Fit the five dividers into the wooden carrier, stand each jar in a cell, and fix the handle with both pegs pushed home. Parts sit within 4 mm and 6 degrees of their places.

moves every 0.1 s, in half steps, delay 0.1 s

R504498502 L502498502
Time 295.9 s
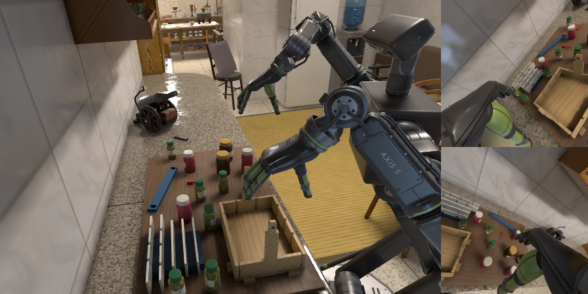C528 R528589475500600501402500520096t515488623i521606624m504606625r487607622l472604602e586535540 L528593376500600500598500480096t515512623i521394624m504394625r487393622l472396602e595594334

B502496502
R502498502 B507487507
B514474515
L500494514 B520462521
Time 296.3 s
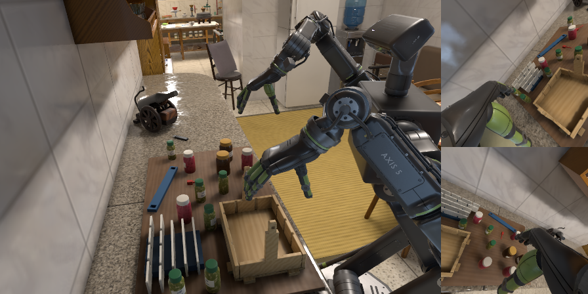C528 R526588478500600502401500517096t515488623i521606624m504606625r487607622l472604602e583535545 L529594380500600501599501483096t515512623i521394624m504394625r487393622l472396602e596594339

B525454525
B528450527
B528449528
B526453527
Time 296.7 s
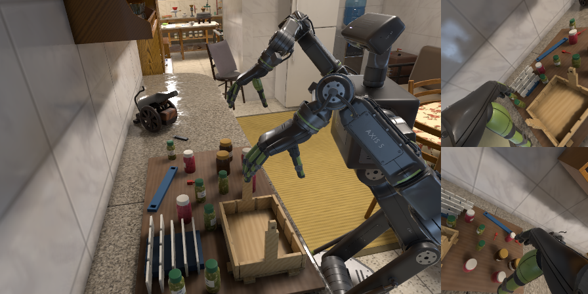C528 R517589495500600501400500510096t515488623i521606624m504606625r487607622l472604602e569535564 L528593396500600500600500490096t515512623i521394624m504394625r487393622l472396602e599594360

B522461523
B517470517
B509483510
B503494504
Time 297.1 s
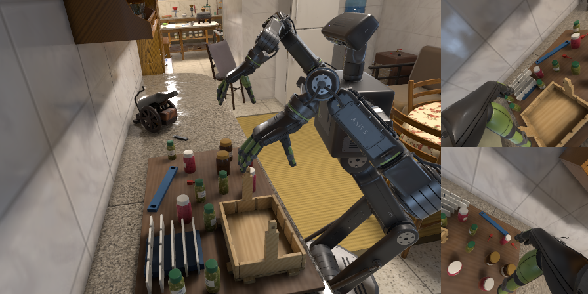C528 R511589503500600501400500504096t515488623i521606624m504606625r487607622l472604602e559535574 L526593405500600500600500496096t515512623i521394624m504394625r487393622l472396602e600595373

hold
hold
hold
hold
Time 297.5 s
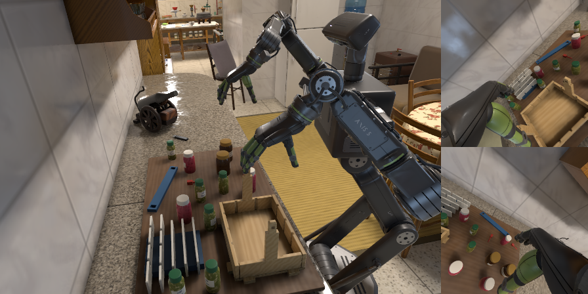C528 R512588500500600501400500504096t515488623i521606624m504606625r487607622l472604602e559535574 L528593403500600501600501496096t515512623i521394624m504394625r487393622l472396602e600595372

hold
hold
hold
hold
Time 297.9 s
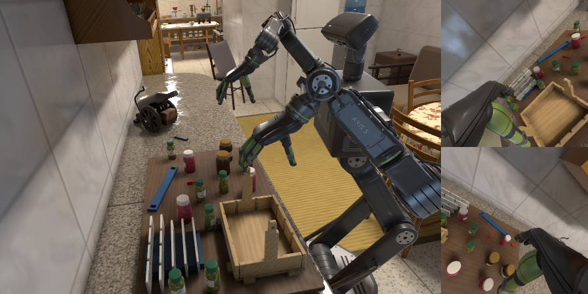C528 R511589502500600501400500504096t515488623i521606624m504606625r487607622l472604602e558535575 L527593404500600500600500496096t515512623i521394624m504394625r487393622l472396602e600594373

hold
E504500
E522501
E546503
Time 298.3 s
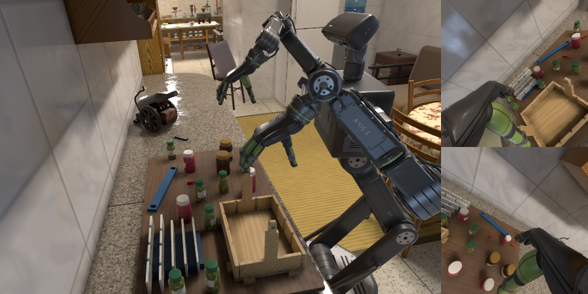C528 R511589501500600501400500504096t515488623i521606624m504606625r487607622l472604602e558535575 L527593404500600501600500496096t515512623i521394624m504394625r487393622l472396602e600594373

E563505
E560504
E540503
hold
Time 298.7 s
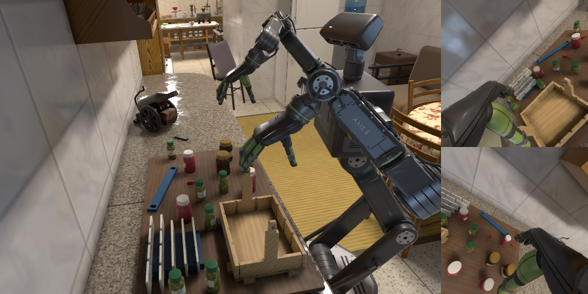C528 R511589501500600501400500504096t515488623i521606624m504606625r487607622l472604602e558535575 L527593404500600500600500496096t515512623i521394624m504394625r487393622l472396602e600594373

hold
hold
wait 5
L501500503
L500502504502498501500
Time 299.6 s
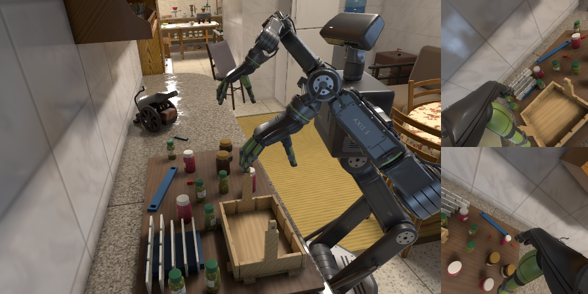C528 R511589501500600501400500504096t515488623i521606624m504606625r487607622l472604602e558535575 L527593404500600500600500496096t515512623i521394624m504394625r487393622l472396602e600594373

L500502504503498499500
L498504504503498499500
L498506504504498500500
Re499500497 L497508505506498501500e496516500
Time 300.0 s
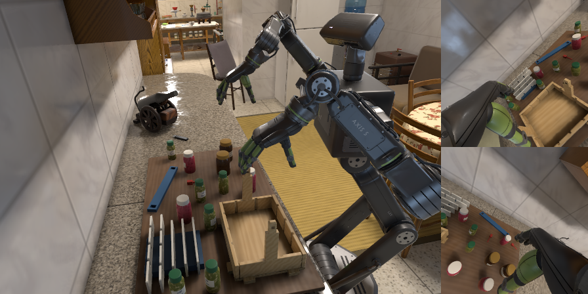C528 R511589501500600501400500504096t515488623i521606624m504606625r487607622l472604602e558535575 L526595404500600502600500497096t515512623i521394624m504394625r487393622l472396602e600595373

L495508506506498501500e490516502
L494508508504498500500e496514500
R503498504 L493510510507498499500e493514501
L491510514507498499500e490512502
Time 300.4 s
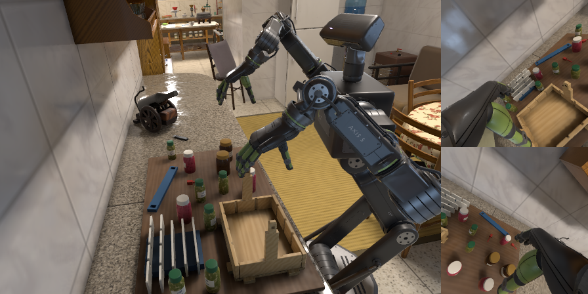C528 R511589501500600501400500504096t515488623i521606624m504606625r487607622l472604602e559536575 L525597405500600507600500499096t515512623i521394624m504394625r487393622l472396602e599598373

L488512516507498499500e486518502
L487512518507498499500e483518503
L487512523509500500500e485514504
L485512526507500499500e483516503
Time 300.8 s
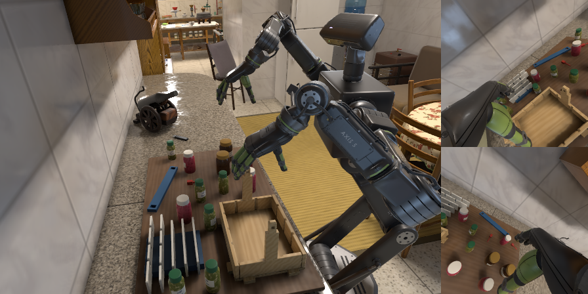C528 R511589501500600501400500504096t515488623i521606624m504606625r487607622l472604602e558535575 L522600409501599513600499500096t515512623i521394624m504394625r487393622l472396602e596601373

L483512530506500501500e478516505
L483510532506502501500e475514506
L481508535507502499500e472508507
L479504539504502500500e473504505
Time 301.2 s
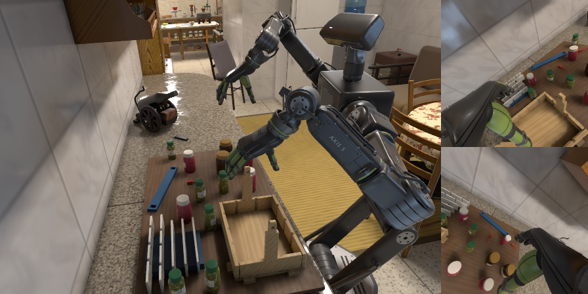C528 R511589501500600501400500504096t515488623i521606624m504606625r487607622l472604602e558535575 L517603415502598518600498499096t515512623i521394624m504394625r487393622l472396602e590603374

L478504541503504499500e471500506
L480504541503504499500e467498509
L482500542502504501500e472494507
L484498543500504500500e472488507
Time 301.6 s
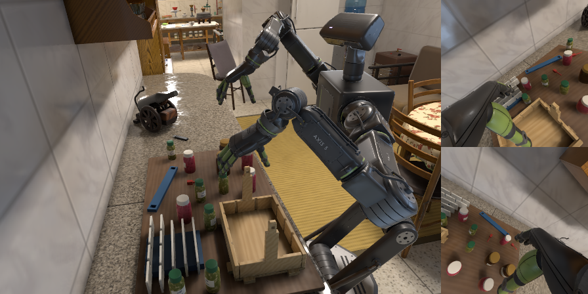C528 R511589501500600501400500504096t515488623i521606624m504606625r487607622l472604602e558535575 L512605424503598521600497496096t515512623i521394624m504394625r487393622l472396602e583602376

L486498542498504499500e475482506
L486496542497504501500e474478508
L487496540496504503500e477482507
L487496536495502502500e477478507
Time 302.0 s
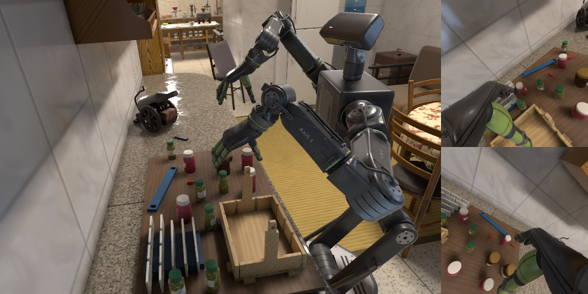C528 R511589501500600501400500504096t515488623i521606624m504606625r487607622l472604602e558535575 L509605433504598519600497493096t515512623i521394624m504394625r487393622l472396602e577598378

Re498502499 L489494532493502501500e479472507
Re499500497 L492492530493502501500e480470508
L494494526493500501500e485472508
L494494522492500503500e488472507
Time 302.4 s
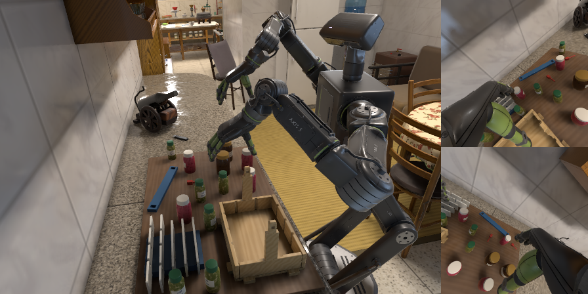C528 R511589501500600501400500504096t515488623i521606624m504606625r487607622l472604602e558535575 L506604439504599513600497492096t515512623i521394624m504394625r487393622l472396602e572592380

L495494520492500503500e490472506
L497494516493498501500e492468507
L497492512493498501500e496472505
L498492508492498503500e496478505
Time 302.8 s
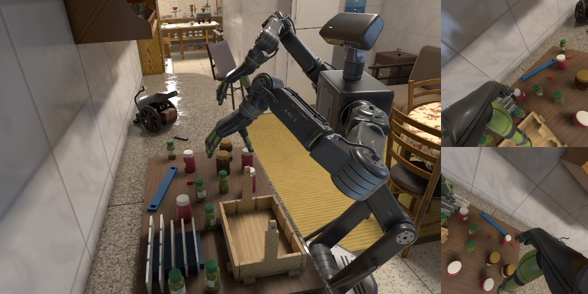C528 R511589501500600501400500504096t515488623i521606624m504606625r487607622l472604602e559535575 L504603442503600508600498493096t515512623i521394624m504394625r487393622l472396602e570585381

L499494506492498503500e498478504
L497494505493498501500
L498494504495498502500e497482505
L499494502496498503500e504482502
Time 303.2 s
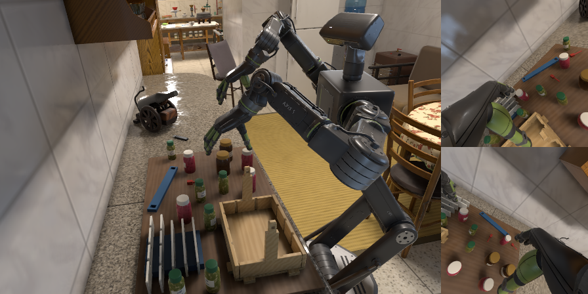C528 R511589501500600501400500504096t515488623i521606624m504606625r487607622l472604602e559535575 L503602443501600503600499495096t515512623i521394624m504394625r487393622l472396602e569581383

L501494503496498503500e504486500
hold
hold
L502496501498500499500
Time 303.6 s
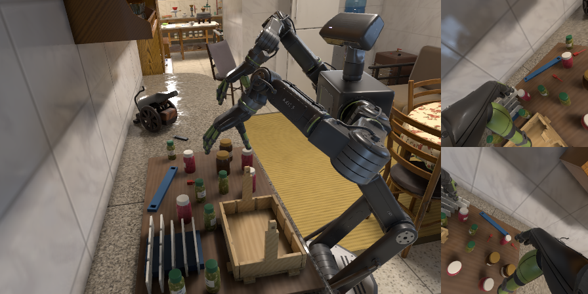C528 R511589501500600501400500504096t515488623i521606624m504606625r487607622l472604602e559535575 L503602443500600501600500496096t515512623i521394624m504394625r487393622l472396602e570579383

hold
hold
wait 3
L505496504
hold
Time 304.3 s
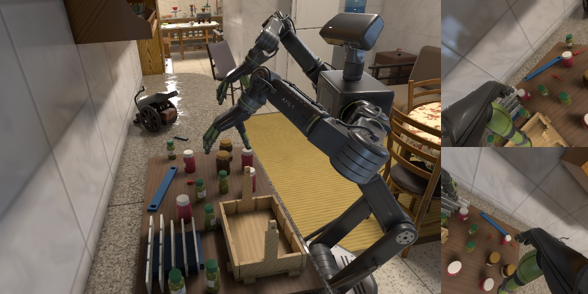C528 R511589501500600501400500504096t515488623i521606624m504606625r487607622l472604602e559535575 L503602442500600500600500496096t515512623i521394624m504394625r487393622l472396602e570579383

hold
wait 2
Li501500500r500511501l500502501
Li502500500m501500500r500542494l502524507
Li502500500m502500500r502564467l506554496
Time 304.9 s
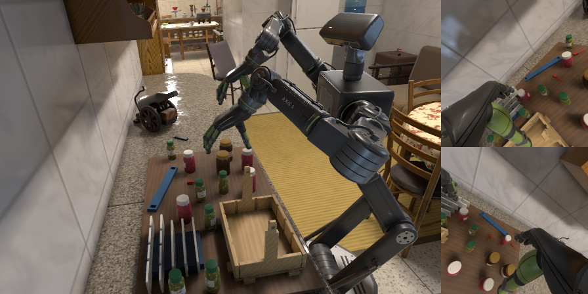C528 R511589501500600501400500504096t515488623i521606624m504606625r487607622l472604602e559535575 L503602443500600500600500496096t515512623i522395624m504394625r487409622l472402605e570579383

Lr503552448l507561468
Lr502524456l504538454
Ll502512463
Lr500500495l500500483
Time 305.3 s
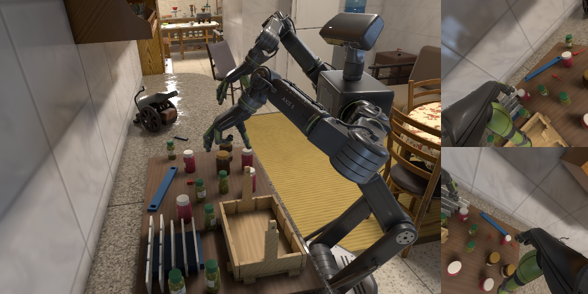C528 R511589501500600501400500504096t515488623i521606624m504606625r487607622l472604602e559535575 L503602443500600500600500496096t515512623i523394624m506394625r490460571l478461565e570579383

Lt500499500i501501500m500501500r500499495
L495498496500498500500t500488501i501515501m500512500
L484500488
L467514473500496500500t500486501i500513500m500512500
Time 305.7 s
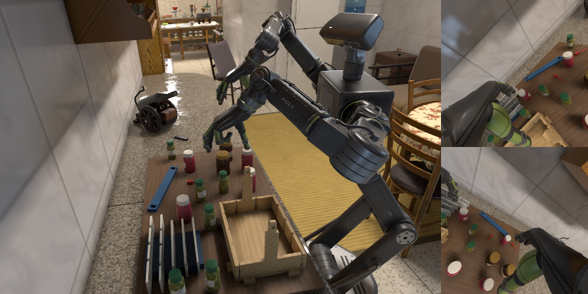C528 R511589501500600501400500504096t515488623i521606624m504606625r487607622l472604602e559535575 L501602441500600500600500497083t515503624i524407625m506403625r490460566l478461560e569579383

L448532457499494502500t500488500i500512500m500512500
L438544445499494502500t500487500i500512500m500512500
L434550444500494500500t500487500i500512500m500512500
L432550443500492500500t500488500i500512500m500512500e489512504
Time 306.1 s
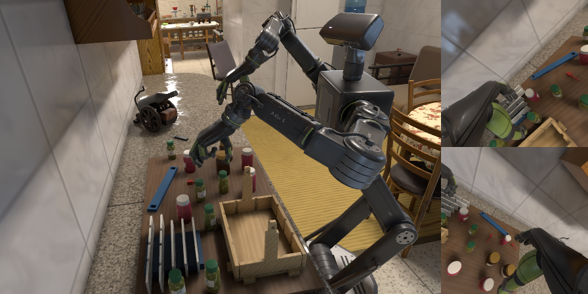C528 R511589501500600501400500504096t515488623i521606624m504606625r487607622l472604602e559535574 L488611430501600500600499501054t515488624i524421625m506417625r490460566l478461560e568583383

L432548443499492502500t500490500i500512500m500512500
L434548444498492504500t500491500i500512500m500512500
L431550445499492502500t500491500i500505500m500512500
L431548445499492502500t500490500i500505500m500505500
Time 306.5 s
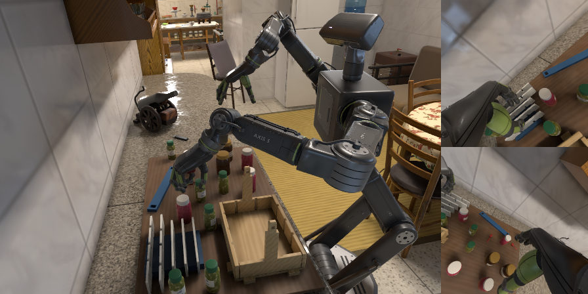C528 R511589501500600501400500504096t515488623i521606624m504606625r487607622l472604602e559535575 L472622417501600500600499507028t515476625i524434625m506432626r490460566l478461560e564586385

L432548443499494502500t500496500i500503500m500505500
L432548443499494502500t500496500
L433546445499492502500t500497499i499502499m500503499l501499499
L434548448499492502500t501489497i499506499m500506498r500500497l501499498
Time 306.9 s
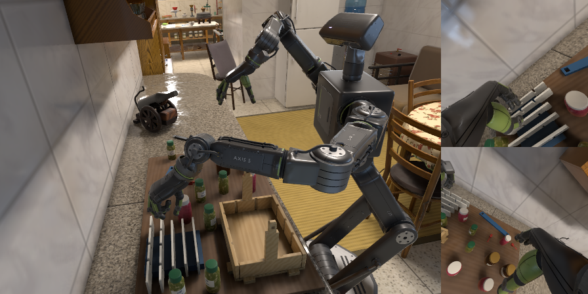C528 R511589501500600501400500504096t515488623i521606624m504606625r487607622l472604602e559535575 L456634404501600501599499513018t515470624i524438625m506437625r490459566l478461560e555590391

L439548453499494502500t500497499i500502499m500502499r500500499l501500500
L458546467499494502500t500493498i500504499m500504499r500500498l500500499
L481542484t499505502i500497501m501497501r500500502l500500501e480514524
L495524497i500497501r500500501e492506512
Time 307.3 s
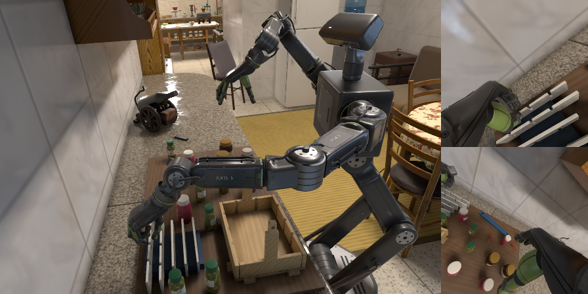C528 R511589501500600501400500504096t515488623i521606624m504606625r487607622l472604602e559535575 L446645396501600500599499517008t515464623i523441624m506441624r490460565l479461559e547595399

L501504503m500497501e495504506
hold
L503496504
hold
hold
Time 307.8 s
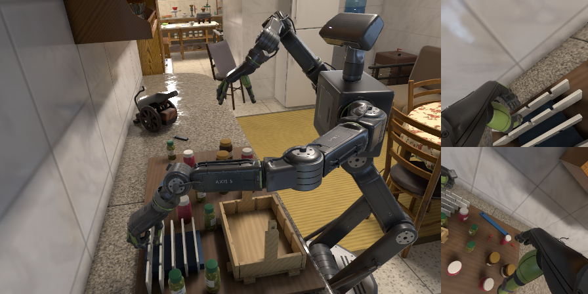C528 R511589501500600501400500504096t515488623i521606624m504606625r487607622l472604602e559535575 L446646395500600500599500517016t515469625i524438625m506438625r490460566l479461559e546595399

L503498504
L499504502
L496510500499498502500
L497520501
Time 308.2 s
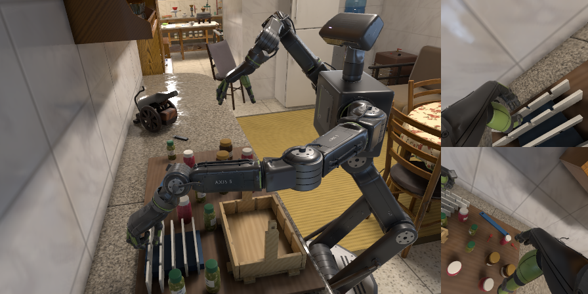C528 R511589501500600501400500504096t515488623i521606624m504606625r487607622l472604602e559535575 L445647395500600500599500517016t515469625i524438625m506438625r490460566l479461559e546596400

L501524503
L504522502
L504516502
L504508502
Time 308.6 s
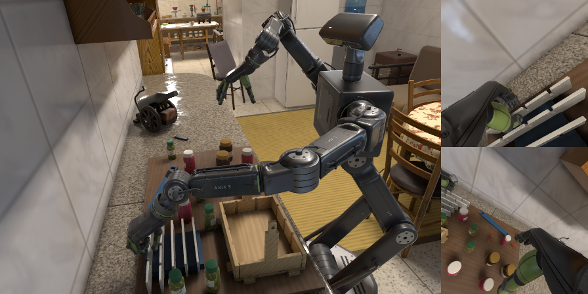C528 R511589501500600501400500504096t515488623i521606624m504606625r487607622l472604602e559535575 L445652395499600500598501518016t515469625i524438625m506438625r490460566l479461559e545598401

hold
hold
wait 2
Lt500494500i500504500m500504500
hold
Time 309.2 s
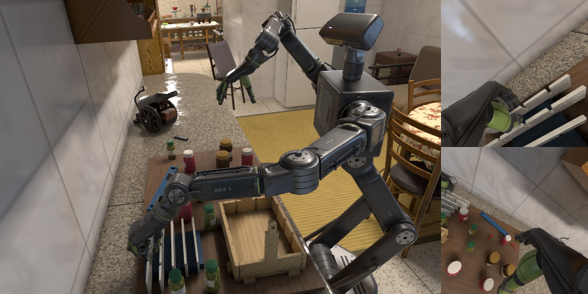C528 R511589501500600501400500504096t515488623i521606624m504606625r487607622l472604602e559535575 L445653395499600500598501518015t515468625i524439625m506438625r490460566l479461559e545599401

Lt500494500i500505500m500505500
Lt500494500i500505500m500505500
Lt500494500i500505500m500505500
Lt500499500i500505500m500505500
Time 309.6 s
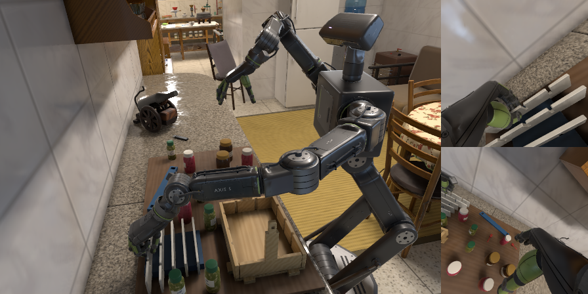C528 R511589501500600501400500504096t515488623i521606624m504606625r487607622l472604602e559535575 L445653395499600500598501518004t515462625i524444626m506444626r490460566l479461559e545599401

L504498502t501493498i499502499m500502499
Lt501486495i499504498m500504497r500500498l500500498
Lt502479492i498506497m500506496r500500497l501500497
Li498508497
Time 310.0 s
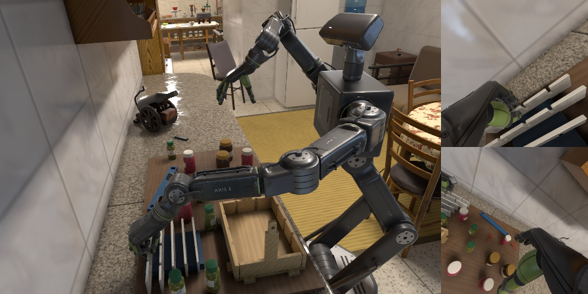C528 R511589501500600501400500504096t515488623i521606624m504606625r487607622l472604602e559535575 L445653395499600500598501518002t515460625i524444626m506444625r490460564l479461558e545599401

L504488502i498510496m499509496r500500497l501499497
L504472502r500500497
L503448504l500500498
L505422503r500500497l500500498
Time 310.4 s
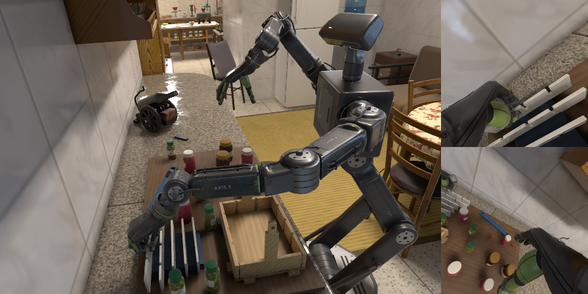C528 R511589501500600501400500504096t515488623i521606624m504606625r487607622l472604602e559535575 L445648395499600500598501518001t515460625i524445625m506444625r490460561l479460555e546596400

L511404501
L521394501499500502500i498509497r500499497l500499498
L546410498e540460464
L576442494499500502500
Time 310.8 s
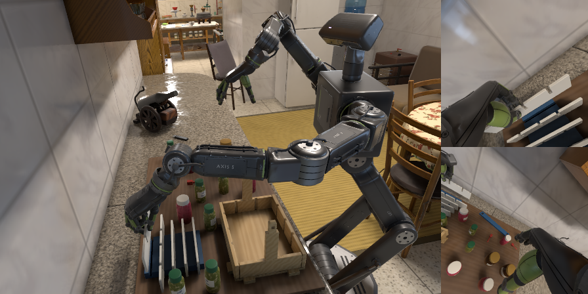C528 R511589502500600501400500504096t515488623i521606624m504606625r487607622l472604602e559535575 L450628395498600499598502518001t515460625i524444626m506444625r490459558l478459553e551588395

L598472499r500499498l500499498
L608488506502500501500
L609496517501502503500
L609498526r499499499
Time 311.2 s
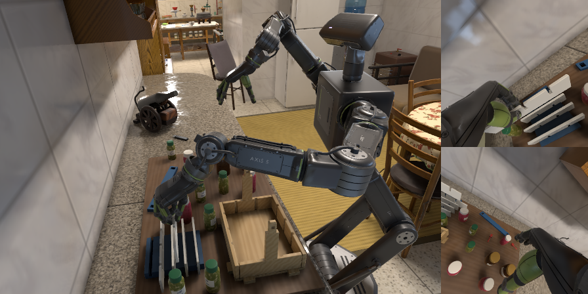C528 R511589501500600501400500504096t515488623i521606624m504606625r487607622l472604602e559535575 L472625395496600499598504517001t515460625i524444626m506444625r490458556l478458551e571589381

L609498533
L606496538502500501500
L603496539
L603498541500502500500
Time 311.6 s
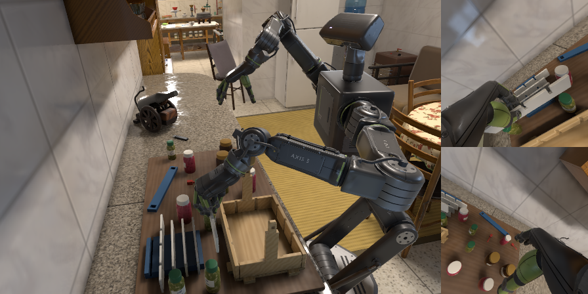C528 R511589502500600501400500504096t515488623i521606624m504606625r487607622l472604602e559535575 L495624402495600499598505517001t515460625i524444626m506444625r490458556l478458551e590592374

L593514538500502500500
L577540533
L552554525500500500500
L524550514
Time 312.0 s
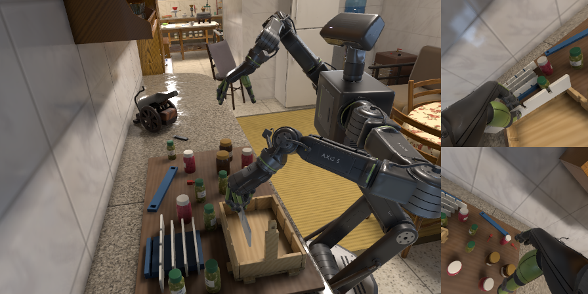C528 R511589501500600501400500504096t515488623i521606624m504606625r487607622l472604602e558535575 L512632409494600498598507517001t515460625i524444626m506444625r489458556l478458551e603594373

L506534505
L504514502
hold
hold
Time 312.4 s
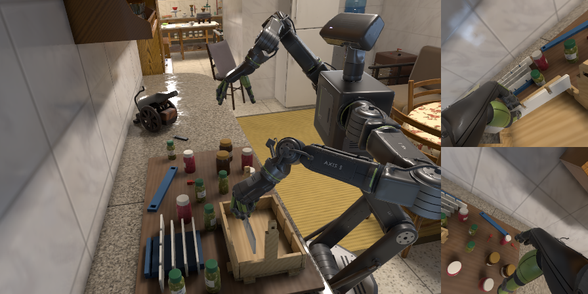C528 R511589501500600501400500504096t515488623i521606624m504606625r487607622l472604602e558535575 L512637409494600499598506517001t515460625i524444626m506444625r489458556l478458551e604594372

hold
hold
hold
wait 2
L503508504498500499500
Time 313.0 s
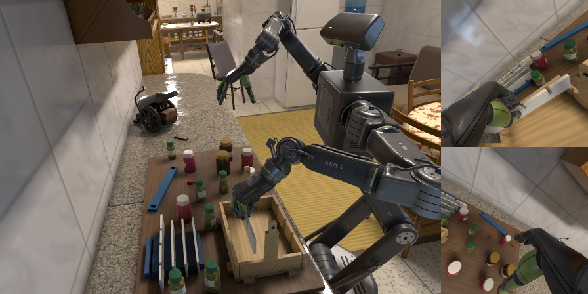C528 R511589501500600501400500504096t515488623i521606624m504606625r487607622l472604602e559535575 L513637409494600499598506517001t515460625i524444626m506444625r489458556l478458551e604594372

L503516504496498498500
L503516504496498498500
L503512504
L503510504
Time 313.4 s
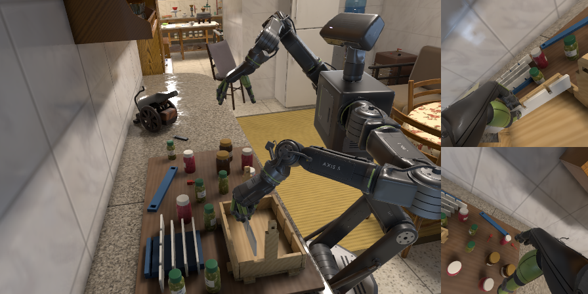C528 R511589501500600501400500504096t515488623i521606624m504606625r487607622l472604602e559535575 L513640409495600497598505518001t515460625i524444626m506444625r489458556l478458551e603594373

L503508504
L503506504
L502504505
L501504507
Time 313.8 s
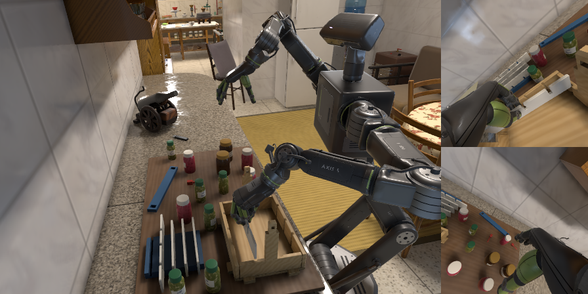C528 R511589501500600501400500504096t515488623i521606624m504606625r487607622l472604602e559535575 L513643410495600497598505518001t515460625i524444626m506444625r489458556l478458551e603594373

L502504505502500501500
L503504504
L503502504503500499500
L502504501504500500500
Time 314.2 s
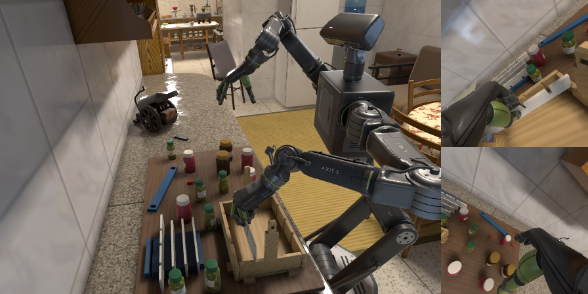C528 R511589501500600501400500504096t515488623i521606624m504606625r487607622l472604602e558535575 L513644410495600498598505518001t515460625i524445626m506444625r489458556l478458551e603595373

L502508501
L503514499502502501500
L503518499504502502500
L504524502
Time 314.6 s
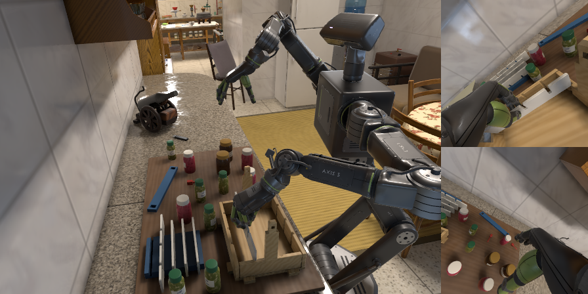C528 R511589501500600501400500504096t515488623i521606624m504606625r487607622l472604602e558535575 L513647409495600500598505517001t514460625i524445626m506444625r489458556l478458551e604595372

L504530502
L503528504
L504530502i498510496r500499500
L500514500
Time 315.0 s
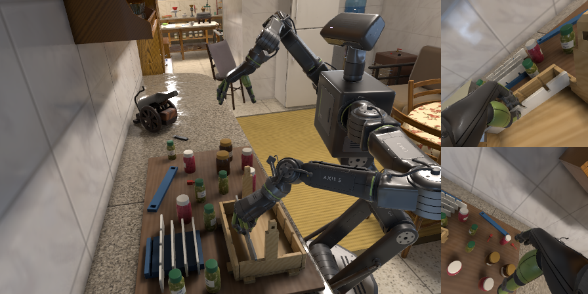C528 R511589502500600501400500504096t515488623i521606624m504606625r487607622l472604602e559535575 L513653409494600501598505517001t514460625i524444626m506444625r489458556l478458551e604595372

L502506501
hold
hold
hold
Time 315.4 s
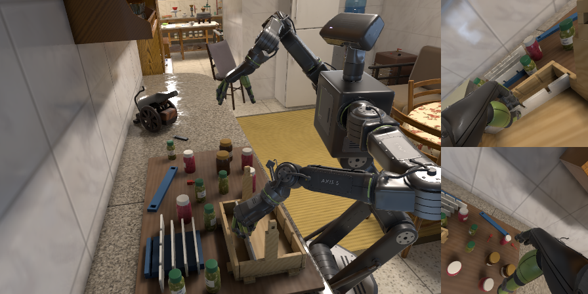C528 R511589501500600501400500504096t515488623i521606624m504606625r487607622l472604602e559535575 L513654409494600501598505517001t514460625i524445626m506444625r490457556l478458551e604595372

hold
Lt502491497i499505498m500504498
L502492501t500499500i500499500m500501500
L502478501t500502500i500498500m500498500
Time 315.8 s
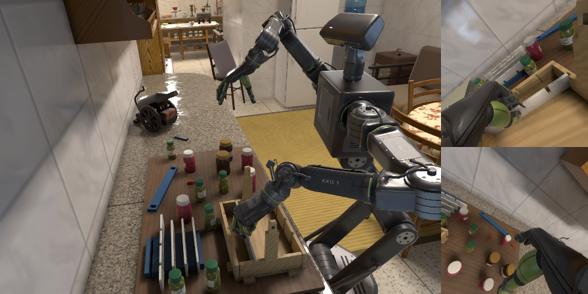C528 R511589501500600501400500504096t515488623i521606624m504606625r487607622l472604602e558535575 L513654409494600501598505517002t514461625i524444626m506444625r490457556l478458551e604595372

L497466501t500504500i500496500m500496500
L473460496498500499500t500508499i500493499m500492499r500501502l500501501
L445462489495500497500t501508499i500495500m500494500r501504504l501502505
L421474484493500497500i500497500m500497500r500501505l500501504
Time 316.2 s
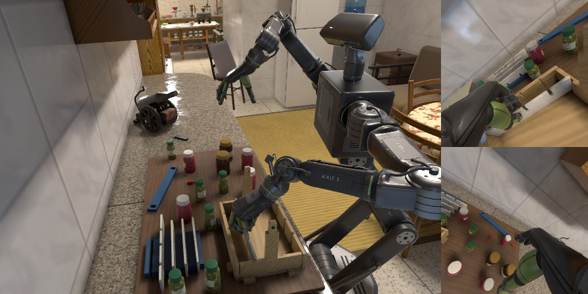C528 R512589501500600501400500504096t515488623i521606624m504606625r487607622l472604602e558535575 L509648408495600500598505517018t514472626i524439625m506438625r490458557l478459551e599595373

L409492482491500496500t501499499r500501503l501502504
L405500481491500496500t500498500m500501500r500499505l501501504
L408498480490500497500l501501504
L410496479490500497500e418496527
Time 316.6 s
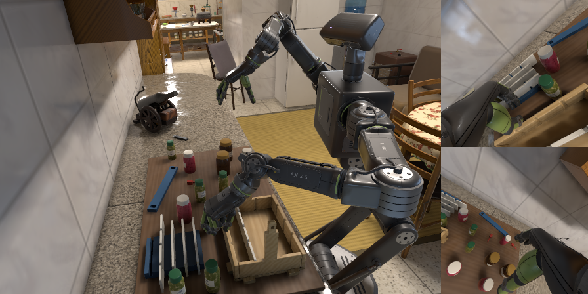C528 R511589501500600501400500504096t515488623i521606624m504606625r487607622l472604602e558535575 L489646403499600494599502517018t515470624i524437626m506437625r490459563l479461557e580595377

L410496479492500498500r500500502e420496532
L408496480492500498500l500500501e421498540
L408498480490500497500r500501501e417500547
L411496482489500499500r500501501e421500553
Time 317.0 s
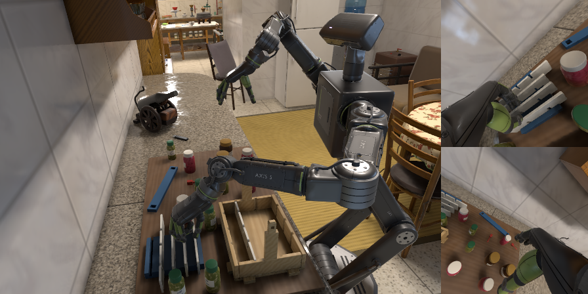C528 R511589501500600501400500504096t515488623i521606624m504606625r487607622l472604602e559535575 L468645398502599488599500517017t515469624i524437626m506438625r490459565l479461559e562594386

L424498483491500500500e430504553
L450508489494500499500e451506541
L478516494
L495510497
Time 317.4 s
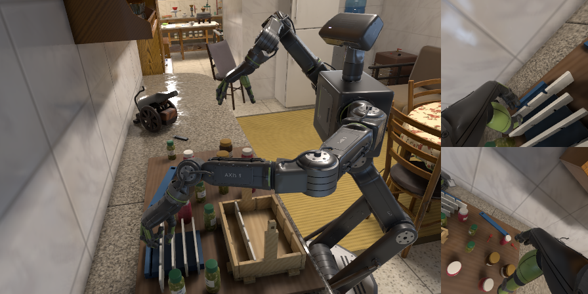C528 R511589502500600501400500504096t515488623i521606624m504606625r487607622l472604602e559535575 L453647395503599484599499517017t515469624i524437626m506438625r490460566l479461560e551595394

hold
L501498503
hold
hold
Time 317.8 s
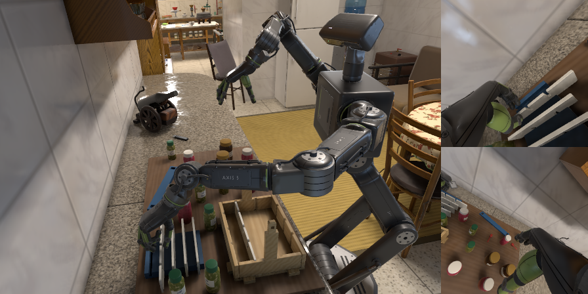C528 R511589501500600501400500504096t515488623i521606624m504606625r487607622l472604602e559535575 L453648394503599483599500517017t515469624i524437626m506438625r490460566l479461560e551595394

hold
L504502502
L504508500500498500500
L504514502
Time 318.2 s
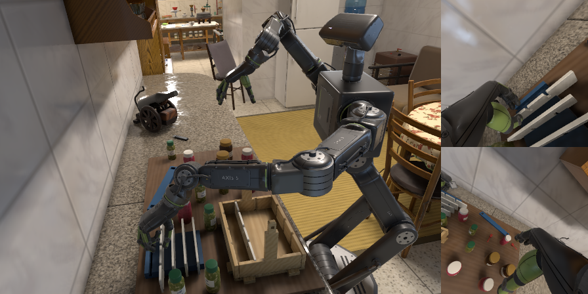C528 R511589501500600501400500504096t515488623i521606624m504606625r487607622l472604602e559535575 L453649394503599483599500517017t515469624i524437626m506438625r490460566l479461560e551596394

L503518504
L504518502
L504512502
L504504502
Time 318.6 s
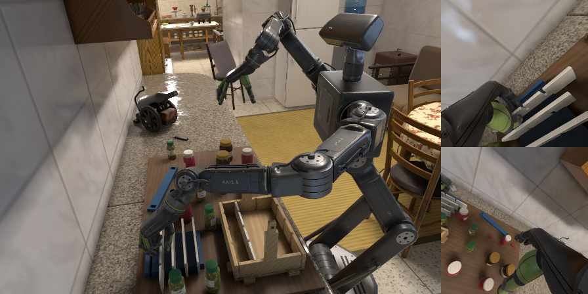C528 R511589501500600501400500504096t515488623i521606624m504606625r487607622l472604602e559535575 L453653394503599483598500517017t515469624i524437626m506438625r490460566l479461560e551598395

hold
hold
Lt500496500i500505500m500504500
hold
Lt500496500i500506500m500505500
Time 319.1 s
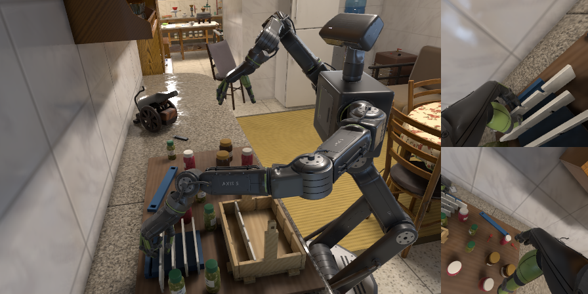C528 R511589501500600501400500504096t515488623i521606624m504606625r487607622l472604602e559535575 L453654394503599483598500517013t515468624i524439626m506439625r490460566l479461560e551598395

Lt500496500i500506500m500505500
Lt500496500i500506500m500505500
Lt500496500i500506500m500505500
Lt500501500i500501499m500505500
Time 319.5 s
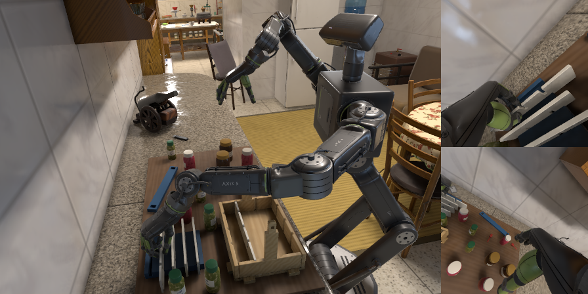C528 R511589501500600501400500504096t515488623i521606624m504606625r487607622l472604602e559535575 L453654394503599483598500517004t515464625i524446626m506445626r490460566l479461560e551598395

Lt501493498i499504498m500502499r500500499l500500499
Lt501486495i498506497m500504497r500500497l501500498
Lt502480493i498508497m499505496l501500497
L501488503m499506496r500500497
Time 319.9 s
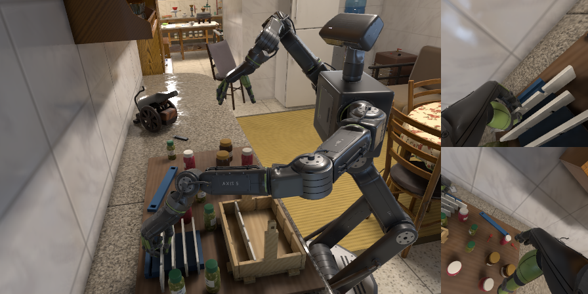C528 R511589501500600501400500504096t515488623i521606624m504606625r487607622l472604602e559535575 L453654394503599483598500518002t515463624i524447626m507446625r490460564l479461558e551598395

L503474504i497510496m499507496r500500497l501500497
L504448502m500508496r500500497
L505422503r500500497l500500498
L510404507r500500497l500500498
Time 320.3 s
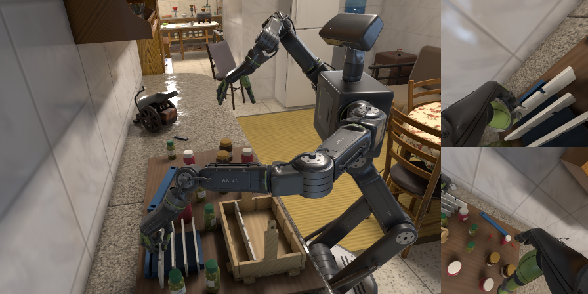C528 R511589501500600501400500504096t515488623i521606624m504606625r487607622l472604602e559535575 L453646394503599483598500518001t515462624i524447626m506446625r491460561l480461555e552594394

L518394509e504456495
L526394510r499499498l500499498
L533402514
L533422514498504499500
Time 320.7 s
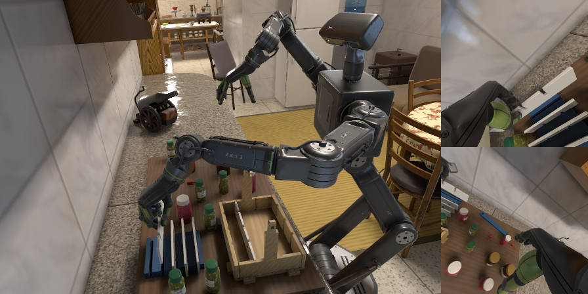C528 R511589501500600501400500504096t515488623i521606624m504606625r487607622l472604602e559535575 L457624396503599483599500517001t515462624i523447626m507446625r490460558l479460553e555586392

L531442510500514500500r500499499l500499499
L526460510500524500500
L524470510500532500500
L523472511500536500500r500499499l500499499
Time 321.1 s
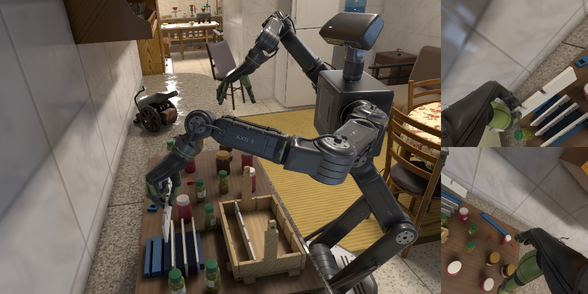C528 R511589501500600501400500504096t515488623i521606624m504606625r487607622l472604602e559535575 L463613398500598482600500504001t515462624i523447626m507446625r490459557l478459552e560584388

L524472510500538500500
L526474510502538501500
L528476511502538501500r500499499
L528478511500536500500
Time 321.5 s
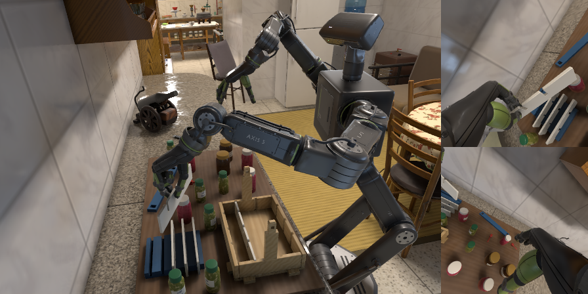C528 R511589501500600501400500504096t515488623i521606624m504606625r487607622l472604602e559535575 L469607400494598484596501472001t515462624i523447626m507446625r490458556l478458551e564584385

L528480511500536500500e512496493
L530480512502536501500e515498492
L531480510502536501500e510500494
L531482510500538500500e506500496
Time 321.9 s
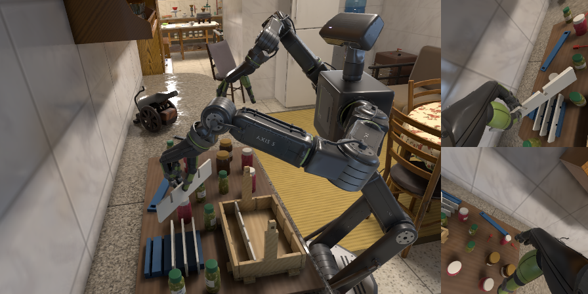C528 R511589501500600501400500504096t515488623i521606624m504606625r487607622l472604602e559535575 L474604402489598486586502449001t515462624i523447626m507446625r490457556l478458551e568584383

L532484511501538498500
L532486511501536498500
L531486513500538500500
L531486513500538500500
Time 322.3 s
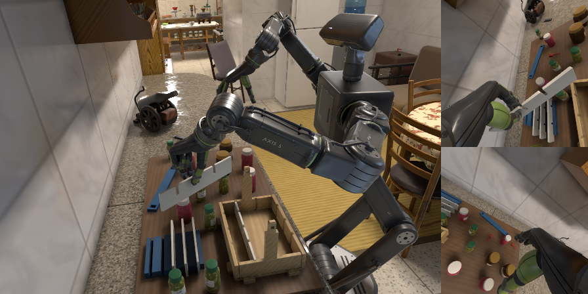C528 R511589501500600501400500504096t515488623i521606624m504606625r487607622l472604602e559536575 L481601404486598489568502427001t515462624i523447626m507446625r490457556l478458551e569585382

L533488514503536499500
L534490512503536499500
L532490511500536500500
L532490511500536500500
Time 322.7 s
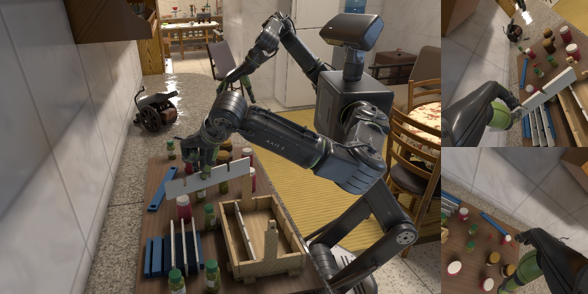C528 R511589501500600501400500504096t515488623i521606624m504606625r487607622l472604602e559536575 L487599407483598495545503410001t515462624i523447626m507446625r490457556l478458551e569585382

L533492514501538498500i498509497
L533494514501538498500
L533494514500538500500e496494503
L534494512500536500500
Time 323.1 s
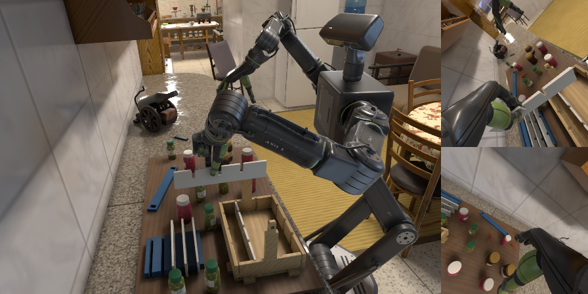C528 R511589501500600501400500504096t515488623i521606624m504606625r487607622l472604602e559535575 L494598409482598500517503402001t515462624i523447626m507446625r490457556l478458551e569585382

L534494512501536498500
L534496512501538498500
L533496514503538499500
L533496514503536499500
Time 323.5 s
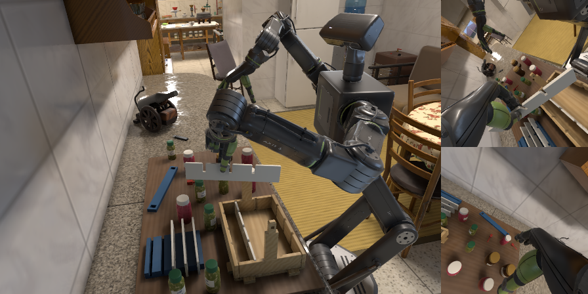C528 R511589501500600501400500504096t515488623i521606624m504606625r487607622l472604602e559535575 L501598412483598505488503401001t515462624i523447626m507446625r490457556l478458551e568585383

L534496512500536500500
L534496512500538500500
L533498514501538498500e496496505
L533498514501536498500e499478502
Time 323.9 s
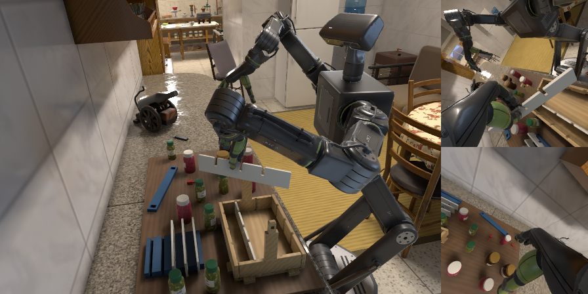C528 R511589501500600501400500504096t515488623i521606624m504606625r487607622l472604602e559535575 L508598414485598511461504408001t515462624i523447626m507446625r490457556l478458551e567585384

L533496514500538500500e511458501
L533496514500538500500e512444503
L533498514501536498500e514442507
L532498511499536497500e512440512
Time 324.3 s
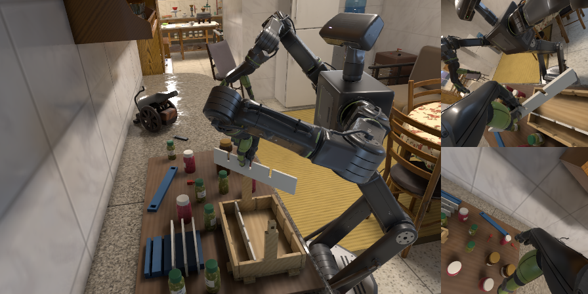C528 R511589501500600501400500504096t515488623i521606624m504606625r487607622l472604602e559535575 L516598417490598515434505425001t515462624i523447626m507446625r490457556l478458551e570574384

L532500511498538499500e513440515
L532504511500538500500e512442517
L532508511501536498500e511448519
L531510510501536498500e506454520
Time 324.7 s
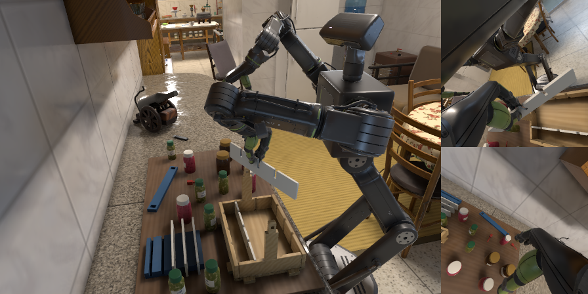C528 R511589501500600501400500504096t515488623i521606624m504606625r487607622l472604602e559535575 L522599419494598517417505444001t515462624i523447626m507446625r490457556l478458551e573562387

L529514509499538497500e501462521
L526518510499538497500e496474518
L522524510500538500500e493484514
L518530509500532500500e492502503
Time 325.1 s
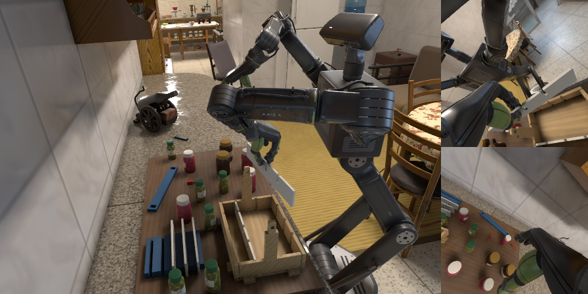C528 R511589501500600501400500504096t515488623i521606624m504606625r487607622l472604602e559535575 L528603421500598518405506470001t515462624i523447626m507446625r490457556l478458551e573555391

L517538506500522500500e492522489
L513558504501512498500e493544479
L509580504e488564474
L505596503e486578473
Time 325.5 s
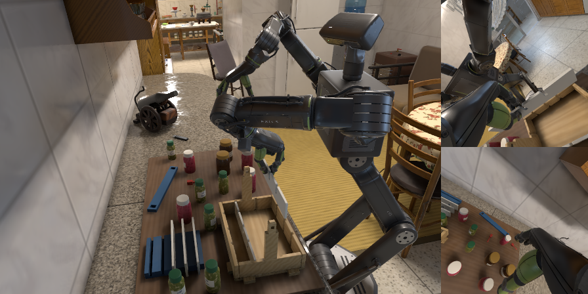C528 R511589501500600501400500504096t515488623i521606624m504606625r487607622l472604602e559535574 L530614422503598519402506484001t515462624i523447626m507446625r490457556l478458551e571564387

L504598502e488574479
L504584502499500502500e492560485
L504558502e495540491
L504532502e498526495
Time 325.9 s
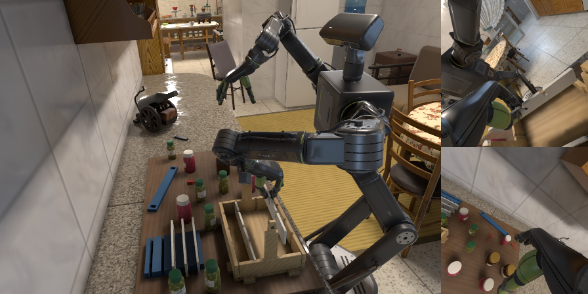C528 R511589501500600501400500504096t515488623i521606624m504606625r487607622l472604602e559535575 L530634422503598518402506484001t515462624i523447626m507446625r490457556l478458551e569577384

L503510504
L503500504
hold
hold
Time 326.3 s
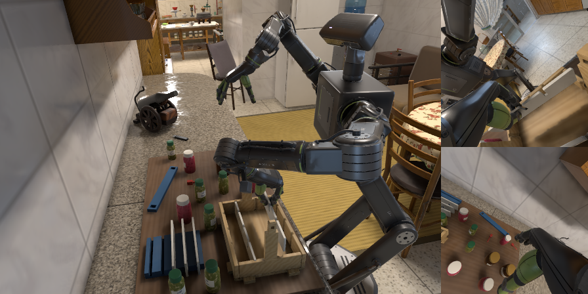C528 R511589501500600501400500504096t515488623i521606624m504606625r487607622l472604602e559535575 L531638422503598518401506484001t515462624i523447626m507446625r490457556l478458551e569579383

hold
L492500498498498504500
L486502498497498505500
L488504501
L496506503
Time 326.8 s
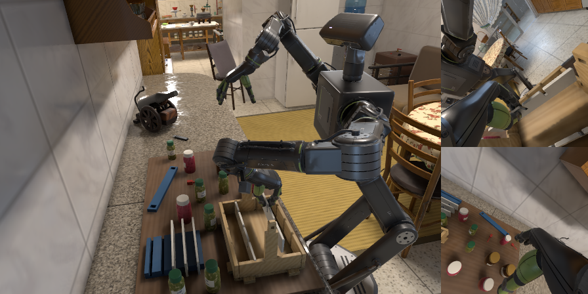C528 R511589501500600501400500504096t515488623i521606624m504606625r487607622l472604602e559535575 L528638422501599517402504483001t515462624i523447626m507446625r490457556l478458551e568579384

L504508502
L504508502
L504510502
L502510501
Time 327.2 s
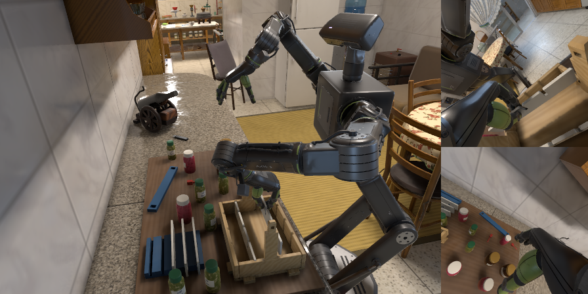C528 R511589501500600501400500504096t515488623i521606624m504606625r487607622l472604602e559535575 L528641422501598517402504483001t515462624i523447626m507446625r490457556l478458551e568580384

L503508499
L504504497
L504502497
L503502499498500499500
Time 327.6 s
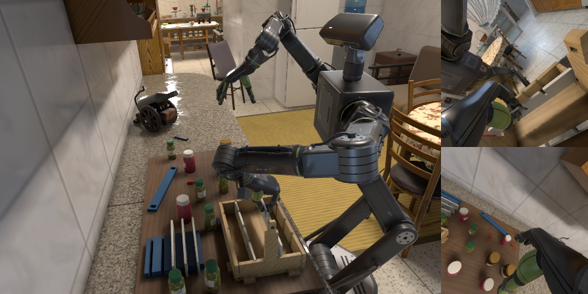C528 R511589501500600501400500504096t515488623i521606624m504606625r487607622l472604602e559535575 L528643421501599517402504483001t515462624i523447626m507446625r490457556l478458551e568581384

L502504501496500500500
L504504502496500500500
L504506502
L503508504496500500500
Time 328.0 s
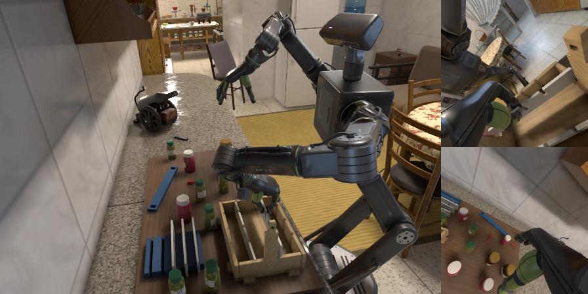C528 R511589502500600501400500504096t515488623i521606624m504606625r487607622l472604602e559535575 L528644421501599515402504483001t515462624i523447626m507446625r490457556l478458551e567581384

L503514504
L503520504496500498500
L501526503
L501528503
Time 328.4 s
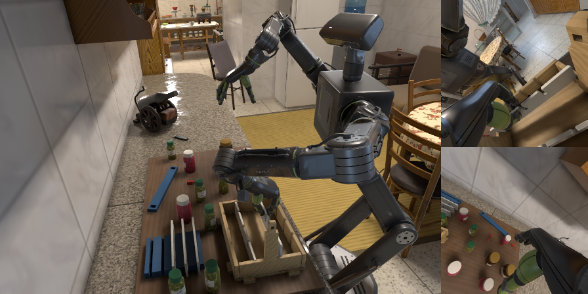C528 R511589501500600501400500504096t515488623i521606624m504606625r487607622l472604602e559535574 L528648422502599513402504483001t515462624i523447626m507446625r490457556l478458551e565582385

L503524504499500502500
L503520504
L503510504
L503504504
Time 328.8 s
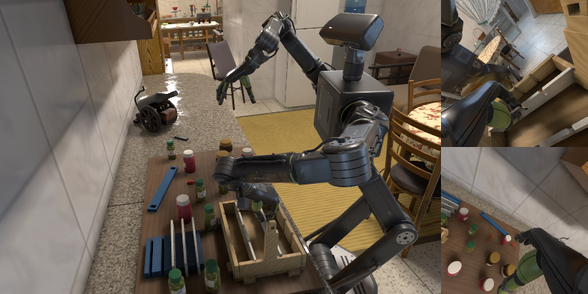C528 R511589501500600501400500504096t515488623i521606624m504606625r487607622l472604602e559535575 L528654422501599512402503483001t515462624i523447626m507446625r490457556l478458551e564584385

hold
hold
Lt502487496i499507498m499505498
L502494501t501496499i500502499m500502499
L502480501t500501500i500499500m500499500
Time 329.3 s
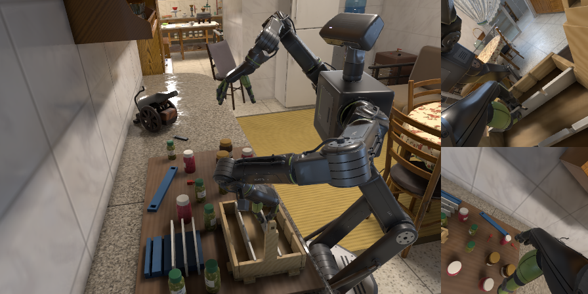C528 R511589501500600501400500504096t515488623i521606624m504606625r487607622l472604602e559535575 L528654422501599512402503483002t515463624i524447626m507446625r490457556l478458551e564584385

L499464502500498500500t500503500i500497500m500497500
L495462502498486499500t500505500i499495500m500495500
L489470499498474499500t500507500i500490499m500492500r500500503l500501504
L482480496497466501500t500503500i500493499m500494500r500501503l500501503
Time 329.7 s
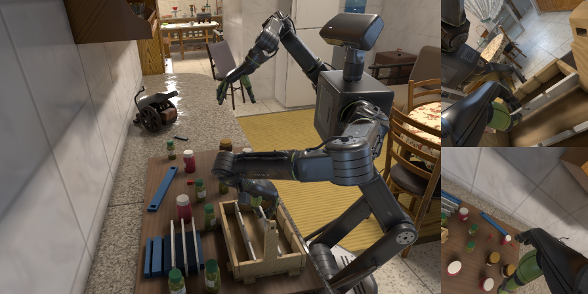C528 R511589502500600501400500504096t515488623i521606624m504606625r487607622l472604602e559535575 L526647421500599512404504473012t515468625i523441626m507441625r490457556l478459551e566582384

L478486494497464501500i500496500m500497500r500502507l501502506
L477492493500464500500r500501504l500500503
L475496492498464499500i500501500l500500503
L474498494497462501500r500500502l500500502
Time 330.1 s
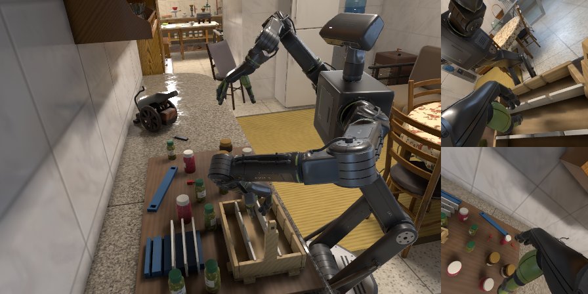C528 R511589501500600501400500504096t515488623i521606624m504606625r487607622l472604602e559535575 L521646419498599510415504447017t515469624i523437626m507437625r490459562l478460557e567583384

L476498495497464501500
L476498495497464501500r500500502
L476498495499464502500r500500502l501500501
L476496495500464500500
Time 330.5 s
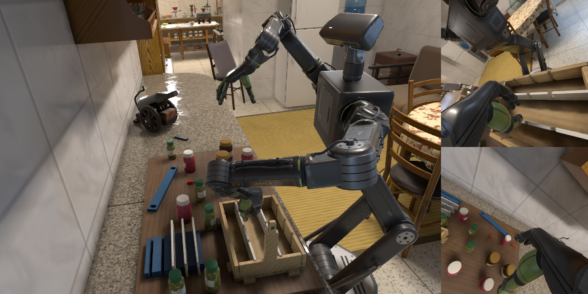C528 R511589501500600501400500504096t515488623i521606624m504606625r487607622l472604602e559535575 L514646418495600508433503426016t515469624i524438625m507438625r490459564l478460558e568584383

L475496492498464499500
L474498494497462501500r500501501l500501501
L474498494499462502500
L476496495500464500500
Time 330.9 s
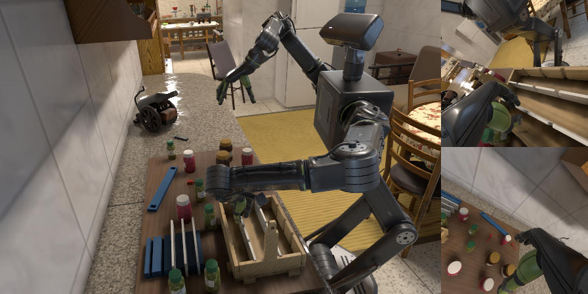C528 R511589501500600501400500504096t515488623i521606624m504606625r487607622l472604602e559535575 L508646416493600506457502410016t515469624i524438625m507438625r490460566l479461560e569585382

L476496495498464499500
L474498494498464499500
L474498494498464499500
L474498494498464499500
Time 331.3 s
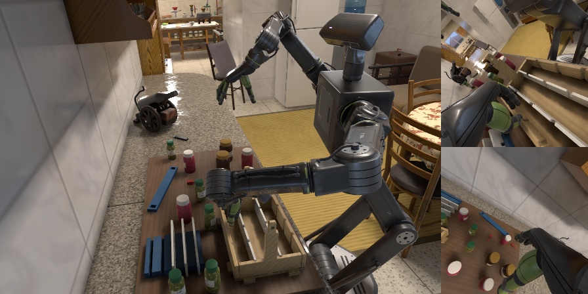C528 R511589501500600501400500504096t515488623i521606624m504606625r487607622l472604602e559535575 L502645414494600503484502401016t515469624i524438625m507438625r490460566l479461560e570586382

L477496493500464500500
L477496493499464502500
L474496494499464502500
L473496496500464500500
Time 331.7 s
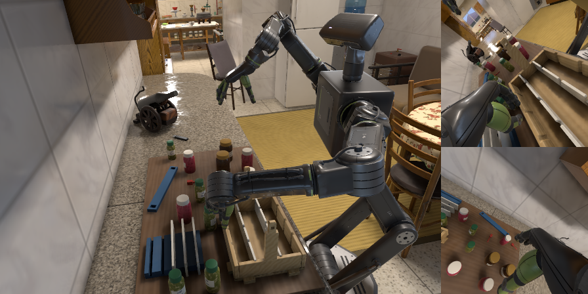C528 R511589501500600501400500504096t515488623i521606624m504606625r487607622l472604602e559535575 L496645412494600501512502401016t515469624i524438625m507438625r490460566l479461560e571586381

L474498494498464499500
L474498494498462499500
L476496495500464500500
L476496495500464500500
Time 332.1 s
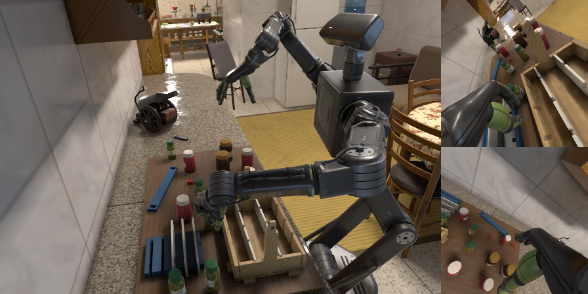C528 R511589501500600501400500504096t515488623i521606624m504606625r487607622l472604602e559535575 L489645411495600499539501408016t515469624i524438625m507438625r490460566l479461560e572586381

L474496494500464500500
L475496492500464500500
L474496494500464500500
L476496495500464500500
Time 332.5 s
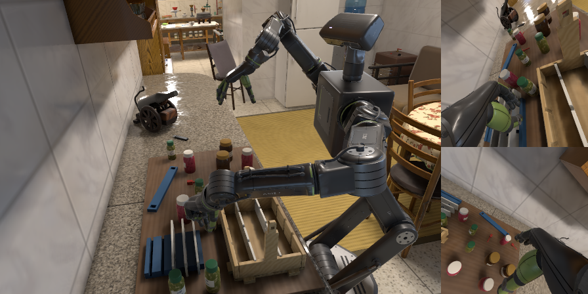C528 R511589501500600501400500504096t515488623i521606624m504606625r487607622l472604602e559535575 L483645409496600499563501422016t515469624i524438625m507438625r490460566l479461560e571586381

L474496494500464500500
L474496494500464500500
L474496494500462500500
L476498495500462500500
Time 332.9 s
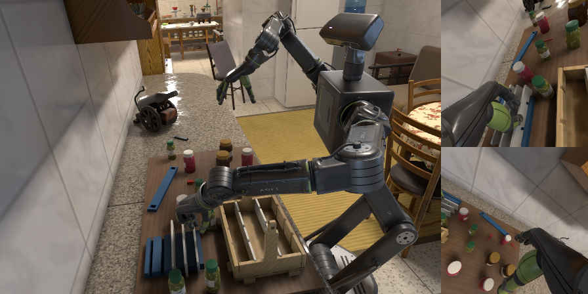C528 R511589501500600501400500504096t515488623i521606624m504606625r487607622l472604602e559535575 L477645407498600498582501443016t515469624i524438625m507438625r490460566l479461560e570584382

L476496495500464500500
L474496494500464500500e485500508
L475496492500464500500e482502509
L475498492500462500500e481498511
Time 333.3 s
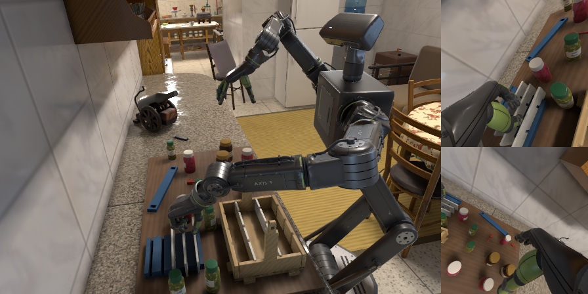C528 R511589501500600501400500504096t515488623i521606624m504606625r487607622l472604602e559535575 L471645405499600498595501468016t515469624i524438625m507438625r490460566l479461560e567583384

L474496494500462500500e480498513
L476496495502464501500e478498514
L476498495502464501500
L474496494502462501500
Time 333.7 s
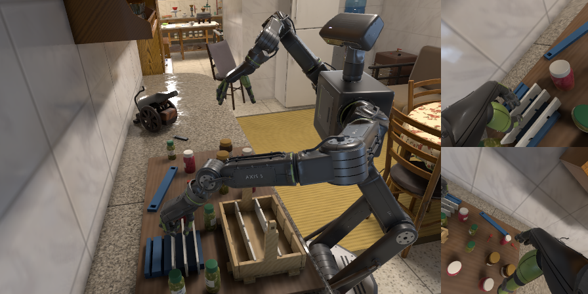C528 R511589501500600501400500504096t515488623i521606624m504606625r487607622l472604602e559535575 L465645403500600499600500496016t515469624i524438625m507438625r490460566l479461560e562582387

L476498495500464500500e473504518
L481508498500474500500
L490518497500486500500
L496512498
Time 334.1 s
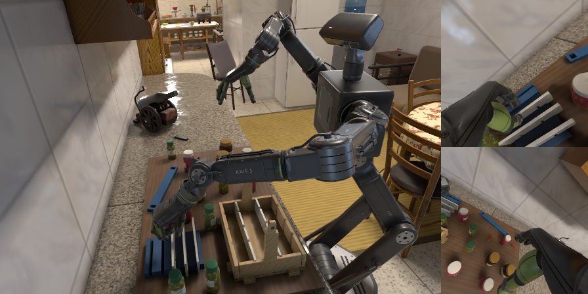C528 R511589501500600501400500504096t515488623i521606624m504606625r487607622l472604602e559535575 L460647402500600500599500516016t515469624i524438625m507438625r490460566l479461560e558583390

hold
hold
hold
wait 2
L503512504500498500500t500495500i500505500m500505500
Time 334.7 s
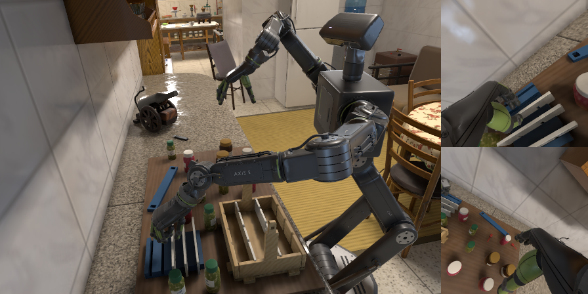C528 R511589501500600501400500504096t515488623i521606624m504606625r487607622l472604602e559535575 L460648401500600500599500516016t515469624i524438625m507438625r490460566l479461560e557584390

L505526504
L505524503t500495500i500506500m500505500
L504514502t500495500i500506500m499505500
L504506502t500495500i500506500m500505500
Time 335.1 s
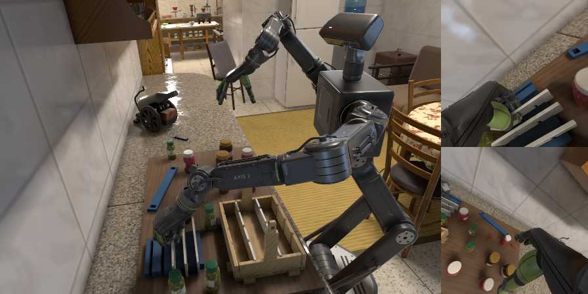C528 R511589501500600501400500504096t515488623i521606624m504606625r487607622l472604602e559535575 L460653402500600500599500517006t515464625i524443626m507443625r490460566l479461560e557585390

L503500504t500499500i500503500m500505500
Lt500496498i499503498m500501499
Lt501489496i499505498m499503498r500499498l500499498
Lt502482494i498507497m499505497r500500497l501500497
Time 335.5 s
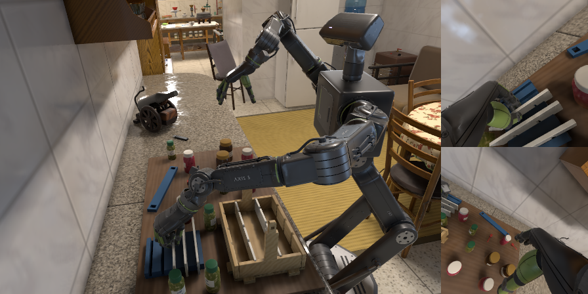C528 R511589501500600501400500504096t515488623i521606624m504606625r487607622l472604602e559535575 L460653402500600500599500517003t515464625i524446626m507446625r490460566l479461560e557586390

Lt502482494i498508497m499506497l501499497
Lr500500497l501499497
L504494502t502484494r500500497
L504480502l500500498
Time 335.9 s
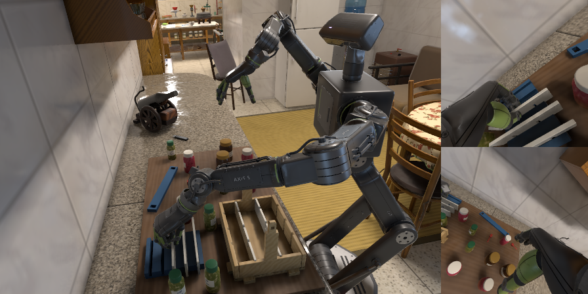C528 R511589501500600501400500504096t515488623i521606624m504606625r487607622l472604602e559535575 L460654402500600500599500517001t515462624i524446626m506445625r490460562l479460556e557586390

L501464503500498500500r500500497l500500498
L503448504499488502500
L505438503499476502500m500507496r500499497l500499498
L509432504499468502500e504464506
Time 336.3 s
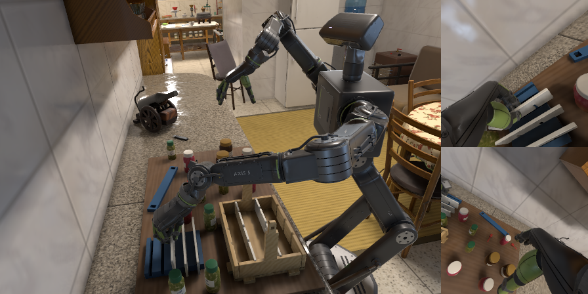C528 R511589501500600501400500504096t515488623i521606624m504606625r487607622l472604602e559535575 L460646402500600500597501523001t515461624i524446626m506445625r491460559l479460554e558582390

L516438508499464502500
L531452513499462502500i498509497r499499499l500499498
L547468518500462500500
L556482518499464502500e514500489
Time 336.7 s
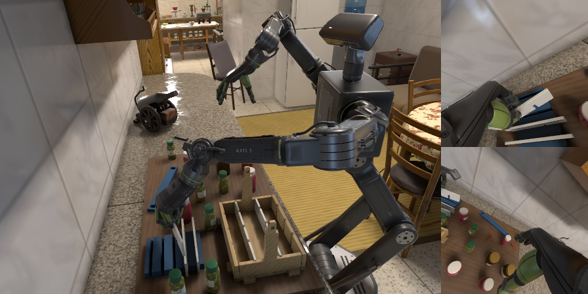C528 R511589502500600501400500504096t515488623i521606624m504606625r487607622l472604602e559535575 L465634404499600499587502549001t515461624i524446626m506445625r490459557l478459552e560576390

L561492516499464502500r500499499e515508487
L563498513500462500500
L564498511500462500500
L563498508498464499500
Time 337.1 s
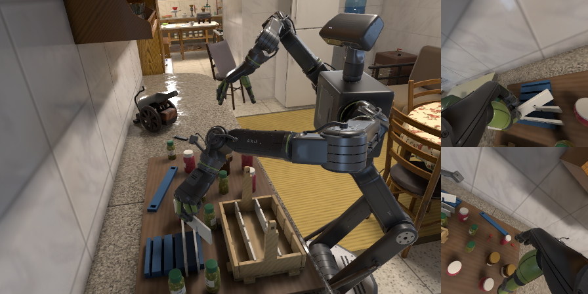C528 R511589501500600501400500504096t515488623i521606624m504606625r487607622l472604602e559535575 L478633406498600498570503571001t515461624i524446626m506445625r490458556l478458551e564577387

L564498504498462499500
L564498500500462500500
L563498499500464500500e512494494
L563500497498464499500
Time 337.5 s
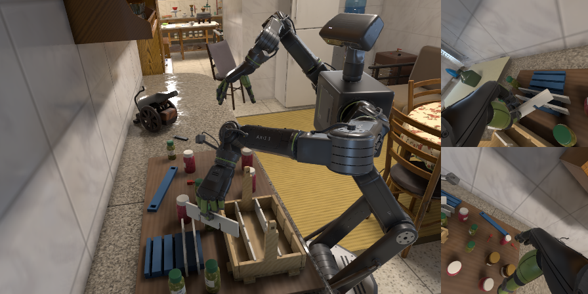C528 R511589501500600501400500504096t515488623i521606624m504606625r487607622l472604602e559535575 L492633406497600497547504588001t515461624i524446626m506445625r490458556l478458551e567576385

L563500497498462499500
L564500496498462499500
L563498495499464497500
L563498493501462498500e514496494
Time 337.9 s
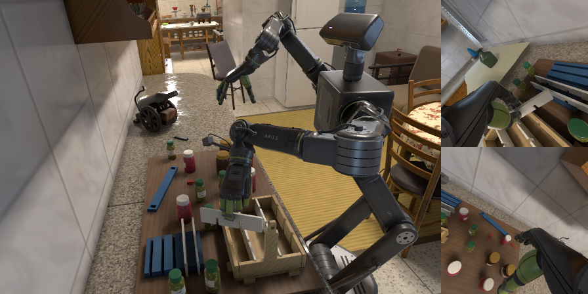C528 R511589501500600501400500504096t515488623i521606624m504606625r487607622l472604602e559535575 L506634405498600495521505598001t515461624i524446626m506445625r490458556l478458551e570577383

L563498493500462500500e514498494
L562498492498464499500e515504492
L560502491499464497500e515504492
L546512493499474497500e512506493
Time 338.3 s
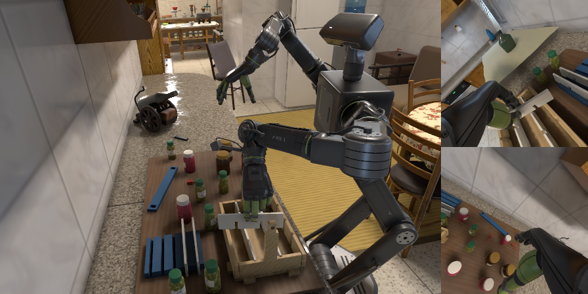C528 R511589501500600501400500504096t515488623i521606624m504606625r487607622l472604602e559535575 L519634403500600494493506600001t515461624i524446626m506445625r490458556l478458551e574578381

L528522498500488500500e507510495
L513516500500496500500
L504504502
hold
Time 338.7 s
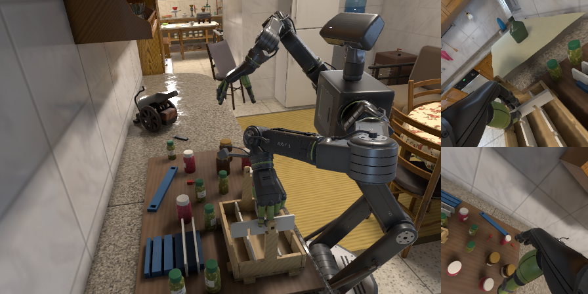C528 R511589501500600501400500504096t515488623i521606624m504606625r487607622l472604602e558535575 L524637402500600494484506598001t515461624i524446626m506445625r490458556l478458551e575579380

hold
hold
L502502501503496493500
L501510503507492490500
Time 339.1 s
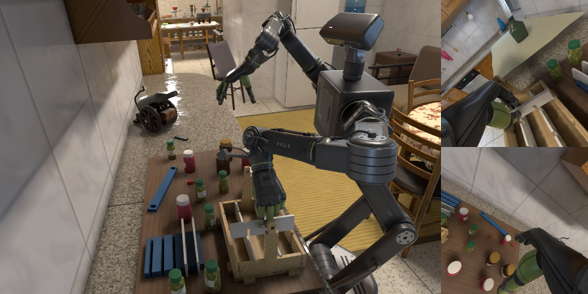C528 R511589501500600501400500504096t515488623i521606624m504606625r487607622l472604602e559535575 L524638402503600495482505598001t515461624i524446626m506445625r490458556l478458551e574579381

L501512503505496494500
L502510501
L504508502
L503510504
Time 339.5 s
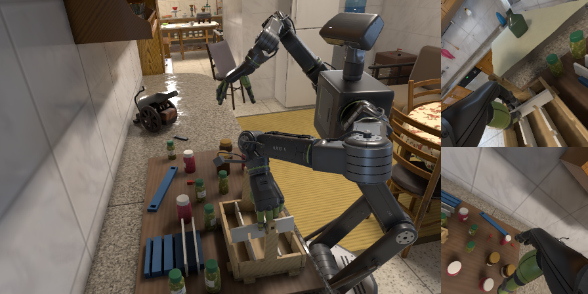C528 R511589501500600501400500504096t515488623i521606624m504606625r487607622l472604602e559535575 L524641402506600498481503598001t515461624i524446626m506445625r490458556l478458551e573579381

L499508502
L497504501
L497502501
L499504502499500502500
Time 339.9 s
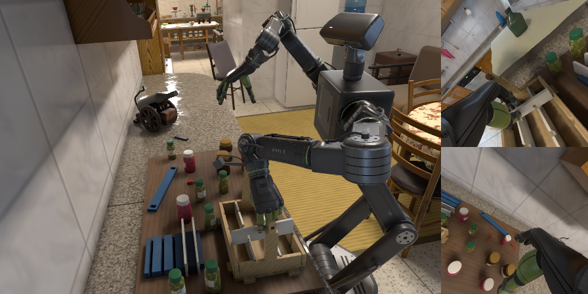C528 R511589501500600501400500504096t515488623i521606624m504606625r487607622l472604602e559535575 L523642402506600498481503598001t514461624i524446626m506445625r490458556l478458551e572580381

L501504503498500504500
L502504501499500506500
L504506502
L505510503500500504500
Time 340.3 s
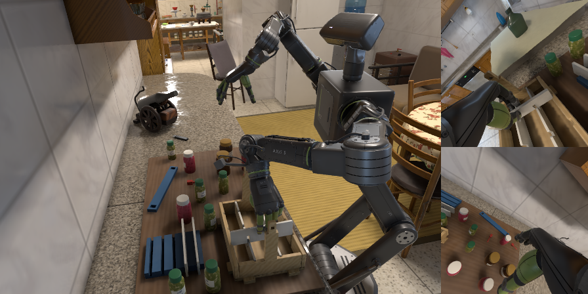C528 R511589501500600501400500504096t515488623i521606624m504606625r487607622l472604602e558535575 L523644402503600497480503598001t514461624i524446626m506445625r490458556l478458551e573580381

L507516503500500504500
L509520504500500504500
L507526503t503485495i498510496m500506498r500499500
L505532503499500502500
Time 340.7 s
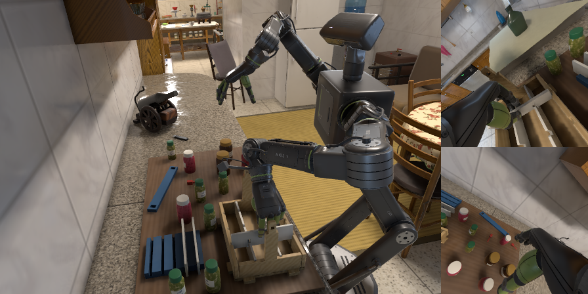C528 R511589501500600501400500504096t515488623i521606624m504606625r487607622l472604602e558535575 L524648402500600497480503598001t515461624i524446626m506445625r490457556l478458551e573582380

L505530503
L505526504
L505518504m499507497
hold
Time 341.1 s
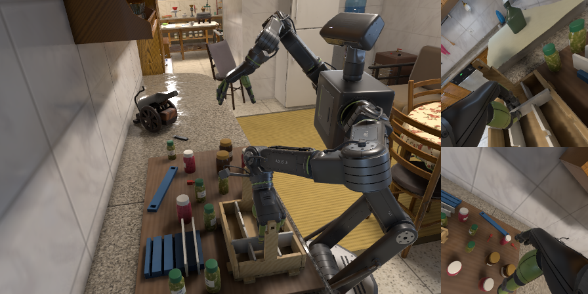C528 R511589501500600501400500504096t515488623i521606624m504606625r487607622l472604602e558535575 L524653402499600496480504598001t515461624i524445626m507445625r490457556l478458551e572584381

L503502504
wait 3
Lt501493498i499505498m499504498
L505496504t501500500i500501500m500501500
L503482504t500502500i500498500m500498500
L500466504500502500500t500504500i500496500m500496500e504484502
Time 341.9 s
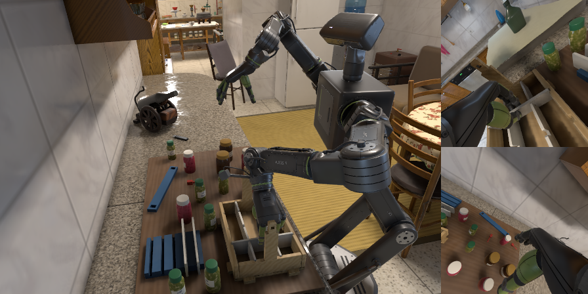C528 R511589501500600501400500504096t515488623i521606624m504606625r487607622l472604602e559535575 L524653402499600496480503598003t516462625i525444626m507444626r490457556l478458551e573584380

L489462504499512502500t500507500i500490500m500493500r500501502l500501501e507484499
L477468502499524502500i499492499m500494500r500500504l501503503
L468480498501532503500t500503500i499496499m500497500r500501504l501502505
L463492498501534503500i499501500
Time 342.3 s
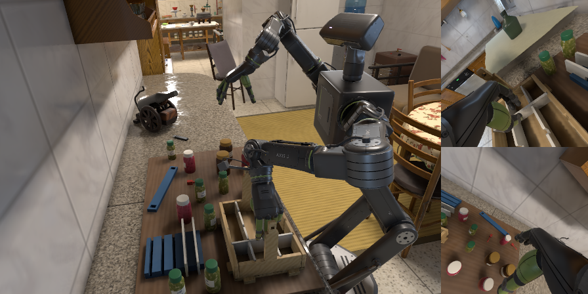C528 R511589502500600501400500504096t515488623i521606624m504606625r487607622l472604602e559535575 L519646402497600497496503600018t515469625i524436625m507437626r490457560l479461554e574581380

L462496500500534504500i500502500r500503504l500500502
L461496499500534504500r500502504l500500503
L462496500500534504500r500501504
L462496500502536505500r500500502l500500503e512514494
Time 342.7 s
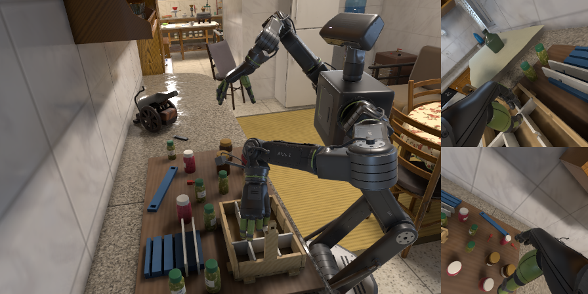C528 R511589501500600501400500504096t515488623i521606624m504606625r487607622l472604602e559535575 L511646401495600498519503598016t515469625i524438626m507437626r490460564l479461557e576582379

L462498500503534504500r500500502e513524491
L463498498503534504500
L461496497503534504500
L461496499503534504500
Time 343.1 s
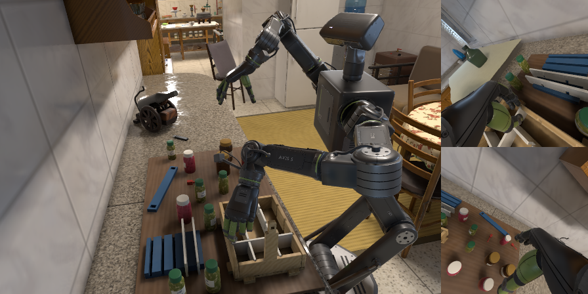C528 R511589501500600501400500504096t515488623i521606624m504606625r487607622l472604602e559535575 L502646401492600502544502590016t515469625i524438625m507437626r490460566l478461559e578586378

L462496500501534503500
L462496500503534504500
L462498500503534504500
L462498500503534504500
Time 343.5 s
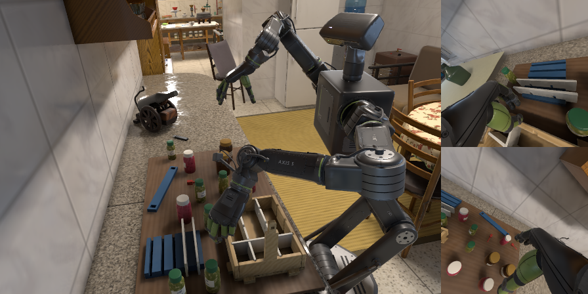C528 R511589501500600501400500504096t515488623i521606624m504606625r487607622l472604602e559535575 L493646400492599506566501575016t515469625i524438625m507437626r490460566l478461559e579587377

L461498499504534502500
L461496499504534502500
L462496500503534504500
L461496499503536504500
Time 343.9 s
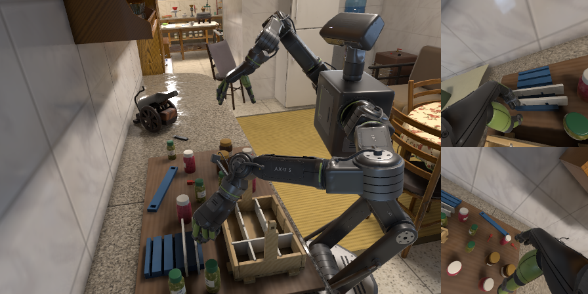C528 R511589501500600501400500504096t515488623i521606624m504606625r487607622l472604602e559535575 L484646400493599511583500555016t515469625i524438625m507437626r490460566l478461559e578587378

L461496497504534502500
L461498497504534500500
L462498500502534501500
L462498500502532501500e470492517
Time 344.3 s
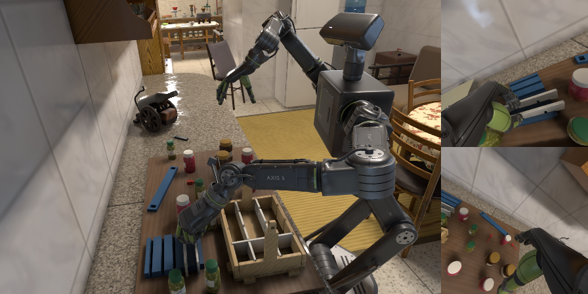C528 R511589501500600501400500504096t515488623i521606624m504606625r487607622l472604602e559535575 L474646399496599515595499531016t515468625i524438625m507437626r490460566l478461559e573587380

L473508500502524501500
L484514501501514503500
L495512502
hold
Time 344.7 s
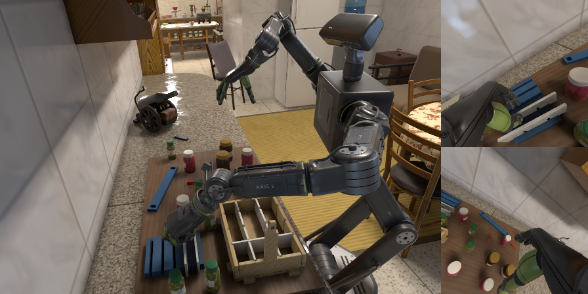C528 R511589501500600501400500504096t515488623i521606624m504606625r487607622l472604602e559535575 L469648399497598517599500516016t515468625i524438625m507437626r490460566l478461559e568587382

hold
hold
L504512502500498500500t500495500i500505500m500506500
L504526502
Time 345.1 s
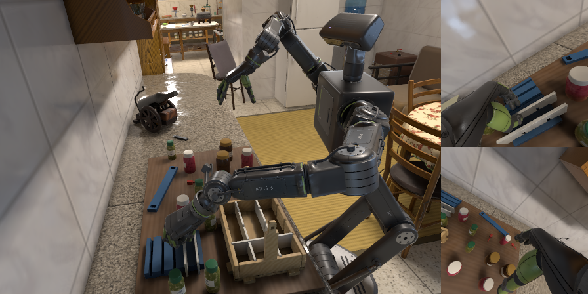C528 R511589501500600501400500504096t515488623i521606624m504606625r487607622l472604602e559535575 L469650399497598517599500517014t515468625i524439626m507438626r490460566l478461559e568587382

L503524504500498500500t500495500i500506500m500506500
L503514504t499495500i500506500m500506500
L503506504t499495500i500506500m500506500
L504500502t500499499i500503499m500502499
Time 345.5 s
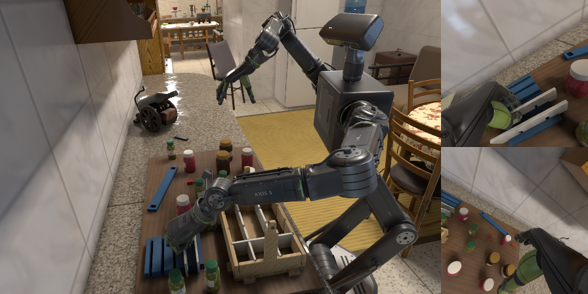C528 R511589501500600501400500504096t515488623i521606624m504606625r487607622l472604602e559535575 L469654399497598517598500518003t515463625i524445626m507445626r490460566l478461559e567588383

Lt501492497i499503498m499503498r500500499
Lt502486494i498504497m499505496r500500497l501500497
Lt502482493i498506497m499507496
Lt502484494i498507497r500500497
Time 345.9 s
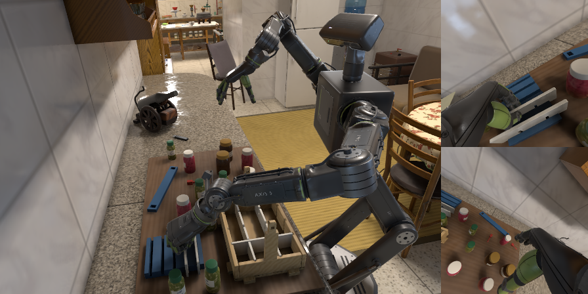C528 R511589501500600501400500504096t515488623i521606624m504606625r487607622l472604602e559535575 L469654399497598517598500518001t515461624i524445625m506445625r490460564l479461557e568588383

Lr500500497l501500498
L504494502t502486495l500500498
L504482502r500500497l500500498
L501466503500502500500r500500497l500500498
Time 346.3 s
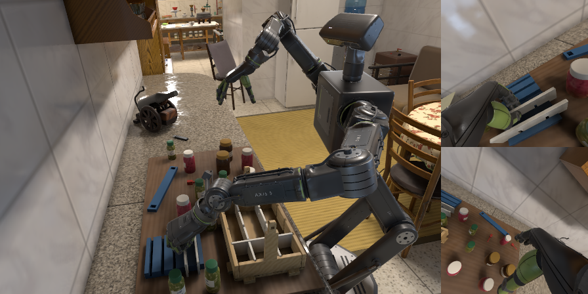C528 R511589501500600501400500504096t515488623i521606624m504606625r487607622l472604602e559535575 L469653399497598517598500518001t515461624i523445625m506445625r491460561l479461555e568588382

L501448503500510500500
L501438503500520500500r500499498l500499498
L503434504499528502500
L504434502499532502500
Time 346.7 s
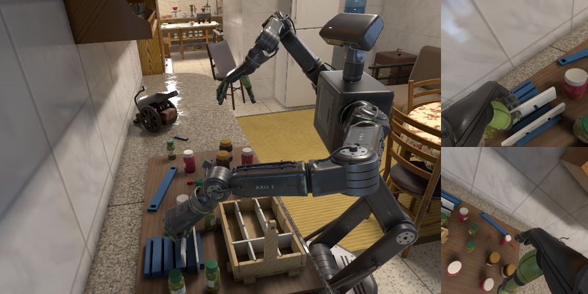C528 R511589501500600501400500504096t515488623i521606624m504606625r487607622l472604602e559535575 L469641399499598517600501504001t515461624i523445625m506445625r491459558l479460552e569586382

L507436503500534500500r499499499l500499499
L514438507500534500500e496484505
L527446509500534500500
L541456511501536503500r500499499l500499499
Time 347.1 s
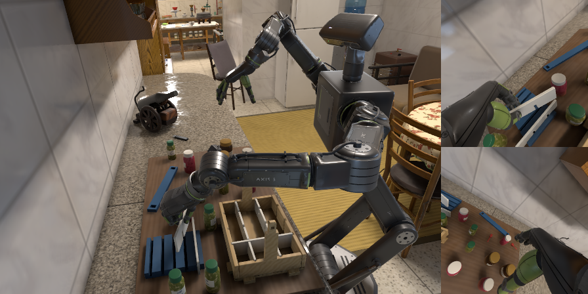C528 R511589501500600501400500504096t515488623i521606624m504606625r487607622l472604602e559535575 L472628400503598517598501478001t515461624i523445625m506445625r490459557l478459551e569584382

L553474514502536501500
L559490520500534500500
L558496528500534500500
L555498533502536501500
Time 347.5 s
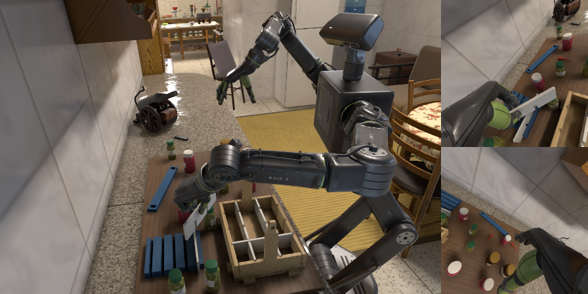C528 R511589501500600501400500504096t515488623i521606624m504606625r487607622l472604602e559535575 L484625404506599516588502453001t515461624i523445625m506445625r490458556l478458551e576586379

L553498537502536501500
L552498539502534501500
L549496541503534499500
L548498543501534498500
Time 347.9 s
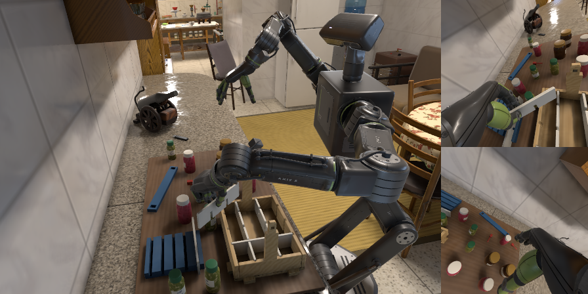C528 R511589501500600501400500504096t515488623i521606624m504606625r487607622l472604602e559535575 L495625412509598515572504431001t515461624i523445625m506445625r490458556l478458551e580588377

L546498547500534500500
L546498547502534501500
L545496549503536499500
L544498548503536499500e496492503
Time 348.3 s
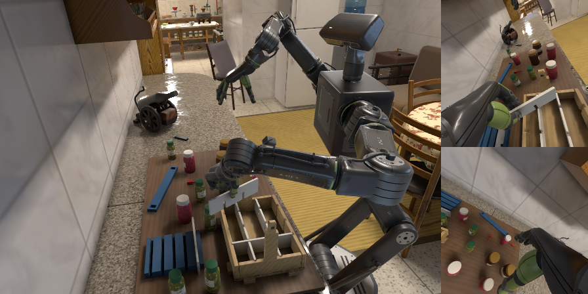C528 R511589501500600501400500504096t515488623i521606624m504606625r487607622l472604602e559535575 L505625422512598513551504414001t515461624i523445625m506445625r490458556l478458551e581589377

L543502550502534501500
L538510545502534501500
L531530537503534499500
L521546526501532498500
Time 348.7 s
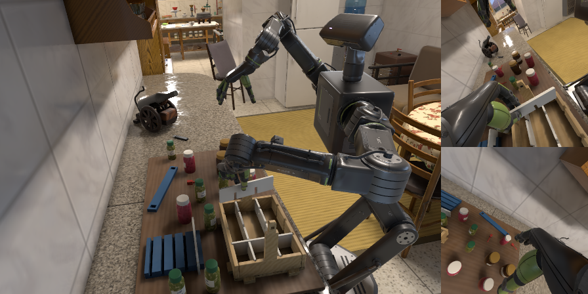C528 R511589502500600501400500504096t515488623i521606624m504606625r487607622l472604602e559536575 L513629431515598510527506404001t515461624i523445625m506445625r490458556l478458551e579588377

L512546512500522500500
L505538504500510500500
L504520502
L504504502
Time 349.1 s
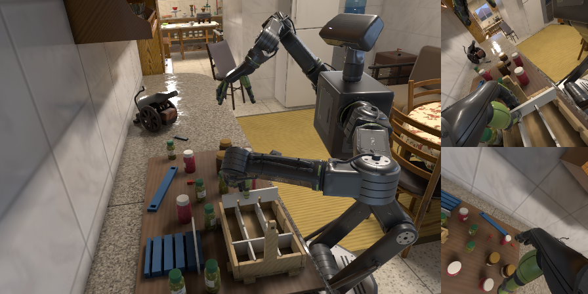C528 R511589501500600501400500504096t515488623i521606624m504606625r487607622l472604602e559536575 L514638432517598509517506402001t515461624i523445625m506445625r490458556l478458551e577590378

hold
hold
hold
L505502503498502508500
L508508502496504513500
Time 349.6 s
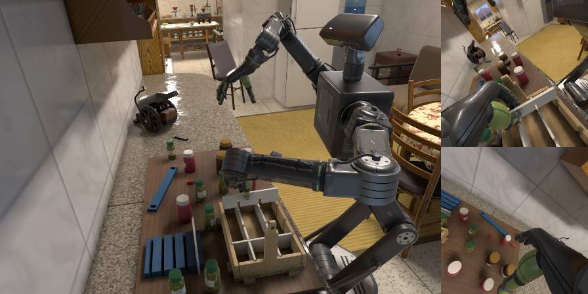C528 R511589501500600501400500504096t515488623i521606624m504606625r487607622l472604602e559536575 L514638432516598508517506402001t515461624i523445625m506445625r490458556l478458551e578590378

L508510502497502510500
L506510501
L504510502499500502500
L501510503
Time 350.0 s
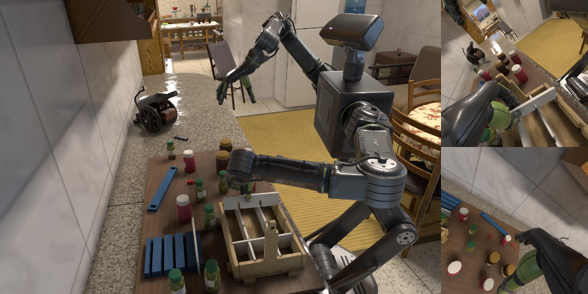C528 R511589501500600501400500504096t515488623i521606624m504606625r487607622l472604602e559536575 L515641432510599507515505401001t515461624i523445625m506445625r490458556l478458551e580591377

L504508502
L507504503
L507502503
L505504503501500498500
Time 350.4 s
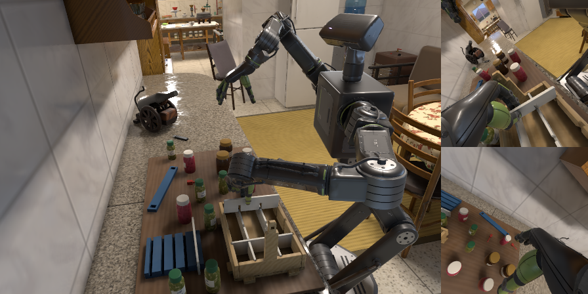C528 R511589501500600501400500504096t515488623i521606624m504606625r487607622l472604602e559536575 L516642432509599506515505401001t515461624i523445625m506445625r490458556l478458551e580591377

L504506502500500496500
L504506502501500494500
L504508502501500494500
L502512501500500496500
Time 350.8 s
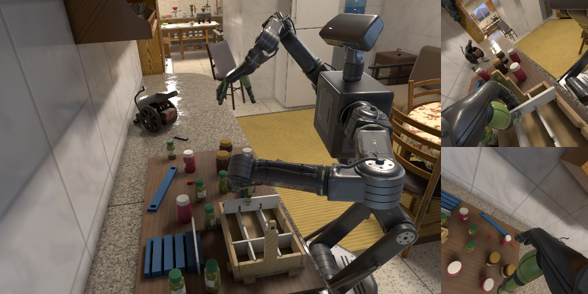C528 R511589501500600501400500504096t515488623i521606624m504606625r487607622l472604602e559536575 L515643432512599507515505401001t515461624i523445625m506445625r490458556l478458551e579591377

L502518501500500496500
L500524500500500496500
L500532500500500496500
L502536501
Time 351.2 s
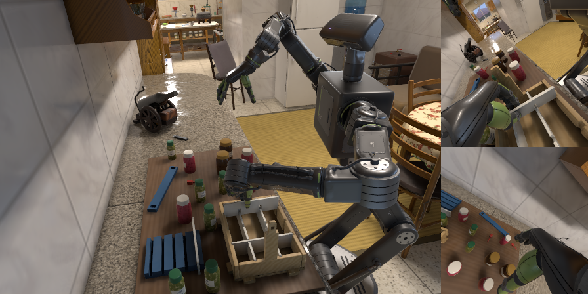C528 R511589501500600501400500504096t515488623i521606624m504606625r487607622l472604602e559536575 L515647432515599508516505401001t515461624i523445625m506445625r490458556l478458551e576592378

L504532502
L504526502
L504516502
L504506502
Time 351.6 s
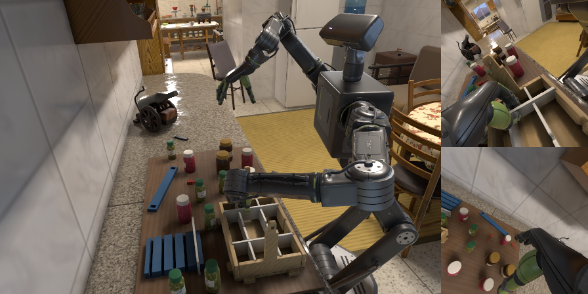C528 R511589501500600501400500504096t515488623i521606624m504606625r487607622l472604602e559536575 L515653432516598508515505401001t515461624i523445625m506445625r490458556l478458551e576594378

hold
hold
Lt500493498i499504499m500504499
L504494502t501500500i500500501m500501500
L504478502t500502500i500498500m500498500
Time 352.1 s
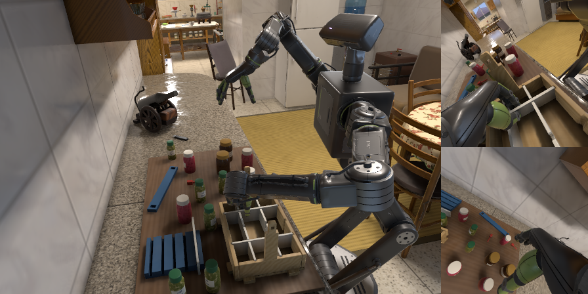C528 R511589501500600501400500504096t515488623i521606624m504606625r487607622l472604602e559536575 L515654432516598508516505401003t515462624i523445626m506445626r490458556l478458551e576594378

L502464501500498500500t500504500i500496500m500496500e504484500
L498458495499486502500t500505500i500494499m500493499r500501502l500501501
L493462488498474504500r500503503l501503503
L488478479498466504500r500501506l500501504
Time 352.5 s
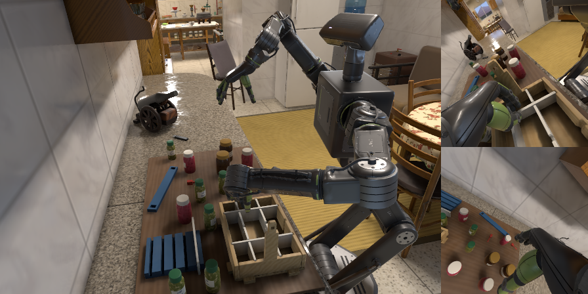C528 R511589501500600501400500504096t515488623i521606624m504606625r487607622l472604602e559535575 L514647431515599508523505403012t515467624i523440625m506440625r490459557l478459551e580591377

L483490470496464503500l500501503
L480496468496462503500r500501503l501501506
L476498471496462505500r500500502
L475498473496464505500r500500502
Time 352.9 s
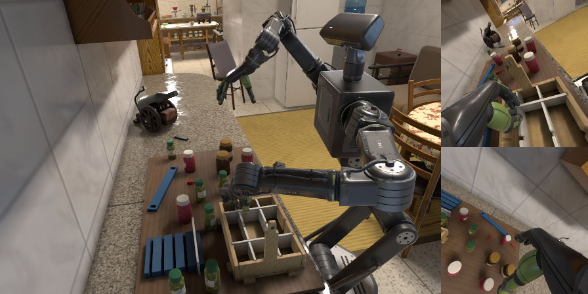C528 R511589501500600501400500504096t515488623i521606624m504606625r487607622l472604602e559535575 L510645424510599510549504413015t515468624i523438625m506437625r490460563l479461557e585592375

L473496474496464503500r500500502
L472496475496462503500r500500502
L471496477496464505500r500500502
L471496477496464505500
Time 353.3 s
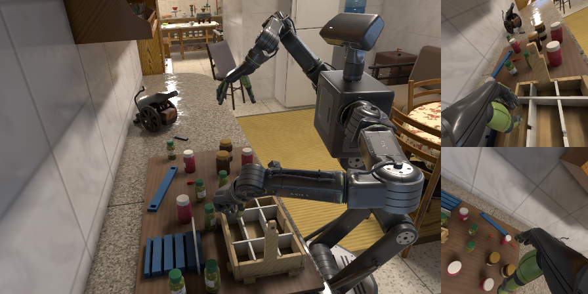C528 R511589501500600501400500504096t515488623i521606624m504606625r487607622l472604602e559535575 L502645417505599509573503432016t515468624i523438625m506437625r490460565l479461559e588593375

L470496479496464503500
L468498483495464502500
L468498484495464502500
L466496483495462502500
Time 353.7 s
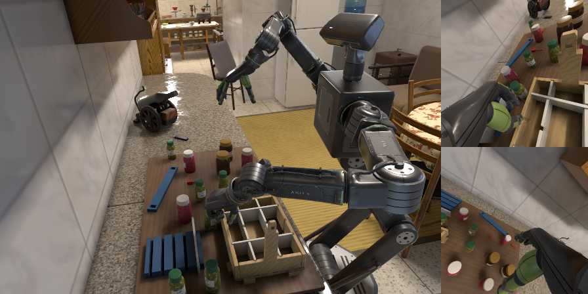C528 R511589501500600501400500504096t515488623i521606624m504606625r487607622l472604602e559535575 L496645413502600507588502452016t515468624i523438625m506437625r490460566l479461559e586592375

L466496483495462502500
L467496486496464500500
L467496486496464500500e473488509
L466496488496464500500e471486510
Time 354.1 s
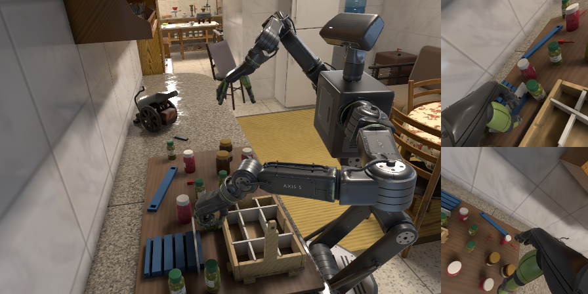C528 R511589501500600501400500504096t515488623i521606624m504606625r487607622l472604602e559535575 L487645408500600504598501482016t515468624i523438625m506437625r490460566l479461559e581591376

L464496487496462500500e464484514
L466498488496462500500e464490514
L467498491496466500500e464494516
L475510492496476500500e469498514
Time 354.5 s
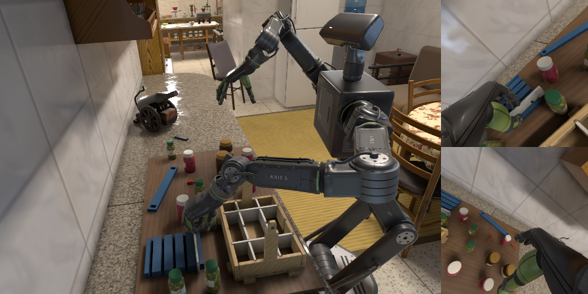C528 R511589501500600501400500504096t515488623i521606624m504606625r487607622l472604602e559535575 L479645406500600502600500506016t515468624i523438625m506437625r490460566l479461559e574588379

L484518497497486501500e477500511
L494512499498492499500
hold
hold
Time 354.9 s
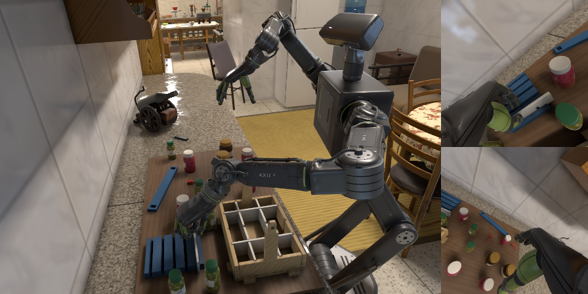C528 R511589501500600501400500504096t515488623i521606624m504606625r487607622l472604602e559535575 L476648404501600500599499517016t515468624i523438625m506437625r490460566l479461559e571588381

L504496502
hold
hold
L504512502t500496500i500503500m500504500
L504526500
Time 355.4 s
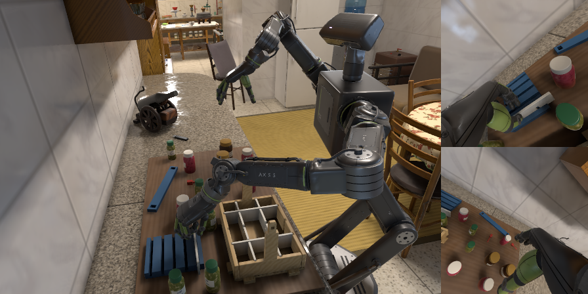C528 R511589501500600501400500504096t515488623i521606624m504606625r487607622l472604602e559535575 L476649404500600500599500517014t515468624i523439625m506438625r490460566l479461559e571588381

L504524500500498500500t500496500i500504500
L504516502t500496500i500504500m500504500
Lt500496500i500504500m500504500
Lt500496500i500504500m500504500
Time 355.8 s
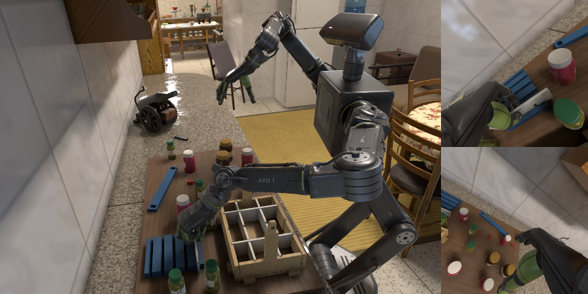C528 R511589501500600501400500504096t515488623i521606624m504606625r487607622l472604602e559535575 L476654404501600500598499518005t515463624i523443625m506443625r490460566l479461559e570590381

Lt500501500i500504500m500502500
Lt500495498i500501499m500501499r500500499
Lt501488496i499503498m500504498r500500497l500500498
Lt502482494i499505498m500506497
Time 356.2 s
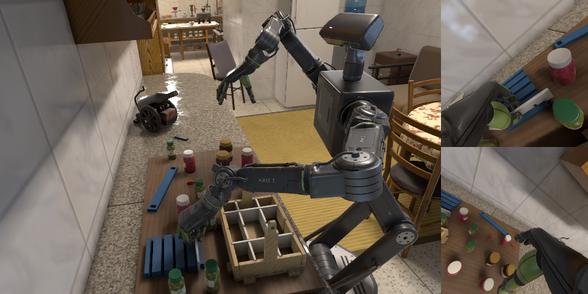C528 R511589501500600501400500504096t515488623i521606624m504606625r487607622l472604602e559535575 L476654404501600500598499518003t515462624i524444625m506444625r490460565l479461559e570590381

Lt502485495i499506498r500500497l501500497
L501494503i498508498m499507497r500500497
L501482503i498508497r500500497l501499497
L501466503499498502500r500500497
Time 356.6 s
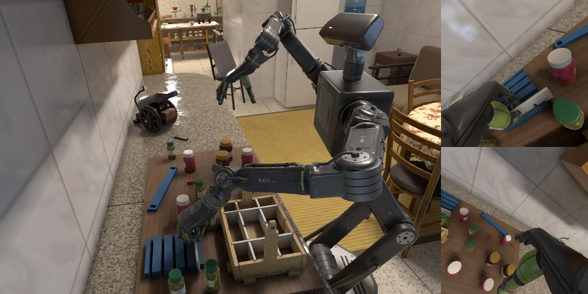C528 R511589501500600501400500504096t515488623i521606624m504606625r487607622l472604602e559535575 L476652404501600500598499518001t515461624i523444625m506444625r490460561l480461556e570589381

L504452502499488502500r500500497l500500498
L504446502501478503500l500500498
L503446504499470502500r500499498l500500498
L503448504499466502500
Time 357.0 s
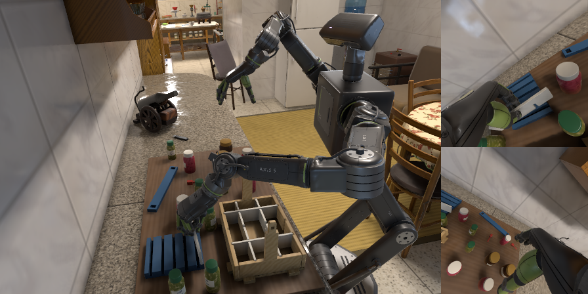C528 R511589501500600501400500504096t515488623i521606624m504606625r487607622l472604602e559535575 L476642404499600500595501532001t515461624i523444625m506444625r491460558l479460553e570587381

L513454506499464502500e489478508
L523460507500462500500t501486495r499499499l500499499
L535470510499462502500
L542484514497462501500
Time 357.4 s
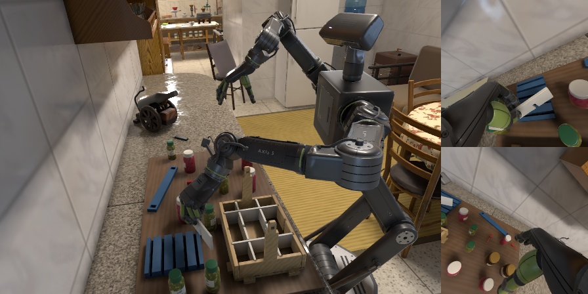C528 R511589502500600501400500504096t515488623i521606624m504606625r487607622l472604602e559535575 L481634405498600499582502557001t515461624i523445625m506444625r490459557l479460552e570583382

L547492514498462499500r500499499l500499499
L548496516500464500500
L548498516499464502500
L549498515497464501500r500499499
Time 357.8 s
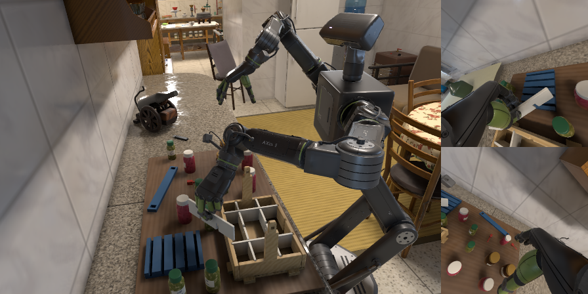C528 R511589501500600501400500504096t515488623i521606624m504606625r487607622l472604602e559535575 L491634408498600498562503578001t515461624i523445625m506444625r490458556l478459551e569583382

L549498515498464499500
L547498514500462500500e489488508
L549500515500462500500
L548498516498462499500
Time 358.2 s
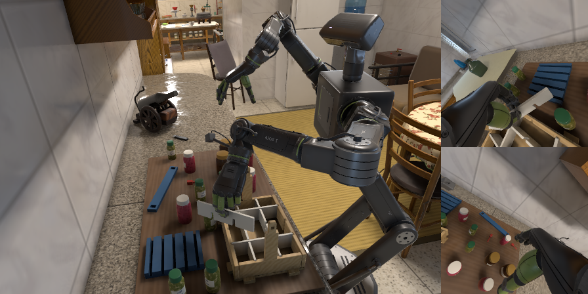C528 R511589501500600501400500504096t515488623i521606624m504606625r487607622l472604602e559535575 L501634410498600497538504593001t515461624i523445625m506444625r490457556l478459551e568581384

L546498515498464499500
L549498515498464499500e486492511
L549500515498462499500e488480512
L548498516500462500500e488470516
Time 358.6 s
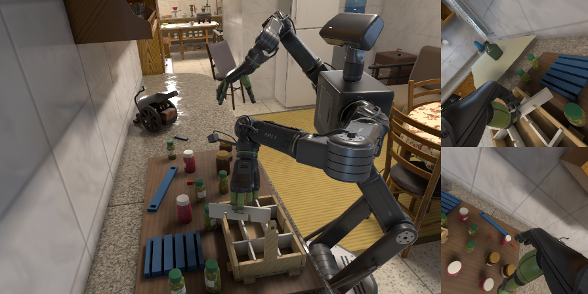C528 R511589501500600501400500504096t515488623i521606624m504606625r487607622l472604602e559535575 L511634413499600495510506599001t515461624i523445625m506444625r490457556l478459551e565579386

L547498514500462500500e493466514
L545500513498466499500e492476512
L535512510498476499500e492494507
L521522508500486500500
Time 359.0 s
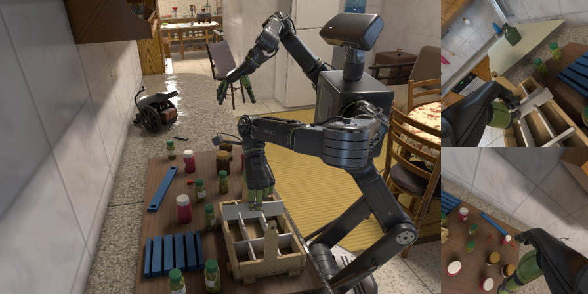C528 R511589502500600501400500504096t515488623i521606624m504606625r487607622l472604602e559535575 L520635416500600494486506599001t515461624i523445625m506444625r490457556l478459551e563574388

L511516505
hold
hold
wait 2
L504504500502500505500
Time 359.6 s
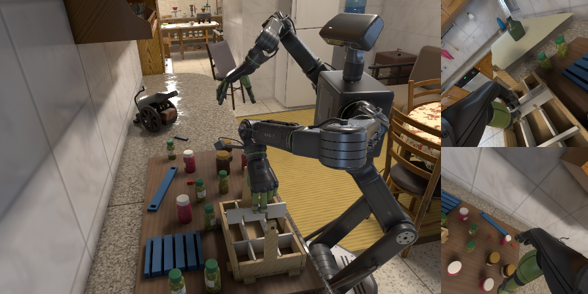C528 R511589501500600501400500504096t515488623i521606624m504606625r487607622l472604602e559535575 L521638416501600494484506598001t515461624i523445625m506444625r490457556l478459551e563575388

L508510497503498512500
L507510499502498510500
L505508503
L503510504
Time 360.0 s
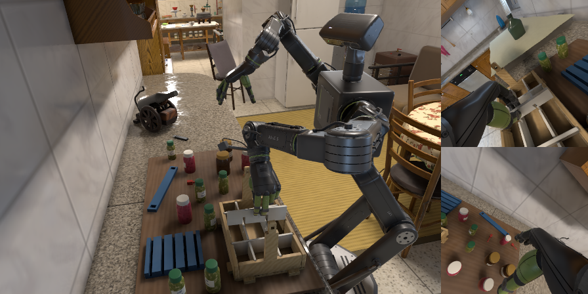C528 R511589501500600501400500504096t515488623i521606624m504606625r487607622l472604602e559535574 L522640416495600495482504598001t515461624i523445625m506444625r490457556l478459551e565577386

L501510503
L504508502
L508504502501500503500
L508504502500500500500
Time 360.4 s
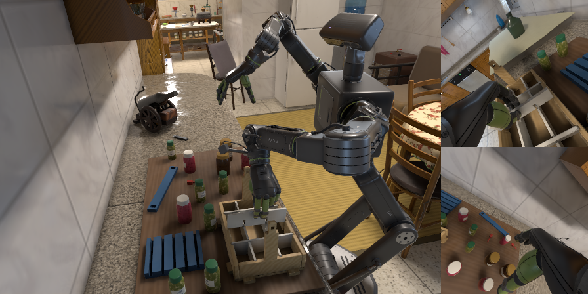C528 R511589502500600501400500504096t515488623i521606624m504606625r487607622l472604602e559535575 L522643416495600495482504598001t515461624i523445625m506444625r490457556l478459551e565578386

L505504503501500498500
L503504504500500496500
L503504504501500494500
L502508501501500494500
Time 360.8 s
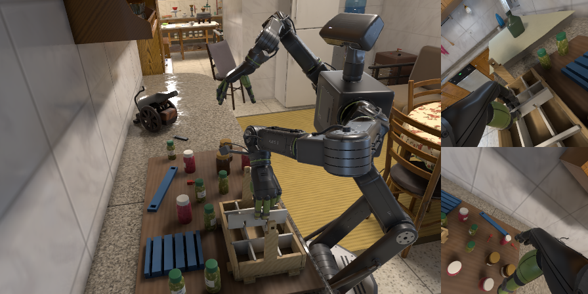C528 R511589501500600501400500504096t515488623i521606624m504606625r487607622l472604602e559535575 L523643416496600496482504598001t515461624i523445625m506444625r490457556l478459551e564578386

L500510500500500496500
L497514501500500496500
L497520501502500496500
L497528501
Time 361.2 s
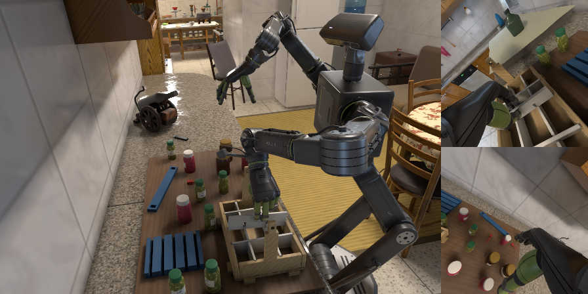C528 R511589501500600501400500504096t515488623i521606624m504606625r487607622l472604602e559535574 L522646416500600496482504598001t515461624i523445625m506444625r490457556l478459551e563579387

L499534502501500498500
L502530501
L502522501
L502512501
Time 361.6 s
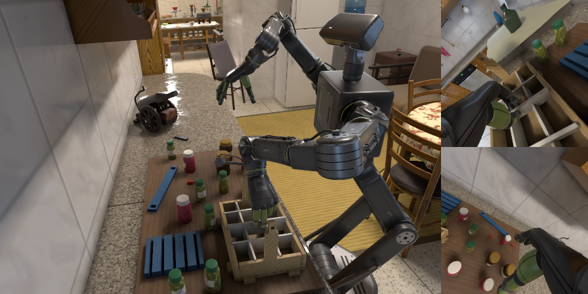C528 R511589501500600501400500504096t515488623i521606624m504606625r487607622l472604602e559535574 L522653416501600497483503598001t515461624i523445625m506444625r490457556l478459551e561582388

L504506502
hold
hold
hold
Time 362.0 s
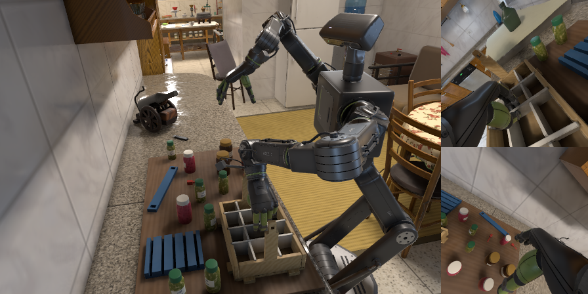C528 R511589501500600501400500504096t515488623i521606624m504606625r487607622l472604602e559535575 L522654416501600497483503598001t515461624i523445625m506444625r490457556l478459551e561582388

Lt501490496i499506498m500506497
L501494503t500497499i500502499m500502499
L501480503t500501500i500499500m500499500e502488501
L498466499500502500500t500503500i500496500m500496500e507482499
L488456483499512502500t500504500i500495500m500495500
L476452466499522506500t500517500i500483500m500484500r500500503l500500503
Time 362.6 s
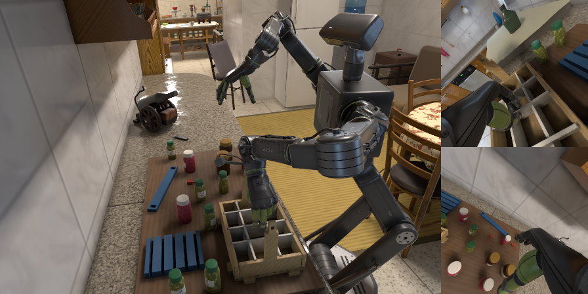C528 R511589502500600501400500504096t515488623i521606624m504606625r487607622l472604602e559535575 L520648414501600497486503599008t515464624i523441625m506441625r490457556l478459551e563579387

L464462449500528509500t500519500i500482500m500483500r500501504l500501503
L456476439500532509500r500502507l501502506
L453484435501532507500m500494500r500501504l500501504
L453484437501532507500r500500504l500500503
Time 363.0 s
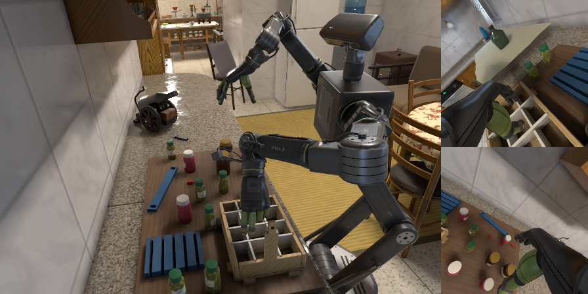C528 R511589501500600501400500504096t515488623i521606624m504606625r487607622l472604602e559535574 L509642400494600499512501599044t515482624i523424625m506424625r490459562l478460557e574581380

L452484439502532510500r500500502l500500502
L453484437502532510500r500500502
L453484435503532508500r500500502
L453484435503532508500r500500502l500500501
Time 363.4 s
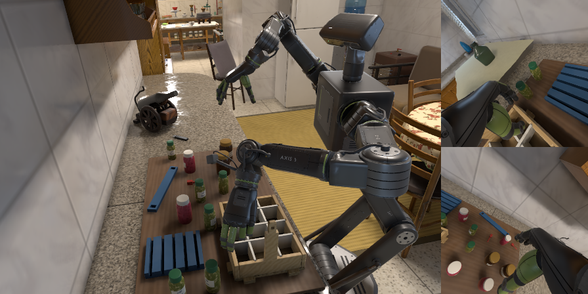C528 R511589501500600501400500504096t515488623i521606624m504606625r487607622l472604602e559536575 L500640387489599503533500594044t515483624i523423625m506424625r490459565l478460558e582585377

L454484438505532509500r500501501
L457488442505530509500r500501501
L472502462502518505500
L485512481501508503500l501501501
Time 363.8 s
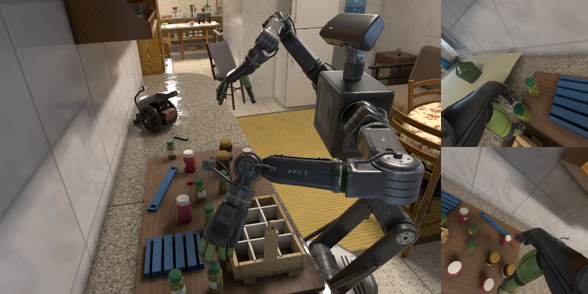C528 R511589501500600501400500504096t515488623i521606624m504606625r487607622l472604602e559536575 L491638375486599509551500586044t515483624i523423625m506424625r490460566l478460559e586588375

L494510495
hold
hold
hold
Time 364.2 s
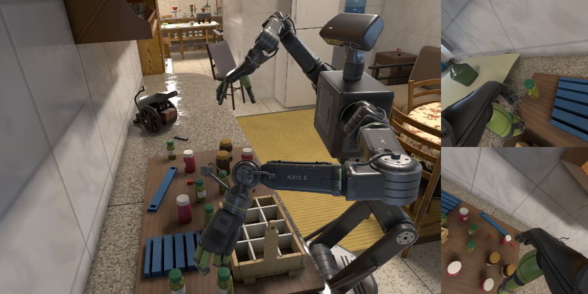C528 R511589502500600501400500504096t515488623i521606624m504606625r487607622l472604602e559536575 L490640374485598509552500585044t515483624i523423625m506424625r490460566l479461560e585588375

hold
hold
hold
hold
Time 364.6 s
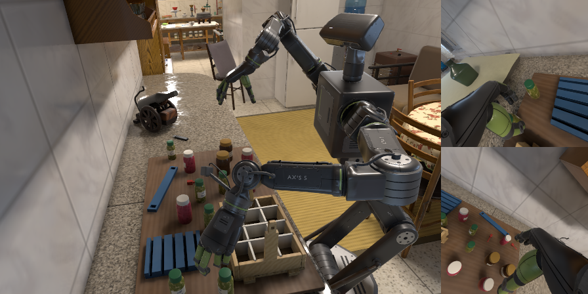C528 R511589501500600501400500504096t515488623i521606624m504606625r487607622l472604602e559536575 L490640374485598509552500585044t515483624i523423625m506424625r490460566l479461560e585588375

L512490494500514500500
L520486485500528500500
L530488479500534500500
L533494478499534502500
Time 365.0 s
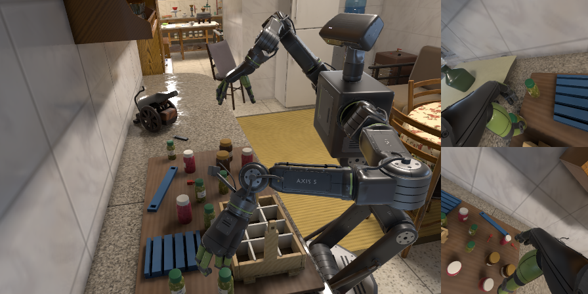C528 R511589501500600501400500504096t515488623i521606624m504606625r487607622l472604602e559535575 L493638371487599512566500575044t515483624i523423625m506424625r490460566l479461560e592591374

L527502480499530502500
L520508485500524500500
L512506493500514500500
L507500499500504500500
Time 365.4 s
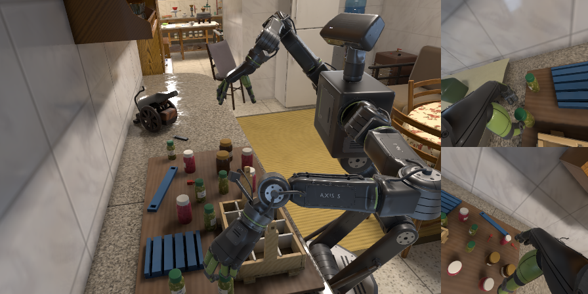C528 R511589501500600501400500504096t515488623i521606624m504606625r487607622l472604602e559536575 L497640368489598514578500562044t515483624i523423625m506424625r490460566l479461560e599595373

L504496502
hold
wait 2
L503514504t500495500i500504500m500505500
L502528505
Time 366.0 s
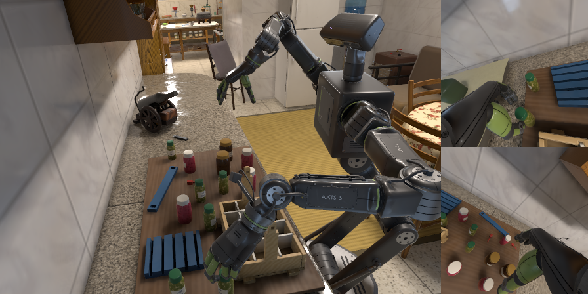C528 R511589501500600501400500504096t515488623i521606624m504606625r487607622l472604602e559536575 L498640368489598514578500562044t515483624i523423625m506424625r490460566l479461560e599595373

L502526505i500504500
L503516504t500496500i500504500m500505500
L501506503i500504500
Lt500496500i500504500m500505500
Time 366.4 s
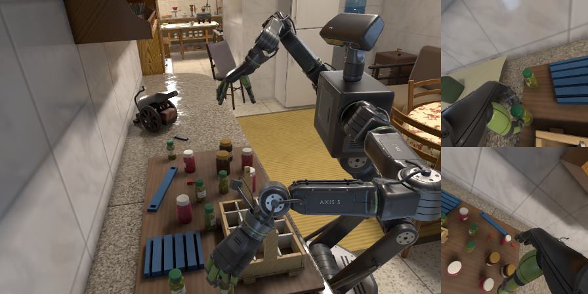C528 R511589501500600501400500504096t515488623i521606624m504606625r487607622l472604602e559536575 L498646368489598514578500562033t515477624i523429625m506431625r490460566l479461560e599595373

Lt500496500i500504500m500505500
Lt500496500i500504500m500505500
Lt500501500i500504500m500499500
Li500504500m500499500
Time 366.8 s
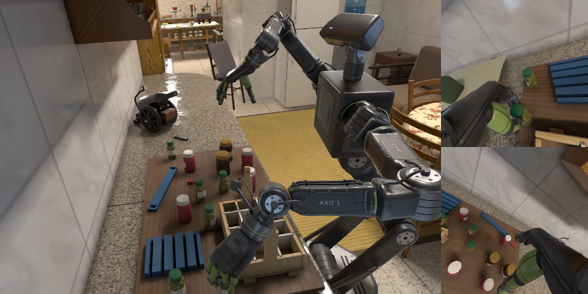C528 R511589501500600501400500504096t515488623i521606624m504606625r487607622l472604602e559536575 L497646368489598514578500562026t515475625i523434625m506434626r490460566l479461560e599595373

L504498502i500504501
L504496502t500496499i500501500m500502499
L504482502500502500500t501490498i500502499m500505498r500499498l500499498
L503466504500504500500r500500497l501500497
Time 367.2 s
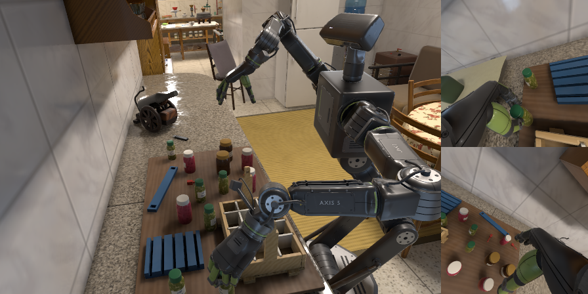C528 R511589501500600501400500504096t515488623i521606624m504606625r487607622l472604602e559536575 L498645368489598514578500562026t515476624i524436626m506434625r490460566l479461560e599595373

L503442512500510500500i499503499l501500497
L506422525500518500500t501491498i499505498m500505498r500500497l501500497
L513420546500522500500t501489498i499506498m500506498r500500497
L519426567500524500500t501488497m500507498l500500498
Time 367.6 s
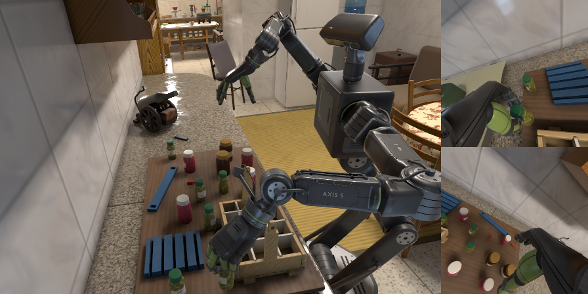C528 R511589501500600501400500504096t515488623i521606624m504606625r487607622l472604602e559536575 L498633372490598515584500554024t515474624i524436625m506435625r490460563l479461556e600595373

L523442582500526500500t501486497i499506499r500500497l500500498
L525454592500526500500t501484496i499507498m499508497l500500498
L525462594501526498500r500500497l500499498
L525464594501524498500t501484496i499509498m499509497r499499497l500499498
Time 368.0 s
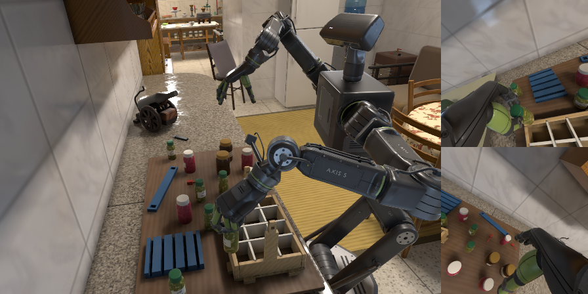C528 R511589501500600501400500504096t515488623i521606624m504606625r487607622l472604602e559536575 L503621390493599516593501537023t515473624i524436625m506435625r491460559l479461553e601595373

L526464597500524500500i499508498
L526464597502526501500
L526462597503526499500t501483495r500499499l500499499
L525462596501526498500
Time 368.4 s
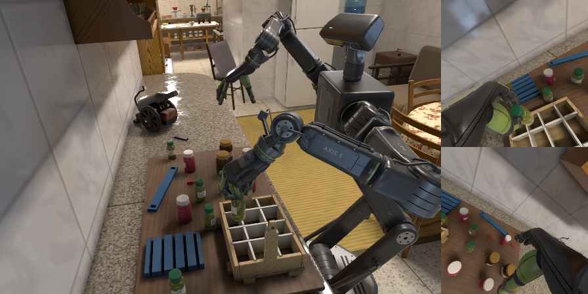C528 R511589501500600501400500504096t515488623i521606624m504606625r487607622l472604602e559536575 L509614411497599517598500519022t515473624i524437625m506435625r490459557l479460552e598592373

Re498500499 L526464597500526500500e473470505
L525470594502526501500r500498499e477466507
L524496583502524501500
L521528568501522498500
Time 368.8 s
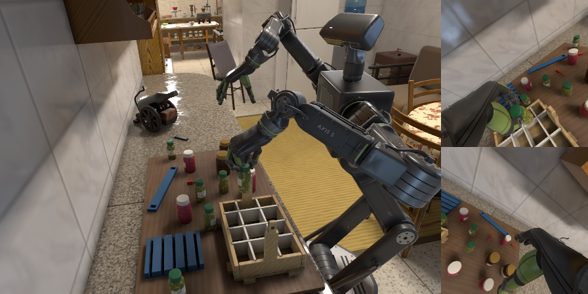C528 R511589502500600501400500504096t515488623i521606624m504606625r487607622l472604602e558535575 L514608431500599517600501499022t515473624i524437625m506435625r490458556l478459551e592586374

L512538539501514498500
L506534514502506501500
L504520502
L504506502
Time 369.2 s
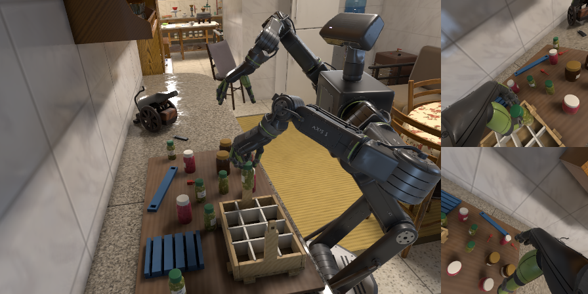C528 R511589501500600501400500504096t515488623i521606624m504606625r487607622l472604602e558535575 L517616438502598517600500490022t515473624i524437625m506435625r490457556l478459551e592587374

hold
hold
hold
L502496501
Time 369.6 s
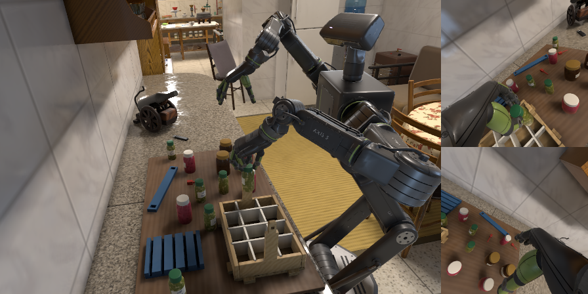C528 R511589501500600501400500504096t515488623i521606624m504606625r487607622l472604602e558535575 L517616438502598518600500490022t515473624i524437625m506435625r490457556l478459551e592587374

hold
hold
L501508503498500499500
L500522504496500500500
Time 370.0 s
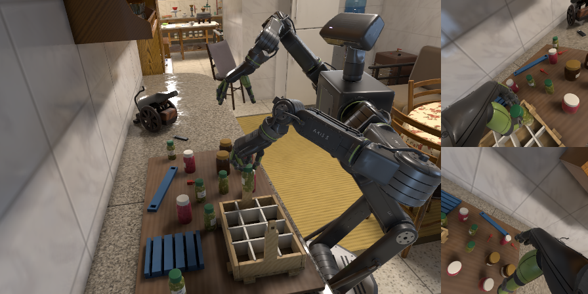C528 R511589501500600501400500504096t515488623i521606624m504606625r487607622l472604602e558535575 L516617438502599517600500490022t515473624i524437625m506435625r490457556l478459551e592587374

L502538505
L504550502
L504552502
L504546502
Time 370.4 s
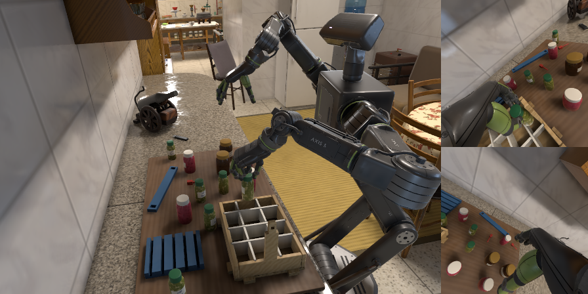C528 R511589501500600501400500504096t515488623i521606624m504606625r487607622l472604602e558535575 L516628438502599516600500490022t515473624i524437625m506435625r490457556l478459551e593590374

L504544502
L504546502
L503546504
L503544504
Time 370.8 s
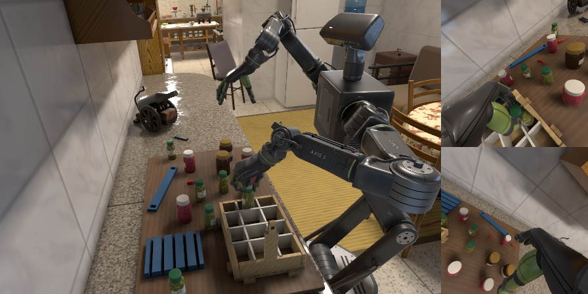C528 R511589501500600501400500504096t515488623i521606624m504606625r487607622l472604602e558535575 L516639438502599516600500490022t515473624i524437625m506435625r490457556l478459551e594592373

L502532501
L502520501
L504508502
L504502502
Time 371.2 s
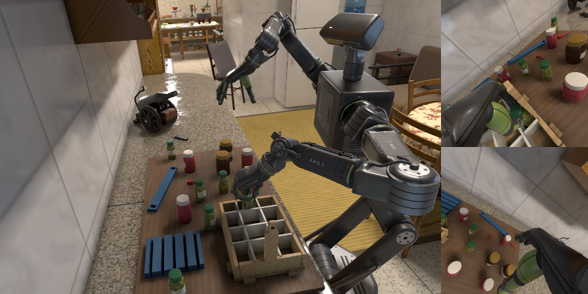C528 R511589501500600501400500504096t515488623i521606624m504606625r487607622l472604602e558535575 L516644438501599516600500490022t515473624i524437625m506435625r490457556l478459551e594592373

hold
hold
R503496517500504500500 Lt501492498i499504498m500505498
R506492538500510500500 L502500501t500499500i500500501m500500501
R510498567500518500500 Lt500502500i500498500m500498500
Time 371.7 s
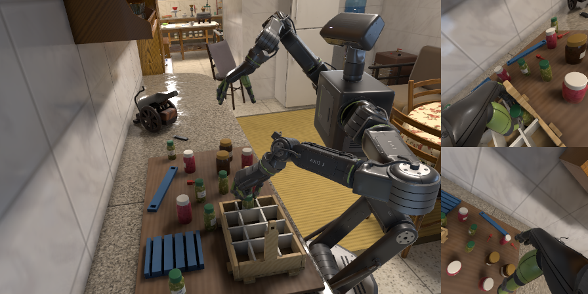C528 R511588504500600501400500507096t515488623i521606624m504606625r487607622l472604602e559535577 L516644438501599516600500490023t515474624i524437625m506435625r490457556l478459551e594592373

R513508588500524500500 L504496502t500504500i500496500m500495500
R513512602500526500500e531500564 L503480504t500510500i500487500m500489500r500501502l500501502
R514512604500526500500 L501456503500502500500t500520500i500477500m500480500r500503503l501503503
R516512605500528500500 L501430507497512501500t500515500i500482500r500502506l500502505
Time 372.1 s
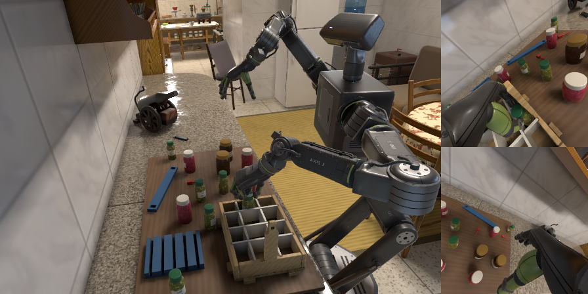C528 R514590523500600501403500524096t515488623i521606624m504606625r487607622l472604602e566536592 L516641438502599516600500490038t515481624i524428626m506427625r490458557l478459552e594592373

R514512604500528500500 L501410516496524500500r500501504
R514512604500526500500e537516562 L501416543496530500500r500500503l500500502
R512514604500526500500e539518561 L502436570495532502500r500500502l501500502e448448515
R513514606500528500500e537524560 L498462592495532502500r500500502
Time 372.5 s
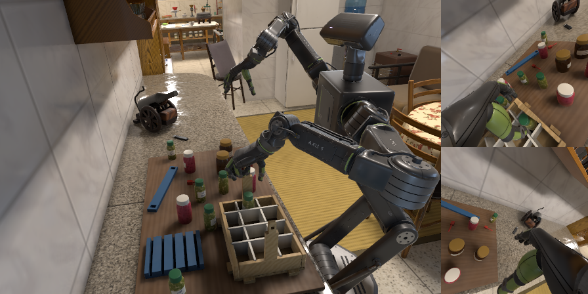C528 R516593546500600500410500544096t515488623i521606624m504606625r487607622l472604602e574540607 L517624444504599512596500472065t515493624i524413626m506413625r490460562l478461556e587585375

R513514606502528501500e538530559 L492484605495532502500t500499500r500500502
R513514602502526501500e538534554 L485496608497532501500r500500502l500500502
R513516593500524500500e535534548 L480498606496532503500r500500502
R512522563500520500500 L472496604496532503500r500500502
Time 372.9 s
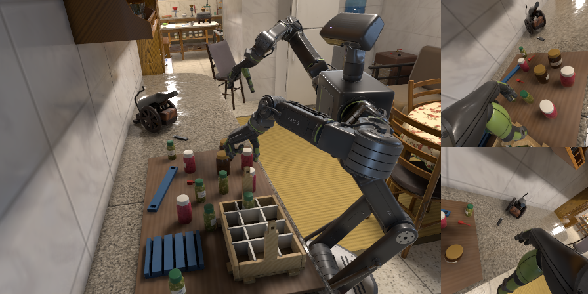C528 R519597568500600500421500561096t515488623i521606624m504606625r487607622l472604602e582547619 L514621467505600507586499450065t515493624i524413626m506413625r490460564l479461558e568572386

R507528532502512501500 L468496602498530504500
R502518510 L464498598498530504500
R502504501 L459498594497532505500e429484579
R504498497500500500500 L459504594497532505500e431496582
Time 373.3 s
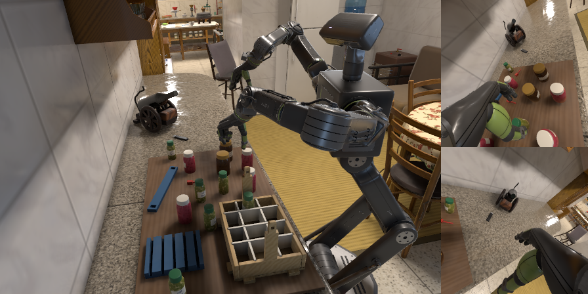C528 R520602575499600500426500567096t515488623i521606624m504606625r487607622l472604602e583550621 L506621489504600503572499430064t515493624i524413626m506413625r490460566l479461559e550567403

L462516588499530506500e438512577
L471544564499530506500e452528557
L482568538499528506500e465540536
L492564516498518504500
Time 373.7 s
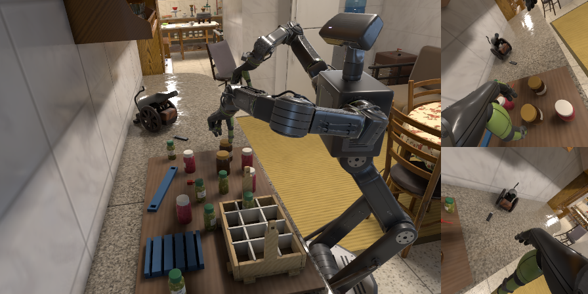C528 R520602575500600500426500567096t515488623i521606624m504606625r487607622l472604602e583550621 L498628506501600500553499415064t515493624i524413626m506413625r490460566l479461559e538572416

L499544502499508502500
L502522496
L504506497502502501500
L504498497
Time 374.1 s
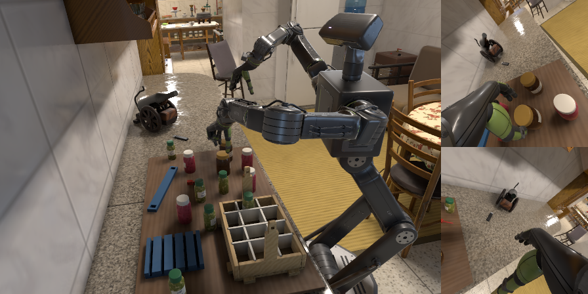C528 R520602575500600500426500567096t515488623i521606624m504606625r487607622l472604602e583550621 L497636507500600499548499412064t515493624i524413626m506413625r490460566l479461559e537576417

hold
hold
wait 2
L502498496
R504496497 L501498494
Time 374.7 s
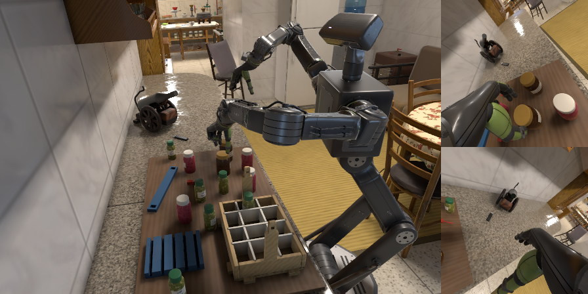C528 R520602575500600500426500567096t515488623i521606624m504606625r487607622l472604602e583550621 L497636507500600500547500412064t515493624i524413626m506413625r490460566l479461559e537576417

hold
hold
hold
L499506497
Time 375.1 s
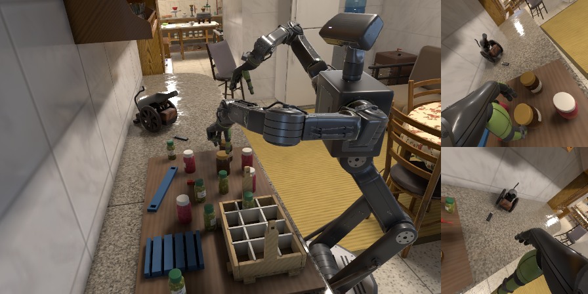C528 R520602575500600500426500567096t515488623i521606624m504606625r487607622l472604602e583550621 L497636507500600500547500412064t515493624i524413626m506413625r490460566l479461559e537576416

L498516495
R503498499 L501524494
L502528496
L503528499
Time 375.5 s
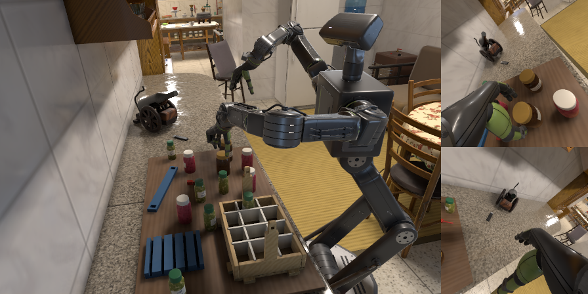C528 R520602575500600500426500567096t515488623i521606624m504606625r487607622l472604602e583550621 L496640506500600500547500412064t515493624i524413626m506413625r490460566l479461559e537579416

L503522499
hold
L503502499
hold
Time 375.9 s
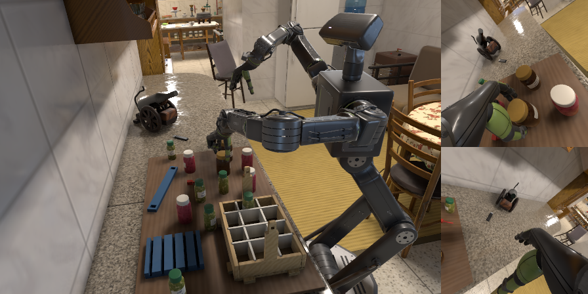C528 R520602575500600500426500567096t515488623i521606624m504606625r487607622l472604602e583550621 L496644506500600500547500412064t515493624i524413626m506413625r490460566l479461559e536580416

hold
Lt500495500i500505500m501505500
hold
Lt500495500i500505500m500505500
Lt500495500i500505500m500505500
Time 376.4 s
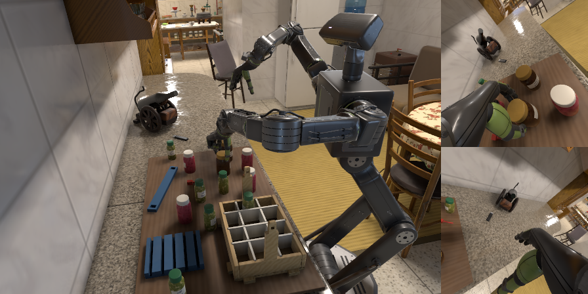C528 R520602575500600500426500567096t515488623i521606624m504606625r487607622l472604602e583550621 L496645506500600500547500412055t515488624i524418626m507418625r490460566l479461559e536580416

Lt500496500i500505500m500505500
Lt500496500i500505500m500505500
Lt500496500i500505500m500505500
Lt500496500i500501500m500505500
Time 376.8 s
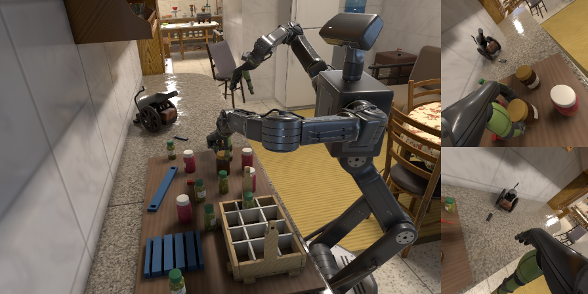C528 R520602575500600500426500567096t515488623i521606624m504606625r487607622l472604602e583550621 L496644506500600500547500412045t515484624i524423626m506424626r490460566l479461559e536580416

Lt500497500i499502500m500502500
Lt501488498i499506499m500505498r500500498l500499499
Lt502480496i499511498m500509497r500500497l501500497
Lt502477495i499512498m500510497l501499497
L504490497t502477495i499513498m499512497r500500497
L503474499r500500497l501500498
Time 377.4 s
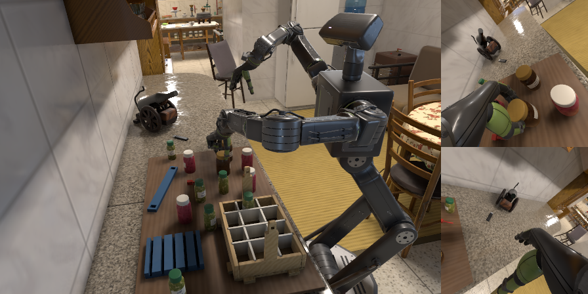C528 R520602575500600500426500567096t515488623i521606624m504606625r487607622l472604602e583550621 L496644506500600500547500412043t515482624i524424625m506425625r490460563l479460556e536580416

L501448498500506500500l500500498e505480498
L498424495500514500500m500511497r500500497l500500498e509474495
L497402488502520501500
L498398477500522500500r500499497l500499498
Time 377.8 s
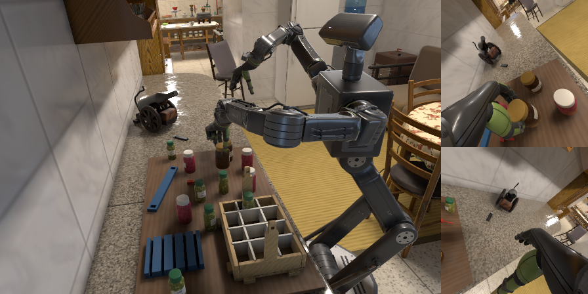C528 R520602575500600500426500567096t515488623i521606624m504606625r487607622l472604602e583550621 L496630505500600500539500408042t515482624i524425626m506426625r491460559l479460554e538576415

L496404458500524500500
L491418436500524500500
L487442416500524500500r499499498l500499498e520502468
L488470401500524500500e524510460
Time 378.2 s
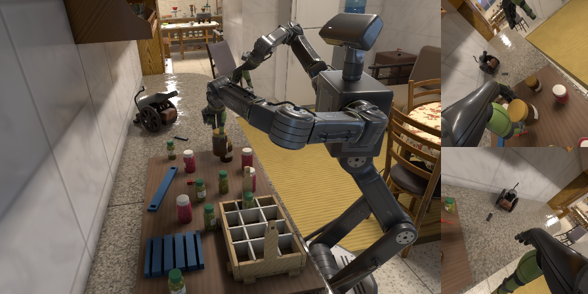C528 R520602575500600500426500567096t515488623i521606624m504606625r487607622l472604602e583550621 L494612489500600500519500402042t515482624i524425626m506426625r490458557l478459551e542575409

L495488395500524500500e521520461
L501496392498524499500e526522459
L508498395498524499500e527520462
L516496397500524500500e529516463
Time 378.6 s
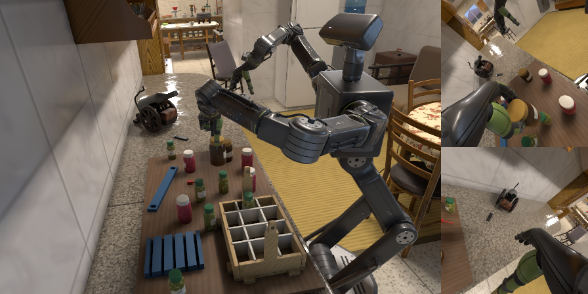C528 R520602575500600500426500567096t515488623i521606624m504606625r487607622l472604602e583550621 L493611469500600500503500400042t515482624i524425626m506426625r490458556l478459551e548579399

L525498397500526500500e533512463
L529498399498526499500e531512468
L533496400498524499500e529510472
L536496402498524499500e534506472
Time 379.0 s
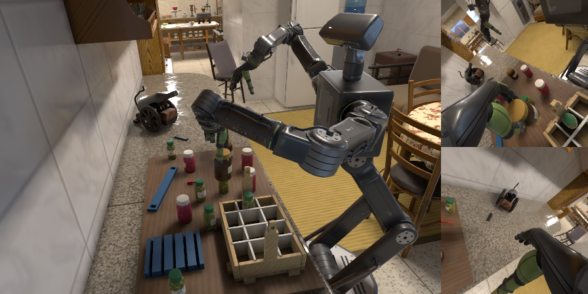C528 R520602575500600500426500567096t515488623i521606624m504606625r487607622l472604602e583550621 L499611446500600501484501401042t515482624i524425626m506426625r490458556l478459551e556582391

L541496402498524499500
L543496405498524499500
L546496405498524499500
L548496405498524499500
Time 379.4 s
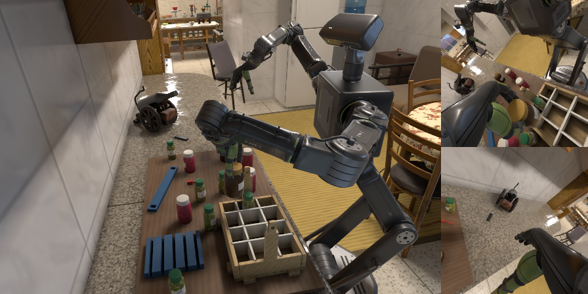C528 R520602575500600500426500567096t515488623i521606624m504606625r487607622l472604602e583550621 L508611424499600501466500406042t515482624i524425626m506426625r490458556l478459551e565584385

L544496419498522499500
L535496437498518499500e519498489
L530496448498514499500e522486491
L527496453496512498500e523468493
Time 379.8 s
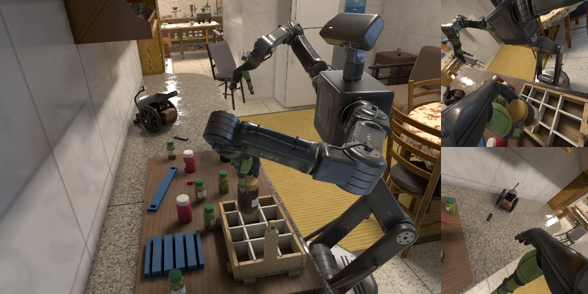C528 R520601574500600500426500567096t515488623i521606624m504606625r487607622l472604602e583550621 L516611408499600501453501412042t515482624i524425626m506426625r490458556l478459551e571584381

L527496453496512498500e526454497
L527494453498514499500e524448501
L528494451500514500500e522448504
L525500457500510500500e516462503
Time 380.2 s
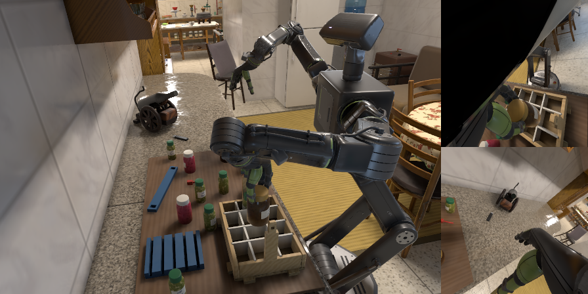C528 R520602575500600500426500567096t515488623i521606624m504606625r487607622l472604602e583550621 L521612397500600501444500417042t515482624i524425626m506426625r490458556l478459551e577574381

L518514471498506499500
L511518486
L506510496
Lt501476495r500499500
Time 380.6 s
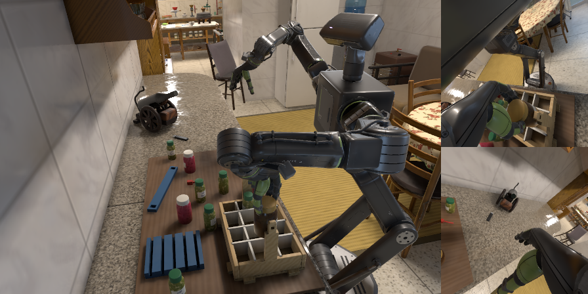C528 R520602574500600500426500567096t515488623i521606624m504606625r487607622l472604602e583550621 L524615393500600500442500418042t515482624i524425626m506426625r490458556l478459551e578574380

hold
hold
hold
hold
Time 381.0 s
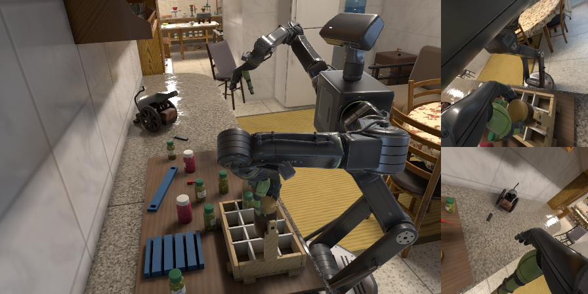C528 R520602575500600500426500567096t515488623i521606624m504606625r487607622l472604602e583550621 L524615393500600500442500418042t514482624i524425626m506425625r490457556l478459551e579574380

hold
hold
L502494505
L503494508
hold
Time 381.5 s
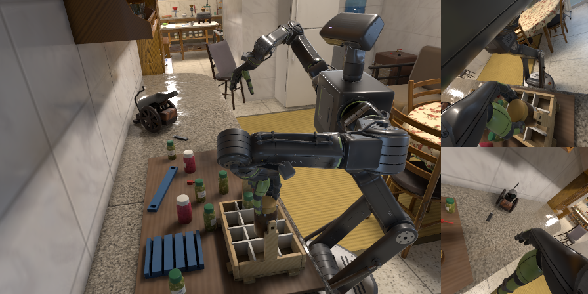C528 R520602574500600500426500567096t515488623i521606624m504606625r487607622l472604602e583550621 L524615393500600500442500418042t514482624i524425626m506425625r490457556l478459551e578574380

hold
hold
L504508502
L504522500
L504536500e503526493
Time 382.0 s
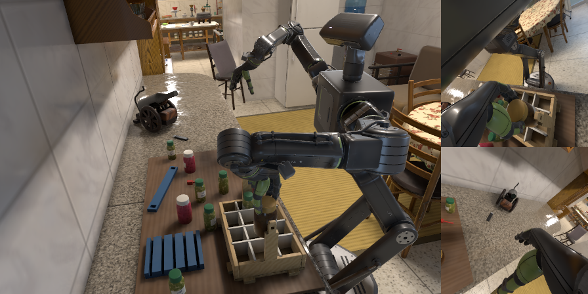C528 R520602575500600500426500567096t515488623i521606624m504606625r487607622l472604602e583550621 L524617393500600500442500418042t514482624i524425626m506425625r490457556l478459551e579575380

L504546502499500502500e500532491
L503546504e499528493
L503542504
L504544502
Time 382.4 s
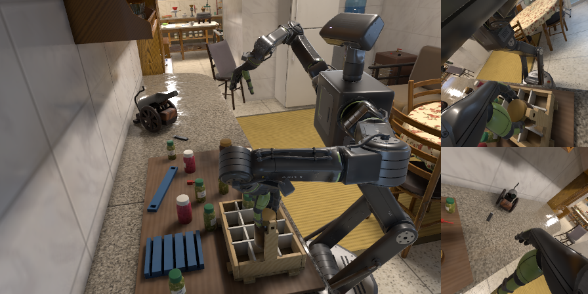C528 R520601574500600500426500567096t515488623i521606624m504606625r487607622l472604602e583550621 L524627393500600500442500418042t514482624i524425626m506425625r490457556l478459551e579581378

L504544502
L504544502
L504542502
L501532503
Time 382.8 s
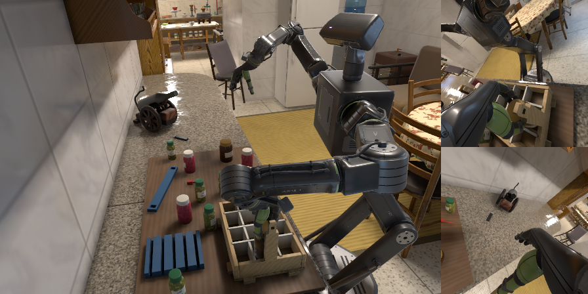C528 R520602575500600500426500567096t515488623i521606624m504606625r487607622l472604602e583550621 L524638393500600500442500418042t514482624i524425626m506425625r490457556l478459551e579584378

L501518503
L504506502t503477495i498513497
hold
hold
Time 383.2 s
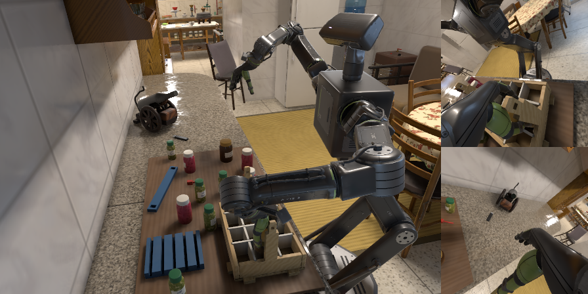C528 R520602575500600500426500567096t515488623i521606624m504606625r487607622l472604602e583550621 L524642393500600499442500418042t514482624i524425625m506425625r490457556l478459551e579585378

L504498502t501488498i499506499m500505499
L504496502t499500500i501500500m500500501
Lt499502500i500498500m500498500
L504494502t500504500i500496500m500496500
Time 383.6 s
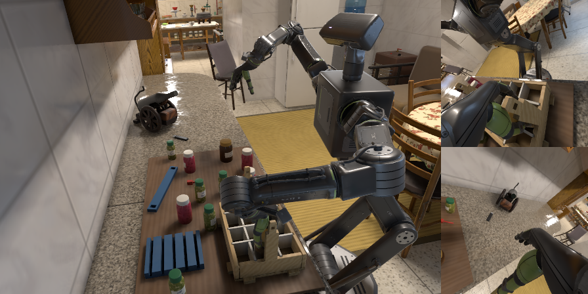C528 R520602575500600500426500567096t515488623i521606624m504606625r487607622l472604602e583550621 L524642393500600499442500418045t514484624i524424625m506425626r490457556l478459551e579585378

L504478502t500509500i500490500m500489499r500501502l500501501
L504460506t501510500r500503503l500502505
L511450532t501509500r500502506l500501504
L520450561500496500500t501502500m500498500r500501504l500501503
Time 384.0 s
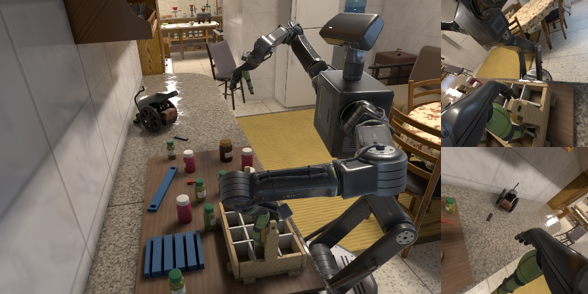C528 R520602574500600500426500567096t515488623i521606624m504606625r487607622l472604602e583550621 L524637394500600500442499418064t514493625i524415626m506415625r490460559l478460554e581584377

L526466584500494500500t500499500r500500503l501501504
L529488596500494500500r500500502l501501504
L527496604502494501500t500498500r500500502l501500504
L522498606t500499500r500500502
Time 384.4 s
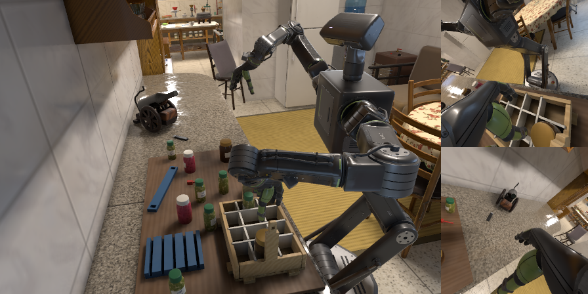C528 R520602575500600500426500567096t515488623i521606624m504606625r487607622l472604602e583550621 L531631416500600499446499416065t515493625i524414625m506414625r490460563l479461559e584585376

L518500606502496501500r500500502
L512498608502494501500r500500502e472478513
L507498610503494499500e463470518
L501498609502494501500e449468527
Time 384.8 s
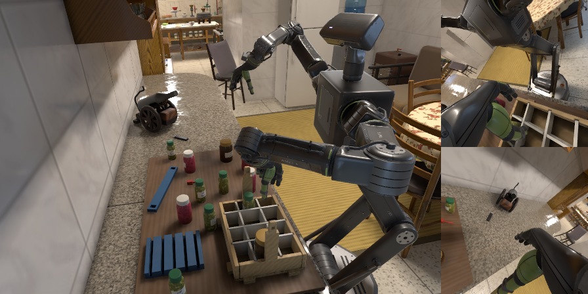C528 R520602575500600500426500567096t515488623i521606624m504606625r487607622l472604602e583550621 L533631436500600499448499414065t515493625i524414625m506414625r490460565l479461560e578581379

L494500608
L490500608502496501500
L484500608503494499500
L477498607502494501500e427468558
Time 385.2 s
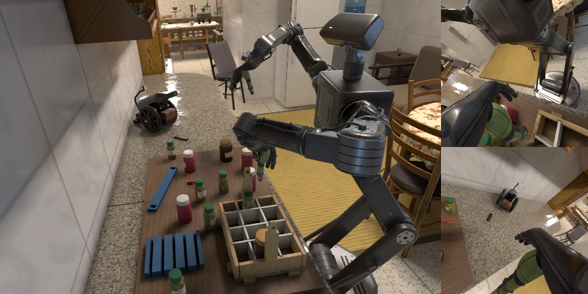C528 R520602575500600500426500567096t515488623i521606624m504606625r487607622l472604602e583550621 L532632460500600499451499413065t515493625i524414625m506414625r490460566l479461560e564574388

L472500604502494501500e428470567
L466500603e429476574
L462500602502496501500e433484579
L458498602501494503500
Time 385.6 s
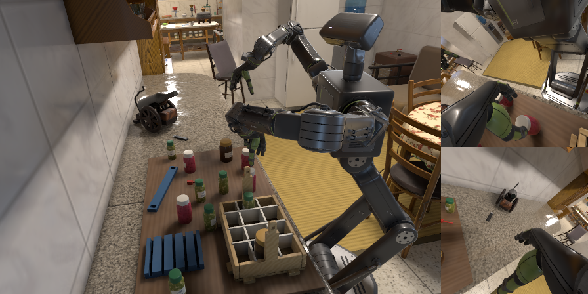C528 R520602575500600500426500567096t515488623i521606624m504606625r487607622l472604602e583550621 L525631482501600499454499411065t515493625i524414625m506414625r490460566l479461560e548569404

L456500596501494503500e440512578
L454500595502494501500e444520579
L452500595502496501500e451512587
L454500595502496501500e459508594
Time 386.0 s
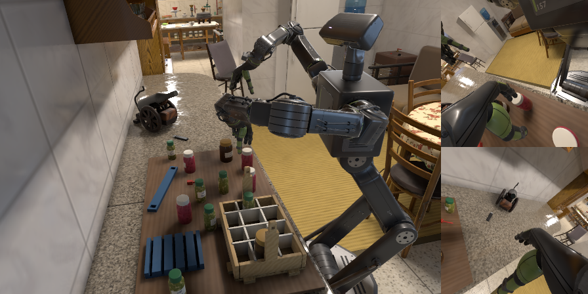C528 R520602575500600500426500567096t515488623i521606624m504606625r487607622l472604602e583550621 L515631504501600499458499409065t515493625i524414625m506414625r490460566l479461560e536571422

L456500596501494503500e465520592
L456502592501494503500e467534591
L456508586e473544589
L462518575502496501500e481546582
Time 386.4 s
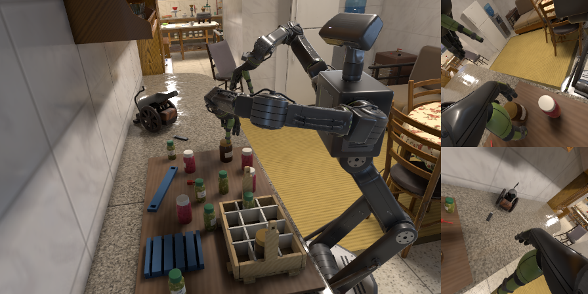C528 R520602575500600500426500567096t515488623i521606624m504606625r487607622l472604602e583550621 L504632525500600499461499408065t515493625i524414625m506414625r490460566l479461560e529577443

L478530545
L492534516501498503500
L498522499
hold
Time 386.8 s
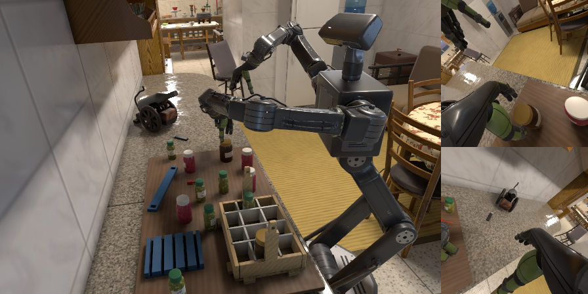C528 R520602575500600500426500567096t515488623i521606624m504606625r487607622l472604602e583550621 L500638534500600500463500407065t515493625i524414625m506414625r490460566l479461560e527583450

hold
hold
hold
hold
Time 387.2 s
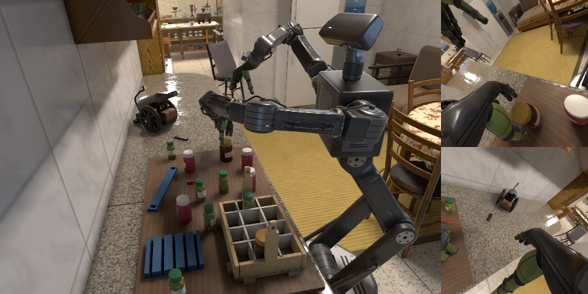C528 R520602575500600500426500567096t515488623i521606624m504606625r487607622l472604602e583550621 L500639534500600500463500407065t515493625i524414625m506414625r490460566l479461560e527583449

hold
L503498495
hold
hold
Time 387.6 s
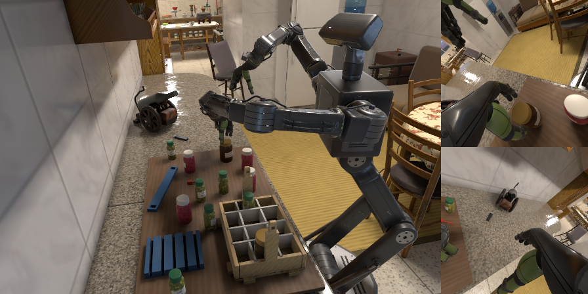C528 R520602575500600500426500567096t515488623i521606624m504606625r487607622l472604602e583550621 L500639533500600500463500407065t515493625i524414625m506414625r490460566l479461560e527583449

L502498496
hold
L504500497t500496500i499504500m500505500
L503512499i499505500
L500526500t500496500i500505500m500505500
L499526502t500496500i500505500m500505500
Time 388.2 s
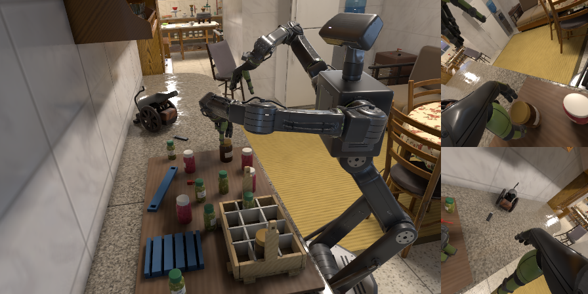C528 R520602575500600500426500567096t515488623i521606624m504606625r487607622l472604602e583550621 L500642533500600500463500407056t515490625i523418625m506418625r490460566l479461560e527585449

L502516501t500496500i500505500m500505500
L504508497t500496500i500505500m500505500
Lt500496500i500505500m500505500
L504498497t500496500i500505500m500505500
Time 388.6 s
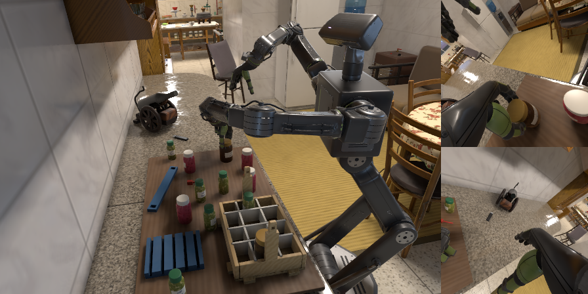C528 R520602575500600500426500567096t515488623i521606624m504606625r487607622l472604602e583550621 L499645534500600500463500407047t515485625i524423626m506424625r490460566l479461560e527586450

Lt500501500i500500499m501500500
Lt501492499i500503499m500503499l500500499
Lt501483497i499507499m500506498r500500497l500500497
Lt502475495i499511498m499510497
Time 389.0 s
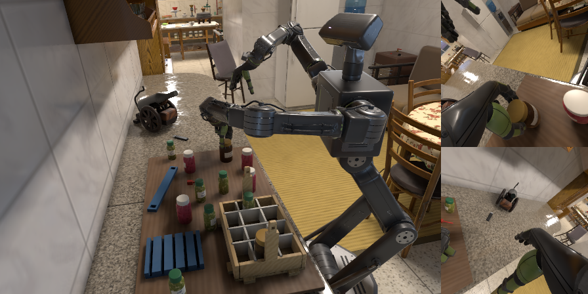C528 R520602575500600500426500567096t515488623i521606624m504606625r487607622l472604602e583550621 L499645534500600500463500407044t515484624i524425625m506425625r490460565l479461559e527586450

L503494499t502477495i499511498m500510497r500500497l501500497
L503484499t502477495i499513498m500512497r500500497l501499498
L502468496l501499498e501482503
L500442487r500500497l500500498e503470495
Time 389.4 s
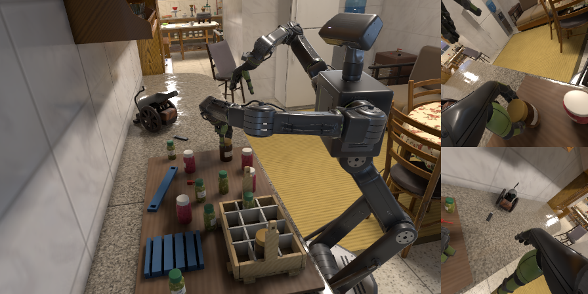C528 R520602575500600500426500567096t515488623i521606624m504606625r487607622l472604602e583550621 L499642533500600500463500407043t515483624i524425625m506426625r490460561l479460555e527585449

L499422475r500500497l500500498e505464485
L494422453500502500500e510462469
L490434429r500499498l500499498e511470454
L486450409500502500500e511484441
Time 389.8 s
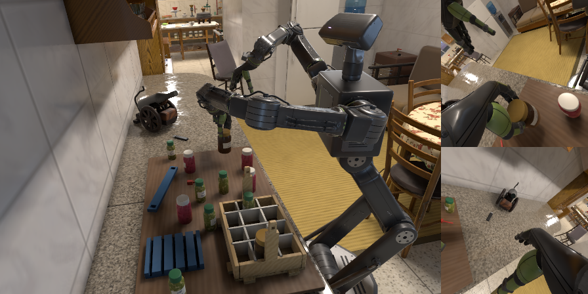C528 R520602575500600500426500567096t515488623i521606624m504606625r487607622l472604602e583550621 L498627524499600500462499407043t515483624i524425625m506426625r490460558l479460553e529577442

L484466404501504498500e513492440
L485474402t503476495r500499499l500499499e514496443
L486476400498502499500e516498443
L489476399e517498446
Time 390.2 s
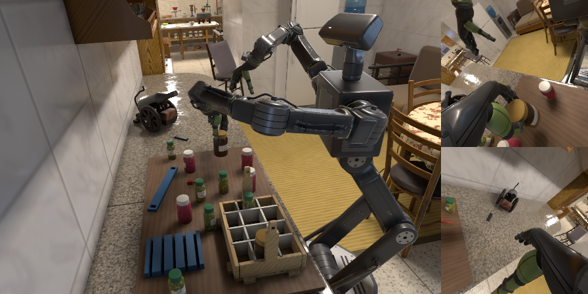C528 R520602575500600500426500567096t515488623i521606624m504606625r487607622l472604602e583550621 L494621502500600500460500408043t515483624i524425625m506426625r490459557l478458552e533576428

L489474399500504500500r499499499l500500499e520498450
L493474399e522498451
L498474399500502500500e523498451
L504476400498502499500e527498453
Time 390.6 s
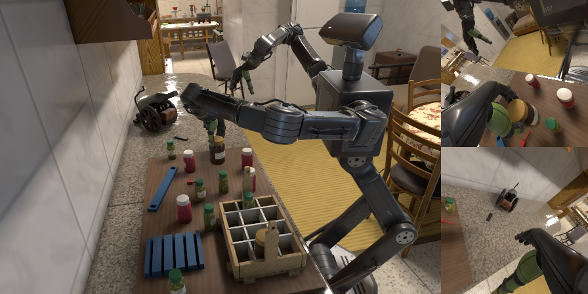C528 R520602575500600500426500567096t515488623i521606624m504606625r487607622l472604602e583550622 L492616480500600501458501409043t516483624i524425625m506426625r490458556l478458551e538575415

L508474400498502499500e529498454
L515474401e532496453
L523474402500504500500e533496454
L532476407e539500452
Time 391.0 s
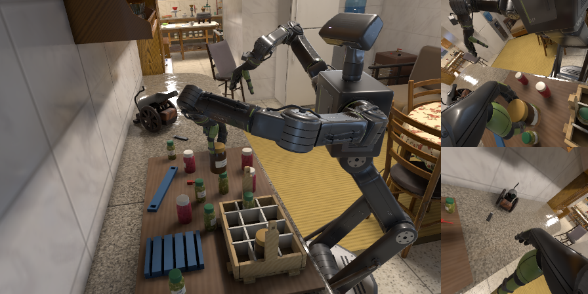C528 R520602575500600500426500567096t515488623i521606624m504606625r487607622l472604602e583550621 L495611458500600501457501410043t516483624i524425625m506426625r490458556l478458551e546575404

L537474409498502499500e543502452
L545472411498502499500e548500452
L554474415498504499500e552504452
L564476422e559506451
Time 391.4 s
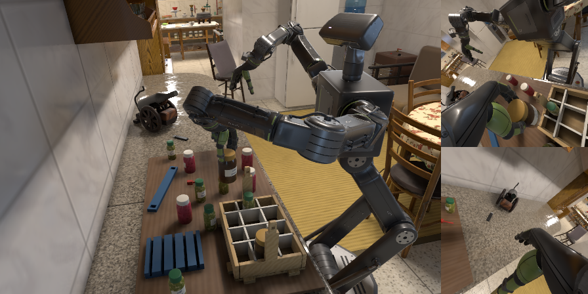C528 R520602575500600500426500567096t515488623i521606624m504606625r487607622l472604602e583550621 L506606436500600500454500411043t516483624i524425625m506426625r490458556l478458551e557575392

L570482429500502500500e563508453
L563506444
L550536460498502499500
L528546478
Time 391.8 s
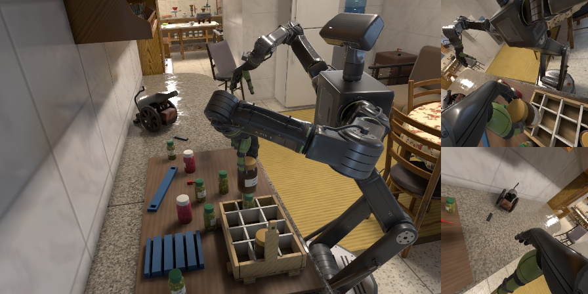C528 R520601575499600500426500567096t515488623i521606624m504606625r487607622l472604602e583550621 L518609425499600500453500411043t516483624i524425625m506426625r490458556l478458551e570579383

L512538494
L503520504
L503504504
hold
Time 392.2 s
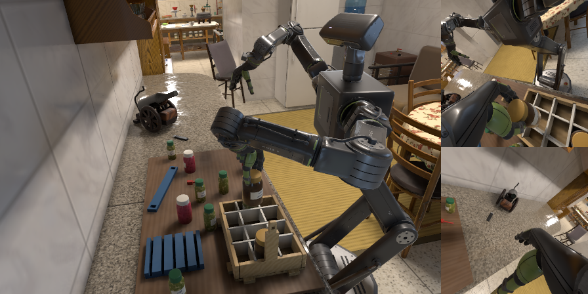C528 R520602575500600500426500567096t515488623i521606624m504606625r487607622l472604602e583550621 L519615424500600500453500412043t516483624i524425625m506426625r490458556l478458551e572582381

hold
hold
hold
hold
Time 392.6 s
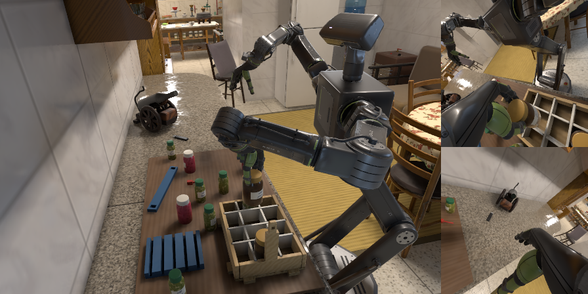C528 R520602575500600500426500567096t515488623i521606624m504606625r487607622l472604602e583550621 L519615424500600500453500412043t516483624i524425625m506426625r490458556l478458551e572582381

hold
L502496505
hold
L502494505
hold
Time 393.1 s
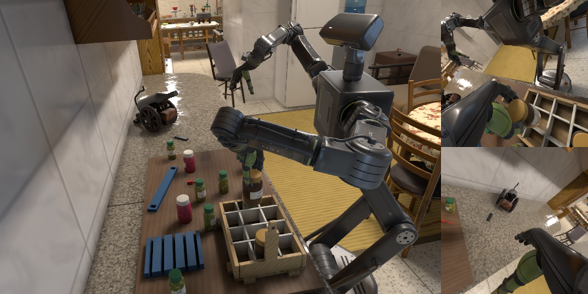C528 R520602575500600500426500567096t515488623i521606624m504606625r487607622l472604602e583550621 L519615424500600500453500412043t516483624i524425625m506426625r490458556l478458551e572582381

hold
hold
L504508502501500498500
L504522500499500497500
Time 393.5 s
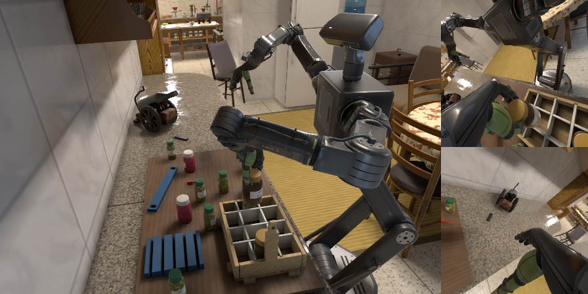C528 R520602575500600500426500567096t515488623i521606624m504606625r487607622l472604602e583550621 L519615425500600500453500412043t516483624i524425625m506426625r490458556l478458551e572582381

L504534500
L504542502t501476495r500499499
L502546501
L503544499
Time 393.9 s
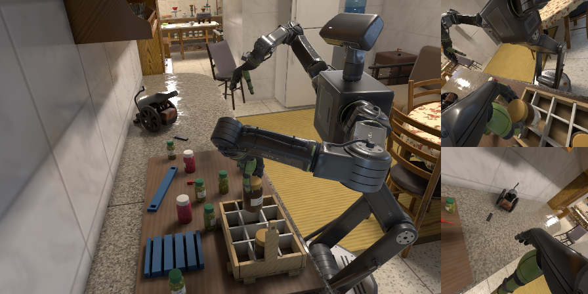C528 R520602575500600500426500567096t515488623i521606624m504606625r487607622l472604602e583550621 L519624424501600499453500412043t516483624i524425625m506426625r490457556l478458551e572585381

L504544502e504508497
L504544502e501508498
L504544502e500506500
L504544502e497508501
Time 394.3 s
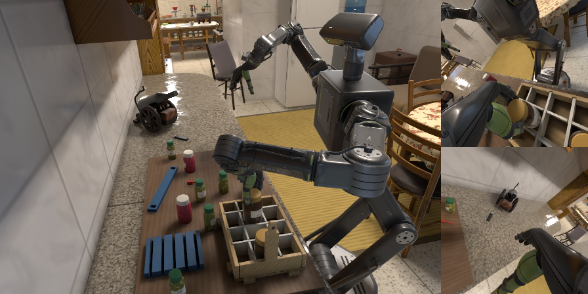C528 R520601575500600500426500567096t515488623i521606624m504606625r487607622l472604602e583550621 L519635424501600499453500411043t515483624i524425625m506426625r490457556l478458551e573587380

L504530502
L502518501
L502508501
hold
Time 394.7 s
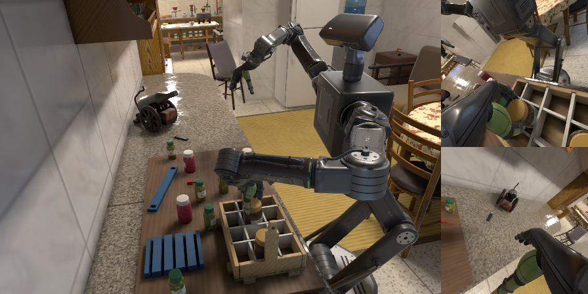C528 R520601575500600500426500567096t515488623i521606624m504606625r487607622l472604602e583550621 L519642424501600499453500411043t515483624i524425625m506426625r490457556l478458551e572589380

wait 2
Lt501488498i499506499m500506498
Lt499500500i500501500m500501500
L501494503t500502500i500498500m500498500
L501492503t500504500i500496500m500496500
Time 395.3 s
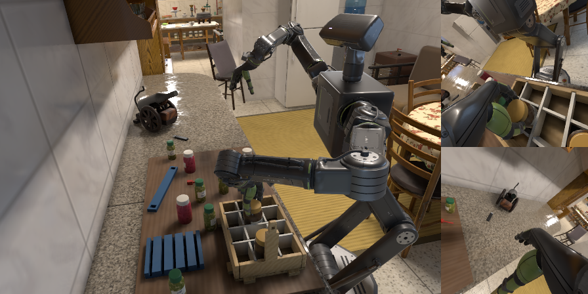C528 R520602575500600500426500567096t515488623i521606624m504606625r487607622l472604602e583550621 L519642424501600499453500411045t515485624i524425626m506426625r490457556l478458551e572589380

L504478502t500506500i500491500m500491500r500501502l500501501
L504460502t500506500i500493500r500502506l501503503
L505436504t500503500r500501504l501502505
L510420511500498500500t501500500r500503504
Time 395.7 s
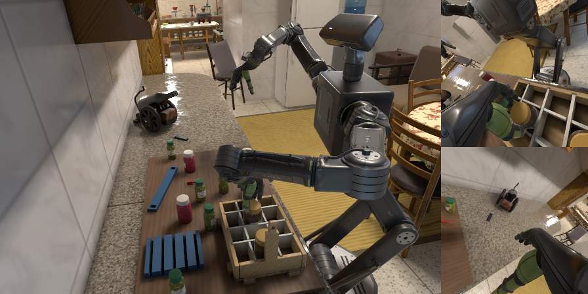C528 R520602575500600500426500567096t515488623i521606624m504606625r487607622l472604602e583550621 L519636424501600499453500411059t515491624i524417626m506417625r490459559l478461553e573587380

L529428532500496500500t500499500r500501505l500500502
L548450552500494500500t500499500l500499503
L551472574t500499500
L541490589502496501500r500500502l500500503e496488503
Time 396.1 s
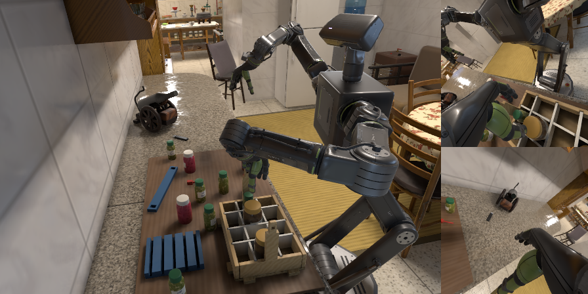C528 R520602575500600500426500567096t515488623i521606624m504606625r487607622l472604602e583550621 L526623433501600499456500410059t515490624i524417626m506417625r490460564l478460557e576585379

L522498597502496501500r500500501
L504498602502496501500
L488500603502496501500l501500501
L475502599502496501500e434474544
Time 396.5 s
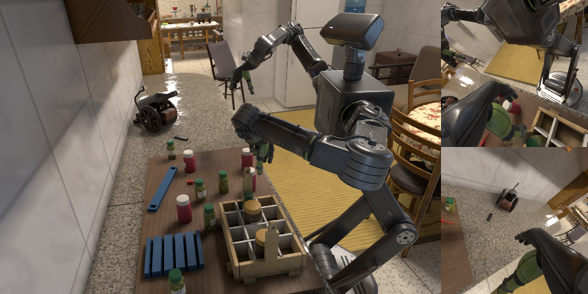C528 R520602575500600500426500567096t515488623i521606624m504606625r487607622l472604602e583550621 L529622457500600499459500409059t515490624i524417626m506417625r490460566l478461559e567581384

L467510595502496501500
L468522585502494501500
L476548559
L485570531501496503500
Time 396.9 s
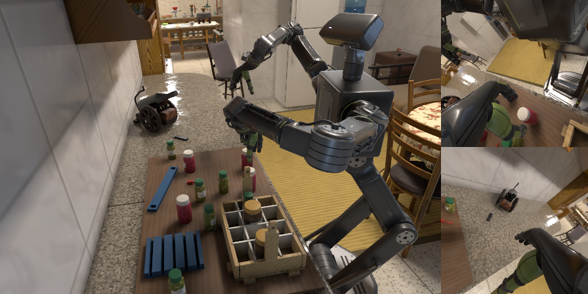C528 R520602575500600500426500567096t515488623i521606624m504606625r487607622l472604602e583550621 L523626474501600500462500408059t515490624i524417626m506417625r490460566l479461560e554580394

L495564511
L501544503e494512504
L501522498
hold
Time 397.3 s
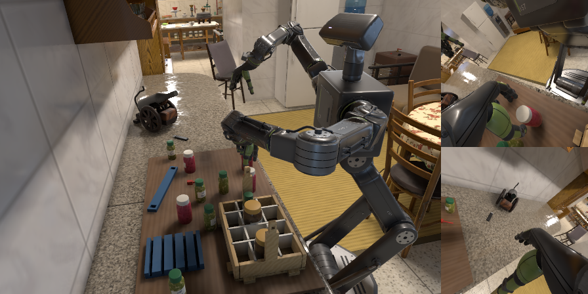C528 R520602575500600500426500567096t515488623i521606624m504606625r487607622l472604602e583550621 L521639476500600500463500407059t515490624i524417626m506417625r490460566l479461560e552583395

hold
L502498501
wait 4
L504498497
hold
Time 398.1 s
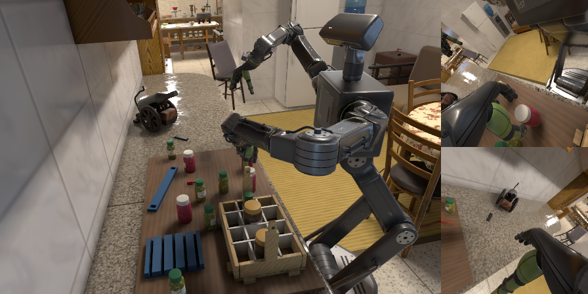C528 R520602575500600500426500567096t515488623i521606624m504606625r487607622l472604602e583550621 L521639476500600500463500407059t515490624i524417626m506417625r490460566l479461560e552583395

hold
hold
L502514496t500495500i500505500m500505500
L502528496
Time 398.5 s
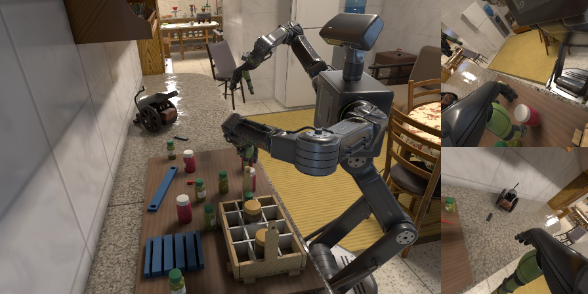C528 R520602575500600500426500567096t515488623i521606624m504606625r487607622l472604602e583550621 L521640476500600500463500407057t515489624i524417626m506417625r490460566l479461560e552584395

L502528496t500495500i500505500m500505500
L503518499t500496500i500505500m500505500
L503508499t500496500i500505500m500505500
Lt500496500i500506500m500505500
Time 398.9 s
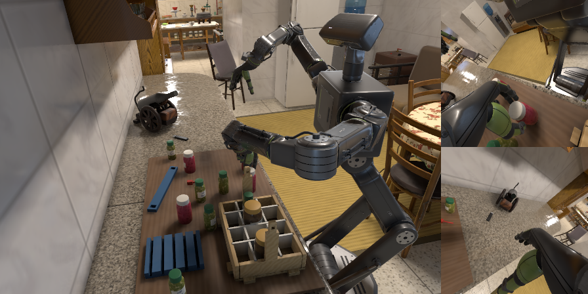C528 R520602575500600500426500567096t515488623i521606624m504606625r487607622l472604602e583550621 L521645475500600500463500407044t515483624i524424626m506424625r490460566l479461560e552586394

L502498501t500496500i500506500m500505500
Lt500496500i500506500m500505500
Lt500496500i500506500m500505500
Lt499500500i499502500m500501500
Lt500492499i499504499m500503499r500500499l500500499
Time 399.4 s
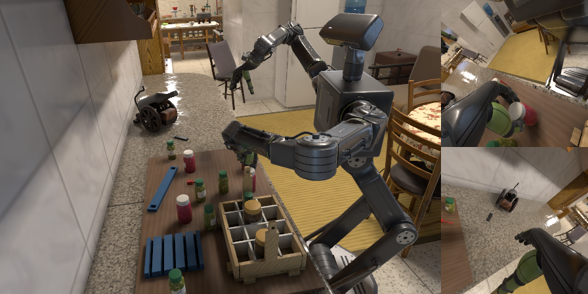C528 R520602575500600500426500567096t515488623i521606624m504606625r487607622l472604602e583550621 L521645476500600500463500407035t515480625i524431626m506430626r490460566l479461560e552586394

Lt501484497i499507498m500506498r500500497l500500497
Lt502478494i499510497m500509496
L503496499t502480495r500500497
L503484499t502479495i498512497m500511496r500500497l501499498
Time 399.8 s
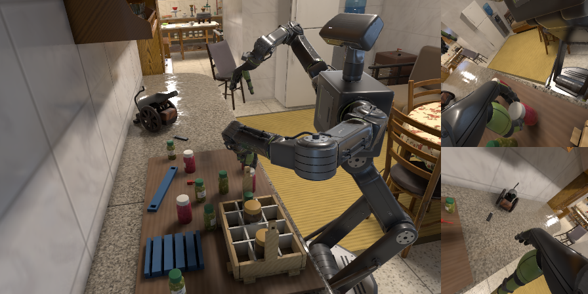C528 R520602575500600500426500567096t515488623i521606624m504606625r487607622l472604602e583550621 L521645475500600500463500407033t515478624i524431625m506430625r490460563l479461557e552586394

L505470498l501499498
L516458485500502500500r500500497l501499498
L527450467500504500500r500500497l500500498e532482475
L535450446500504500500e550486462
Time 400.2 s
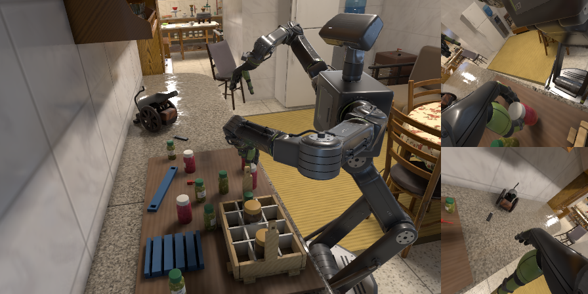C528 R520602575500600500426500567096t515488623i521606624m504606625r487607622l472604602e583550621 L524637472499600500462500408032t515478624i524431625m507430625r490460560l479459554e556583391

L539452432501504498500r500499497l500500498e558494459
L535452423501506498500
L528452420498506499500
L521454419498506499500r500499499l500499499
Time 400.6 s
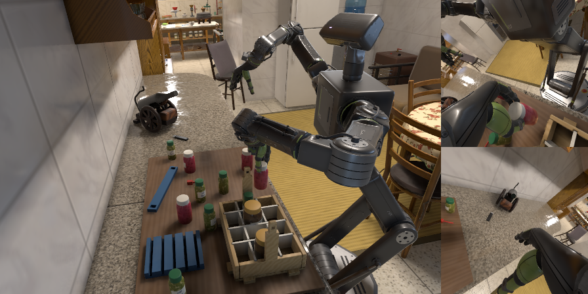C528 R520602575500600500426500567096t515488623i521606624m504606625r487607622l472604602e583550621 L531627456500600500458500409032t515478624i524431625m507430625r490459557l479459552e569583382

L517452419
L512452419498504499500
L511452418498506499500m499510497r499498499l500499499
L507454421498506499500
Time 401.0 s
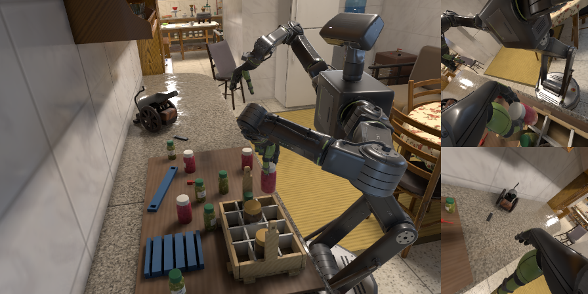C528 R520602575500600500426500567096t515488623i521606624m504606625r487607622l472604602e583550621 L534618438500600500455500411032t515478624i524431625m506430625r490458556l478458551e580585377

L504462431
L501486456498502499500
L501508480
L503510495
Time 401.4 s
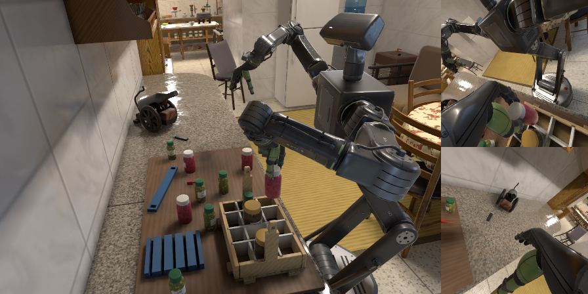C528 R520602574500600500426500567096t515488623i521606624m504606625r487607622l472604602e583550621 L534615427500600500453500412032t515478624i524431625m506431625r490457556l478458551e583586376

hold
hold
hold
hold
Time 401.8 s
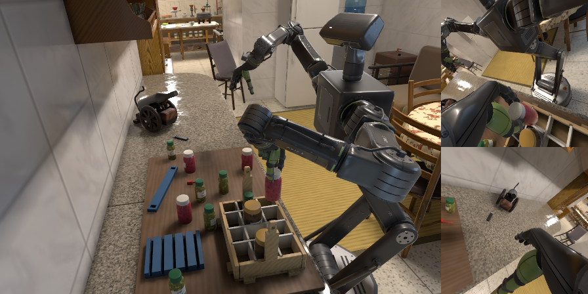C528 R520602575500600500426500567096t515488623i521606624m504606625r487607622l472604602e583550621 L535615427500600500453500412032t515478624i524431625m506431625r490457556l478458551e583586376

L501496503
hold
L500496504
hold
hold
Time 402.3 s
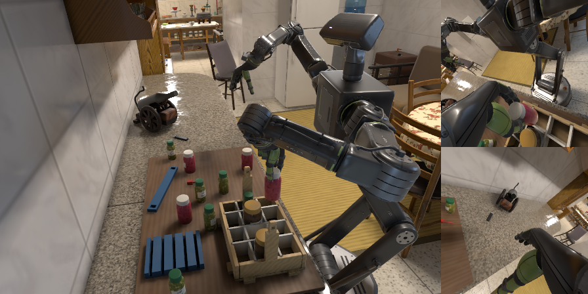C528 R520602575500600500426500567096t515488623i521606624m504606625r487607622l472604602e583550621 L534615427500600500453500412032t515478624i524431625m506431625r490457556l478458551e583586376

hold
L505508498
L508522497497500501500
L507538499
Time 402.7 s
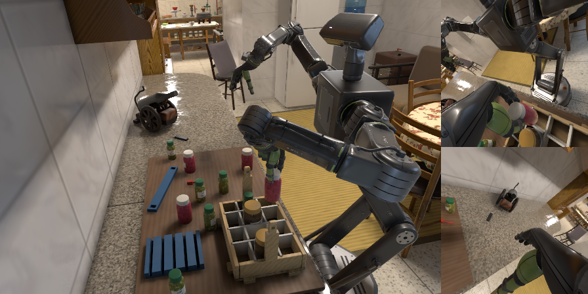C528 R520602575500600500426500567096t515488623i521606624m504606625r487607622l472604602e583550621 L535618427500600499453499412032t515478624i524431625m506431625r490457556l478458551e584587376

L504548502e510502498
L504550502e508504497
L504544502
L504544502
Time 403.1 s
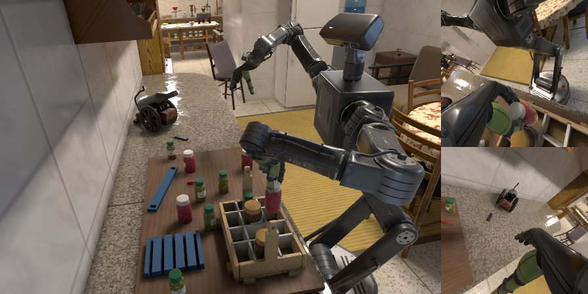C528 R520601575500600500426500567096t515488623i521606624m504606625r487607622l472604602e583550621 L535629427500600499453499412032t515478624i524431625m506431625r490457556l478458551e586589375

L504546502
L502546501499500502500
L502544501
L504532502
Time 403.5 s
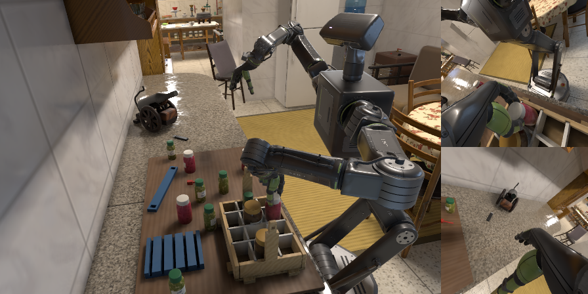C528 R520602575500600500426500567096t515488623i521606624m504606625r487607622l472604602e583550621 L535640427499600498454498411032t515478624i524431625m506431625r490457556l478458551e586591375

L504520502
hold
L502498501
L502496501t501479494
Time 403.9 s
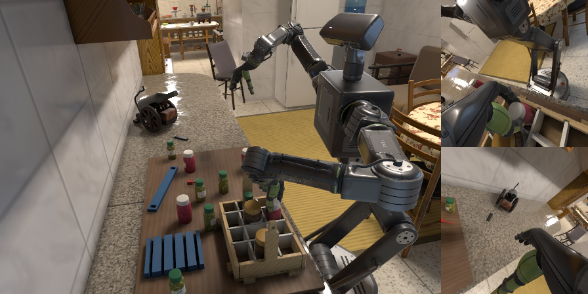C528 R520602575500600500426500567096t515488623i521606624m504606625r487607622l472604602e583550621 L535643427499600498454498411032t515478624i524431625m506431625r490457556l478458551e586591375

hold
L504498502t500484496i499509498m500507498
L504496502t500495499i500503499m500503499
Lt501501500i500499500m500499500
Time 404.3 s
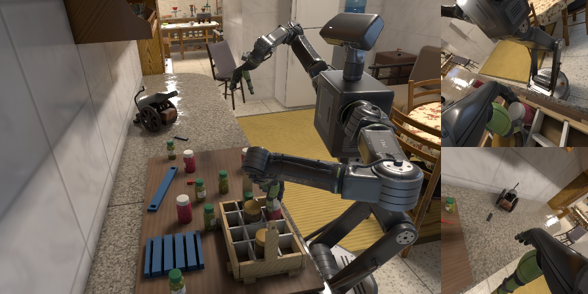C528 R520602575500600500426500567096t515488623i521606624m504606625r487607622l472604602e583550621 L535643426499600498454498411033t514479624i524431625m506430625r490457556l478458551e586592375

L501494503t501503500i500497500m500497500
L501492503t501504500i500495500m500495500
L502480501t500510500i499487500m500489500r500502504l501502503
L500464500t500508500i500490500m500491500r500501504l501503504
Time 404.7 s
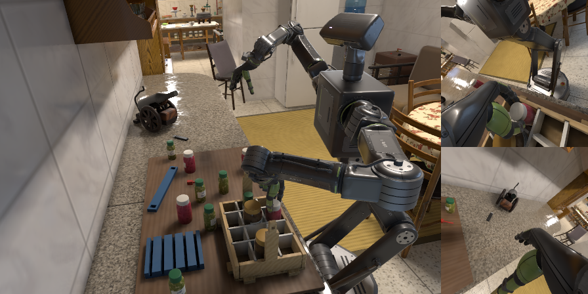C528 R520602575500600500426500567096t515488623i521606624m504606625r487607622l472604602e583550621 L535641427499600498453498412045t515484624i524425626m506424625r490458556l478458551e586591375

L493442501500490500500t500504500r500502507l500501504
L480428499500478500500i500499500l501502503
L452444494500470500500r500500504l501502503
L423472494500468500500m501500500r500500502l501501503e457476515
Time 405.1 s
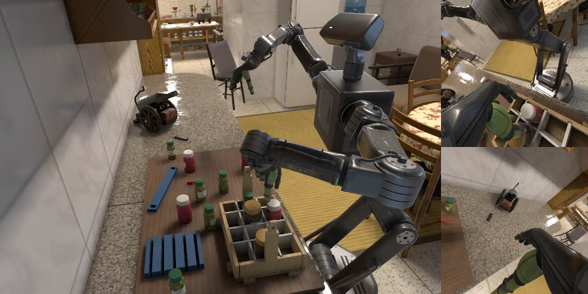C528 R520601575500600500426500567096t515488623i521606624m504606625r487607622l472604602e583550621 L527628426500600499469499405055t515488624i524418626m506418625r490459564l479462557e584589376

L406492497500466500500r500500502
L402496501500466500500r500500502
L404500509500468500500l500500501
L405500517499468502500r500500501l500500501
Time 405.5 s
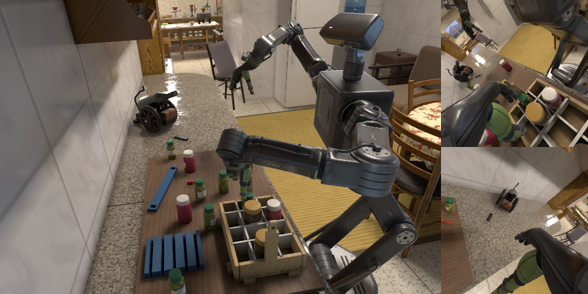C528 R520602575500600500426500567096t515488623i521606624m504606625r487607622l472604602e583550621 L508628426501600499491499400055t515488624i524419626m507418625r490460566l479461559e572585381

L407500522501466503500
L408500525501468503500e441484538
L407500526499468502500
L408498529498466504500
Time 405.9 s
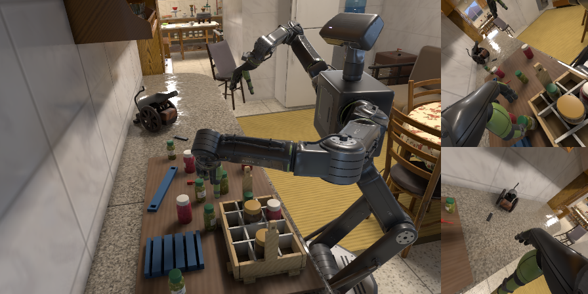C528 R520602575500600500426500567096t515488623i521606624m504606625r487607622l472604602e583550621 L487627431501600500516500401055t515488624i524419626m507418625r490460566l478461559e559582389

L409502532499466502500
L413506533499468502500
L431530529499470502500
L450550520500472504500e475516524
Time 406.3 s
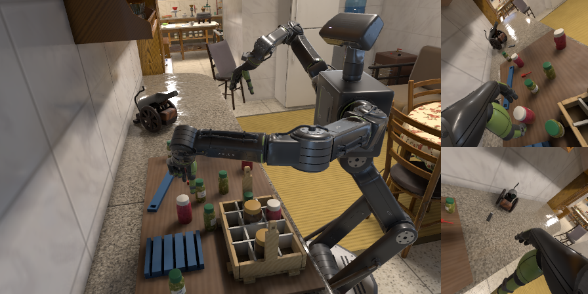C528 R520602575500600500426500567096t515488623i521606624m504606625r487607622l472604602e583550621 L468630437501600500539499408055t515488624i524419626m507418625r490460566l478461559e547583400

L476552508501482503500e491516509
L495540502499490502500e497516501
L503522499e498512499
L504506500e500502500
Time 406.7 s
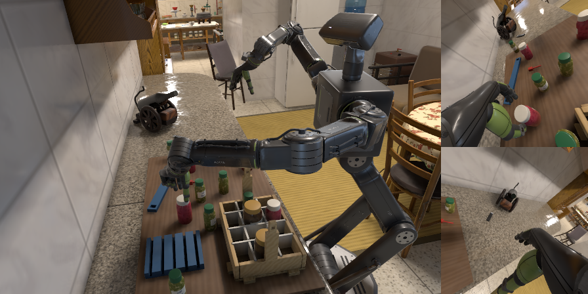C528 R520602575500600500426500567096t515488623i521606624m504606625r487607622l472604602e583550621 L464639438500600500548500412055t515488624i524419626m507418625r490460566l478461559e546586400

hold
hold
hold
hold
hold
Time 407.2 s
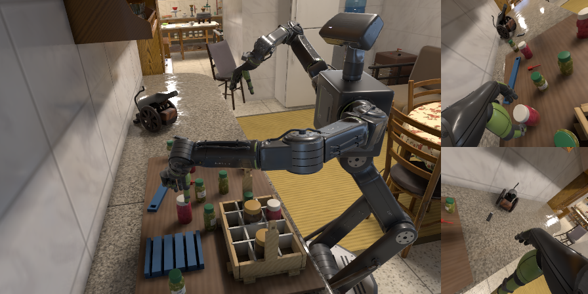C528 R520602575500600500426500567096t515488623i521606624m504606625r487607622l472604602e583550621 L465639438500600500548500412055t515488624i524419626m507418625r490460566l478461559e546586400

hold
hold
hold
L503498499
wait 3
L502512501t500495500i500505500m500505500
L500526500
L500526500t500495500i500505500m500505500
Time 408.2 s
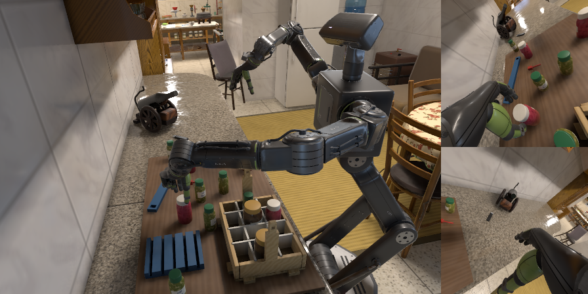C528 R520602575500600500426500567096t515488623i521606624m504606625r487607622l472604602e583550621 L464641438500600500548500412050t515486624i524421626m507421625r490460566l478461559e546587400

L501516498t500496500i500506500m500505500
L503506499t500496500i500506500m500505500
Lt500496500i500506500m500505500
Lt499496500i500506500m500505500
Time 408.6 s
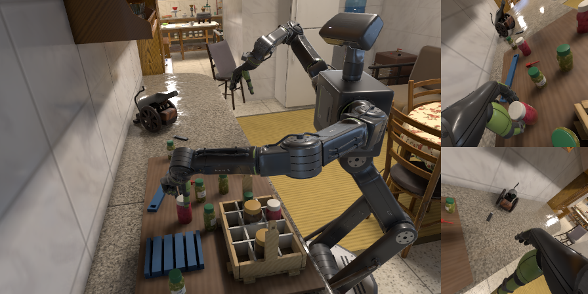C528 R520602575500600500426500567096t515488623i521606624m504606625r487607622l472604602e583550621 L464645438500600500548500412039t516481624i524428626m507427625r490460566l478461559e546589401

Lt499496500i500501500m500505500
Lt500501500m500503500
Lt501492499i499505499m500503499r500500499
Lt501485497i499509498m499506497r500500497l501499498
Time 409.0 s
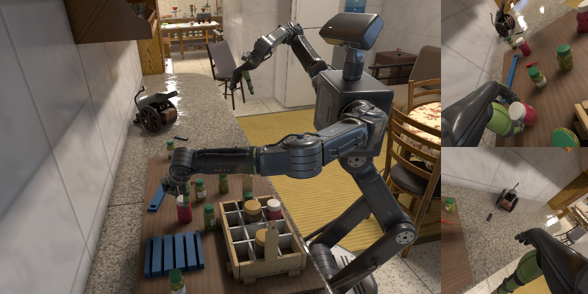C528 R520602575500600500426500567096t515488623i521606624m504606625r487607622l472604602e583550621 L464645438500600500548500412036t515480625i524429626m507430626r490460566l478461559e546588400

L502496501
L502482501t501484497i499509498m499507498r500500497l501499497
L504462500500498500500t501485497m500507498r500500497
L508436497502490501500t501484496i499510498m500508498l500500498
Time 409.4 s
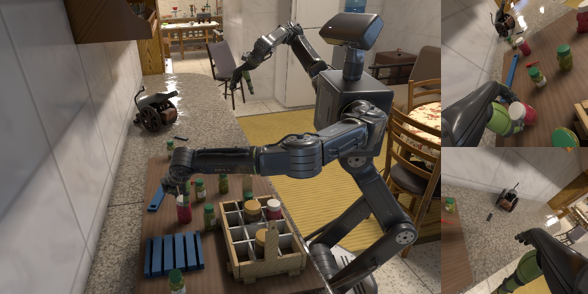C528 R520602575500600500426500567096t515488623i521606624m504606625r487607622l472604602e583550621 L464643438500600500548500412033t515478625i524431626m506431625r490460563l479460557e546587400

L515416496500484500500t501482496r500500497l500500498e520458485
L528402489500480500500t502480495i499511497m500509497l500500498e534450476
L541404480500478500500t502479495i499512497m500510497r500499497l500499498e547452467
L560418469500478500500r500499497l500499498e561464456
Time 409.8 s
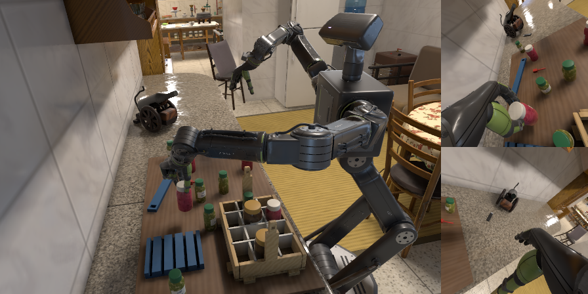C528 R520602575500600500426500567096t515488623i521606624m504606625r487607622l472604602e583550621 L468625436500600500559500419032t515478624i524431626m506431625r490460560l479460554e554577394

L574434462500480500500l500499498e573476451
L585454457500480500500i498511497r500499498l500499498
L591468455500478500500
L593484454500478500500
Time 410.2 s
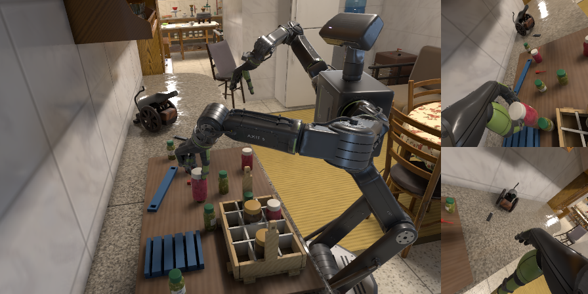C528 R520602575500600500426500567096t515488623i521606624m504606625r487607622l472604602e583550621 L485613427499600500571500430032t515478624i524431626m506431626r490458557l478459551e573576382

L594492452501478498500r500499499
L597496451501478498500
L596496453498480499500
L592496456498480499500
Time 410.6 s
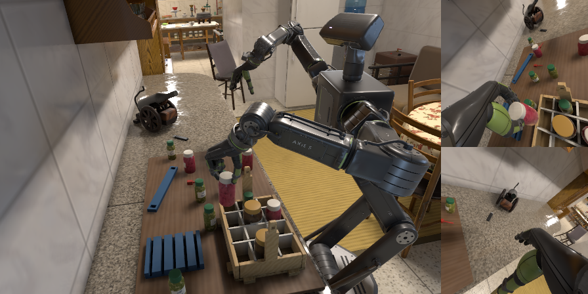C528 R520602575500600500426500567096t515488623i521606624m504606625r487607622l472604602e583550621 L506612416499600500582501443032t515478624i524431626m506431626r490457556l478458551e593588374

L584498459501482498500
L558510472501488498500
L528520487
L511514496
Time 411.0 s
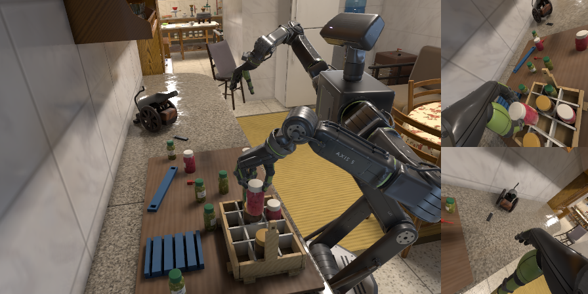C528 R520601574500600500426500567096t515488623i521606624m504606625r487607622l472604602e583550621 L521614409499600501588501453032t515478624i524431626m506431626r490457556l478458551e605599373

hold
L501496503498500499500
hold
hold
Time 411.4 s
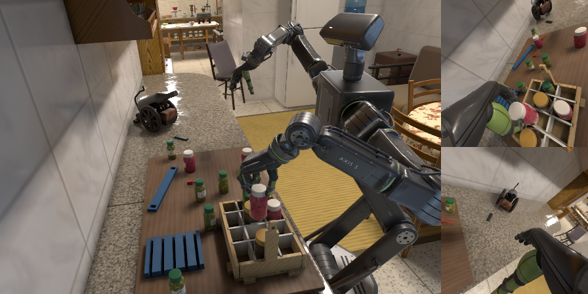C528 R520602575500600500426500567096t515488623i521606624m504606625r487607622l472604602e583550621 L521616408500600500588500453032t515478624i524431626m506431626r490457556l478458551e606599373

L503508504499500497500
L503522504
L501538503e508516502
L501550503e510522503
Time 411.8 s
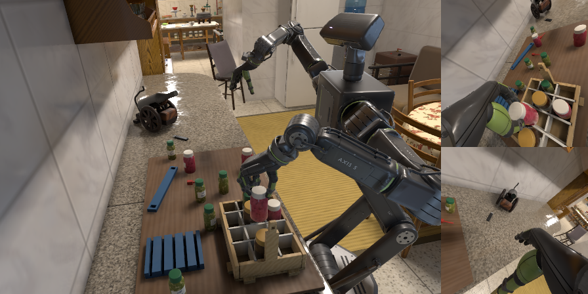C528 R520602575500600500426500567096t515488623i521606624m504606625r487607622l472604602e583550621 L521620408501600500588499453032t515478624i524431626m506431626r490457556l478458551e607600373

L504550502
L504546502
L504546502
L503546504
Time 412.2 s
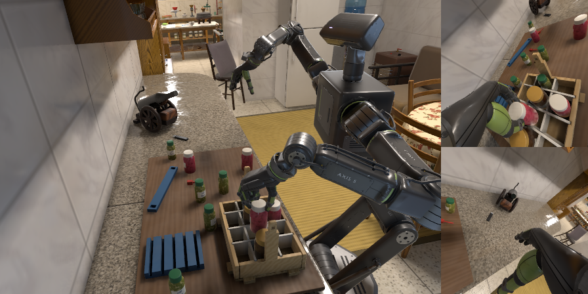C528 R520601574500600500426500567096t515488623i521606624m504606625r487607622l472604602e583550621 L521631408501600500588499453032t515478624i524431626m506431626r490457556l478458551e610604373

L504546502t503478494
L502542501
L502532501
L503520504
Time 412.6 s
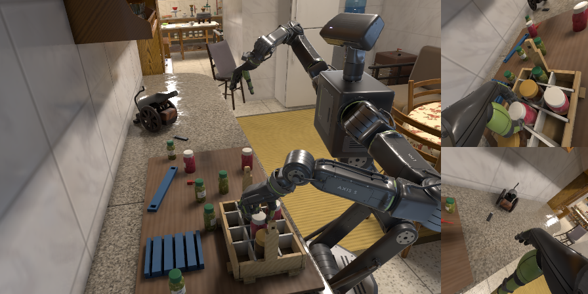C528 R520602575500600500426500567096t515488623i521606624m504606625r487607622l472604602e583550621 L521642408501600500588499453032t516478624i524431626m506431626r490457556l478458551e612605373

L503508504
hold
L502500501
hold
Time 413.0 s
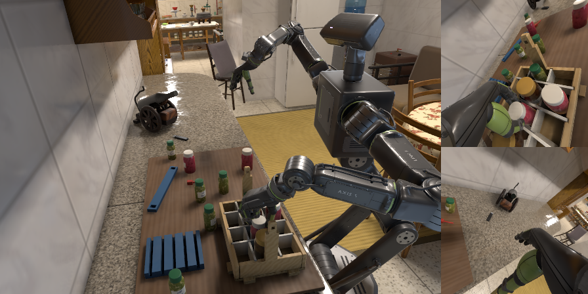C528 R520601575499600500426500567096t515488623i521606624m504606625r487607622l472604602e583550621 L522644409501600500588499453032t516478624i524431626m506431626r490457556l478458551e612605373

hold
L501494503
L499490502
hold
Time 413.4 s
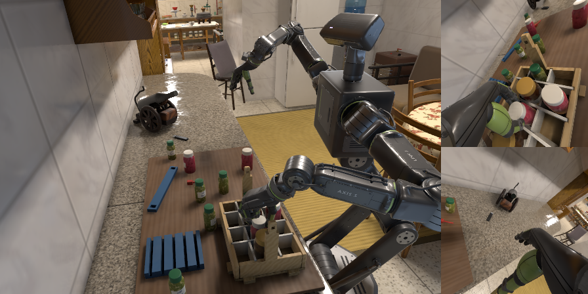C528 R520602575500600500426500567096t515488623i521606624m504606625r487607622l472604602e583550621 L521643409501600500588499453032t516478624i524431626m506431626r490457556l478458551e612604373

L499496502
L499500502
L501504503
hold
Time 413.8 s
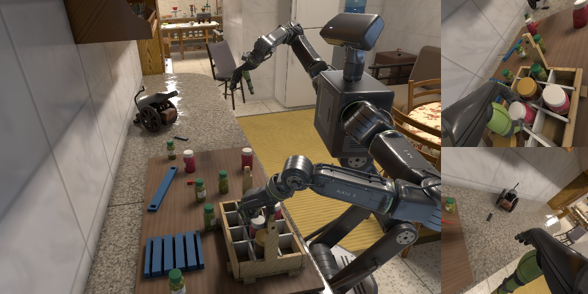C528 R520602575500600500426500567096t515488623i521606624m504606625r487607622l472604602e583550621 L521644409501600500588499453032t516478624i524431626m506431626r490457556l478458551e612604373

L502500501t501479495
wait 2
Lt501484496i499509498m500507497
L502498501t500495499i500503499m500502499
Lt500501500i500499500m500499500
L502496501t500503500i500497500m500497500
L502482501t500505500i500495500m500495500
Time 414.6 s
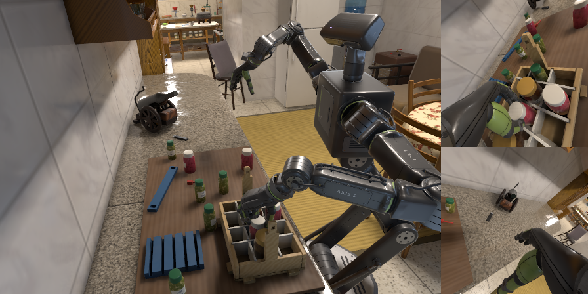C528 R520602575500600500426500567096t515488623i521606624m504606625r487607622l472604602e583550621 L521644408501600500588499453035t516480624i524430626m507430625r490457556l478458551e612604373

L501462503500502500500t500511500i499487500m500487500r500500503l501502502
L500436509500506500500t500507500i499489500m500490500r500501504l501503503
L498414517500512500500t500503500i500494500r500502507l500501504
L500408533500514500500r500501504l500501503
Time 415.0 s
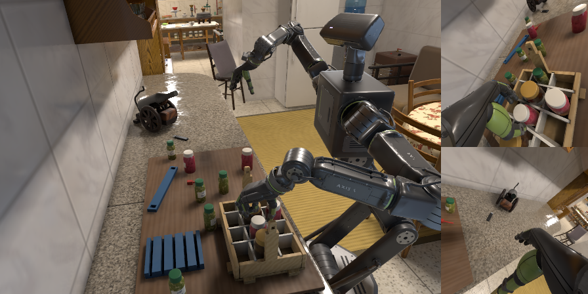C528 R520601574500600500426500567096t515488623i521606624m504606625r487607622l472604602e583550621 L521633409501600500587499450055t516489624i524418626m507419625r490458559l479461553e608601373

L501414549500516500500i500501500r500500504l500500502
L500428569500516500500r500500502l500500502
L501444585500516500500
L503464595500518500500r500500502l500500502
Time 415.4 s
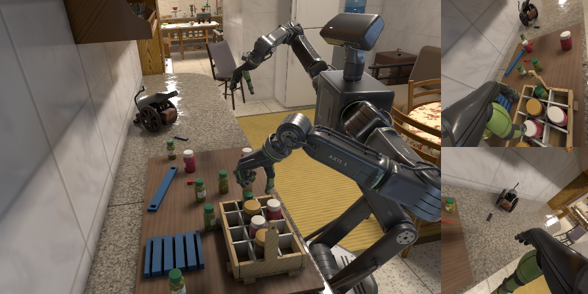C528 R520602575500600500426500567096t515488623i521606624m504606625r487607622l472604602e583550621 L521616421501600499580499440055t515488624i524419626m507418625r490459564l478461556e599593373

L503480599502516501500e455452511
L503492604502516501500r500500502l501500502
L501494603502516501500r500501501
L501500603502518501500
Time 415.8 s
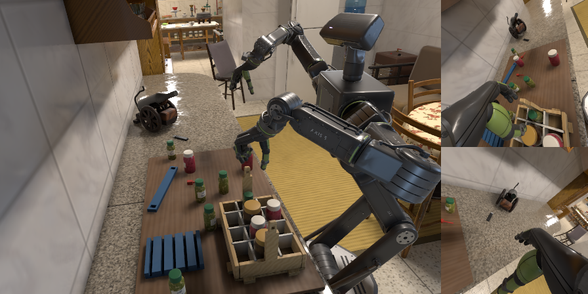C528 R520602575500600500426500567096t515488623i521606624m504606625r487607622l472604602e583550621 L521613443501600499572499430054t515488624i524419626m507418625r490459566l479461558e587582376

L503498604502518501500l500500501
L504498602502516501500e437444538
L502498601502516501500
L502498601502516501500
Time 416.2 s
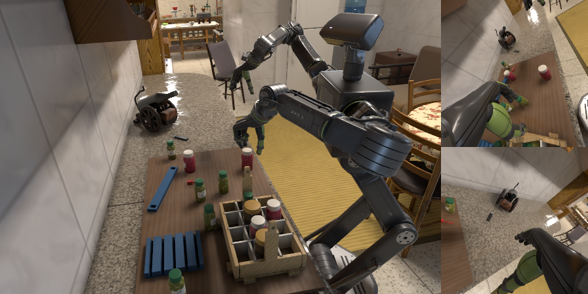C528 R520602575500600500426500567096t515488623i521606624m504606625r487607622l472604602e583550621 L521613466501600499562499422054t515488624i524419626m507418625r490460566l479461560e573569384

L504498602502516501500
L504498602502516501500e435456566
L503502599502516501500e437462572
L502514597502516501500e438474574
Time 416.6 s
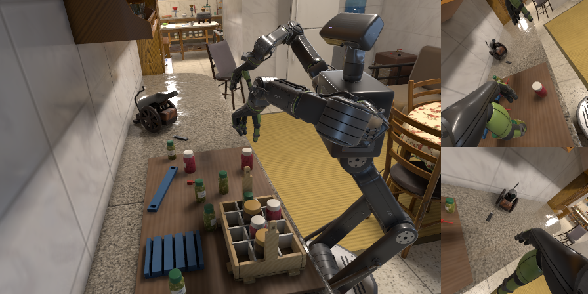C528 R520602575500600500426500567096t515488623i521606624m504606625r487607622l472604602e583550621 L521613488501600499552499414054t515488624i524419626m507418625r490460566l479461560e558560399

L504528593502516501500e439486575
L504548580502518501500e445502569
L504568566502518501500
L501582543502516501500
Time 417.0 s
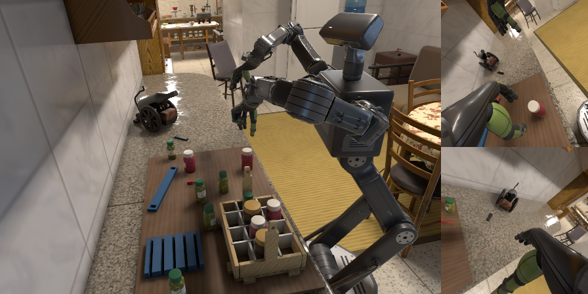C528 R520602575500600500426500567096t515488623i521606624m504606625r487607622l472604602e583550621 L521621508501600499540499408054t515488624i524419626m507418625r490460566l479461560e545560414

L502582523502514501500
L504566506502508501500e479528516
L503542499501504503500
L504520497
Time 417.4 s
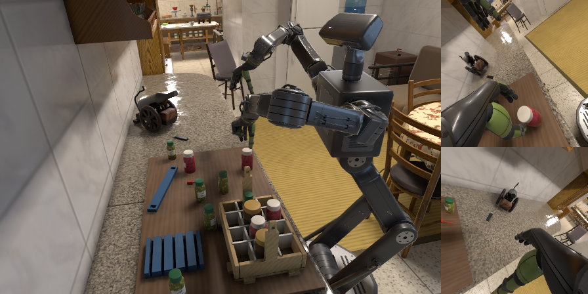C528 R520602575500600500426500567096t515488623i521606624m504606625r487607622l472604602e583550621 L521638513500600500532500405054t515488624i524419626m507418625r490460566l479461560e540566419

hold
hold
hold
hold
L501498498
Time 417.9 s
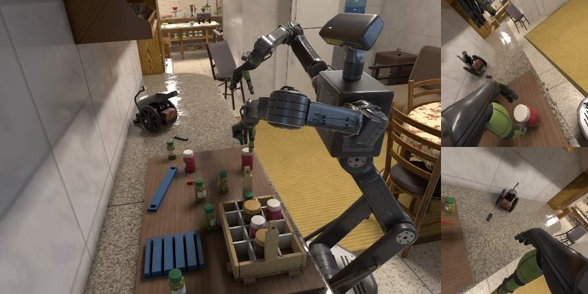C528 R520602575500600500426500567096t515488623i521606624m504606625r487607622l472604602e583550621 L521639513500600500532500405054t515488624i524419626m507418625r490460566l479461560e539566419

L499498497
L500500496
hold
hold
hold
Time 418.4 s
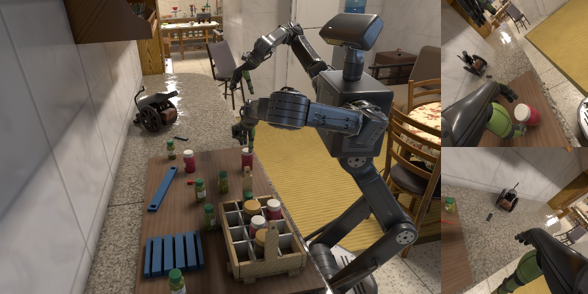C528 R520602575500600500426500567096t515488623i521606624m504606625r487607622l472604602e583550621 L521639512500600500532500405054t515488624i524419626m507418625r490460566l479461560e539567419

L503514499t500495500i500505500m500505500
L504528497
L504528497i500505500m500505500
L504518497t499496500i500506500m500505500
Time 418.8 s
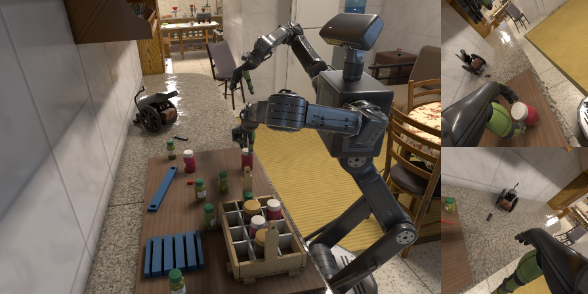C528 R520602575500600500426500567096t515488623i521606624m504606625r487607622l472604602e583550621 L521644512500600500532500405045t516484625i524424626m507423625r490460566l479461560e538569419

L503508499t499496500i500506500m500505500
Lt500496500i500506500m500505500
Lt500496500i500501500m500505500
Lt500496500m500505500
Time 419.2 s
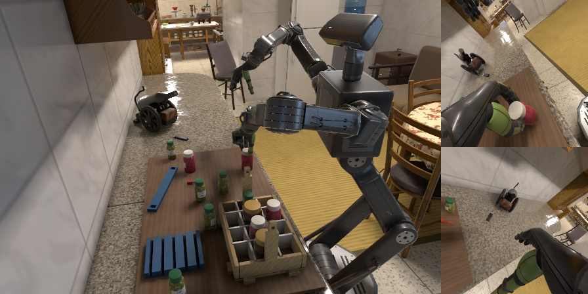C528 R520602575500600500426500567096t515488623i521606624m504606625r487607622l472604602e583550621 L521645512500600500532500405036t515480625i524429626m507429625r490460566l479461560e538570419

L502498496t500500499m500505500
Lt501493499i500506499m500503499r500500499l500500499
Lt501485497i499510498m499506497r500500497l500500497
L503496499t501478495i499512497m499509496l501500497
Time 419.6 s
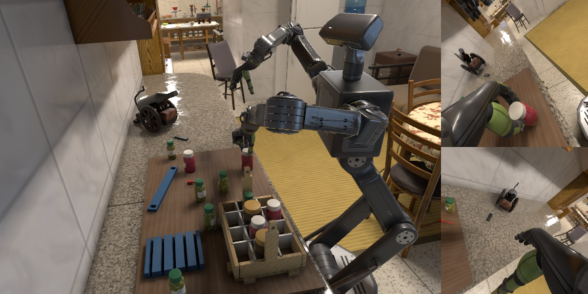C528 R520602575500600500426500567096t515488623i521606624m504606625r487607622l472604602e583550621 L521645512500600500532500405033t515478624i524430626m506431625r490460564l478461558e538570419

L501482498r500500497
L503464495t501485497i499508498m500507498r500500497l501499498
L503444479t502483496i499509498l500500498
L508430460t502484496r500500497l500500498e535476455
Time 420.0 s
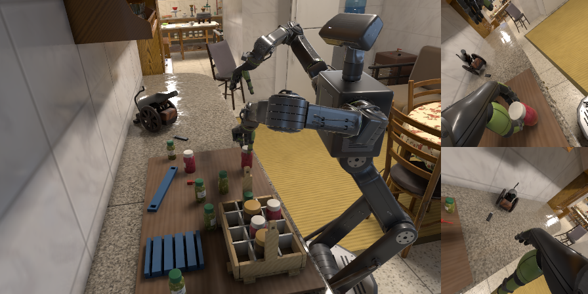C528 R520602575500600500426500567096t515488623i521606624m504606625r487607622l472604602e583550621 L521639510500600500532500405033t515478624i524431625m506431625r491460561l479460555e541567416

L512438433t502482496m500508497r500500497l500500498e548488432
L515456409t502480495i498511497m500509497l500499498e560508413
L516470397m500510497r499499497l500499498e570520410
L516474392l500499498
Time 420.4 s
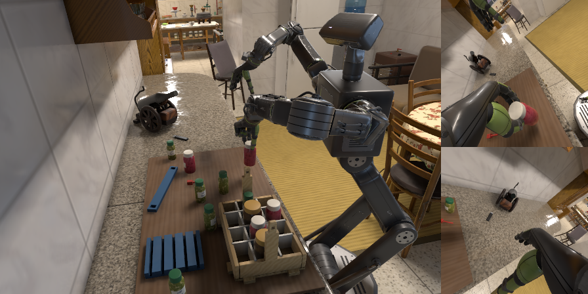C528 R520602575500600500426500567096t515488623i521606624m504606625r487607622l472604602e583550621 L524628493499600501532501405032t515478624i524431625m506431625r490460558l479460553e554567398

L517478395t502479495
L518476398498502499500
L516476397r500498499l500499499
L516476397
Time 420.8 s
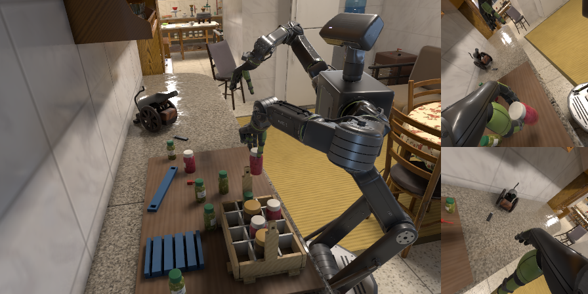C528 R520602575500600500426500567096t515488623i521606624m504606625r487607622l472604602e583550621 L528624470499600501531501405032t515478624i524431625m506431625r490459557l478459551e572577382

L516476397
L516476397
L515476396
L516476399
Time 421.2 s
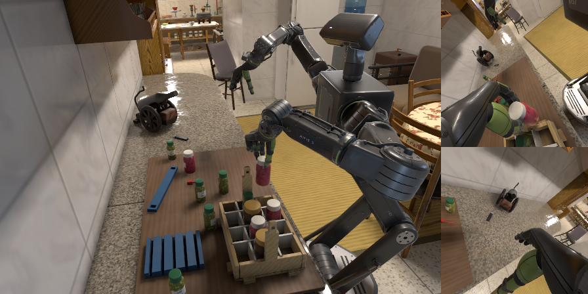C528 R520602575500600500426500567096t515488623i521606624m504606625r487607622l472604602e583550621 L531619447499600501530501405032t515478624i524431625m506431625r490458556l478458551e590588374

L516476397
L516474397496500498500
L517474400
L516476397
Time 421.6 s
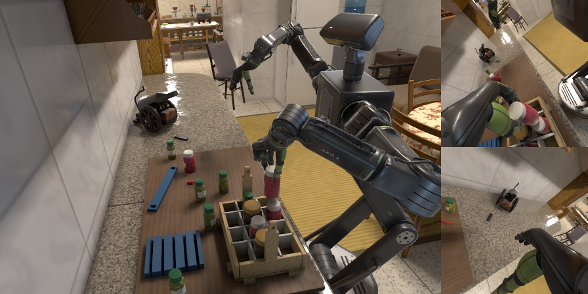C528 R520602575500600500426500567096t515488623i521606624m504606625r487607622l472604602e583550621 L535614422499600501530501405032t515478624i524431625m506431625r490458556l478458551e602595373

L516476397499502497500
Re498500499 L516476399e511518501
L515486405
L514500416
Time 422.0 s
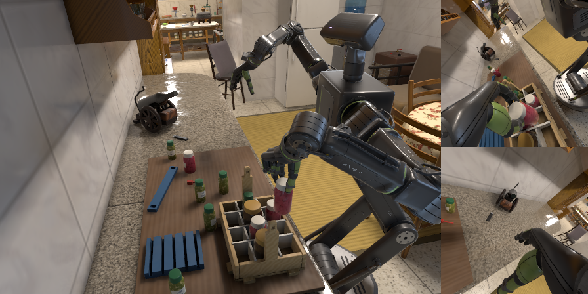C528 R520601574500600500426500567096t515488623i521606624m504606625r487607622l472604602e583550621 L538611403499600501529502404032t515478624i524431625m506431625r490457556l478458551e606599373

L510518447
L505528480
L501518498
L501504503
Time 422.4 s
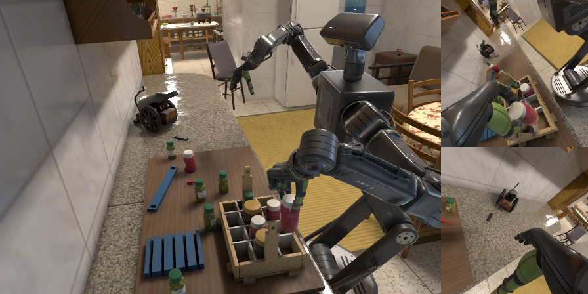C528 R520602574500600500426500567096t515488623i521606624m504606625r487607622l472604602e583550621 L539616395500600501529501404032t515478624i524431625m506431625r490457556l478458551e608601373

hold
hold
hold
hold
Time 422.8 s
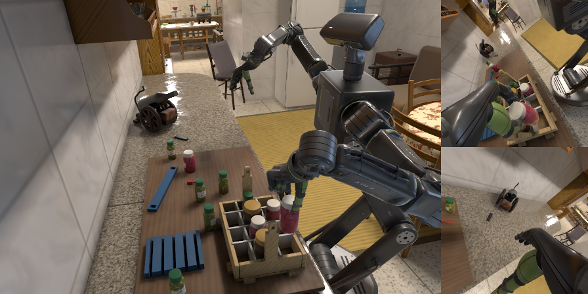C528 R520601574500600500426500567096t515488623i521606624m504606625r487607622l472604602e583550621 L539616395500600500529500404032t515478624i524431625m506431625r490457556l478458551e608601373

hold
L502494505
L501494507
L502496505
hold
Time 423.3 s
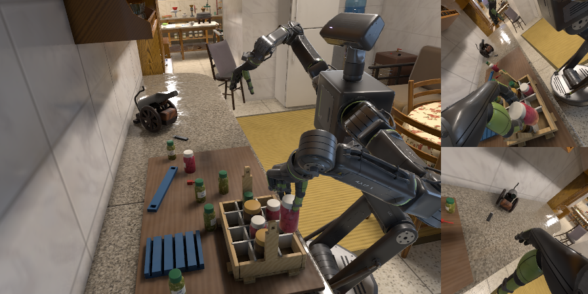C528 R520602575500600500426500567096t515488623i521606624m504606625r487607622l472604602e583550621 L539616396500600500529500404032t515478624i524431625m506431625r490458556l478458551e608601373

hold
L504508502
L505522503499500502500
L505538503
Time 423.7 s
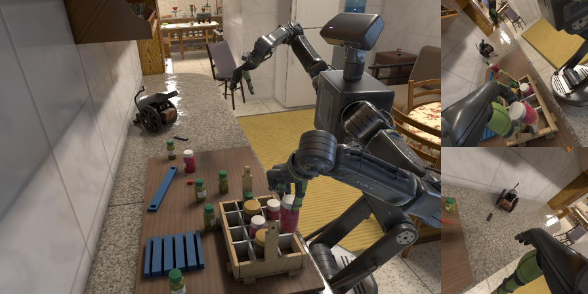C528 R520602574500600500426500567096t515488623i521606624m504606625r487607622l472604602e583550621 L540618396500600500529500404032t515478624i524431625m506431625r490457556l478458551e610602373

L503548504
L503550504
L504546502
L504546502
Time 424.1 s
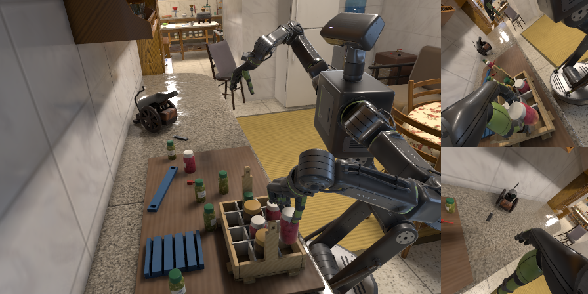C528 R520601574500600500426500567096t515488623i521606624m504606625r487607622l472604602e583550621 L540628396500600500529500404032t515478624i524431625m506431625r490457556l478458551e614604373

L502546501e512516503
L501546503
L501542503
L504532502
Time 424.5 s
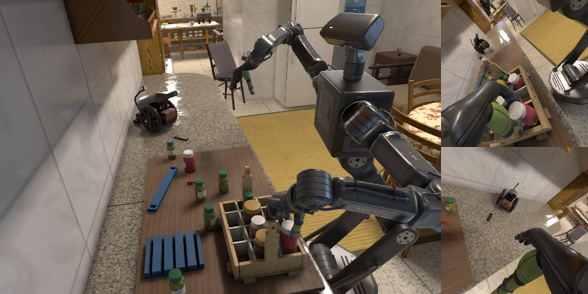C528 R520602574500600500426500567096t515488623i521606624m504606625r487607622l472604602e583550621 L540639396500600500529500404032t515478624i524431625m506431625r490457556l478458551e616607374

L503518504
L503508504
hold
hold
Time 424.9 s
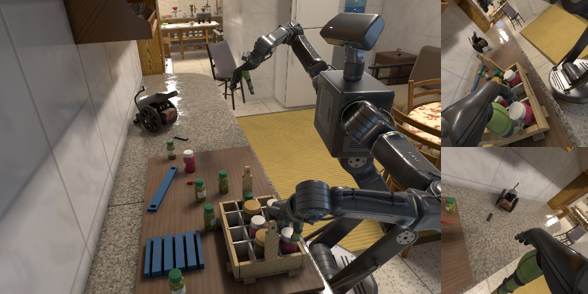C528 R520601575500600500426500567096t515488623i521606624m504606625r487607622l472604602e583550621 L540643396499600500529501404032t515478624i524431625m506431625r490457556l478458551e617607374

hold
Lt501489498i499505499m500505498
L502498501t499500500i500501500m500501500
Lt500502500i500498500m500498500
L501496503t500504500i500496500m500496500
L499480502t500509500i500489500m500488500r500501502l500501501
L496462505t500510500i500489500m500488500r500503503l500500503
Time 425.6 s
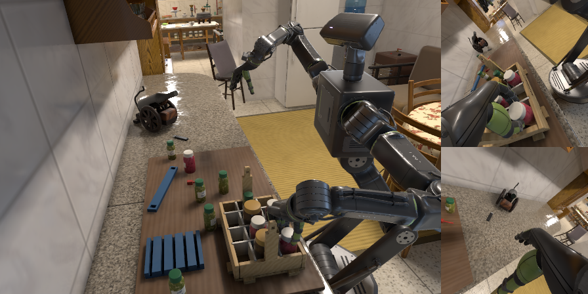C528 R520602575500600500426500567096t515488623i521606624m504606625r487607622l472604602e583550621 L540643396500600500529500404039t515481625i524428625m506428625r490458556l478458551e616607374

L478450518t500506500i500493500m500492500r500502506l500501503
L457448535t500501500m500498500r500501504l501502506
L437464552r500500503
L425486564m500501500r500500502l500500503
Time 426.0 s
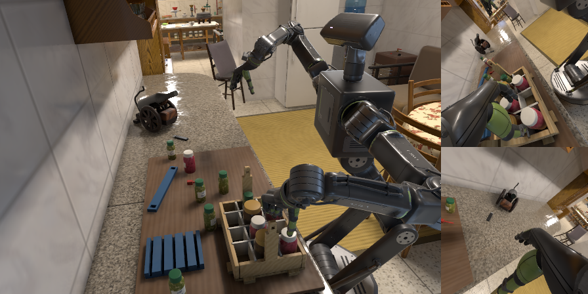C528 R520601574499600500426500567096t515488623i521606624m504606625r487607622l472604602e583550621 L533633401499600500529500404055t514489625i524419625m507418625r490460562l478460556e607600373

L422498569r500500502l500500502
L423500572r500500502
L428500576r500500502
L431498578r500500502e421452522
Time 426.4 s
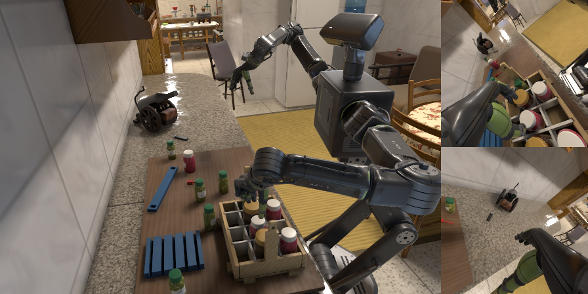C528 R520602575500600500426500567096t515488623i521606624m504606625r487607622l472604602e583550621 L516632416500600500529500404055t514488625i524419625m506419625r490460564l478460559e589589374

L432498581l501501501e420456528
L434496581501498503500e422462533
L439500584e424468539
L443498586e425472544
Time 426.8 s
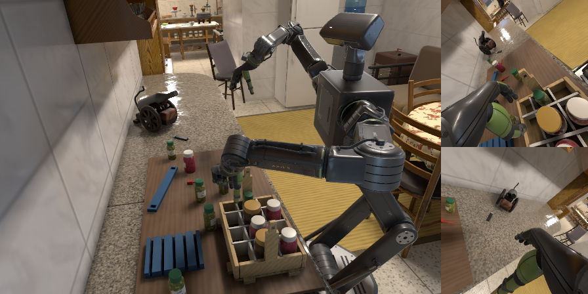C528 R520602575500600500426500567096t515488623i521606624m504606625r487607622l472604602e583550621 L501632433500600500530500405054t514488625i524419625m506419625r490460566l479461560e571580382

L447498587e425476550
L448498590e427480556
L449498591e432484558
L454498591499498502500
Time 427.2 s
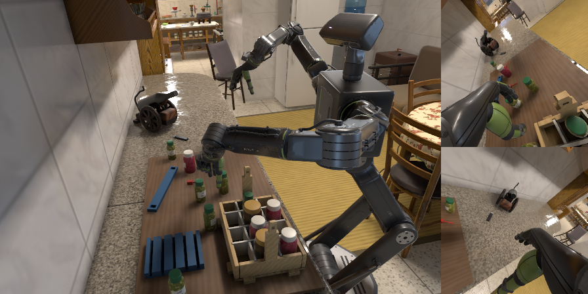C528 R520602575500600500426500567096t515488623i521606624m504606625r487607622l472604602e583550621 L488633453501600500530500405054t514488625i524419625m506419625r490460566l479461560e555575394

L457496593
L459498594
L459498594e446494576
L461498594e447496583
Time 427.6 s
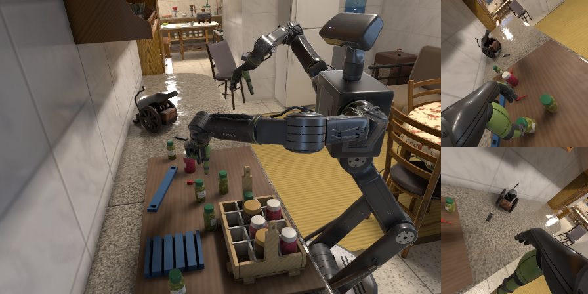C528 R520602575500600500426500567096t515488623i521606624m504606625r487607622l472604602e583550621 L478632473500600499531499405054t514488625i524419625m506419626r490460566l479461560e542573410

L463498595e453504584
L463498595e457508588
L464496594502498501500e462510593
L465500592
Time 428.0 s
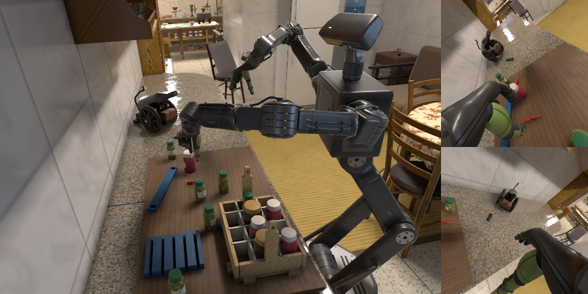C528 R520602575500600500426500567096t515488623i521606624m504606625r487607622l472604602e583550621 L469632495501600500531499405054t514488625i524419625m506419625r490460566l479461560e532574429

L465508585
L471518575
L484528543
L495532515
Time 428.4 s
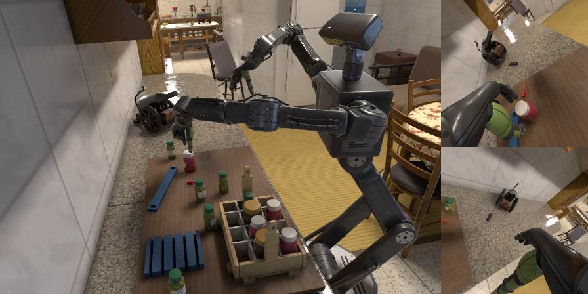C528 R520602575500600500426500567096t515488623i521606624m504606625r487607622l472604602e583550621 L462635513501600500531500405054t514488625i524419625m506419625r490460566l479461560e528581447

L501520498
hold
hold
L503498499
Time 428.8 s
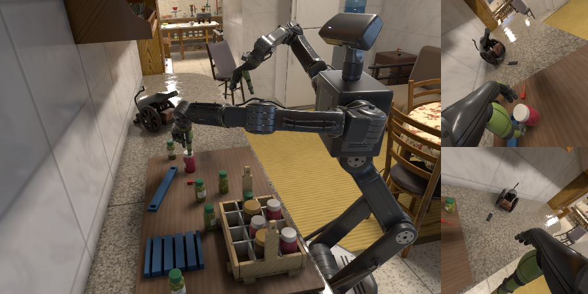C528 R520602575500600500426500567096t515488623i521606624m504606625r487607622l472604602e583550621 L461639513500600500532500405054t514488625i524419625m506419625r490460566l479461560e527583447

hold
hold
hold
hold
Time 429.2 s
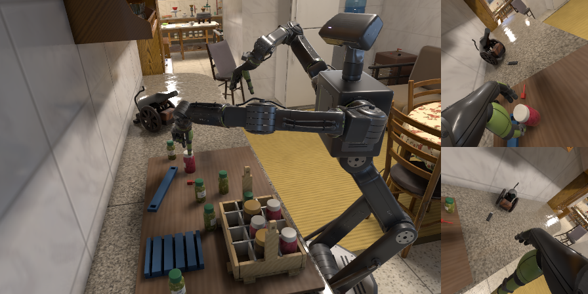C528 R520602575500600500426500567096t515488623i521606624m504606625r487607622l472604602e583550622 L461639514500600500532500405054t514488625i524419625m506419625r490460566l479461560e527583447

L503498495
L503498493
hold
hold
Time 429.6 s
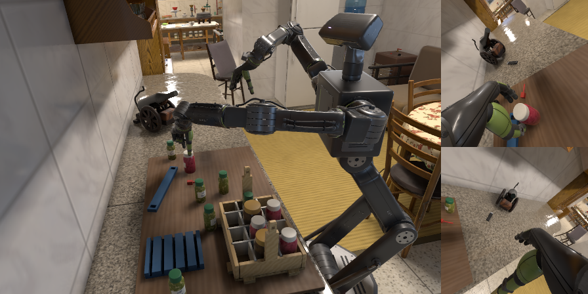C528 R520602575500600500426500567096t515488623i521606624m504606625r487607622l472604602e583550621 L461639513500600500532500405054t514488625i524419625m506419625r490460566l479461560e527583447

L504500497t501499500i500501500m500501500
L504512497t501495500i500505500m500505500
L501524498m500505500
L501524498t500495500i500505500m500505500
L503514499t500496500i500505500m500505500
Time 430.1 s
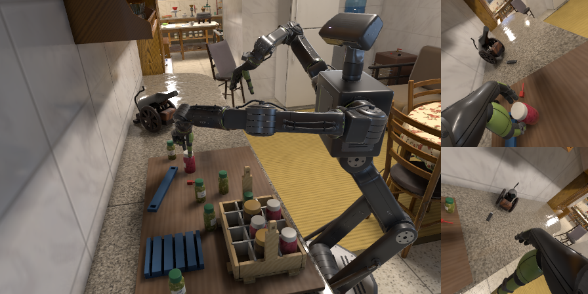C528 R520602575500600500426500567096t515488623i521606624m504606625r487607622l472604602e583550622 L461643513500600500532500405046t515484625i524423626m506423625r490460566l479461560e527586447

L504506497t500496500i500505500m500505500
L504500497t500496500i500505500m500505500
Lt500496500i500502500m500505500
Lt500495500i500499500m500506500
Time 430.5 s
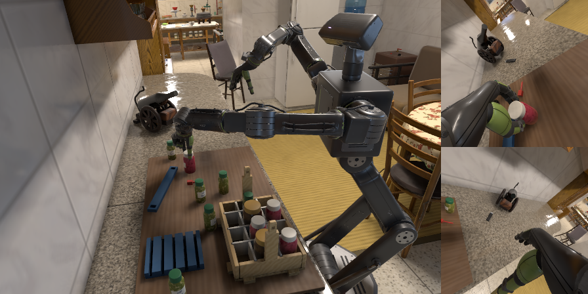C528 R520602575500600500426500567096t515488623i521606624m504606625r487607622l472604602e583550622 L461645513500600500532500405036t515480625i524428626m506429626r490460566l479461560e527586447

Lt500496499i500503499m500502499
Lt500489498i499507499m500505498r500499498l500499498
Lt501482495i499510498m499508496r500500497l500500497
L503496499t501480495i499510498m499510496l501500497
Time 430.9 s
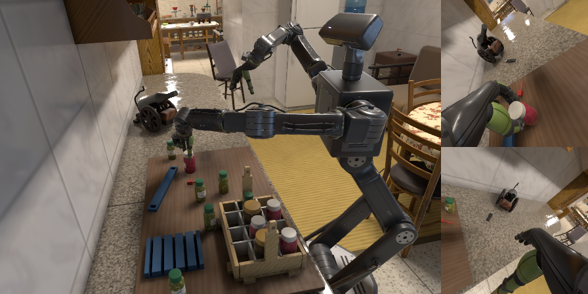C528 R520602575500600500426500567096t515488623i521606624m504606625r487607622l472604602e583550621 L461645513500600500532500405033t515478624i524430625m506430625r490460564l479461558e527586447

L503482499t502479495i499510498m500511497r500500497l501500497
L504466497500502500500i499511498r500500497
L506442487500508500500l500500498
L512424475500514500500r500500497l500500498
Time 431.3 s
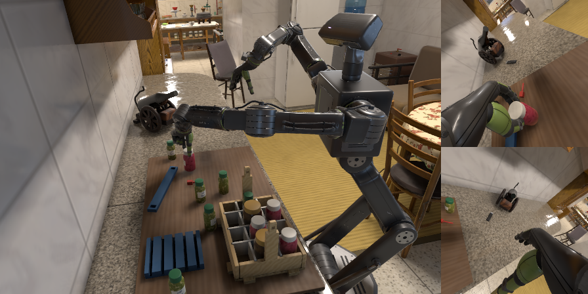C528 R520602575500600500426500567096t515488623i521606624m504606625r487607622l472604602e583550622 L461638512501600500529500404032t515478624i524430626m507430626r490460561l479461555e527584446

L523422451500516500500
L534436430500518500500m499510496r500499497l500499498
L541454415502520501500e519474425
L543468410500520500500
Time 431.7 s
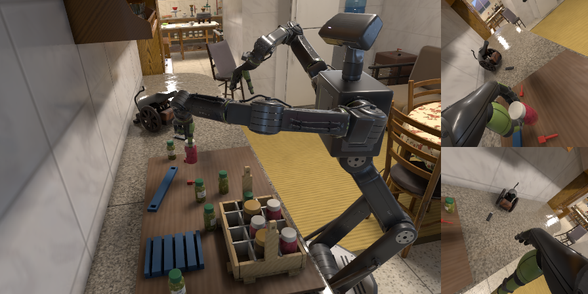C528 R520602575500600500426500567096t515488623i521606624m504606625r487607622l472604602e583550621 L468625499499600500515500401032t515478624i524430626m506431625r490459558l479460553e531577433

L544476408501518498500r499499499l500499499
L546478409501518498500
L547478407500520500500e534496430
L546478409498520499500r500499499l500499499e533494441
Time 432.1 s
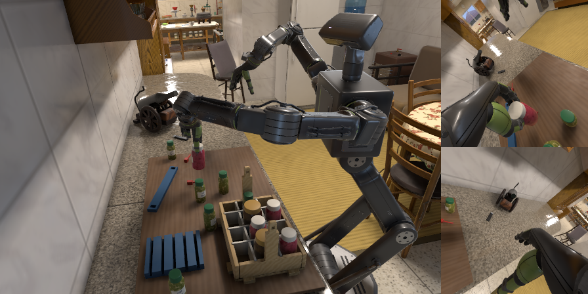C528 R520602575500600500426500567096t515488623i521606624m504606625r487607622l472604602e583550622 L477620479499600500501500400032t515478624i524430626m506431625r490459557l478459552e538575415

L546478409499518497500e536498444
L547478412501518498500e537500447
L552480412499520497500e540502448
L555478413498520499500e541500451
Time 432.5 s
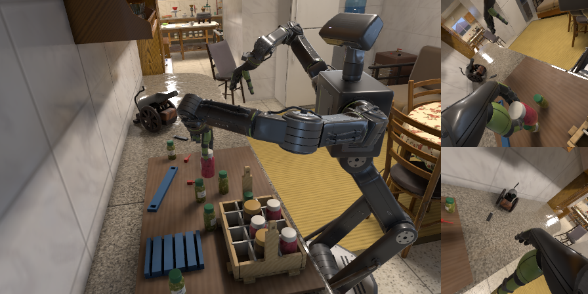C528 R520602575500600500426500567096t515488623i521606624m504606625r487607622l472604602e583550622 L488616459500600500486500401032t515478624i524430626m506431625r490458556l478458551e547575402

L556478416500518500500e543502452
L560478418501518498500e547506454
L562476421499520497500e546504460
L565476425498520499500
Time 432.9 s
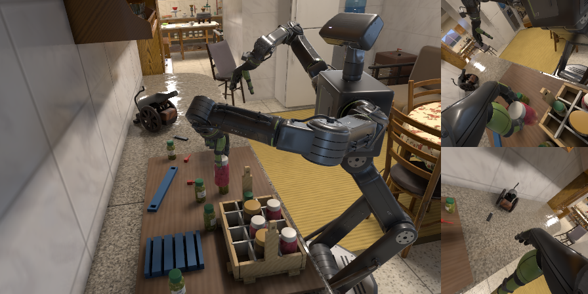C528 R520602575500600500426500567096t515488623i521606624m504606625r487607622l472604602e583550622 L502612438499600500470500405032t515478624i524430626m506431625r490458556l478458551e558576391

L569476427498518499500
L572478430499518497500
L577476433499520497500
L579478438498520499500
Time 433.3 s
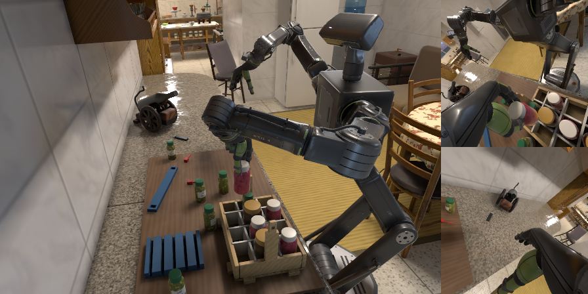C528 R520602575500600500426500567096t515488623i521606624m504606625r487607622l472604602e583550621 L516608424500600500459500409032t515478624i524430626m506431625r490458556l478458551e570579383

L583478443500518500500
L584482450501518498500e557516474
L574510462499518497500e552520479
L555538473499516497500e544526483
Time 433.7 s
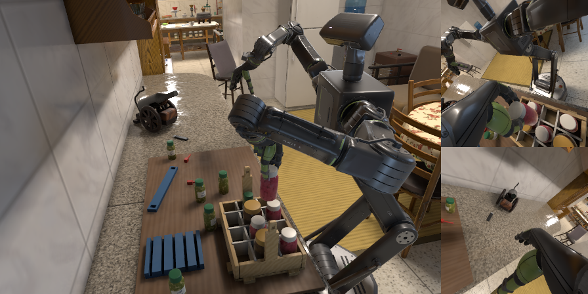C528 R520601574500600500426500567096t515488623i521606624m504606625r487607622l472604602e583550621 L533607413499600500446500416032t515478624i524430626m506431625r490458556l478458551e583583377

L531546486499510497500
L512538497498506499500
L504520502
L503504504500500500500
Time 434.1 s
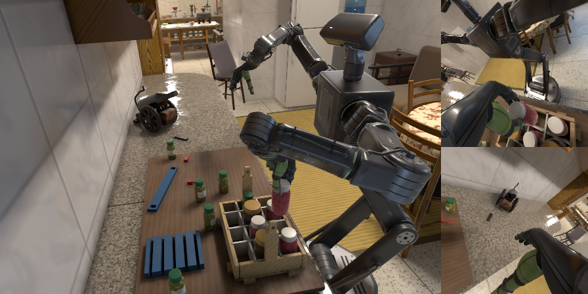C528 R520602574500600500426500567096t515488623i521606624m504606625r487607622l472604602e583550621 L537615411500600500442500419032t515478624i524430626m506431625r490458556l478458551e587587375

hold
hold
hold
hold
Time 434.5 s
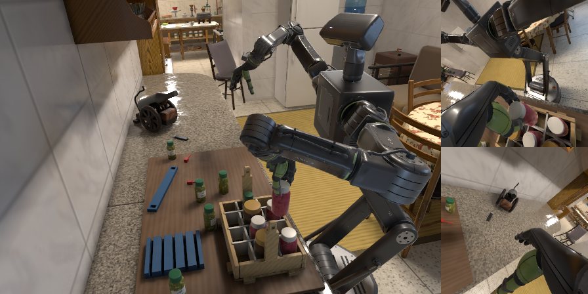C528 R520602575500600500426500567096t515488623i521606624m504606625r487607622l472604602e583550621 L537616411500600500442500419032t515478624i524430626m506431625r490458556l478458551e588587375

hold
L501496503
L500496504
L501496507
hold
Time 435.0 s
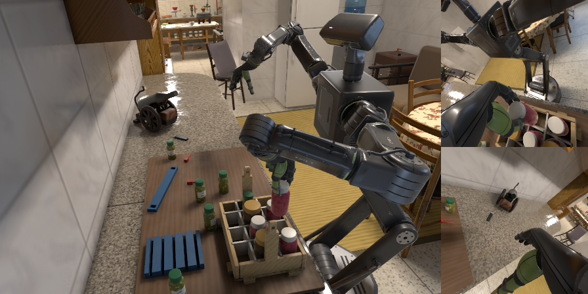C528 R520602575500600500426500567096t515488623i521606624m504606625r487607622l472604602e583550621 L537616411500600500442500419032t515478624i524430626m506431625r490458556l478458551e587587375

hold
hold
L504508502499500497500
L505522503
L505538503
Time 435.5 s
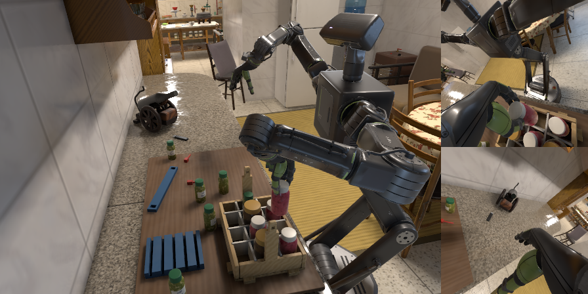C528 R520602575500600500426500567096t515488623i521606624m504606625r487607622l472604602e583550621 L537618412501600500442500419032t515478624i524430626m506431625r490458556l478458551e587588375

L504548502
L504550502
L504548502500500500500
L504546502
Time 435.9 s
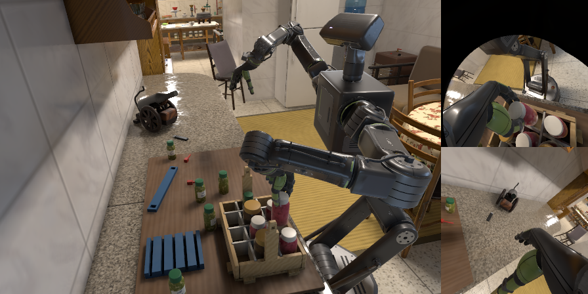C528 R520602575500600500426500567096t515488623i521606624m504606625r487607622l472604602e583550621 L537628412501600500442501419032t515478624i524430626m506431625r490458556l478458551e589590374

L504544502
L504544502
L502544501
L502532501
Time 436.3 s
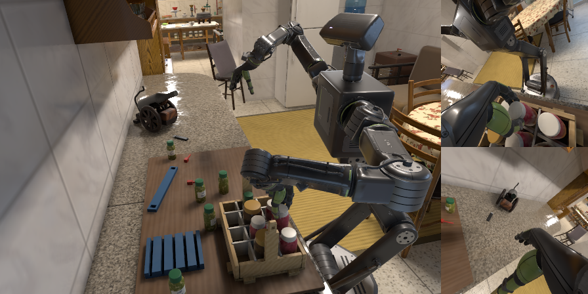C528 R520602575500600500426500567096t515488623i521606624m504606625r487607622l472604602e583550621 L537639412502600500442501419032t515478624i524430626m506431625r490458556l478458551e589592374

L502520501
hold
L503498504
hold
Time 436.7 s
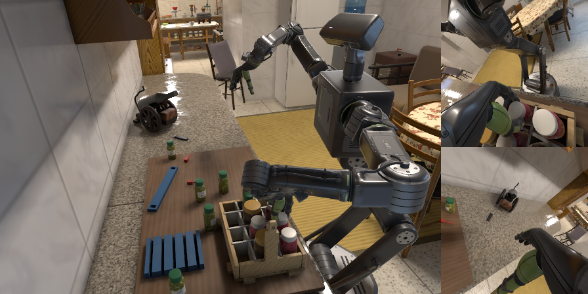C528 R520602575500600500426500567096t515488623i521606624m504606625r487607622l472604602e583550621 L537643411502600500442501419032t515478624i524430626m506431625r490458556l478458551e589592374

hold
Li498511497m500509497r500499499
hold
L502498501
L504498500
hold
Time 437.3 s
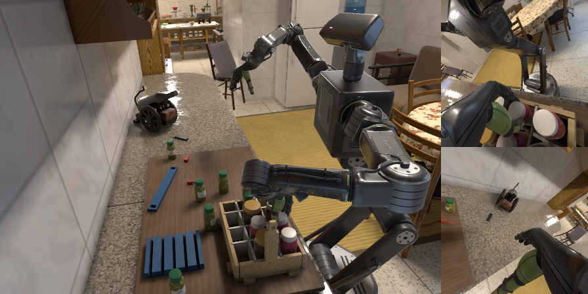C528 R520602575500600500426500567096t515488623i521606624m504606625r487607622l472604602e583550621 L537643412501600500442501419032t515478624i523430625m506431625r490457555l478458551e590592374

hold
L502498501
hold
Lt501490498i499506499m500505499
Lt499500500i500501500m500501500
Lt500502500i500498500m500498500
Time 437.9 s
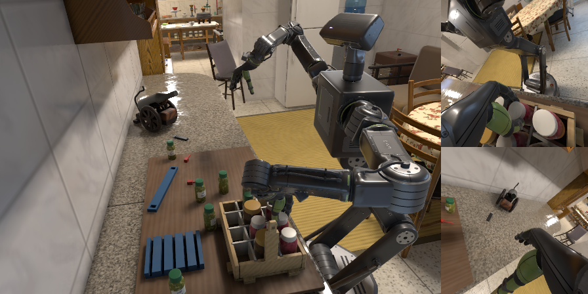C528 R520602575500600500426500567096t515488623i521606624m504606625r487607622l472604602e583550621 L537643411501600500442501419033t515478625i523430626m506430626r490457555l478458551e590592374

Lt500504500i500496500m500496500
L502488501t500507500i500491500m500491500r500501502l500501501
L502472501r500502506l500500503
L488458506500494500500t500503500i500496500r500501504l500501503
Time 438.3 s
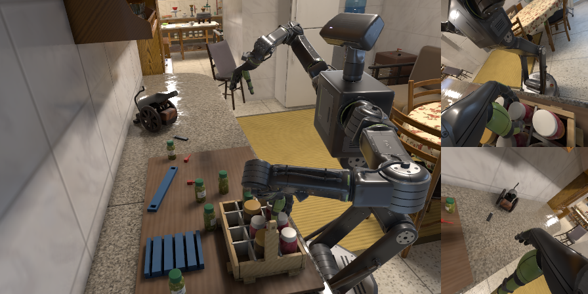C528 R520602575500600500426500567096t515488623i521606624m504606625r487607622l472604602e583550621 L537642411502600500442501419045t515484625i523424626m506424626r490458557l478459551e590592374

L469450514500482500500m500499500r500502504l501502506
L446458520499472502500t500499500r500501505e466478510
L428478525499468502500l500500503e453476515
L420492528499468502500l500500502e447480519
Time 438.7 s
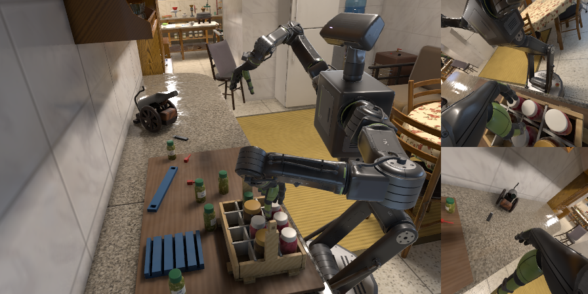C528 R520601575500600500426500567096t515488623i521606624m504606625r487607622l472604602e583550621 L528633414501600500455500411049t515485625i523422626m506421626r490460563l479461558e582588376

L417498529499466502500r500500502e446488520
L417498529499466502500e444486524
L417500529499466502500e448486526
L417500529501466503500l501500501e451488528
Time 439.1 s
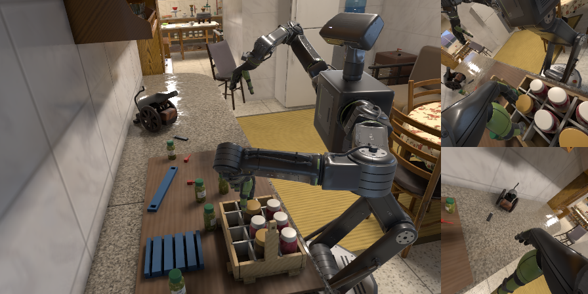C528 R520602575500600500426500567096t515488623i521606624m504606625r487607622l472604602e583550621 L509633420502600500479500402049t515485625i523422626m506421626r490460566l478461559e570585382

L417498529501466503500
L421504526498466504500
L426516524498468504500
L447526519499474502500
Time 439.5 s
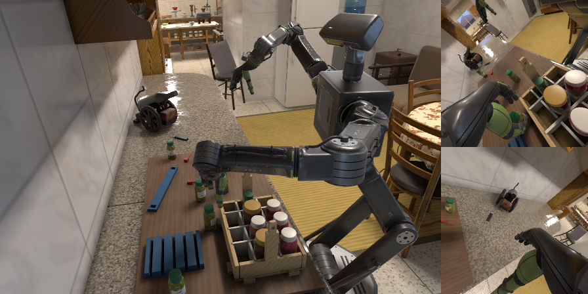C528 R520602575500600500426500567096t515488623i521606624m504606625r487607622l472604602e583550621 L489635427501600500508500400049t515485625i523422626m506421626r490460566l479461560e560584388

L475532510499486502500
L495526502499494502500
L502512501
hold
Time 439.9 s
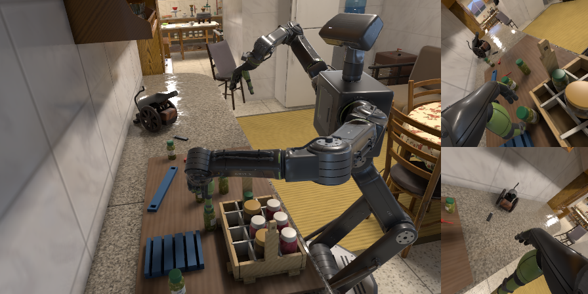C528 R520602575500600500426500567096t515488623i521606624m504606625r487607622l472604602e583550621 L485640428501600500515500401049t515485625i523422626m506421626r490460566l479461560e558586389

hold
hold
L504512502t500494500i500506500m500506500
L504528502
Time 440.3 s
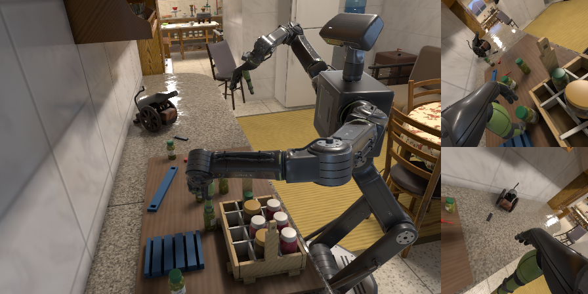C528 R520602575500600500426500567096t515488623i521606624m504606625r487607622l472604602e583550621 L485641428500600500515500401047t515484625i523423626m506423626r490460566l479461560e558586389

L504526502i500506500m500506500
L504516502t500495500i500506500m500506500e496498503
L504506502t500495500i500506500m500506500e499494502
Lt500495500i500506500m500506500e497502501
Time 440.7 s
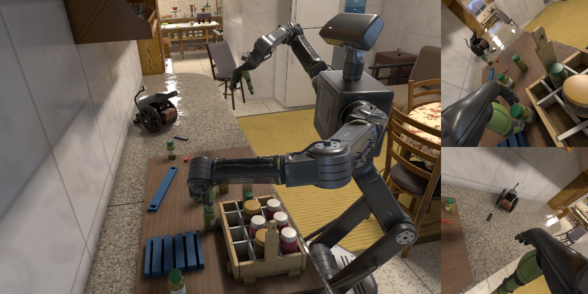C528 R520601575500600500426500567096t515488623i521606624m504606625r487607622l472604602e583550621 L486646428500600500515500401031t515477625i523431626m506431626r490460566l479461560e558587389

Lt500495500i500506500m500506500
Lt500494500i500506500m500506500
Lt500499499i500502499m500503499
Lt501492498i500504499m500503498l500500499
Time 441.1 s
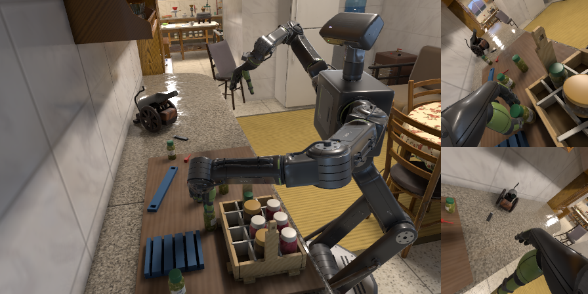C528 R520602575500600500426500567096t515488623i521606624m504606625r487607622l472604602e583550622 L486646428500600500515500401025t515476625i524436626m506436626r490460566l479461560e558588389

Lt501485496i499506498m500506497r500500497l500500497
Lt502480494i499509497m500508496
L502498501r500500497
L502496501m499509497r500500497l501500498
L502482501t501482495i498509497r500500497l501499498
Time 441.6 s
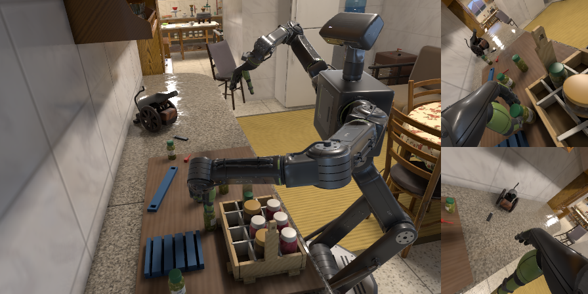C528 R520602575500600500426500567096t515488623i521606624m504606625r487607622l472604602e583550622 L486646428500600500515500401022t515473624i524436625m507436625r490460563l479460557e558588389

L503466499r500500497l501500498
L505446485r500500497l500500498
L509432467
L523430449r500499497l500500498e527478486
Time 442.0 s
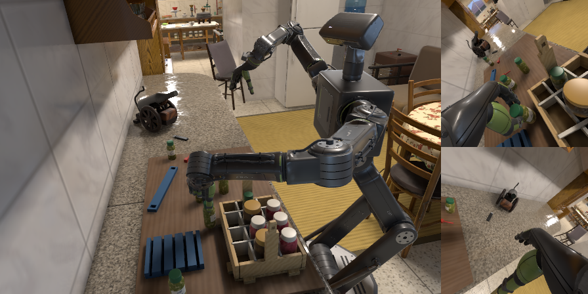C528 R520602575500600500426500567096t515488623i521606624m504606625r487607622l472604602e583550622 L486636424500600500515500401022t515473624i524436625m506436626r491460559l479460554e560585388

L539432439500498500500e540482477
L554432439e551486472
L563432448r499499499l500499499e556488472
L566436461
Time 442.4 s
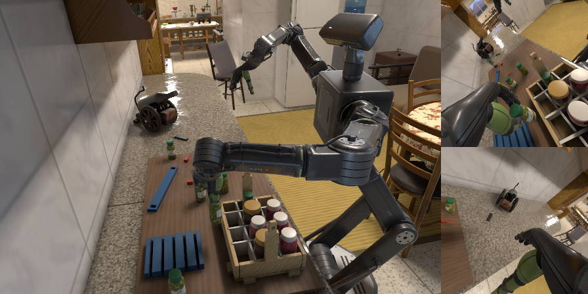C528 R520602575500600500426500567096t515488623i521606624m504606625r487607622l472604602e583550621 L495623412500600500516500401022t515473624i524436625m506436626r491460557l479460552e571582382

L563444471
L546474482r500498499l500499499
L525504494
L509508500500498500500
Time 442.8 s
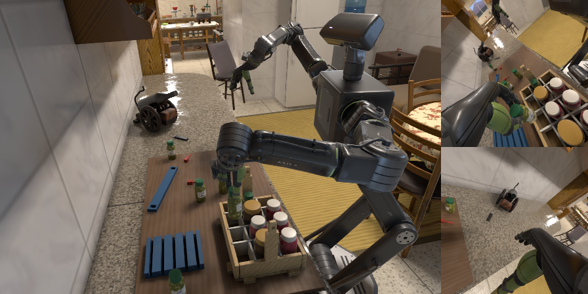C528 R520601575500600500426500567096t515488623i521606624m504606625r487607622l472604602e583550621 L507615406500600500516500401022t515473624i524436625m506436626r490458556l478459551e579583378

hold
L501496503500500500500
L504496502
hold
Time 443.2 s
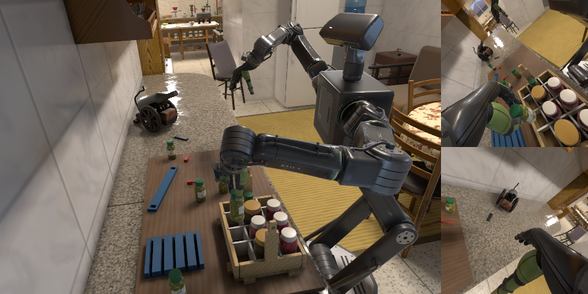C528 R520602575500600500426500567096t515488623i521606624m504606625r487607622l472604602e583550621 L507616406500600500516500401022t515473624i524436625m506436626r490457556l478458551e580583378

hold
L505508503502500501500
L508524502503500504500
L506540501
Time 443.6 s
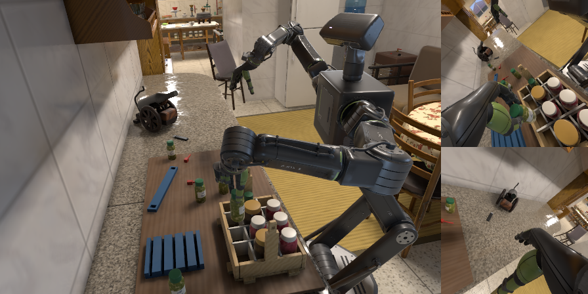C528 R520602575500600500426500567096t515488623i521606624m504606625r487607622l472604602e583550621 L507618406499600501516501401022t515473624i524436625m506436626r490457556l478458551e581585377

L504550500
L504550502
L504548502
L504546502
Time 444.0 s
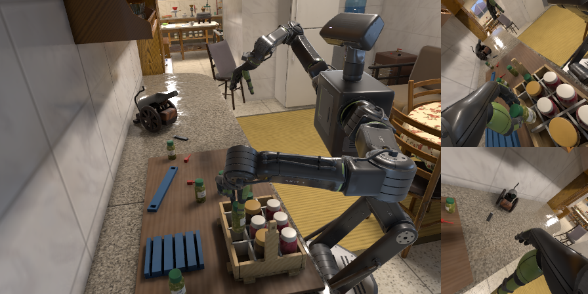C528 R520602574500600500426500567096t515488623i521606624m504606625r487607622l472604602e583550621 L508629406498600501516502401022t515473624i524436625m506436626r490457556l478458551e582588376

L504544502
L504546502
L504544502
L503532504
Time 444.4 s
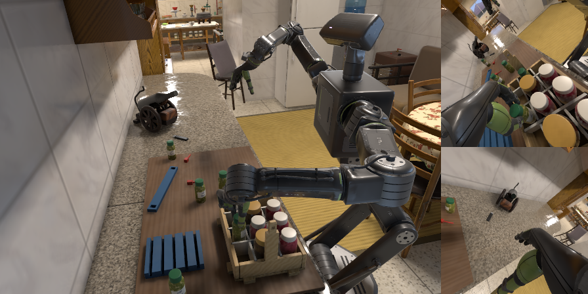C528 R520602575500600500426500567096t515488623i521606624m504606625r487607622l472604602e583550621 L508640406499600501517502401022t515473624i524436625m506436626r490457556l478458551e583590376

L501520503e496494503
Le497494501
L502500501
hold
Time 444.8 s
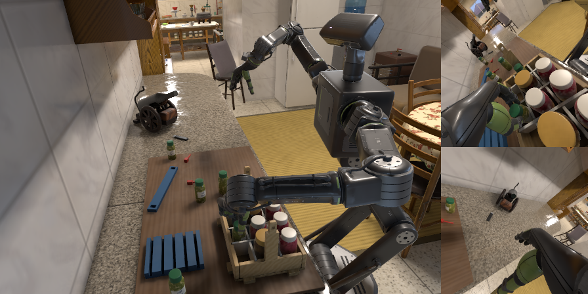C528 R520601575500600500426500567096t515488623i521606624m504606625r487607622l472604602e583550621 L508644406498600501516502401022t515473624i524436625m506436626r490457556l478458551e582590376

hold
Lt500491498i499505499m500505498
L502498501t500501500i500501500m500501500
Lt500502500i500498500m500498500
L502496501t500504500i500496500m500496500
L502480501t500509500i500488500m500487500r500501502l500501501
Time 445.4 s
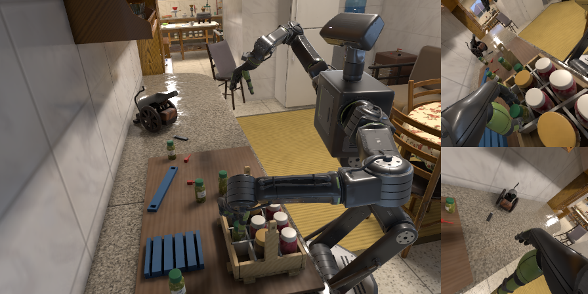C528 R520602575500600500426500567096t515488623i521606624m504606625r487607622l472604602e583550621 L508644406498600501517502401026t515476624i524435625m506435626r490457556l478458551e582590376

L499460506t500509500i500488500r500503503l501503503
L487446527500490500500t500505500i500492500m501493500r500502506l501502505
L472446553500478500500t500501500i500498500r500501504l500501503
L459462576498472499500r500500503l500500502
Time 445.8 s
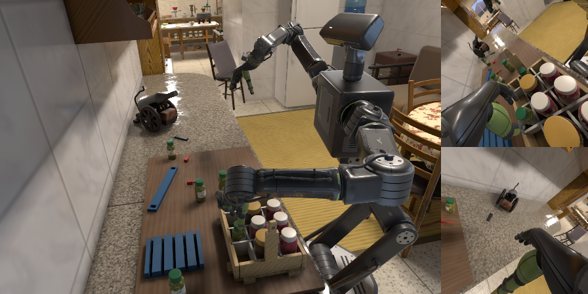C528 R520601574500600500426500567096t515488623i521606624m504606625r487607622l472604602e583550621 L505636410498600501522502402046t515484624i524423625m506423626r490460560l479461555e581588377

L452486590498470499500r500500502l500500502
L450498594500470500500r500500502e456476521
L450498594501470503500r500500502
L450496594499470502500r500500502l501500502
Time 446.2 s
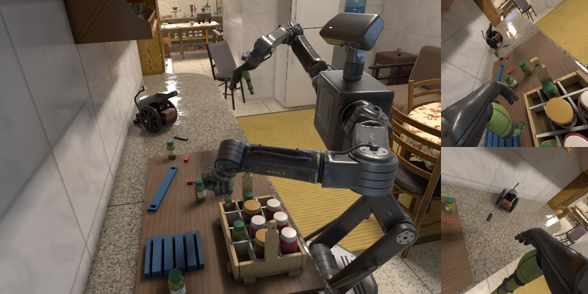C528 R520602575500600500426500567096t515488623i521606624m504606625r487607622l472604602e583550621 L494633429500600500543500410045t515483624i524424626m507423626r490460563l478461557e571583381

L452498595500470500500r500500502
L452498595502470501500r500500502
L450500594502470501500l500500501e436466554
L454508587500472500500e438464559
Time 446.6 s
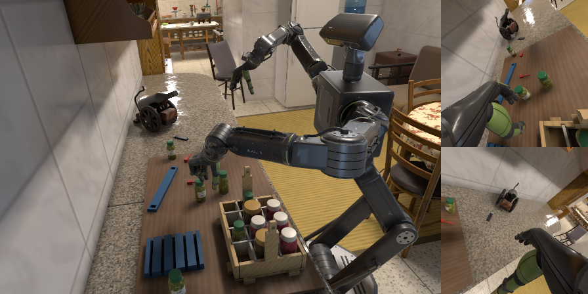C528 R520602575500600500426500567096t515488623i521606624m504606625r487607622l472604602e583550621 L483633450500600500562500422045t515483624i524424626m507423626r490460565l479461559e558577391

L458516577499474502500
L476528546499482502500
L492532516500490500500
L502522501
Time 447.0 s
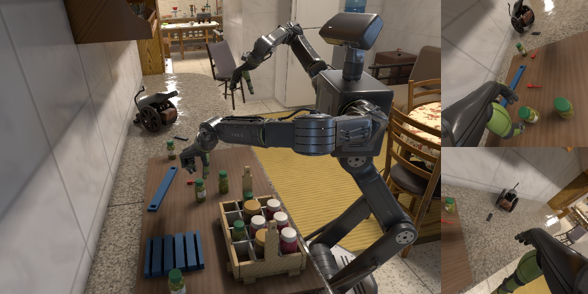C528 R520602575500600500426500567096t515488623i521606624m504606625r487607622l472604602e583550621 L475638463501600499574499433045t515483624i524424626m507423626r490460566l479461559e549574400

R504496497
hold
hold
hold
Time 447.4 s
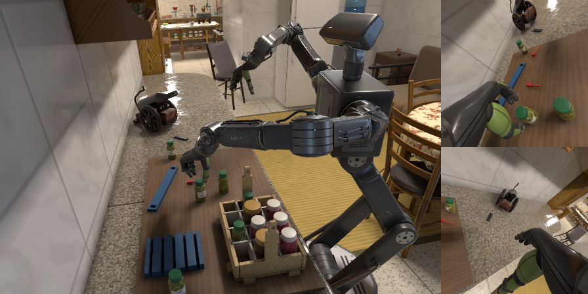C528 R520601575500600500426500567096t515488623i521606624m504606625r487607622l472604602e583550621 L476640463500600500575500434045t515483624i524424626m507423626r490460566l479461559e549575400

L502514501t500495500i500505500m500506500
L503528499501500503500
L504526497t500495500i500506500m500506500
L504516497t500496500i500506500m500506500
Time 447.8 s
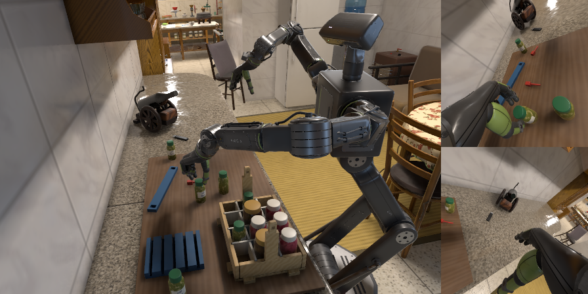C528 R520602575500600500426500567096t515488623i521606624m504606625r487607622l472604602e583550621 L476645463499600500575500434035t515479624i524429626m507429626r490460566l479461559e549577399

L502508501t500496500i500506500m500506500
Lt500496500i500506500m500506500
Lt500496500i500506500m500506500
Lt501500500i500506500m500504500
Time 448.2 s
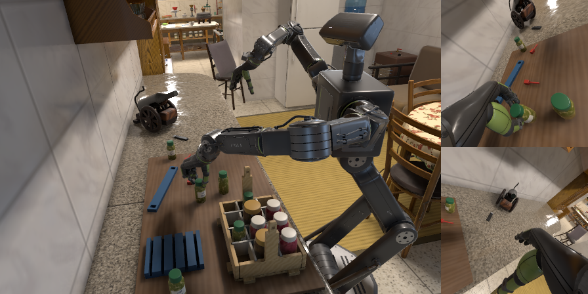C528 R520602575500600500426500567096t515488623i521606624m504606625r487607622l472604602e583550621 L475646463499600500575501434026t515476625i524435626m507435626r490460566l479461559e549577399

Lt500496499i500502499m500503498
Lt501488497i499504498m500504497r500500498l500500498
Lt501481495i499506497m499506496r500500497l501500497
L503494499t502481495i499507498m499508497
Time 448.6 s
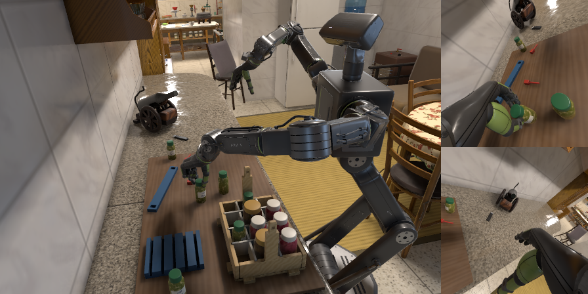C528 R520602575500600500426500567096t515488623i521606624m504606625r487607622l472604602e583550621 L475646463499600500575501434023t515474624i524436625m506437625r490460564l479461558e549577399

L503480499i499508497r500500497l501499497
L506464496i498509498r500500497e507482499
L523448480500496500500l500500498
L539436461500494500500r500500497l500500498
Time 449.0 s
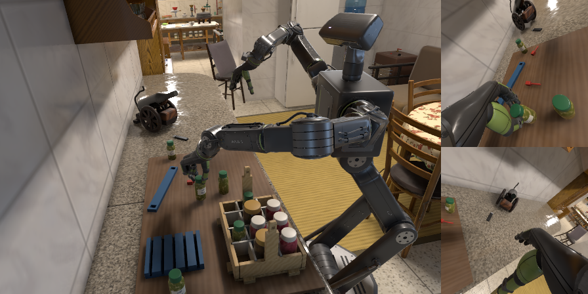C528 R520602575500600500426500567096t515488623i521606624m504606625r487607622l472604602e583550621 L477639461499600500576500435023t515474624i524436626m506437625r490460561l479460555e552574397

L552432447500494500500
L560434440500494500500i499509497r500499497l500499498
L562434437501494498500
L562436437499494497500e575502456
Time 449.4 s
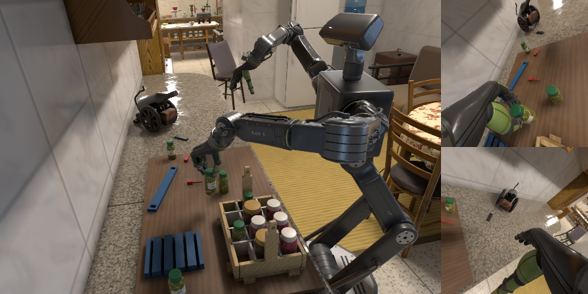C528 R520601575500600500426500567096t515488623i521606624m504606625r487607622l472604602e583550622 L490625448499600501579501438022t515474624i524436625m506437625r491459558l479460552e568573386

L560438440498494499500r499499499l500499499
L556444445498494499500
L541472462
L523500480501498498500r500499499l500499499
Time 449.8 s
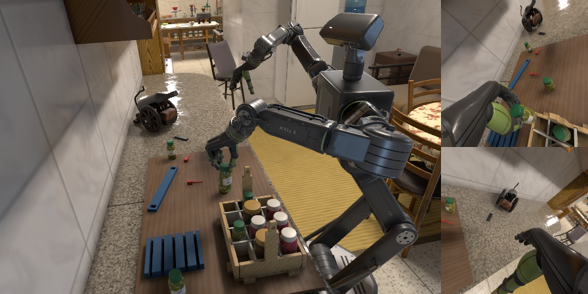C528 R520601575500600500426500567096t515488623i521606624m504606625r487607622l472604602e583550621 L501615437499600500581501441022t515474624i524436625m506437625r490459557l478459552e581576379

L510506494
hold
L502498501498500499500
hold
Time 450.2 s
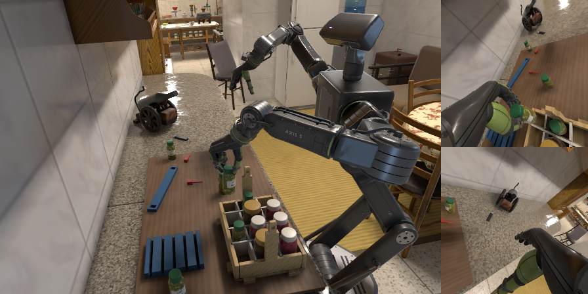C528 R520602575500600500426500567096t515488623i521606624m504606625r487607622l472604602e583550621 L502617436500600500581500442022t515474624i524436625m506437625r490458556l478458551e582577378

hold
hold
L502508501501500503500
L502522501503500504500
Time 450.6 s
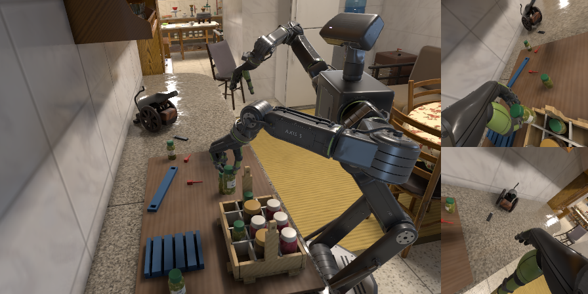C528 R520601575500600500426500567096t515488623i521606624m504606625r487607622l472604602e583550621 L502617436499600500581501442022t515474624i524436625m506437625r490458556l478458551e582578378

L504540500
L504552500
L504552502
L502546501
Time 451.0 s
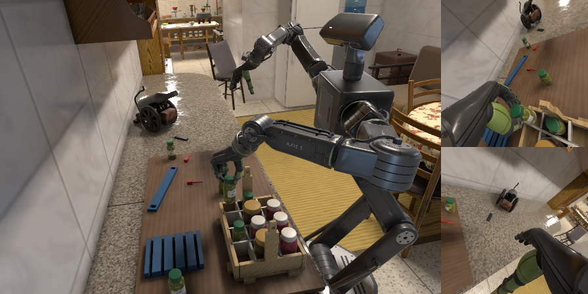C528 R520601575500600500426500567096t515488623i521606624m504606625r487607622l472604602e583550621 L502629436499600501581502442022t515474624i524436625m506437625r490458556l478458551e583582377

L502544501
L504546502
L504546502e496522498
L504544502
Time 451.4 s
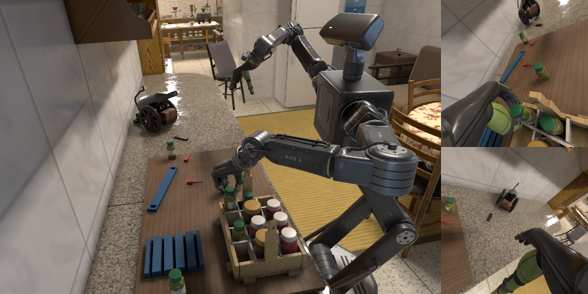C528 R520601575500600500426500567096t515488623i521606624m504606625r487607622l472604602e583550621 L502639436499600501581502442022t515474624i524436625m506437625r490458556l478458551e583585376

L502534501
L502520501
L502508501
hold
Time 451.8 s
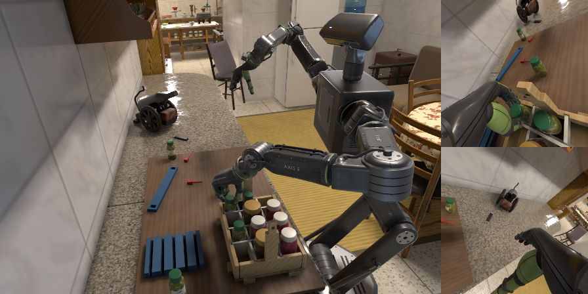C528 R520601575500600500426500567096t515488623i521606624m504606625r487607622l472604602e583550621 L502644436498600501581502442022t515474624i524436625m506437625r490458556l478458551e582587376

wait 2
Lt501487497i499507498m500505498r500499500
L504498502t500496499i500502499m500502499
Lt500501500i500499500m500499500r500501500
L504496502t500503500i500497500m500497500r500501500
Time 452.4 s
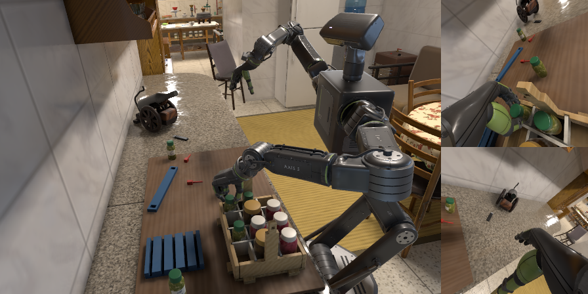C528 R520602575500600500426500567096t515488623i521606624m504606625r487607622l472604602e583550621 L502644436498600501581502442024t514475624i524436625m506436625r490457556l478458551e582587376

L503480499t500505500i500495500m500495500
L498460504t501510500i500487500m500487500r500501504l500502503
L486446520500502500500t501506500i500490500m500489500l501503505
L476446541500506500500m500493500r500501507l500501503
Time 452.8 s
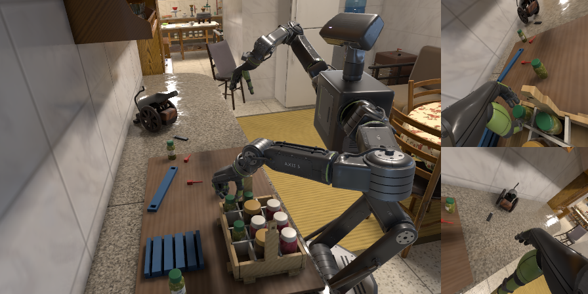C528 R520601575500600500426500567096t515488623i521606624m504606625r487607622l472604602e583550621 L501639436498600501581502442040t515482624i524427625m506427625r490459558l478459552e581585377

L468464571498508499500l501501505
L469486596498506499500r500500504e424456543
L484498608500506500500l501501504e424458552
L500498606500506500500r500500502l500500502
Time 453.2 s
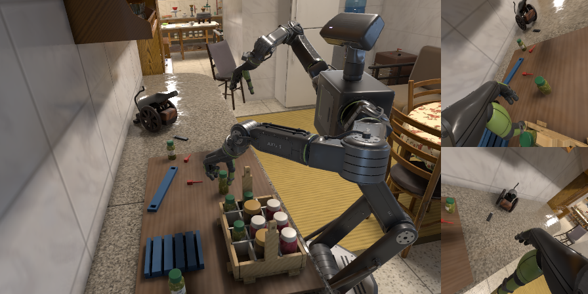C528 R520602575500600500426500567096t515488623i521606624m504606625r487607622l472604602e583550621 L495633453500600500578501438045t515483624i524423625m506423625r490460564l479461558e565576386

L513506602500506500500
L516516587500506500500
L512528553
L505534518502502501500e482508514
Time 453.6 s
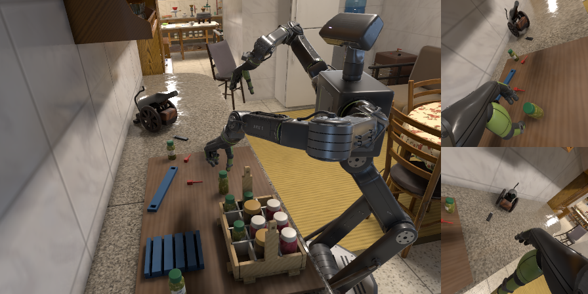C528 R520602575500600500426500567096t515488623i521606624m504606625r487607622l472604602e583550621 L496636474500600500575500434045t515483624i524423625m506423625r490460566l479461559e554574395

L502524501502502501500e494504504
hold
hold
hold
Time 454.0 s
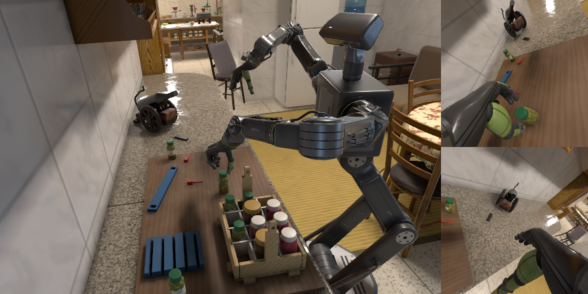C528 R520602575500600500426500567096t515488623i521606624m504606625r487607622l472604602e583550621 L496640474500600500575500434045t515483624i524423625m506423625r490460566l479461559e554574395

hold
hold
hold
L502498496
hold
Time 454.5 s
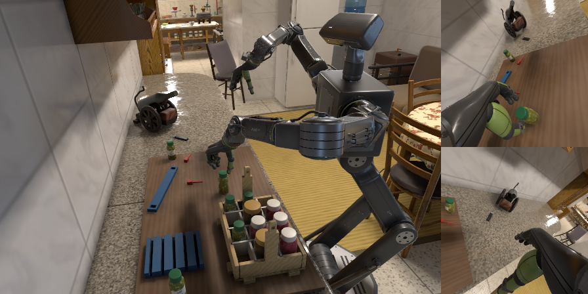C528 R520602575500600500426500567096t515488623i521606624m504606625r487607622l472604602e583550621 L496640474500600500575500434045t515483624i524423625m506423625r490460566l479461559e554574395

hold
hold
L503514499t500495500i499505500m500505500
L503528499
L503526499i500505500m500505500
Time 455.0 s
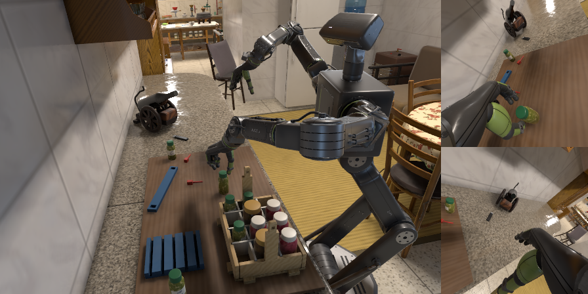C528 R520602575500600500426500567096t515488623i521606624m504606625r487607622l472604602e583550621 L496642474500600500575500434041t515481624i524426625m506426625r490460566l479461559e553576395

L501516498t500496500i500505500m500505500
L503508499i500505500m500505500
Lt500497500i500505500m500505500
Lt500497500i500505500m500505500
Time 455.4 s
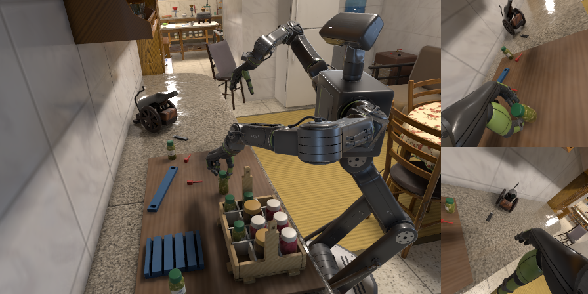C528 R520602575500600500426500567096t515488623i521606624m504606625r487607622l472604602e583550621 L496646474500600500575500434030t515477624i524432625m506432625r490460566l479461559e553577395

Lt500496500i500505500m500505500
Li500501500m500505500
Lt500501500m500505500
Lt500496499i500504499m500502499
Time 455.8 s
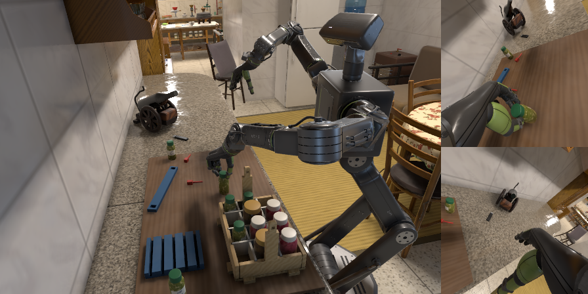C528 R520602575500600500426500567096t515488623i521606624m504606625r487607622l472604602e583550621 L496646474500600500575500434025t515475624i524434626m506437626r490460566l479461559e553577395

L502496501t500489498i499507499m500504498r500500498l500500498
L501482498m500503498r500500497l501500497
L501464498t501487497i499506498m500504498
L503438495i499507498m500505498r500500497l501499497
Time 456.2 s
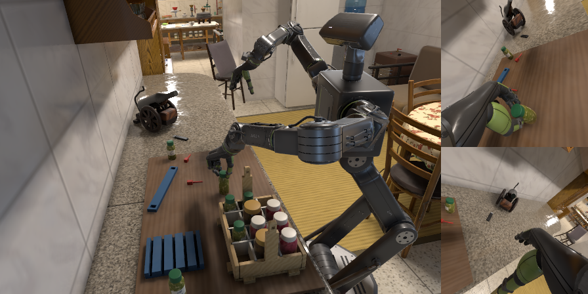C528 R520602575500600500426500567096t515488623i521606624m504606625r487607622l472604602e583550621 L496644473500600500575500434023t515474624i524436626m506437626r490460564l479461557e554576395

L504416487t502487497r500500497
L506404470t502486496i499508497m500507497l500500498e532474484
L508404455500502500500t502484496i498509497r500500497l500500498e543476476
L512418435t502483495l500500498
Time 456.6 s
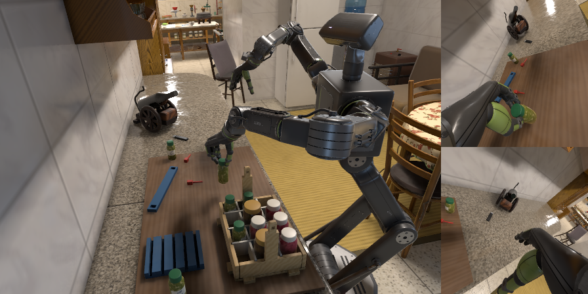C528 R520602575500600500426500567096t515488623i521606624m504606625r487607622l472604602e583550621 L497623467500600501575501433022t515474624i524436625m506437625r490460560l479460554e561570391

L514436416m500507497r500499497l500499498
L515456405498502499500l500499498
L516472399
L519486396i499510497r499499499l500499499
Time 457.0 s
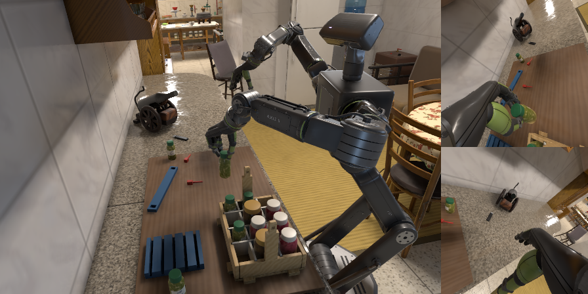C528 R520601575500600500426500567096t515488623i521606624m504606625r487607622l472604602e583550621 L500614450499600500574501432022t515474624i523435625m506437625r491459557l479459552e574576382

L519494396
L517496400e551526478
L517500410r500499499
L512510439498502499500
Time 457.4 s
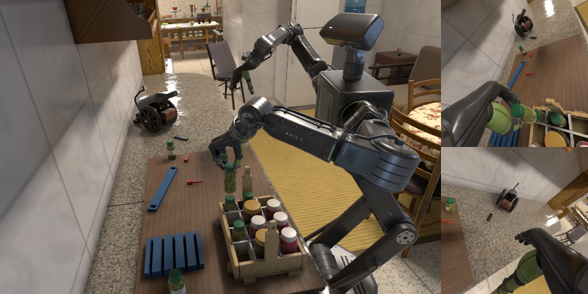C528 R520602575500600500426500567096t515488623i521606624m504606625r487607622l472604602e583550621 L503613427499600501573501432022t515474624i524436625m506437625r490458557l478458551e586583376

L508520470
L504514491
hold
L503498504
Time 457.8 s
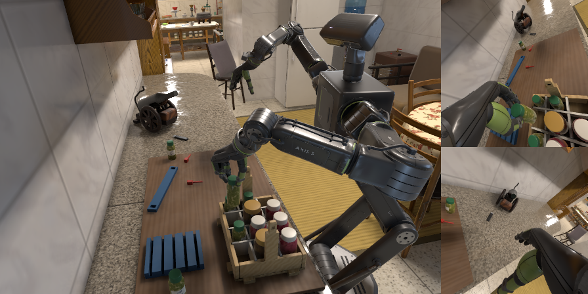C528 R520601575500600500426500567096t515488623i521606624m504606625r487607622l472604602e583550621 L505616421500600500573500431022t515474624i524436625m506437625r490458556l478458551e588585375

hold
hold
hold
Lt503484496
hold
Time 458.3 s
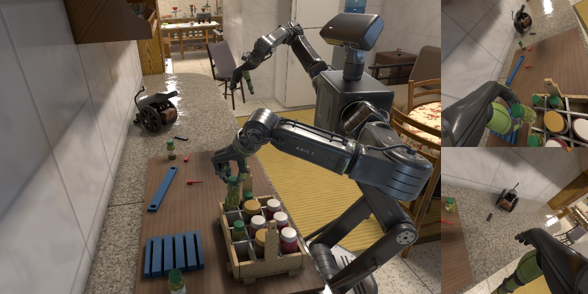C528 R520601575500600500426500567096t515488623i521606624m504606625r487607622l472604602e583550621 L505616421500600500573500431022t515474624i524436625m506437625r490458556l478458551e588585375

L503496504
hold
L503496504
hold
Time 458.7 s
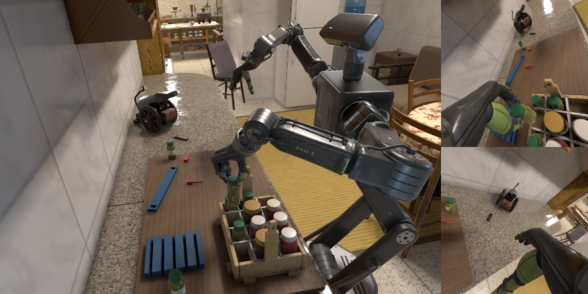C528 R520601575500600500426500567096t515488623i521606624m504606625r487607622l472604602e583550621 L505616421500600500573500431022t516474624i524436625m506438625r490458556l478458551e588585375

hold
L499508502503500499500
L499522502
L500540500501500498500
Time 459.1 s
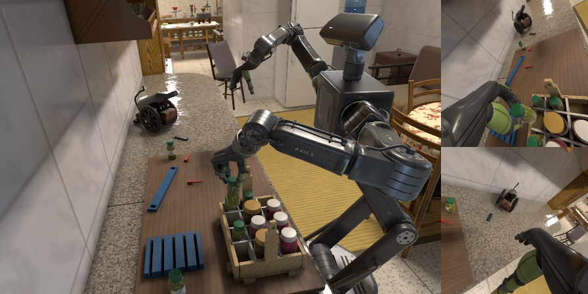C528 R520601575500600500426500567096t515488623i521606624m504606625r487607622l472604602e583550621 L504619421500600501573500431022t516474624i524436625m506438625r490458556l478458551e588586375

L502550501
L504552502
L504546502
L504544502
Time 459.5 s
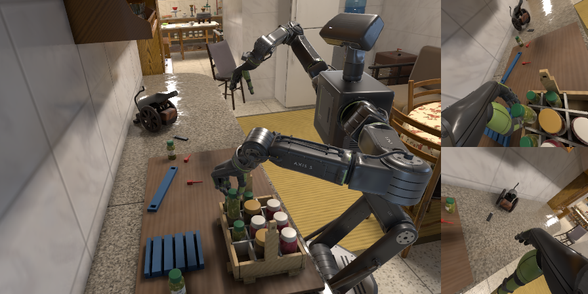C528 R520601575500600500426500567096t515488623i521606624m504606625r487607622l472604602e583550621 L504630421501600501573500431022t516474624i524436625m506438625r490458556l478458551e589588375

L504546502
L504548502
L502544501
L502532501
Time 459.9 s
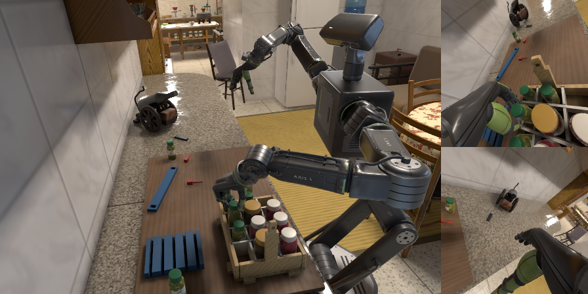C528 R520601575500600500426500567096t515488623i521606624m504606625r487607622l472604602e583550621 L504641421501600501573500432022t516474624i524436625m506438625r490458556l478458551e589590374

L501520503
L503508504
hold
hold
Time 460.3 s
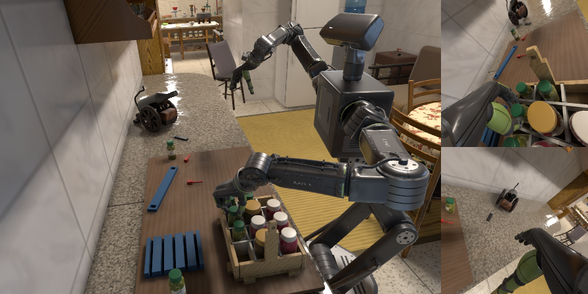C528 R520601575500600500426500567096t515488623i521606624m504606625r487607622l472604602e583550621 L504644421501600501573500432022t516474624i524436625m506438625r490458556l478458551e589591374

hold
L502498501t502487497i499507498m499505498
Lt501496499i500502499m500502499
Lt500501500i500499500m500499500
L502494501t500503500i500497500m501497500
L502480501t500505500i500495500m500495500
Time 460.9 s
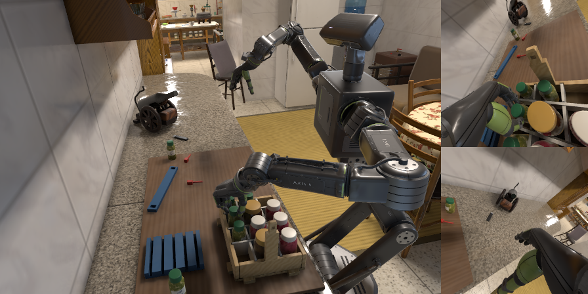C528 R520602575500600500426500567096t515488623i521606624m504606625r487607622l472604602e583550621 L504644421501600501573500432026t516476624i524434625m506436625r490458556l478458551e589591374

L496466498t500510500i500488500m500486500r500500503l501502502
L476464482500492500500t500506500i499491500m500489500r500501504l501503503
L452472461499482502500r500502507l500502505e476476508
L438484444499478502500r500501504e469480509
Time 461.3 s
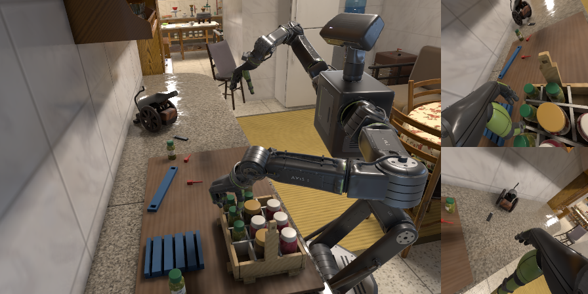C528 R520601575500600500426500567096t515488623i521606624m504606625r487607622l472604602e583550621 L499638417501600501577500436045t516483624i524424625m507424625r490459560l479461554e586588375

L433492432499476502500t499500500r500500504l500500503e468484511
L439500424498474499500r500500502
L443498419497476501500r500500502l501500502
L449498418497476501500r500500502
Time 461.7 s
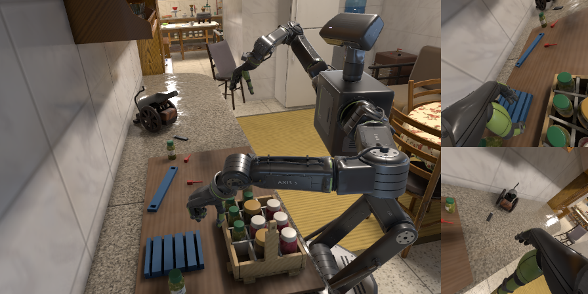C528 R520602575500600500426500567096t515488623i521606624m504606625r487607622l472604602e583550621 L484637400501600501588500452045t515483624i523424625m507424625r490459564l479461558e578585378

L451496417499474502500r500500502l500500502
L455496414499476502500r500501501
L458498413497476501500l500500501
L463498416497476501500e452496526
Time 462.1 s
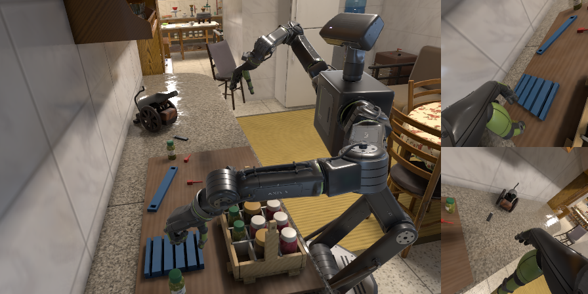C528 R520601575500600500426500567096t515488623i521606624m504606625r487607622l472604602e583550621 L473637381500600501595500469045t515483624i523424625m507424625r490460566l478461559e569585382

L468498424497478501500
L479506448497486501500
L491516473497494501500
L498512490
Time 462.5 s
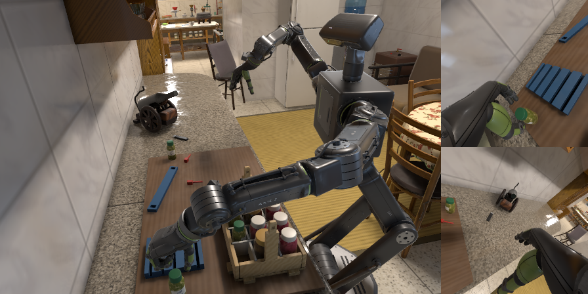C528 R520601575500600500426500567096t515488623i521606624m504606625r487607622l472604602e583550621 L468639369500600501598500480045t515483624i523424625m507424625r490460566l479461560e561586387

hold
hold
hold
hold
L503512504t500495500i500505500m500505500
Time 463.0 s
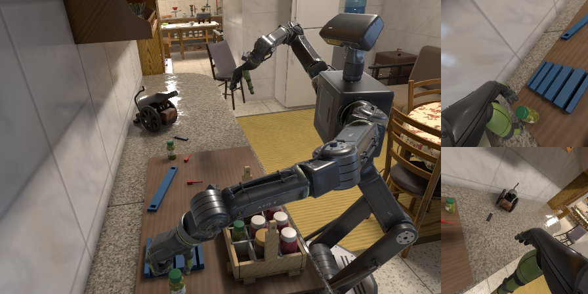C528 R520601575500600500426500567096t515488623i521606624m504606625r487607622l472604602e583550621 L468640368500600500598500480045t515483624i523424625m507424625r490460566l479461560e561587387

L502528505
L501526503t500495500i500505500m500505500
L502516501t500496500i500505500m500505500
Lt500496500i500505500m500505500
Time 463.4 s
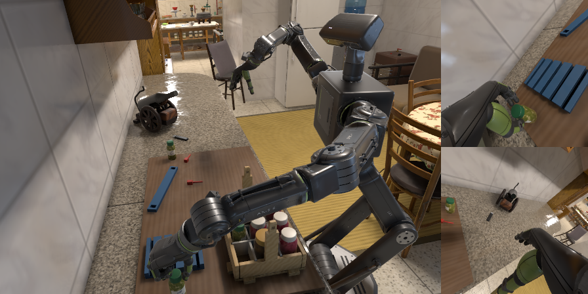C528 R520601574500600500426500567096t515488623i521606624m504606625r487607622l472604602e583550621 L467645368500600500598500480034t515478624i523430625m507430625r490460566l479461560e560589387

Lt500496500i500505500m500505500
L503496504t500496500i500505500m500505500
Lt500496500i500505500m500505500
Lt500501500i500501500m500505500
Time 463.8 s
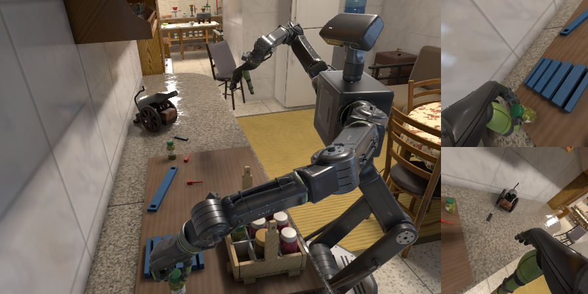C528 R520601575500600500426500567096t515488623i521606624m504606625r487607622l472604602e583550621 L467646368500600500598500480025t515475625i524435626m507435625r490460566l479461560e560589387

Lt501494499i500503499m500502499
Lt501486497i499505498m499504498r500500497l501500498
L504496502t501483495i499506498m499504497
L504482502t501484496i499506498m500505498r500500497l501500497
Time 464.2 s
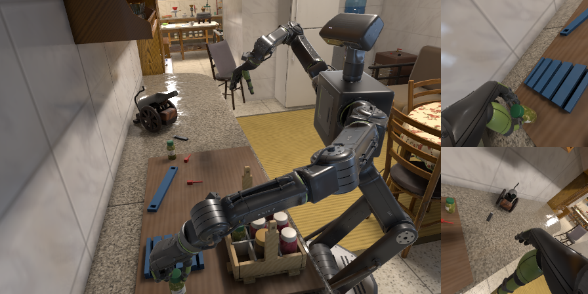C528 R520601575500600500426500567096t515488623i521606624m504606625r487607622l472604602e583550621 L467646368500600500598500480023t515473624i523435625m506436625r490460564l479461558e560589387

L506466505t501484496i499509498m500507497r500500497l501500497
L525452517500506500500t501485496m500508497r500500497
L548442525500512500500t501484496i499510497m500509497r500500497l500500498
L568440535500514500500r500500497l500500498e576476463
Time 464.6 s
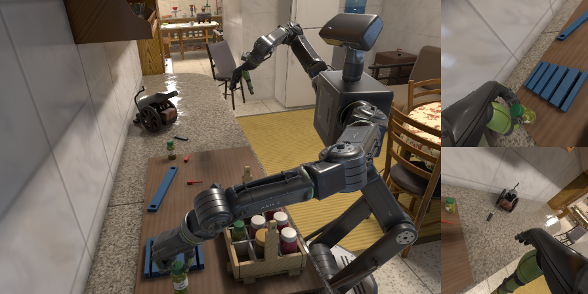C528 R520602575500600500426500567096t515488623i521606624m504606625r487607622l472604602e583550621 L472637371500600500597500475023t515473624i524435626m506436625r490460561l479461555e568586383

L577442542502514501500l500500498
L581444544502516501500t502482495r500499497l500499498
L579446543501516498500
L580446545501516498500
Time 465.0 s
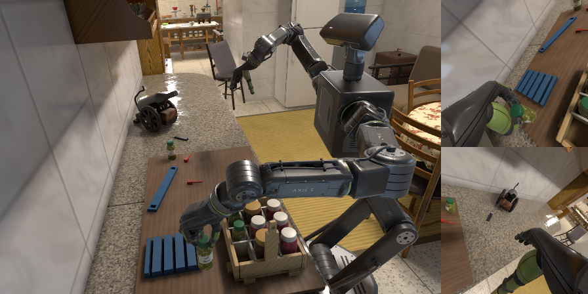C528 R520601574500600500426500567096t515488623i521606624m504606625r487607622l472604602e583550621 L490625380499600500593501464022t515473624i524436625m507436625r491460557l479460552e586586376

L578446545501514498500r499499499l500499499
L578448542501514498500
L570454538501514498500
L551478527r500498499l500499499
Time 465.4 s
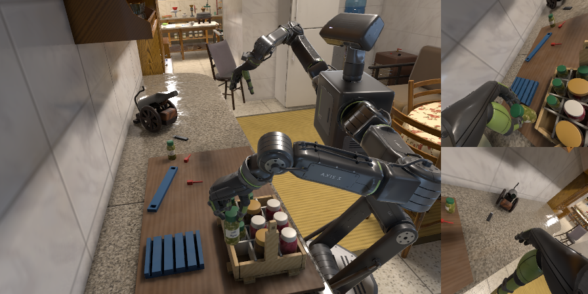C528 R520601575500600500426500567096t515488623i521606624m504606625r487607622l472604602e583550621 L506615389499600500589500455022t515473624i524436625m507436625r490459557l478459552e597592373

L527504513501504498500
L511508505
L503502504
hold
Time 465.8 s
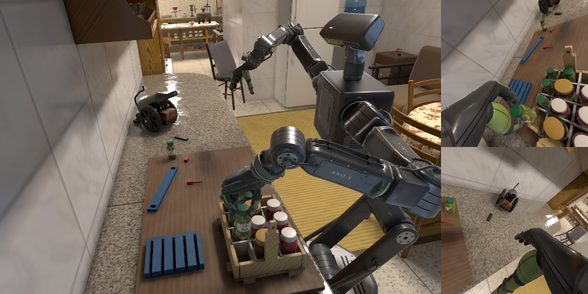C528 R520601574500600500426500567096t515488623i521606624m504606625r487607622l472604602e583550621 L510616390500600500588500453022t515473624i524436625m507436625r490457556l478458551e600594373

L503496504
hold
hold
L503508504
L503522504
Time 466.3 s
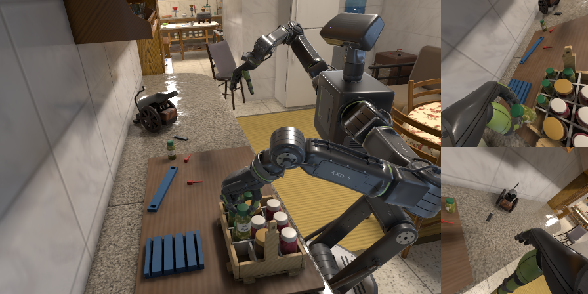C528 R520601575500600500426500567096t515488623i521606624m504606625r487607622l472604602e583550621 L510617391500600500588500453022t515473624i524436625m507436625r490457556l478458551e600594373

L503538504497500501500
L503548504
L504548502
L504546502
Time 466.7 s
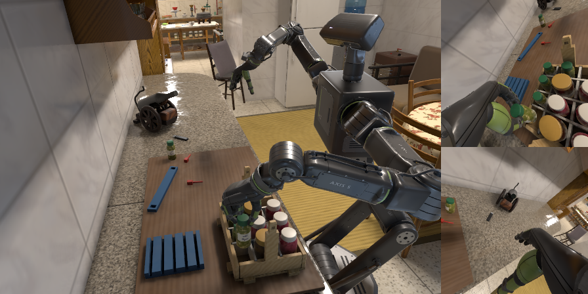C528 R520601574500600500426500567096t515488623i521606624m504606625r487607622l472604602e583550621 L510628391500600499588499453022t515473624i524436625m507436625r490457556l478458551e602596373

L503546504
L503546504
L504546502
L504542502
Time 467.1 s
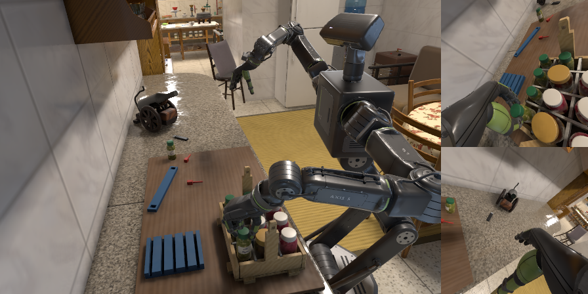C528 R520601575500600500426500567096t515488623i521606624m504606625r487607622l472604602e583550621 L510639391500600499588500453022t515473624i524436625m507436625r490457556l478458551e604598373

L504532502
L503520504
L501508503
hold
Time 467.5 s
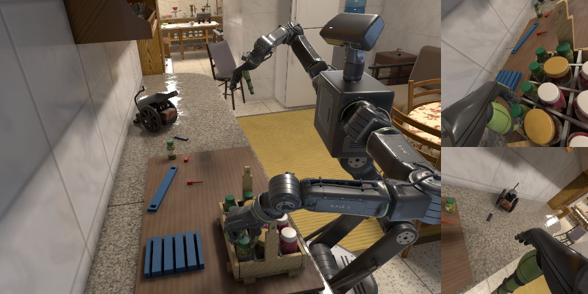C528 R520601574500600500426500567096t515488623i521606624m504606625r487607622l472604602e583550621 L510644391500600499588500453022t515473624i524436625m507436625r490457556l478458551e605598373

hold
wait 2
Ri501500500r500492501l500499501
Ri502500500m501500500r500462496l502480507
Rm502500500r502437471l505448498
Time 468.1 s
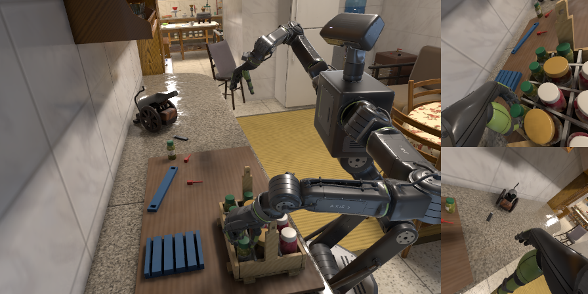C528 R520601575500600500426500567096t515488623i522605624m504606625r487594623l472600605e583550621 L510644391500600499588500453022t515473624i524436625m507436625r490457556l478458551e604598373

Ri502500500m502500500r502446450l507437471 Lt503482495
Rr502473451l505458452
Rr501495472
Rl500500482
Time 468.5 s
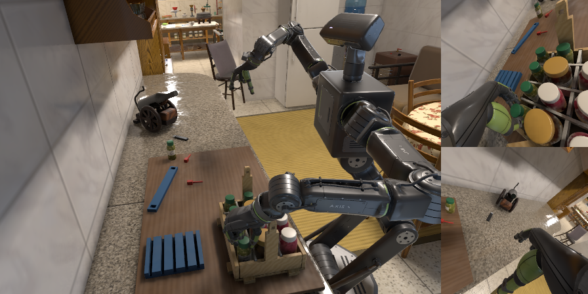C528 R520601575500600500426500567096t515488623i524605624m506606625r490540569l478538565e583550621 L510644391500600499588500453022t515474624i524436625m507436625r490457556l478458551e604598373

hold
R494498499500498500500t500511501i500485501m500488500r500500499l501501498 Lt501491498i499504499m500504499
R479498492501494498500t500512501 Lt499500500i500501500m500501500
R459506484504486497500t500513501i500487500m500488500 L501496503t500502500i500498500m500498500
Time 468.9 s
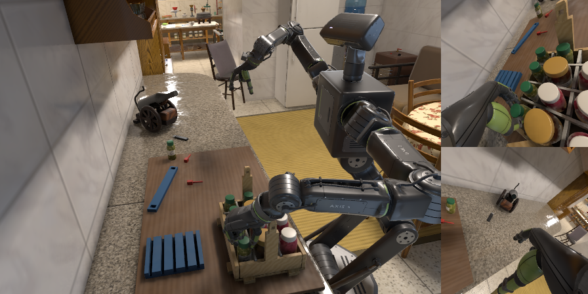C528 R518601574500600500424500566084t515496624i524593626m506597625r490540567l479539560e581550620 L510644391500600499588500453024t515474625i524436625m507436625r490457556l478458551e604598373

R434520475504478497500t500512500i500490500m500488500 Lt500504500i500496500m500496500
R418530467504476497500t500513500i500488500m500488500e443500466 L502490501t500506500i500491500m500491500r500501502l500501501
R410534465503474499500t500512500i500488500m500488500e440502460 L502474501m500491500r500503503l501503503
R412534466503472499500t500510500i500495500m500490500 L502452501t500502500m500495500r500502506l500501504
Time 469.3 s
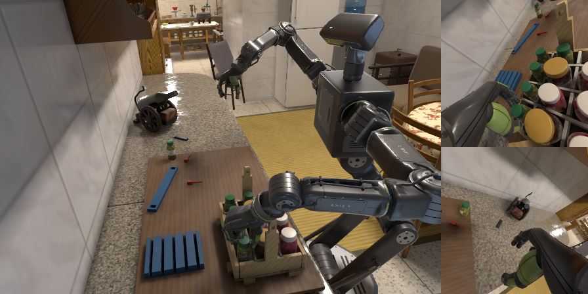C528 R501607567503600504414500551055t515511624i524579626m506583625r490540567l479539560e569550613 L510642391500600499588500453037t515480625i524428625m507428625r490459557l478460552e605598373

R414536467504472500500t500503500i500497500m500495500 L505428503500496500500r500501504l500501503e495502502
R412536466504472500500t500503500m500496500 L512412503500492500500i499500500l500499504e496504503
R413534465504472500500t500501500i500498500 L520406501500492500500r500499504l501501504
R411534464504474500500t500509499i499494499m500495499r500501498l500500498 L530406499500492500500l501501504
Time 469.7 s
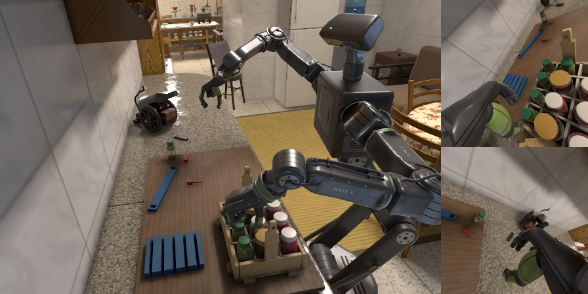C528 R481615559503600508405501532046t515516624i524577626m506577625r490540567l479539560e556554603 L512624391500600499590500457039t515480625i524426625m507427625r490459562l478460557e604598373

R411536464504472500500t500503500i500498500m500498500r500500499l500500499 L542410500502492501500r500500502
R413534465504472502500t500499500i500501500m500501500 L554418499502492501500r500500502
R412534466504472502500t500497500r500500501l500500501 L568426497501492498500r500501501
R412534466504474502500t500498500 L577442497501492498500
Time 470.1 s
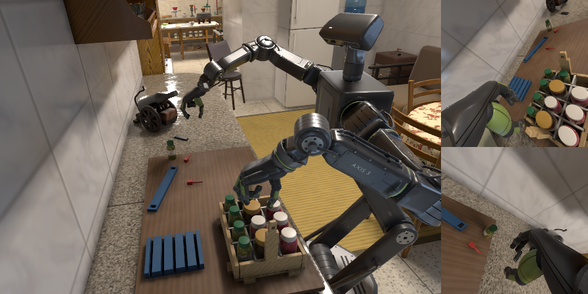C528 R461624551502599512401501511043t515518624i524575625m506576625r490540566l479539559e543563591 L523607390499600500593501463039t515480625i523427625m507427625r490459565l479461559e607600373

R412536466505474503500 L586454497501492498500e525532503
R416536466505474503500 L589468496501492498500e522538506
R424538470504474502500 L587480495501494498500
R440538478503480504500 L574492498500494500500
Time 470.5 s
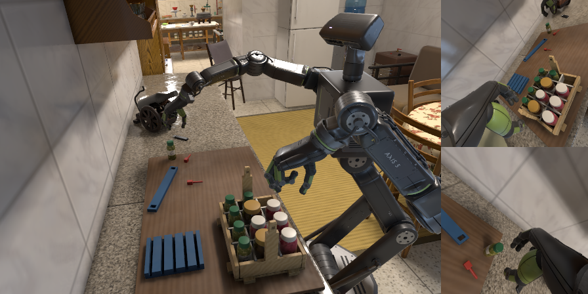C528 R442632543500599516400501491044t515518624i524576625m506577625r490540566l479540560e534577575 L542600388499600500595501469039t515480625i523427625m507427625r490460566l479461559e613608374

R469538490503488504500 L553502501e532516507
R489528499501494503500 L532506502e529504505
L516502503501500498500
hold
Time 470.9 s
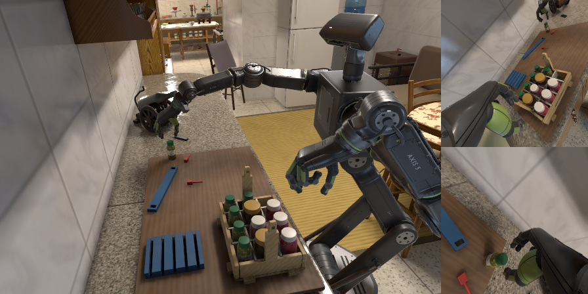C528 R437638542498598518401500485044t515518624i524576625m506577625r490540566l479540560e532584569 L550601388499600500596501470039t515480625i523427625m507427625r490460566l479461559e618611375

hold
hold
R504498502 L502498501
hold
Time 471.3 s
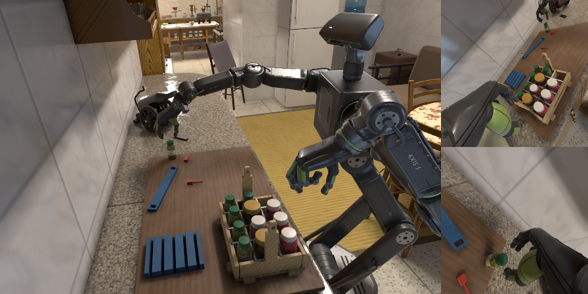C528 R437638541498598517401500485044t515518624i524576625m506577625r490540566l479540560e532584569 L549601388500600500596500470039t515480625i523427625m507427625r490460566l479461559e618611375

hold
R504498502
hold
R505506498
R506516496
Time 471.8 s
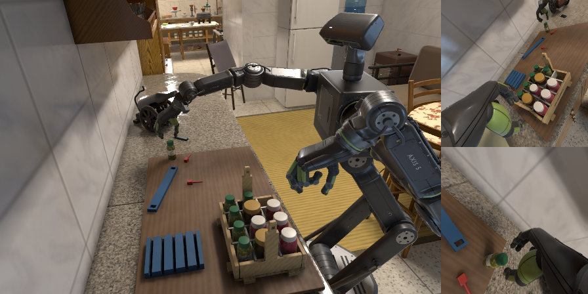C528 R438640541498598517401500485044t515518624i524576625m506577625r490540566l479540560e532584569 L549601388500600500596500470039t515480625i523427625m507427625r490460566l479461559e618610375

R505524498
R504528502
R504528502
R504524502
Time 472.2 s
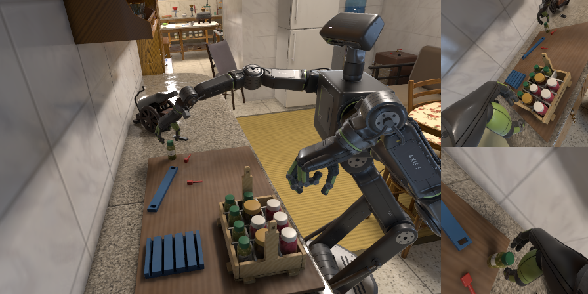C528 R438645541498598518401500485044t515518624i524576625m506577625r490540566l479540560e532586569 L549601388500600500596500471039t515480625i523427625m507427625r490460566l479461559e618610375

R504512502
R502502501
hold
hold
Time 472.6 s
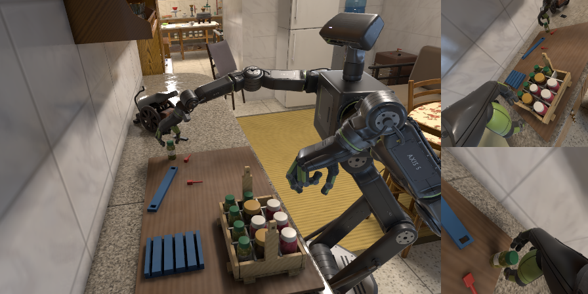C528 R438647541498598517401500485044t515518624i524576625m506577625r490540566l479540560e531588569 L549601388500600500596501470039t515480625i523427625m507427625r490460566l479461559e618610375

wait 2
R502498505
R504496506
R504496506
hold
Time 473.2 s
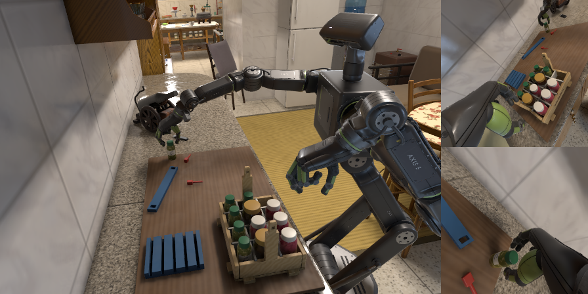C528 R438647541498598517401500485044t515518624i524576625m506577625r490540566l479540560e532587570 L549601388500600500596501470039t515480625i523427625m507427625r490460566l479461559e618611375

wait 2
Rt500505500i500495500m500495500
hold
Rt500505500i500495500m500495500
Rt500504500i500495500m500495500
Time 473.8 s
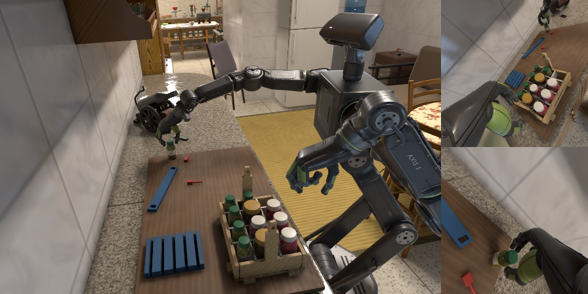C528 R438647541498598517401500485036t515522624i524572625m506572625r490540566l479540560e532587570 L549601388500600500596501470039t515480625i523427625m507427625r490460566l479461559e618611375

Rt500504500i500495500m500495500
Ri500495500m500495500
Rt500504500i500495500m500495500
Rt500504500i500499500m500495500
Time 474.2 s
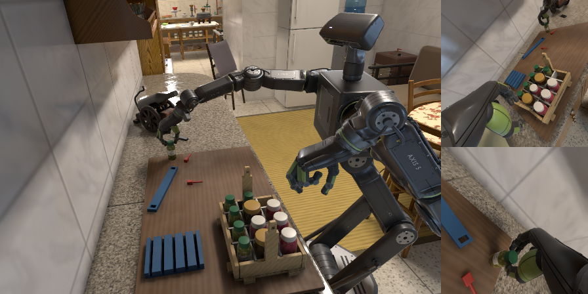C528 R438647541498598517401500485027t515525624i524567626m506567625r490540566l479540560e532587570 L549601388500600500596501470039t515480625i523427625m507427625r490460566l479461559e618611375

Rt500499500m500495500
Ri500501500m500495500
Rt500507499i499495499m500498499
Rt501514497i499493498m500497498r500500497l500500498
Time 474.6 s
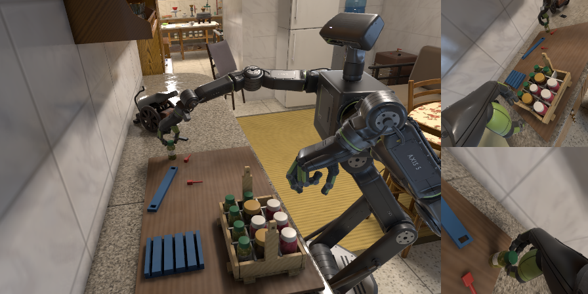C528 R438647541498598517401500485026t515524625i524567626m506562626r490540566l479540560e532587570 L549601388500600500596501470039t515480625i523427625m507427625r490460566l479461559e618611375

R504492500t500511498i499495499m500499499l501500497
R505478498500498500500t501511497i500495498m500497498r500500497
R517464488499494502500t501512497i499493498m500496498r500500497l501501497
R543460470499490502500t501513497m500495498r500500497
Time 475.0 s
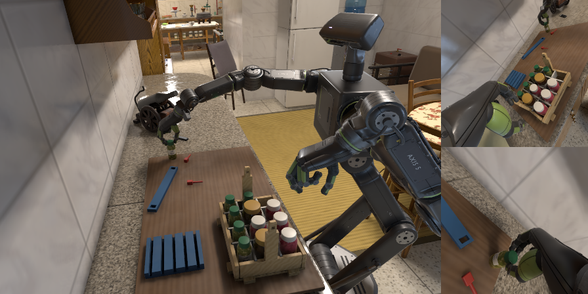C528 R438644541497598517401500484023t515527624i524566625m506563625r490540563l479540557e532584571 L549601388500600500596500470039t515480625i523427625m507427625r490460566l479461559e618611375

R567462457500486500500i499492498m500494498r500500497l500500498
R582468446500484500500t502515496i499491498r500500497l500500498
R587474440498484499500t502517495i499490497m500493497l500500498e517448519
R588478438499482497500r500501497l500501498
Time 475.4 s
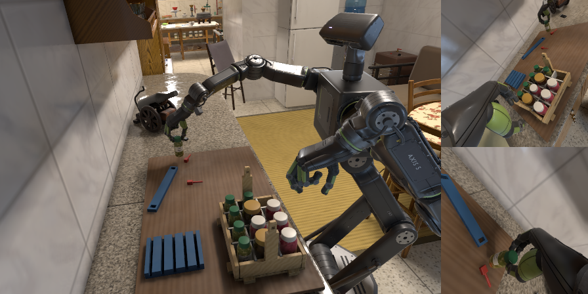C528 R453638530494598517404499474022t515527624i524566625m506563625r490540559l479540554e536572579 L550601388500600500596501470039t515480625i523427625m507427625r490460566l479461559e618611375

R588478438501482498500l500501498
R588476438500482500500l500501498
R587476440498482499500
R587476440499482497500r500501499
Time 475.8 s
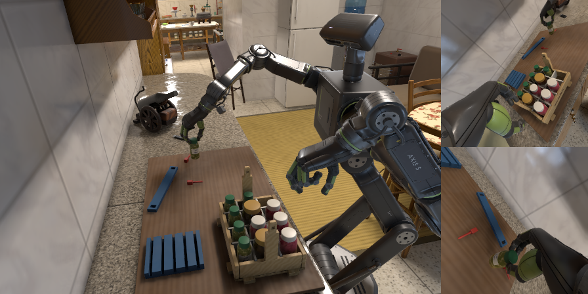C528 R472633516492598516408499461022t515528624i524565625m506562625r490541557l478541552e539564580 L549601388500600501596500471039t515480625i523427625m507427625r490460566l479461559e618611375

R586478437501484498500
R585476434500484500500
R582476431500482500500r499502499
R580478432501482498500e506472461
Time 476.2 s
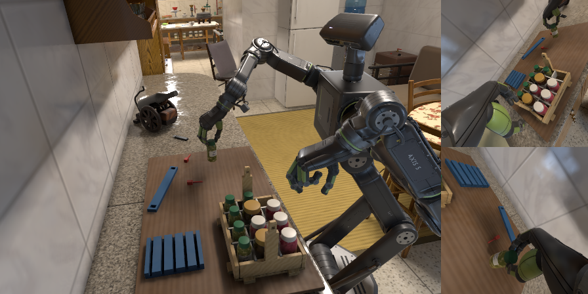C528 R492628499490598515415500448022t515528624i524565625m506562625r490542556l478542551e541558576 L549601388500600500596500470039t515480625i523427625m507427625r490460566l479461559e618611375

R577476428498482499500
R573476427498482499500
R572478424500482500500
R569478422500484500500
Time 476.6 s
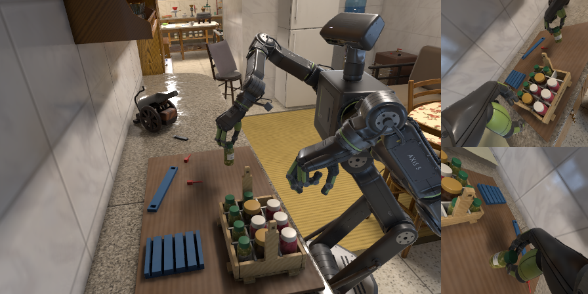C528 R506624485489598514422500438022t515528624i524565625m506562625r490543556l478542551e542553566 L549601388500600500596500471039t515480625i523427625m507427625r490460566l479461559e618610375

R564476418500484500500e502498436
R561476416500482500500e488526438
R557478414498482499500e479550437
R551478413498482499500e487546430
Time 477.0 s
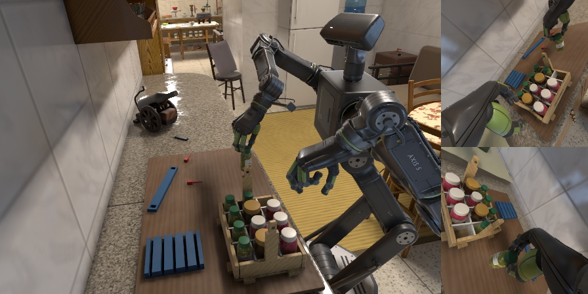C528 R520619466487598513430500428022t515528624i524565625m506562625r490543556l478542551e540558552 L550601388500600500596501471039t515480625i523427625m507427625r490460566l479461559e618610375

R547478412500484500500e503526419
R544478413500484500500e518508417
R536488426498486499500t503517495
R521506457
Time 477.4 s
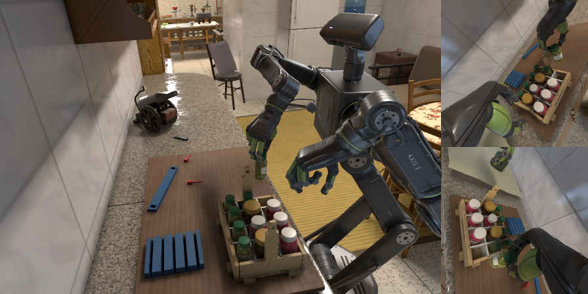C528 R529615446486598511440501420022t515528624i524566625m506562625r490543556l478542551e543561536 L549601388500600500596500470039t515480625i523427625m507427625r490460566l479461559e618610375

R510514483
R504510497499498502500
hold
hold
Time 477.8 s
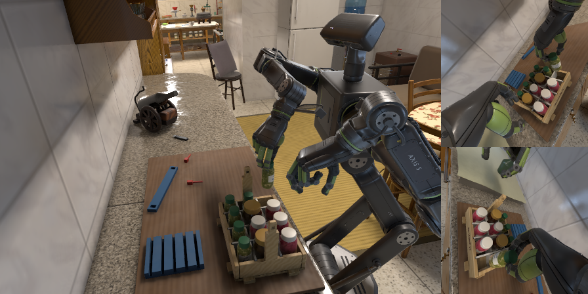C528 R531618441486598510442500419022t515528624i524566625m506562625r490543556l478542551e543563534 L549601388500600500596500470039t515480625i523427625m507427625r490460566l479461559e618610375

hold
R503508504497500496500
R502522505497500492500
R500538504
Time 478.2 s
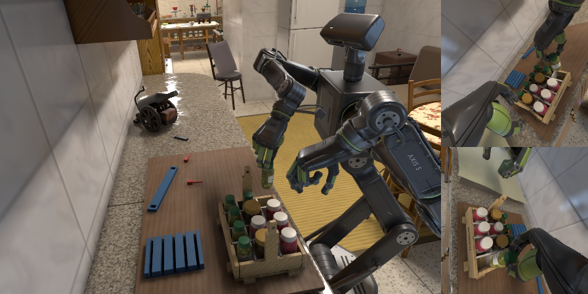C528 R531620441487599509442500418022t515528624i524566625m506562625r490543556l478542551e542565534 L550601388500600500596501470039t515480625i523427625m507427625r490460566l479461559e618610375

R501548503e488536492
R504550502e485550490
R501546503e485554495
R501546503e487558496
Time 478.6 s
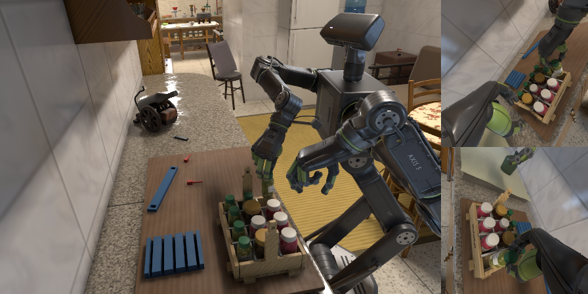C528 R531630441489599509442501418022t515528624i524566625m506562625r490543556l478542551e539574534 L549601388500600500596501471039t515480625i523427625m507427625r490460566l479461559e618610375

R501546503e489558495
R503546504e492556494
R503544504e494558495
R502532501e498548490
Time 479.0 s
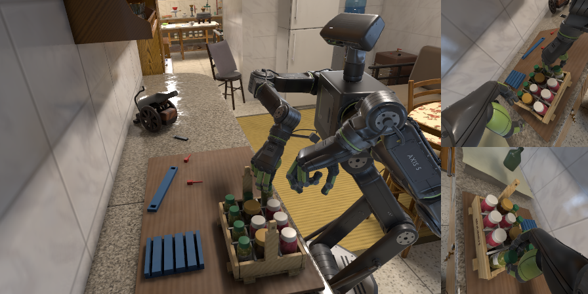C528 R531641442489599509442501418022t516528624i524566625m506562625r490543556l478542551e536587534 L549601388500600500596501471039t515480625i523427625m507427625r490460566l479461559e618610375

R502522501e500532496
Re502514492
R498502504
hold
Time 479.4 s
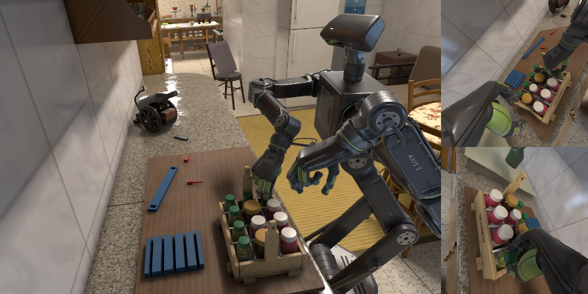C528 R532645441489599509442501418022t516528624i524566625m506562625r490543556l478542551e536591534 L550601388499600500596501471039t515480625i523427625m507427625r490460566l479461559e618610375

hold
R498494504
R496490503
hold
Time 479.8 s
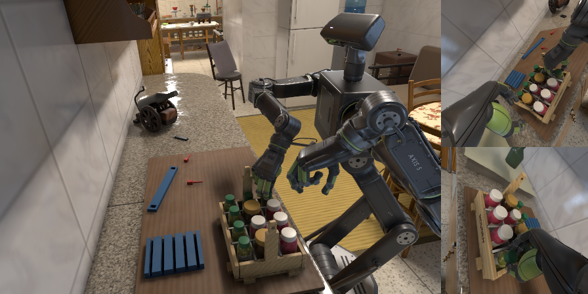C528 R532645441488599509442501418022t516528624i524566625m506562625r490543556l478542551e536591534 L550601388500600500596501471039t515480625i523427625m507427625r490460566l479461559e618610375

R495496502
R495500502
R496504503
hold
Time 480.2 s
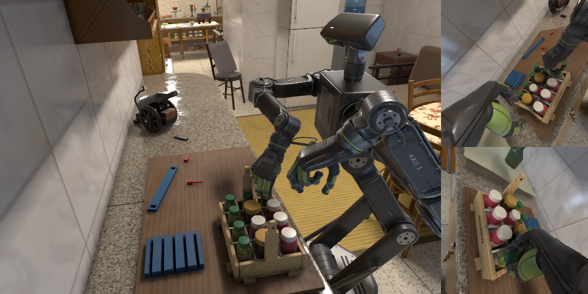C528 R531645441488599509442500418022t516528624i524566625m506562625r490543556l478541550e536591534 L550601388499600500596501470039t515480625i523427625m507427625r490460566l479461559e618610375

hold
hold
R496486503
R496472503501500498500
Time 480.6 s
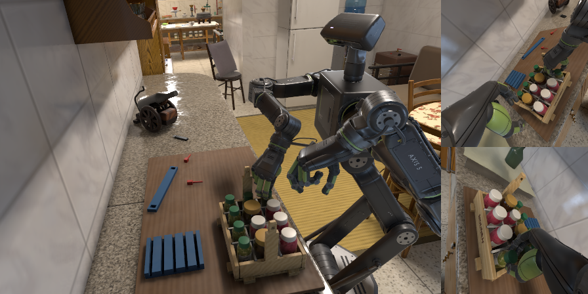C528 R531645441488599509442500418022t516528624i524566625m506562625r490543556l478541550e536590534 L550601388499600500596501470039t515480625i523427625m507427625r490460566l479461559e618610375

R499460502
R503456504
R505452503
R505454503
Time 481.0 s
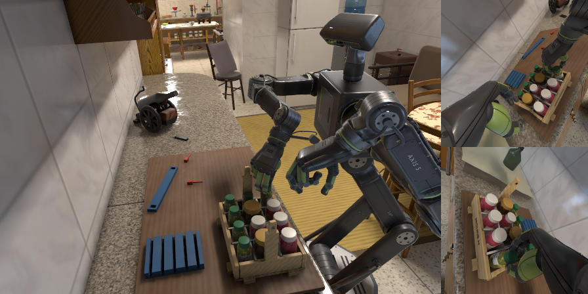C528 R531637441488599509442501419022t516528624i524566625m506562625r490543556l478542551e536585534 L549601388500600501596500471039t515480625i523427625m507427625r490460566l479461559e618610375

R505458503
R504466502499500502500
R504480502
hold
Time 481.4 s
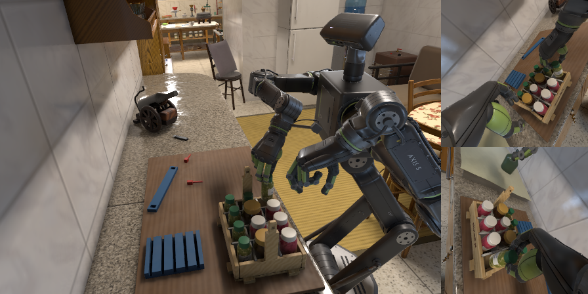C528 R531629441488599509442500418022t516528624i524566625m506562625r490543556l478542551e537582534 L549601388500600500596501470039t515480625i523427625m507427625r490460566l479461559e618610375

hold
hold
R501502503
R501510503497500501500i498489497
R503518504
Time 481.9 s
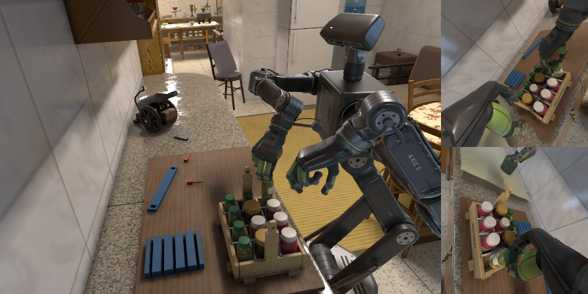C528 R531630441488599509442500418022t516528624i524566625m506562625r490543556l478542551e537582534 L549601388500600500596501470039t515480625i523427625m507427625r490460566l479461559e618610375

R503524504
R502524501
R502518501
R504510502
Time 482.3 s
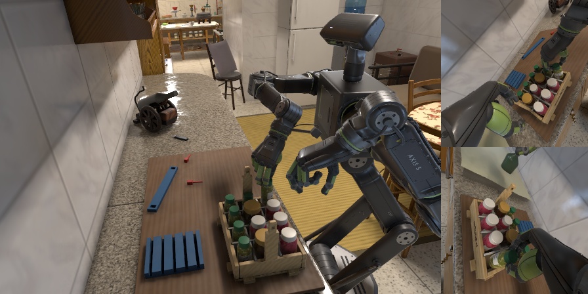C528 R531635441488599508442499418022t516528624i524566625m506562625r490543556l478542551e536585534 L549601388500600500596501470039t515480625i523427625m507427625r490460566l479461559e618610375

hold
hold
R501496503
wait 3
R501506503498500499500
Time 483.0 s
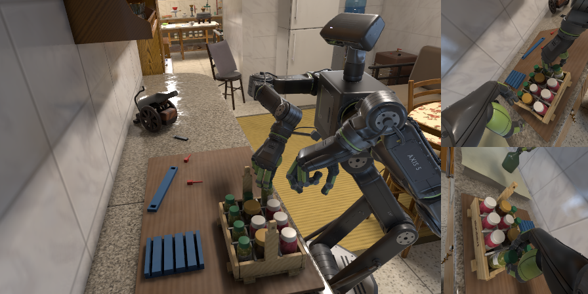C528 R531636441488599508442499418022t516528624i524566625m506562625r490543556l478542551e536585534 L549601388500600500596501470039t515480625i523427625m507427625r490460566l479461559e618610375

R501516503
R503530504
R504538502e500528496
R502530501e500534496
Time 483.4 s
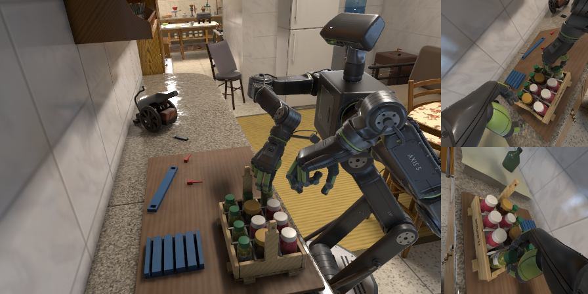C528 R531641441488599507442499418022t516528624i524566625m506562625r490543556l478542551e536589534 L549601388500600500596501470039t515480625i523427625m507427625r490460566l479461559e618611375

R502520501e500532496
R501508503
hold
hold
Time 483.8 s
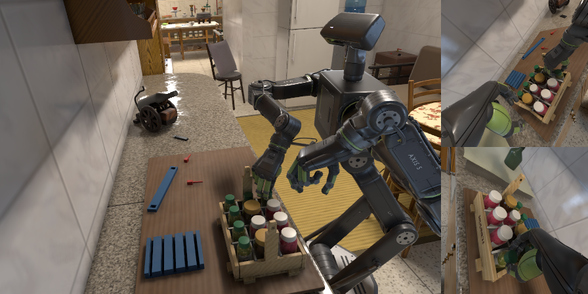C528 R532645441488599507442499418022t516528624i524566625m506562625r490543556l478542551e536593534 L550601388500600500596501471039t515480625i523427625m507427625r490460566l479461559e618610375

hold
Rt501513497i498492498m500496499 L489498513t500505500i500495500m500495500
Rt500504499i499497499m500499499 L474500527
Rt500499500i500501500m500501500 L454512544498498499500t500504500
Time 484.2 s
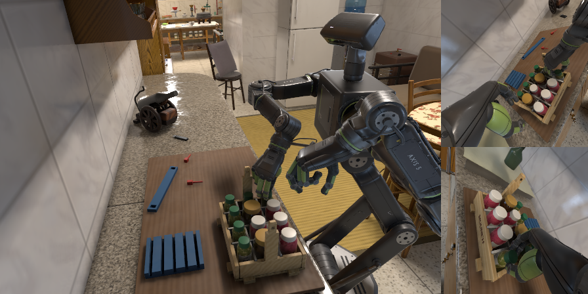C528 R532645441488599507442499418022t515527624i524566625m506563625r490543556l478542551e536593534 L548601389500600500596501470043t515482625i523424625m507424625r490460566l479461559e617609375

R501494503t500497500i501503500m500503500 L437526556500496500500
R501478503t500495500i500505500m500505500 L428532565
R501460507498502499500t500493500i500507500m500510500r500498504l500498504 L427534569499498502500
R508444529498510499500t500496500i499504500m500508500r500499503 L427536569499496502500
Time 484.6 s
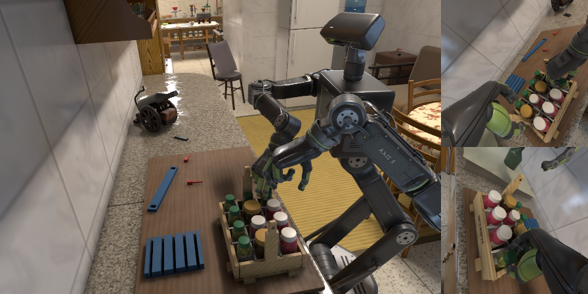C528 R531643442488599507442499419030t515523624i524570625m506567625r490543556l478541551e535591535 L534607401500600500596500472048t515485625i523422625m507422625r490460566l479461559e611602373

R517436553499518497500r500498507l501498506 L427536569
R523448576499522497500m500501500r500499504e493446548 L427534569501496503500
R525464594499522497500r500500504l501500504e493446561 L427534569
R523474604499524497500r500500502e493460570 L427534569499498502500
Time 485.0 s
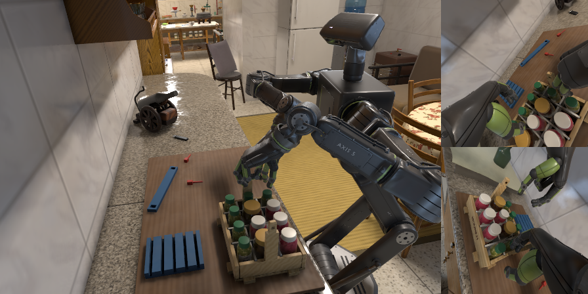C528 R535631454490599507431498427038t515520624i524573625m507573625r490541563l479539557e534581546 L517615416500600500597500475048t515485625i523422625m507422625r490460566l479461559e598593373

R518474604499524497500r500500502e501448572 L425534568499496502500
R515474603499524497500l500500501e505452571 L426534566
R512472604499526497500r500499501 L428534567502496501500e415462530
R507474605499526497500r500499501 L427534569e414466536
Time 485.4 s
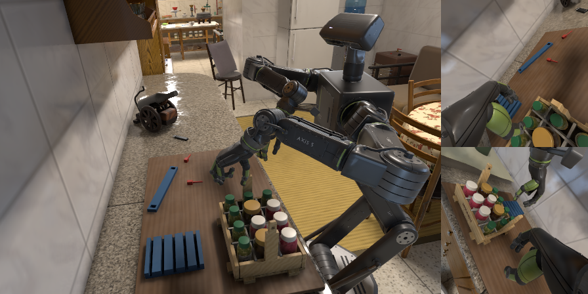C528 R538626477493600507419498441038t515520624i524573625m507573625r490541565l478539559e534572563 L500623431501600500597499477048t515485625i523422625m507422625r490460566l479461559e580583378

R502474606499524497500 L426534566e411470546
R500474606499524497500r500500501 L425534568499496502500
R496472605499524497500 L426532566
R493472606499524497500 L426534566501496503500
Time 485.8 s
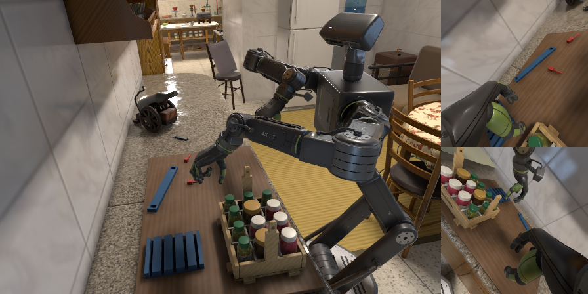C528 R538620499495600506410498457038t515520624i524573625m507573625r490540566l478539559e538569583 L484631445501600500598499479048t515485625i523422625m507422625r490460566l479461559e560578389

R490472604499524497500 L426534566
R485474604499526497500 L425534568499496502500
R482472602498526499500 L425532568e428510581
R479472603498524499500 L425532568501496503500e435514584
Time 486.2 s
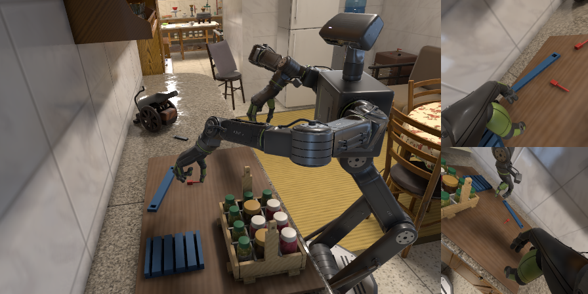C528 R535614522498600505403499475038t515520624i524573625m507573625r490540566l478539559e548570605 L467640460501600500598499482048t515485625i523422625m507422625r490460566l479461559e544580405

R477474602498524499500 L426532566501496503500e439522590
R475474601498524499500 L426534566499496502500
R475472599498524499500 L427532565
R473472598498524499500 L430536562501496503500
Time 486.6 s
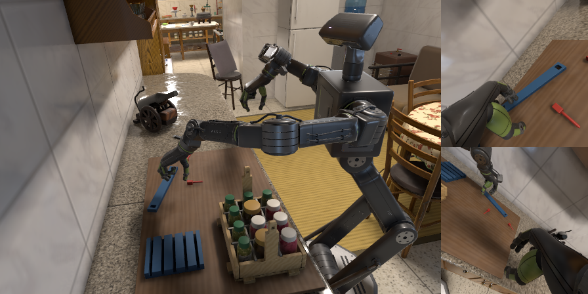C528 R529609544500600503400500494038t515520624i524573625m507573625r490540566l478539559e563574622 L450647474501600500599499484048t515485625i523422625m507422625r490460566l479461559e532586425

R473472598497524501500 L438538555
R474474596497524501500 L462540533
R478476587497522501500e554512531 L484536510499498502500
R484486566500518500500 L496520498
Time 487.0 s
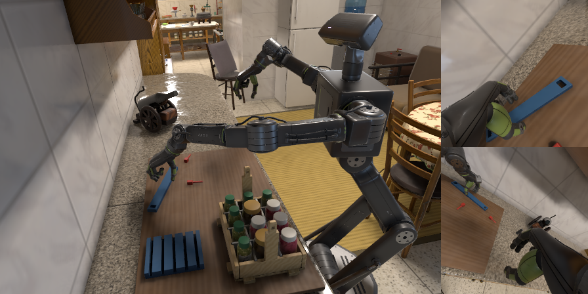C528 R523603566500600500401500512038t515520624i524573625m507573625r490540566l478539559e577579632 L439657484501600500599499485048t515485625i523422625m507422625r490460566l479461559e527595441

R490496539502510501500
R495500515502504501500
R499498502500502500500
R501498498
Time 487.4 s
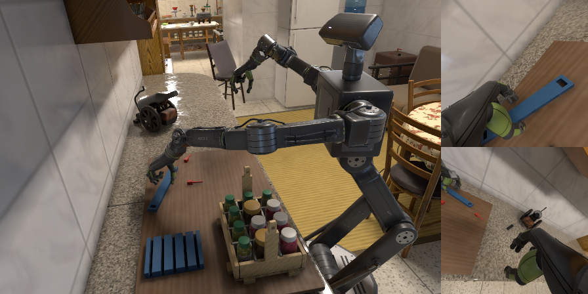C528 R521603574500600500402500519038t515520624i524573625m507573625r490540566l478539559e580580633 L439658484500600500599500486048t515485625i523422625m507422625r490460566l479461559e527596441

hold
R504498497
hold
R503498495
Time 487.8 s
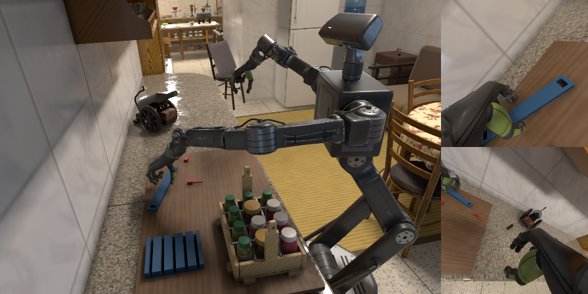C528 R521603574500600500402500519038t515520624i524573625m507573625r490540566l478539559e580580633 L439658484500600500599500486048t515485625i523422625m507422625r490460566l479461559e527596441

R504498491 L503496493
hold
hold
hold
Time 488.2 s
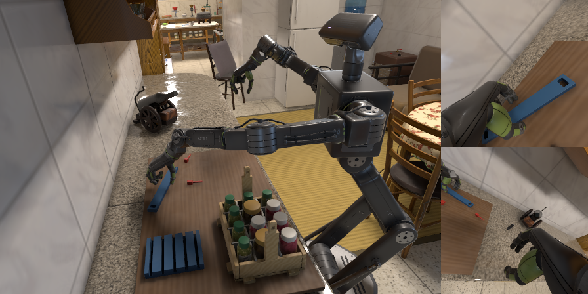C528 R521603574500600500402500519038t515520624i524573625m507573625r490540566l478539559e579580633 L439658484500600500599500486048t515485625i523422625m507422625r490460566l479461559e527596440

hold
L503480499t500496500i500501500m499501500
L505456498t501491499i500504500m499504499r500500499l500499499
L510430494500496500500t500496500i500501500m500501500r500500501l500499500e503456490
L515412492500492500500t500491498i500504499m500505499r500500499l500500499
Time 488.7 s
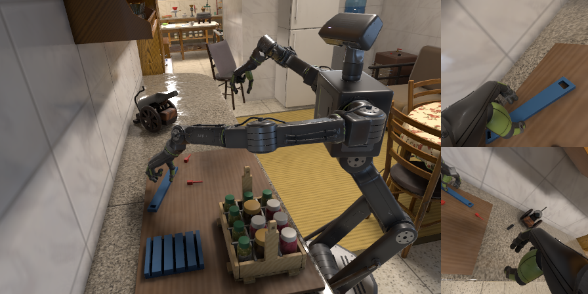C528 R521603574500600500402500519038t515520624i524573625m507573625r490540566l478539559e580580633 L439652484500600500599500486041t515479624i523424625m506424625r490460565l479461559e528590439

L528402484500490500500t500502500i500502500m500501500r500500501l500500501
L541408475500488500500
R502496496 L557418465502488501500t500505501
L569430458500490500500e538444430
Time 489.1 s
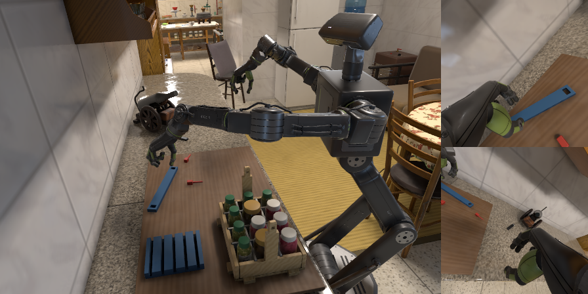C528 R521603574500600500402500519038t515520624i524573625m507573625r490540566l478539559e579580633 L446632480500600500600500494039t515479624i523426625m506426625r490460566l478461559e532577428

L579448452501490498500e543450430
L587462449501488498500
L591472446501488498500
L591478444499490497500
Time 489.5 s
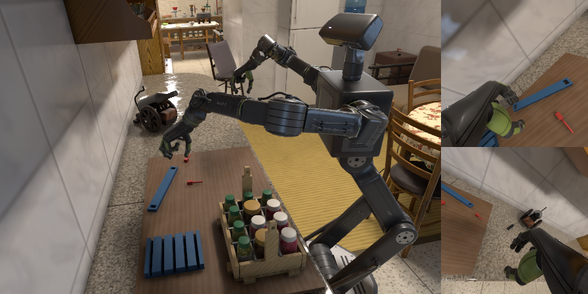C528 R521603573500600500402500519038t515520624i524573625m507573625r490540566l478539559e579580633 L464622470499600500600501503040t515481624i523426625m506425625r490460566l478461560e543569411

L593482445499490497500
L592482447501488498500e559490437
L592482447500488500500e563494439
L591482446498490499500e563502444
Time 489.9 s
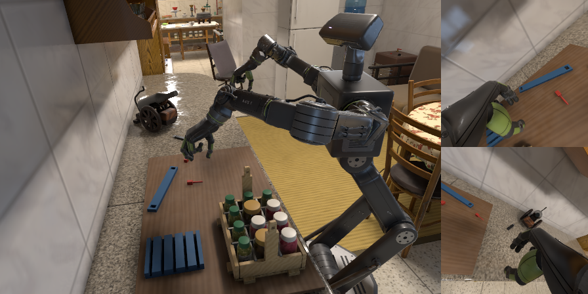C528 R521603573500600500402500519038t515520624i524573625m507573625r490540566l478539559e579580633 L484618458499600501599501512040t515481624i523426625m506425625r490460566l478461560e556567396

L591482446499490497500e566508445
L592484447500490496500e567516448
L592486447499488497500e569524449
L590496448501488498500e569534453
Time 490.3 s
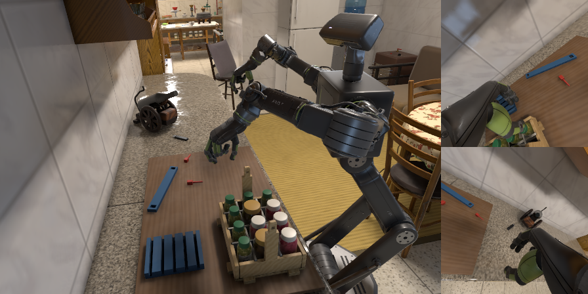C528 R521602573500600500402500519038t515520624i524573625m507573625r490540566l478539559e579580633 L504614446499600500598501519040t515481624i523426625m506425625r490460566l478461560e572571384

L571532459501490498500e555540464
L549568472499490497500e531542477
L524590487499490497500e507532490
L508590497499490497500
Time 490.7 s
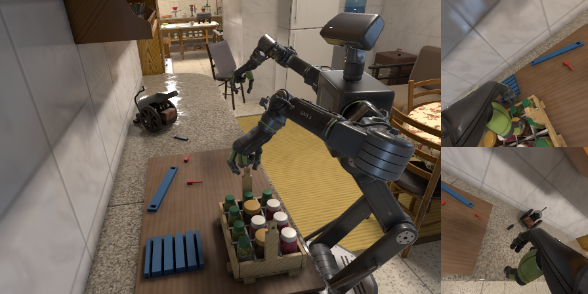C528 R521602573500600500402500519038t515520624i524573625m507573625r490540566l478539559e579580633 L517624438499600500596501528040t515481624i523426625m506425625r490460566l478461560e580579378

L504572502
L504546502500498500500
L504522500
hold
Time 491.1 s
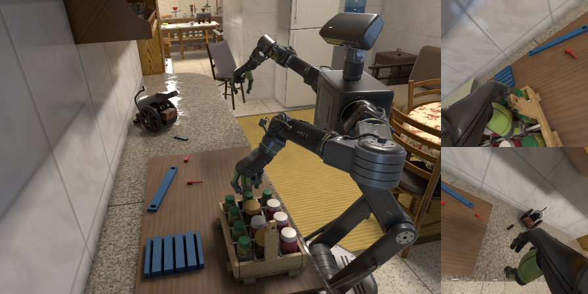C528 R521603573500600500402500519038t515520624i524573625m507573625r490540566l478539559e579579633 L517638438500600500595500532040t515481624i523426625m506425625r490460566l478461560e578582379

L502498501
hold
hold
hold
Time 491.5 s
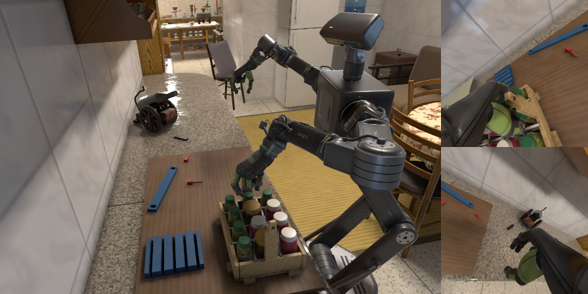C528 R521602573500600500402500519038t515520624i524573625m507573625r490540566l478539559e579579633 L517638438500600500595500532040t515481624i523426625m506425625r490460566l478461560e578582379

hold
hold
L502498501
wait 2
L502510501t500494500i500505500m500504500
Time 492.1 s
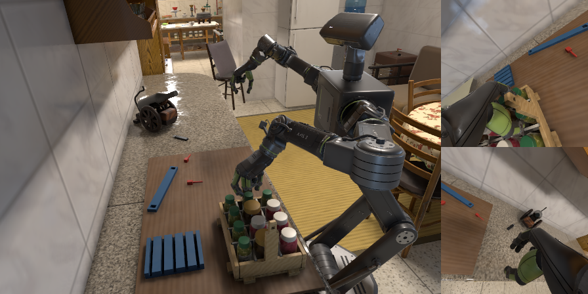C528 R521603573500600500402500519038t515520624i524573625m507573625r490540566l478539559e579579633 L517638439500600500595500532040t515481624i523426625m506425625r490460566l478461560e577582379

L502522501
L503522499i500505500m500504500
L503518499t500496500i500505500m500504501
L503514499t500496500i500505500m500504501
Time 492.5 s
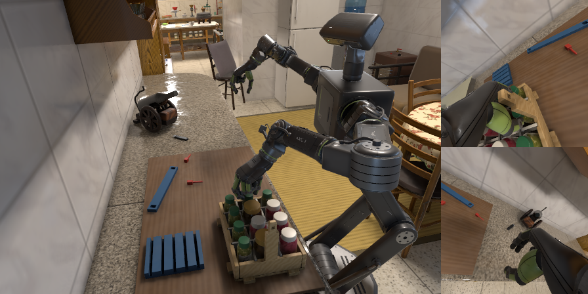C528 R521603573500600500402500519038t515520624i524573625m507573625r490540566l478539559e579579633 L517643438500600500595500532029t515475624i523432625m506430625r490460566l478461560e577583379

L502508501t500496500i500505500m500505500
L502504501t500501500i501500500m500506500
Li500499500m500503500
L503500499t501492498i499504499m500502499r500500499l501500499
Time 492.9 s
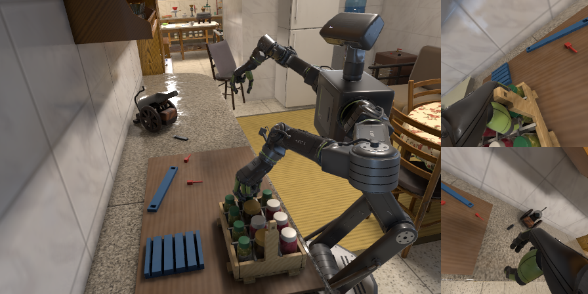C528 R521603573500600500402500519038t515520624i524573625m507573625r490540566l478539559e579579633 L517644439500600500595500532026t515475625i524434626m506435626r490460566l478461560e576584379

Lt501484496i499508498m500504498r500500497l501500497
Li499507498
Lt500487497m500505498r500500497
Lr500500497l500500498
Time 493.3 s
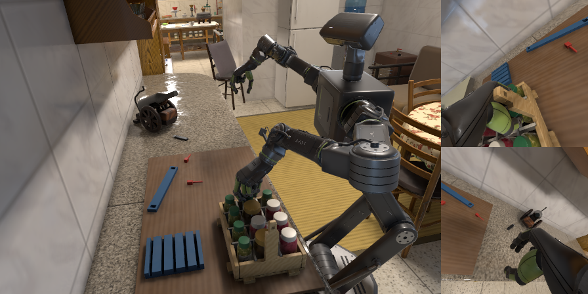C528 R521603573500600500402500519038t515520624i524573625m507573625r490540566l478539559e579579633 L517645438500600500595500532023t515472624i524435625m506434625r490460563l479461557e576584379

Lt501488497r500500497l500500498
L502494501r500500497l501499498
L502490501r500500497l501499498
L500488500
L499488497r500499497l500500498
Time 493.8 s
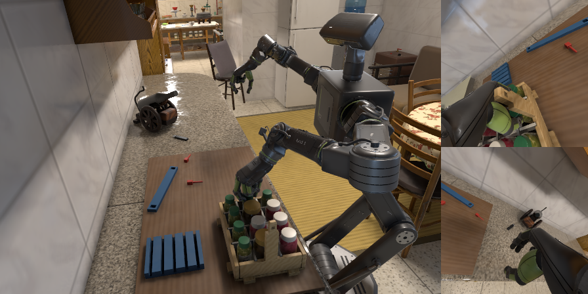C528 R521603573500600500402500519038t515520624i524573625m507573625r490540566l478539559e579579633 L517643438500600500595500532023t515472624i524435625m506434625r491460559l479460554e576583379

L499494497
L499500497
L501504498r499499499l500499499
L502506501
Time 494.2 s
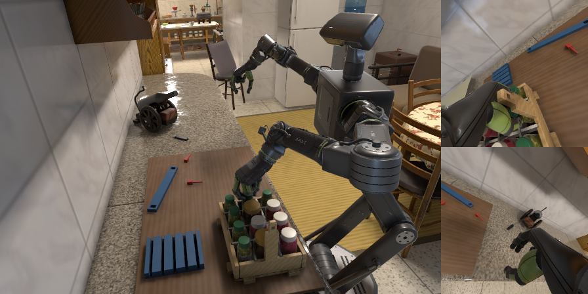C528 R521603573500600500402500519038t515520624i524573625m507573625r490540566l478539559e579579633 L516643438500600500595500532023t515472624i524435625m506434625r491459557l479460552e577584379

L502506501
L502504501r500498499l500499499
hold
Lt501486496i499507498m500506497
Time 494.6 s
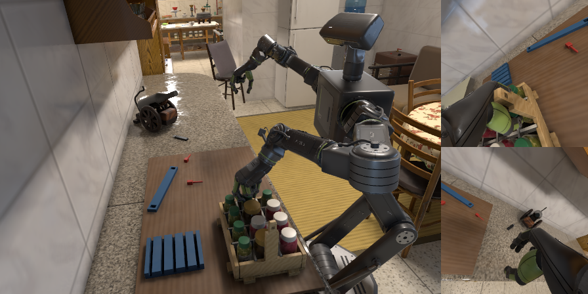C528 R521603573500600500402500519038t515520624i524573625m507573625r490540566l478539559e579579633 L516645438500600500595500532023t515472624i524435625m506434625r490457556l478458551e576584379

Lt501484496i499508498m500507497
Lt502483495i499509497m500508497
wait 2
L503498499t501491498i499504499m500504499
Lt499500500i500500501m499500500
Lt500502500i500498500m500498500
L502494501t500504500i500496500m500496500
L502478501t500506500i500493500m501493500r500501502l500501501
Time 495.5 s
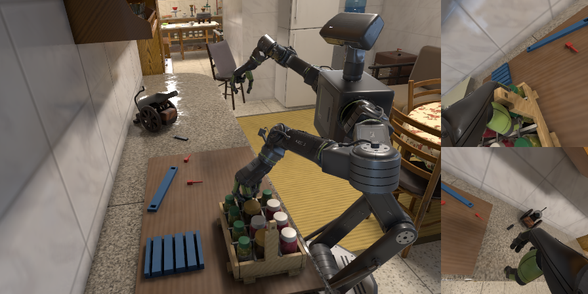C528 R521603573500600500402500519038t515520624i524573625m507573625r490540566l478539559e579579633 L516644438500600500595500532027t515474624i524433625m506432625r490457556l478458551e577584379

L500456500t500506500r500503503l501502505e507484499
L500428500500502500500t500504500m500497500r500501505l500501503e512476499
L500406500500506500500r500501503l501502506e517474497
L499394502500510500500r500500502
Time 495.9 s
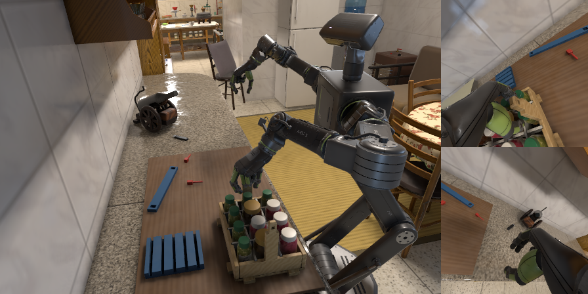C528 R521602573500600500402500519038t515520624i524573625m507573625r490540566l478539559e579580633 L516630438500600500596500529038t515480624i524427626m506426625r490459560l478460555e579580379

L491394505500510500500r500500502
L468408520500510500500r500500502l500500502
L442430537500510500500r500500502
L422460547500510500500r500500502e440448546
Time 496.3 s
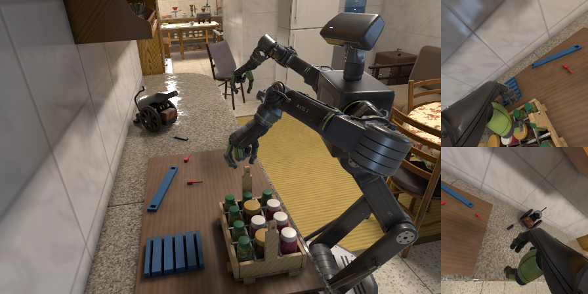C528 R521602573500600500402500519038t515520624i524573625m507573625r490540566l478539559e579580633 L509610442500600500598500522039t515480624i524427626m506427625r490459563l479461559e574571383

L410486554499510502500r500500502
L407496555499510502500r500500502
L409500556499510502500
L409502556501510503500r500501501
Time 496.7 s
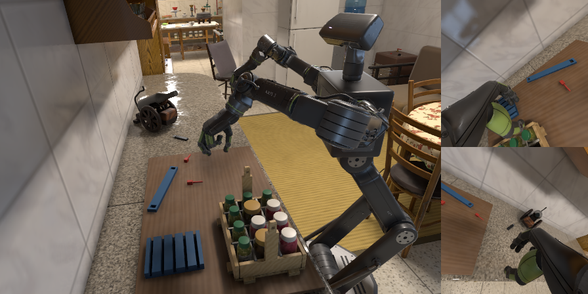C528 R521603573500600500402500519038t515520624i524573625m507573625r490540566l478539559e579580633 L489608454501600499599500514039t515480624i524427626m506427625r490459565l479461559e559564395

L409504556501508503500e436490569
L409508554501508503500r500500501e438496572
L410514552499510502500e440508573
L411524550499510502500e442520574
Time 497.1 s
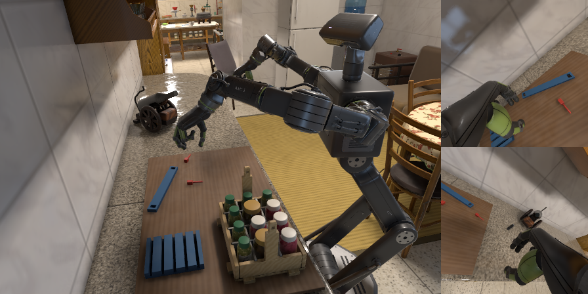C528 R521603573500600500402500519038t515520624i524573625m507573625r490540566l478539559e579580633 L468610466500600500600500507039t515480624i524427626m506427625r490460566l479461559e545563411

L414534549501510503500e444530575
L420550546501510503500e449540573
L427562540501510503500e454546571
L437576534499508502500
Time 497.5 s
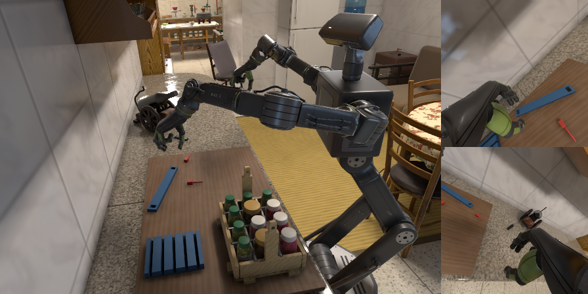C528 R521603574500600500402500519038t515520624i524573625m507573625r490540566l478539559e579580633 L450620478500600500600500499039t515480624i524427626m506427625r490460566l479461559e534571428

L449586527499508502500
L462598519501510503500
L472604513501510503500
L481602507499510502500
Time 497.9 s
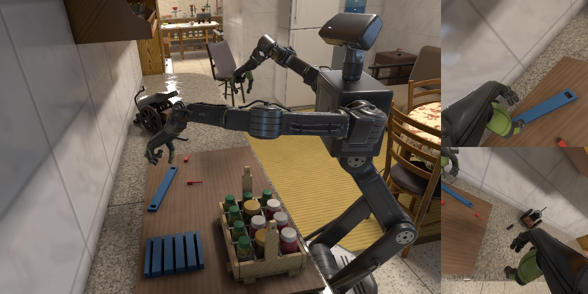C528 R521603574500600500402500519038t515520624i524573625m507573625r490540566l478539559e579580633 L440640483500600500600500492039t515480624i524427626m506427625r490460566l479461559e528585438

L490596502499508502500e493558523
L498574499500504500500e496542518
L501552498500502500500e500532513
L502524496e497516510
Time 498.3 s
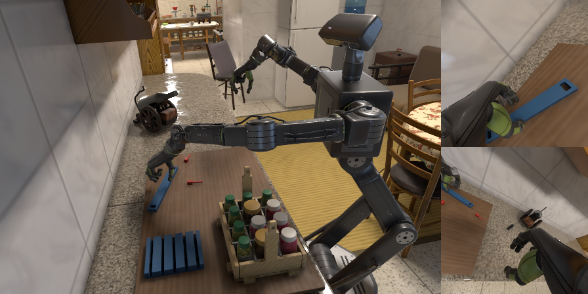C528 R521603574500600500402500519038t515520624i524573625m507573625r490540566l478539559e579580633 L438658484500600500599500488039t515480624i524427626m506427625r490460566l479461559e527595442

hold
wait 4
L502498496
hold
L504498497
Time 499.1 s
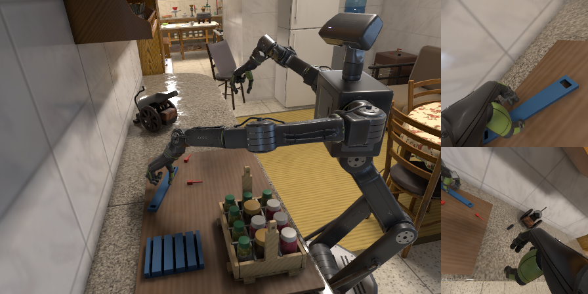C528 R521603574500600500402500519038t515520624i524573625m507573625r490540566l478539559e579580633 L438658484500600500599500488039t515480624i524427626m506427625r490460566l479461559e527595442

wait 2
L504502500t500505500i500495500m500495500
L504510500
L504518500t500504500
L503520499
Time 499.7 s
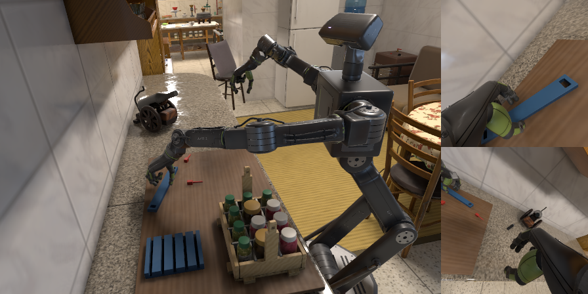C528 R521603574500600500402500519038t515520624i524573625m507573625r490540566l478539559e579580633 L438660484500600500599500488047t515484624i524423626m506422625r490460566l479461559e527597442

L503518499
L504514497
L504508497
L504506497500502500500
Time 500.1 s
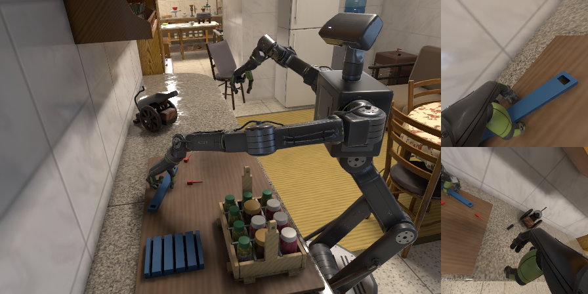C528 R521603574500600500402500519038t515520624i524573625m507573625r490540566l478539559e579580633 L438663484499600500599501488048t515485624i524422626m506422625r490460566l479461559e527598443

L504506497
Li500499500
Lt500494500i500505500m500505500
hold
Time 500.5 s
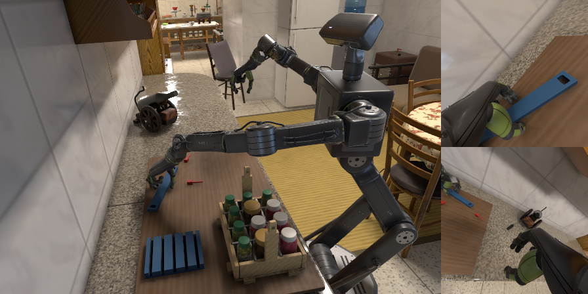C528 R521603574500600500402500519038t515520624i524573625m507573625r490540566l478539559e579580633 L438663484499600500599501487048t515485624i524423626m506422625r490460566l479461559e527599443

Lt500495500m500505500
Lt500495500i500506500m500505500
Lt500495500i500507500m500505500
Lm500505500
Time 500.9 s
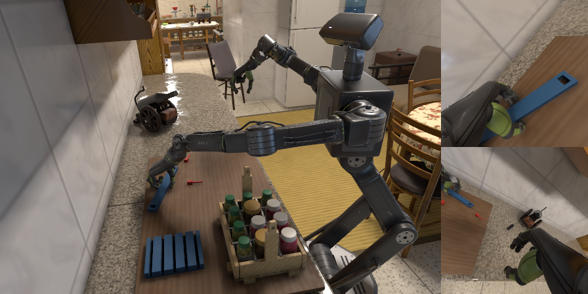C528 R521603574500600500402500519038t515520624i524573625m507573625r490540566l478539559e579580633 L438663484499600500599501487042t515483625i524423626m506429625r490460566l479461559e527599443

Lt500495500i500508499m500505500
Lt500495500i499509499m500505500
Lt500494500i499508499m500501500
Lt500499500i500506500
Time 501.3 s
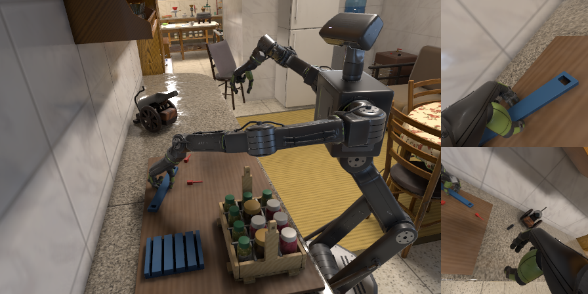C528 R521603574500600500402500519038t515520624i524573625m507573625r490540566l478539559e579580633 L438663484499600500599501487033t515480625i524432625m506433626r490460566l479461559e527599443

Li500505500
Lt500493499i500502500m500504499
Lt501482496i499506498m500508497r500500497l500500498
Lt502472492i499509496m499512495
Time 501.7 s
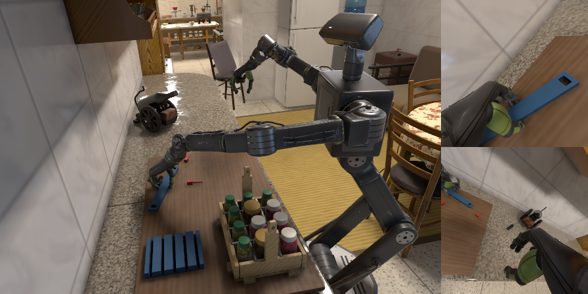C528 R521603574500600500402500519038t515520624i524573625m507573625r490540566l478539559e579580633 L438663484499600500599501487031t515480625i524434626m506434625r490460566l479461559e527599443

L504504497t503471491i498511496m499512495r500500497l501500497
L502492496i498511497r500500497
L503474495500498500500m500512496l501499498
L511448483502496501500t502473492m500513495r500500497l501499498
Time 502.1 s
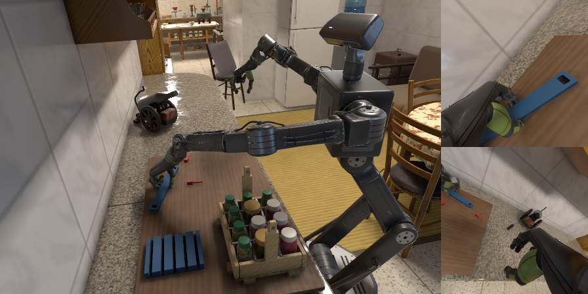C528 R521603574500600500402500519038t515520624i524573625m507573625r490540566l478539559e579580633 L438662484500600500599500487028t515477624i523433625m506434625r490460562l479461556e527597442

L526432468502494501500i499513496r500500497l500500498
L543434448499494502500t502474493l500500498e518442426
L557448432500494500500r500499497l500500498
L563456424501494498500
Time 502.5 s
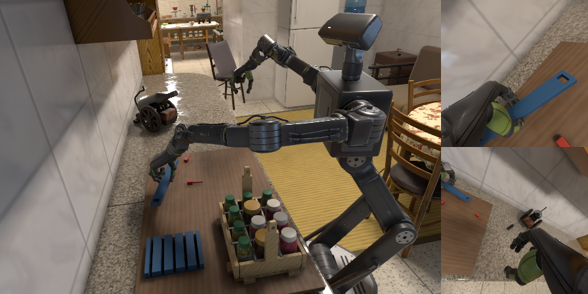C528 R521602574500600500402500519038t515520624i524573625m507573625r490540566l478539559e579579633 L445650476499600500600501491028t515477624i523434625m506434625r491460559l479460553e531586426

L565460425501494498500
L568458428500492500500r499499498l500499499
L569458431500492500500e554468424
L572458435501494498500
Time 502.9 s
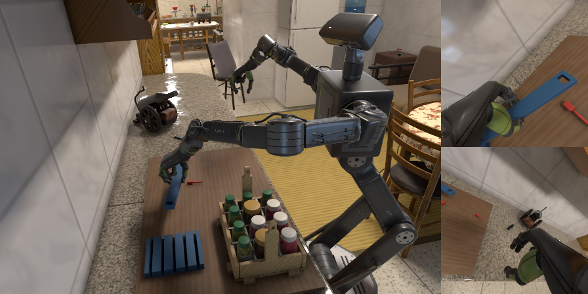C528 R521603573500600500402500519038t515520624i524573625m507573625r490540566l478539559e579580633 L459641460499600500600501497028t515477625i524434625m506434625r490458557l479459552e543578406

L573458435499494497500r500499499l500499499
L572458437499492497500
L574456438501492498500
L575456441501494498500
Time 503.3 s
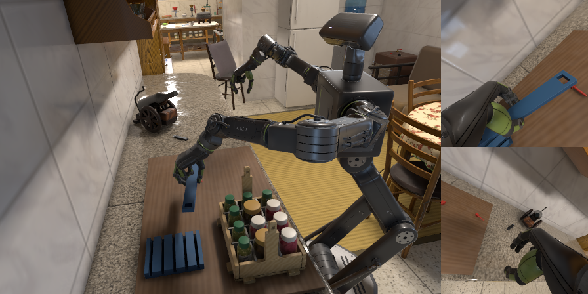C528 R521603573500600500402500519038t515520624i524573625m507573625r490540566l478539559e579580633 L475632446499600500600501502028t515477625i524434625m506434625r490457556l478458551e558576391

L577458442498494499500
L579458443498494499500e575506454
L581456443499492497500e578510458
L582456446499492497500e576524461
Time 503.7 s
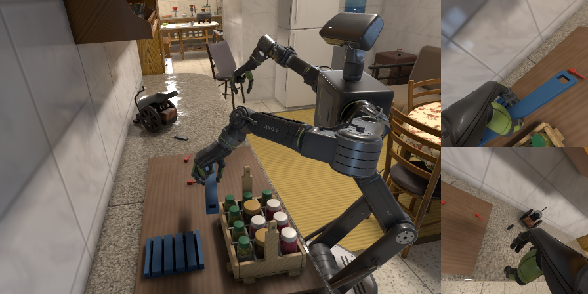C528 R521603573500600500402500519038t515520624i524573625m507573625r490540566l478539559e579580633 L492624433499600500600501507028t515477625i524434625m506434625r490457556l478458551e575578381

L582456446501494498500e576532468
L582456446501494498500e576536472
L581460448499494497500
L577472451498494499500
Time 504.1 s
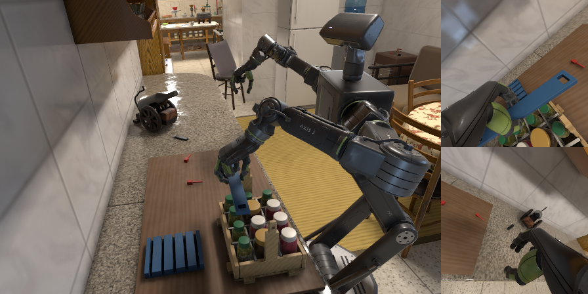C528 R521602573500600500402500519038t515520624i524573625m507573625r490540566l478539559e579579633 L510615422499600501599501513028t515477625i524434625m506434625r490457556l478458551e592587374

L571486454498494499500
L546508473499496497500
L520524490
L504518497
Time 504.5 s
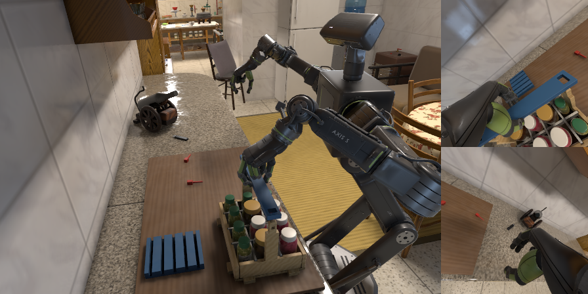C528 R521602573500600500402500519038t515520624i524573625m507573625r490540566l478539559e579580633 L522615414499600500599501516028t515477625i524434625m506434625r490457556l478458551e602595373

L500506500t501474492
hold
hold
hold
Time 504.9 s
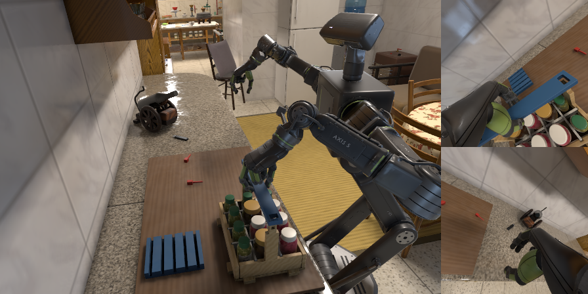C528 R521603573500600500402500519038t515520624i524573625m507573625r490540566l478539559e579580633 L522617414500600500599500516028t515477624i524434625m506434625r490457556l478458551e602595373

hold
L501498503
hold
hold
hold
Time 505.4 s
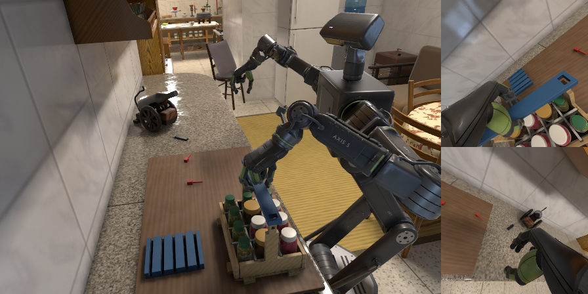C528 R521602573500600500402500519038t515520624i524573625m507573625r490540566l478539559e579580633 L522617414500600500599500516028t515477624i524434625m506434625r490457556l478458551e602595373

L502500505499498502500
L499502506496496503500
L500506504
L502510501
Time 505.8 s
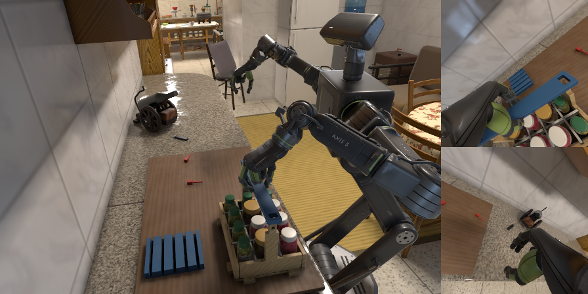C528 R521602573500600500402500519038t515520624i524573625m507573625r490540566l478539559e579580633 L521618415499600498598502518028t515477624i524434625m506434625r490457556l478458551e601595373

L503514499
L504516502
L504522502
L502526501
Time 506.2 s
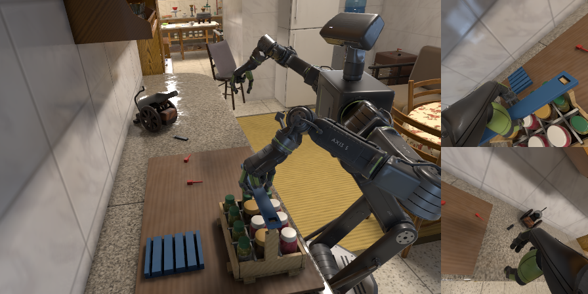C528 R521602573500600500402500519038t515520624i524573625m507573625r490540566l478539559e579580633 L521622415499600498598502518028t514477624i524434625m506434625r490457556l478458551e603596373

L502526501
L502520501
hold
L502500501
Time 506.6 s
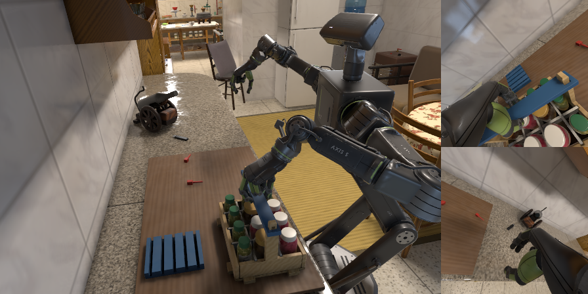C528 R521602573500600500402500519038t515520624i524573625m507573625r490540566l478539559e579580633 L521627415499600499598501518028t514477624i524434625m506434625r490457556l478458551e604597373

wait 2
Lt502480495i499510497m499511496
L502496501t501493499i500503499m500504499
Lt500501500i500499500m500499500
L502494501t500503500i500497500m500497500
L502484501t500504500i500495500m500495500
L502472501t500506500i500492500m500491500r500500503l500502504
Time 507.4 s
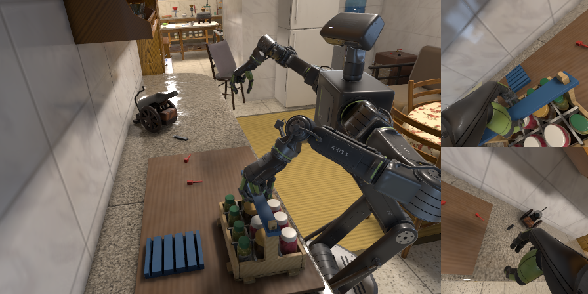C528 R521603573500600500402500519038t515520624i524573625m507573625r490540566l478539559e579580633 L521626415499600499598501518034t515480625i524431625m506431626r490457556l478458551e604597373

L502466501t500503500i500494500m500494500r500501503l500501503
L502466501t501500500r500502507l501502506
L502478501r500501504l500501503
Lr500501503l500500503
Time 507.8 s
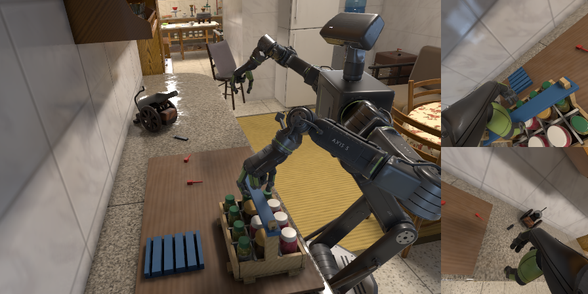C528 R521602573500600500402500519038t515520624i524573625m507573625r490540566l478539559e579580633 L521619415499600499598502518043t515483625i524425625m506424626r490459561l478460556e602595373

Lt500499500r500500502l500500502
hold
Lr500500502
Lt500503500i499495501m500504498l501500501
Lt500512501i497486502m499518487r500501501
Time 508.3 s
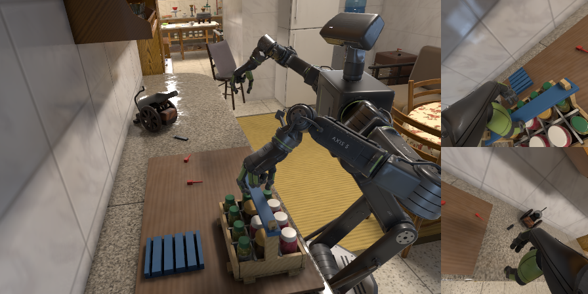C528 R521602573500600500402500519038t515520624i524573625m507573625r490540566l478539559e579580633 L521619415499600498598502518044t515483625i523422626m506427624r490459564l479461559e602595373

Lt500523500i495476500m499530468r500501501
Lt500526498i493477498m500525458r500500501l500500501
Lt500519497i494484496m501513464r500500501
Lt500510498m501503484
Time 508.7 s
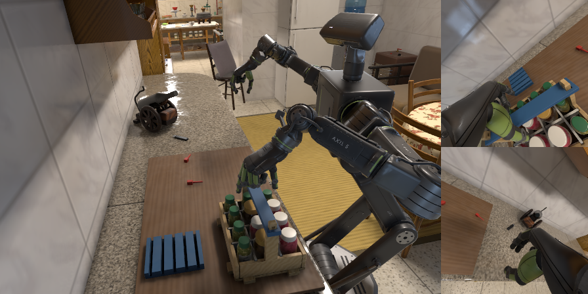C528 R521602573500600500402500519038t515520624i524573625m507573625r490540566l478539559e579580633 L521619415499600498598502518067t515508624i517397625m506456582r490460565l479461559e602595373

Li499497499m500501493
Lm500500497
hold
L501496503t500495501i500511502
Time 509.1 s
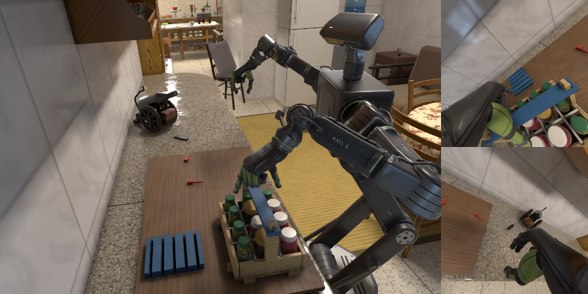C528 R521602573500600500402500519038t515520624i524573625m507573625r490540566l478539559e579580633 L521619415499600498598502518072t515512623i515394624m506456575r490460566l479461560e602595373

L495480506499502502500t500488502i500512502
L484468515500504500500t500486501i500513501
L460484536500506500500t500487500i500512500
L436506558500508500500t500490500i500511500e431444513
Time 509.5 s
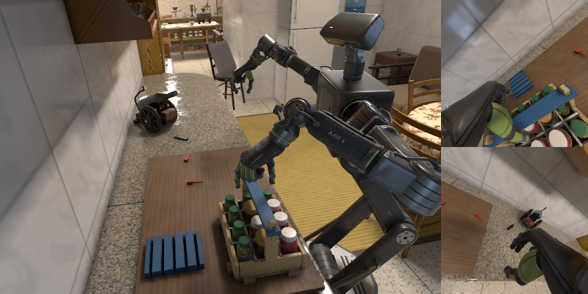C528 R521602573500600500402500519038t515520624i524573625m507573625r490540566l478539559e579580633 L517616418498600498599502515050t515498625i516410626m506456575r490460566l479461560e596590373

L428520570500510500500t500488500i500511500
L426522575500510500500t500487500i500511500
L430526580502510501500i500505500
L435526580502510501500t500498500i500504500
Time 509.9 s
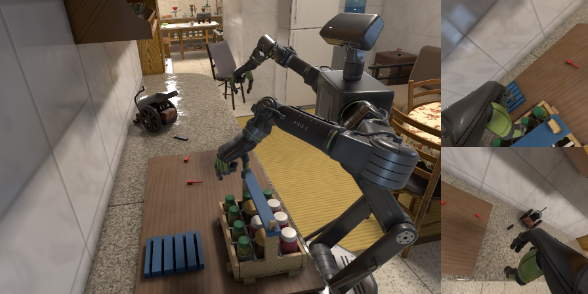C528 R520603573500600500402500519038t515520624i524573625m507573625r490540566l478539559e579580633 L501621434499600499600501508029t515484625i516423626m506456575r490460566l479461560e577578380

L438526583501510503500t500498500
L439524586501510503500i500504500m500500499e416470559
L442524588502510501500t501490498i501512498m500500497r500499498l500500498
L446526589500510500500t500497499i500504499m500500499r500499500l500501500
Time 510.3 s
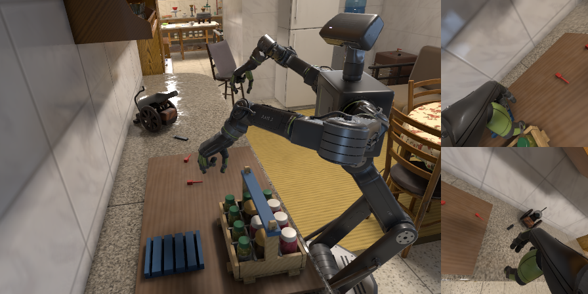C528 R521603573500600500402500519038t515520624i524573625m507573625r490540566l478539559e579580633 L487626453499600499600501500024t515481624i516428625m506456574r490460565l479461559e558572392

L449526591502508501500t499501500i499497500m500500501r500500501
L453524593502508501500t499504501
L457524593501510503500e438504579
L458526595501510503500e442506583
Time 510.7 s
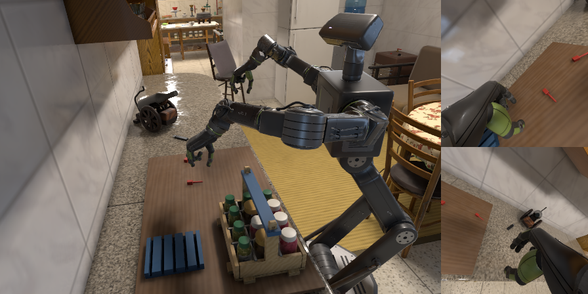C528 R521603573500600500402500519038t515520624i524573625m507573625r490540566l478539559e579580633 L475632474499600499600501493026t515481624i515425625m506456574r490460566l478462560e543572409

L462526593502510501500e448512584
L465524596502510501500
L468524598500510500500
L468524598500510500500
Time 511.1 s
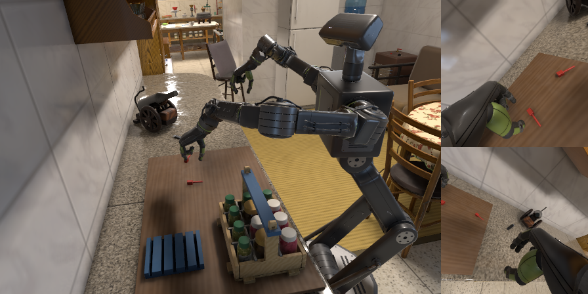C528 R521603574500600500402500519038t515520624i524573625m507573625r490540566l478539559e579580633 L467638495500600499599500486026t515481624i515425625m506456574r490460566l478462560e533576428

L468524598502510501500
L470524594501508503500e478530596
L472524595501508503500e485530604
L470526594502510501500
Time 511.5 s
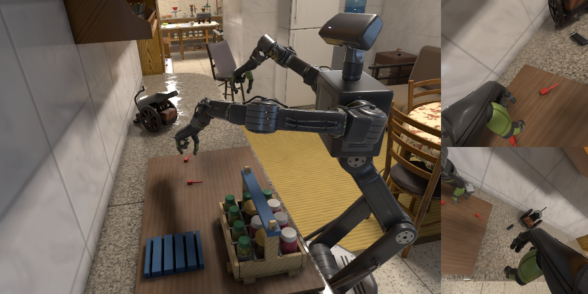C528 R521603574500600500402500519038t515520624i524573625m507573625r490540566l478539559e579580633 L459644517500600500598500479026t515481624i515425625m506456574r490460566l478462560e527582450

L473538583502510501500
Re496500498 L480548564501508503500e505574582
L488552534e505574554
L495544506499502502500e506552525
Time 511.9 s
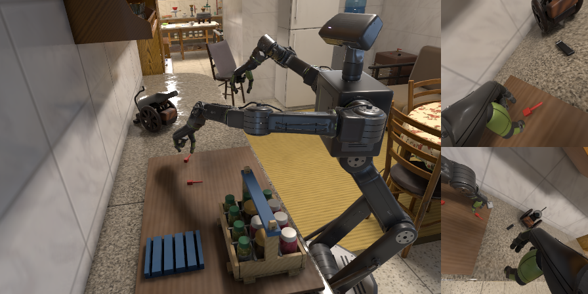C528 R521603574500600500402500519038t515520624i524573625m507573625r490540566l478539559e579580633 L455654532500600500596500473026t515481624i515425625m506456574r490460566l478462560e528596467

L500522496
hold
L504500497
hold
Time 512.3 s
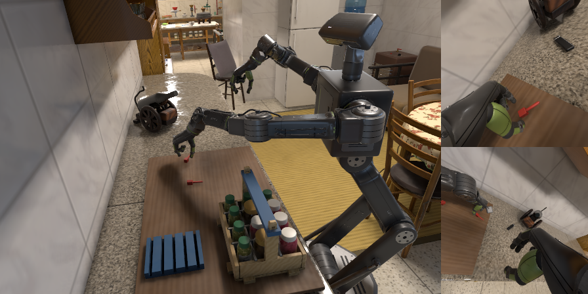C528 R521603573500600500402500519038t515520624i524573625m507573625r490540566l478539559e579580633 L454657532500600500596500473026t515481624i515425625m506456574r490460566l478462560e528599468

hold
hold
hold
hold
L503496495
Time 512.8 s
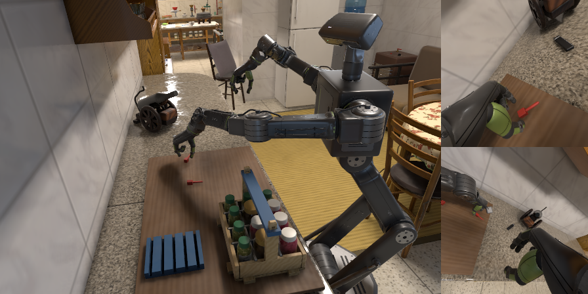C528 R521603574500600500402500519038t515520624i524573625m507573625r490540566l478539559e579580633 L454658532500600500596500473026t515481624i515425625m506456574r490460566l478462560e528599468

L503496493
hold
hold
hold
L504514497t500494500i500505500
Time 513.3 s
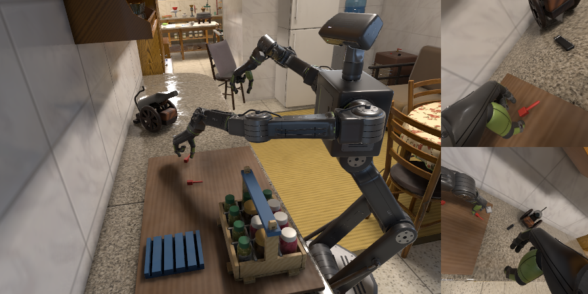C528 R521603574500600500402500519038t515520624i524573625m507573625r490540566l478539559e579580633 L454657532499600500596500473026t515481624i515425625m506456574r490460566l478462560e528599467

L502530496501498498500e506532510
L502530496t500494500i500505500e506534510
L504518497t500495500i500505500
L504506497t500496500i500505500
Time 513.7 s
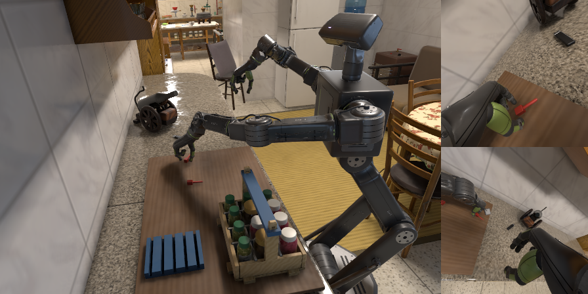C528 R521603574500600500402500519038t515520624i524573625m507573625r490540566l478539559e579580633 L454663532500600500596500473017t515475624i515430625m506456574r490460566l478462560e529604468

Lt500496500i500505500
L504502497500500500500t500496500i500506500
Lt500495500i500507500
Lt500496500i501508500
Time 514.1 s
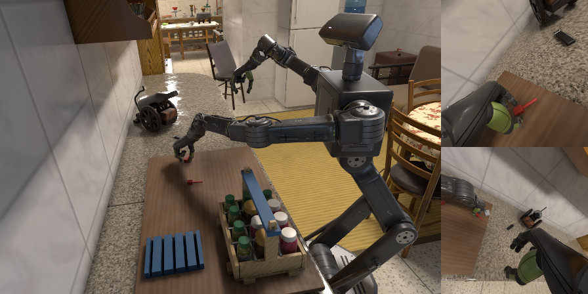C528 R521603574500600500402500519038t515520624i524573625m507573625r490540566l478539559e579580633 L454663532500600500596500473011t515470625i515432626m506456574r490460566l478462560e529604468

L506504496t500495500i501509499
Lt500495500i501511499
Li501512499
Lt500495500
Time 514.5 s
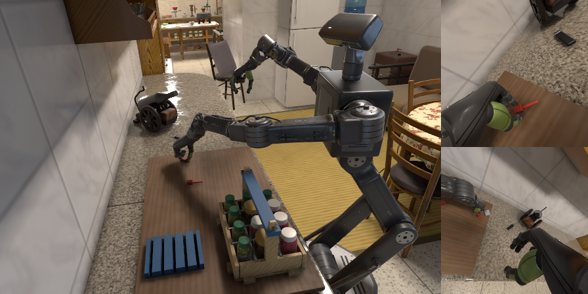C528 R521603574500600500402500519038t515520624i524573625m507573625r490540566l478539559e579580633 L454663532499600500596501473004t515465625i515435627m506456574r490460566l478462560e529604468

Lt500496499i502511497
Lt501489496i503517494m500500497r500500497l501499498
L506502496t502482493i504523491
L506490496t502481492i504523491m500500497r500500497l501499497
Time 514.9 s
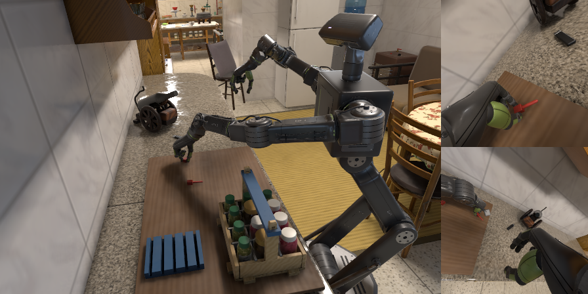C528 R521603574500600500402500519038t515520624i524573625m507573625r490540566l478539559e579580633 L454663532499600500596501473002t515464625i515438627m506456573r490460565l479461559e529604468

L507470495t502480492i504523491m500500497r500500497l501500497
L508440484500496500500t502481493i504522492m500500497r500500497
L514422471500494500500m500500497r500500497l500500498
L523422447500494500500m500500497r500500497l500500498
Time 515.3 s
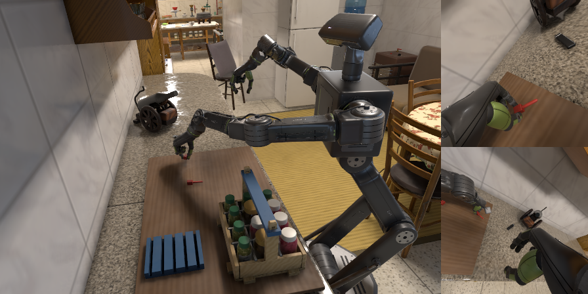C528 R521603574500600500402500519038t515520624i524573625m507573625r490540566l478539559e579580633 L455655530500600500597500475002t516464624i516439626m506456570r491460561l479461555e527598462

Re500500500 L534438425502494501500e494456406
L541456411502494501500m500500497r500499497l500499498
L544470404500494500500
L545478402498494499500m500500497l500499498
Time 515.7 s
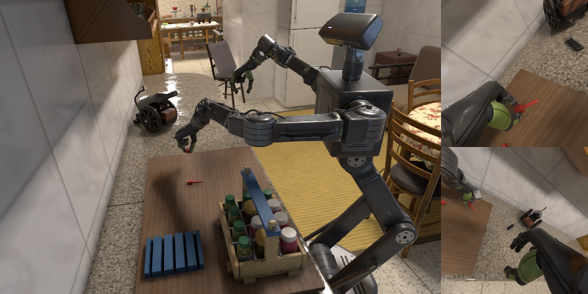C528 R521603573500600500402500519038t515520624i524573625m507573625r490540566l478539559e579580633 L462643513498600501598502480002t516465624i517439627m506456566r491460558l479460553e528591439

L544478404501494498500m500500497r499499499
L544478404501492498500e532484407
L545478402500492500500e539480410
L545480402498494499500m500499499r500499499l500499499
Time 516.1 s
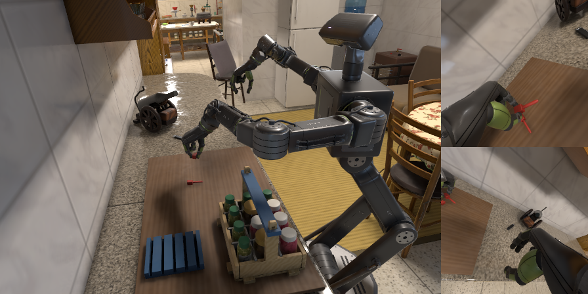C528 R521603574500600500402500519038t515520624i524573625m507573625r490540566l478539559e579580633 L472638492498600501599502485002t516465624i517439627m506456563r490459557l479459552e535588417

L545480402499494497500
L545478402501494498500
L545478402500494500500
L544478404500494500500e565496429
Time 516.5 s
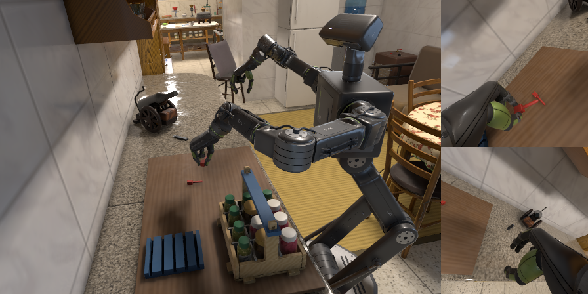C528 R521602573500600500402500519038t515520624i524573625m507573625r490540566l478539559e579580633 L482634471498600501599502490003t516465624i517439627m506455562r490458556l478458551e547587399

L544478404498492499500e570494434
L544478404498492499500e573498440
L544480404500494500500e581504443
L543476405500494500500
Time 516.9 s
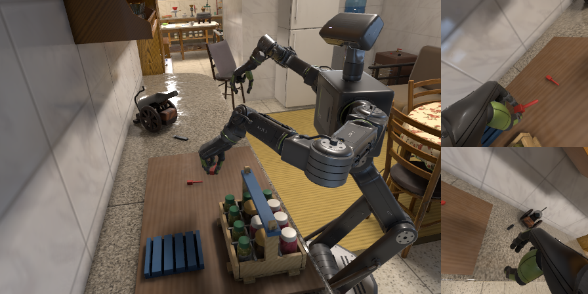C528 R521603573500600500402500519038t515520624i524573625m507573625r490540566l478539559e579580633 L491630450498600500600502495003t516465624i517439627m506455562r490458556l478458551e565587384

L546478405500494500500
L543478405500494500500
L544478404498494499500
L545478406498494499500t503480493r500499500
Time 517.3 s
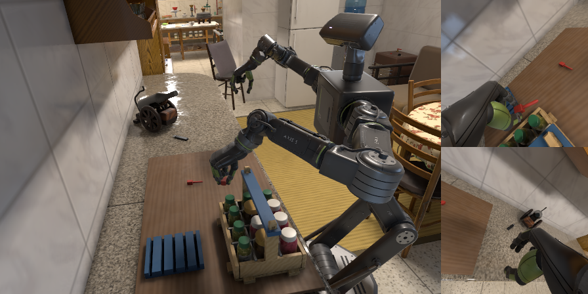C528 R521602573500600500402500519038t515520624i524573625m507573625r490540566l478539559e579580633 L501625429497600500600503500003t516465624i517439627m506455562r490458556l478458551e584590376

L544476408500492500500
L543476405500492500500
L543478405500494500500
L545478406500494500500
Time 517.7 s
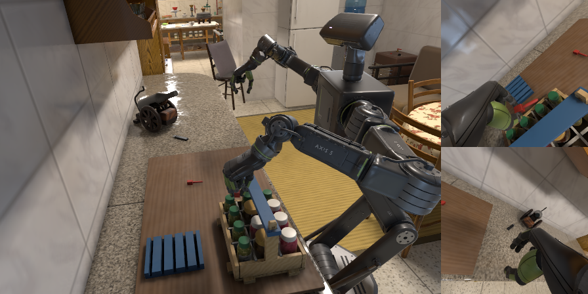C528 R521602573500600500402500519038t515520624i524573625m507573625r490540566l478539559e579580633 L510621408497600500600503505003t517464624i517439627m506455562r490457556l478458551e603594373

L546478405498492499500
L545478406497492501500e553524506
L544478408499494502500
L544478408500494500500
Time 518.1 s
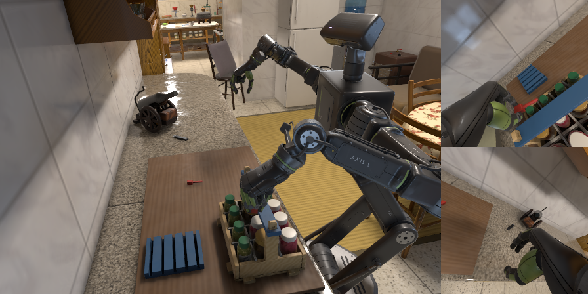C528 R521602573500600500402500519038t515520624i524573625m507573625r490540566l478539559e579580633 L520616387496600500599504510003t517464625i517439627m506455562r490457556l478458551e615599373

L544484408498492499500
L539508419498492499500
L533534436500494500500
L520544463
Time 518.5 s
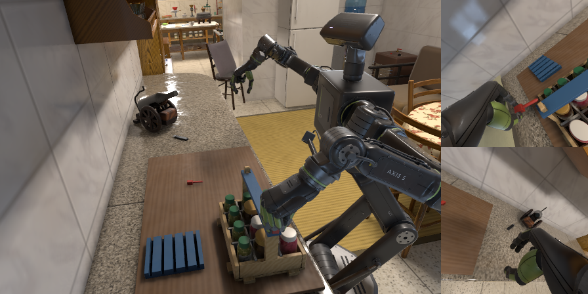C528 R521602573500600500402500519038t515520624i524573625m507573625r490540566l478539559e579580633 L529617368496600500599504515003t517464625i517439627m506455562r490457556l478458551e624601375

L507538490e515514505
L501522503e505512503
Le502504501
hold
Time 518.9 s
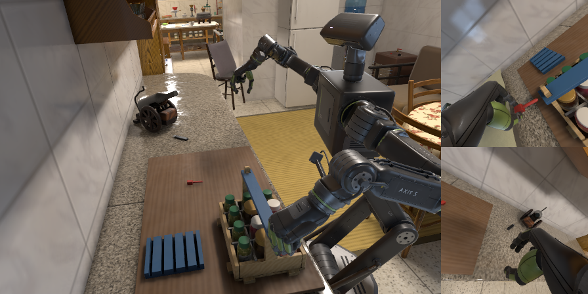C528 R521602573500600500402500519038t515520624i524573625m507573625r490540566l478539559e579580633 L530624364496600500599504516003t517464625i517439627m506455562r490457556l478458551e626603376

hold
hold
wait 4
L500498504
L499498506
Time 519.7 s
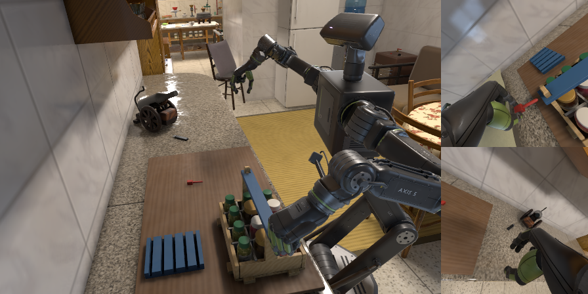C528 R521602573500600500402500519038t515520624i524573625m507573625r490540566l478539559e579580633 L530624365496600500599504516003t517464625i517439627m506455562r490457556l478458551e626603376

hold
hold
L501496503500498500500
L503498504500492500500
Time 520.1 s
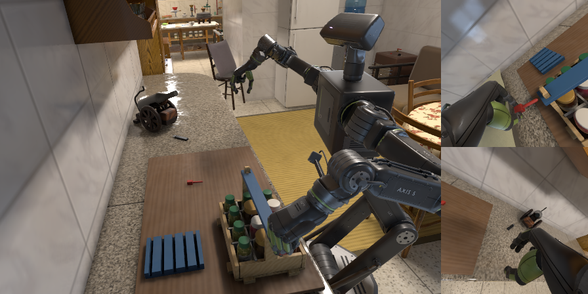C528 R521602573500600500402500519038t515520624i524573625m507573625r490540566l478539559e579580633 L530624365496600500599504517003t517464625i517439627m506455562r490457556l478458551e626603375

L505498504502486501500
L503498508
L500498509500496500500
L499502511
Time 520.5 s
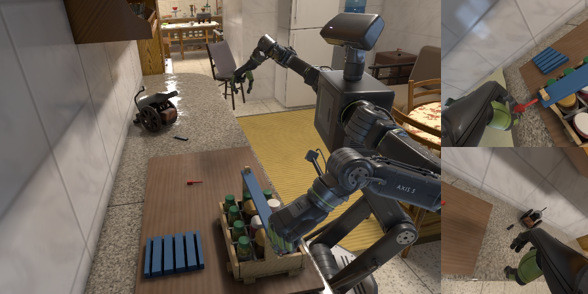C528 R521602573500600500402500519038t515520624i524573625m507573625r490540566l478539559e579580633 L530624366495600501597504524003t517464625i517439627m506455562r490457556l478458551e627603376

L498504513
L499502511
L499498511
L499498511
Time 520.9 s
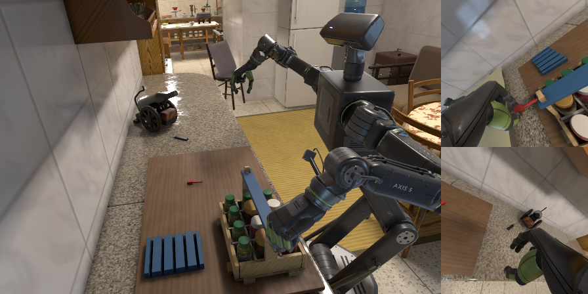C528 R521602573500600500402500519038t515520624i524573625m507573625r490540566l478539559e579580633 L530625368496600501597504524003t517464624i517439627m506455562r490457556l478458551e627603376

L499496511
L500496513
L499496515
L498496513
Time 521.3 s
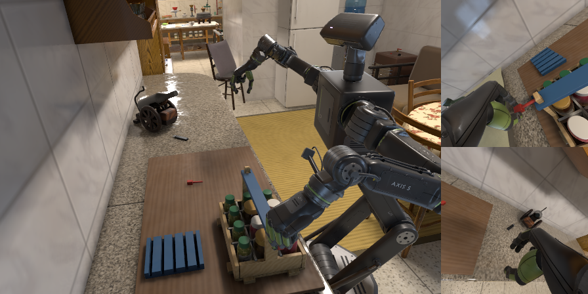C528 R521602573500600500402500519038t515520624i524573625m507573625r490540566l478539559e579580633 L530625370496600500597504524002t516464624i516439627m506455562r490457556l478458551e627602376

hold
hold
hold
hold
hold
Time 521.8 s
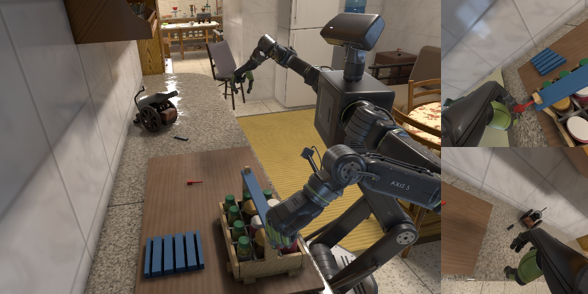C528 R521602573500600500402500519038t515520624i524573625m507573625r490540566l478539559e579580633 L530624370496600500597504524002t516464624i516439627m506455562r490457556l478458551e627602376

hold
Lt505480493i503522492
Lt504484494i502518494
L500498504t501494498i500507498
L501498503500500500500t500501500i501499500
L501498494t500503500i501497500
L501498485t500505500i500496500
L494498480t500507500i499495499m500500502r500500503l500501501
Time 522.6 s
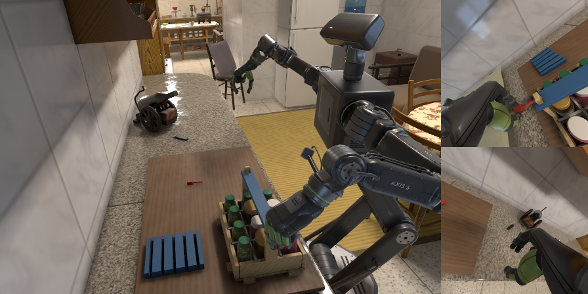C528 R521602573500600500402500519038t515520624i524573625m507573625r490540566l478539559e579580633 L529624369496600500597504524007t515467625i516436627m506455562r490457556l478458551e626602376

L486498478t500505500i499497499m500501507r500501504l500502505
L483498485i500500499m500501505r500502507l500501504
L483498494m500501507l501501506
L488498507i500502500m500500505r500500503
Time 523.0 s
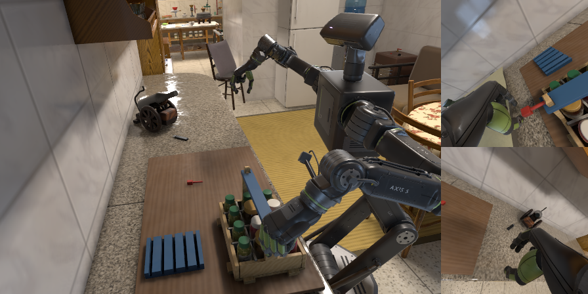C528 R521602573500600500402500519038t515520624i524573625m507573625r490540566l478539559e579580633 L526624365496600500597504524013t515472624i515433626m506456568r490459563l478460555e623601375

L494498517m500500505r500500502l501501504
L498496523r500500502l500500502
L499496526t502499500m500500502
L497496530t505499500r500501501
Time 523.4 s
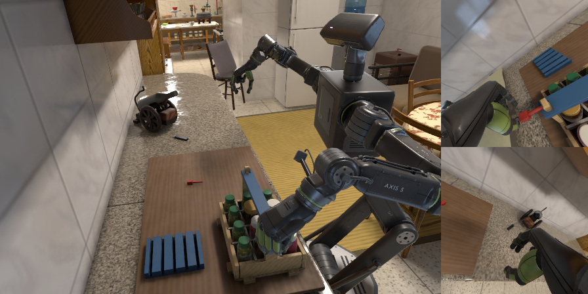C528 R521602572500600500402500519038t515520624i524573625m507573625r490540566l478539559e579580633 L525625368496600500597504524012t509472624i515435626m507456573r490459565l479461559e623600374

L496496531t508499501r500501501
L493496532t512499501
L494496530t515498501
L495496524t517497500
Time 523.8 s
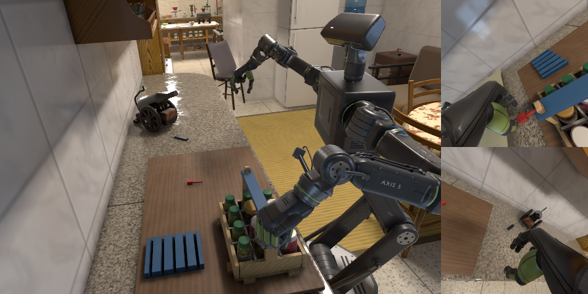C528 R521602573500600500402500519038t515520624i524573625m507573625r490540566l478539559e579580633 L525624371496600500597504524013t506474624i515435626m507456574r490460566l479461559e622600374

Lt518496500
L497498505t519496500
L499500497t518496500
L499500497t516496499
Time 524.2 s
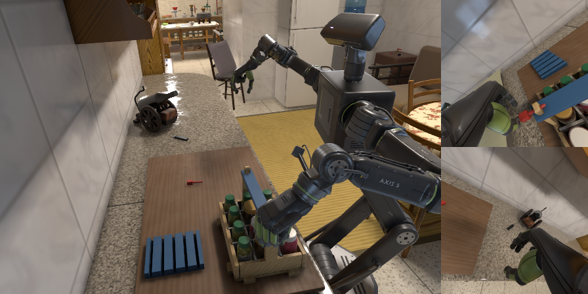C528 R521602573500600500402500519038t515520624i524573625m507573625r490540566l478539559e579580633 L525624371496600500597504524012t515472624i515435626m507456574r490460566l479461559e622600374

L499498502t513497499
L500498504
hold
L498498508t508499500
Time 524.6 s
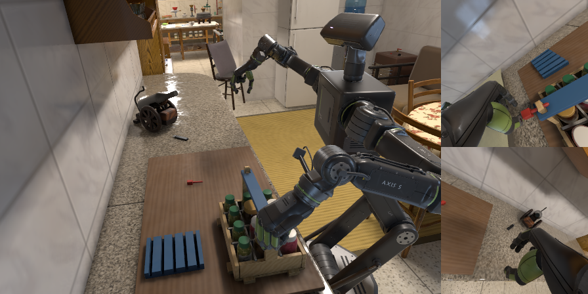C528 R521602573500600500402500519038t515520624i524573625m507573625r490540566l478539559e579580633 L525624370496600500597504524010t519471624i515435626m507456574r490460566l479461559e623600374

Lt507499500
L497498510t506499500
L497498516t505499500e496506500
L497498525t505499500
L496498527t505500500
L499498526
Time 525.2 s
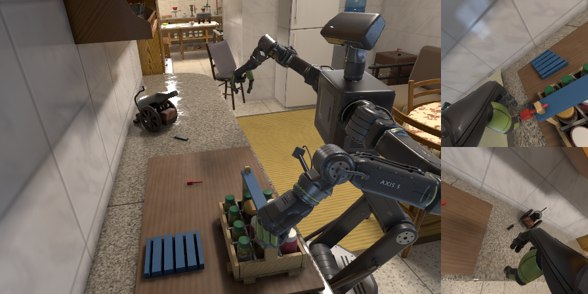C528 R521602573500600500402500519038t515520624i524573625m507573625r490540566l478539559e579580633 L525624371496600500597504524011t514471624i515435626m507456574r490460566l479461559e622601374

L498496523
L497498521t511499500
hold
L497498512t512498500
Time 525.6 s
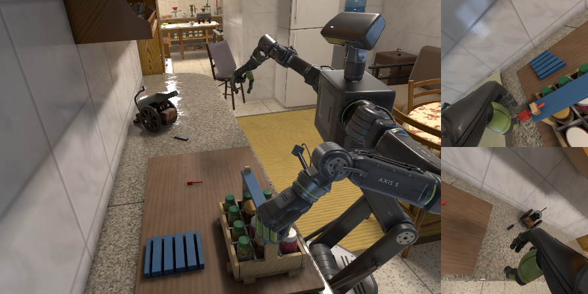C528 R521602573500600500402500519038t515520624i524573625m507573625r490540566l478539559e579580633 L525624373496600500597504524012t512472624i515435626m507456574r490460566l479461559e622601374

L497498501t513498500
L501498489
L502498487
L501498494
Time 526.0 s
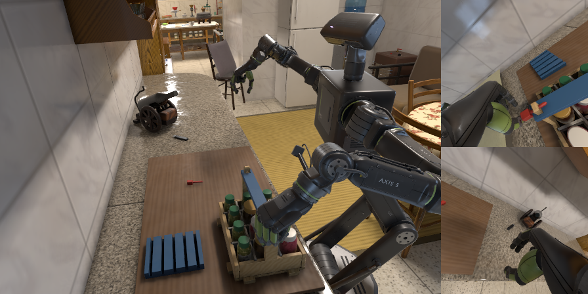C528 R521602573500600500402500519038t515520624i524573625m507573625r490540566l478539559e579580633 L525624371496600500597504524012t520473625i515435626m507456574r490460566l479461559e622601375

Lt504497499
L500498500t502497499
Lt500497499
Lt498498500
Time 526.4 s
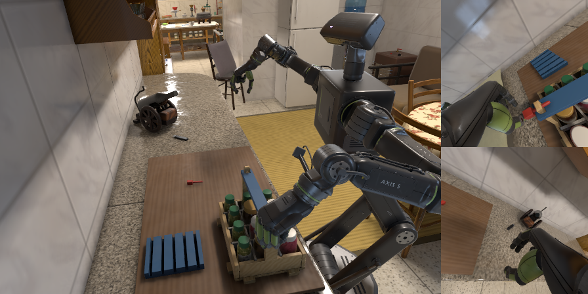C528 R521602573500600500402500519038t515520624i524573625m507573625r490540566l478539559e579580633 L525624371496600500597504524011t522471624i515435626m507456574r490460566l479461559e622601375

L501494503t497503500i500496500
L501480503t495505500
L500462504500498500500t495505500
L490446522502490501500t496503500
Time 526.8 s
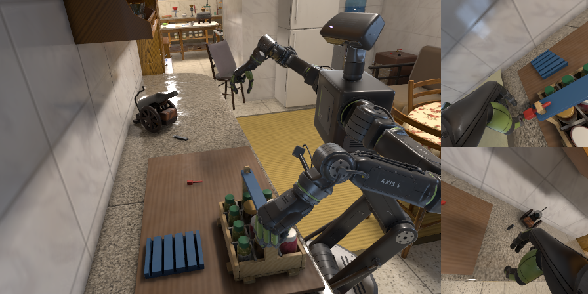C528 R521602573500600500402500519038t515520624i524573625m507573625r490540566l478539559e579580633 L525622371496600500597504524015t518473624i516431626m507456574r490460566l479461559e621600374

L476440544502480501500
L465466568502476501500
L456498586502474501500
L454518591504472502500
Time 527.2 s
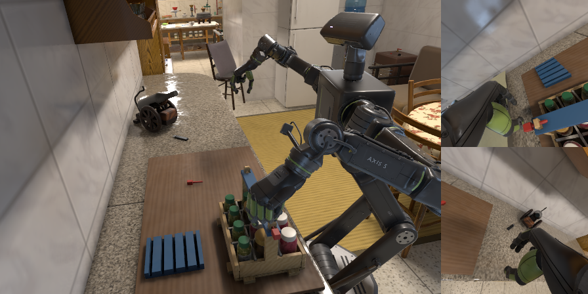C528 R521602573500600500402500519038t515520624i524573625m507573625r490540566l478539559e579580633 L519613381495600501592504538017t515475624i515431626m507456574r490460566l479461559e610595373

L454524591504472500500
L456524592504472500500
L455524594504472502500
L456524592504472502500
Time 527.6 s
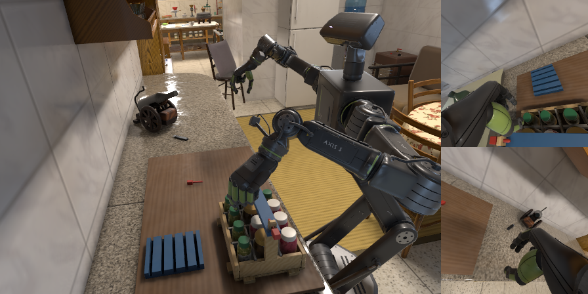C528 R521602573500600500402500519038t515520624i524573625m507573625r490540566l478539559e579580633 L509619401495600503582503557017t515475624i515431626m507456574r490460566l479461559e591591374

L457524590504472502500
L457524590503472504500e392478544
L457524590503472504500
L457520590503472504500
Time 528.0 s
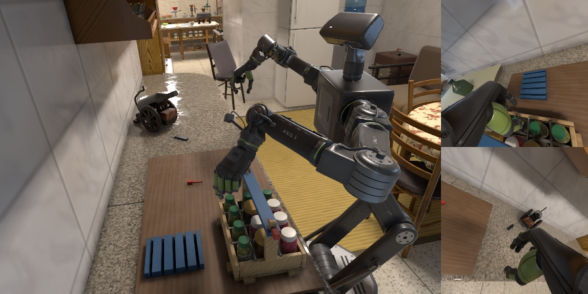C528 R521603573500600500402500519038t515520624i524573625m507573625r490540566l478539559e579580633 L498625421493600503568503573017t515475624i515431626m507456574r490460566l479461559e567587383

L457524590504472502500
L456526592504472502500
L456524592503472504500e413492589
L457524590503474504500e425472595
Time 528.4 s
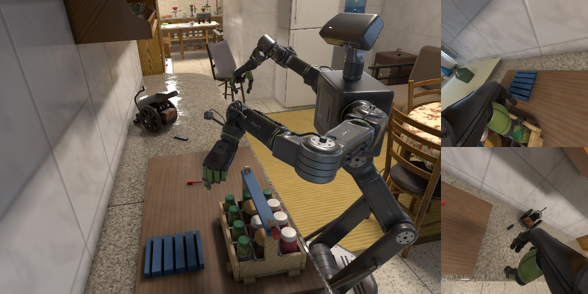C528 R521603573500600500402500519038t515520624i524573625m507573625r490540566l478539559e579580633 L488630441491600503550502586017t515475624i515431626m507456574r490460566l479461559e545586401

L457522588503474504500e435464602
L457522590503472504500e442474610
L457522588502472505500e451494612
L457524588502474505500
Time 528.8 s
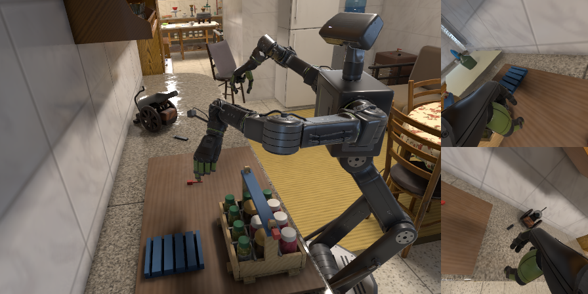C528 R521603573500600500402500519038t515520624i524573625m507573625r490540566l478539559e579580633 L477636461488599502531501595017t515475624i515431626m507456574r490460566l479461559e533581425

L457524588503474504500
L456530586503472504500
L459538580502472505500
L469552565502474505500
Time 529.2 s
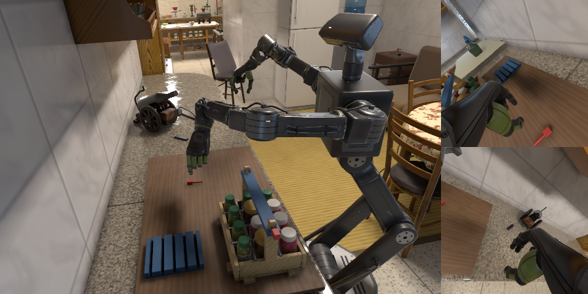C528 R521603574500600500402500519038t515520624i524573625m507573625r490540566l478539559e579580633 L467642481485599501510501599017t515475624i515431626m507456574r490460566l479461559e527589452

L478568545500476504500
L490562520501484503500
L499546502501492503500e507544532
L501524494
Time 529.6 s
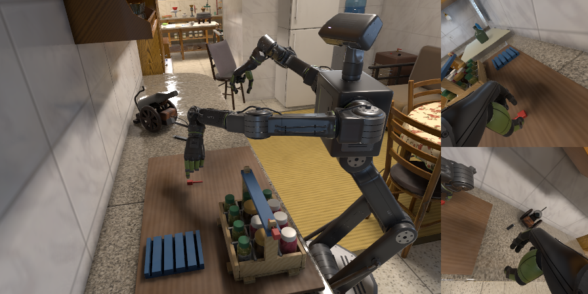C528 R521603574500600500402500519038t515520624i524573625m507573625r490540566l478539559e579580633 L462655490483599499495500600017t515475624i515431626m507456574r490460566l479461559e528600468

hold
L502498496
hold
hold
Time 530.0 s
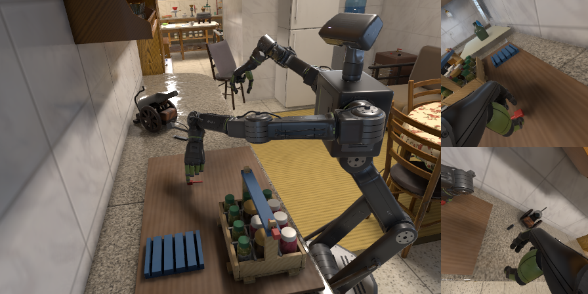C528 R521603573500600500402500519038t515520624i524573625m507573625r490540566l478539559e579580633 L462658489483598499494500600017t515475624i515431626m507456574r490460566l479461559e529601468

hold
hold
hold
L504496495
L505496494
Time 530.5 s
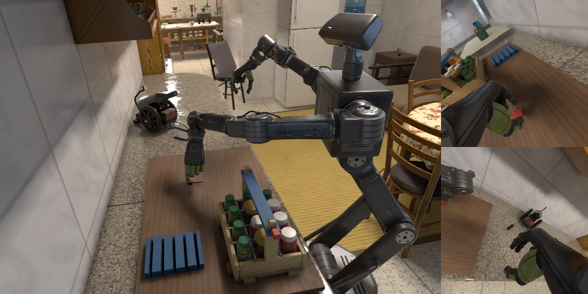C528 R521603574500600500402500519038t515520624i524573625m507573625r490540566l478539559e579580633 L462658490483598499494500600017t515475624i515431626m507456574r490460566l479461559e528601468

hold
hold
L504498497
hold
L504502497t500495500i500506499
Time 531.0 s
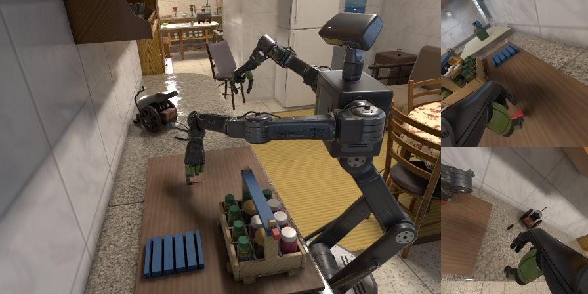C528 R521603574500600500402500519038t515520624i524573625m507573625r490540566l478539559e579580633 L463658489483598499494500600017t515475624i515431626m507456574r490460566l479461559e528601467

L503516499500498500500
L503530499i500506500
L503528499t500496500i500504500
L502518496i500504500
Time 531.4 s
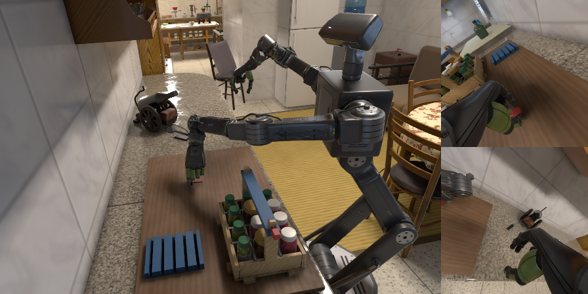C528 R521603574500600500402500519038t515520624i524573625m507573625r490540566l478539559e579580633 L462663489483599499493500600009t516470624i516437625m507456574r490460566l479461559e529604469

L504508497t499497500i500505500
Lt499496500i500504500
Lt499500500i500501500
Lt500493498i501507497m500500499r500500499
Lt501486496i503513495m500500497r500500497l500500497
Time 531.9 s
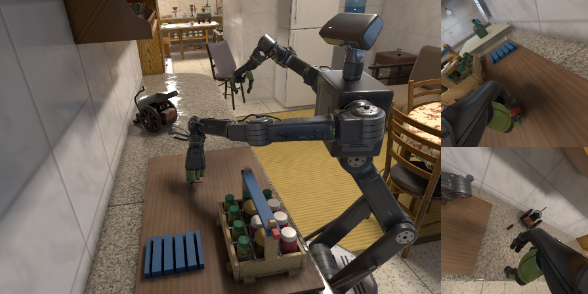C528 R521603574500600500402500519038t515520624i524573625m507573625r490540566l478539559e579580633 L462663489482598499494500600006t516469624i515440626m507456574r490460566l479461559e529604470

Lt501481493i503517493l501500497
Lt501482494m500500497r500500497
L503502495t501482494m500500497r500500497l501499498
L505488494500504500500m500500497l500500498
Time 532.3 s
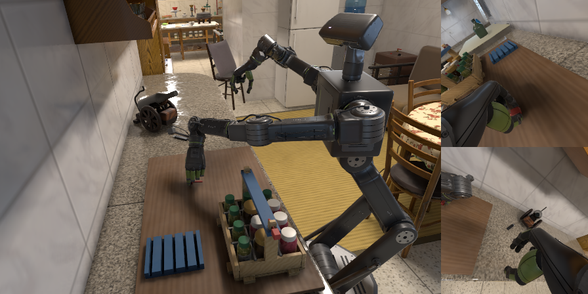C528 R521603574500600500402500519038t515520624i524573625m507573625r490540566l478539559e579580633 L462664490482598499494500600004t516468624i516442625m507456571r490460563l479461556e529604470

L508472493500508500500m500500497r500500497l500500498
L517460488500520500500t501485495i502513495m500500497r500500497l500500498
L528454484500530500500t501491498i501507498m500500497l500499498
L539456479500534500500m500500497r500499497l500499498
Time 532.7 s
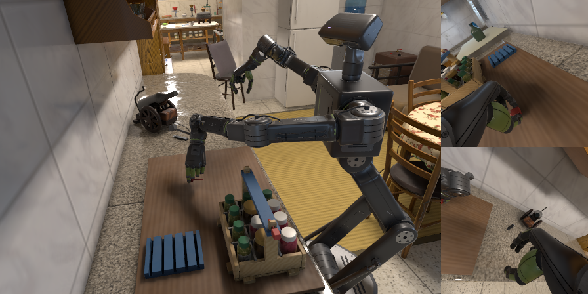C528 R521603574500600500402500519038t515520624i524573625m507573625r490540566l478539559e579580633 L465658488482598501505500600004t515468624i516442625m507456567r491460559l479460554e527599456

L544460477500536500500t501489497i501509497m500500497l500499498e500464413
L547464476498538499500t502488496i502511496
L547466476498538499500t502486495i502513495m500499498r499499499l500499499
L547464476500536500500t502484495i503515495
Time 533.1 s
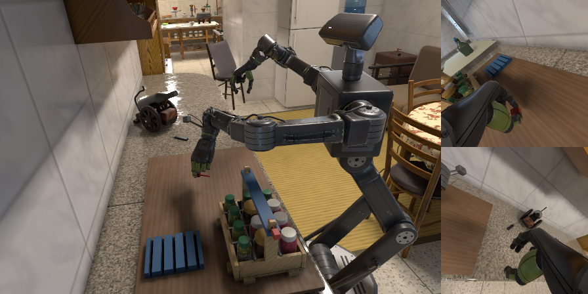C528 R521603573500600500402500519038t515520624i524573625m507573625r490540566l478539559e579580633 L474650483483598504532502595004t516467624i516441625m507456564r491459557l478459551e528592437

L547464476500536500500t502483494i503517494r499498499
L547464476498536499500
L548464474498538499500
L545464475500536500500e530474434
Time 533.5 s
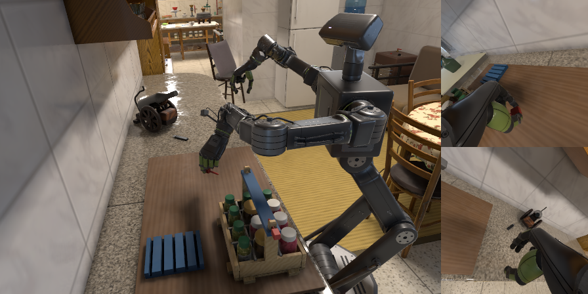C528 R521603574500600500402500519038t515520624i524573625m507573625r490540566l478539559e579580633 L484642478484598508557503582004t516467624i516441625m507455563r490457556l478458551e533587422

L545466475500536500500e533476436
L545464475500536500500t501486495i502515494e538480436
L545464475500536500500t501492498i501509497e541484438
L545464475498536499500t501494499i501507498e544484441
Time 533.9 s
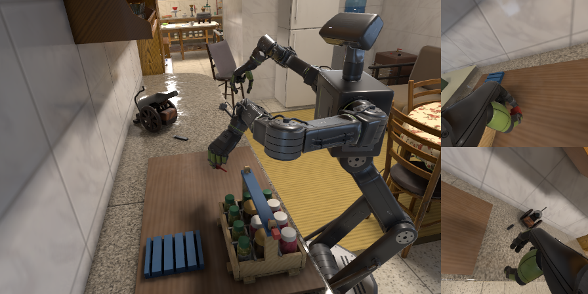C528 R521603574500600500402500519038t515520624i524573625m507573625r490540566l478539559e579580633 L494635473486598512578503563004t516467624i516441625m507455563r490457556l478458551e541582408

L545464475500536500500t501493498
L547464476500536500500
L547464476500538500500
L545464475500536500500
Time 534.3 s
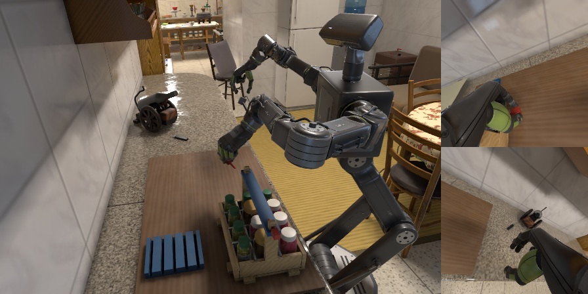C528 R521603573500600500402500519038t515520624i524573625m507573625r490540566l478539559e579580633 L504627468490598514592504539005t516467624i516441625m507455563r490457556l478458551e553581395

L545466475500534500500
L536486482500524500500
L523506489500514500500
L512508494
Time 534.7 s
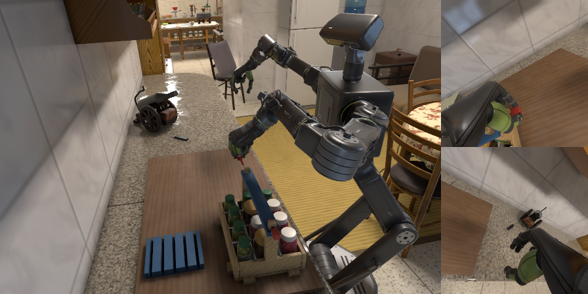C528 R521602573500600500402500519038t515520624i524573625m507573625r490540566l478539559e579580633 L513623464493598516598504518005t516467624i516441625m507455563r490457556l478458551e563582386

L504502500
hold
hold
L503498499
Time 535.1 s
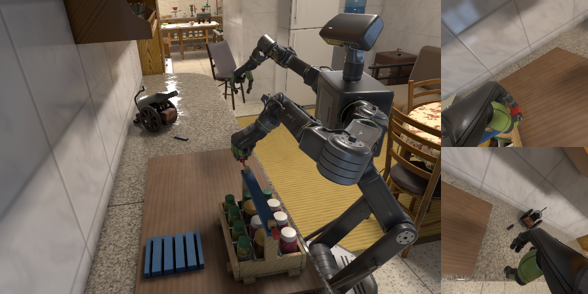C528 R521603573500600500402500519038t515520624i524573625m507573625r490540566l478539559e579580633 L513624463493598516599504517005t516467624i516441625m507455563r490457556l478458551e564583386

hold
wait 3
L502500501
hold
hold
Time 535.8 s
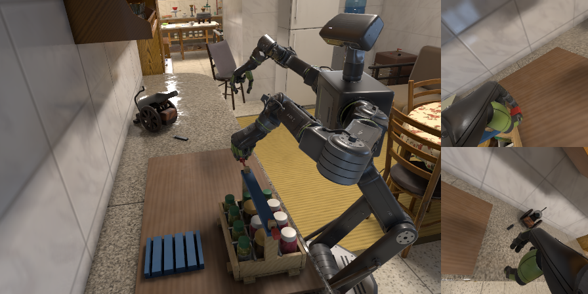C528 R521603573500600500402500519038t515520624i524573625m507573625r490540566l478539559e579580633 L513624463493598516599504517005t516467624i516441625m507455563r490457556l478458551e563583386

L500498500
hold
hold
L501500498496494500500
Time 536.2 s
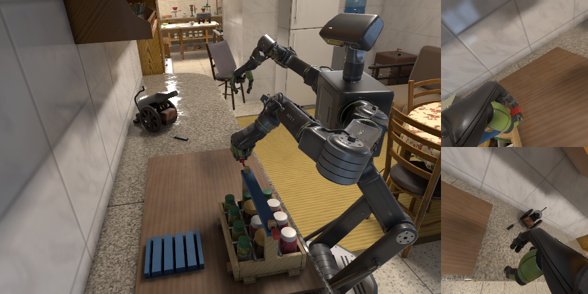C528 R521603573500600500402500519038t515520624i524573625m507573625r490540566l478539559e579580633 L513624464493598516599504517005t516467624i516441625m507455563r490457556l478458551e563583386

L500500496492490498500
L501498494494492499500
L503498490
L505502489
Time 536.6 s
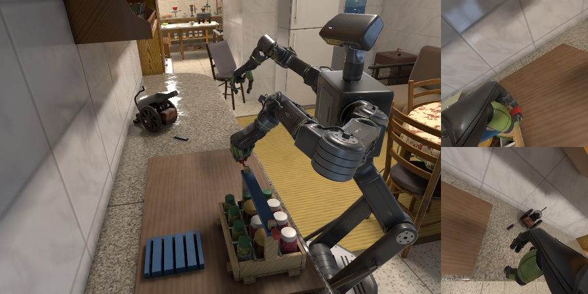C528 R521603573500600500402500519038t515520624i524573625m507573625r490540566l478539559e579580633 L513624462493599512597504522005t516467624i516441625m507455563r490457556l478458551e561582387

L505504489
R503498499 L503502488
L503500490
L504500491
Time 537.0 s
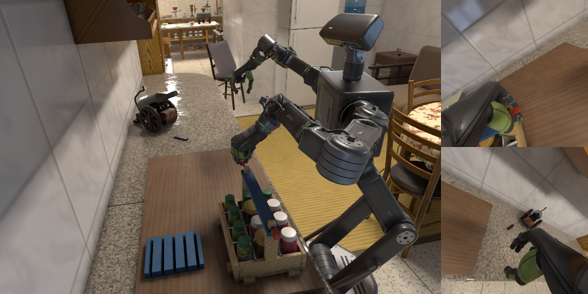C528 R521603573500600500402500519038t515520624i524573625m507573625r490540566l478539559e579580633 L513625460493599512598504522005t516467624i516441625m507455563r490457556l478458551e564583386

L504498491
L503496488
L503496488
L504496491t499491498i501510497
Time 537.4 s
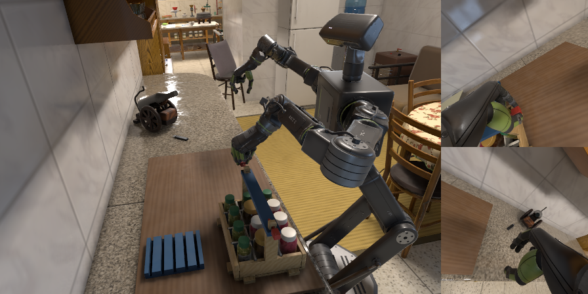C528 R521603574500600500402500519038t515520624i524573625m507573625r490540566l478539559e579580633 L514625458493599512598504522005t517468624i516441625m507455563r490457556l478458551e566583384

Lt499489497i502511496
L503498495t498487496i502513495
Lt499485495i503515494
Lt499483495i503516494
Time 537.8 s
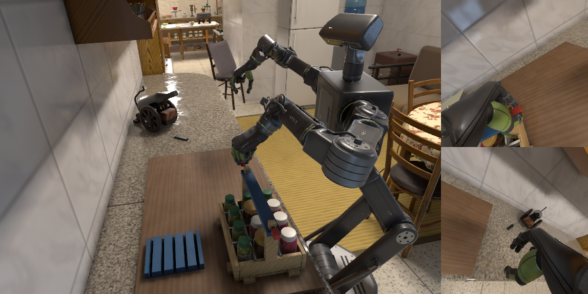C528 R521603574500600500402500519038t515520624i524573625m507573625r490540566l478539559e579580633 L514625458493599512598504521004t517467624i517442625m507455563r490457556l478458551e566583384

Lt499483494i503517493
Lt499487496i501513495
L501498498t500496499i500504499
L499500502t500501500i500499500
L498500508t500503500i500497500e489488508
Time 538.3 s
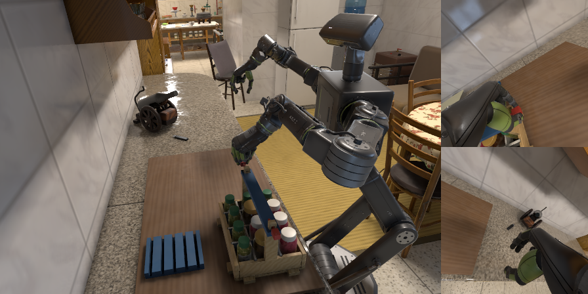C528 R521603573500600500402500519038t515520624i524573625m507573625r490540566l478539559e579580633 L514625458493599512598504522006t517468624i516441625m507455563r490457556l478458551e566583384

L496498518t500504500i500497500e480486513
L490496524
L486498524t500501500i500497500m500500501r500500501l500500501
L481498515t499500500i499497500m500502504r500500503l501502503
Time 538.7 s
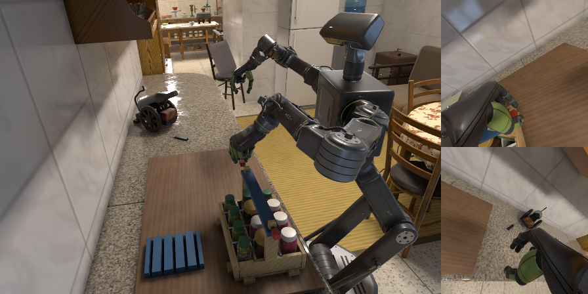C528 R521603573500600500402500519038t515520624i524573625m507573625r490540566l478539559e579580633 L511625462493599512597504522011t517472624i516437625m507455563r490457556l478458551e561581388

L483498503m500501506r500501503l500501503
L492498489t498500500m499500506r500502507l501502505
L503498484m500500502r500501504l500501503
L507496481m500502504r500500504
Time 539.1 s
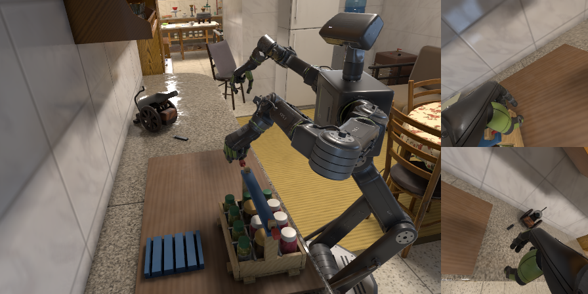C528 R521603573500600500402500519038t515520624i524573625m507573625r490540566l478539559e579580633 L509625461493599512597504522011t516472624i515435625m506456569r490459562l478460556e561582388

L507496481m500501504r500500502l500500502
L504498478m500501503r500500502
L505498476t495500500m500499502r500500502
L507500472t492500500r500500501l501500501
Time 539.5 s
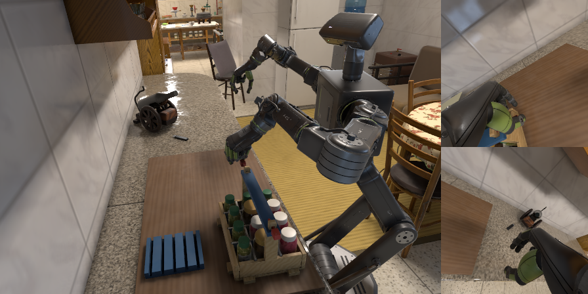C528 R521603574500600500402500519038t515520624i524573625m507573625r490540566l478539559e579580633 L509624459493599512598504522011t522472625i515435625m507457572r490459565l478461558e564583385

L506500470t490499499r500501501l501500501
L506502470t487498499
L504502473t486498499
Lt484498499
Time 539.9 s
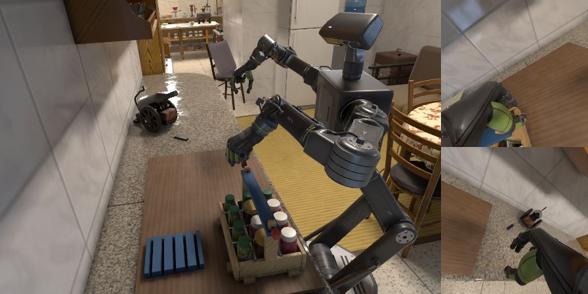C528 R521603574500600500402500519038t515520624i524573625m507573625r490540566l478539559e579580633 L510624455493599512597505522013t523473625i515435625m507457573r490460566l479461559e568584383

Lt483497498
L501500498t483496498
L498502508t483496498
L498502508t485497498
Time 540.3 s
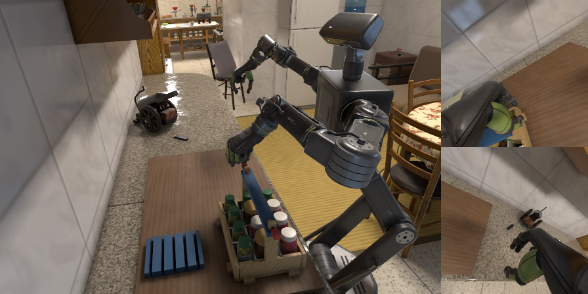C528 R521603574500600500402500519038t515520624i524573625m507573625r490540566l478539559e579580633 L510624456493599512597504522011t513472624i515435625m507457573r490460566l479461559e566583384

L499500502t489497498
L501500498t493498499
Lt495498499
Lt498499500
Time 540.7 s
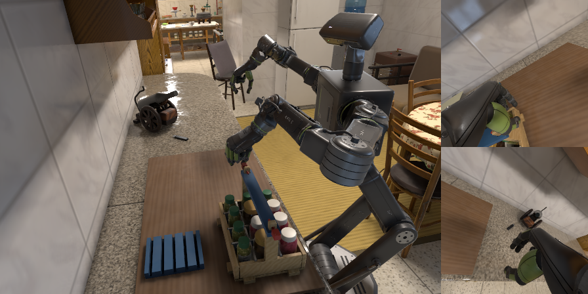C528 R521603574500600500402500519038t515520624i524573625m507573625r490540566l478539559e579580633 L510624457493599512597504522009t508470624i515435625m507457573r490460566l479461559e565583385

Lt499500500
L502498492t501500500
L503498484
L506498474t501501500
L506498474t500501500
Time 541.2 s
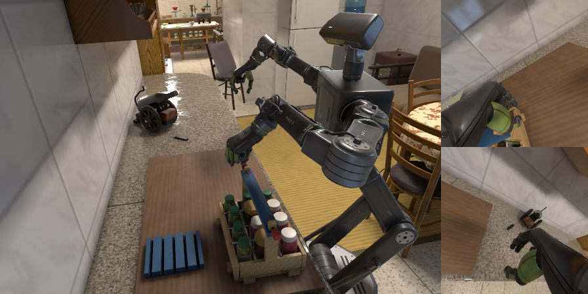C528 R521603574500600500402500519038t515520624i524573625m507573625r490540566l478539559e579580633 L510624455493599512598504522010t516471624i515435625m507457573r490460566l479461559e567584383

L506498478
L505500480t493500500
L503500484t490500499
Lt488499499
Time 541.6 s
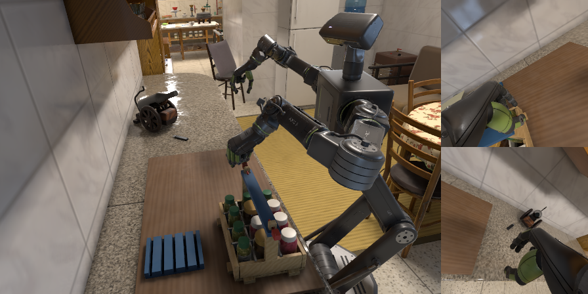C528 R521603574500600500402500519038t515520624i524573625m507573625r490540566l478539559e579580633 L511624454493599512598504522012t521472625i515435625m507457573r490460566l479461559e569584382

L501502489t487499499
L498502504t486498499
L498502517t485498499
L499500515t487498498e480490515
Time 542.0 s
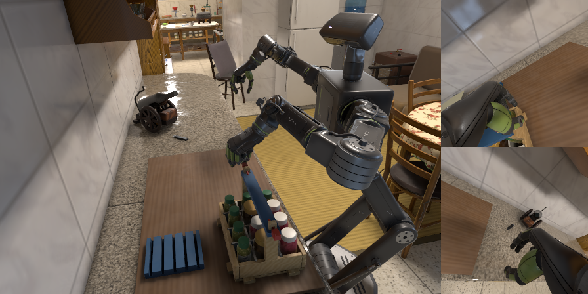C528 R521603573500600500402500519038t515520624i524573625m507573625r490540566l478539559e579580633 L510624456493599512597504522011t513472624i515435625m507457573r490460566l479461559e567584384

L498500508e490492506
Lt496499499e497498501
Lt499499500
Lt501499500
Lt502499500
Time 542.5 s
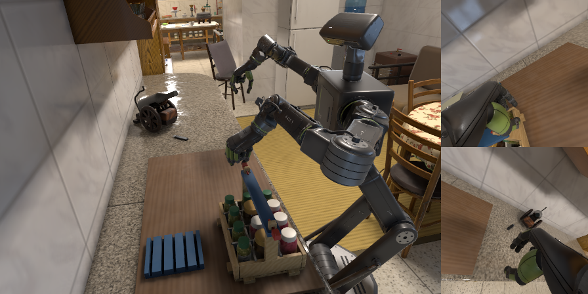C528 R521603573500600500402500519038t515520624i524573625m507573625r490540566l478539559e579580633 L510624457493599512597504522011t508472624i515435625m507457573r490460566l479461559e565583385

L503498495t503499500
L504498482t503499501
L508498470t503499501
L507498472t501499500
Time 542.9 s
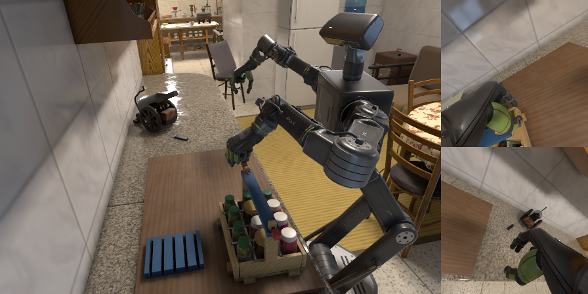C528 R521603574500600500402500519038t515520624i524573625m507573625r490540566l478539559e579580633 L510624454493599512598504522011t518472625i515435625m507457573r490460566l479461559e568584383

L503498479
L503500484t492499499
L502500486t490499499
Lt488499499
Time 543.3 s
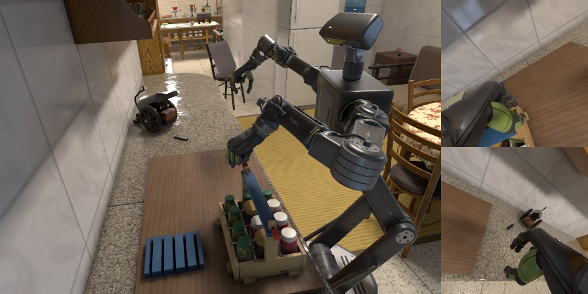C528 R521603574500600500402500519038t515520624i524573625m507573625r490540566l478539559e579580633 L510624453493599512598505522011t523471624i515435625m507457573r490460566l479461559e570584382

L502502492t486499499
L501502507t485499499
L499502521t484499499
L498500519t487499499
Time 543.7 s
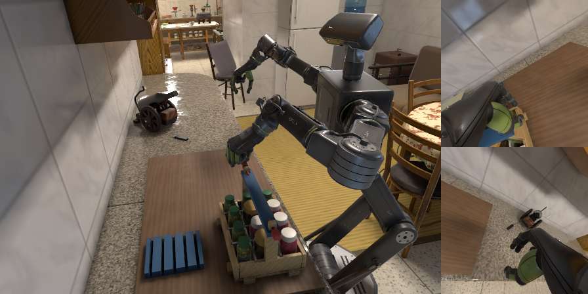C528 R521603573500600500402500519038t515520624i524573625m507573625r490540566l478539559e579580633 L510624456493599512597504522010t513471624i515435625m507457573r490460566l479461559e567583384

L500500509
L501500503t496500500
Lt499500500
Lt501500500
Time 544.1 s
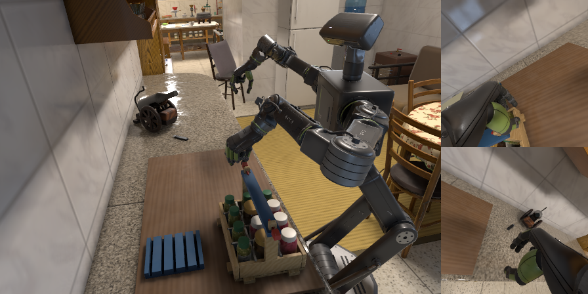C528 R521603573500600500402500519038t515520624i524573625m507573625r490540566l478539559e579580633 L510624457493599512597504522010t507471624i515435625m507457573r490460566l479461559e565583385

Lt503500500
L503498495t504501500
L505498480t505501501
L509498467t505501501m499500501
L509498471
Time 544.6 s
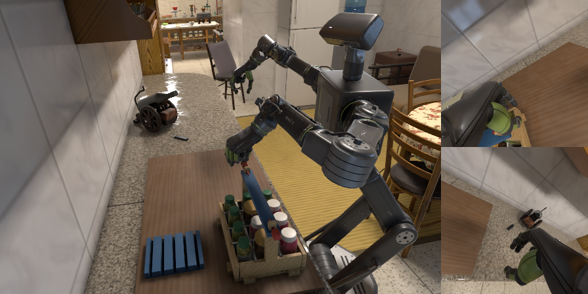C528 R521603574500600500402500519038t515520624i524573625m507573625r490540566l478539559e579580633 L510624455493599512598504522011t517472624i515435625m507457573r490460566l479461559e569584382

L505500480
L502500486t492500499
Lt490499499
L503502488t488499499
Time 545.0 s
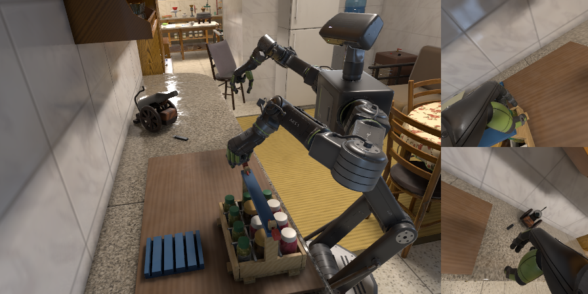C528 R521603574500600500402500519038t515520624i524573625m507573625r490540566l478539559e579580633 L510624453493599512597504522012t523473625i515435625m506457574r490460566l479461559e570585382

L502502492t486499499
L500500509t485498499
L498500523t484498499e471484519
L497500521t487498499
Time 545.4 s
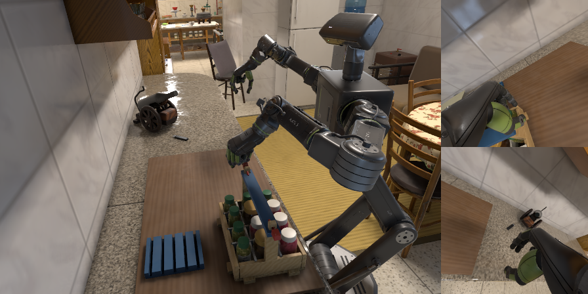C528 R521603573500600500402500519038t515520624i524573625m507573625r490540566l478539559e579580633 L510624455493599512597504522011t513472624i515435625m506457574r490460566l479461559e567583384

L499500511t492499499
L502498505t496499499
Lt499499500
Lt502499500
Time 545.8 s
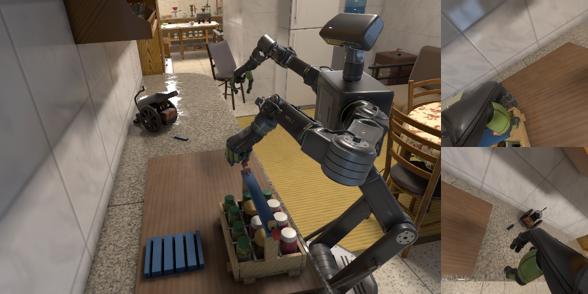C528 R521603573500600500402500519038t515520624i524573625m507573625r490540566l478539559e579580633 L510624457493599512597504522011t507471623i515435625m506457574r490460566l479461559e565582385

Lt504500501
L503496499t505506501i499494500
L502482501t506518501i500482500
L503464504t505519500i500482500
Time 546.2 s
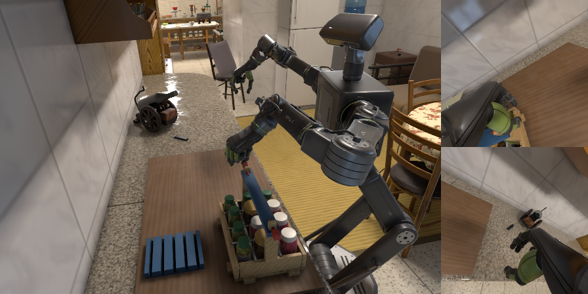C528 R521603573500600500402500519038t515520624i524573625m507573625r490540566l478539559e579580633 L510623457493599512597504522020t512477625i515428626m506457574r490460566l479461559e565582385

L506446520
L510436543
L515438565t500502500
L519446580e446444561
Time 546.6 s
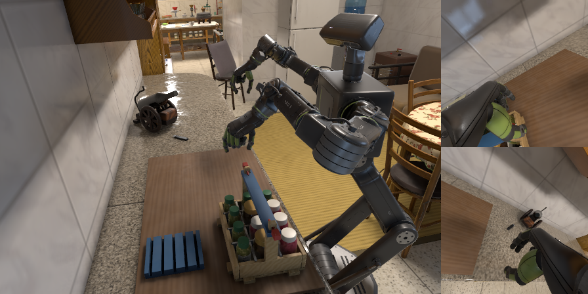C528 R521603573500600500402500519038t515520624i524573625m507573625r490540566l478539559e579580633 L511610465493599512598505522039t515491624i515416625m506457574r490460566l479461559e559574391

L519452580
L518456573
L516472554
L510488534
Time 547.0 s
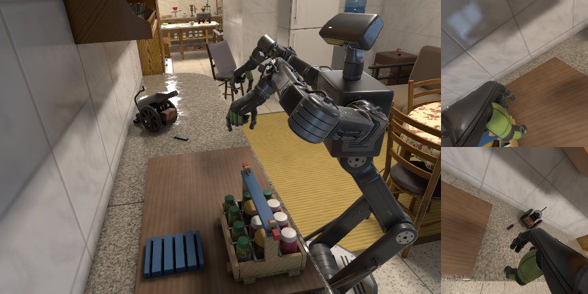C528 R521603574500600500402500519038t515520624i524573625m507573625r490540566l478539559e579580633 L515602481493599511597505522040t515491624i515416625m506457574r490460566l479461559e549564405

L506496514
L504498502
hold
hold
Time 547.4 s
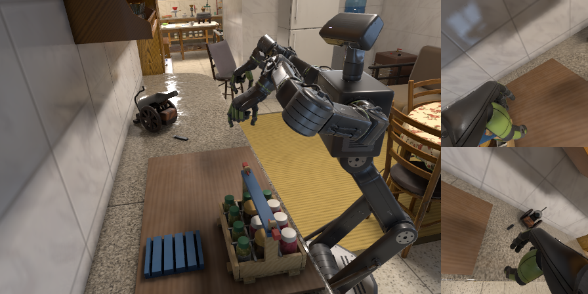C528 R521603573500600500402500519038t515520624i524573625m507573625r490540566l478539559e579580633 L515602483493599512597505522040t515491624i515416625m506457574r490460566l479461559e548563407

hold
hold
hold
hold
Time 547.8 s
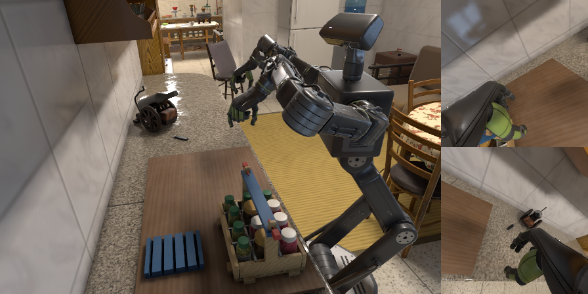C528 R521603574500600500402500519038t515520624i524573625m507573625r490540566l478539559e579580633 L515602483493599512598505522040t515491624i515416625m506457574r490460566l479461559e548564407

hold
hold
hold
hold
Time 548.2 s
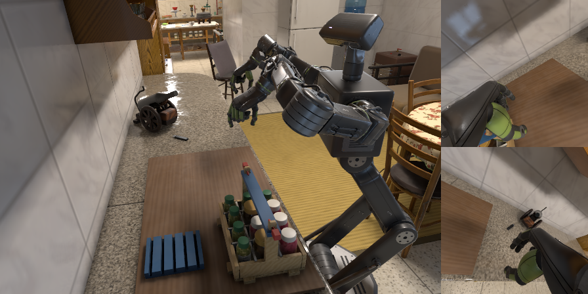C528 R521603573500600500402500519038t515520624i524573625m507573625r490540566l478539559e579580633 L515602483493599512598505522040t515491624i515416625m506457574r490460566l479461559e548564407

done
